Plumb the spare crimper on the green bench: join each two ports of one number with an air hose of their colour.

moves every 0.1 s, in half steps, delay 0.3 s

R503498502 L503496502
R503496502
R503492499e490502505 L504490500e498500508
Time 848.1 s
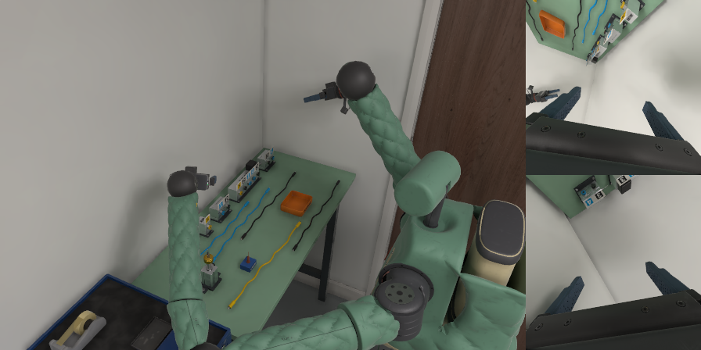C535 R555729722414543528456466417110e579650596 L451735583506549587400498508110e473766427

R503486499e490494505 L504484500e498492508
R504478500e489486507 L504476500e498484508
R503472502e489480507 L503470502e498478508
R503464502e489474507 L503464502e498472508
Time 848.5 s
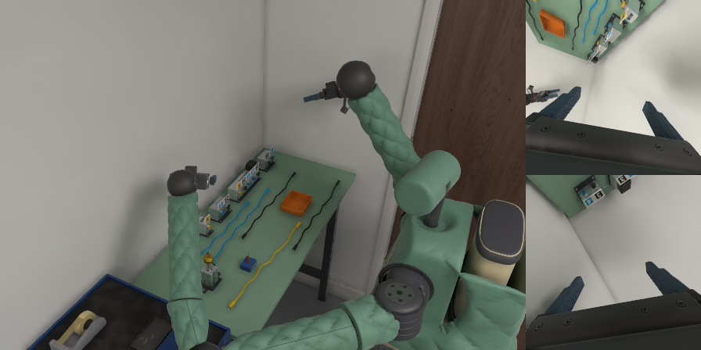C535 R555728722414543528456466417110e579650596 L451734583506549587400499508110e473766427

R503460502e489468507 L503458502e498466508
R504452500e490464505 L504452500e497462510
R504448500e489464503 L504446500e497458510
R504444500e490464501 L504444500e496458511
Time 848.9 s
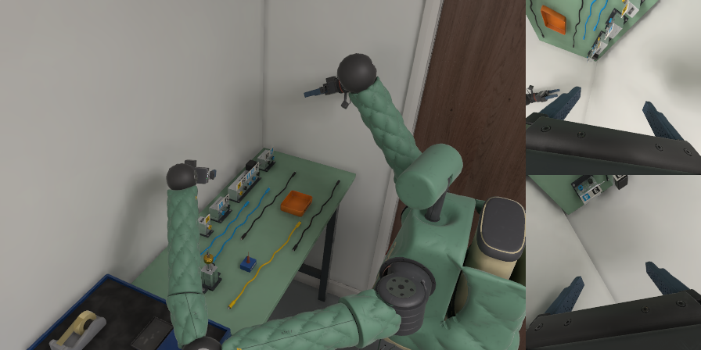C535 R555722722414543528456467417110e579644596 L451727584506549587400498508110e473760427

R502448501e491464504 L502446501e496460511
R503456502e490466505 L502454501e497464510
R503460502e489468507 L503458502e497466510
R503458502e489468507 L503456502e497464510
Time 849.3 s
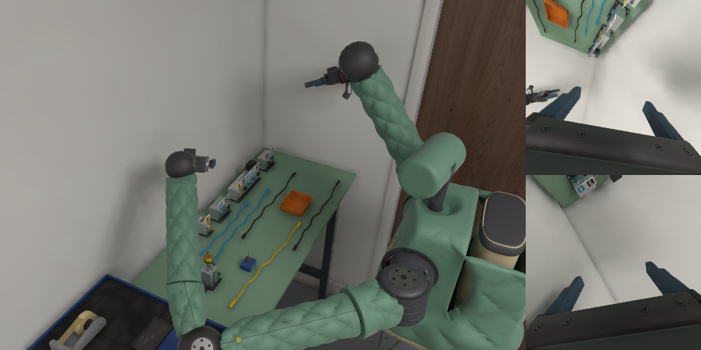C535 R555713722414543528456467417110e579635595 L451718583506549587400498508110e473750428

R504454500e490464505 L503452502e497462510
R504454500e490464505 L504454500e498464508
R504454500e490464505 L504452500e497462510
R503456502e489466507 L504454500e498464508
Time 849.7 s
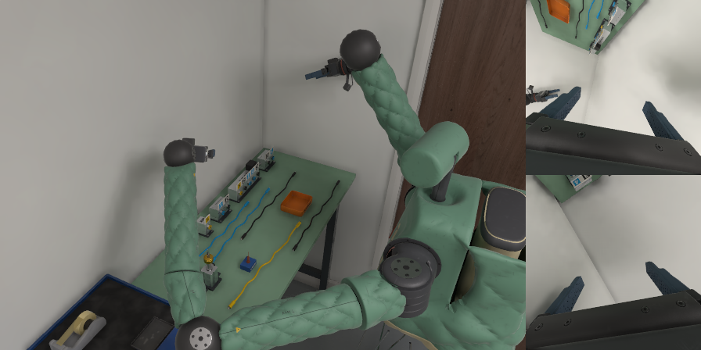C535 R555702722414543528456467417110e579626595 L451708584506549587400499508110e473741428

R503456502e489466507 L503454502e497462510
R503458502e487468506 L503456502e497464510
R504458500e487468506 L503456502e497466510
R504458500e489466507 L504456500e498464508
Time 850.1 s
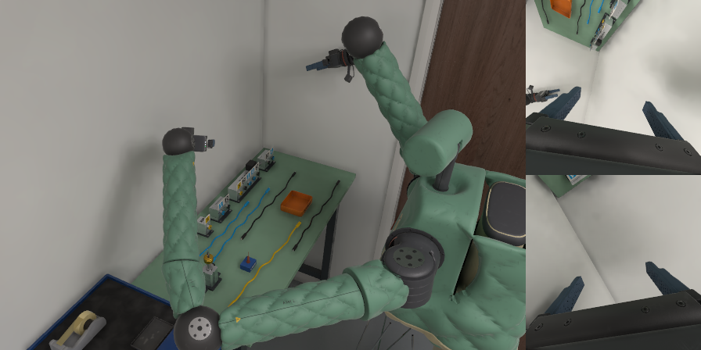C535 R555693722414543528456467417110e579616595 L451698583506549587400498508110e473732428

R504454500e490466505 L504454500e497462510
R503456502e489466507 L504456500e497464510
R503456502e489466507 L503454502e496464511
R503456502e489466507 L503454502e497464510
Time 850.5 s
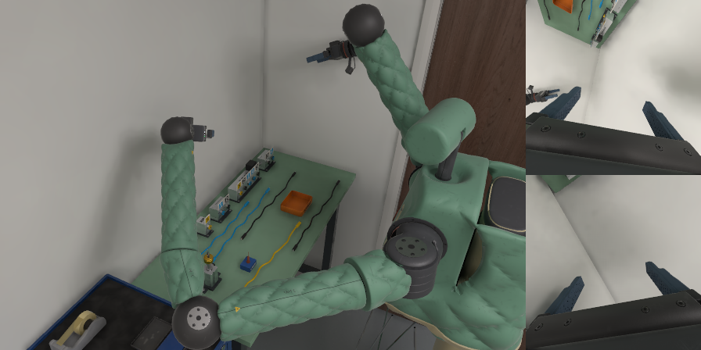C535 R555686722414543528456467417110e579608595 L451691584506549587400499508110e473723428

R503456502e487468506 L503454502e497464510
R504458500e487468506 L504456500e497464510
R504458500e489468507 L504456500e497466510
R504460500e489468507 L504458500e497468510
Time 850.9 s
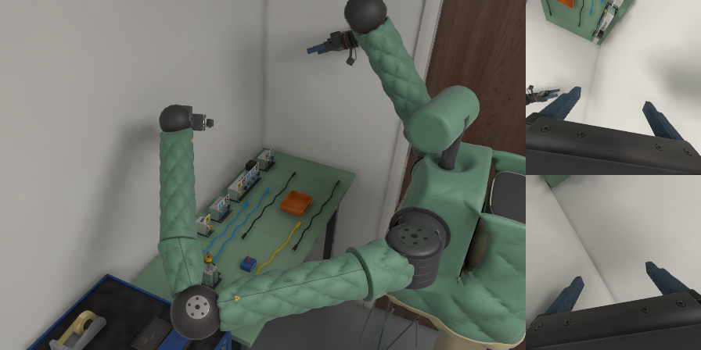C535 R555675722414543528456466417110e580599595 L451681584506549587400498508110e473714428

R503454502e489466507 L503452502e496462511
R503456502e486466508 L503454502e497462510
R503454502e487466506 L503454502e497462510
R506456501e489468507 L504454500e497464510
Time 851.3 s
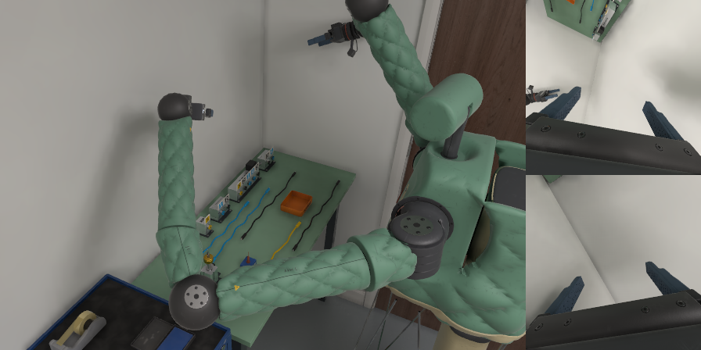C535 R555668721414543528456467417110e580590595 L451673583506549587400498508110e473706428

R504456500e489468507 L504454500e496466511
R504458500e487468506 L504456500e496466511
R503456502e487466506 L503456502e496464511
R503456502e489466507 L503454502e496462511
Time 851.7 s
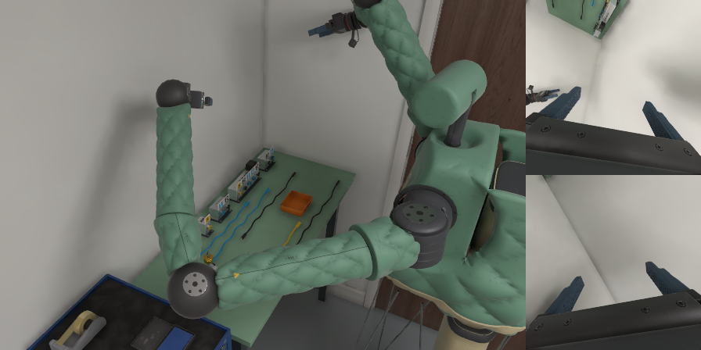C535 R555658722414543528456467417110e579581595 L451663583506549587400498508110e473696428

R503454502e489466507 L505452503e496462511
R506456501e486468508 L506454501e497464510
R506458501e486468508 L504456500e497466510
R503456502e487466506 L504454500e497464510
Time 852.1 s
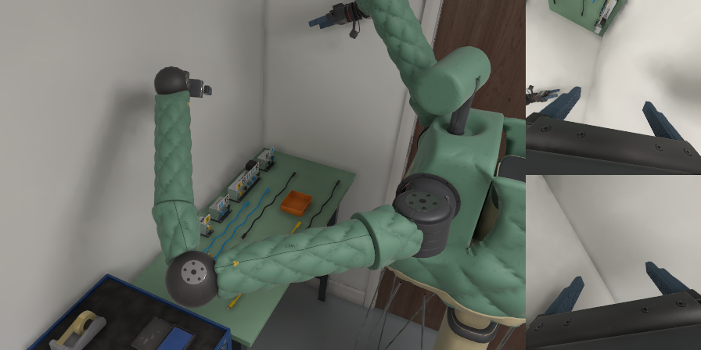C535 R555649722414543528456467417110e580572595 L451654583506549587400498508110e473688428

R503456502e489466507 L503454502e496464511
R504456500e487468506 L503454502e496464511
R504458500e486468508 L505456503e496464511
R506464501e487470511 L506464501e498468508
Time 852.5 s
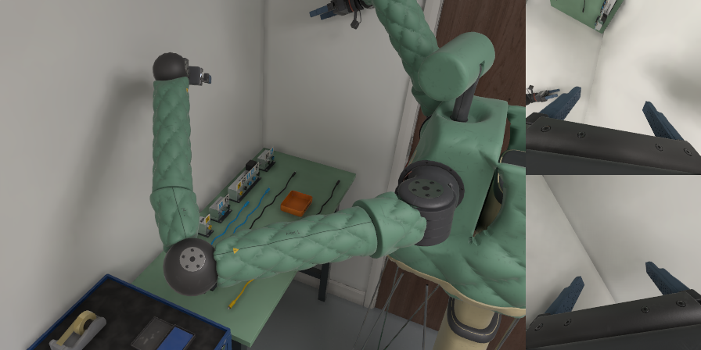C535 R555640722414543528456467417110e579563595 L451645583506549587400498508110e473679427

R505470503e486472512 L504470500e498472508
R503478502e487484511 L504476500e497482510
R503484502e486494508 L503482502e497492512
hold
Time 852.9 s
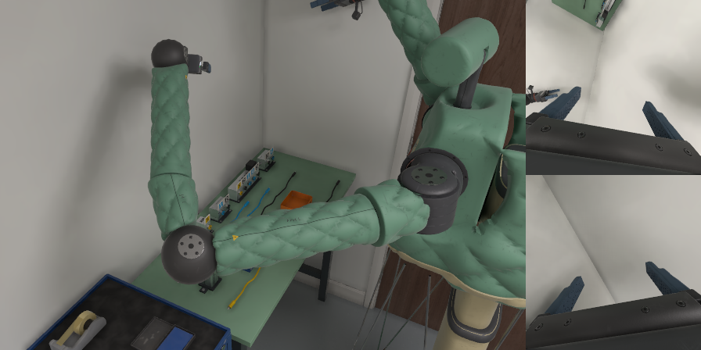C535 R555632722414543528456467417110e579554595 L451637583506549587400498508110e473670427

hold
hold
L506494501
hold
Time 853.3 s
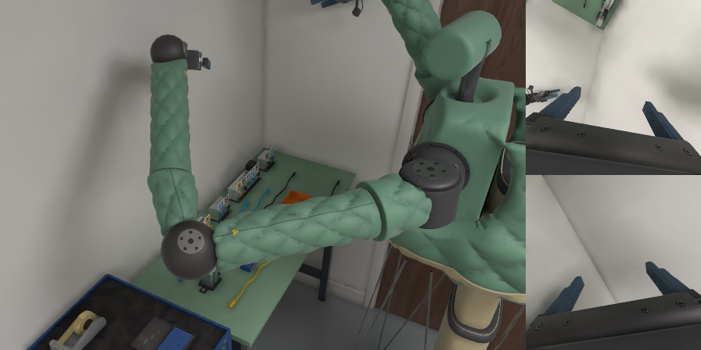C535 R555630722414543528456466417110e579550596 L451635583506549587400498508110e473666427

hold
B500502506
B501505519
B502510536
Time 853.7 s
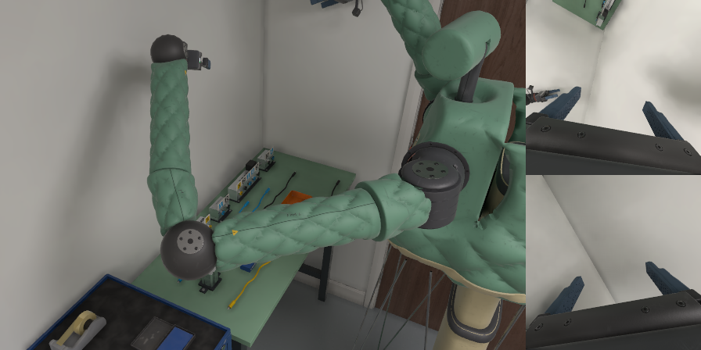C535 R555630722414543528456467417110e579550596 L451635583506549587400498508110e473666427

B503514552
B504517562
B504519567
B504519568
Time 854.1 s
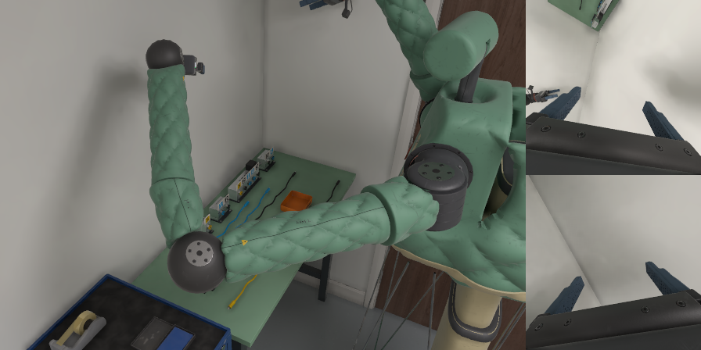C535 R539630714412543521463466414110e574550590 L446634569499549587400498500110e477666416

B503517562
B503515553
B502511539
B501506522
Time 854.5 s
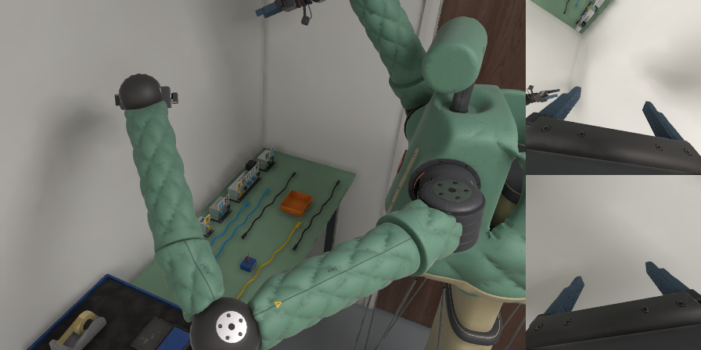C535 R497629681410543504480467408110e557550569 L434635520483549586402499481110e495667380

hold
hold
hold
hold
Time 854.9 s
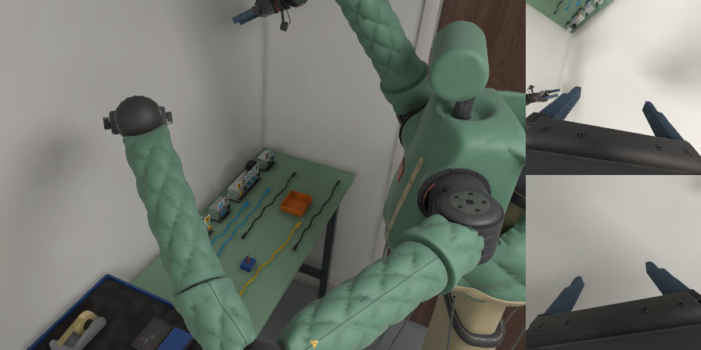C535 R482629664410543496489467406110e548550557 L434634498475549584404498472110e508666361

hold
hold
hold
hold
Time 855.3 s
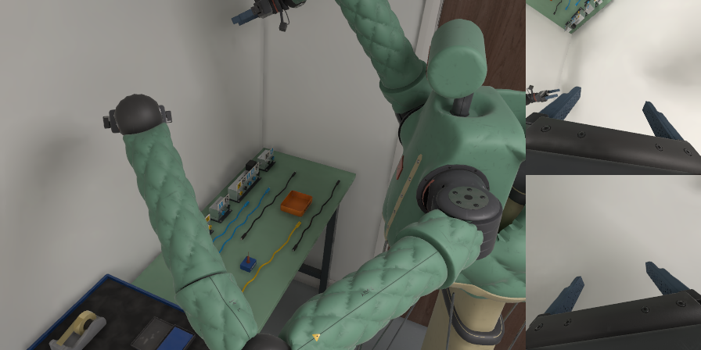C535 R481630665410543495489466407110e548550555 L433635499475549583404498472110e509666360

hold
hold
R513516524508504495500 L513512506507498497500
R525532541515510490500 L521530503516496493500
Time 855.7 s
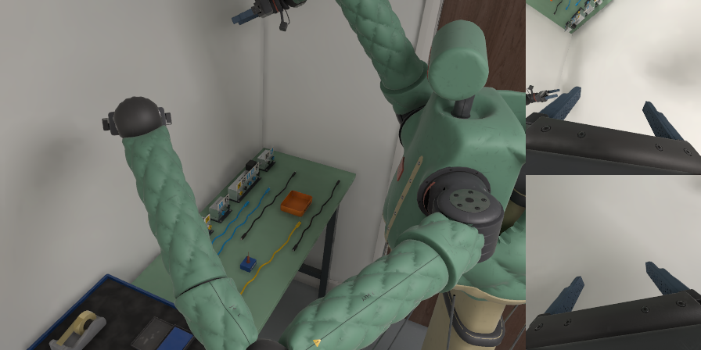C535 R481629664410543496489467406110e548550555 L433635498475549584404498472110e509666360

R533546557521514485500 L529546501523494488500
R535552566525514482500 L534552502527494486500
R534550563525512482500 L536558506528496484500
R527538552518510485500e454536510 L536556510528496484500
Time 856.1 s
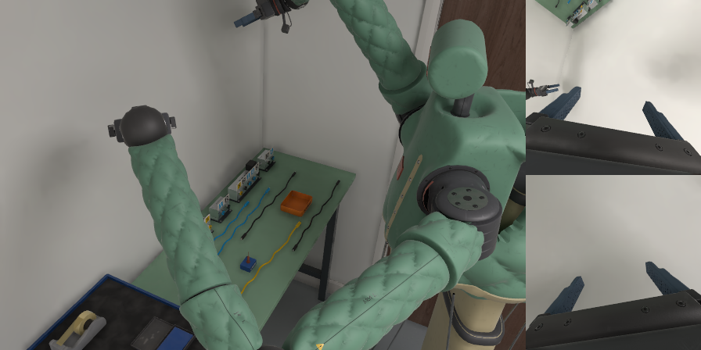C535 R484634670412547503483474405110e545552556 L435639499475544586405504470110e511670358

R526532546516510489500 L538556511529496483500
R528532547516510489500 L539554509529496483500
R533542557521512485500 L537554508526498483500
R537550567525512482500 L534554509526498483500
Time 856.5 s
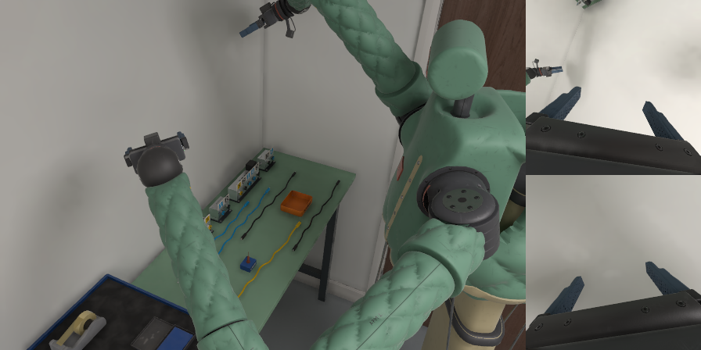C535 R490644681419556518473491404110e536559558 L442652500476528593407521469110e518682352

R539558575527514479500 L533558508527496482500
R539554575530514478500e433574514 L533556508529494483500
R538552572530514478500e434578512 L534556509528492484500
R540548569529514480500e435582510 L536556510526492483500
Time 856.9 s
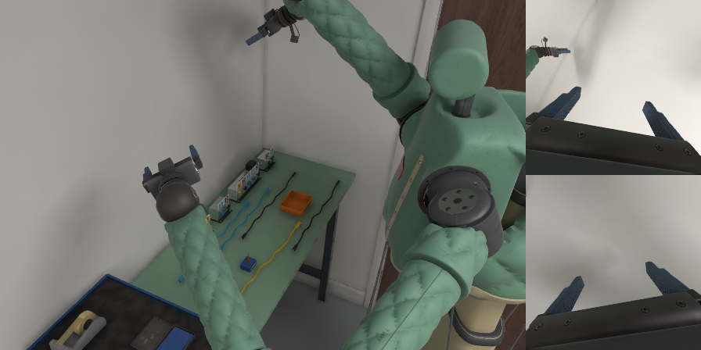C535 R497653694428560533466510407110e527567561 L450664501476512596412539473110e526695348

R541548567530514478500e431594510 L536554510526492483500
R538546565531514479500e431602505 L533552511526490483500
R534544563533514480500 L533554511526488483500
R534544560533512480500 L533554511525488482500
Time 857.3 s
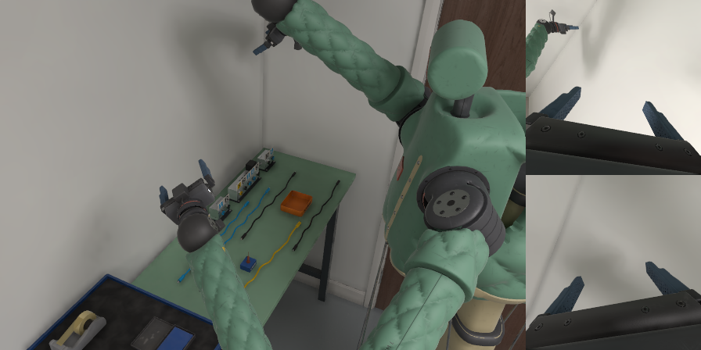C535 R504664708442562552461535415110e515581566 L456676502471496596419555478110e535707345

R531540556533510480500 L532552510525486482500
R528540554532508482500 L532548512525486482500
R528536550534508483500 L532546512522486483500
R527534544534506483500 L532546512522486483500
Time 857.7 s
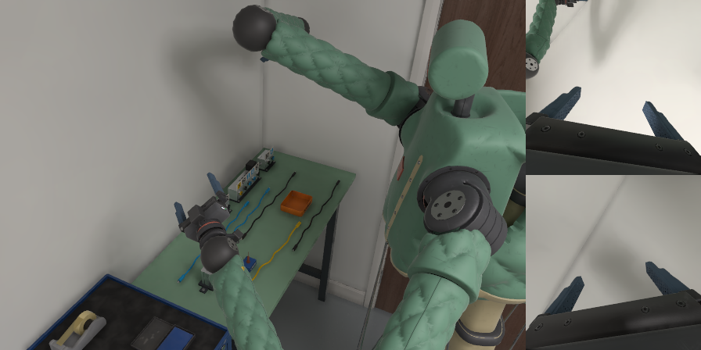C535 R511673720456555571461559429110e503601568 L462688503462483591429568483110e542715344

R523530539536502482500 L532544510523484481500
R520528536536500482500 L532542510521484480500
R518526527536498482500 L530542509521484480500
R515524521535496484500 L528542508521484480500
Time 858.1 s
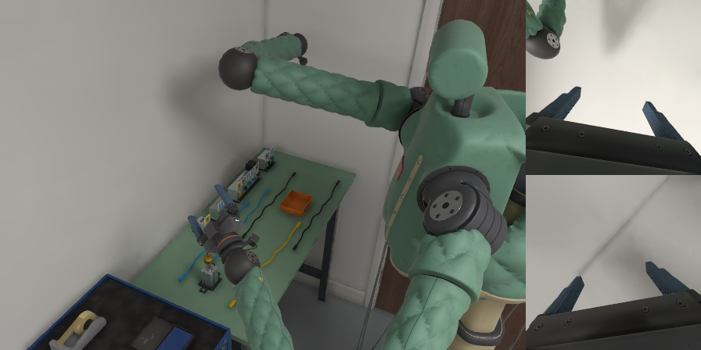C535 R516681730466542584467579447110e492630570 L468699505449474582440579489110e545720344

R511524516535494484500 L528542508521484480500
R510520511535492484500 L526540507520482479500
R507518504534490486500 L526540507520482479500
R505518499533488485500 L526538507520484479500
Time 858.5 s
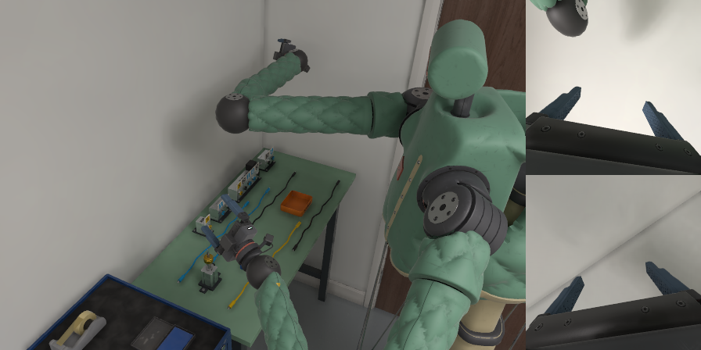C535 R519687735468524592479593469110e488665570 L473708506436470571454589496110e550731348

R501516494533486485500 L524536507520486479500
R501518487534484483500 L524536507519486476500
R497516482531482484500e561638495 L524536507518484478500e514548539
R496514476529480483500 L524536507519484476500
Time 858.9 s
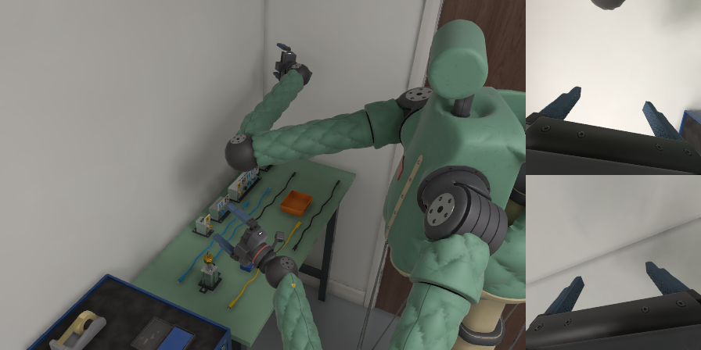C535 R520691736463505593493599491110e494700570 L478717507424472558468595504110e555743354

R495512474529480483500 L524534507519486476500
R494514468527478482500 L524536507519486476500
R492516463526476483500 L522534506518486478500
R492514460524478484500 L521534508518486478500
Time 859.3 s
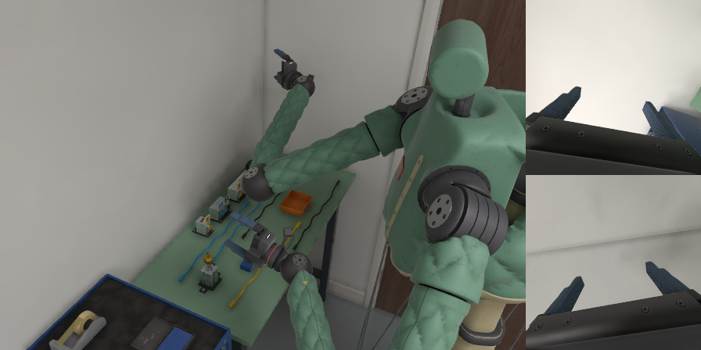C535 R519694731451491587505599513110e506729570 L483725508414479546484598515110e559753361

R489514463521480485500e558566493 L521536508519484476500
R490508470516484489500e540544496 L521534508519484476500
R493508473512486491500 L521532508519486476500
R493508470512486488500 L521532508519488476500
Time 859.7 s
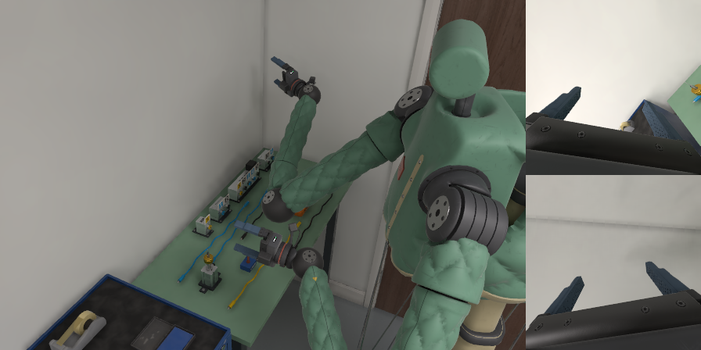C535 R516698724436484575514594532110e522752570 L487733510407489535498596527110e566764370

R490510462515482486500 L520532505519486476500e524534545
R487516448520478482500 L522534506519486476500
R484518441521474480500 L523534509519486476500
R483520439520474479500e561546495 L523534509519486476500
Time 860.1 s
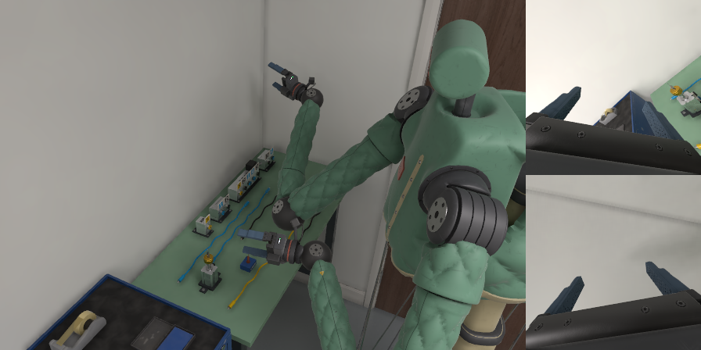C535 R514700718427483567518589543110e531761570 L491740512403502524512591541110e573774380

R481522435520474479500e557540495 L523534509519486476500
R481522435517474480500e554536495 L521530508518486478500
R488514458510482487500 L516520505511490486500
R499502483 L507506500506496494500
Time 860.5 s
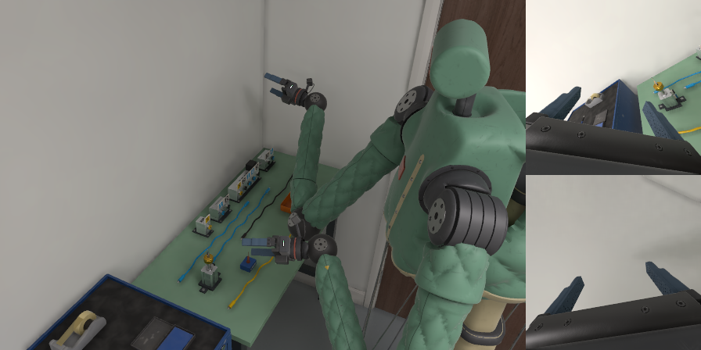C535 R510705706415486550521578558110e545772570 L496748514402516516522581554110e580782390

R500496496
hold
hold
hold
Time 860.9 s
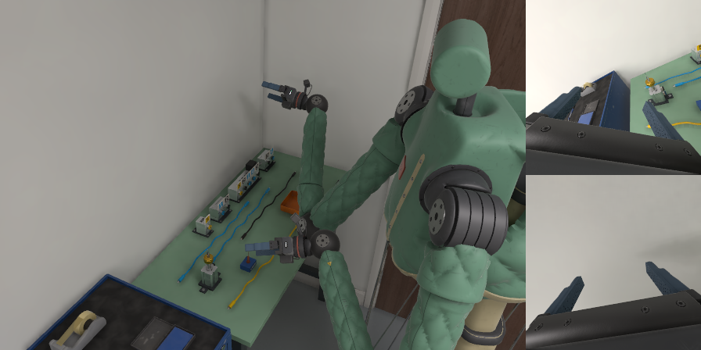C535 R508708699409490541521573565110e552777569 L498752515403523511525575561110e586786397

R505494499 L504494498
R505492496 L505494496
hold
L502496497
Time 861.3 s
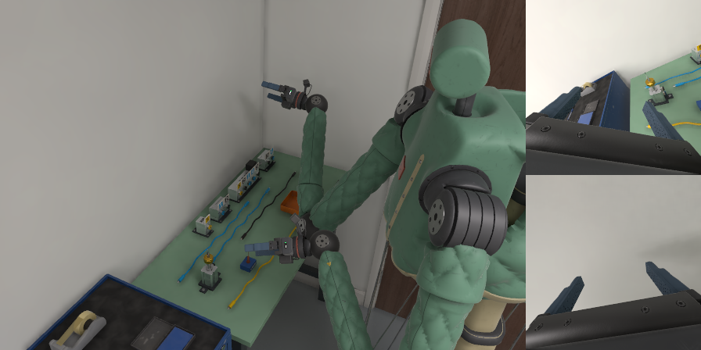C535 R508708699409490540521573565110e552777569 L498752515403523512526575561110e586786397

hold
R504496498
R501498491504498498500 L505502499501500498500
R493510465508488491500 L511512502508494491500
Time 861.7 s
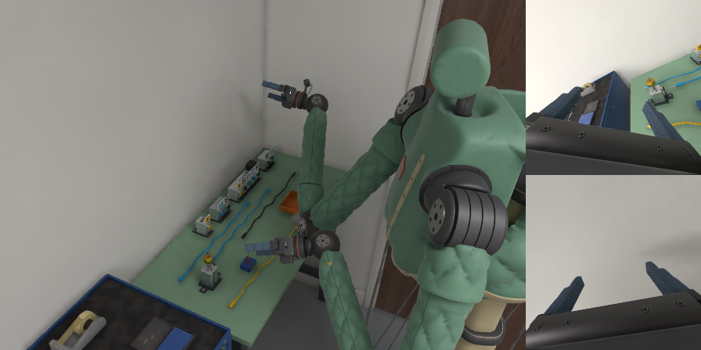C535 R508707698409490540521573565110e552777569 L498751515403523512526575561110e586786397

R485522440513480482500e540524492 L517524506513490482500
R483528427516476477500e547528491 L524530510518486478500
R479528422516472477500e549528492 L526534511519486476500
R479532419516472477500e552526494 L524534510520484475500
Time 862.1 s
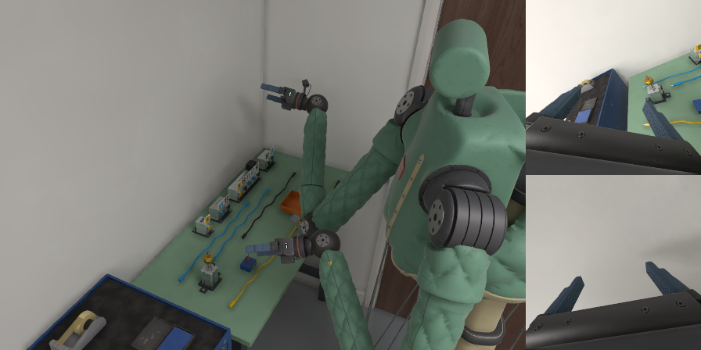C535 R507709694407493535521570569110e555779569 L499753515404527510527571565110e587787399

R476536416517472475500e551524493 L524534507520484475460
R476538413517472475500e549522492 L524532510519486476460
R477536414514474476500e545520495 L524532507516486477460
R478538412514474476500e545518495 L525532508516484477460
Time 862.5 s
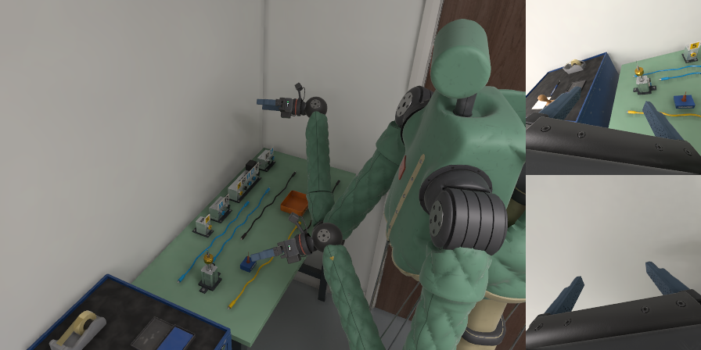C535 R502716678402506517518557580110e566785568 L504761518410543505531556577110e596791409

R480540413515474474460e543516495 L527532509518484478460
R479542410517474475460e543514495 L526530511519484476460
R479542408515474474460e540512496 L529532510517484475500
R479544408515474474460e537512497 L529530510517484475500
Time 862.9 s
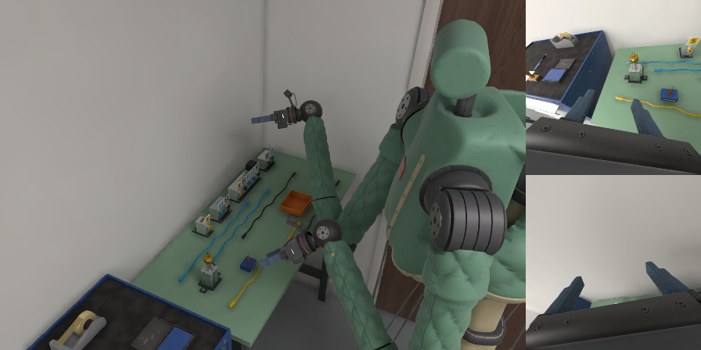C535 R496725660403523500511545589110e576789566 L509768520418557502530541586055e604795419

R479542408517476475460e534510497 L527530509516484477500
R479544408517476475464e533510496 L527530509516484477500
R479546403518476474500e532508498 L529532510516484477500
R479546403520476475500e528506500 L530530509516482477500
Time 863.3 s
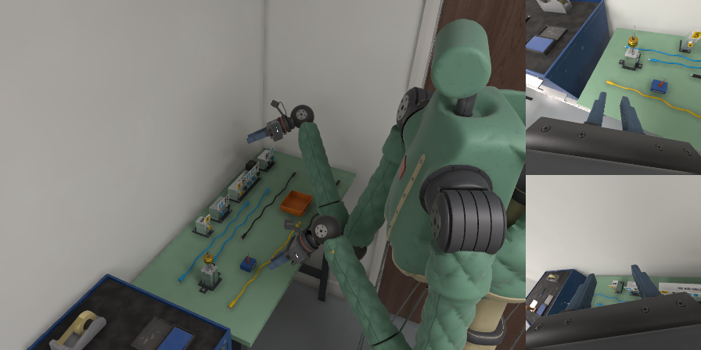C535 R491735642410541487502533594052e585792564 L514775523429570501525524594026e614797429

R478548400521476473500e525506501 L533530508517482475500
R477546402520478475500e520504502 L530526509515484479500
R478546405520478475500e517504506 L524522507513488482500
R477548402522478476500e515504507 L519516504507492488500
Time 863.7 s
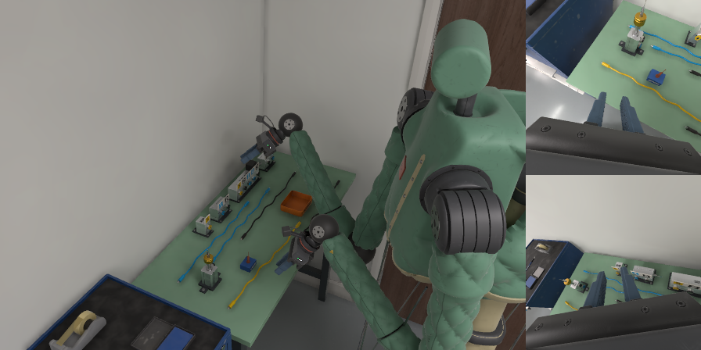C535 R486745622422560480490520597026e592794563 L520782525442581502516509598026e623797439

R479546403522480476500e508502507 L511506502504496493500
R482540414520484479500e503502507
R487532429517486484500e498500508
R491522450512490488500e496500507
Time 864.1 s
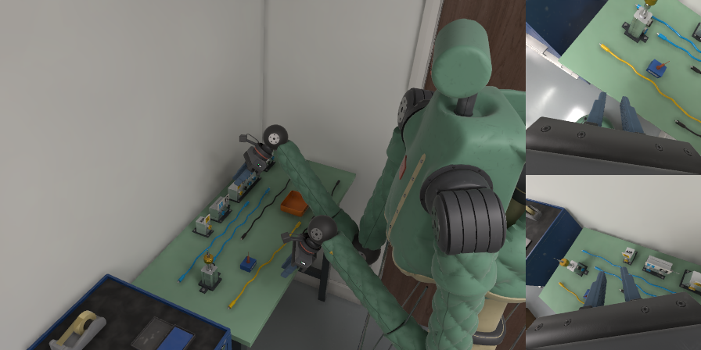C535 R481756602438576480478508597026e597795563 L524786527451587504509501600026e631797446

R496512467507494492500e494498506
R499504483505496496500e493498503
hold
hold
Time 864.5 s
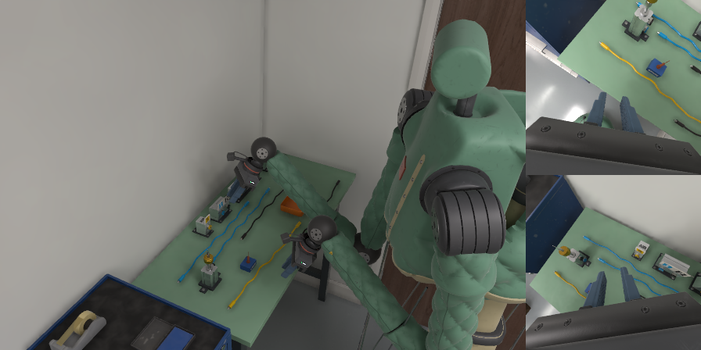C535 R478763589449584484470500595026e598796564 L524787527452587504509500600026e632797447

hold
B500500496
B501498485
B503494470
B504491456
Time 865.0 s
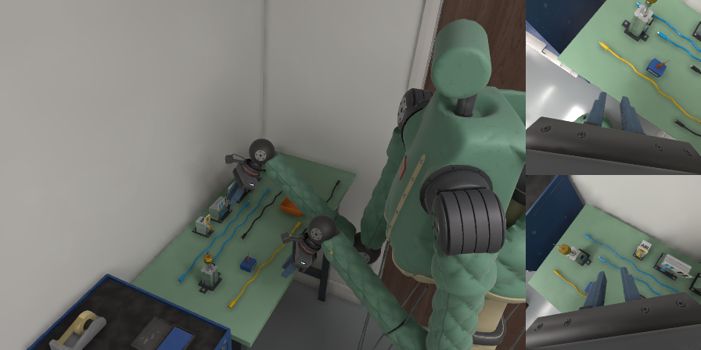C535 R478763588450585484469499595026e598795565 L524787527452587504509500600026e632797447

B505490444
B505488434
B506486428
L504498498 B506485424
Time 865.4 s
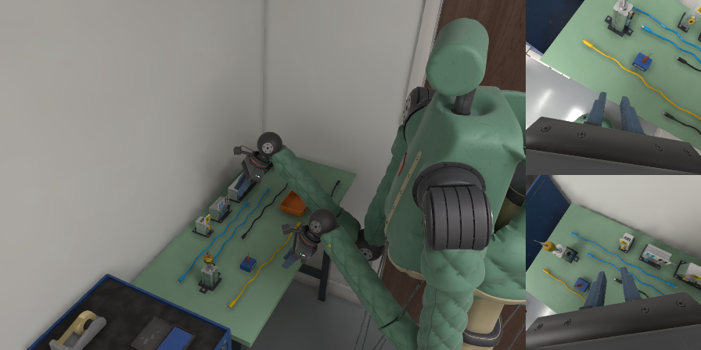C535 R484763601449585488476499597026e602795570 L526786537452587508516499599026e626797450

B506486424
B505487429
B505488436
B504490445
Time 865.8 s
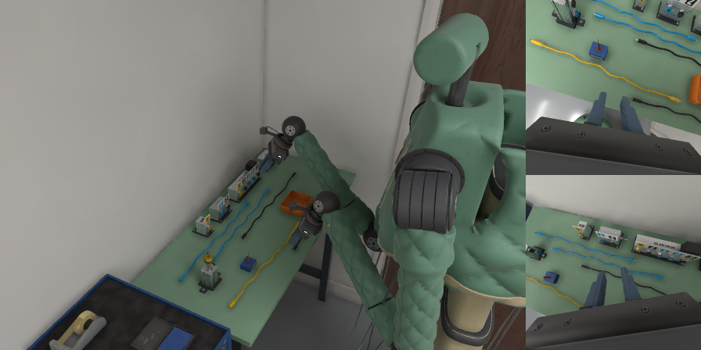C535 R509763641447585500499500600026e614795581 L534787569455587519539500592026e614797459

B504492457
B502494472
B501497487
hold
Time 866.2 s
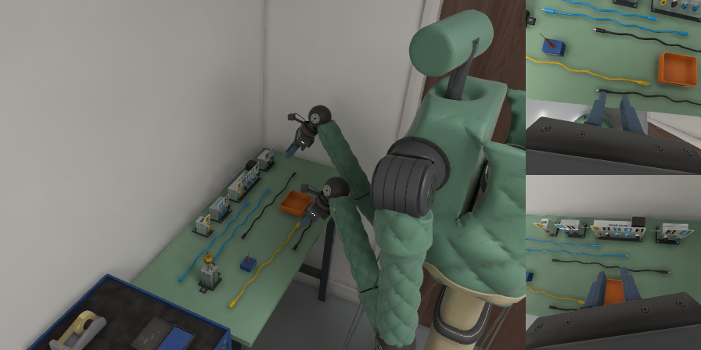C535 R533763666448585509517500599026e627795589 L546787590459587526554500584026e604797468

hold
hold
hold
hold
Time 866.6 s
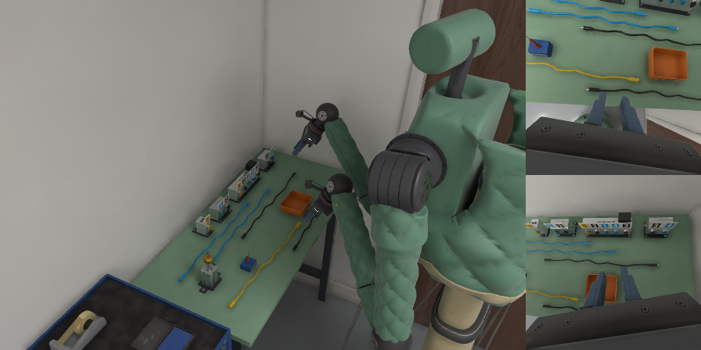C535 R539763671449585511521500598026e631795591 L549787594460587528557500582026e602797472

R501510510500510500500 L481488493500508500500
R500522519502520501500 L456476483500516500500
R500530523502530501500 L436464475502522501500
R500528523501536503500 L429460471502528501500
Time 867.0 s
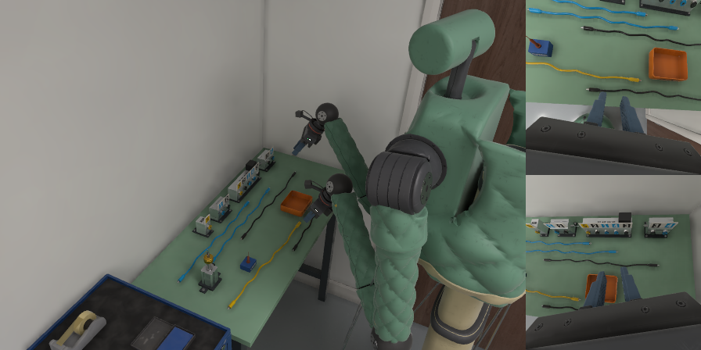C535 R539763671449585512521499598026e631795591 L549787594461588528558500582026e602797472

R501528526501540503500 L424458471502530501500
R502530527502540501500 L423456472502530501500
R504530528502540501500 L428458475501530503500
R507528527503540502500e494498480 L435462477499530502500
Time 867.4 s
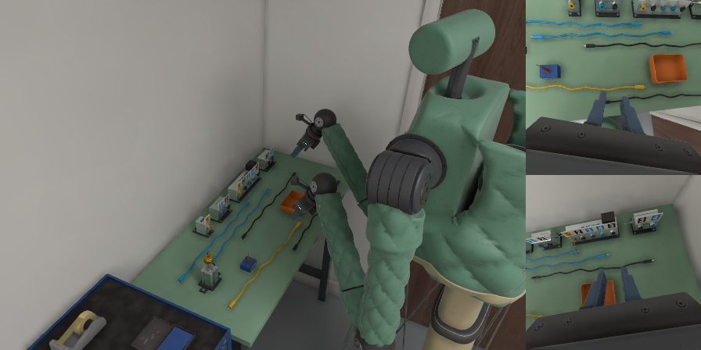C535 R539770677451584523543500590026e631796585 L535780590466587535571500570026e589797469

R507528527503542502500e508502495 L447468480500526500500
R507530527503540502500e504500500 L463476484502520501500
R505528526501540503500e507502511 L484488492
R507528527501540503500e503500511
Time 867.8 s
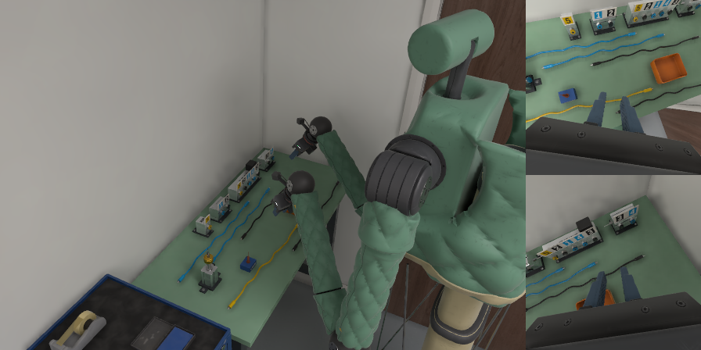C535 R539777683460584537567499574026e628795578 L520772585474587542585500553026e571796465

R509528528503540502500e485496498
R507530527503540502500e486496503
R505530526502540501500e494500517
R505528526502538501500e481496512
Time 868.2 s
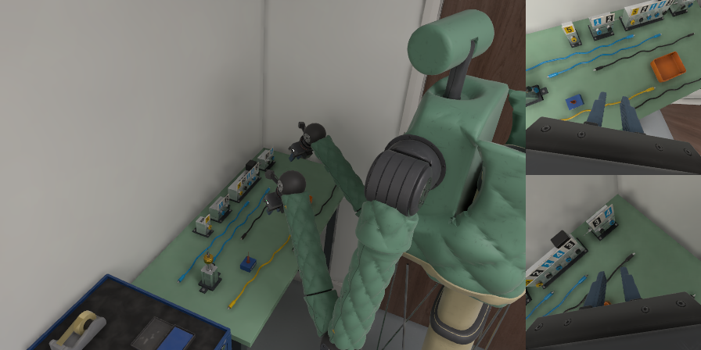C535 R540784689471583548586500551026e631796579 L516770583476586544588500548026e564795463

R505528526503540499500e474496508 L502496501
R507528523503540499500e487498525
R509530524503540499500e486496524
R508528526502538501500e469492509
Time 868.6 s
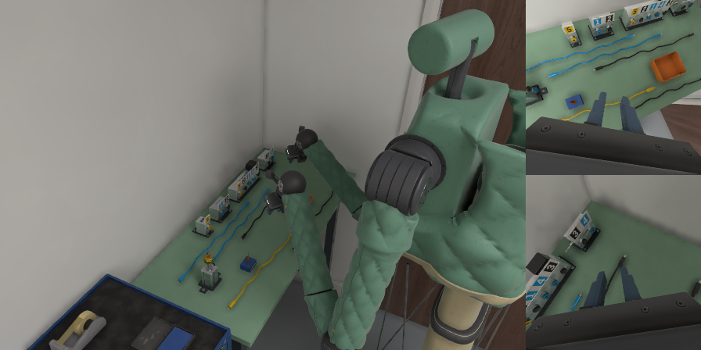C535 R541790694484582555596500528026e628795579 L516770583476586544588500548026e564795463

R506528525502532501500e460490501
R505526519502524501500e467494504
R504514509502514501500
R502502504
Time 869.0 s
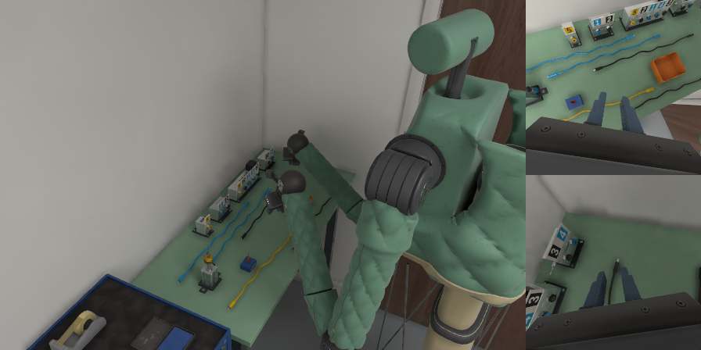C535 R542797700502581559600500496026e624794582 L516770584476586544588500548026e564795463

hold
hold
hold
hold
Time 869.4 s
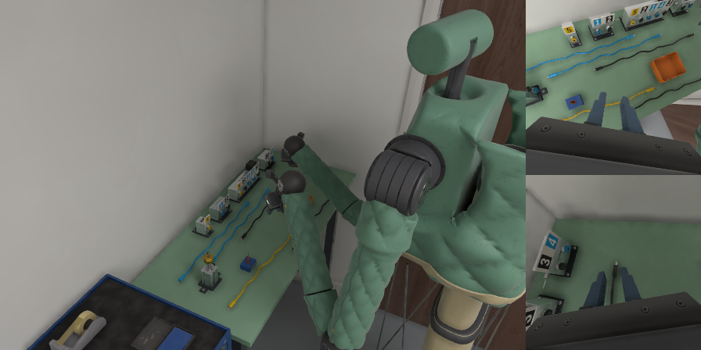C535 R542800702507580559599500487026e621794582 L516770584476586544588500548026e564795463

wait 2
R503498502 L503500502
hold
L503498502
hold
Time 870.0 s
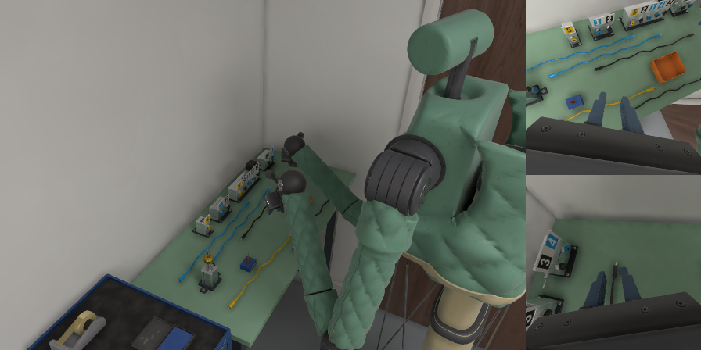C535 R542800702507580559599500488026e621794582 L516770584476586544588500548026e564795463

hold
R501514505500512500500e497498524
R501532510500526500500e495496539
R501538514500534500500e479492532
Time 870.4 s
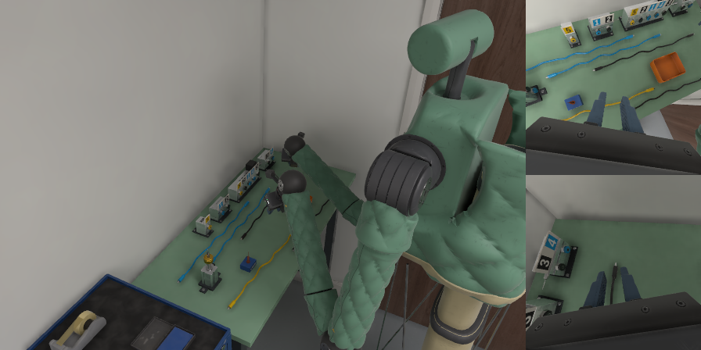C535 R543800703507580559599500488026e621794582 L516770584476586544588500548026e564795463

R502538513500534500500
R504536509500532500500
R502534504500526500500
R502530501500516500500
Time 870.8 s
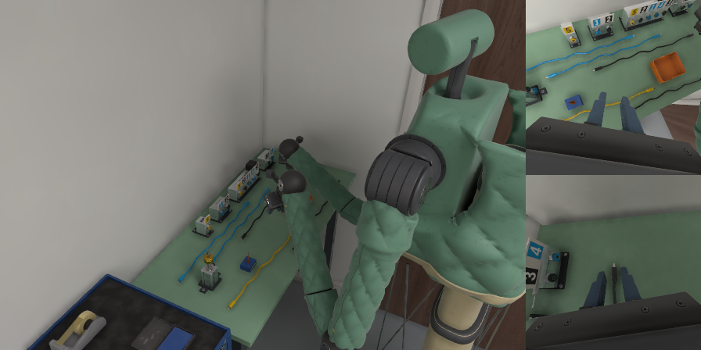C535 R542807705518580557595500469026e620793587 L516770584476586544588500548026e564795463

R503526499
R504516500
R503506499
hold
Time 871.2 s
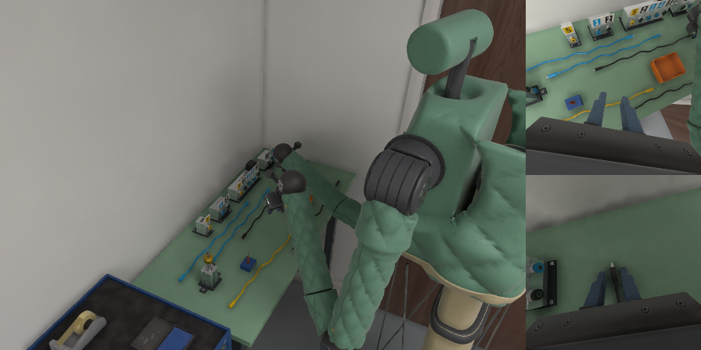C535 R543815706527580553589500454026e613791587 L516770584476586544588500548026e564795463

hold
R502498501500500500474
hold
hold
L503498499
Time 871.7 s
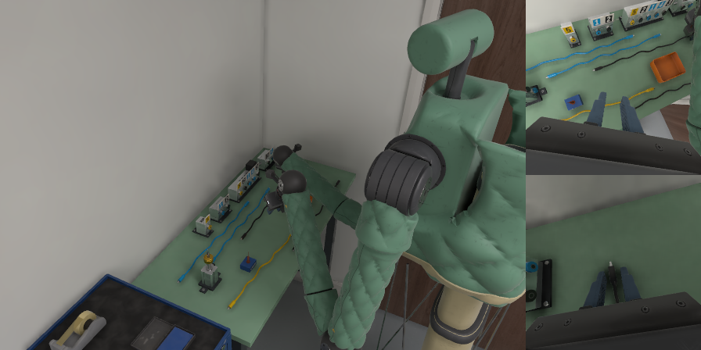C535 R543817706527580553589500455026e614791586 L516770584476586544588500548026e564795463

hold
hold
R501480498500494500500
R500464500500486500500
R497456501500476500500
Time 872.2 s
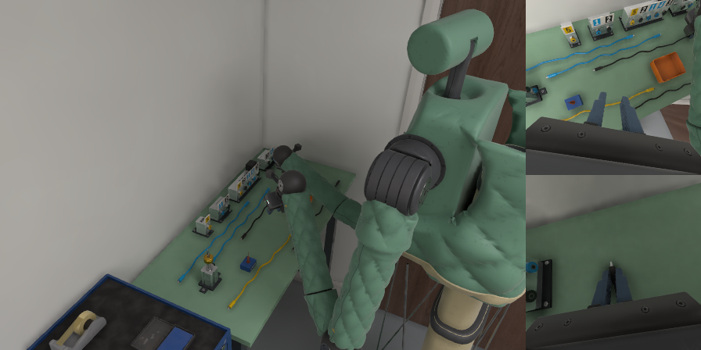C535 R543817707527580553589500455010e614791587 L516770584476586544588500548026e564795463

R493458503500468500500
R490462505500464500500
R489468507499464502500e532506529
R485476510499464502500
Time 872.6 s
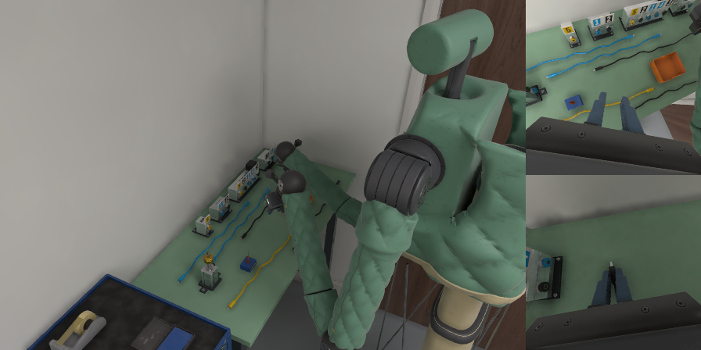C535 R542811707522580555593499464010e616792587 L516770584476586544588500548026e564795463

R482482510500462500500
R480486509502462501500
R481492508502462501500
R484496507500464500500
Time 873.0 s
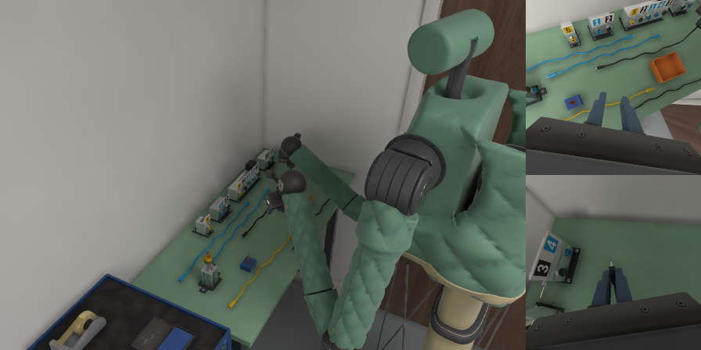C535 R539804708505581559600500492010e623794591 L516770584476586544588500548026e564795463

R484496507500464500500
R484496507499464502500
R484498504499462502500
R484500504500462500500
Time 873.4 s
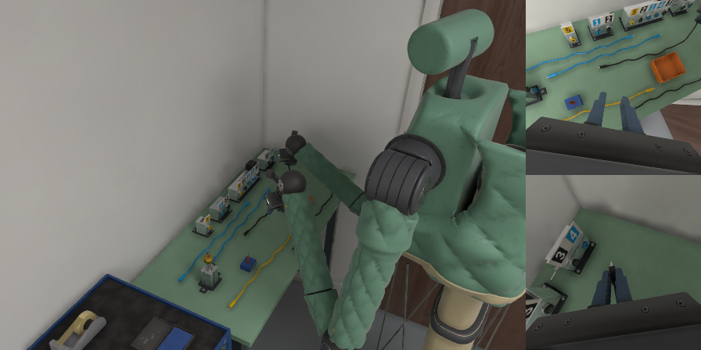C535 R535803710489580559598499519010e631795597 L516770584476586544588500548026e564795463

R485500505500464500500
R484502504499462502500
R485504502499462502500
R486504501500464500500
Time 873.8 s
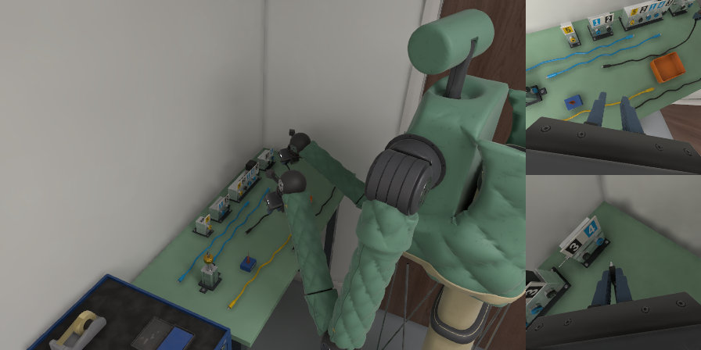C535 R531804712474580554589499545010e638795604 L516770584476586544588500548026e564795463

R487504499500464500500
R487506499500462500500
R488506500500462500500
R487506499499464502500
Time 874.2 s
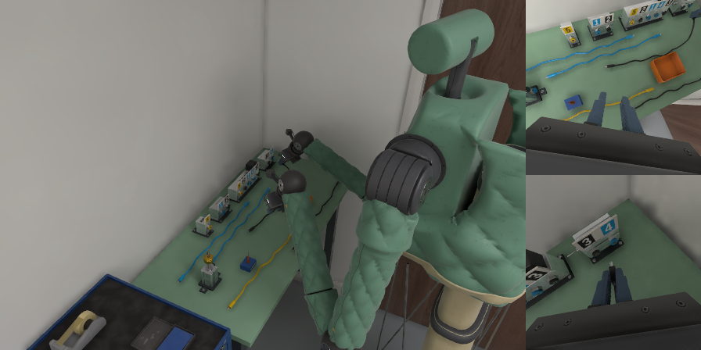C535 R527805712460580544574500567010e646793613 L516770584476586544588500548026e564795463

R488506497499468502500
R489506498500476500500
R491506499500484500500
R494504499
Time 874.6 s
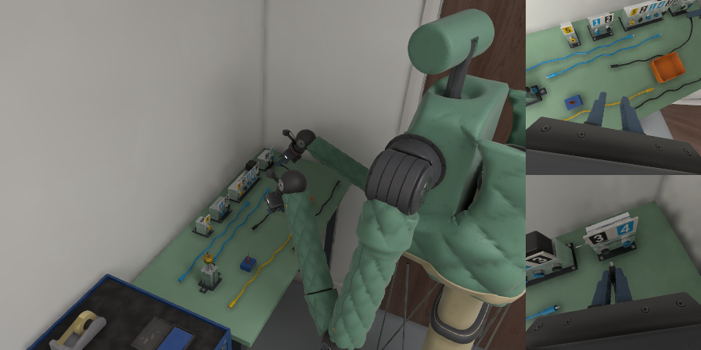C535 R525807713451580534556500583010e652790623 L516770584476586544588500548026e564795463

hold
R501494498502500501500
hold
hold
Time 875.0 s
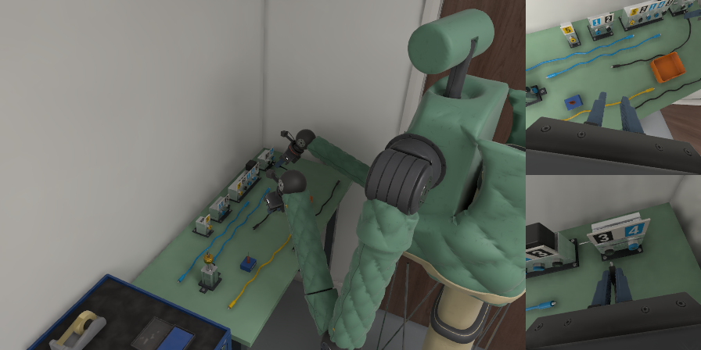C535 R523809713447580527545500589010e654789628 L516770584476586544588500548026e564795463

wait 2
R499496497
R498496496
R499494495
hold
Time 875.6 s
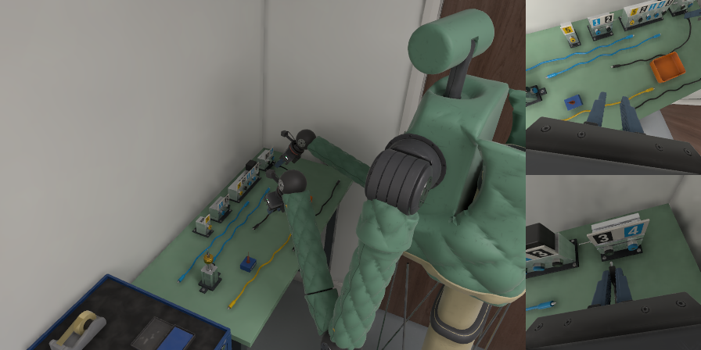C535 R523809713447580527545500589010e655789628 L516770584476586544588500548026e564795463

hold
hold
hold
hold
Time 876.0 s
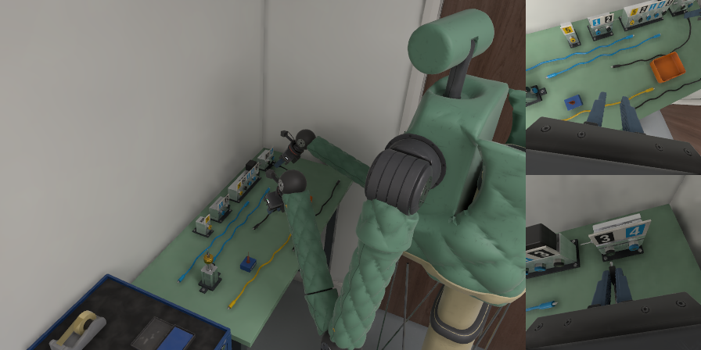C535 R523809713447580527545500589010e654789628 L516770584476586544588500548026e564795463

R492496502
R484496507
R483494509
R487496506
R488496504
R486496503
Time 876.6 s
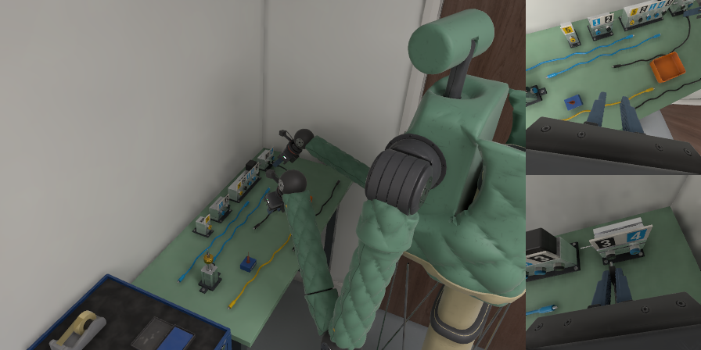C535 R521809714446580527545500589010e653788629 L516770584476586544588500548026e564795463

R482496506501498503500
R476496509502500504500
R472496511504500505500
R469496512505500508500
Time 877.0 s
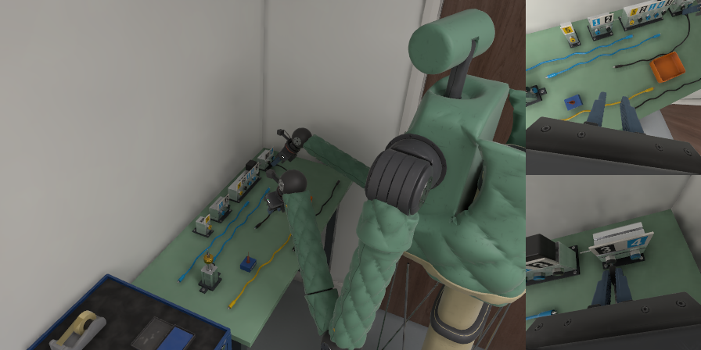C535 R519809715447580527545500589010e650788630 L517770584476586544588500548026e564795463

R475494511
hold
hold
R492494502
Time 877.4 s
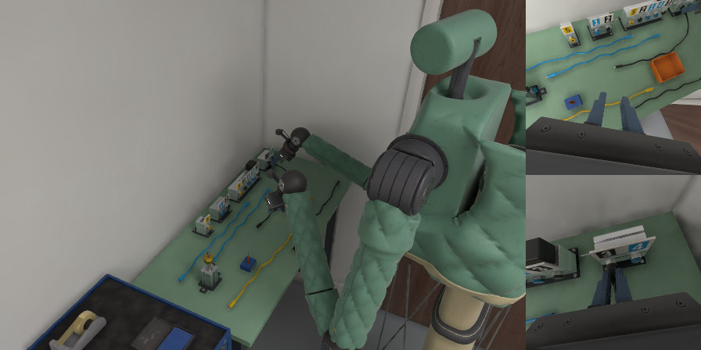C535 R518809716447581527545500589010e648787631 L517770584476586544588500548026e564795463

R504494493
R507494492
hold
hold
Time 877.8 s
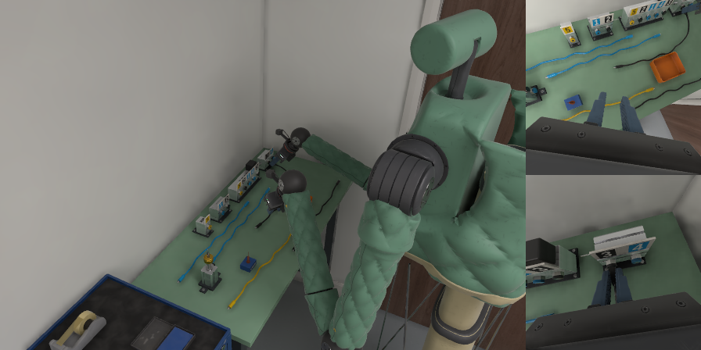C535 R517809716446580527545500589010e648787631 L516770585476586544588500548026e564795464

hold
R502494492500500500516
hold
hold
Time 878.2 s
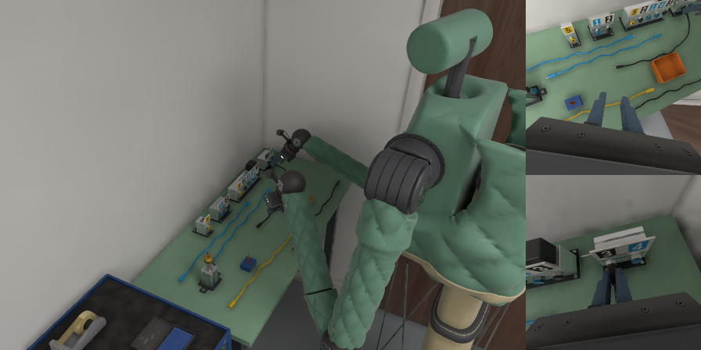C535 R517809716445578528545500589010e650788630 L516770584476586544588500548026e564795463

hold
R502492497500498500500
R509470494500494500500
R514448480500490500500
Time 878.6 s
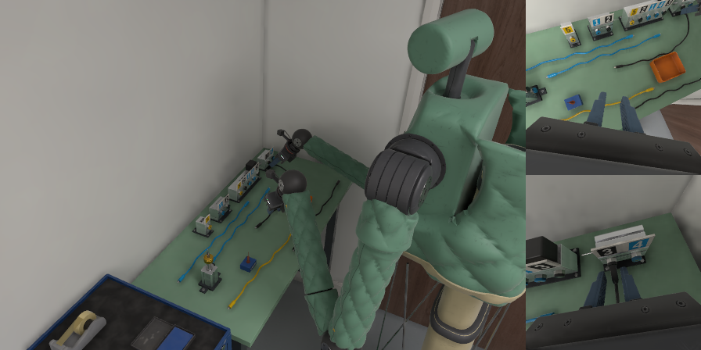C535 R518808715445578529546500589026e651788629 L516770584476586544588500548026e564795463

R511442451498482499500
R500456418498474499500
R493476400499468497500
R486492388499468497500
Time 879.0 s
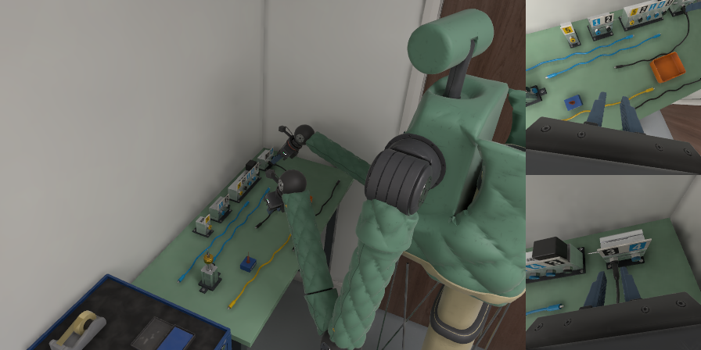C535 R520802713443578526541500591026e653787631 L516770585476586544588500548026e564795463

R483500389500468500500
R482502386498468499500e506506487
R483502389499468497500e500506488
R480500385499468497500
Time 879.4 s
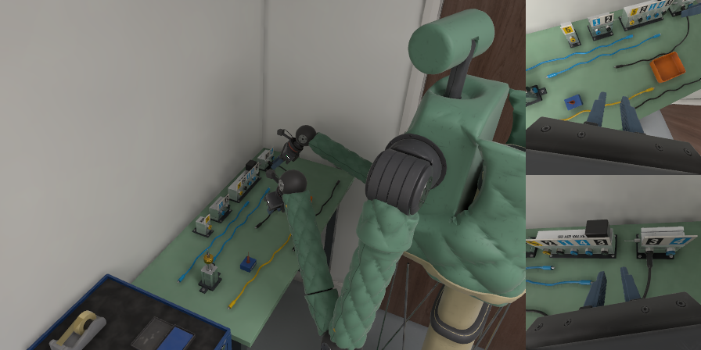C535 R518797695441579514523500597026e659787631 L516770584476586544588500548026e564795463

R484500387500468500500
R485500386500468500500
R487502387499468497500e489504491
R486500388499468497500
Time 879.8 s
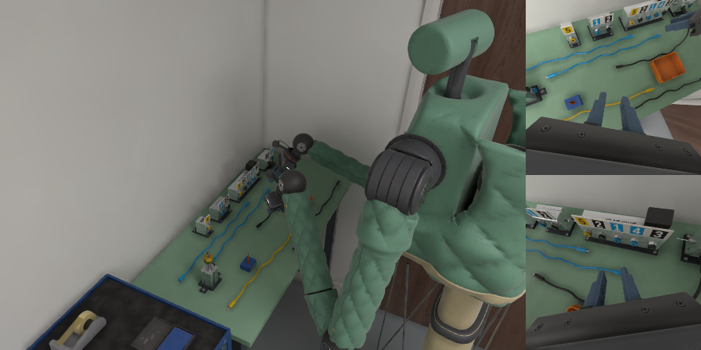C535 R514798669440580499497500600026e661789628 L516770584476586544588500548026e564795463

R484500387501470498500
R486502388501470498500
R487500394498468499500e476502493
R487500401498470499500e472502492
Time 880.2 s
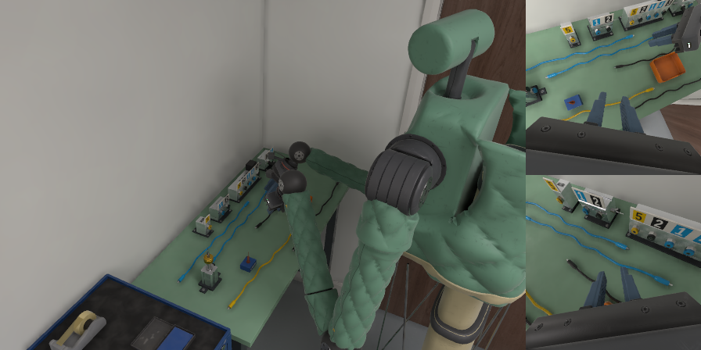C535 R511799649443581487477500597026e660789626 L516770584476586544588500548026e564795463

R490500417500474500500e473502498
R492498439501480498500e478500501
R498498468500488500500e483500501
hold
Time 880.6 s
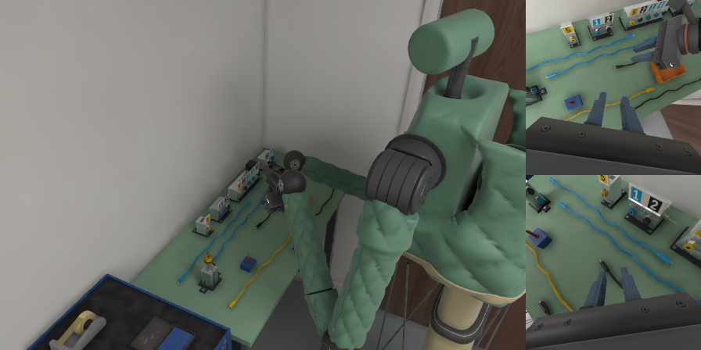C535 R507800624449582474454500589026e657790625 L516770584476586544588500548026e564795463

hold
R501496498500500500500
hold
hold
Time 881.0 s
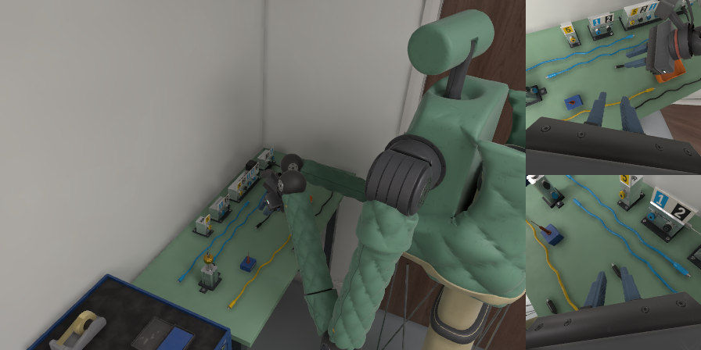C535 R507800618451582470448500585026e655790625 L516770584476586544588500548026e564795463

hold
hold
hold
R503498499
R504498500
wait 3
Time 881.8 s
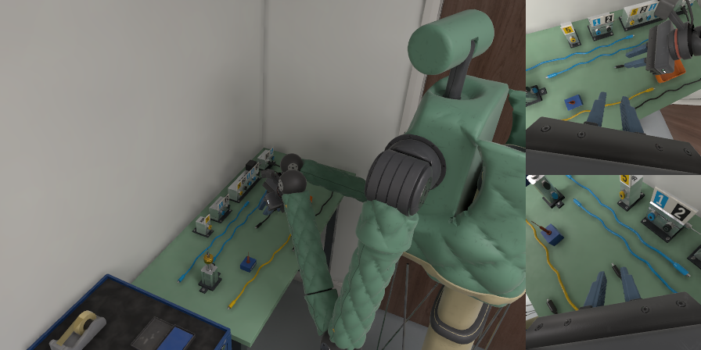C535 R507800618451582470448500585026e654790625 L516770584476586544588500548026e564795463

R497510498500490500500
R491522495500480500500
R491526495500474500500
R491526495500472500500
R493528496500470500500
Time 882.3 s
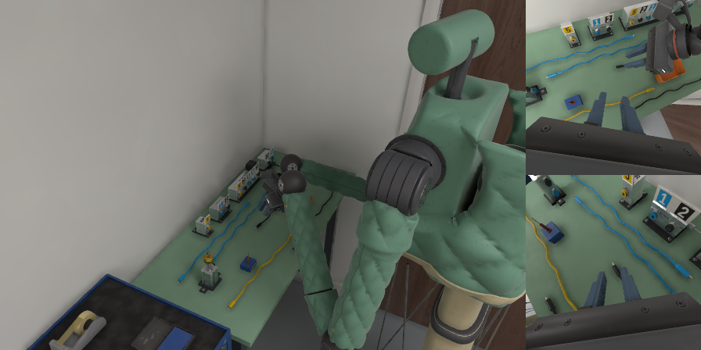C535 R507801618452582469445500584026e654790626 L516770584476586544588500548026e564795463

R493526496500470500500
R498526496500474500500
R498526496500480500500
R500528496502488501500
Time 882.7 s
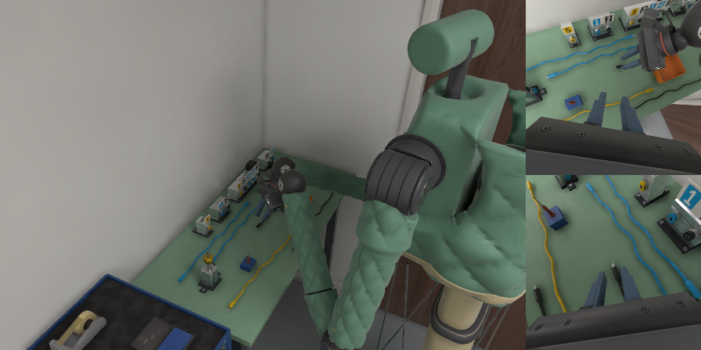C535 R504809618460582458428500569026e651787632 L516770584476586544588500548026e564795463

R501524498
R501516498e492502490
R501506498
hold
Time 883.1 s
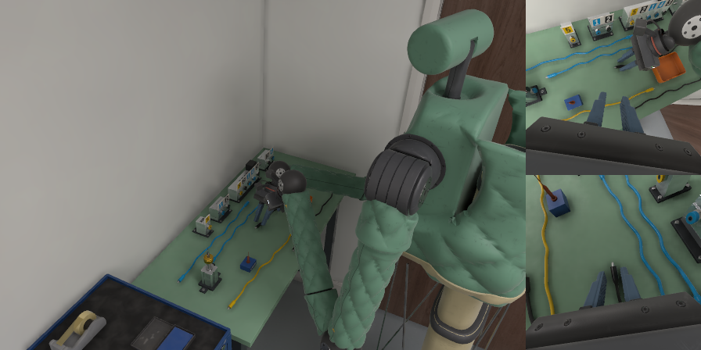C535 R504815617465582454420500560026e648786635 L516770584476586544588500548026e564795463

hold
R501498498500500500474
hold
hold
hold
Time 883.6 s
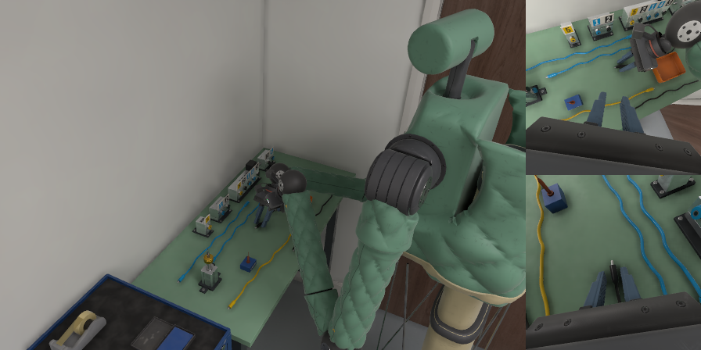C535 R504817617465582454420499560026e648786634 L516770584476586544588500548026e564795463

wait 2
R500466500500504500500
R499432502500510500500
R501408510496518502500
R502400520494524506500e501502498
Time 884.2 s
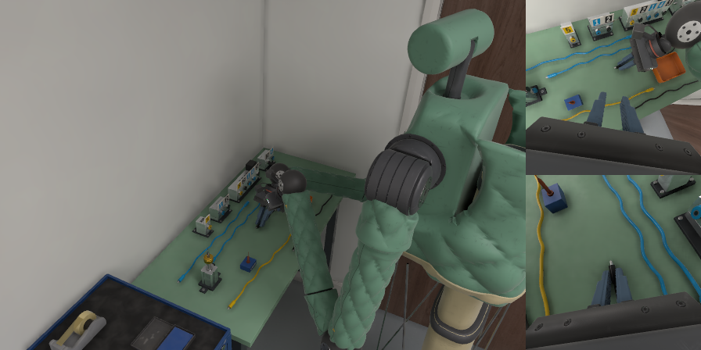C535 R504817617465582454420500560010e648786634 L516770584476586544588500548026e564795463

R504396533493526508500e502502497
R506394541493528508500e499500502
R504394547493528508500e497496505
R504398544493528508500e492498505
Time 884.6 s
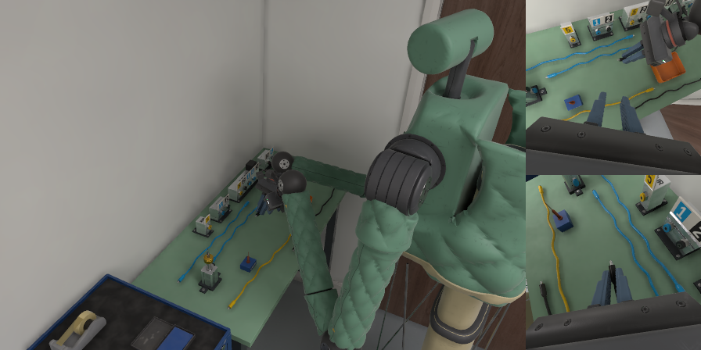C535 R504800620458580457428500569010e649786635 L516770584476586544588500548026e564795463

R504394547495528509500e487496506
R506398548495528509500e486496508
R507402558495528509500e485494510
R511414567498528508500e487494513
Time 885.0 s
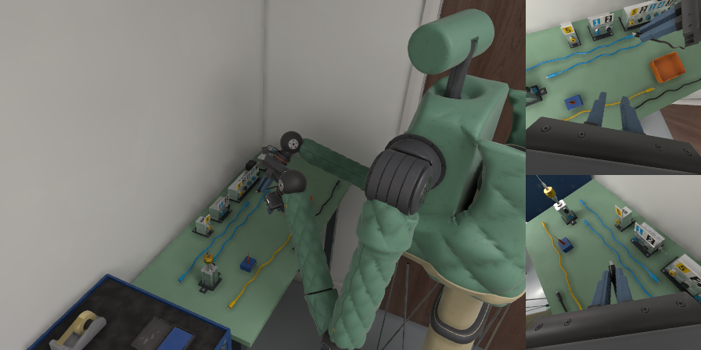C535 R505781628448576462441500581010e650786635 L516770584476586544588500548026e564795463

R513432583499528506500
R517454596500528504500
R519476605499528502500
R522490611499530502500e510492515
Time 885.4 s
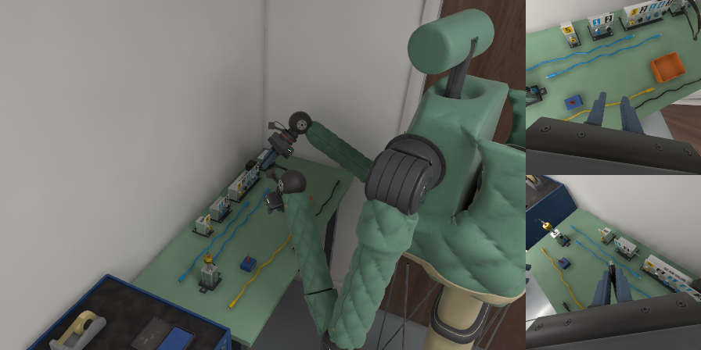C535 R506759642435571472461500592010e648785637 L516770584476586544588500548026e564795463

R522498611502528501500e508494510
R520508606503528499500
R517532592502528497500
R513560571501530494500
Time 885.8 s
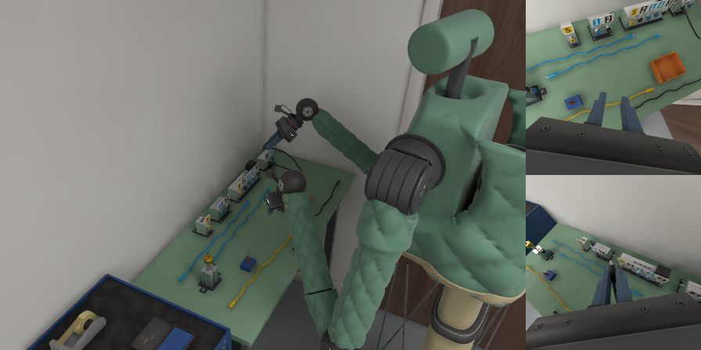C535 R510753664429569486481501598010e650783641 L516770584476586544588500548026e564795463

R508582545501530491500e506518466
R503594518501528491500e500524453
R500598504499528490500e496524449
R500598500499528490500e493522446
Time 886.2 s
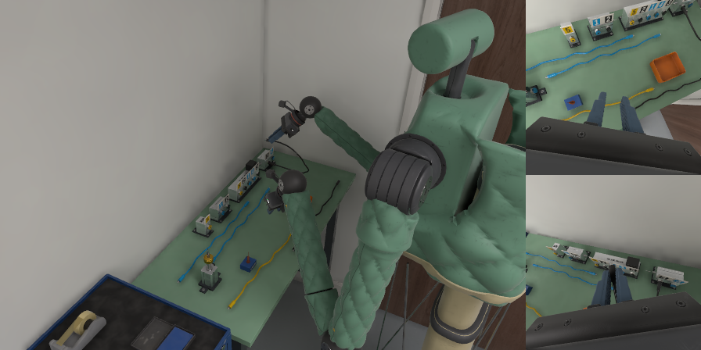C535 R514758683429570499498500600010e654783642 L516770584476586544588500548026e564795463

R499596502499528490500e487520448
R501598503499528490500e484520449
R498594503499528490500
R496590502496526491500
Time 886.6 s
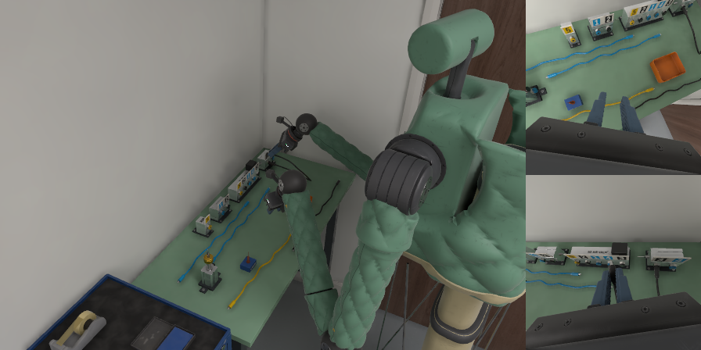C535 R514778688435575512519501598010e655788631 L516770584476586544588500548026e564795463

R491574504497518493500
R487552506499512495500
R491524506
hold
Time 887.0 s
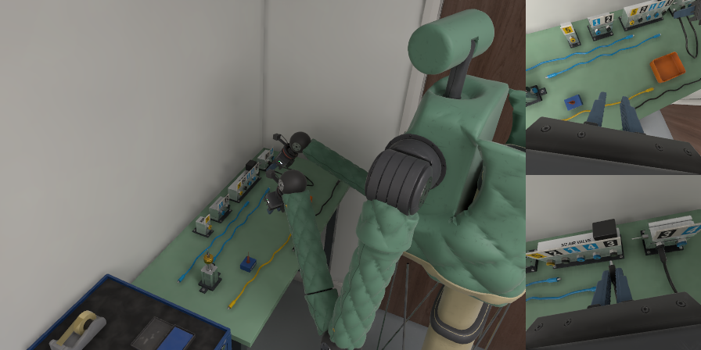C535 R513801689445580524541500591010e652792620 L516770584476586544588500548026e564795463

hold
hold
hold
hold
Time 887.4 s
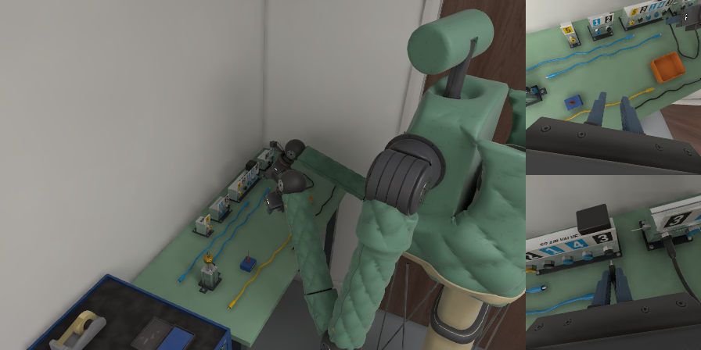C535 R511809690448582526545500589010e649792618 L516770584476586544588500548026e564795463

R492496502
R484496504
R482496506
R485496505
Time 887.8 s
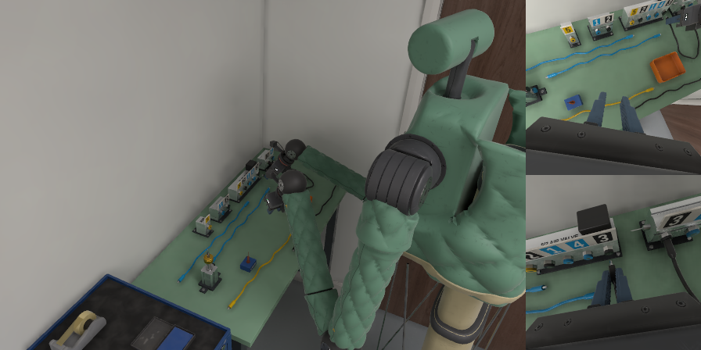C535 R512809690448582526545500589010e649792618 L516770584476586544588500548026e564795463

R488496504
R486496503
R482496506502500504500
R478496510
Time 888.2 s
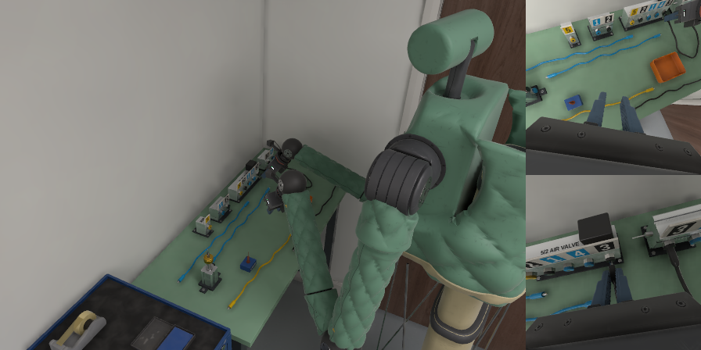C535 R508809692449582526545500589010e646791620 L516770584476586544588500548026e564795463

R472496511503500507500
R468494514
R475494511
R475494511505500508500
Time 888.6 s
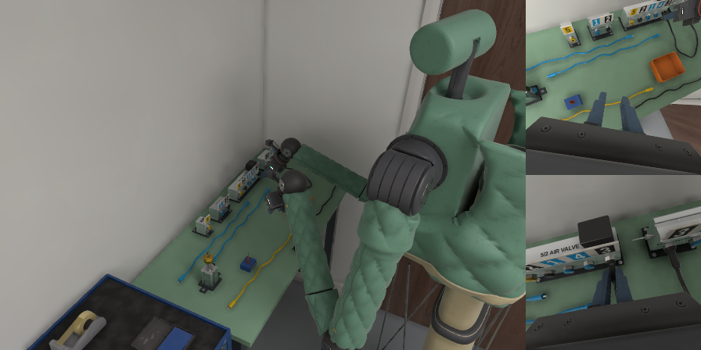C535 R507809693449582526545500589010e644791620 L517770584476586544588500548026e564795463

hold
hold
R492494502
R505494496
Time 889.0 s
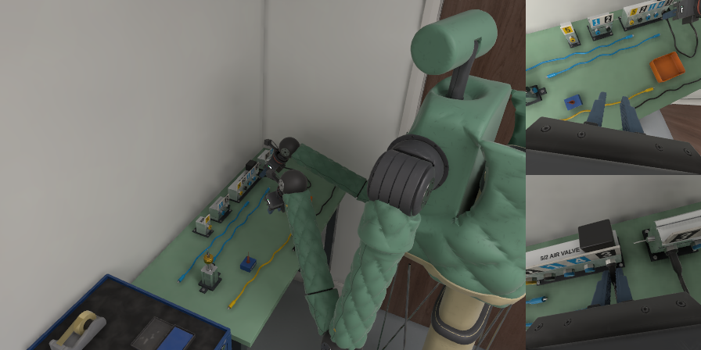C535 R506809693449582526545500589011e642791621 L517770584476586544588500548026e564795464

R506494494
hold
hold
hold
R503494495500498500515
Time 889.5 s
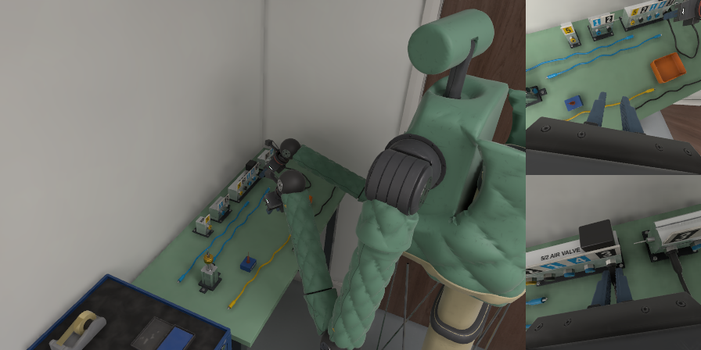C535 R506809693447580527546500589010e644791620 L516770585476587544588500548026e564795464

hold
hold
hold
R501496498500502500500
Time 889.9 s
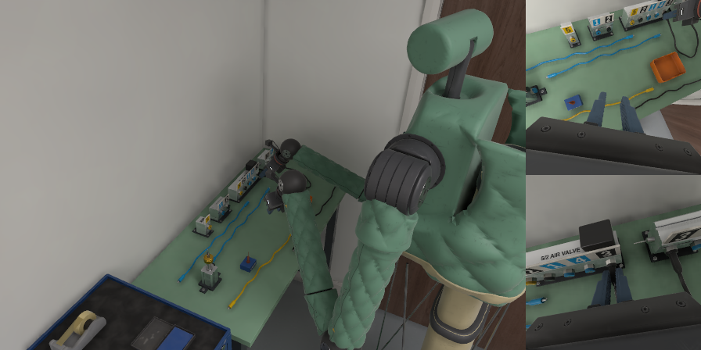C535 R506809693447580528546500589010e644791620 L516770584476586544588500548026e564795463

R504488498500506500500
R508478495502512501500
R509474496502524501500
R511474497500534500500
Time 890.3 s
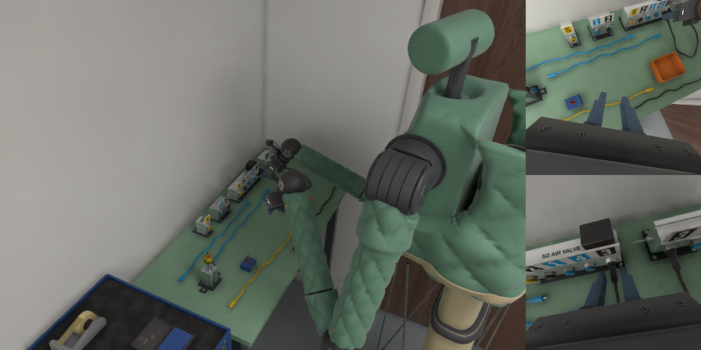C535 R507808693447580527545500589025e645791620 L516770584476586544588500548026e564795463

R511472497500538500500
R510474495500538500500
R510478492500538500500
R508478486500540500500
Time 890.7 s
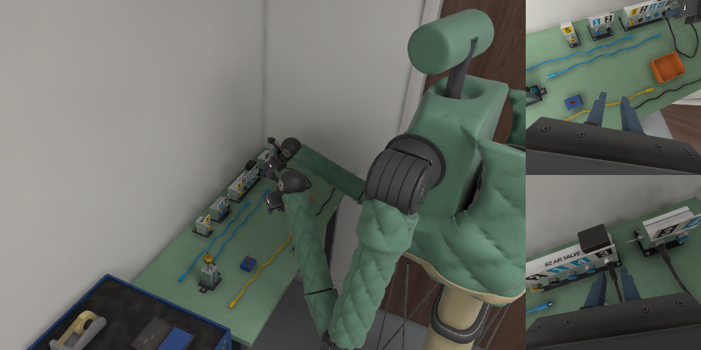C535 R508804692451580535559500581025e642793614 L516770584476586544588500548026e564795463

R508480484501540498500
R507486481501538498500
R506492478500538500500
R505496477500538500500
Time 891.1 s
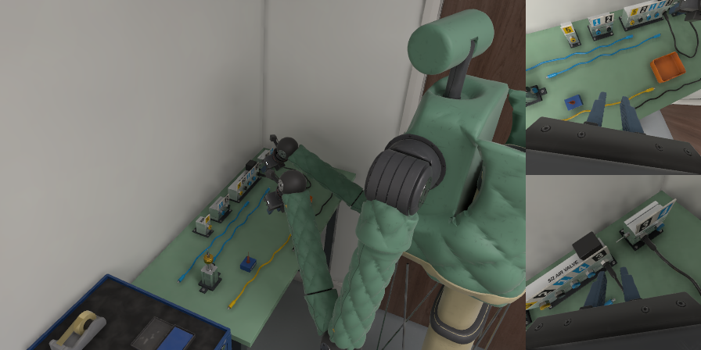C535 R510800691463580547579500561025e633794603 L516770584476586544588500548026e564795463

R502498478500538500500
R502500478500538500500
R503500476500538500500e455490473
R503500476501540498500e471492501
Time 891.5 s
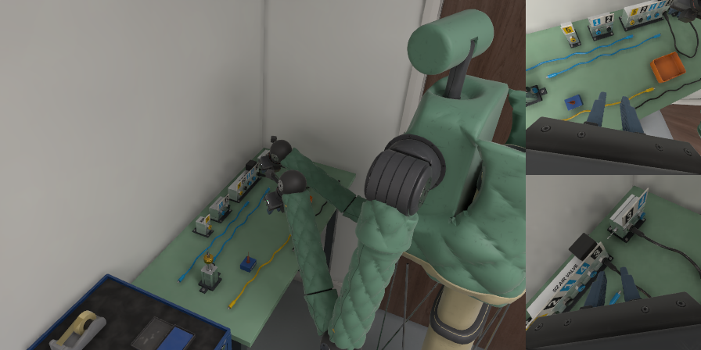C535 R511798687478580555593500537025e624794592 L516770584476586544588500548026e564795463

R503500476501540498500e471490506
R506500478500538500500e473490510
R504500474500538500500e473492514
R505500477500538500500e473492521
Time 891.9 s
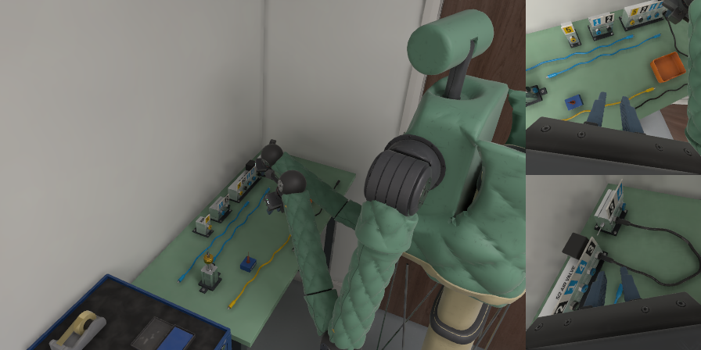C535 R511799682495580559600500509025e617792586 L516770584476586544588500548026e564795463

R504502474500538500500e471488517
R504502474500538500500e468486511
R501500475499532502500e470488510
R501500475499526502500e474492505
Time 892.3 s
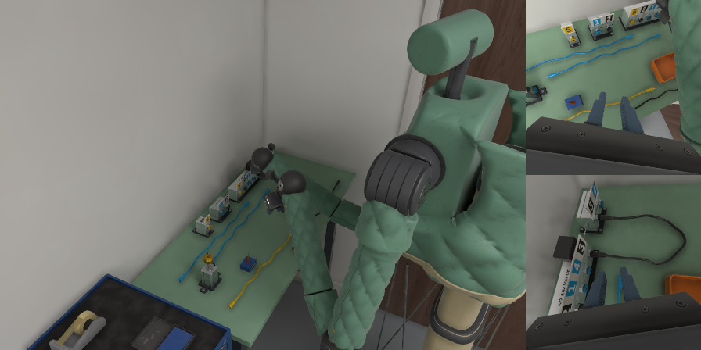C535 R511799677511580559598500482025e612791588 L516770584476586544588500548026e564795463

R502500485498514499500
hold
hold
hold
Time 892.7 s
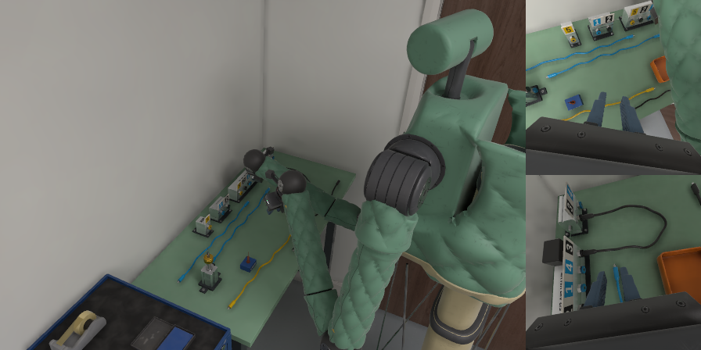C535 R511800672523580555592500460025e608789589 L516770584476586544588500548026e564795463

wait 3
R503498502
R505498503
hold
hold
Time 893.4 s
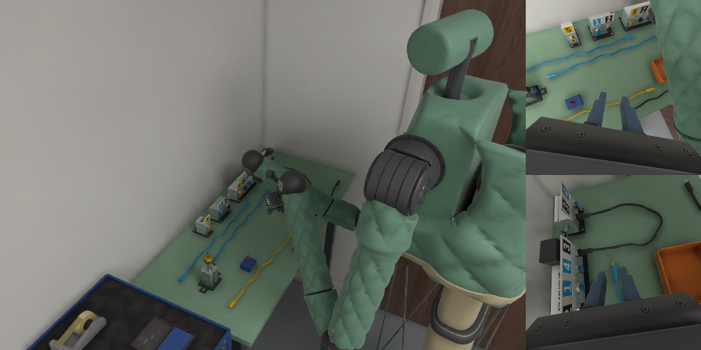C535 R511800671526580554590499457025e607789589 L516770584476586544588500548026e564795463

hold
R505520508
R507542516502502501500
R509556520
R507556516500502500500
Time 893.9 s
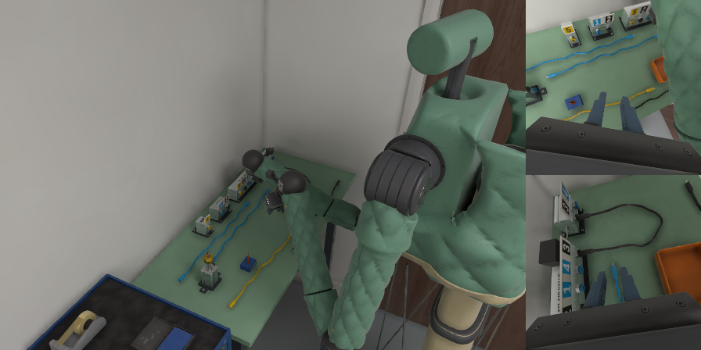C535 R511800671526580554590499457025e607789589 L516770584476586544588500548026e564795463

R506548509500502500500
R503534502
R503518499
R503506499
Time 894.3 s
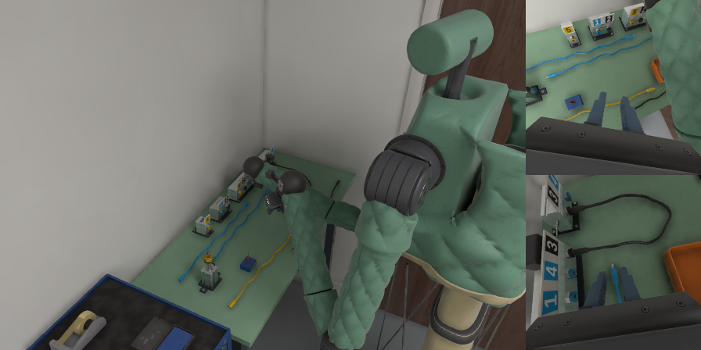C535 R512811675527580554590500456025e609790589 L516770584476586544588500548026e564795463

hold
R502498501500500500475
R502498501
hold
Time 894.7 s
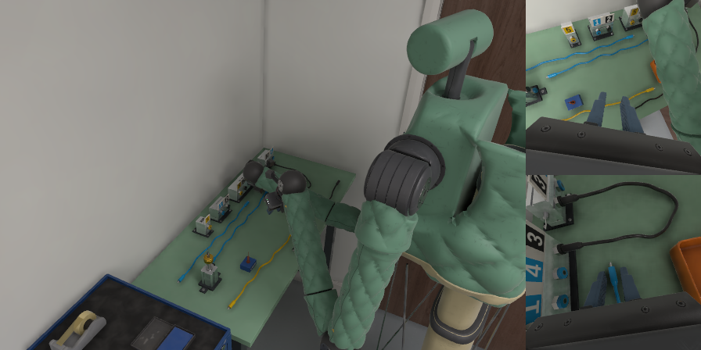C535 R513816675527580554589500455025e610790589 L516770584476586544588500548026e564795463

hold
hold
hold
hold
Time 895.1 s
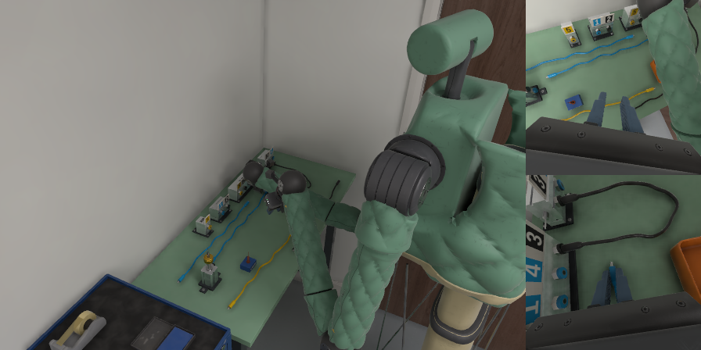C535 R513816675527580554589500455010e609790589 L516770584476586544588500548026e564795463

hold
R502470501500494500500
R502442504500486500500e506500520
R509436517499474502500
R517446534500464500500
R523466544500460500500
R522482548500460500500
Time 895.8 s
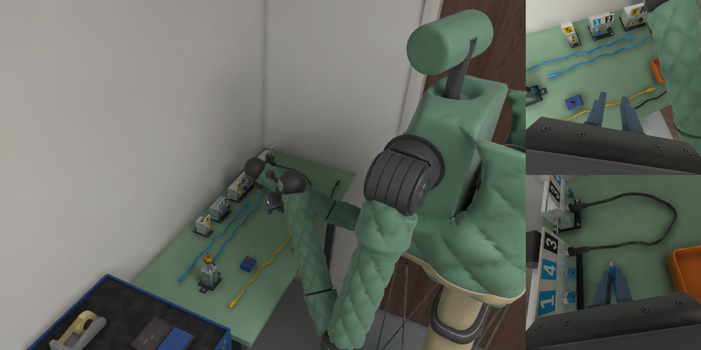C535 R512811675525580555591500460010e610790590 L516770584476586544588500548026e564795463

R522494548500460500500
R522496548500460500500
R522496548500460500500e563502559
R522496546499460502500e563498562
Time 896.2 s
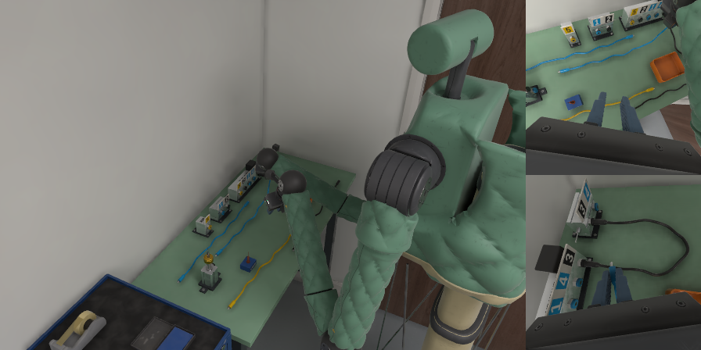C535 R516803684507580560599499489010e621792598 L516770584476586544588500548026e564795463

R523496544499460502500
R523494544500460500500
R523494544500460500500
R522496541499460502500
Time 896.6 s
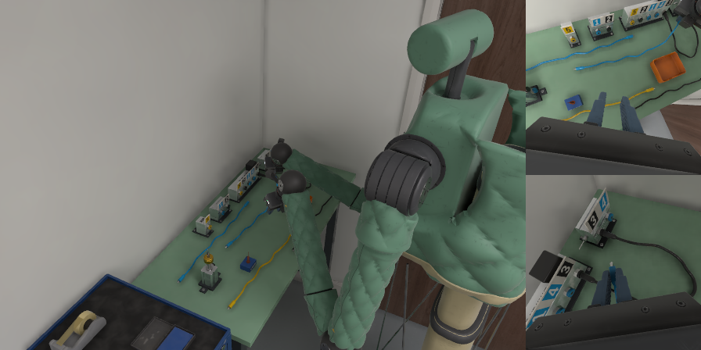C535 R521803694489580559598500519010e635793609 L516770584476586544588500548026e564795463

R524496542499458502500
R522494541500460500500
R522494541500460500500
R524496542500460500500
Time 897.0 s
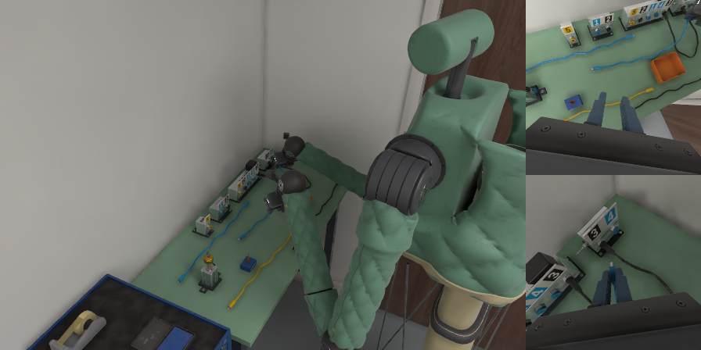C535 R525803704472580553588500547010e649791621 L516770584476586544588500548026e564795463

R525496541500460500500
R521496538500460500500
R508504537499460502500
R497516536499464502500
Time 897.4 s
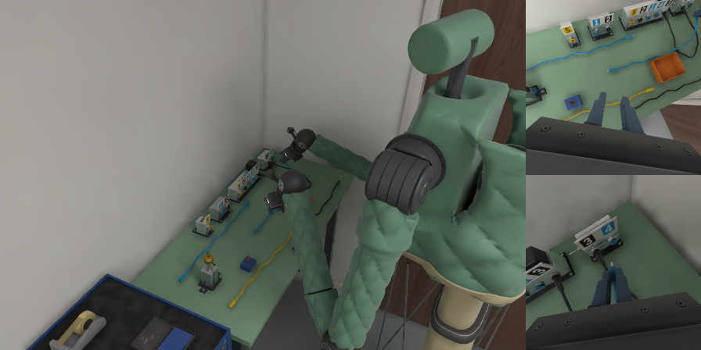C535 R530803713458580543571500570010e662786634 L516770584476586544588500548026e564795463

R485524526500474500500
R479524515500484500500
R484514507
hold
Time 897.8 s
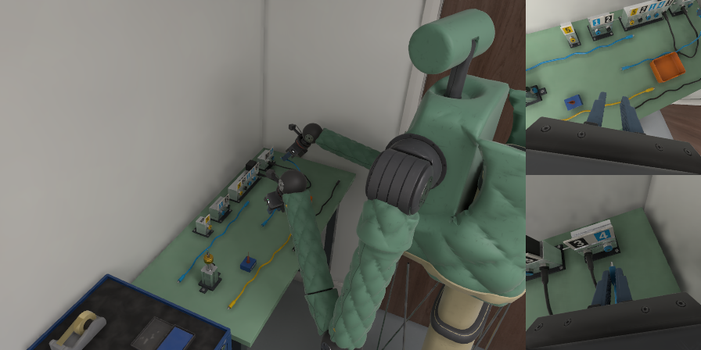C535 R531805722448580530550500587010e671778647 L516770584476586544588500548026e564795463

R500496496
hold
hold
hold
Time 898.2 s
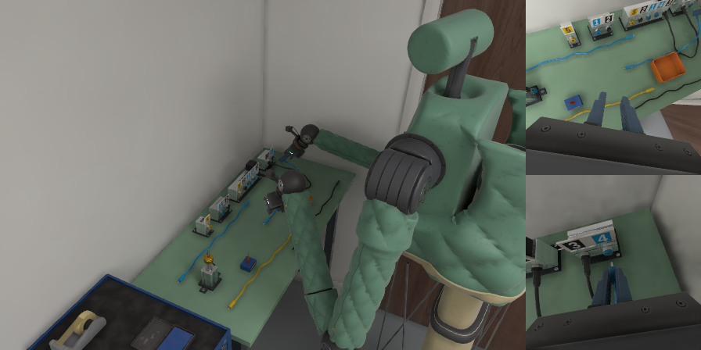C535 R529809723447580527546500589010e669777650 L516770584476586544588500548026e564795463

hold
hold
R499496495
R500494493
R499494495
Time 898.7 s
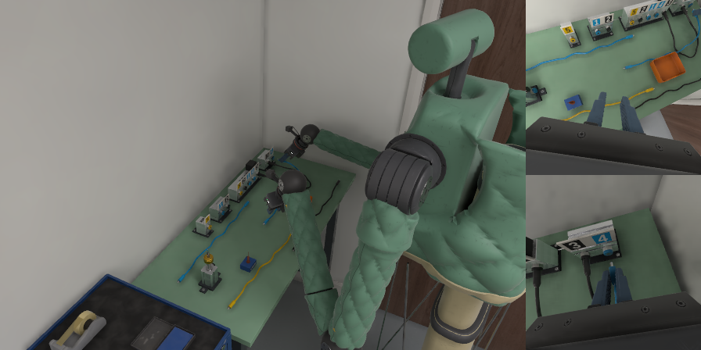C535 R528808723447580527546500589010e669777650 L516770584476586544588500548026e564795463

hold
R499496497500498500500
hold
R497496501
R491496504
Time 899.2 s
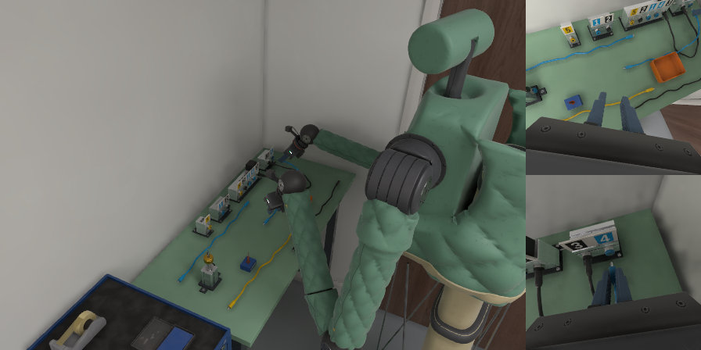C535 R528808723447580527546500589010e669777650 L516770584476586544588500548026e564795463

R485496505
R484496507
R487496506
R488496504502500501500
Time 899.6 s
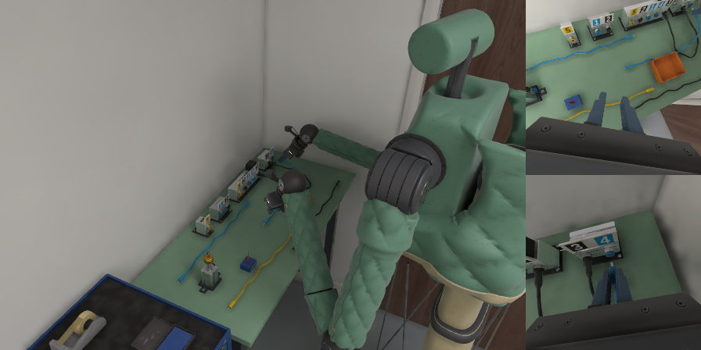C535 R527808723447580527545500589010e668777651 L516770584476586544588500548026e564795463

R486496503
R481496508502500504500
R478496510
R474496512504500505500
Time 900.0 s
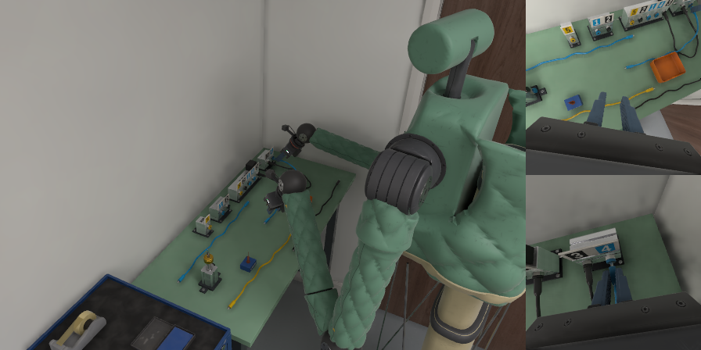C535 R524808725447580527545500589010e665776652 L516770584476586544588500548026e564795463

R470496515
hold
hold
hold
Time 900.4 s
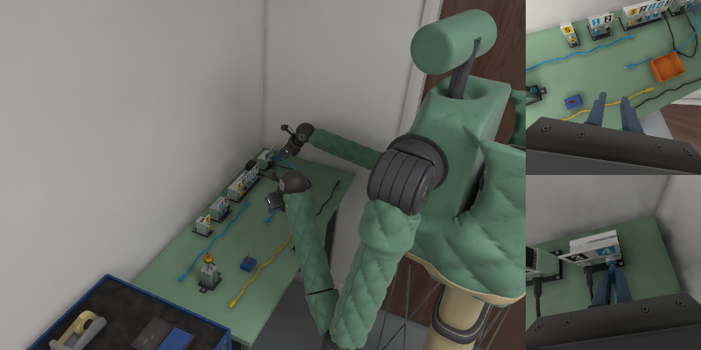C535 R524808725447581527545500589010e663776652 L517770584476586544588500548026e564795463

hold
R493494500
R505494496
R506494494503500507500
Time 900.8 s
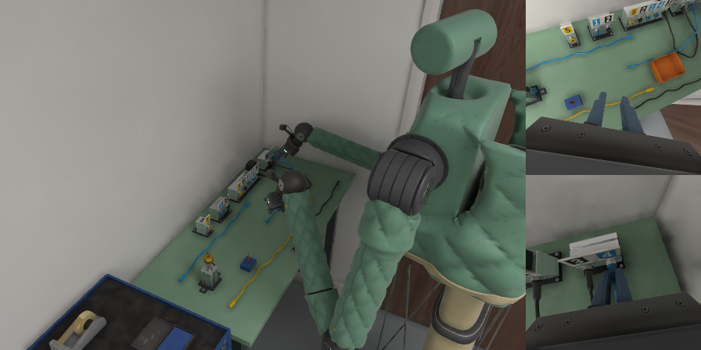C535 R522808726448581527545500589010e662776653 L516770584476586544588500548026e564795464

hold
hold
R504494493501500503516
hold
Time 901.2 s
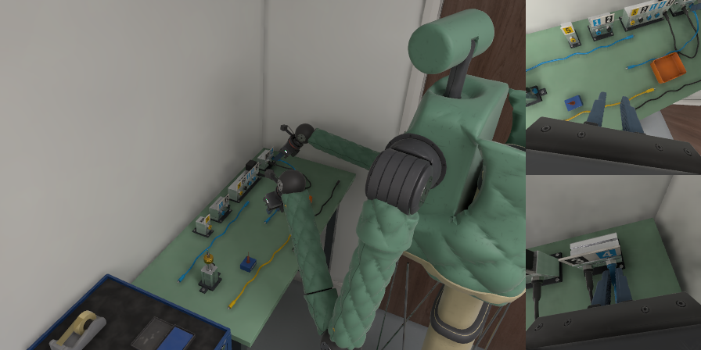C535 R522808726445579528545500589010e664777652 L516770585476587544588500548026e564795463

hold
hold
R502494497
R507472492498496499500
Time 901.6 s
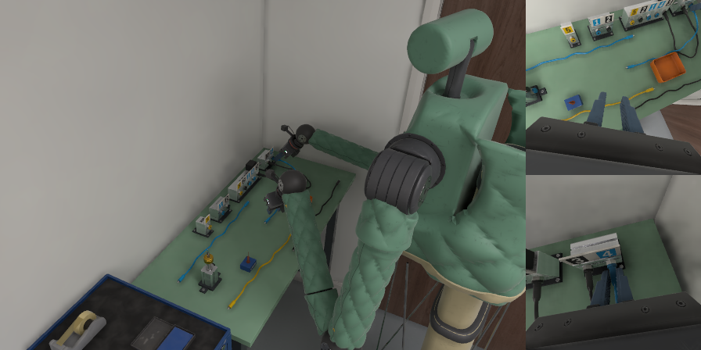C535 R522808726444578529545500589012e665777651 L516770584476586544588500548026e564795463

R514446480499490497500
R511440451501480498500
R503456418500472500500
R496476397498468499500
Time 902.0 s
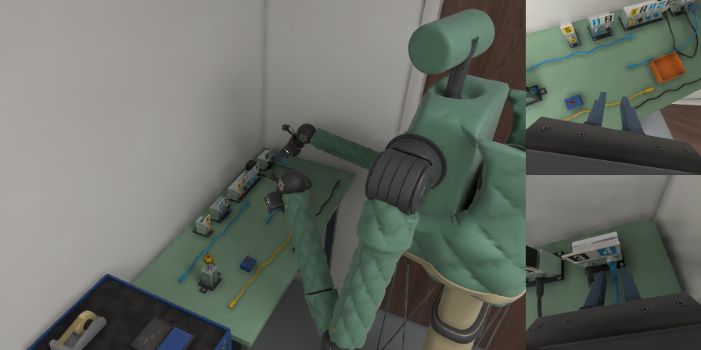C535 R524806725444578527545500590026e666776651 L516770584476586544588500548026e564795463

R489492391499466497500
R485502386499466497500
R485502386499468497500
R487502387498468499500
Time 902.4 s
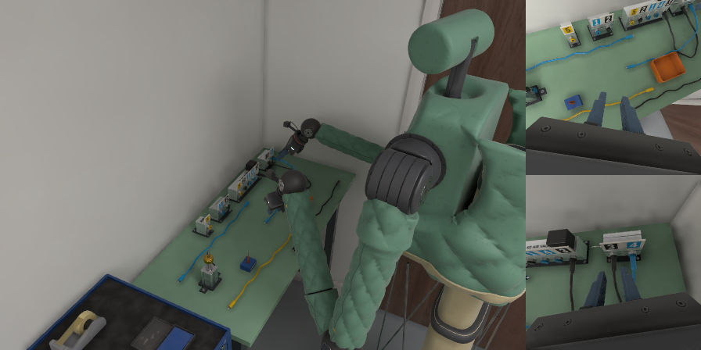C535 R525797710441579517528500596026e673774654 L516770584476586544588500548026e564795463

R488500388498468499500
R488500385499466497500
R488500385501466498500
R488500385500468500500e484508492
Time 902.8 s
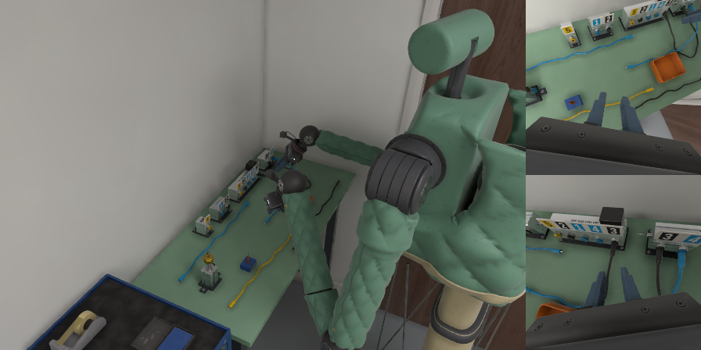C535 R522798690440580505508499600026e675774654 L516770584476586544588500548026e564795463

R489502386499468497500e477510491
R490500389499468497500e474508493
R490500389501466498500e470506496
R490502389501466498500
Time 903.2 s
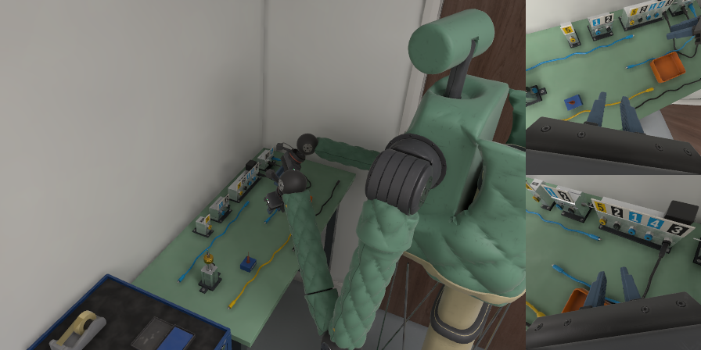C535 R519799663442581489481499598026e674774653 L516770584476586544588500548026e564795463

R490500396501468498500
R493500414498472499500
R497498440498480499500
R499498467500488500500
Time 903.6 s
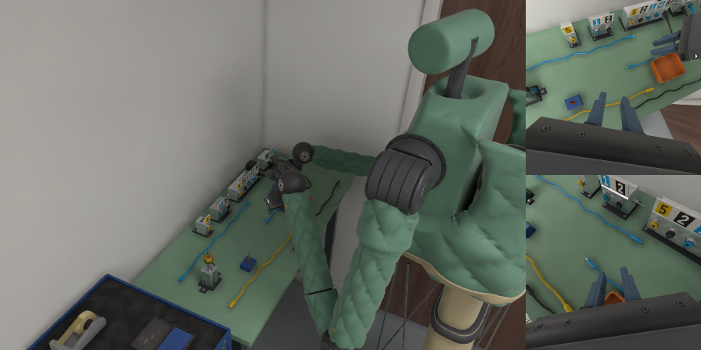C535 R517800641448582477458499591026e669776651 L516770584476586544588500548026e564795463

R499496486
hold
hold
hold
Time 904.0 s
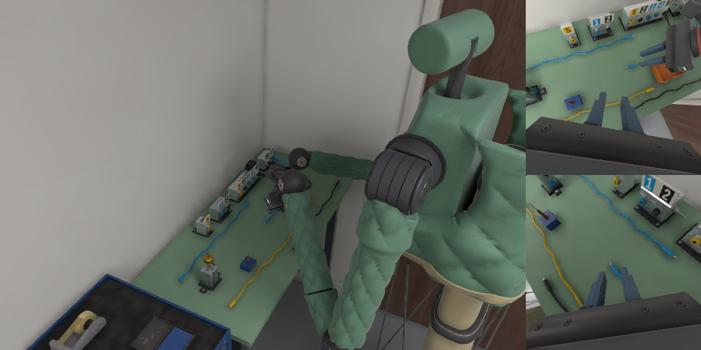C535 R515800628452582469445500584026e665777651 L516770584476586544588500548026e564795463

R496510495500490500500
R492522493501478498500
R491528492501472498500
R491528492500468500500
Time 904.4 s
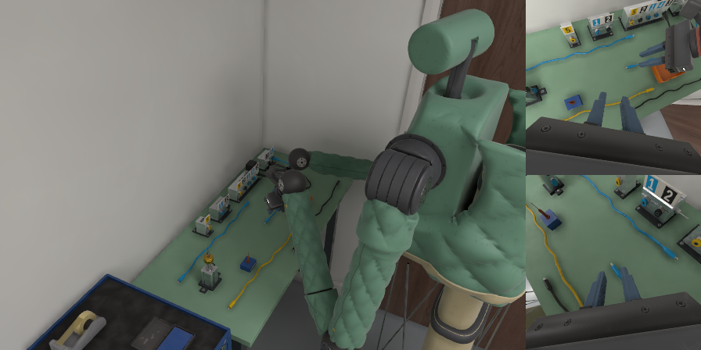C535 R515800627453582468444500583026e665777651 L516770584476586544588500548026e564795463

R494526491500468500500
R495526492500468500500e464494509
R495528492500472500500
R497528493500476500500
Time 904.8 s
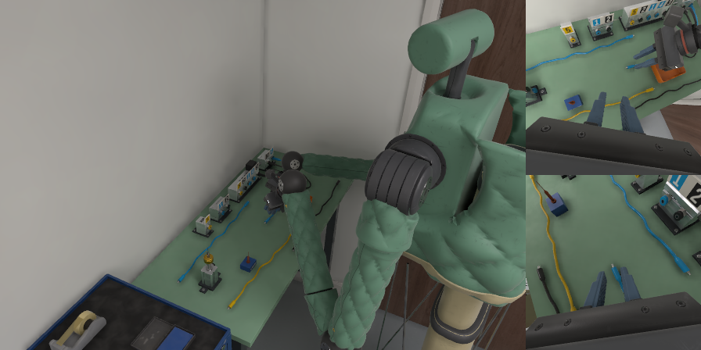C535 R513807626461582459428500569026e660775655 L516770584476586544588500548026e564795463

R499528495
R499524497
R502516497500498500500
R501506498
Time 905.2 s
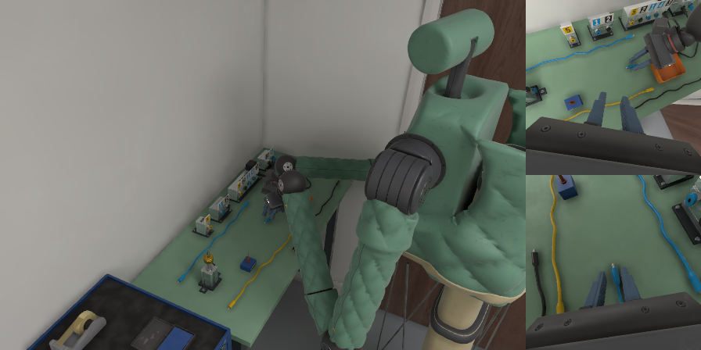C535 R512813625469582452416500554026e655773657 L516770584476586544588500548026e564795463

hold
hold
R499496497502502501474
hold
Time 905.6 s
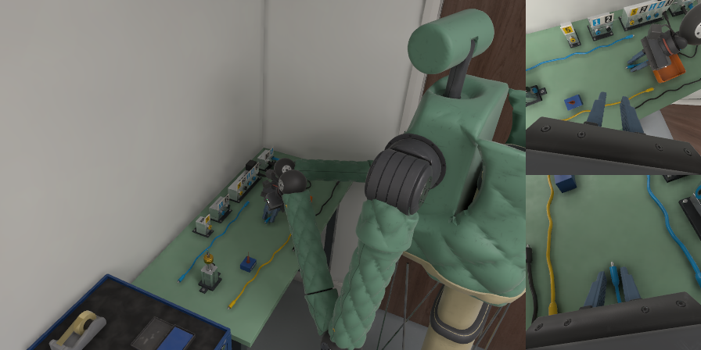C535 R512817625470582452415500553026e655774656 L516770584476586544588500548026e564795463

hold
hold
hold
hold
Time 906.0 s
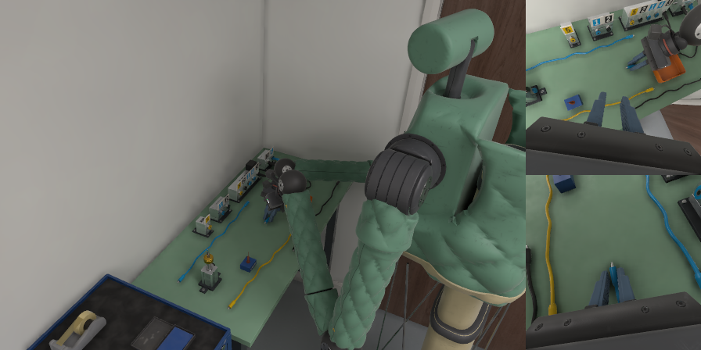C535 R512817625469582452416499554011e655774656 L516770584476586544588500548026e564795463

R501466498500506500500
R500434500500514500500
R497408510496524502500
R496400519492532505500
R496394533491536506500e515500502
R497392540493538508500e513500501
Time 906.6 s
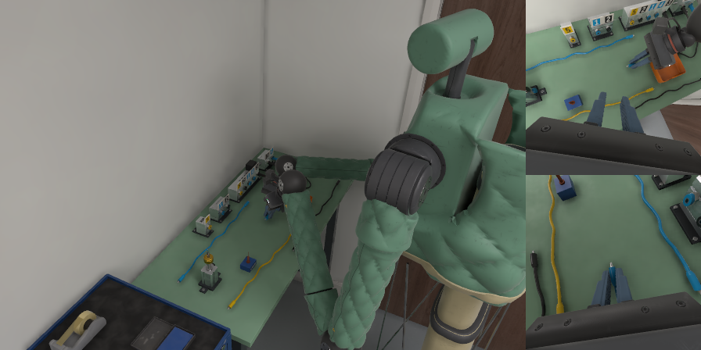C535 R512810625467582454418499558010e656773657 L516770584476586544588500548026e564795463

R496394542493538508500e509498501
R494394545495538509500e503498502
R495400555495538509500
R496412568495538509500
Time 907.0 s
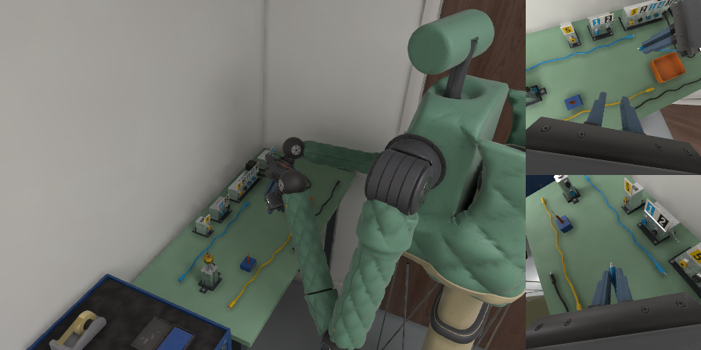C535 R511789632453579460435500576010e660773658 L516770584476586544588500548026e564795463

R497432587498538508500
R499454602500538504500
R500478612501540503500e501498503
R499500609500540500500e499504495
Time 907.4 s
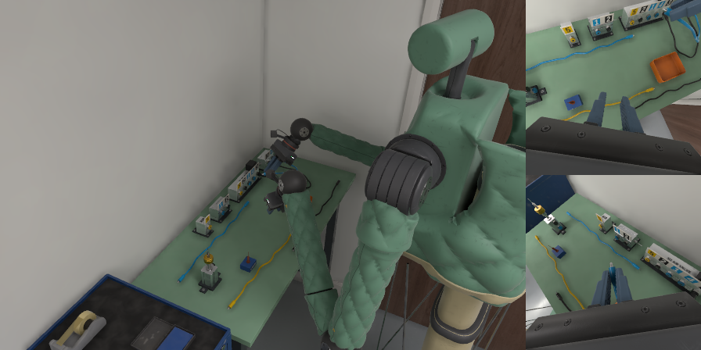C535 R510769644439574472458500591010e662772659 L516770584476586544588500548026e564795463

R500534593502538497500e498512485
R499562572502538492500
R499586544501538491500
R499596521501538491500
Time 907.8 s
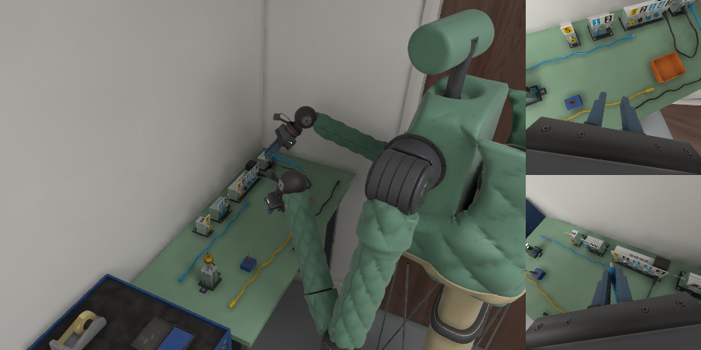C535 R510764667432572490486501599011e663771660 L516770585476586544588500548026e564795463

R499602506502538489500
R499604502500540488500
R498600503499538490500
R495594504498534492500
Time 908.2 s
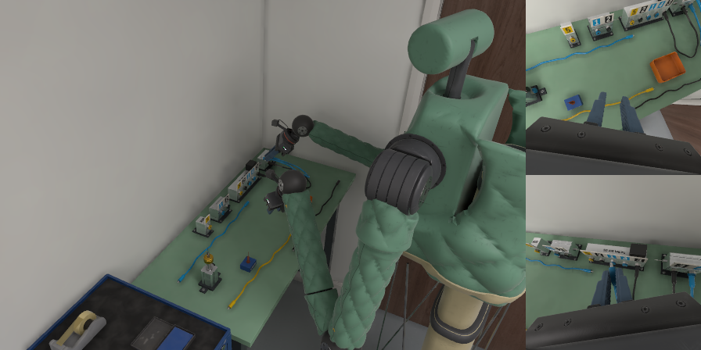C535 R510777678435575505509501600010e663776653 L516770584476586544588500548026e564795463

R490576505498524492500
R487554506499516495500
R492526502499508497500
R497506498
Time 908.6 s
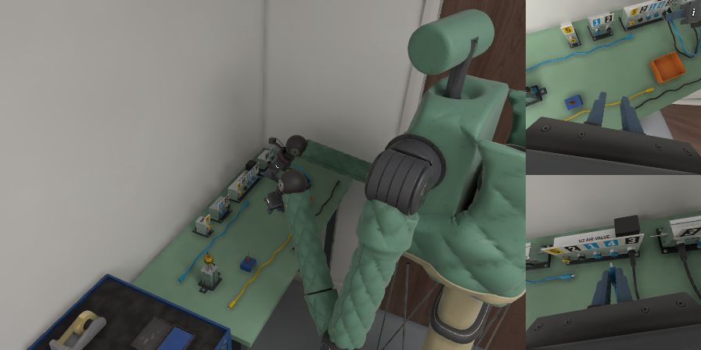C535 R509799680444580522536500593010e659784639 L516770584476586544588500548026e564795463

hold
hold
hold
hold
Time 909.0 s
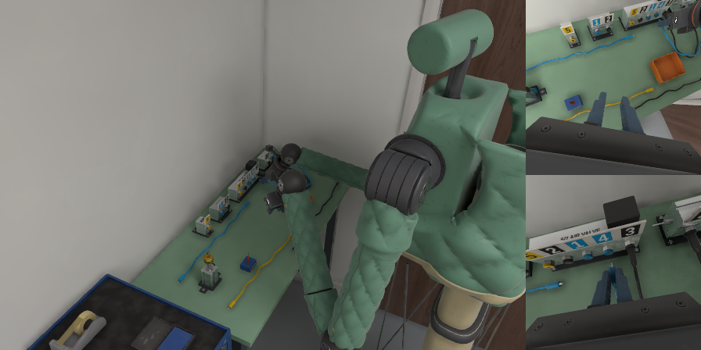C535 R507809681449582526545500589010e655786636 L516770584476586544588500548026e564795463

R492496502
R484496507
R482496506
R486498503
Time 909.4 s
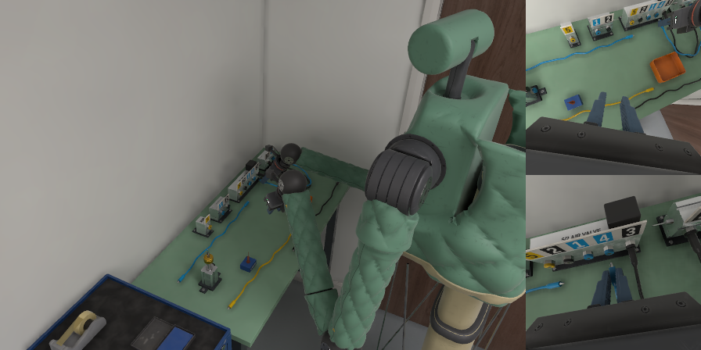C535 R507809681449582526545500589010e655786636 L516770584476586544588500548026e564795463

R486496503
R485494505
R484496504501500503500
R480496506
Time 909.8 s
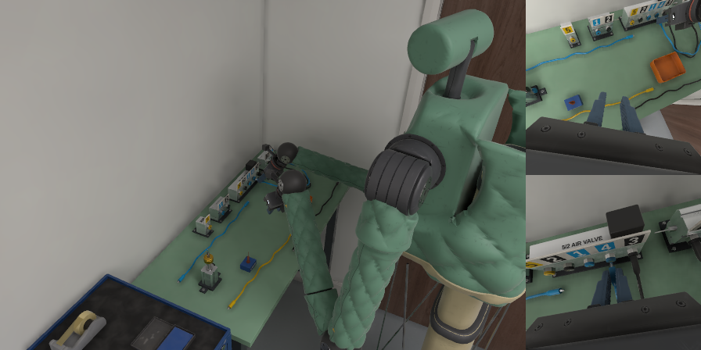C535 R503809683449582526545500589010e652785637 L516770584476586544588500548026e564795463

R475494511504500505500
R471494513503500507500
hold
hold
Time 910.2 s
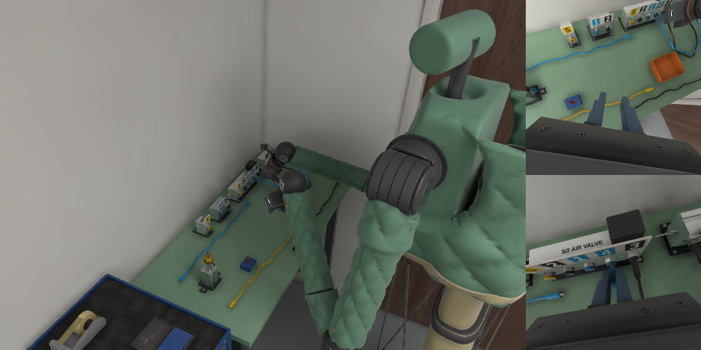C535 R502809684450583526546500589010e649785637 L517770584476586544588500548026e564795463

R493496503
R505496496
R506494494
hold
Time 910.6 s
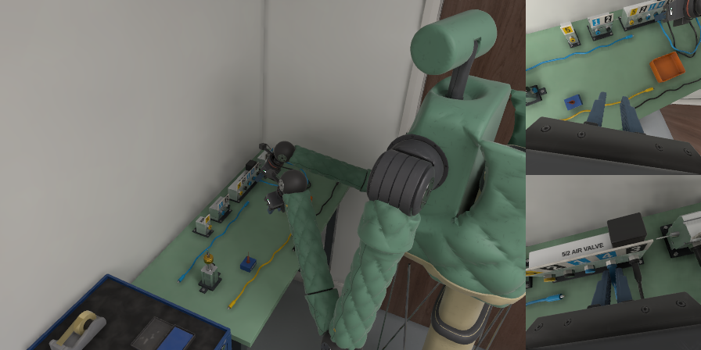C535 R501809684450583526545500589010e648785638 L517770584476586544588500548026e564795464

hold
R503494495502498501515
hold
hold
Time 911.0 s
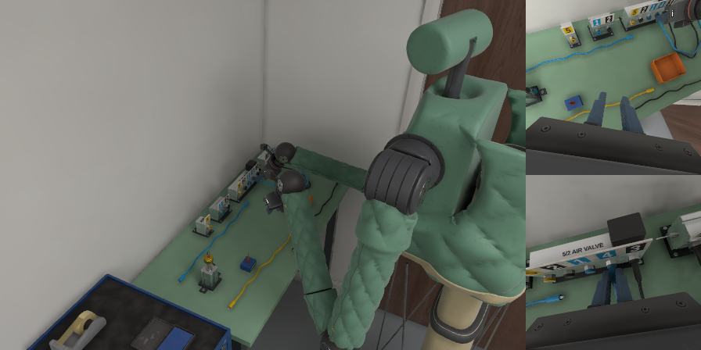C535 R501809684448581527546500589010e650785637 L516770585476586544588500548026e564795463

hold
R501494498 L498500503498502499500
R508468495501500503500 L490510524498510499500
R512436491 L481520547497518501500
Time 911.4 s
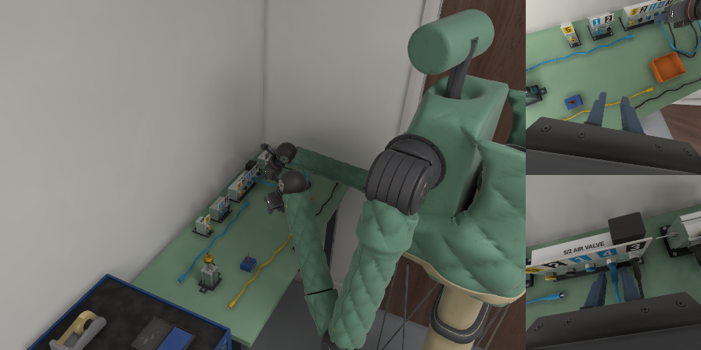C535 R502808684447581527545500589025e651785637 L516770584476586544588500548026e564795463

R515410490503496507500 L471530567496526500500
R512396491504494509500 L468536581494532499500
R510390495505494510500 L466538587493534500500
R505386499505496510500 L466538584495534501500
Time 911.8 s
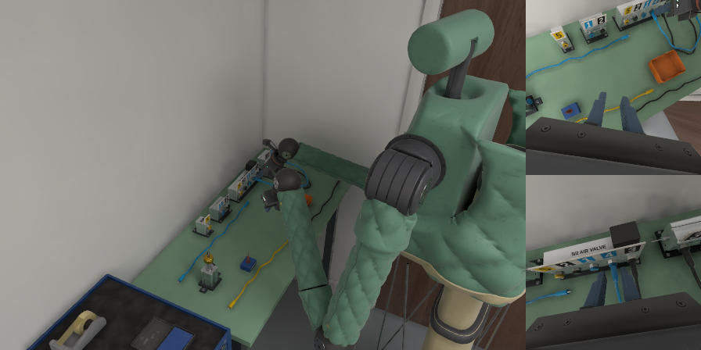C535 R503800683446580527545500589025e652785638 L514773591480587544592501540026e560795467

R504384500504496509500 L466536584495536501500
R503384499504494509500 L466536584495536501500
R503382499505494510500e476482528 L463538588493536503500
R503384499504494512500 L464538586493534503500
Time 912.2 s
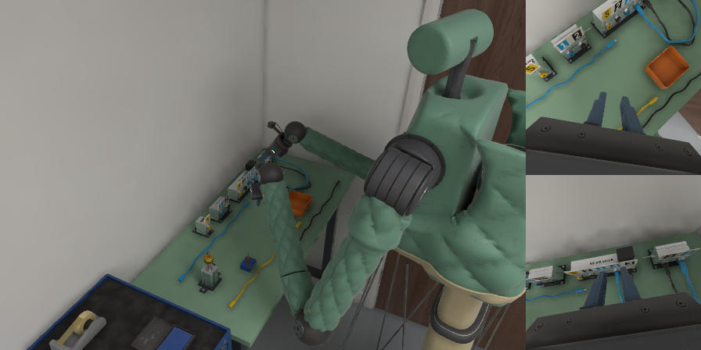C535 R505777683439574528541500591025e654782643 L506782610491590543599502516026e546792478

R503384499504494512500 L466536584495534504500
R504378500504494512500 L463538585495536504500
R503386499504496509500 L466536580495536504500
R503382499504496509500 L467532578495534504500e458460582
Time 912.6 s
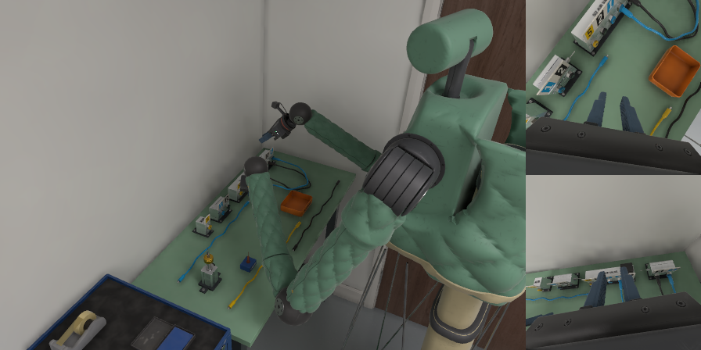C535 R506753683433569527538500593025e651779648 L499791629500592539599504490026e532786492

R503382499504494509500 L473526563498528503500
R505384499504494512500 L481518542498522503500
R505382496504494512500 L490506520
R508382498503494511500 L499498506502504501500
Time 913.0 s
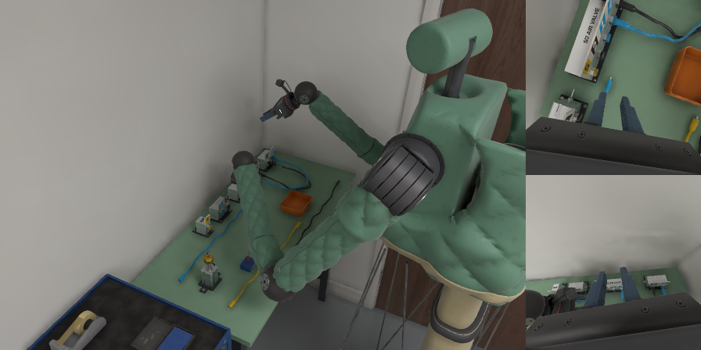C535 R506732684428564527535500594025e645773656 L492798645507593535594506467026e522778507

R521388508503496511500e468468534
R537408520503496511500e492476528 L500498496
R559450533504494512500e540494515
R573496542504494512500e581512497
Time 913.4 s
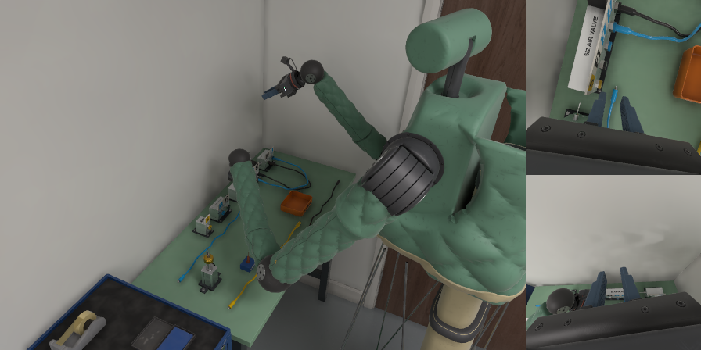C535 R508705685421556525530500595025e638766665 L490801651509594534590507458026e519775513

R562526533502496508500e580524480
R541532520503498507500
R516522505502498504500
hold
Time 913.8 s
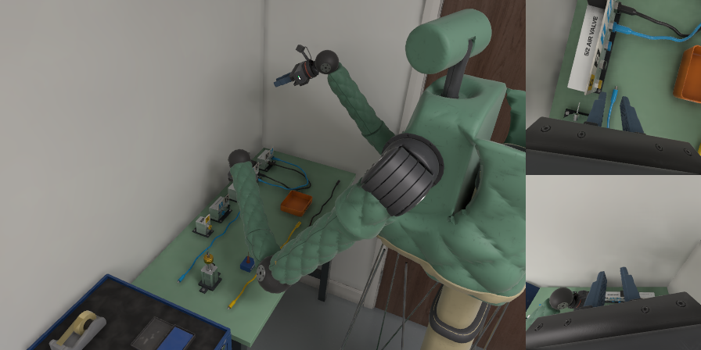C535 R518697691417550524527500596025e646765668 L490801651509594534590507458026e519775513

R498498496
hold
hold
hold
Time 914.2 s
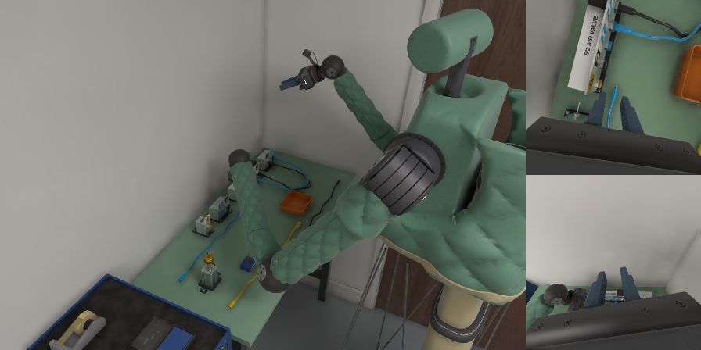C535 R523702694415547523526500597025e654768664 L489801651509594534590507458026e519775513

R505496496 L504494498
R505496496 L505494496
hold
hold
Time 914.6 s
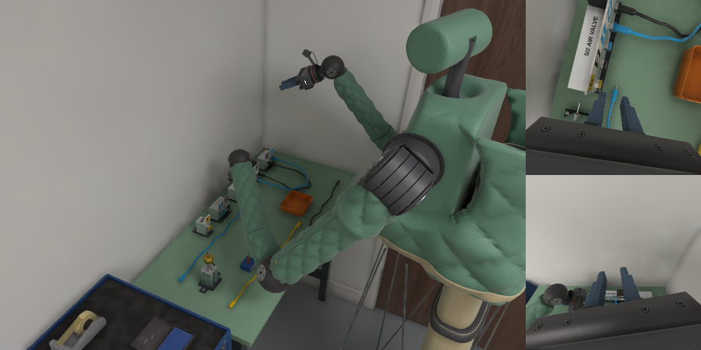C535 R523702694415547523526500597025e655768664 L489801651509594534590507458026e519775513

hold
L499496497
L499508497500502500500
L502532497500504500500
L502550497500504500500
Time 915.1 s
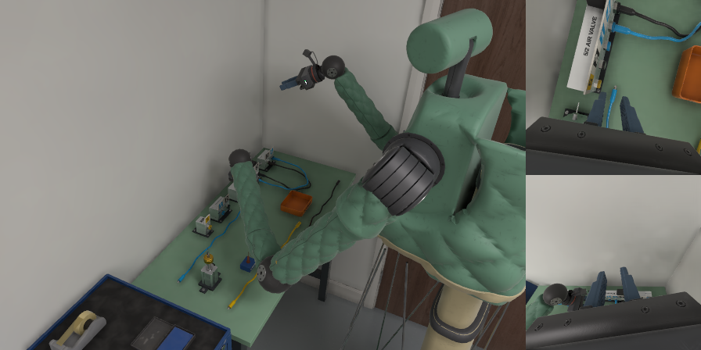C535 R524702694415547523526500597025e655768664 L490801651509594534590507458026e519775513

L502556497502504501500
L500550496502504501500
L502540497
L501524498
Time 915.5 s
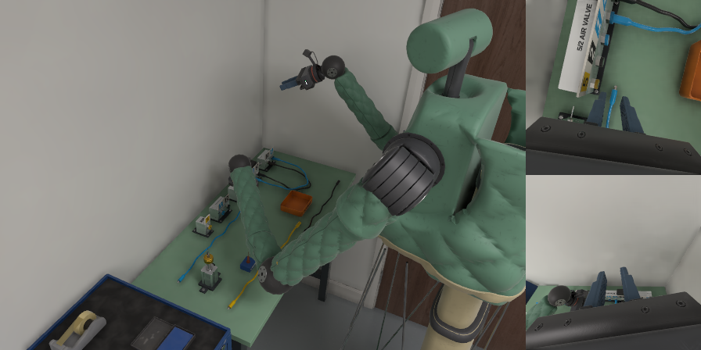C535 R524702694415547523526500597025e655768664 L490809651510594534589507456026e520776512

L502512497
hold
hold
L501498498500500500474
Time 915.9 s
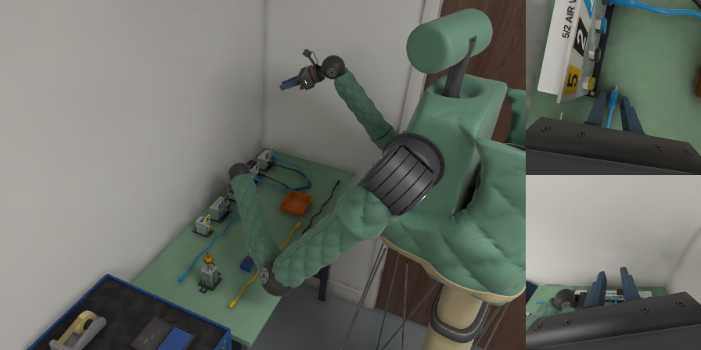C535 R524702694415547523526500597025e655768664 L490817651510594534589507454026e521777511

hold
hold
hold
hold
hold
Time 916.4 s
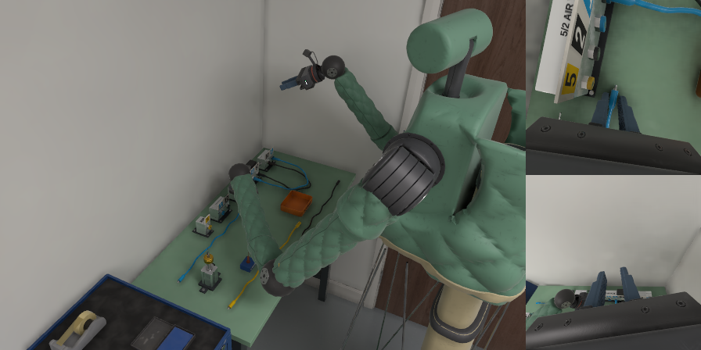C535 R524702694415547523526500597025e655768664 L490817651510594534589507454011e521777511

hold
hold
hold
L499496497
L498498496
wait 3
L493478484500494500500
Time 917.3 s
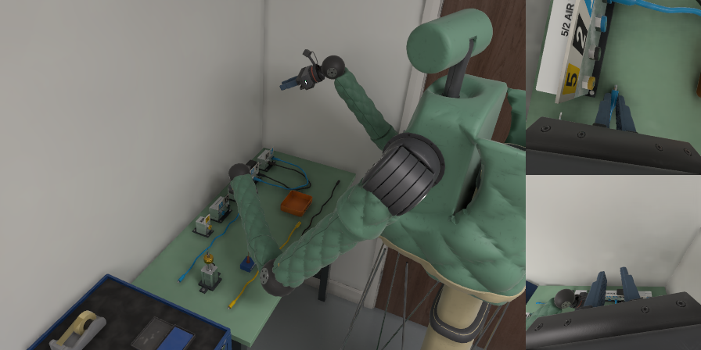C535 R524702694415547523526500597025e655768664 L490817651510594534589507454011e521777511

L486458473500486500500
L485446470501476498500
L493448477499468497500
L504458493498464499500
L516470512498462499500
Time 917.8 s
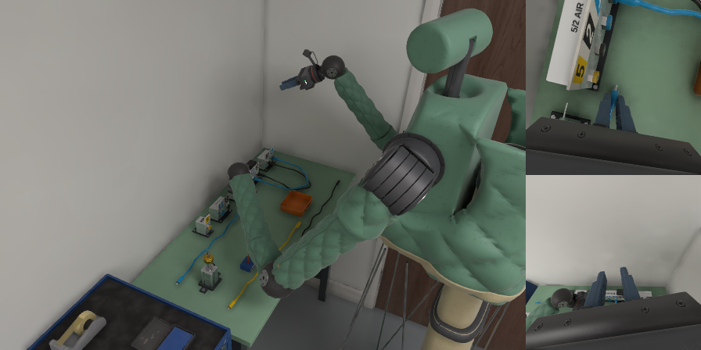C535 R524702695415547523526500597025e655768664 L489815649509594534590507457011e521777509

R501498498 L522484522499464497500
L521490527501462498500
L521496524500464500500
L522496522500462500500
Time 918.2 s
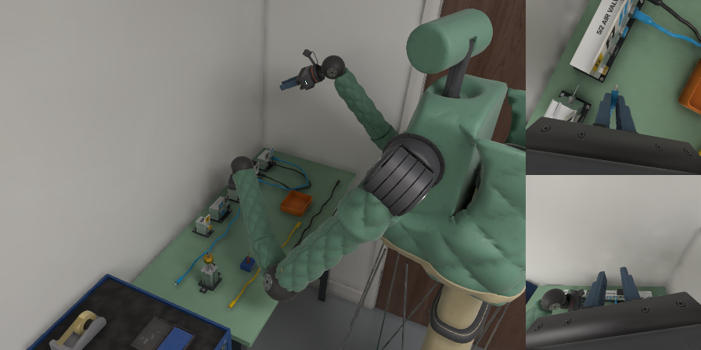C535 R524702694415547523526500597025e655768664 L488805646502594535598506479011e525779509

L523496521501464498500
L523494521501462498500
L522494522500462500500
L521496524500462500500
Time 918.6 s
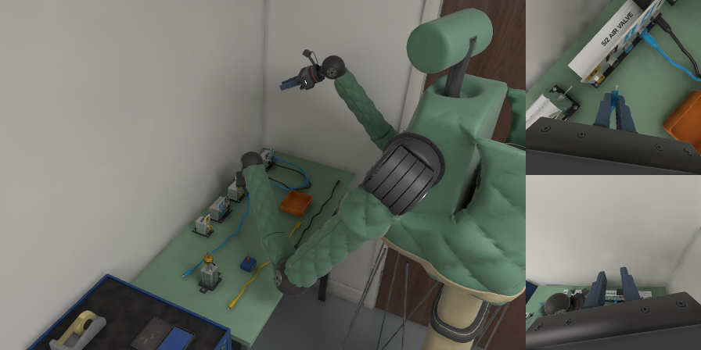C535 R524702695415547523526500597025e655768664 L493804653493594534599504509011e533782516

L522496522501464498500
L522494522501464498500
L522494522501464498500
L523494521501464498500
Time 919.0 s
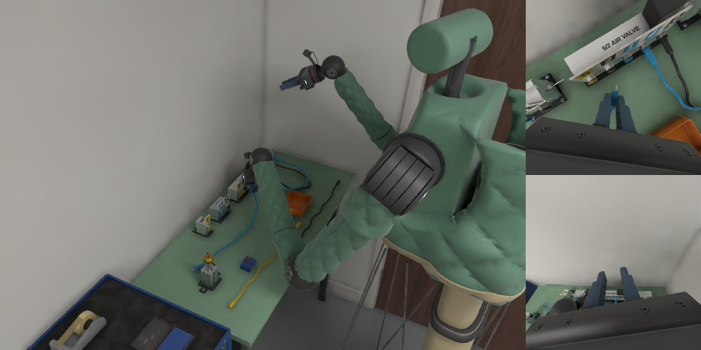C535 R524702694415547523526500597025e655768664 L497804658484594531593504536011e542783523

L523496521501464498500e521488543
L522496522500462500500e500484539
L515500521500462500500e484478537
L512504523501464498500e480476537
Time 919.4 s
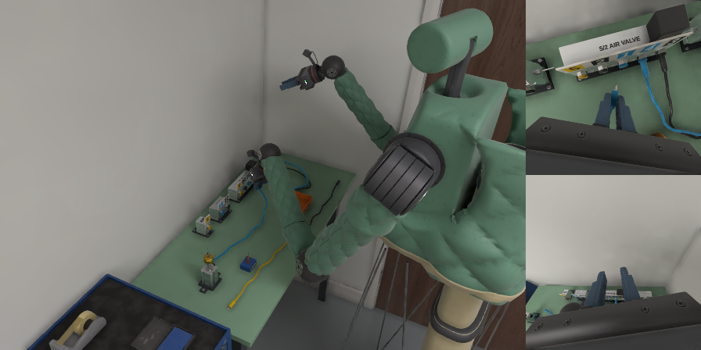C535 R524702694415547523526500597025e655768664 L502803663478594527580502559011e551783531

L503510523501466498500e477474535
L491516518503468499500e473474533
L484520511503476499500e479478527
L481518508501484498500
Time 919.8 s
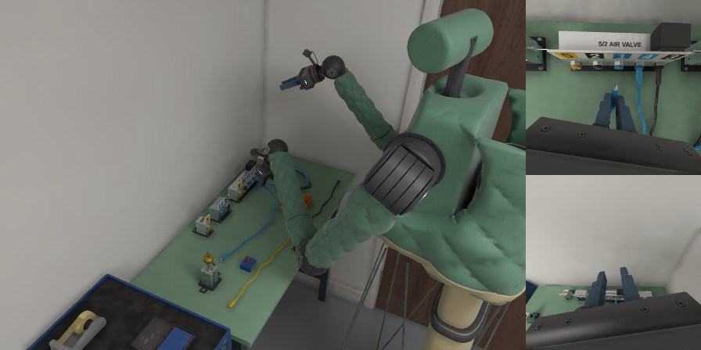C535 R524702694415547523526500597025e654768664 L505804668472594520561501579011e550780537

L489510503
hold
hold
hold
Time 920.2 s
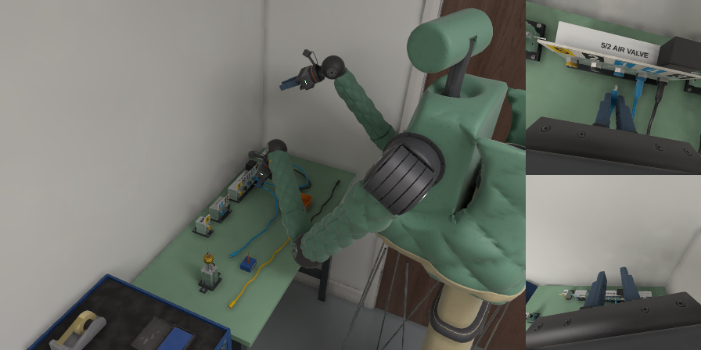C535 R524702694415547523526500597025e655768664 L503809672470594515546500589011e546776541

hold
L492498502
L482498506
L481496508
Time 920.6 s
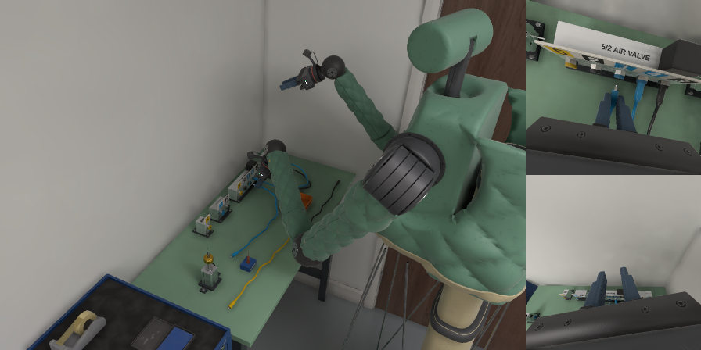C535 R524702694415547523526500597025e655768664 L502809672470594515545500589011e547776541

L484494507502500501500
L482494506
L477496507502498504500
L473496510503498507500
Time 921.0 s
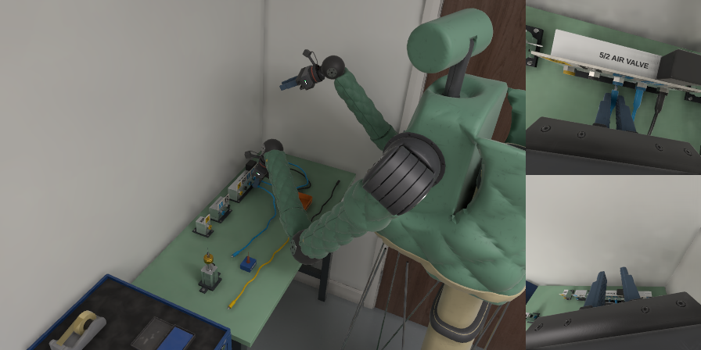C535 R524702694415547523526500597025e655768664 L499809674470594515545500589011e545775543

L467496513505500508500
hold
L474496508
hold
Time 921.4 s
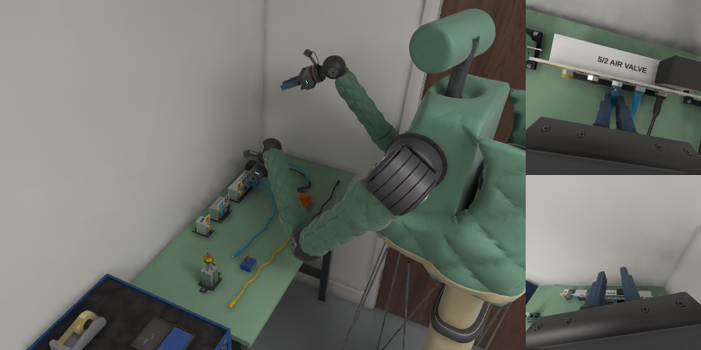C535 R525702694415547523526500597025e655768664 L498809675470594515545501589011e545774545

hold
L490496501
L501496494
L505496491
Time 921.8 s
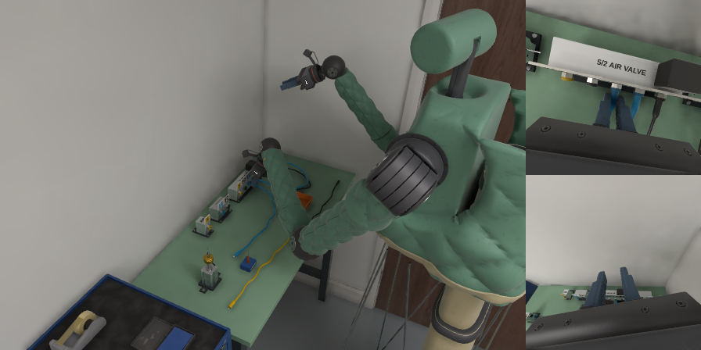C535 R524702694415547523526500597025e654768664 L497809675471595514545500589011e544773545

hold
hold
hold
L502494492499498502515
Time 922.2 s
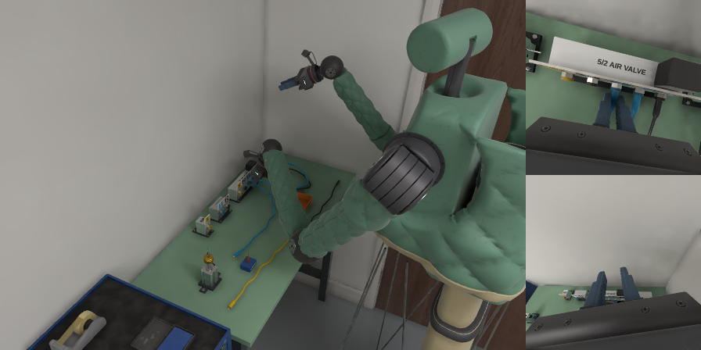C535 R523703695415547523526500597025e654768665 L497809675468593517545500589011e545775543

hold
hold
L504494493
hold
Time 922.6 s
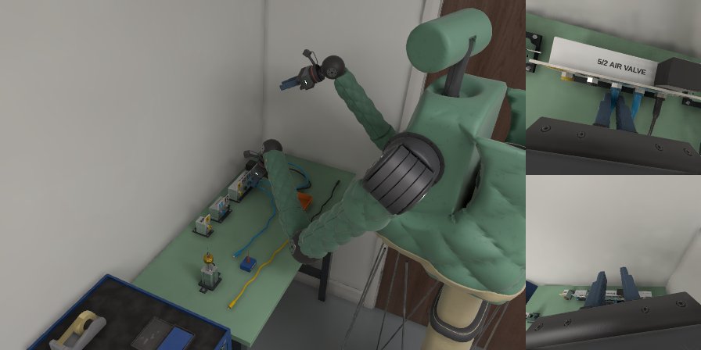C535 R524702694415547523526500597025e655768664 L497809675467593517545500589011e545775543

hold
hold
hold
Le487492506
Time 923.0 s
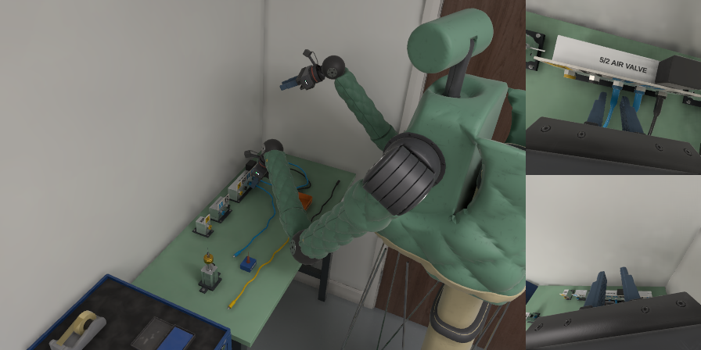C535 R524702694415547523526500597025e655768664 L498809674467593516545500589026e545775543

Le460484501
Le432474496
Le419466495
Le419462498
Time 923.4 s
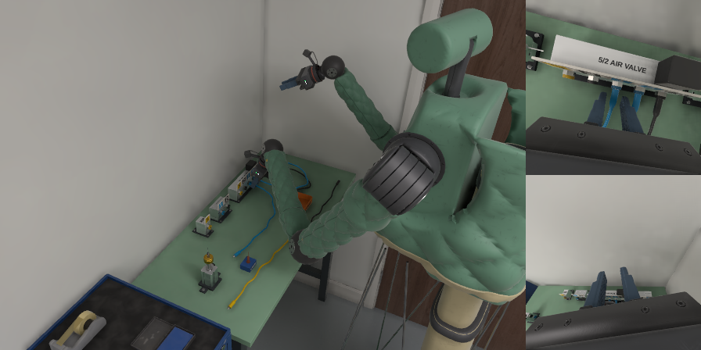C535 R524702695415547523526500597025e654768664 L498809675467593516545500589026e544775543

Le421456499
Le424452503
Le426448507
Le431446510
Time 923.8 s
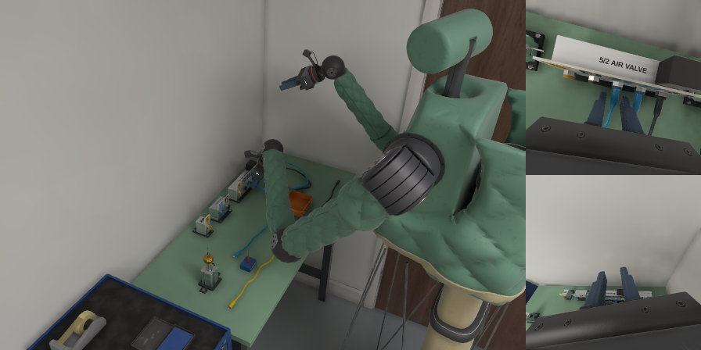C535 R524702694415547523526500597025e654768665 L498809674467593516545501589026e529770540

Le434442512
L501496498e440440515
Le442438519
Le448436520
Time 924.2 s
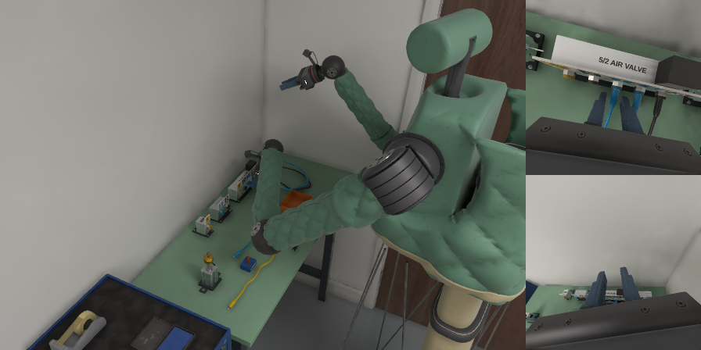C535 R524702694415547523526500597025e655768664 L498809674467593516545501589026e513760538

Le452432522
Le457432525
hold
L502496497e494482513
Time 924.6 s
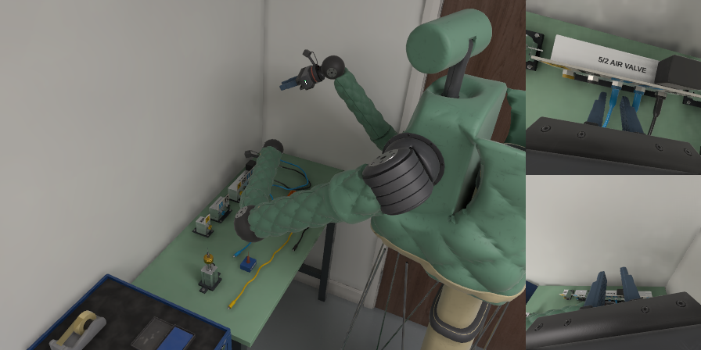C535 R524702694415547523526500597025e655768664 L498809674467593516545501589026e500748540

hold
hold
hold
L509472494502506501500
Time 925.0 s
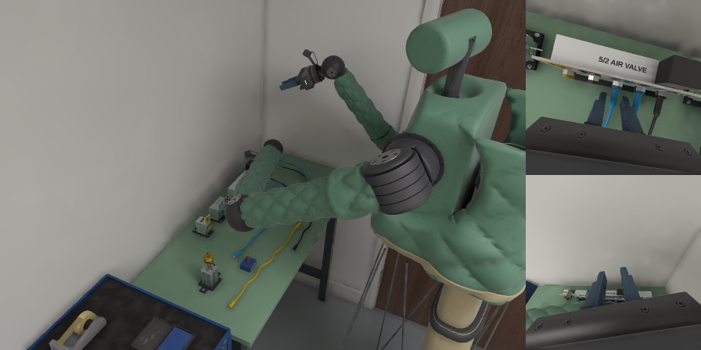C535 R524702694415547523526500597025e655768664 L498809674467593516545500589026e493739542

L517448487502514501500
L526440476502524504500
L534452462502532504500
L539474451502538504500e466488456
L540490445504538505500e467492450
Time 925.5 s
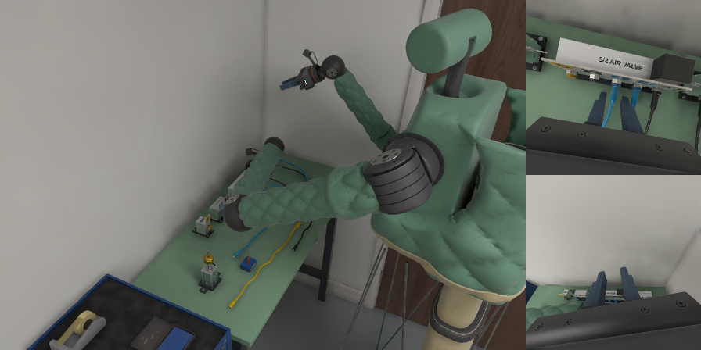C535 R524702695415547523526500597025e655768664 L500804673467593518549500587026e491738540

L541498440504540505500e472496446
L541500440505540503500e476498443
L540500442505538503500e476496446
L543502440503538502500e476496446
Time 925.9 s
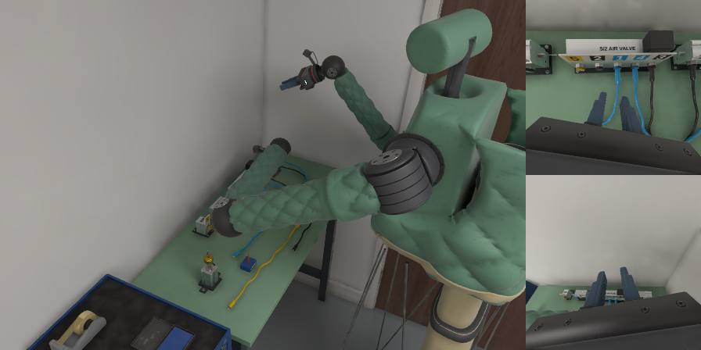C535 R524702694415547523526500597025e655768665 L507798665470591528569500572026e483735530

L543500440503538502500e477492449
L542500441506538501500e478490447
L541500440506538501500e478488447
L543502437506540501500e480488448
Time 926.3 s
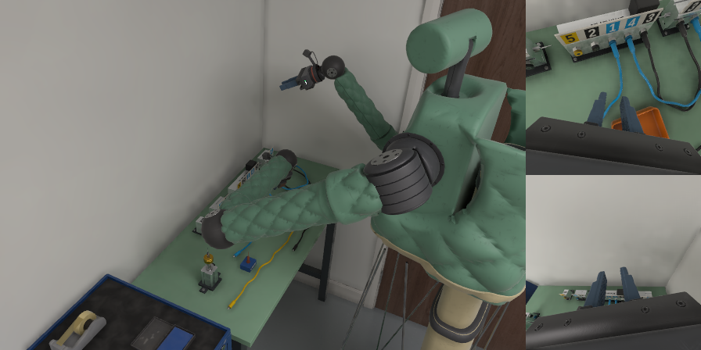C535 R524702694415547523526500597025e655768664 L515799654476589538585500553026e477734516

L543500440506538501500e481484451
L544502438504538500500
L543500440504540500500
L544502438505540499500
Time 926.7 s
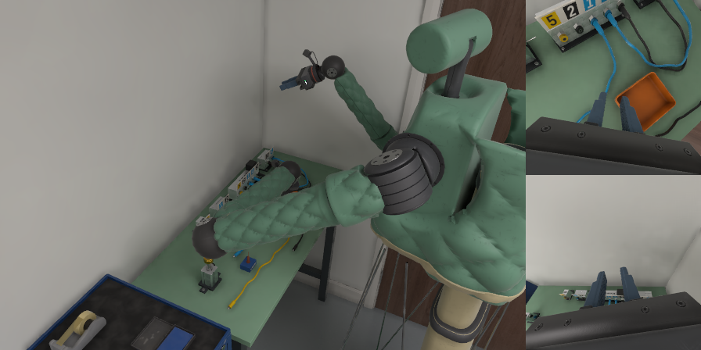C535 R524702694415547523526500597025e655768664 L524799640488587548597500524026e472732504

L544500438505538499500
L544500438505538499500e480472464
L538500446505532499500e481470474
L530500455504524498500
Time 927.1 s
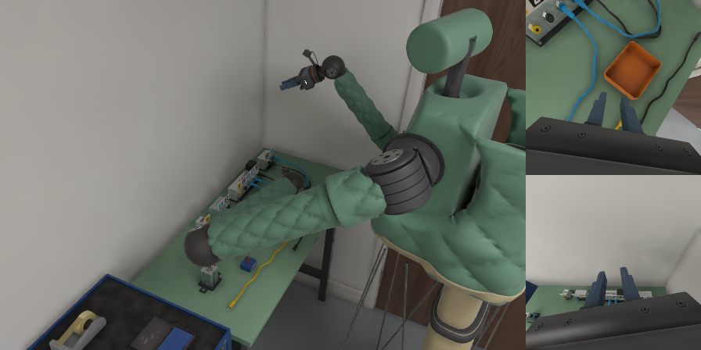C535 R524702694415547523526500597025e655768664 L533800628502585552600500495026e468728493

L519498472501514498500
hold
hold
hold
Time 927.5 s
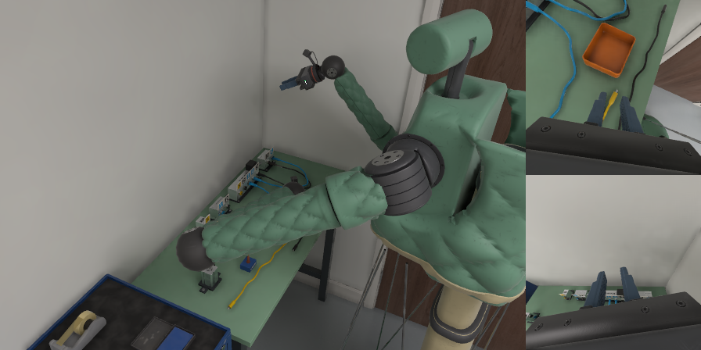C535 R524702694415547523526500597025e655768665 L541800616515583554596500472026e465724486

hold
hold
L501514503502510501500
L502532508502520501500
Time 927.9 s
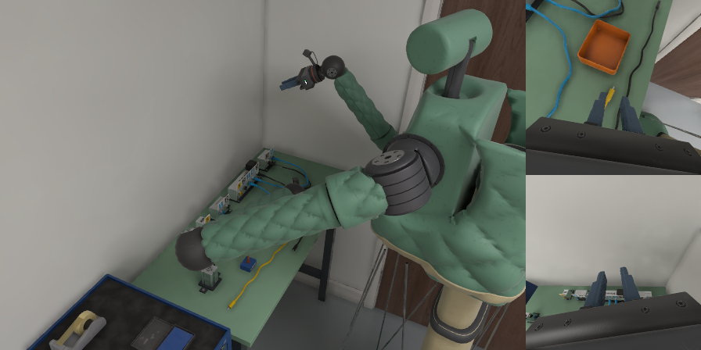C535 R524702695415547523526500597025e655768664 L542800615517583553596500470026e465723485

L503540514500526500500
L504538512500528500500
L504538509500526500500
L502536504501522498500
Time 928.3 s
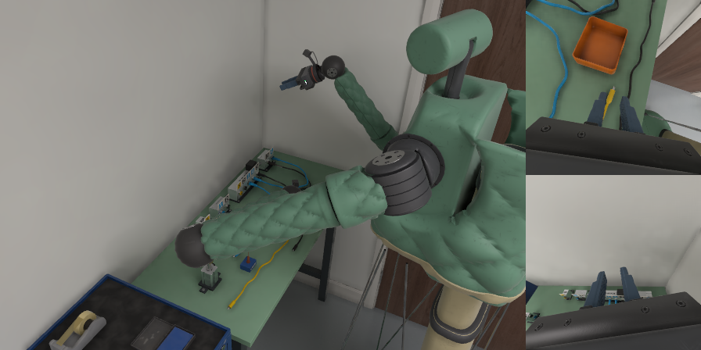C535 R524702694415547523526500597025e655768665 L542804616520583552593501464026e464722488

L502532501501514498500
L501526498e502494524
L503516495
L502504497
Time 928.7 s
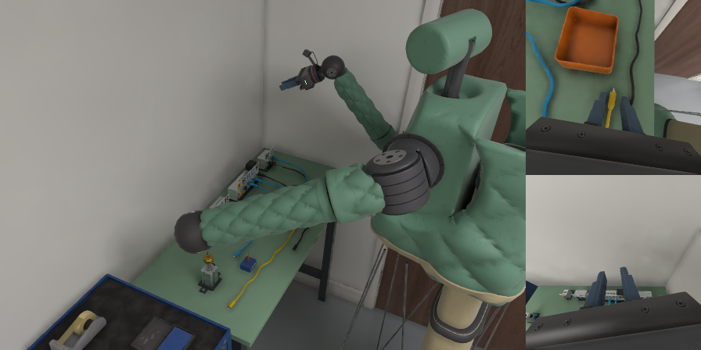C535 R524702695415547523526500597025e655768665 L543813619530583548584500446026e463718496

L502502497
hold
hold
L501498498500500500475
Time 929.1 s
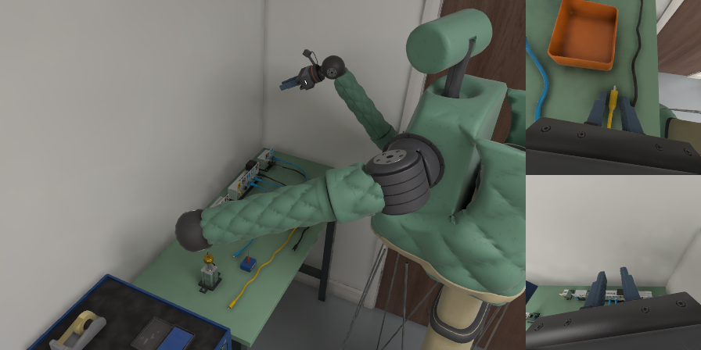C535 R524702694415547523526500597025e655768664 L543817619531583547584500445026e463718497

hold
hold
hold
hold
hold
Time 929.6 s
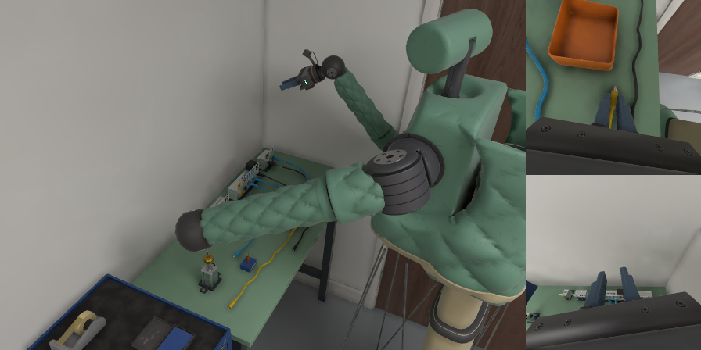C535 R524702694415547523526500597025e655768664 L543817619531583547584500445011e463718498

hold
L501470498500494500500
L497444501500486500500
L486438508500474500500
L475448518500466500500
L466466526502462501500
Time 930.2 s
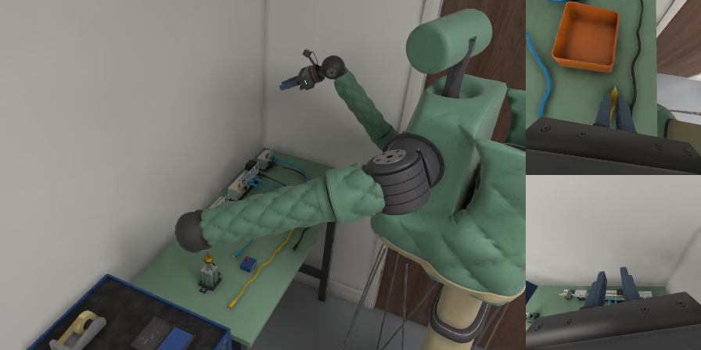C535 R524702694415547523526500597025e655768664 L543813620529583548585500448010e463718497

L460482532502460501500
L457492532500460500500e519536504
L457496532500460500500e519534511
L460496532502460501500e521536512
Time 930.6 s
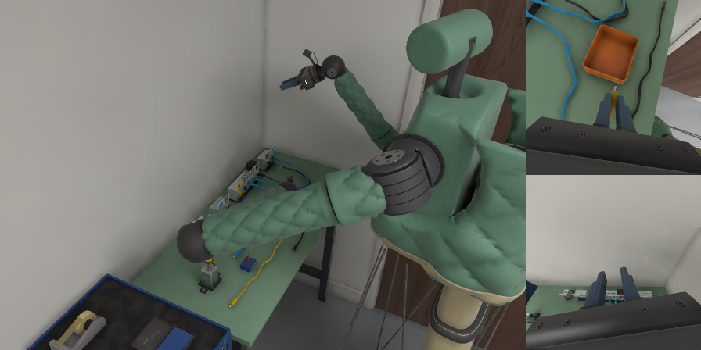C535 R524702694415547523526500597025e655768664 L537804624517583554595500470010e465722492

L461496530502460501500
L460494527499460502500
L458494526499460502500
L460496527502460501500
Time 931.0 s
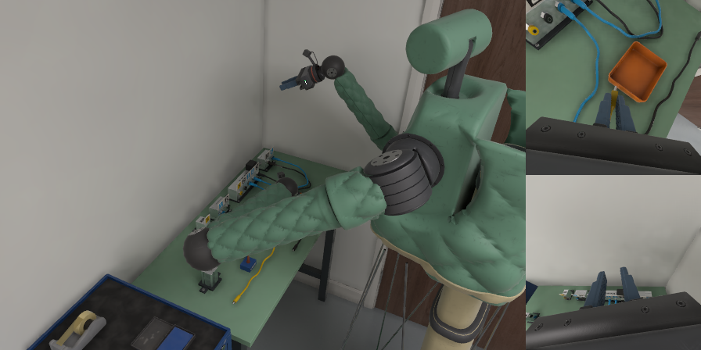C535 R524702695415547523526500597025e655768665 L529804631503583556600499495010e469730492

L460496527502460501500e522526530
L460496527500460500500
L460494527500460500500
L461496526500462500500
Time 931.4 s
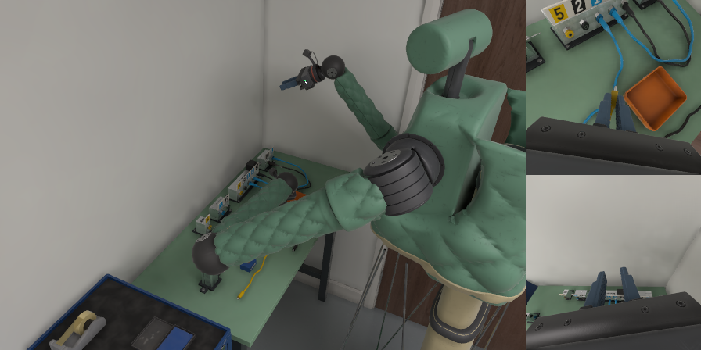C535 R524702694415547523526500597025e655768665 L519804638485583554596500528010e474737495

L461496526501460503500
L459494525501460503500e523516547
L462494524500460500500e522512548
L461498523500460500500e524512549
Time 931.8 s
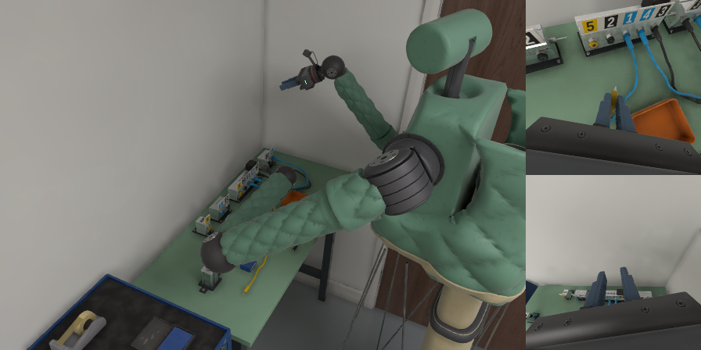C535 R524702694415547523526500597025e655768664 L511803644470583547584500554010e478742501

L462504521500462500500
L463508519500464500500
L464514518500466500500
L468520514501474503500
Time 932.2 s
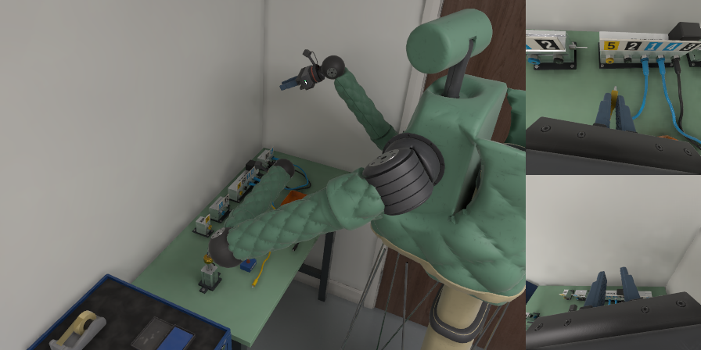C535 R524702694415547523526500597025e655768664 L502803650458583536565500576010e483745510

L473524510501484503500
L484514504500492500500
hold
hold
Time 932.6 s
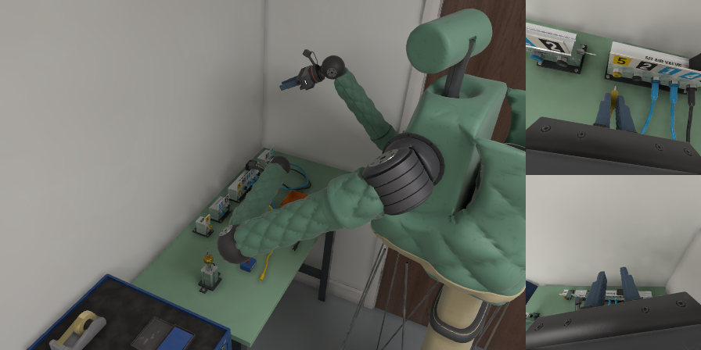C535 R524702694415547523526500597025e655768664 L495808654450583526547501588010e489749517

hold
hold
hold
L493496503
L484496507
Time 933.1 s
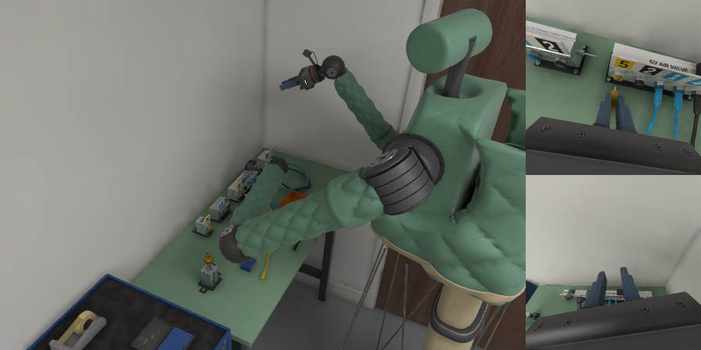C535 R524702694415547523526500597025e655768664 L493809654450583525545500589010e490750519

L481496508e497490517
L484496507e498490515
L482496506502500501500e501492514
L479496508502500504500
L475496511
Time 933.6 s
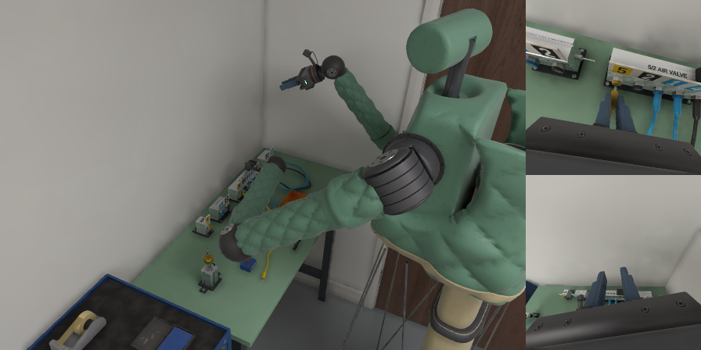C535 R524702694415547523526500597025e655768664 L491809656450583525545500589010e489749520

L469494512503500507500
L473494510
hold
L476496509
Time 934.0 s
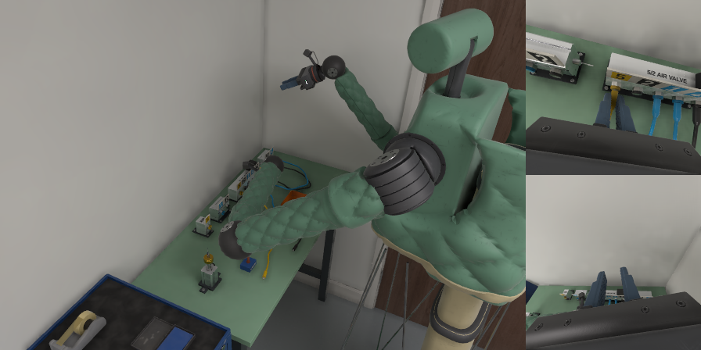C535 R524702694415547523526500597025e655768664 L488809657450583524545501589010e489748521

hold
L479496508506500506500
L492496502
L503496495
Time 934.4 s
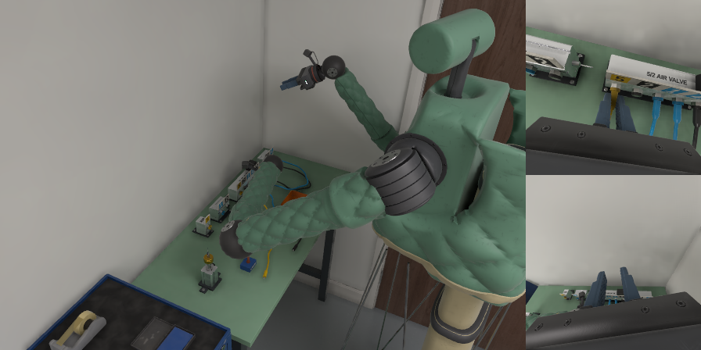C535 R524702694415547523526500597025e655768664 L488809657450583524545501589010e489747521

L506496494
hold
L506494494
hold
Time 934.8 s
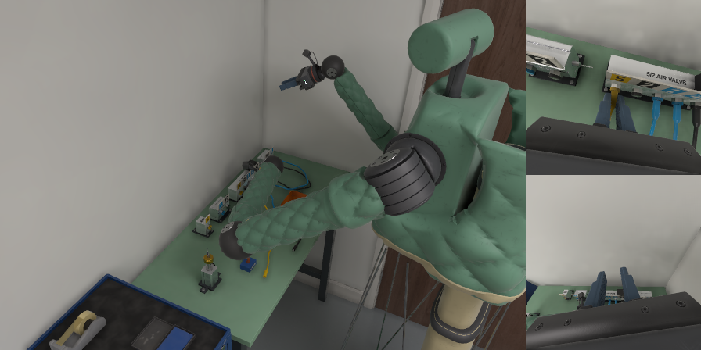C535 R524702695415547523526500597025e654768664 L488809657449582525545500589010e489748520

L506496494500500500516
hold
hold
hold
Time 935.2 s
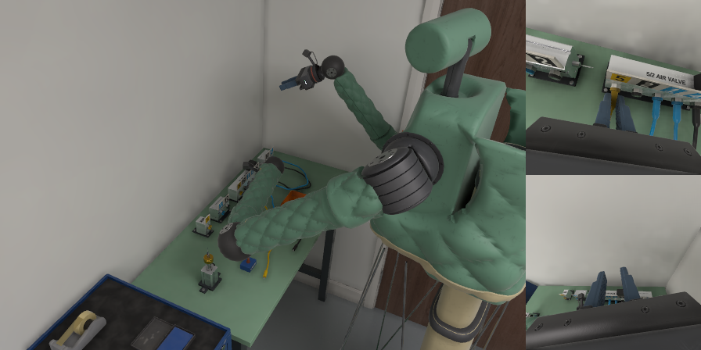C535 R524702695415547523526500597025e655768664 L488809657448581526545500589010e489748520

R500500493 L502492497
R491518472499494497500 L509468494500502500500e490488505
R484540446499486495500 L515442483500506500500e478478494
R477556426500480493500 L512432456498512499500e466476463
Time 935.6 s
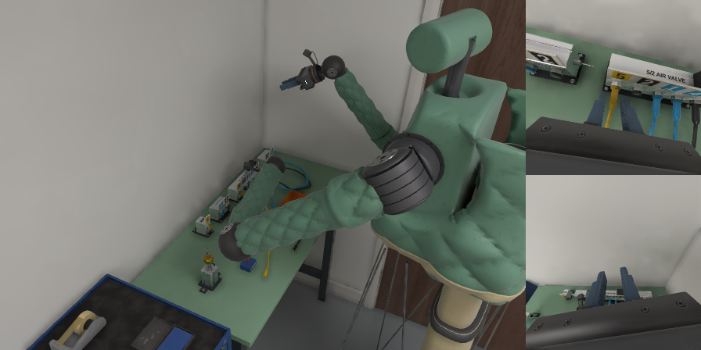C535 R524702694415547523526500597025e655768664 L489809657448581526545500589026e489749519

R476564413498476492500 L507436427499518497500e459476433
R475570406499474490500 L499452406499520497500e456478410
R473570405499472490500 L491462394498520499500e458474400
R474572407499472490500 L491468392498520499500e461472395
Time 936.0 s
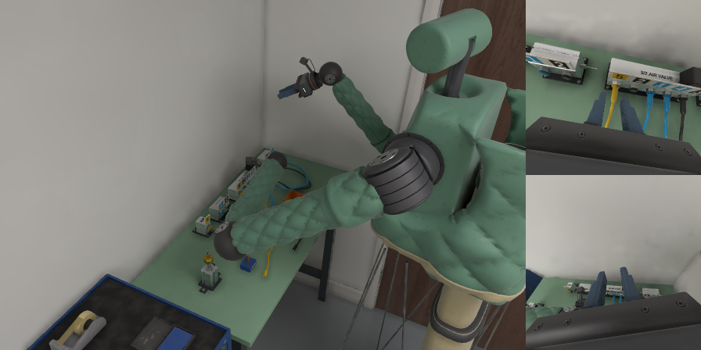C535 R521710685415550515517500598025e656770661 L491799653449581528549500587026e485745515

R477570411499474490500 L490470396498520499500e466468393
R477570411502474489500 L490472396498520499500e471466394
R476570408502472489500 L490468393498520499500e472458387
R476572408502472489500 L491470392498520496500e478456386
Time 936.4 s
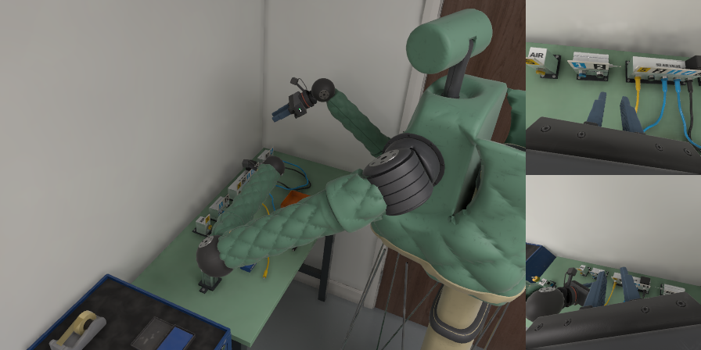C535 R516723668417555500500500600025e658774656 L490791635454582534560500580026e475739493

R476572408501472491500 L489468391498520496500e481450384
R476572408503472490500 L491470392498520499500e487446382
R478570409503474490500 L492468393498520499500
R478568412503474490500 L491470394498520499500
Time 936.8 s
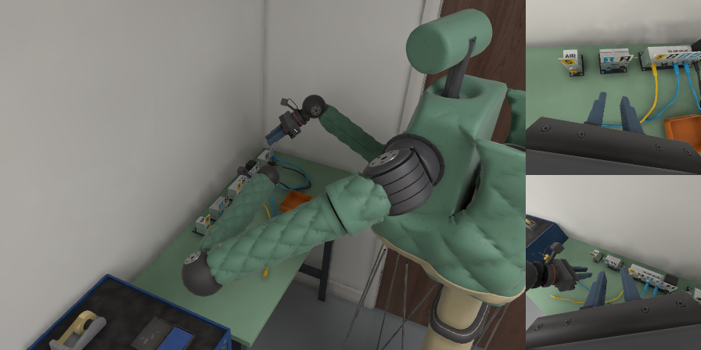C535 R510741648423562484479500598025e657776653 L488785611461583540572500569026e469731469

R478570412503474490500e465512481 L491470394498520499500
R479570415505474491500e461512479 L493470395498520499500
R480570413505472491500e459510480 L493470395497520498500
R479570415505472491500 L493470395497520498500
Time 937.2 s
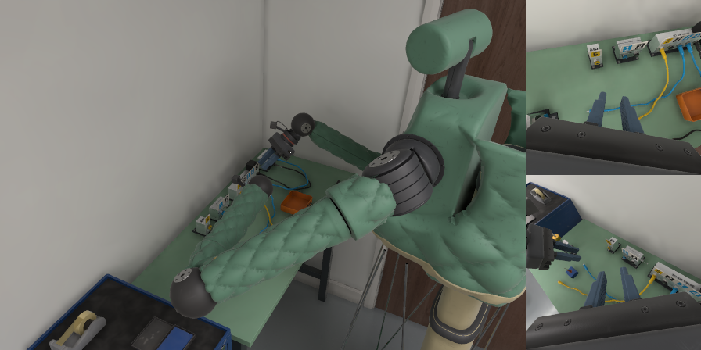C535 R504757628432567471460500592025e653778649 L486778588468584544582500558026e468719443

R481572416505474491500 L493468395498522499500
R482570417505474491500 L495468396498522499500
R481570416507472492500 L494468394498520499500
R480566420506474494500e447506472 L494468398498520499500
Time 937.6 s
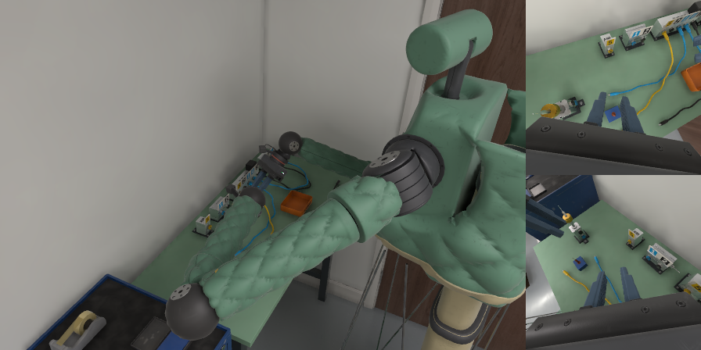C535 R499770612442572462445500583025e646781645 L484773568475585547588500547026e472704418

R482566421506474494500e446508470 L494468398497520498500
R485554435506478494500 L494470398496520500500
R490538454507482497500 L494472401497520501500
R497516477 L497476424498516499500
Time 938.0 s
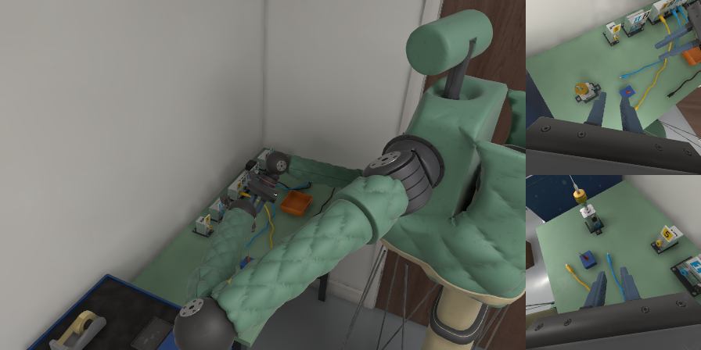C535 R494787592456577454428500569025e637782640 L482766543484585549595500531026e483687395

L500480446498512499500
R503498502 L502488473500508500500
hold
hold
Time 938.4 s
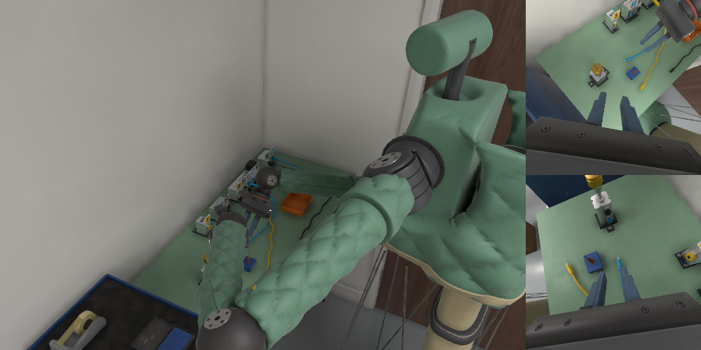C535 R491796582464580452420499560025e630783637 L480761523491586550598500518026e496672378

hold
L503498499
hold
hold
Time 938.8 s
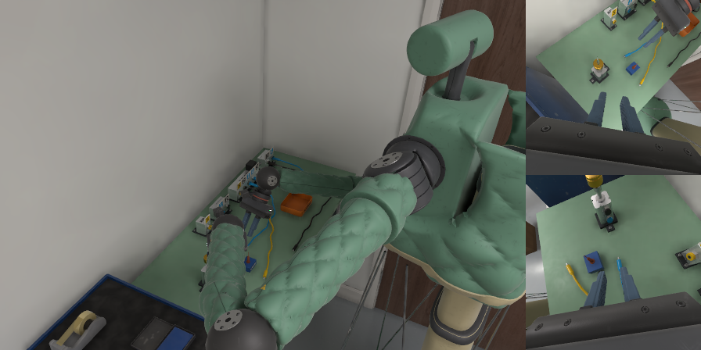C535 R491796582464580452420500560025e630783637 L479760520493586550599500514026e500669375

hold
R502498504 L505498503
R501498505 L507498504
R501498505
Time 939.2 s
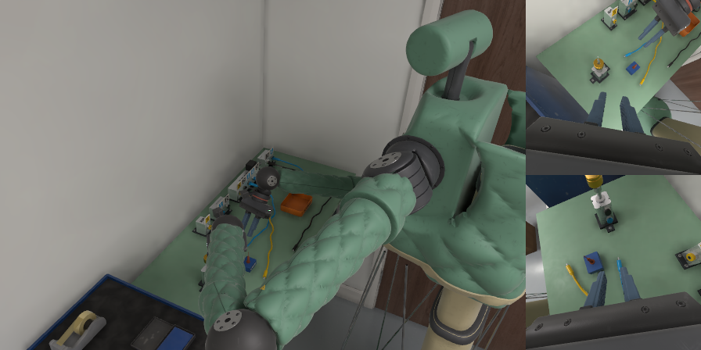C535 R491796582464580452420499560025e630783637 L479760519493586550599500514026e500669375

hold
hold
R501500498
R490524489500502500500
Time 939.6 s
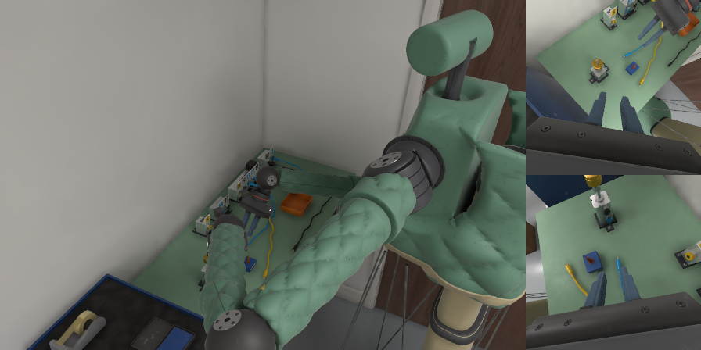C535 R491796582464580452420500560025e631782637 L480760520493586550599500514026e499670375

R476550481500506500500
R470566477500508500500
R471568478500508500500
R484558488500506500500
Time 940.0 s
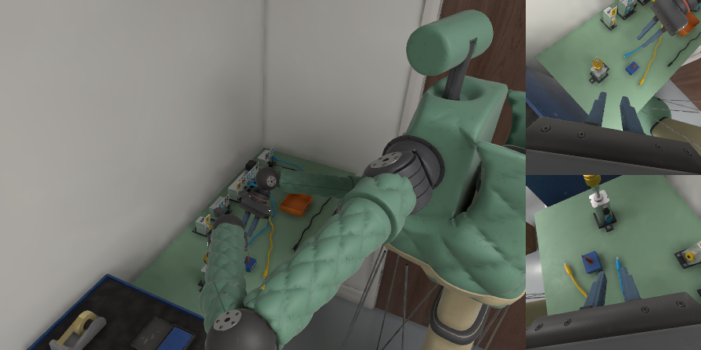C535 R490799582464580453420500560025e630783636 L480760520493586550599500514026e499669375

R496544495 L503496502
R503524499
R504508500
hold
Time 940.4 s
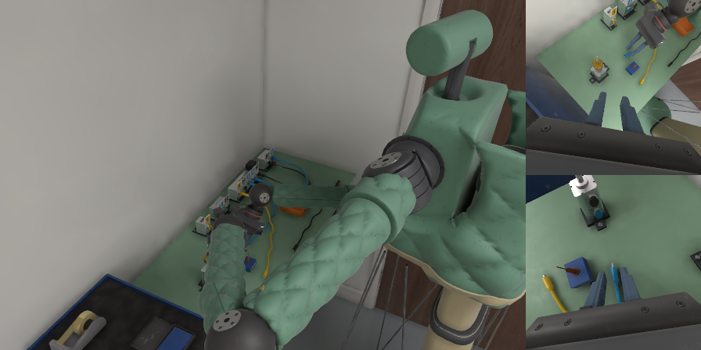C535 R484813578462580454423500564025e628785630 L480760520493586550599500514026e499670375

hold
R500496500500500500475
hold
hold
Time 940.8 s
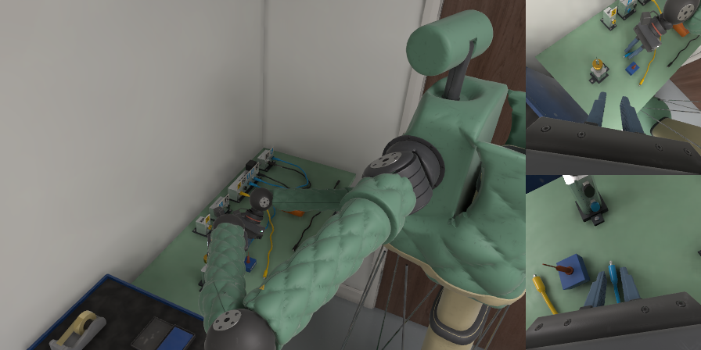C535 R484816578462580455424500565025e628786629 L480760520493586550599500514026e499670375

hold
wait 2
R502472501500506500500e492502490
R502446504500514500500e494502487
R501438514500524500500
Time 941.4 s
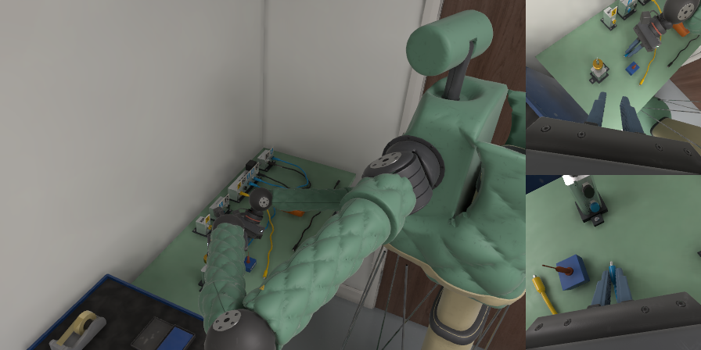C535 R484816577462580455424500565010e628786629 L480760520493586550599500514026e499670375

R499448529500534500500
R500466539500538500500
R500480547500538500500
R498488550502538501500
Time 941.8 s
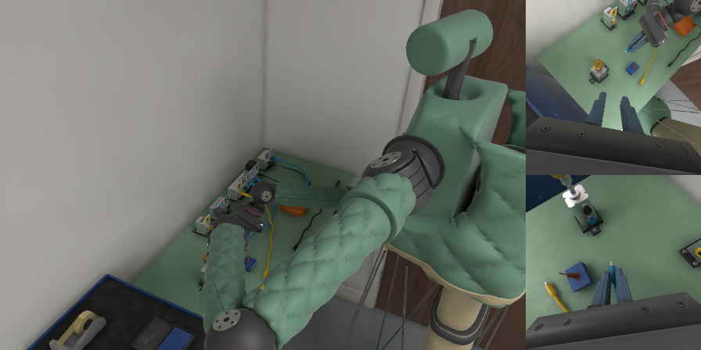C535 R484808579458580459430500572010e629786628 L480760520493586550599500514026e499669375

R499492548502538501500
R500496547500538500500
R499496548500538500500
R500496547502538501500
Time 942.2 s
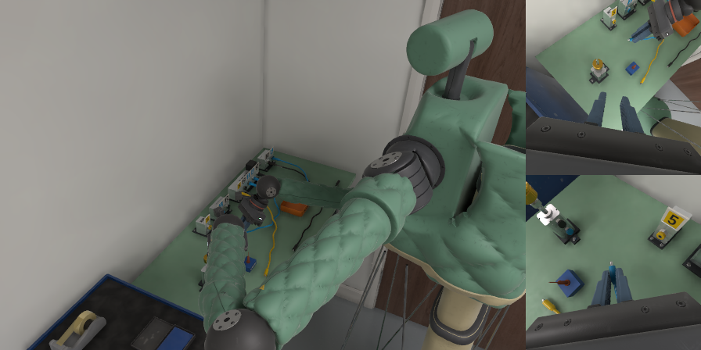C535 R483803588448581472452500588010e633788624 L480760520493586550599500514026e499669375

R501494549502538501500
R502496548500538500500
R503496549500540500500e493512454
R502494548502538501500e488510453
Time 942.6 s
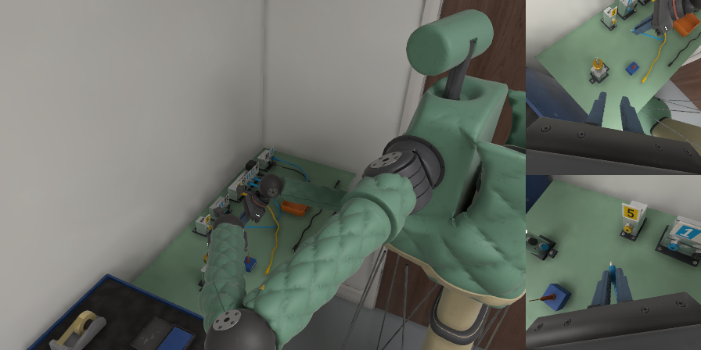C535 R482803599442580489481500598010e636791618 L480760520493586550599500514026e499669375

R502496548502538501500
R500498547500538500500
R498504546500538500500
R491510541502538501500
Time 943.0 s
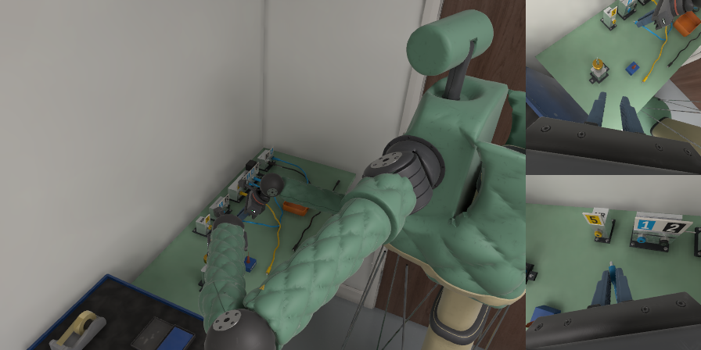C535 R482802609441580506509500600010e636793609 L480760520493586550599500514026e499670375

R486516536502534501500
R482520526500524500500
R481520516500516500500
R490514508
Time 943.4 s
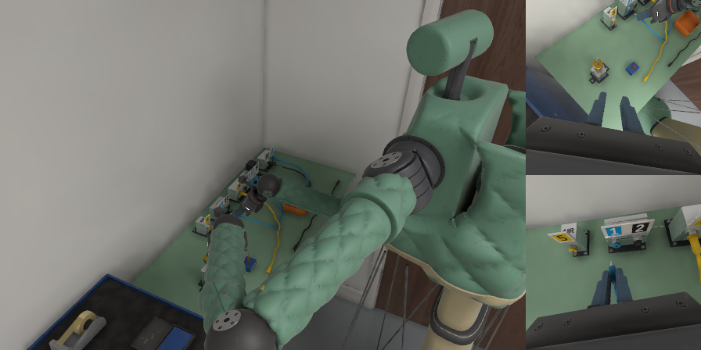C535 R481804618444580520533500594010e633794601 L480760520493586550599500514026e499670375

hold
hold
hold
hold
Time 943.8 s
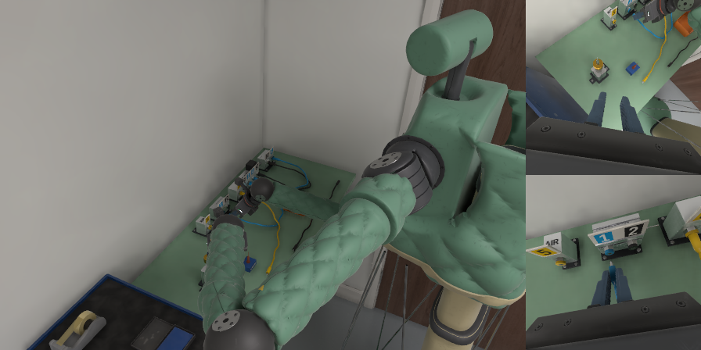C535 R477808622447580527545500589010e629794596 L479760520493586550599500514026e499670375

hold
hold
hold
R492496505
R485496510
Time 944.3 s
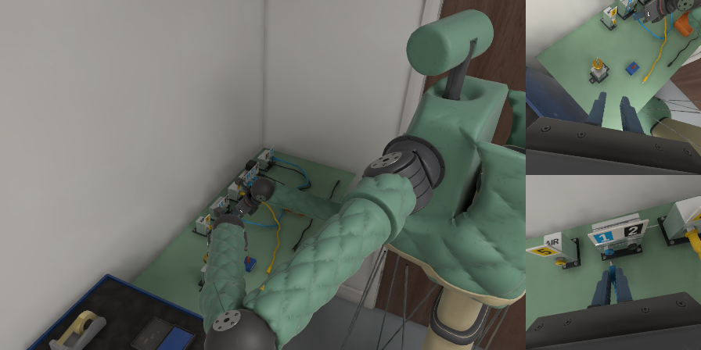C535 R477808622447580527545500589010e629794596 L480760520493586550599500514026e499670375

R482496510
R486498508
R489498507
R489496507
R485496510501500503500
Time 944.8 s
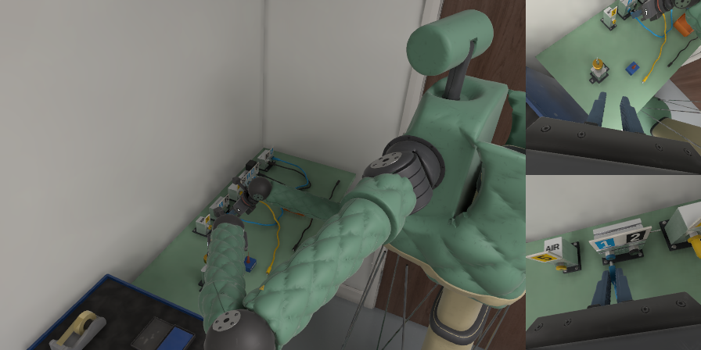C535 R474808623447580527545500589010e626794597 L480760520493586550599500514026e499670375

R479496511
R476496513503500507500
R472496516
hold
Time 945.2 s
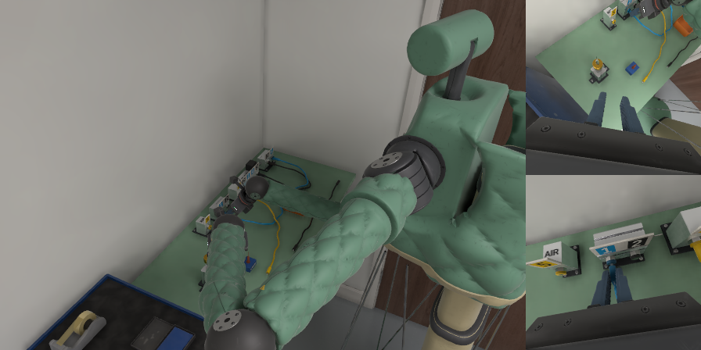C535 R472808624448581527545500589010e624793598 L480760520493586550599500514026e499670375

R477496514504500509500
R478496513
hold
R482496510
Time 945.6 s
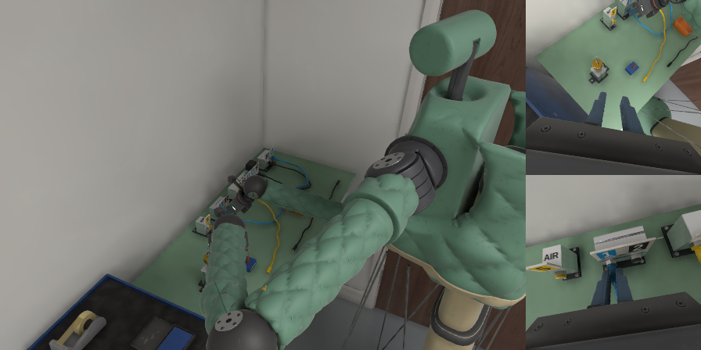C535 R471808625448581527545499589011e621792598 L480760520493586550599500514026e499670376

R493496503
R505496499
R507496497
R507496497
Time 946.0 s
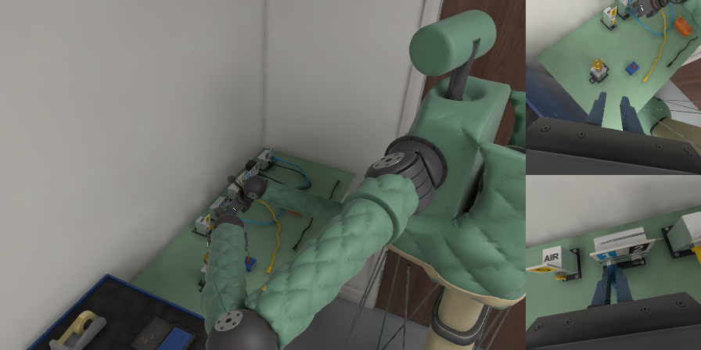C535 R471808625448581527545499589010e622792598 L480760520493586550599500514026e499670376

hold
hold
R507496497500500500515
hold
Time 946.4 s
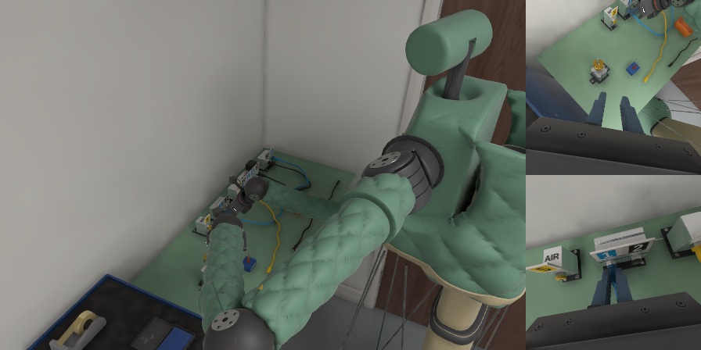C535 R471808625445579529546499589010e624793597 L479760520493586550599500514026e499670375

hold
hold
R504494500500498500500
R509474496500494500500
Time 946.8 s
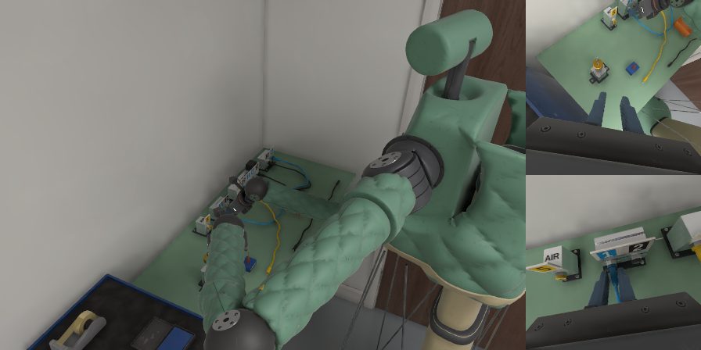C535 R471808624445579529546499589025e624793597 L480760520493586550599500514026e499669375

R518452490498486499500
R527446474498476499500
R534452460498466499500
R539472447498462499500e530498544
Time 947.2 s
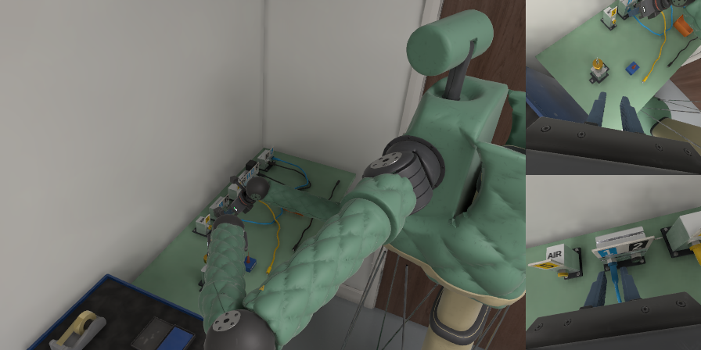C535 R472806624445579528544499590025e625793598 L480760520493586550599500514026e499670375

R541490440499460497500e532498540
R543500437499460497500e532498536
R541502436499460497500e530498532
R542502434498460499500
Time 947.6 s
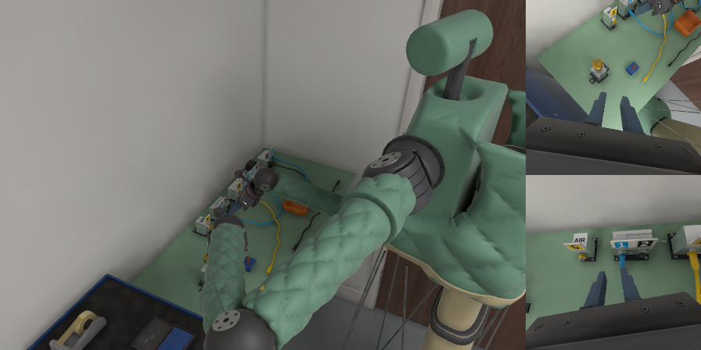C535 R478797616441579514524500597025e631793605 L480760520493586550599500514026e499670375

R542502434498458499500
R544502435499458497500
R544500435501460498500
R545500436501460498500
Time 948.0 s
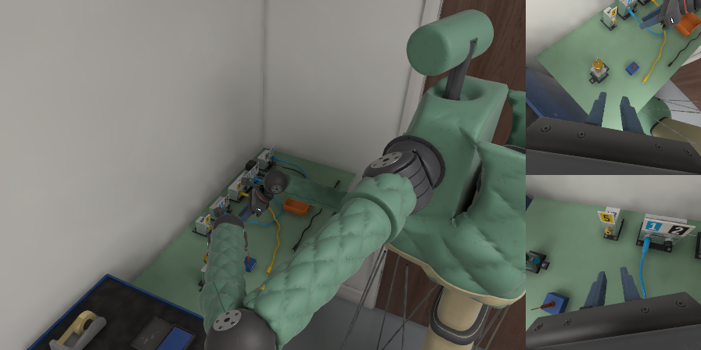C535 R485798604441580500498499600025e639793612 L480760520493586550599500514026e499670375

R546502435499460497500
R545502436499460497500
R544502438501460498500
R546500439501460498500
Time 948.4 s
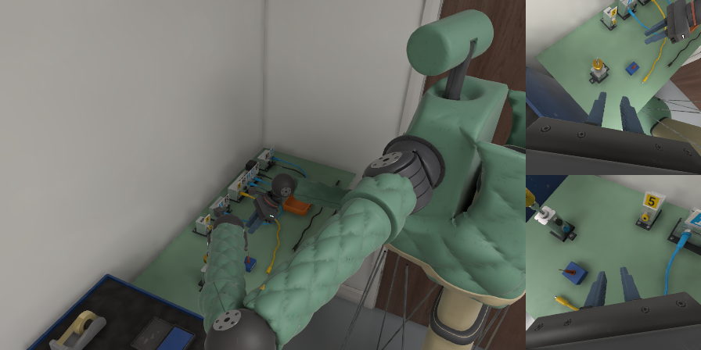C535 R495799589445581481466499594025e645791619 L480760520493586550599500514026e499670375

R546500439499460497500e493492519
R546502439499460497500e491494515
R545502436501460498500
R540500445501466498500
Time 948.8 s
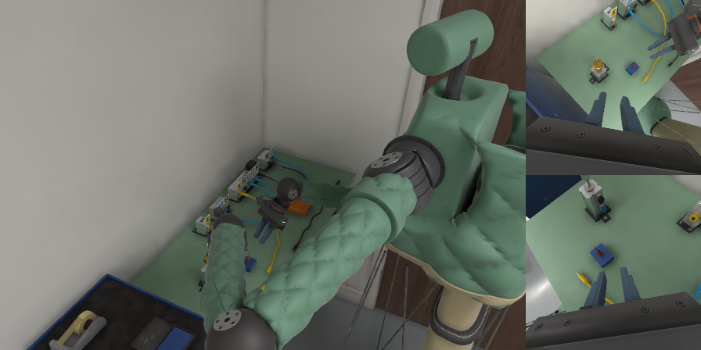C535 R504799575454582467440499580025e647789625 L480760520493586550599500514026e499670375

R533498457500474500500
R522498476500484500500
hold
hold
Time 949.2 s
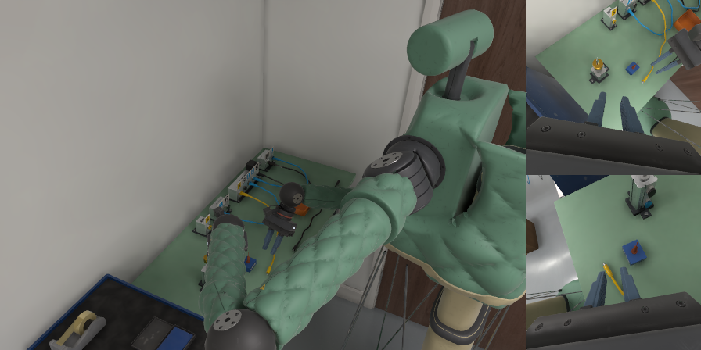C535 R513800562466583456421500561025e646788629 L480760520493586550599500514026e499670375

hold
hold
hold
hold
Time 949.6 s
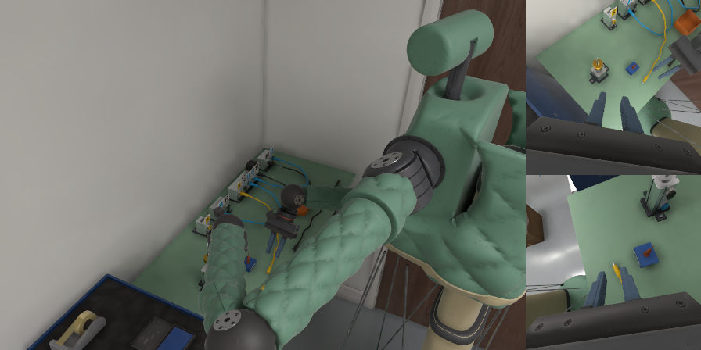C535 R515800559469583454417500555025e646788630 L480760520493586550599500514026e499670375

R503498499
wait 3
R498514496500492500500
R494530494500482500500
R492538493500474500500
R494538491500474500500
R495538492500476500500
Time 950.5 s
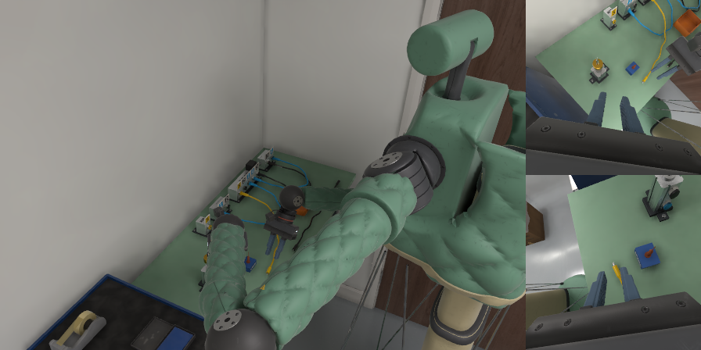C535 R515803558471583453415500552025e645788630 L480760520493586550599500514026e499670375

R498536496500480500500
R502532497500488500500
R503526499e495504490
R503516502
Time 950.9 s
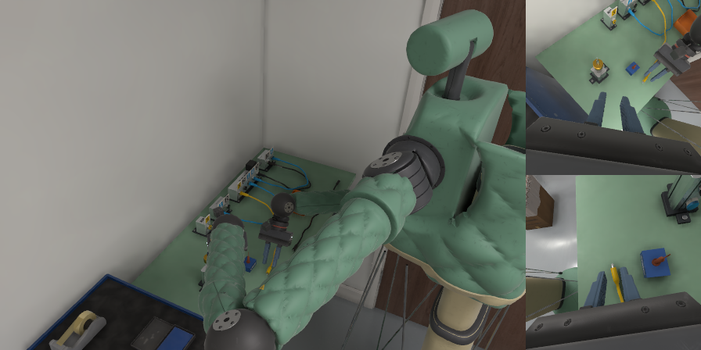C535 R513811557480583449407500536025e640786633 L479760520493586550599500514026e499670375

hold
R503500499
R503498499500500500475
hold
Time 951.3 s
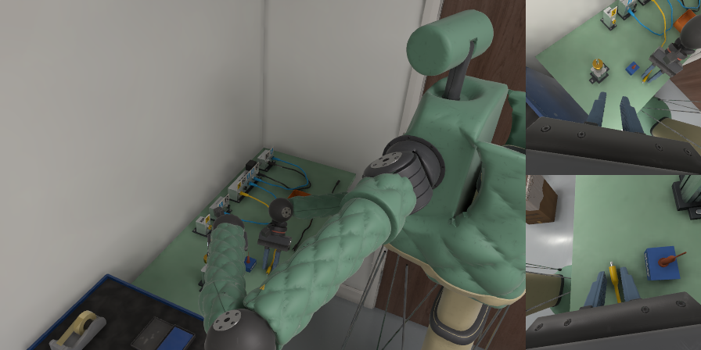C535 R513816557482583448405500532025e639786632 L480760520493586550599500514026e499670375

hold
R502498501
hold
hold
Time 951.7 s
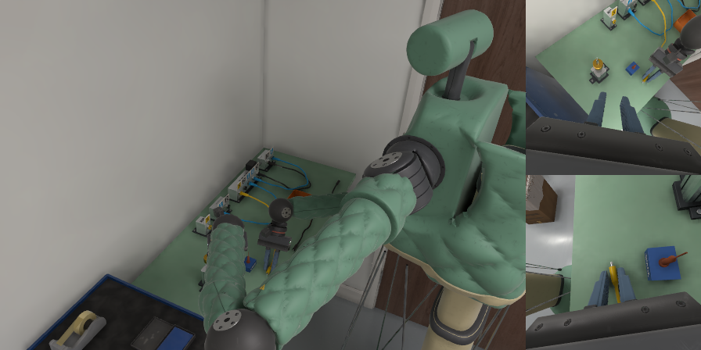C535 R513816557482584448405500532011e639786632 L480760520493586550599500514026e499670375

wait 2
R502470501500506500500
R498444503500514500500
R488436512500526500500
R476448521500536500500
R466466529499540502500
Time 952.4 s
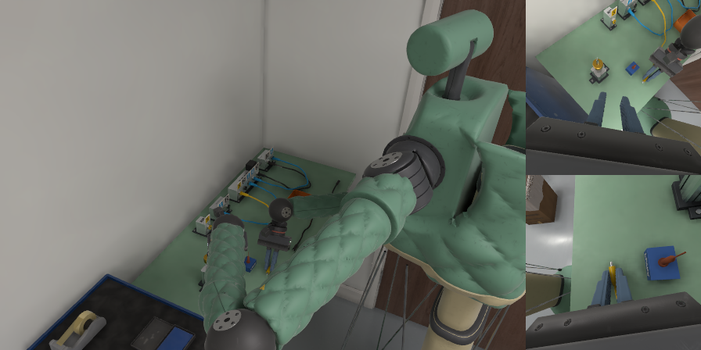C535 R513815557482583448406500534010e639786632 L480760520493586550599500514026e499670375

R463482534501540503500e496512467
R460492539502540501500e496514465
R461496537500540500500
R462498536500540500500
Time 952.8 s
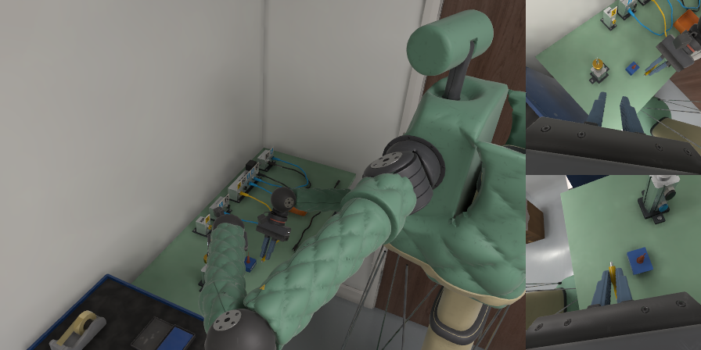C535 R508804561470583454416500555010e640787630 L480760520493586550599500514026e499670375

R461496537502540501500
R461494537502540501500
R463494538500542500500
R466496538500542500500
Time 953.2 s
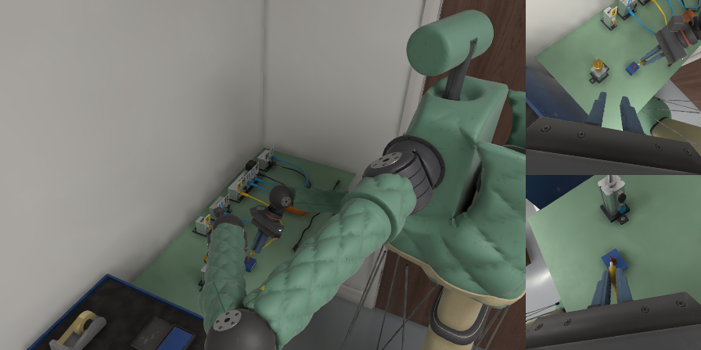C535 R499804568458583464435501576010e640790623 L480760520493586550599500514026e499670375

R464496537502540501500
R464496537502540501500
R465494539501540503500
R466496540502540501500
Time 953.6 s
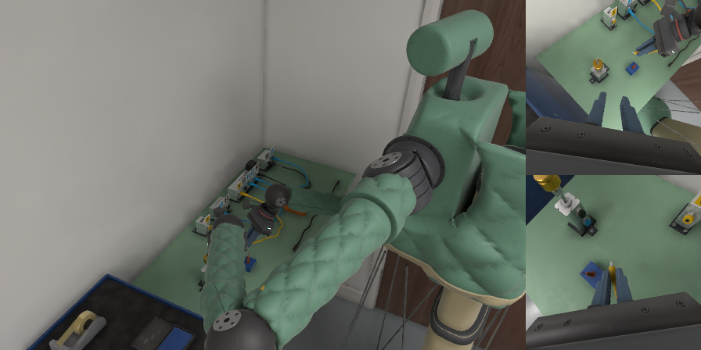C535 R491803576450584478461501592010e637792615 L480760520493586550599500514026e499670375

R467496539500540500500
R466494538500540500500
R466496538502542501500
R466498538502542501500
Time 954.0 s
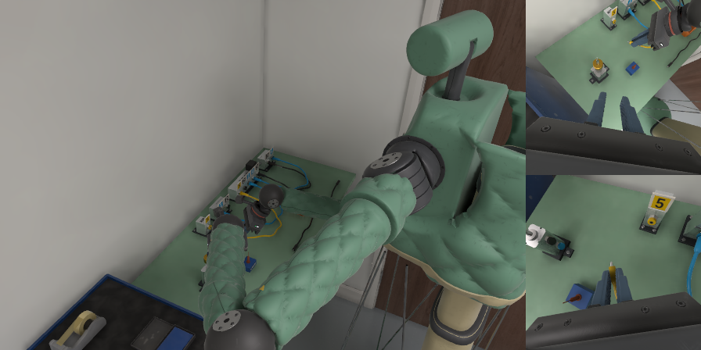C535 R484803583445583492485500599010e633794606 L480760520493586550599500514026e499670375

R468502534500540500500
R469508533500538500500
R470514531502536501500
R472520523502526501500
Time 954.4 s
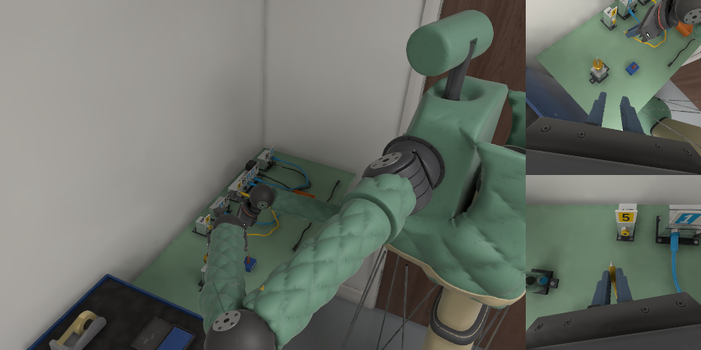C535 R476803592445583509515500599010e626794596 L480760520493586550599500514026e499670375

R476522516500516500500
R488514509500508500500
R498502503
hold
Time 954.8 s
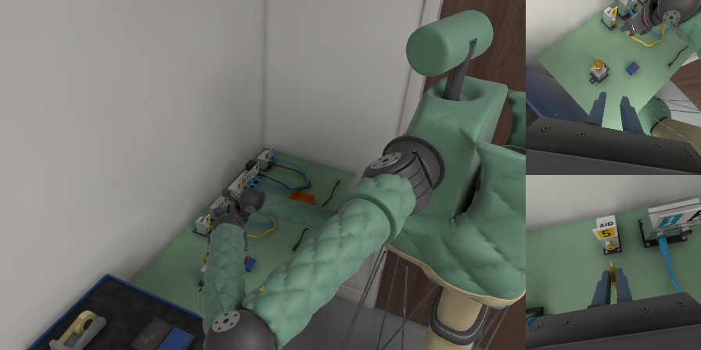C535 R468806599450583524542500591010e618793588 L480760520493586550599500514026e499670375

hold
hold
R502498501
hold
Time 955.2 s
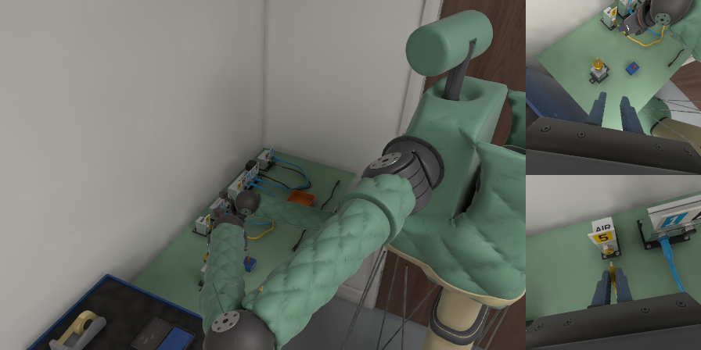C535 R466809600451583525545500589010e616792587 L480760520493586550599500514026e499670375

hold
R495496504
R486496508
R485496510
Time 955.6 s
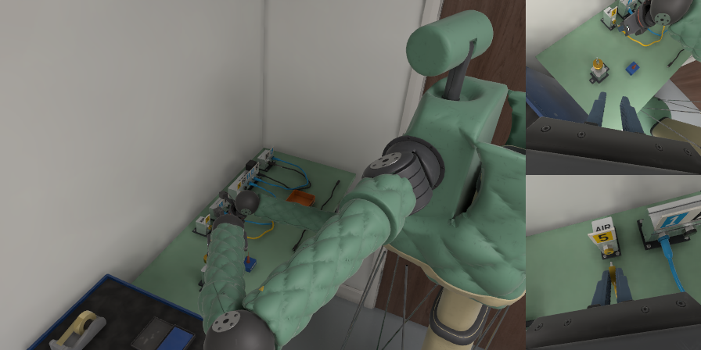C535 R466809600451583525545500589010e616792587 L480760520493586550599500514026e499670375

R489498507
R489498507
R489496507501500503500
R488494509
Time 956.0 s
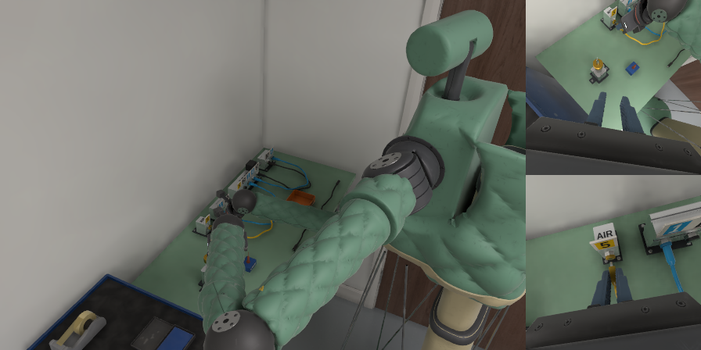C535 R463809601451583525545500589010e614791588 L480760520493586550599500514026e499670375

R482494510502500504500
R478494513501500505500
R475494515502500508500
R478494513
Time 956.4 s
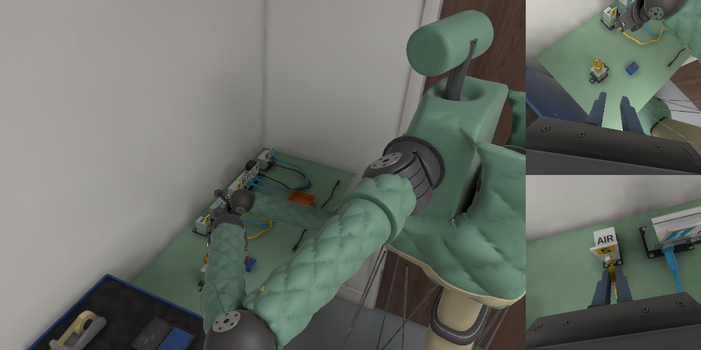C535 R461809602451584525545500589010e612791588 L480760520493586550599500514026e499670375

hold
hold
R495494504
R505494499
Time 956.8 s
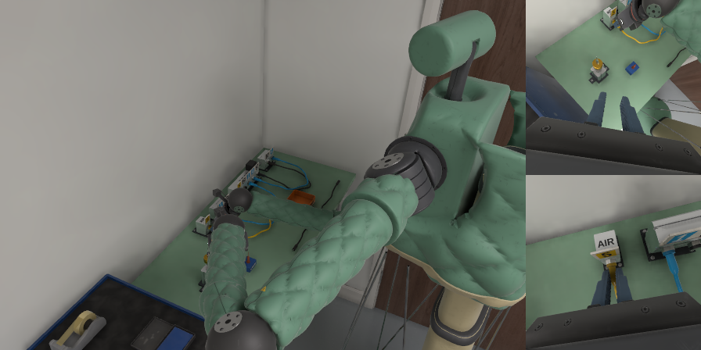C535 R460809603452584525545500589010e610790589 L480760520493586550599500514026e499670376

R508494498
hold
hold
hold
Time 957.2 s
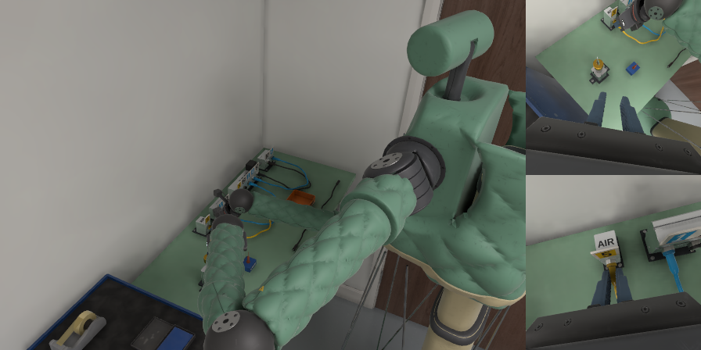C535 R460809603449582526545500589010e611791589 L479760520493586550599500514026e499670376

hold
R507494497500500500515
hold
hold
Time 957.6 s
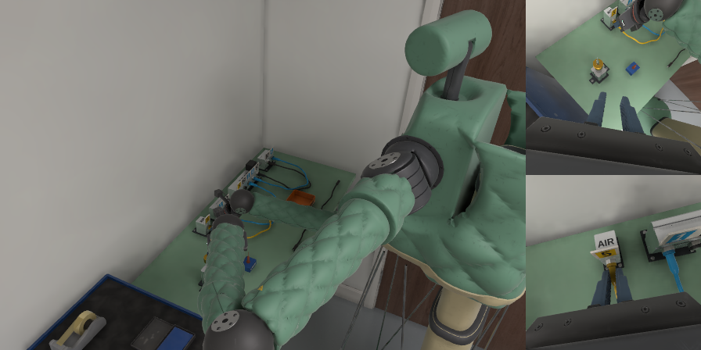C535 R460809603449582526545500589010e612791589 L480760520493586550599500514026e499670375

hold
R509482501500502500500
R519452500500506500500
R540438510500514500500
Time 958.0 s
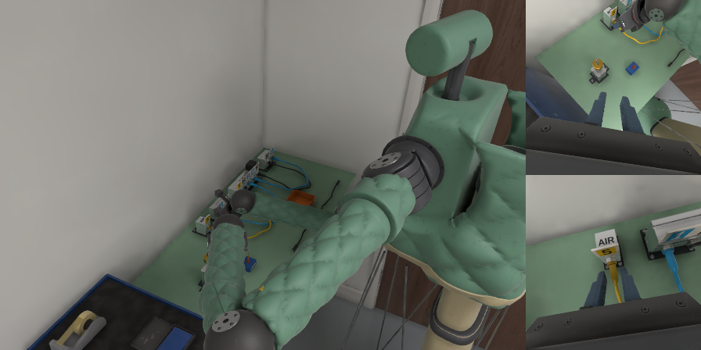C535 R461808602449582526545500589025e613791588 L480760520493586550599500514026e499670375

R567450531500522500500
R588472551500528500500
R597488563501530498500
R602498571499530497500
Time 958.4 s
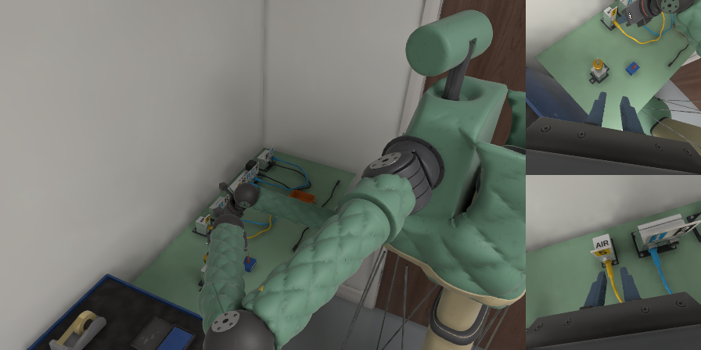C535 R467800604451582530552500586025e614792587 L479760520493586550599500514026e499670375

R599502572498530499500e554510500
R599502572500530500500e556510501
R601502573501532498500e553508497
R600502570499530497500e548508494
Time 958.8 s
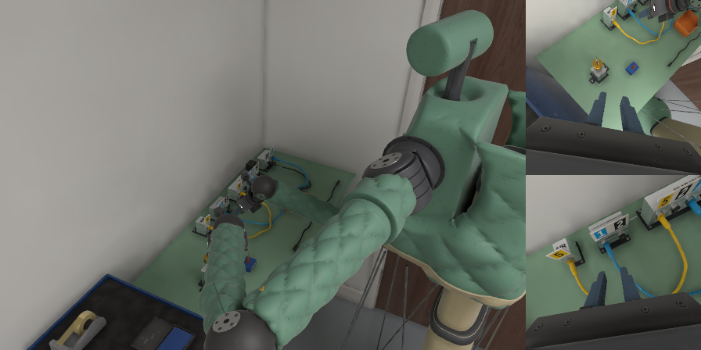C535 R484797615457582538566500575025e626795584 L480760520493586550599500514026e499670375

R600500570500530500500e547506496
R602500571500530500500e548504494
R600500570500530500500e544502494
R599500569498530499500e538502495
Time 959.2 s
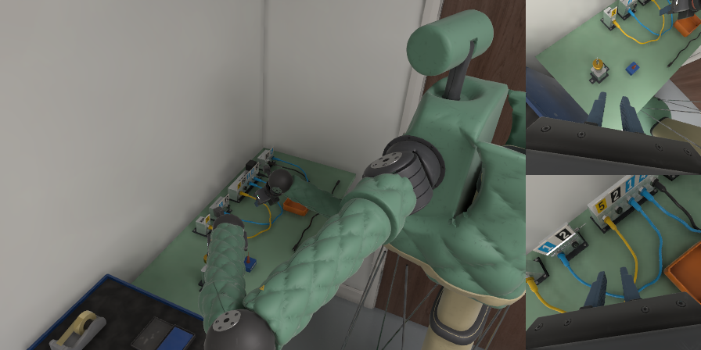C535 R507798631468583546582500557025e639797584 L480760520493586550599500514026e499670375

R600502570499530497500e537502497
R601500568501530498500e535500496
R600500567500530500500e534500495
R601500568498532499500e531500495
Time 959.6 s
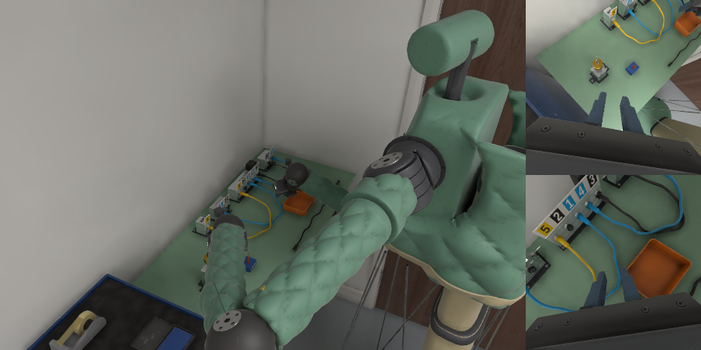C535 R528798646479583551593500538025e651798582 L480760520493586550599500514026e499670375

R599500569500530500500e529498499
R600502567500530500500e526498499
R600502567498530499500e523498500
R600500567498530499500e520498502
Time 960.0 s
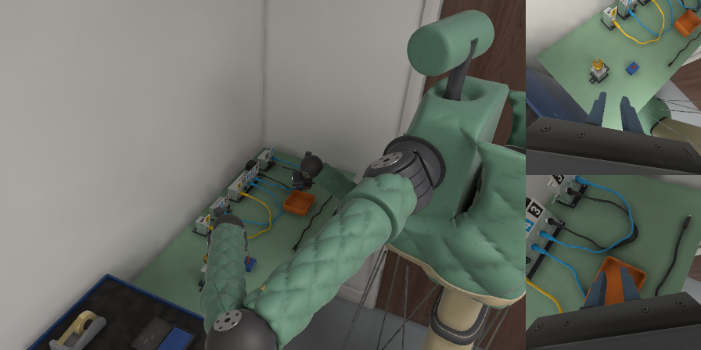C535 R546799658490584554598500519025e660798581 L480760520493586550599500514026e499670375

R600500567500530500500e519498504
R599500564500530500500e516500505
R599500564500530500500e512498507
R585500556500528500500
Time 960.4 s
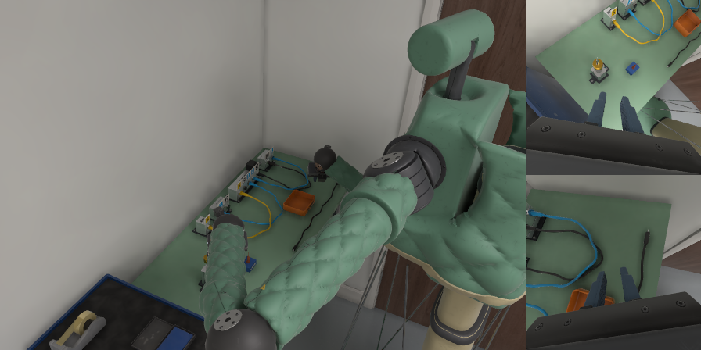C535 R569800674503584554600500495025e667797581 L480760520493586550599500514026e499670375

R567500543501522498500
R545500527501514498500
R521498512
R505498503500502500500
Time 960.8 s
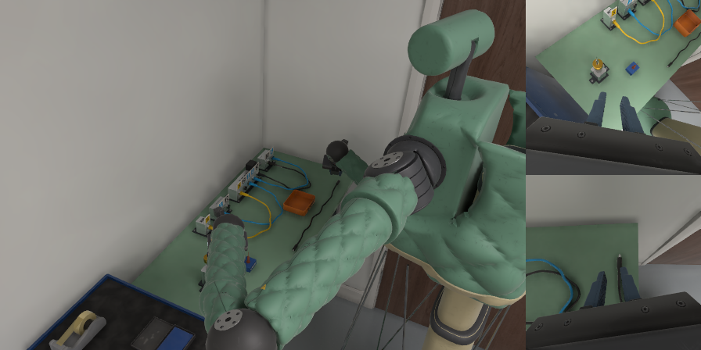C535 R586800685512584552597500476025e671797581 L480760520493586550599500514026e499670375

hold
hold
hold
R501522505500512500500
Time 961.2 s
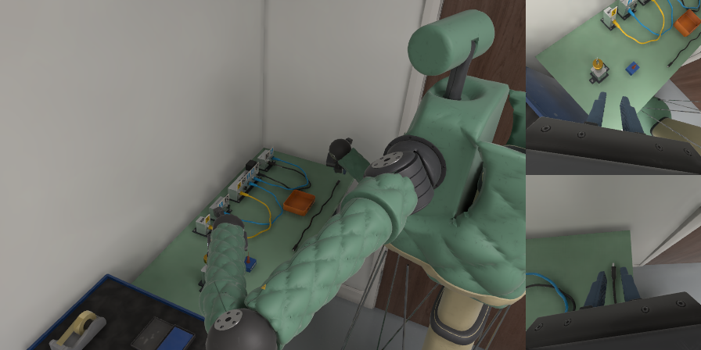C535 R592800689516584551595500470025e671797581 L480760520493586550599500514026e499670375

R500546512499522502500
R499558513499524502500e462504493
R499558513500522500500
R501550510
R502534504500504500500
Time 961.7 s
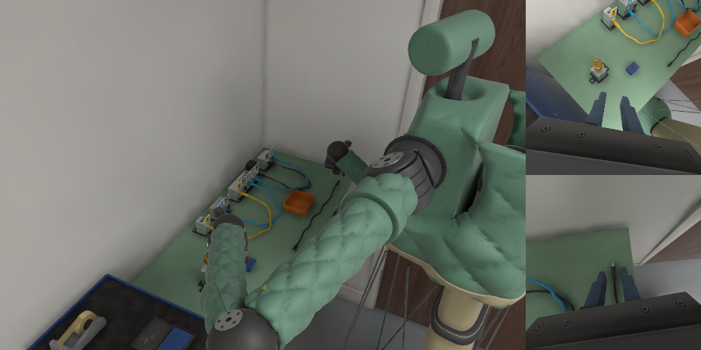C535 R592803690519584550594500465025e667797580 L480760520493586550599500514026e499670375

R504518500
R503508499
hold
hold
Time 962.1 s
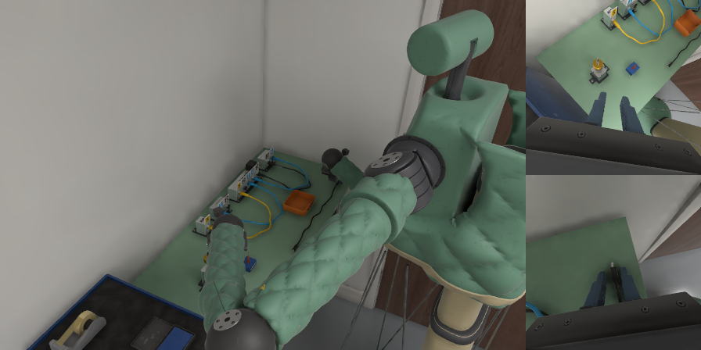C535 R591815692525584547588500453025e663798579 L479760520493586550599500514026e499670375

R502498501500500500475
hold
hold
hold
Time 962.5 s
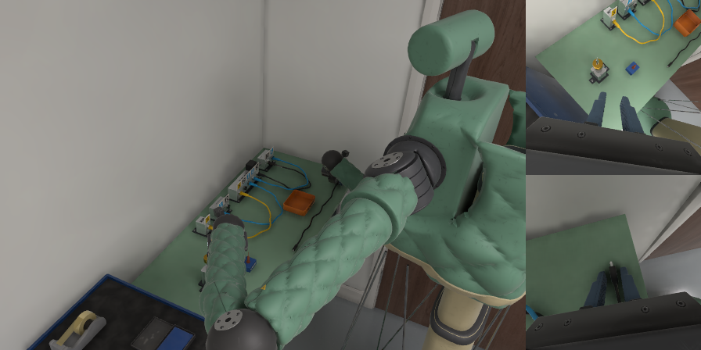C535 R591817692525584547589500453025e663798578 L480760520493586550599500514026e499670375

hold
R503498499
hold
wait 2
R503466499
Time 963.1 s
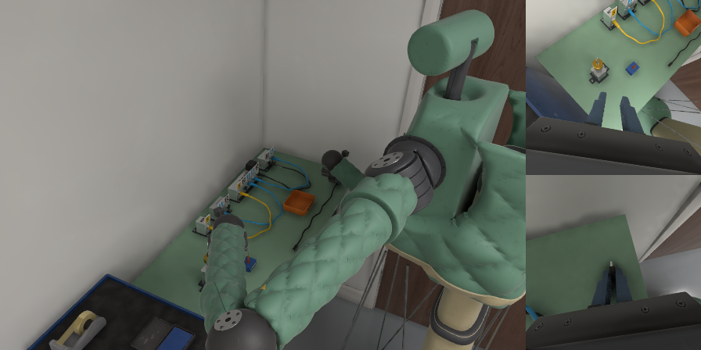C535 R591817692525584547588500453010e664798578 L480760520493586550599500514026e499670375

R502436492e491500511
R502432462503498499500e502500492
R503446429504496498500e517498464
R504466404507494497500e529496440
R503480394508492495500e537492431
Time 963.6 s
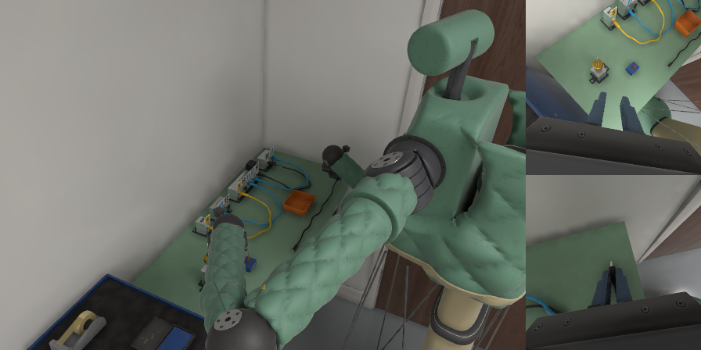C535 R591808690525584548589500454010e663798579 L480760520493586550599500514026e499670375

R502490392509492496500e539490428
R500488392509492496500e539486428
R496488390508492495500e540484430
R488486397507488497500e532484442
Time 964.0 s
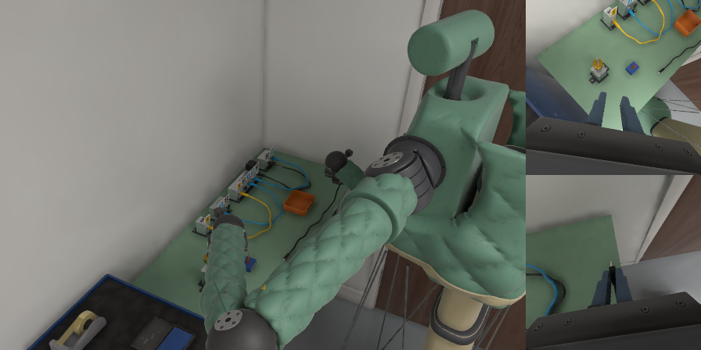C535 R591802673525581553591500458010e670797567 L480760520493586550599500514026e499670375

R459478421505480499500e511494474
R427470451503470499500e484506511
R402466488500464500500e454514545
R395466516497464501500e437520565
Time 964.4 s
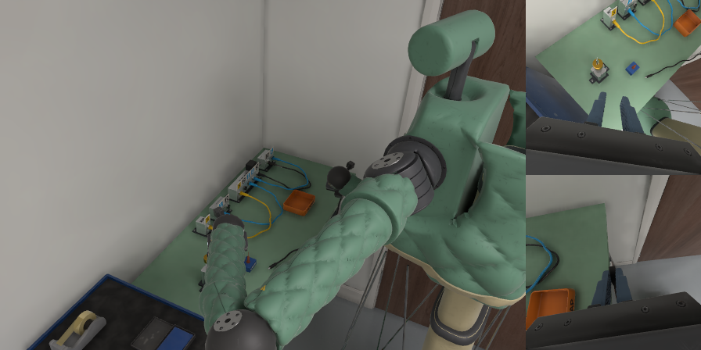C535 R589799647522577560594500466010e679793553 L480760520493586550599500514026e499670375

R391466530497464501500e427520575
R393464531496464502500e424516576
R393464531495462501500e421510576
R392462528495462501500e419506577
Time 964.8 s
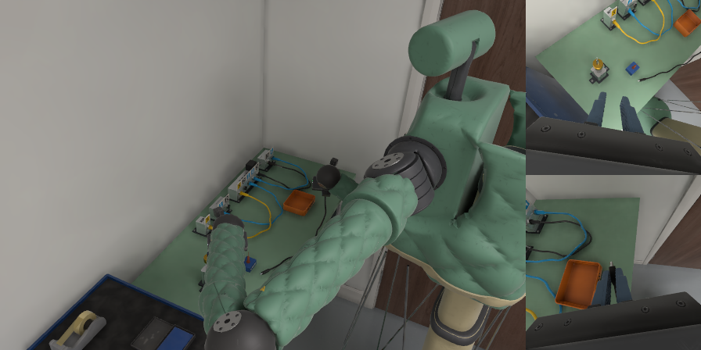C535 R568792646507577564599499490010e673795560 L480760520493586550599500514026e499670376

R395464528497464501500e420502575
R395464528497464501500e419498573
R394464529497462501500e418494574
R396468529496462500500e420490571
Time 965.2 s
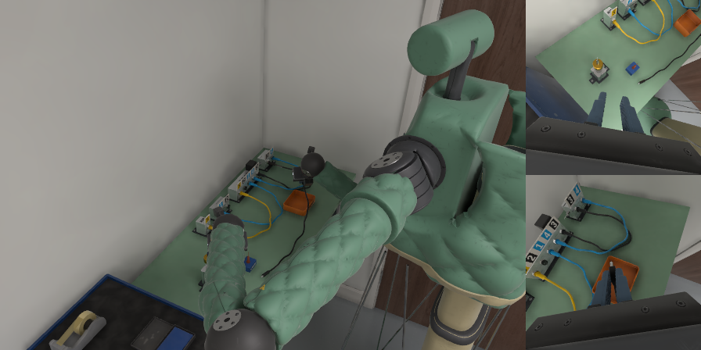C535 R544785652490579561599499517010e657798576 L480760520493586550599500514026e499670375

R406478525496462500500e430486565
R415490521496464500500e447486561
R434508516497464501500e470488554
R451528512496464500500
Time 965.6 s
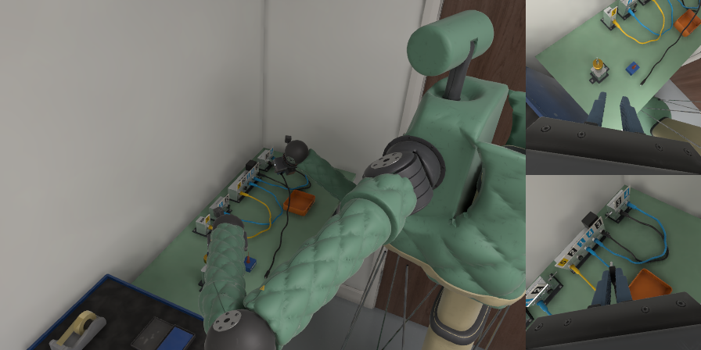C535 R521779658475580555590499543010e641797591 L480760520493586550599500514026e499670375

R466546505497462498500
R477558503497462498500
R485568502497464498500
R486568503497466498500
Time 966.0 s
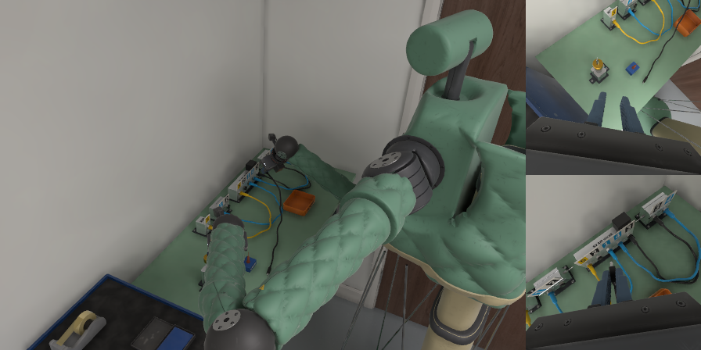C535 R507782661463582544576499565010e635795603 L480760520493586550599500514026e499670375

R483568501497466498500
R482570503497468498500
R480560506498478499500
R479546511500490500500
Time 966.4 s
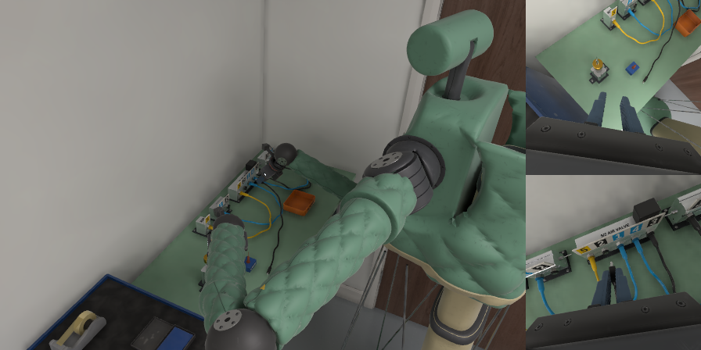C535 R503796662455583532557499582010e641794610 L480760520493586550599500514026e499670375

R487524506500496500500
hold
hold
hold
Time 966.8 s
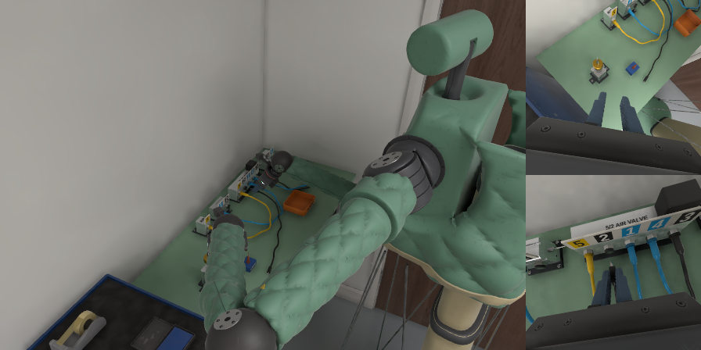C535 R498808663452584525546500589010e643793615 L480760520493586550599500514026e499670375

hold
hold
R494498506
R487498511
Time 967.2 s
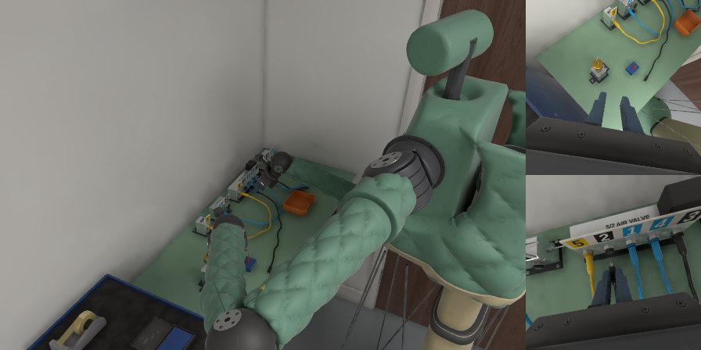C535 R498809663452584525545500589010e643793615 L480760520493586550599500514026e499669375

R484496511
R487496511
R489496507
R489496507
R488496509501500503500
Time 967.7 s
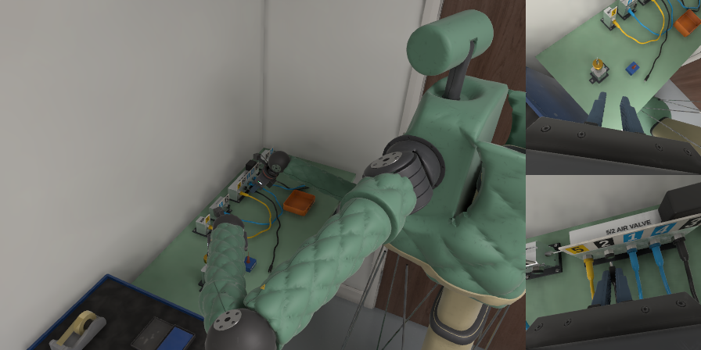C535 R496809665452584525545500589010e640792616 L480760520493586550599500514026e499670375

R481496512
R477496514503500507500
R474496517
R477496514
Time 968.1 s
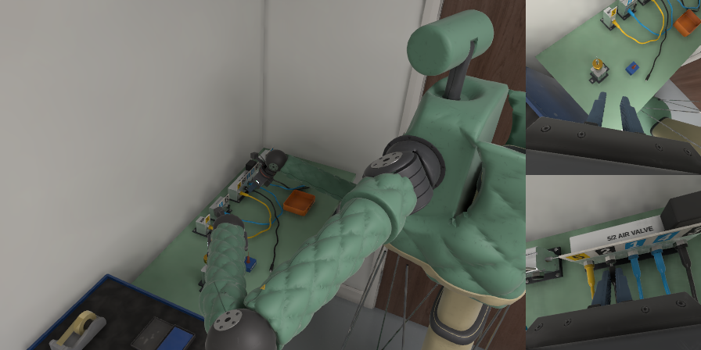C535 R494809666452585524545500589010e638791617 L480760520493586550599500514026e499670375

R480496514
hold
hold
R494496506
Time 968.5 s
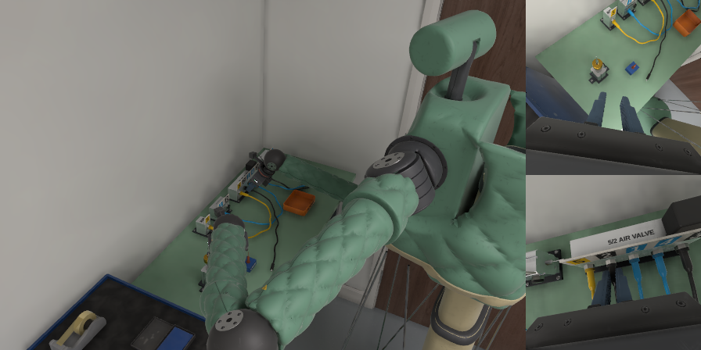C535 R492809666453585524545500589010e636791618 L480760520493586550599500514026e499670375

R507496500
R508496498
R508496498502500504500
hold
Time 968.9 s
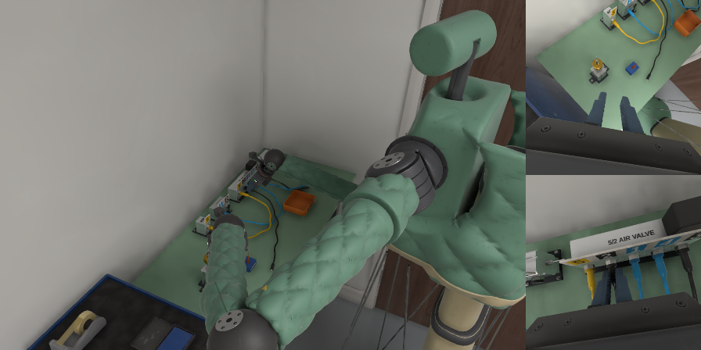C535 R492809666453585524545500589010e636791618 L480760520493586550599500514026e499670376

hold
R507496497500500500516
hold
hold
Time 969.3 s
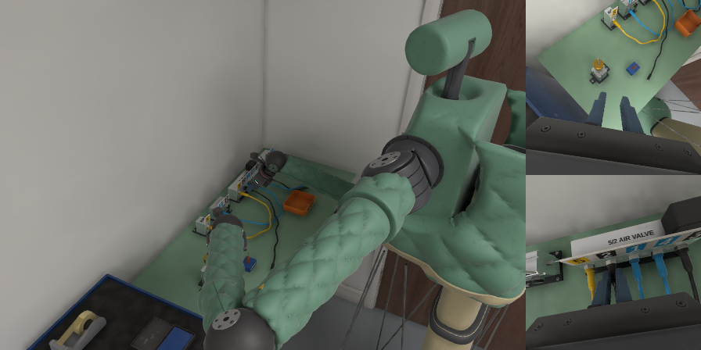C535 R492809666450582526545500589010e638792617 L479760520493586550599500514026e499669375

hold
R503494502
R509470496500494500500
R518446485500488500500
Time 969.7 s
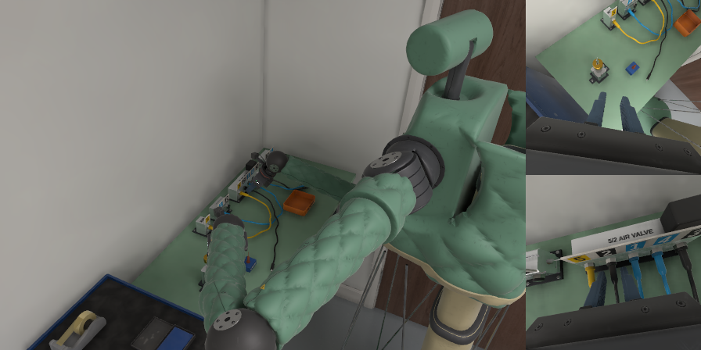C535 R493808666450582526545499589026e639792616 L480760520493586550599500514026e499669375

R524444461500476500500
R527458437498466499500
R525476419498462499500
R520490412500460500500
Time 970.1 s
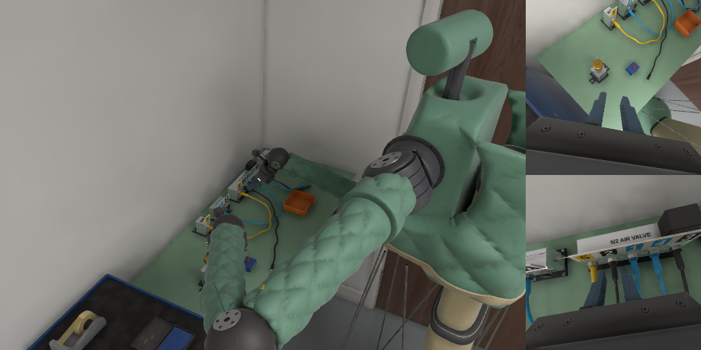C535 R494803665449582524542499591026e640791618 L479760520493586550599500514026e499670375

R518500408500460500500
R519504406498460499500
R521502407498460499500
R521500407499460502500
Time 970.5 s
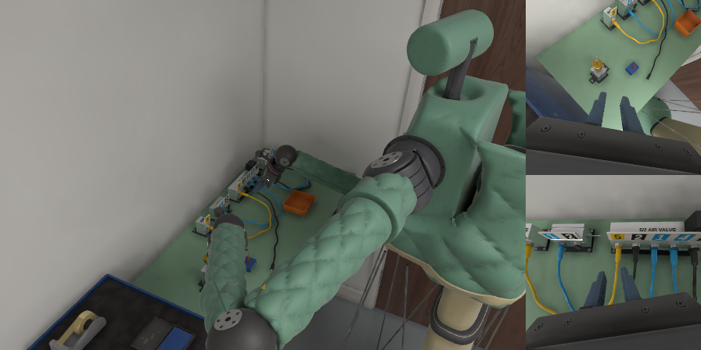C535 R499797649445583510517499599026e648791622 L480760520493586550599500514026e499669375

R523500408499460502500
R524500410498460499500
R524500407498460499500
R521502410500462500500
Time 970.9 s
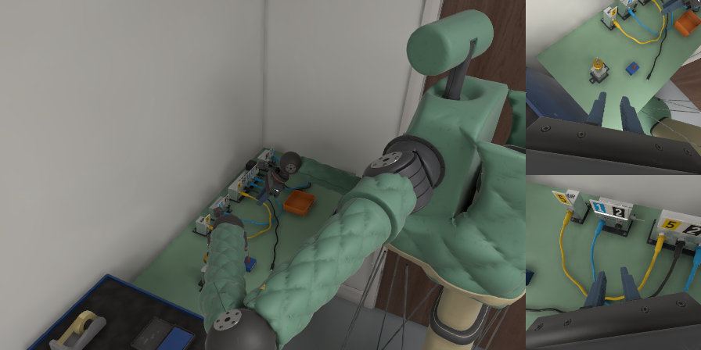C535 R503798629445583494488499599026e654790624 L480760520493586550599500514026e499670375

R523502408500460500500e492498505
R524500410498460499500e486498503
R524500410498460499500e484498504
R524500410500460500500
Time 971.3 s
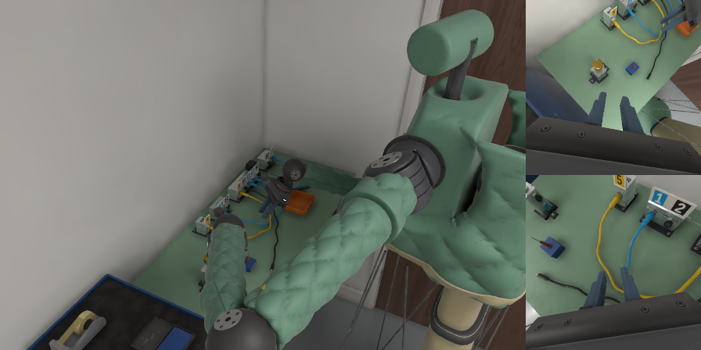C535 R507799610449583479460499592026e656789627 L480760520493586550599500514026e499670375

R525500412500462500500
R526500411500462500500
R525500412498460499500
R525500412498460499500
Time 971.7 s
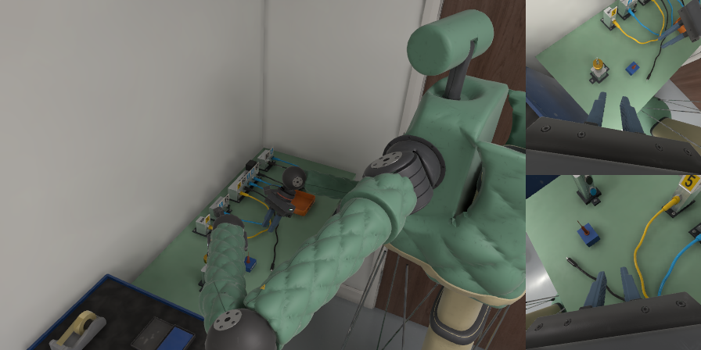C535 R511800590458583465436499576026e655789628 L480760520493586550599500514026e499670375

R520498428500468500500e467502492
R518498443500474500500e472504488
R511498469500486500500e480502495
hold
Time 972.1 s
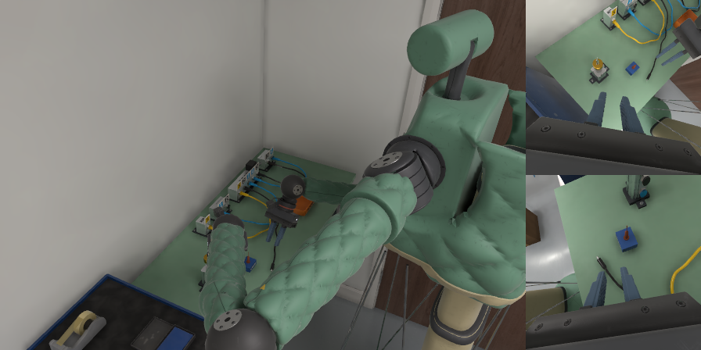C535 R515800574468584455419500558026e650788629 L480760520493586550599500514026e499670375

hold
hold
hold
hold
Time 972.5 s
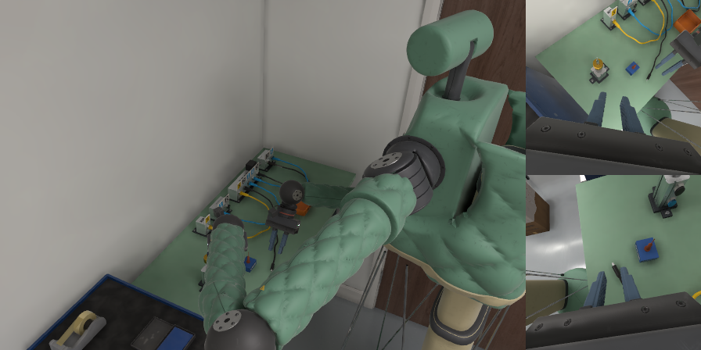C535 R518800564475584451411500545026e648789628 L480760520493586550599500514026e499670375

R500514496500490500500
R495530492500480500500
R494538491500474500500
R495538492500472500500
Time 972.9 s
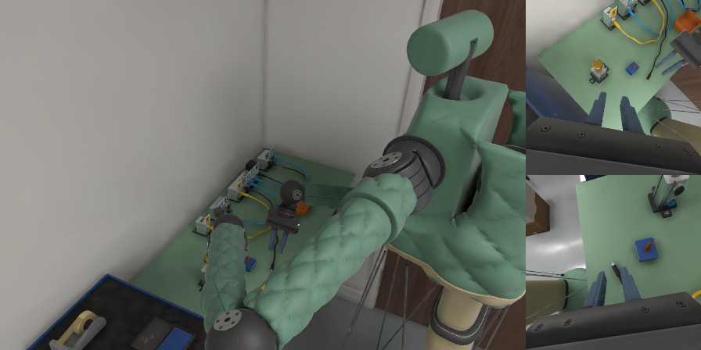C535 R518800564475584451411500545026e648789628 L480760520493586550599500514026e499670375

R499538495500474500500
R500534496500480500500
R502530497500488500500
R503526499
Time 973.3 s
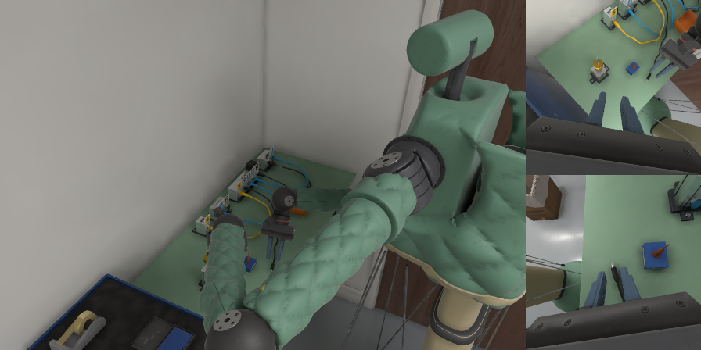C535 R516809562485584447404500527026e643787631 L480760520493586550599500514026e499670375

R504516500
hold
R502500501
R502498501499500502474
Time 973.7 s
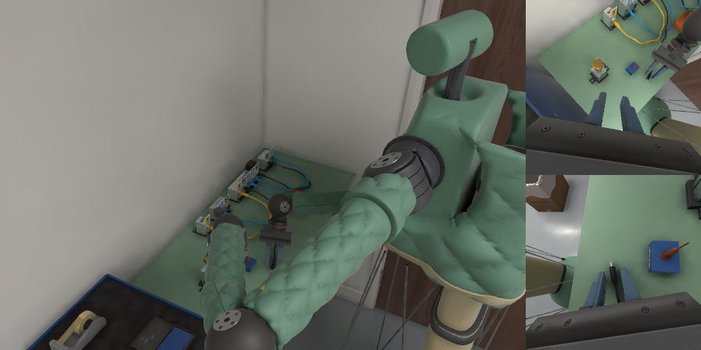C535 R516816561490584446402500519026e640786632 L480760520493586550599500514026e499670375

R502498501
hold
hold
hold
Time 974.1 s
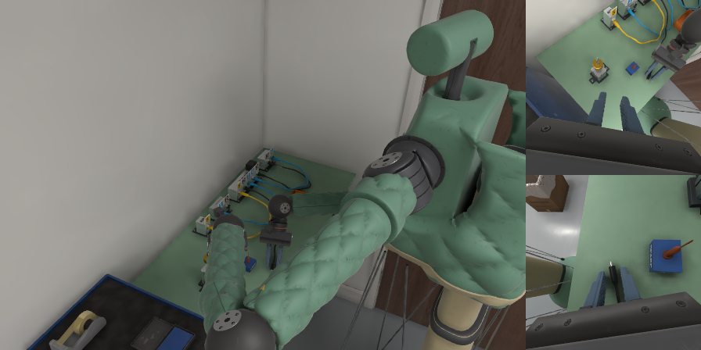C535 R516817561489583446402500519026e641787632 L480760520493586550599500514026e499670375

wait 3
R502468501500506500500e492502490
R498438503500514500500
R492424514497524501500
R487424525495532501500
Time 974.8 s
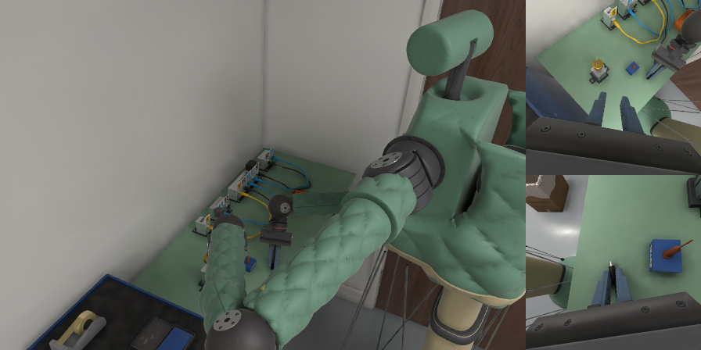C535 R516817561489583446402500519010e641787632 L480760520493586550599500514026e499670375

R483436536495536501500
R479446543496536502500
R476452548496536502500e505508484
R476452551495538504500
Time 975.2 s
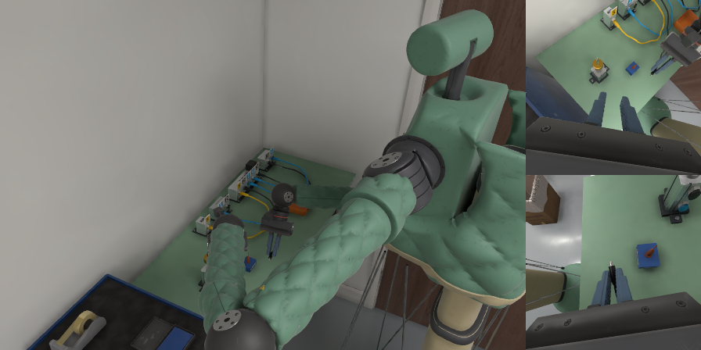C535 R514803564480582447406500535010e642787631 L480760520493586550599500514026e499670375

R475454553495538504500
R474460554498538503500
R474466559499538502500
R474472562499536502500
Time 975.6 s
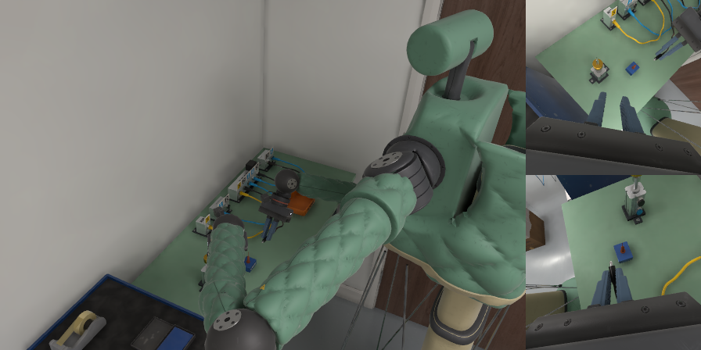C535 R509792574465580452419500559010e645788628 L480760520493586550599500514026e499670375

R473478563499536502500e489506479
R472482565501538503500
R472488565501538503500
R473494568501538503500
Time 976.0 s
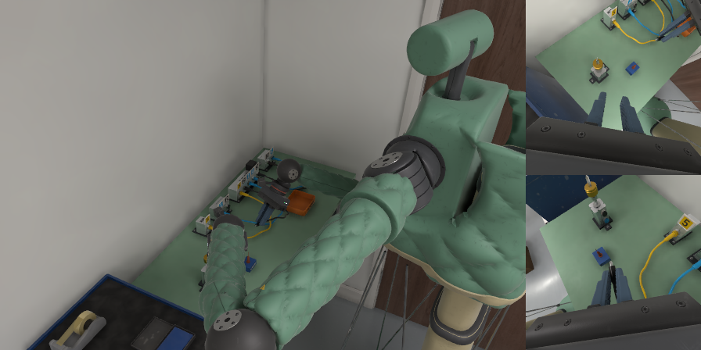C535 R503785586452579462438500578010e645789626 L480760520493586550599500514026e499670375

R473498568500536500500
R473498568500536500500
R474496566500536500500
R475498569502538501500e470506472
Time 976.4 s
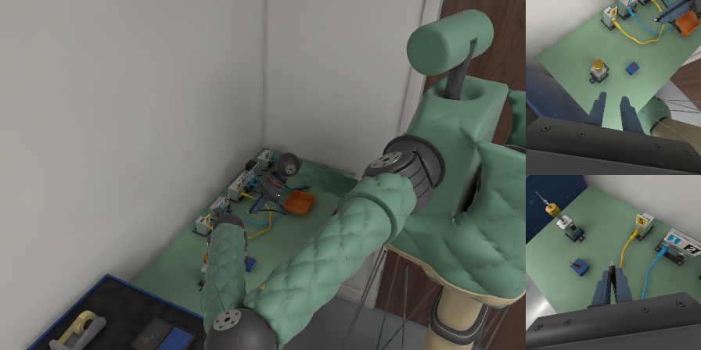C535 R497783600442578476461500592011e644790622 L480760520493586550599500514026e499670375

R475502569502538501500e467506469
R477510565501538498500
R479524558501538498500
R483538548500536496500
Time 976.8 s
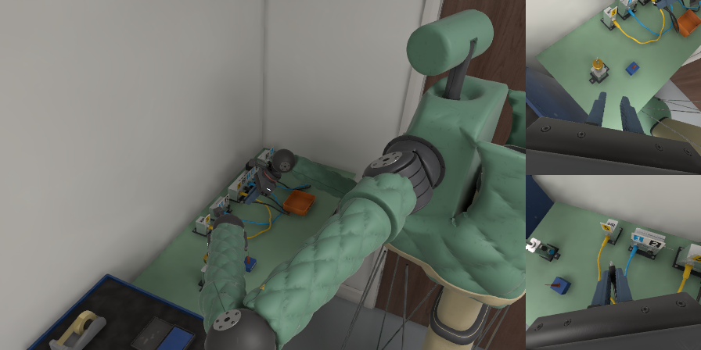C535 R491783614438578492487500599011e640791618 L480760520493586550599500514026e499670375

R490552532500536496500
R496562519499538495500
R498566511499536495500
R494562510500532493500
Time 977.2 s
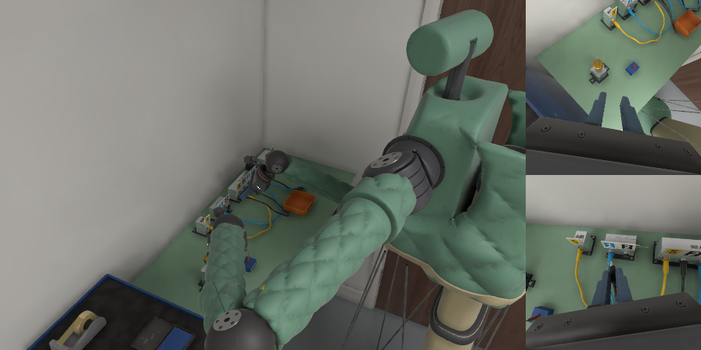C535 R486789627440579508514500599011e635793611 L480760520493586550599500514026e499670375

R489552510499524495500
R489542510498516496500
R493524508
hold
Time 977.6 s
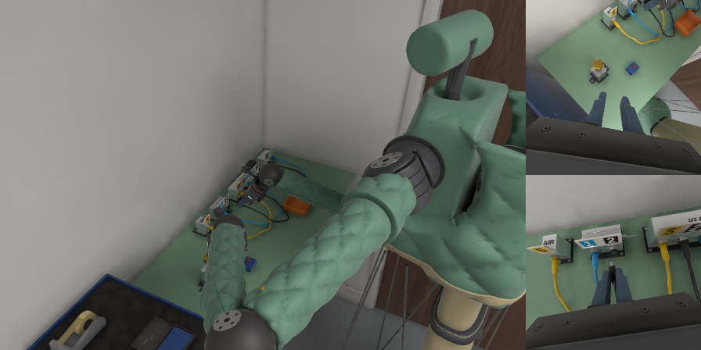C535 R484802630447582522539500592011e632794600 L480760520493586550599500514026e499670375

R503498499500500500500
hold
hold
hold
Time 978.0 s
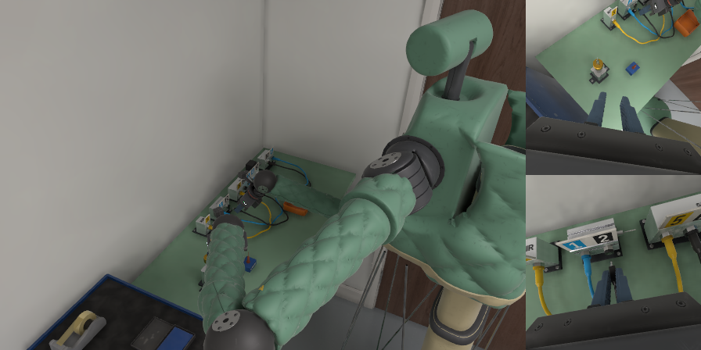C535 R482809632451583525545500589011e630794598 L480760520493586550599500514026e499670375

hold
hold
R496496507
R488496512
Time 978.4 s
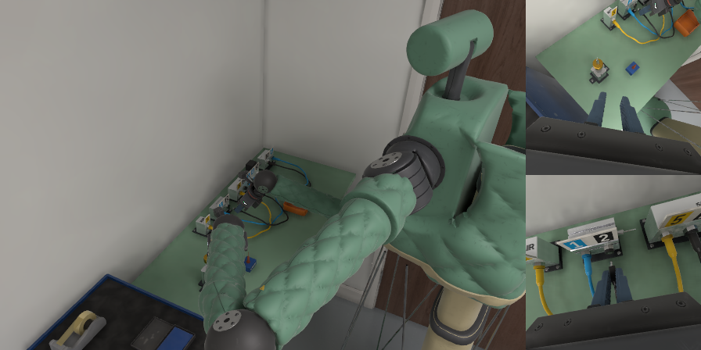C535 R482809631451583525545500589011e630794597 L480760520493586550599500514026e499670375

R485496510
R486496508
R489496507
R489496507502500501500
R486496508
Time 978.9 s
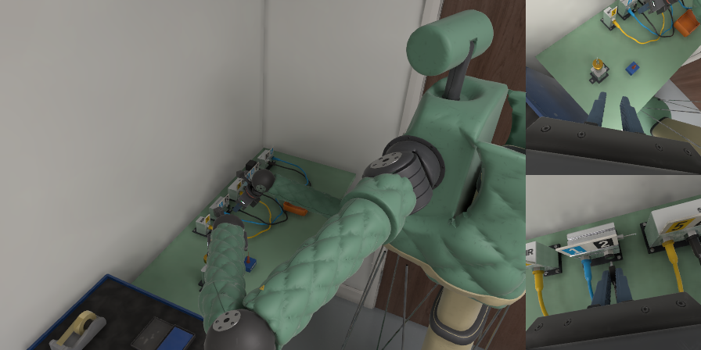C535 R479809633451583525545500589011e628794598 L480760520493586550599500514026e499670375

R481496512501500505500
R475496515503500507500
R471496517505500508500
hold
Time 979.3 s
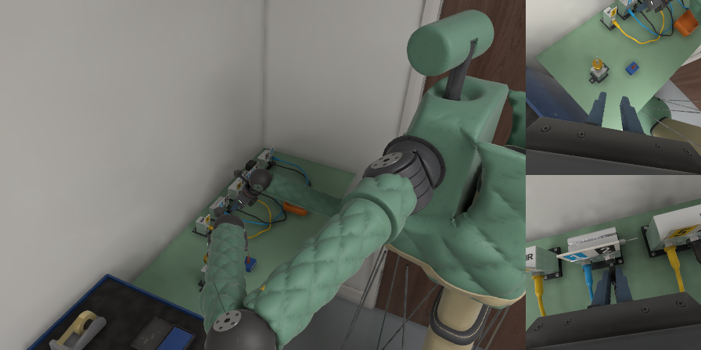C535 R478809634452584525546499589010e625793599 L480760520493586550599500514026e499670375

R475496515
hold
hold
R495496504
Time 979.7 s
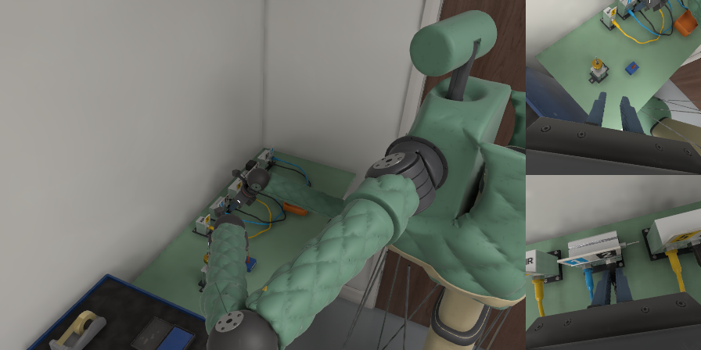C535 R476809634452584526546499589011e623793600 L480760520493586550599500514026e499670376

R507496500
R508496498
hold
hold
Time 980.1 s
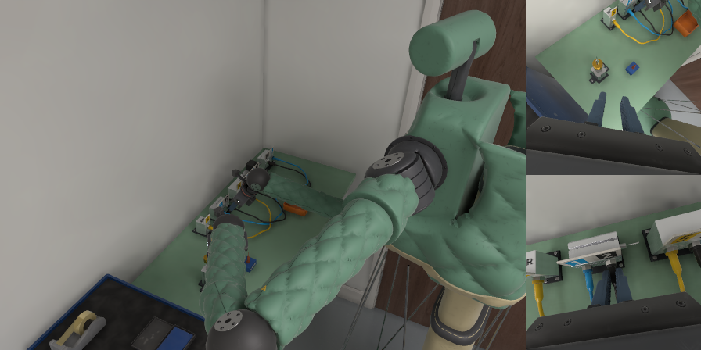C535 R476809635451583526546499589010e623793600 L480760520493586550599500514026e499670376

R507494497499500502515
hold
hold
hold
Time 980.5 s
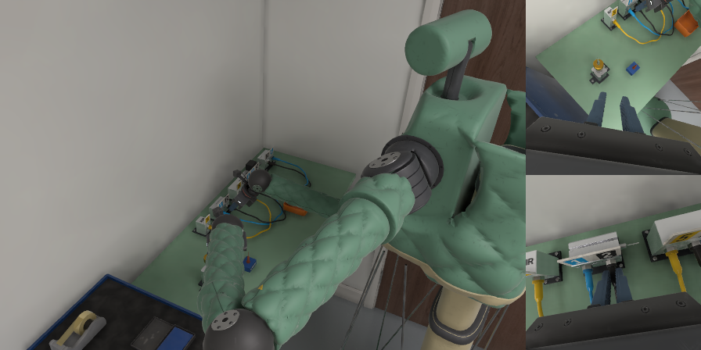C535 R476809635449582527546499589010e625793599 L479760520493586550599500514026e499670375

R504494500
R511472497
R522446495499502497500
R543430491498504496500
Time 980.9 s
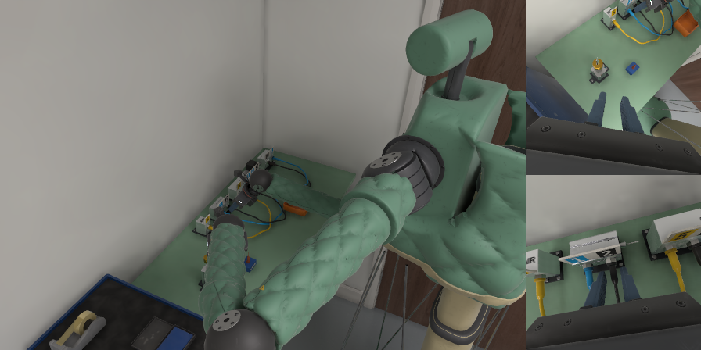C535 R477808634449582526546500589025e626793599 L480760520493586550599500514026e499669375

R560428490498506496500
R579434489497506493500
R589440493497506493500
R593446493497506493500
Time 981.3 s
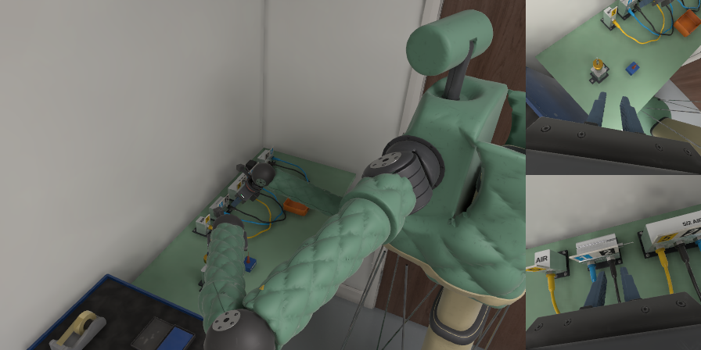C535 R481799633450583526547500588025e627794598 L479760520493586550599500514026e499670375

R593448493497506493500
R590450494497506493500
R586452493497506493500
R571460494496506495500
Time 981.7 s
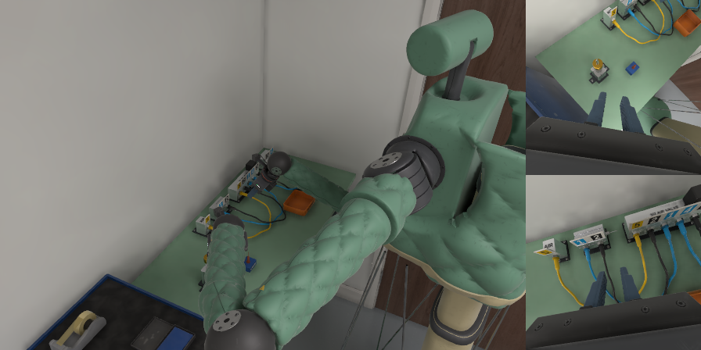C535 R498786630455585527550500586025e635795596 L480760520493586550599500514026e499670375

R551470496496506495500
R529484499
R512494500
hold
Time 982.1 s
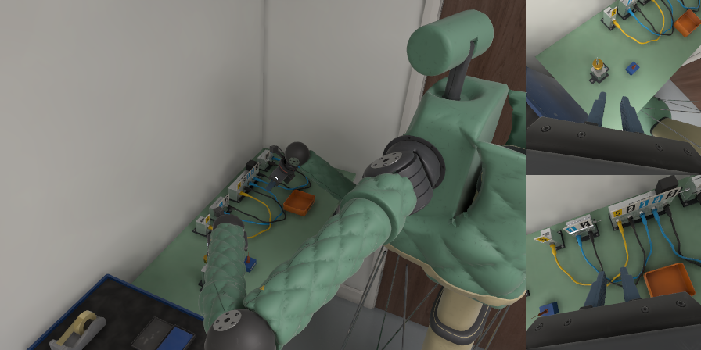C535 R515777629459587526554500584025e642797594 L480760520493586550599500514026e499670375

hold
hold
hold
hold
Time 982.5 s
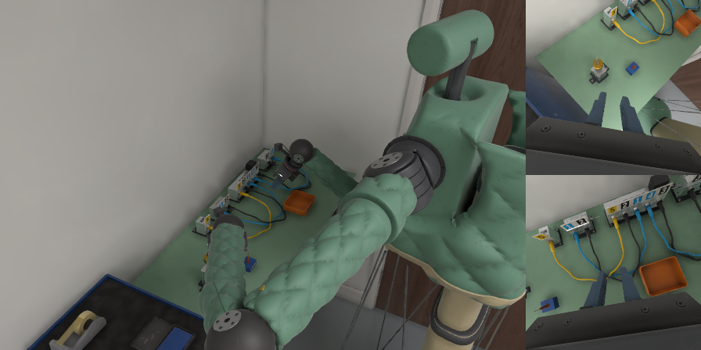C535 R519775628461588526555500583025e643797594 L480760520493586550599500514026e499670375

hold
hold
hold
hold
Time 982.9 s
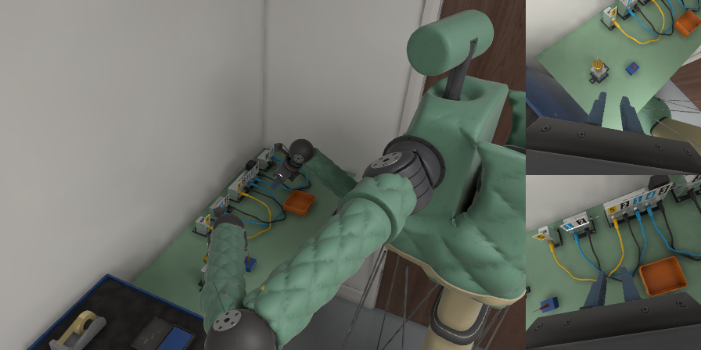C535 R519775628461588526555500583025e643797594 L480760520493586550599500514026e499670375

hold
hold
hold
hold
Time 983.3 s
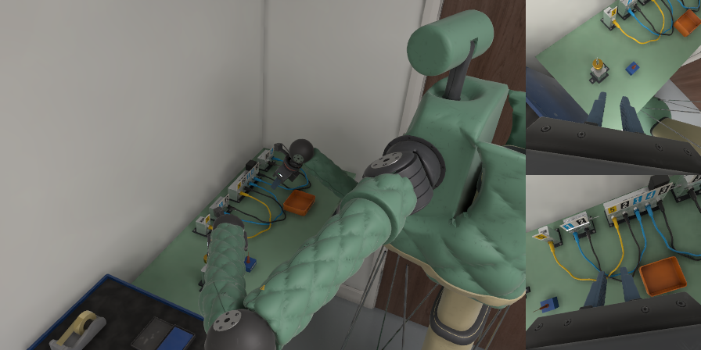C535 R519775628461588526555500583025e643797594 L480760520493586550599500514026e499670375

done
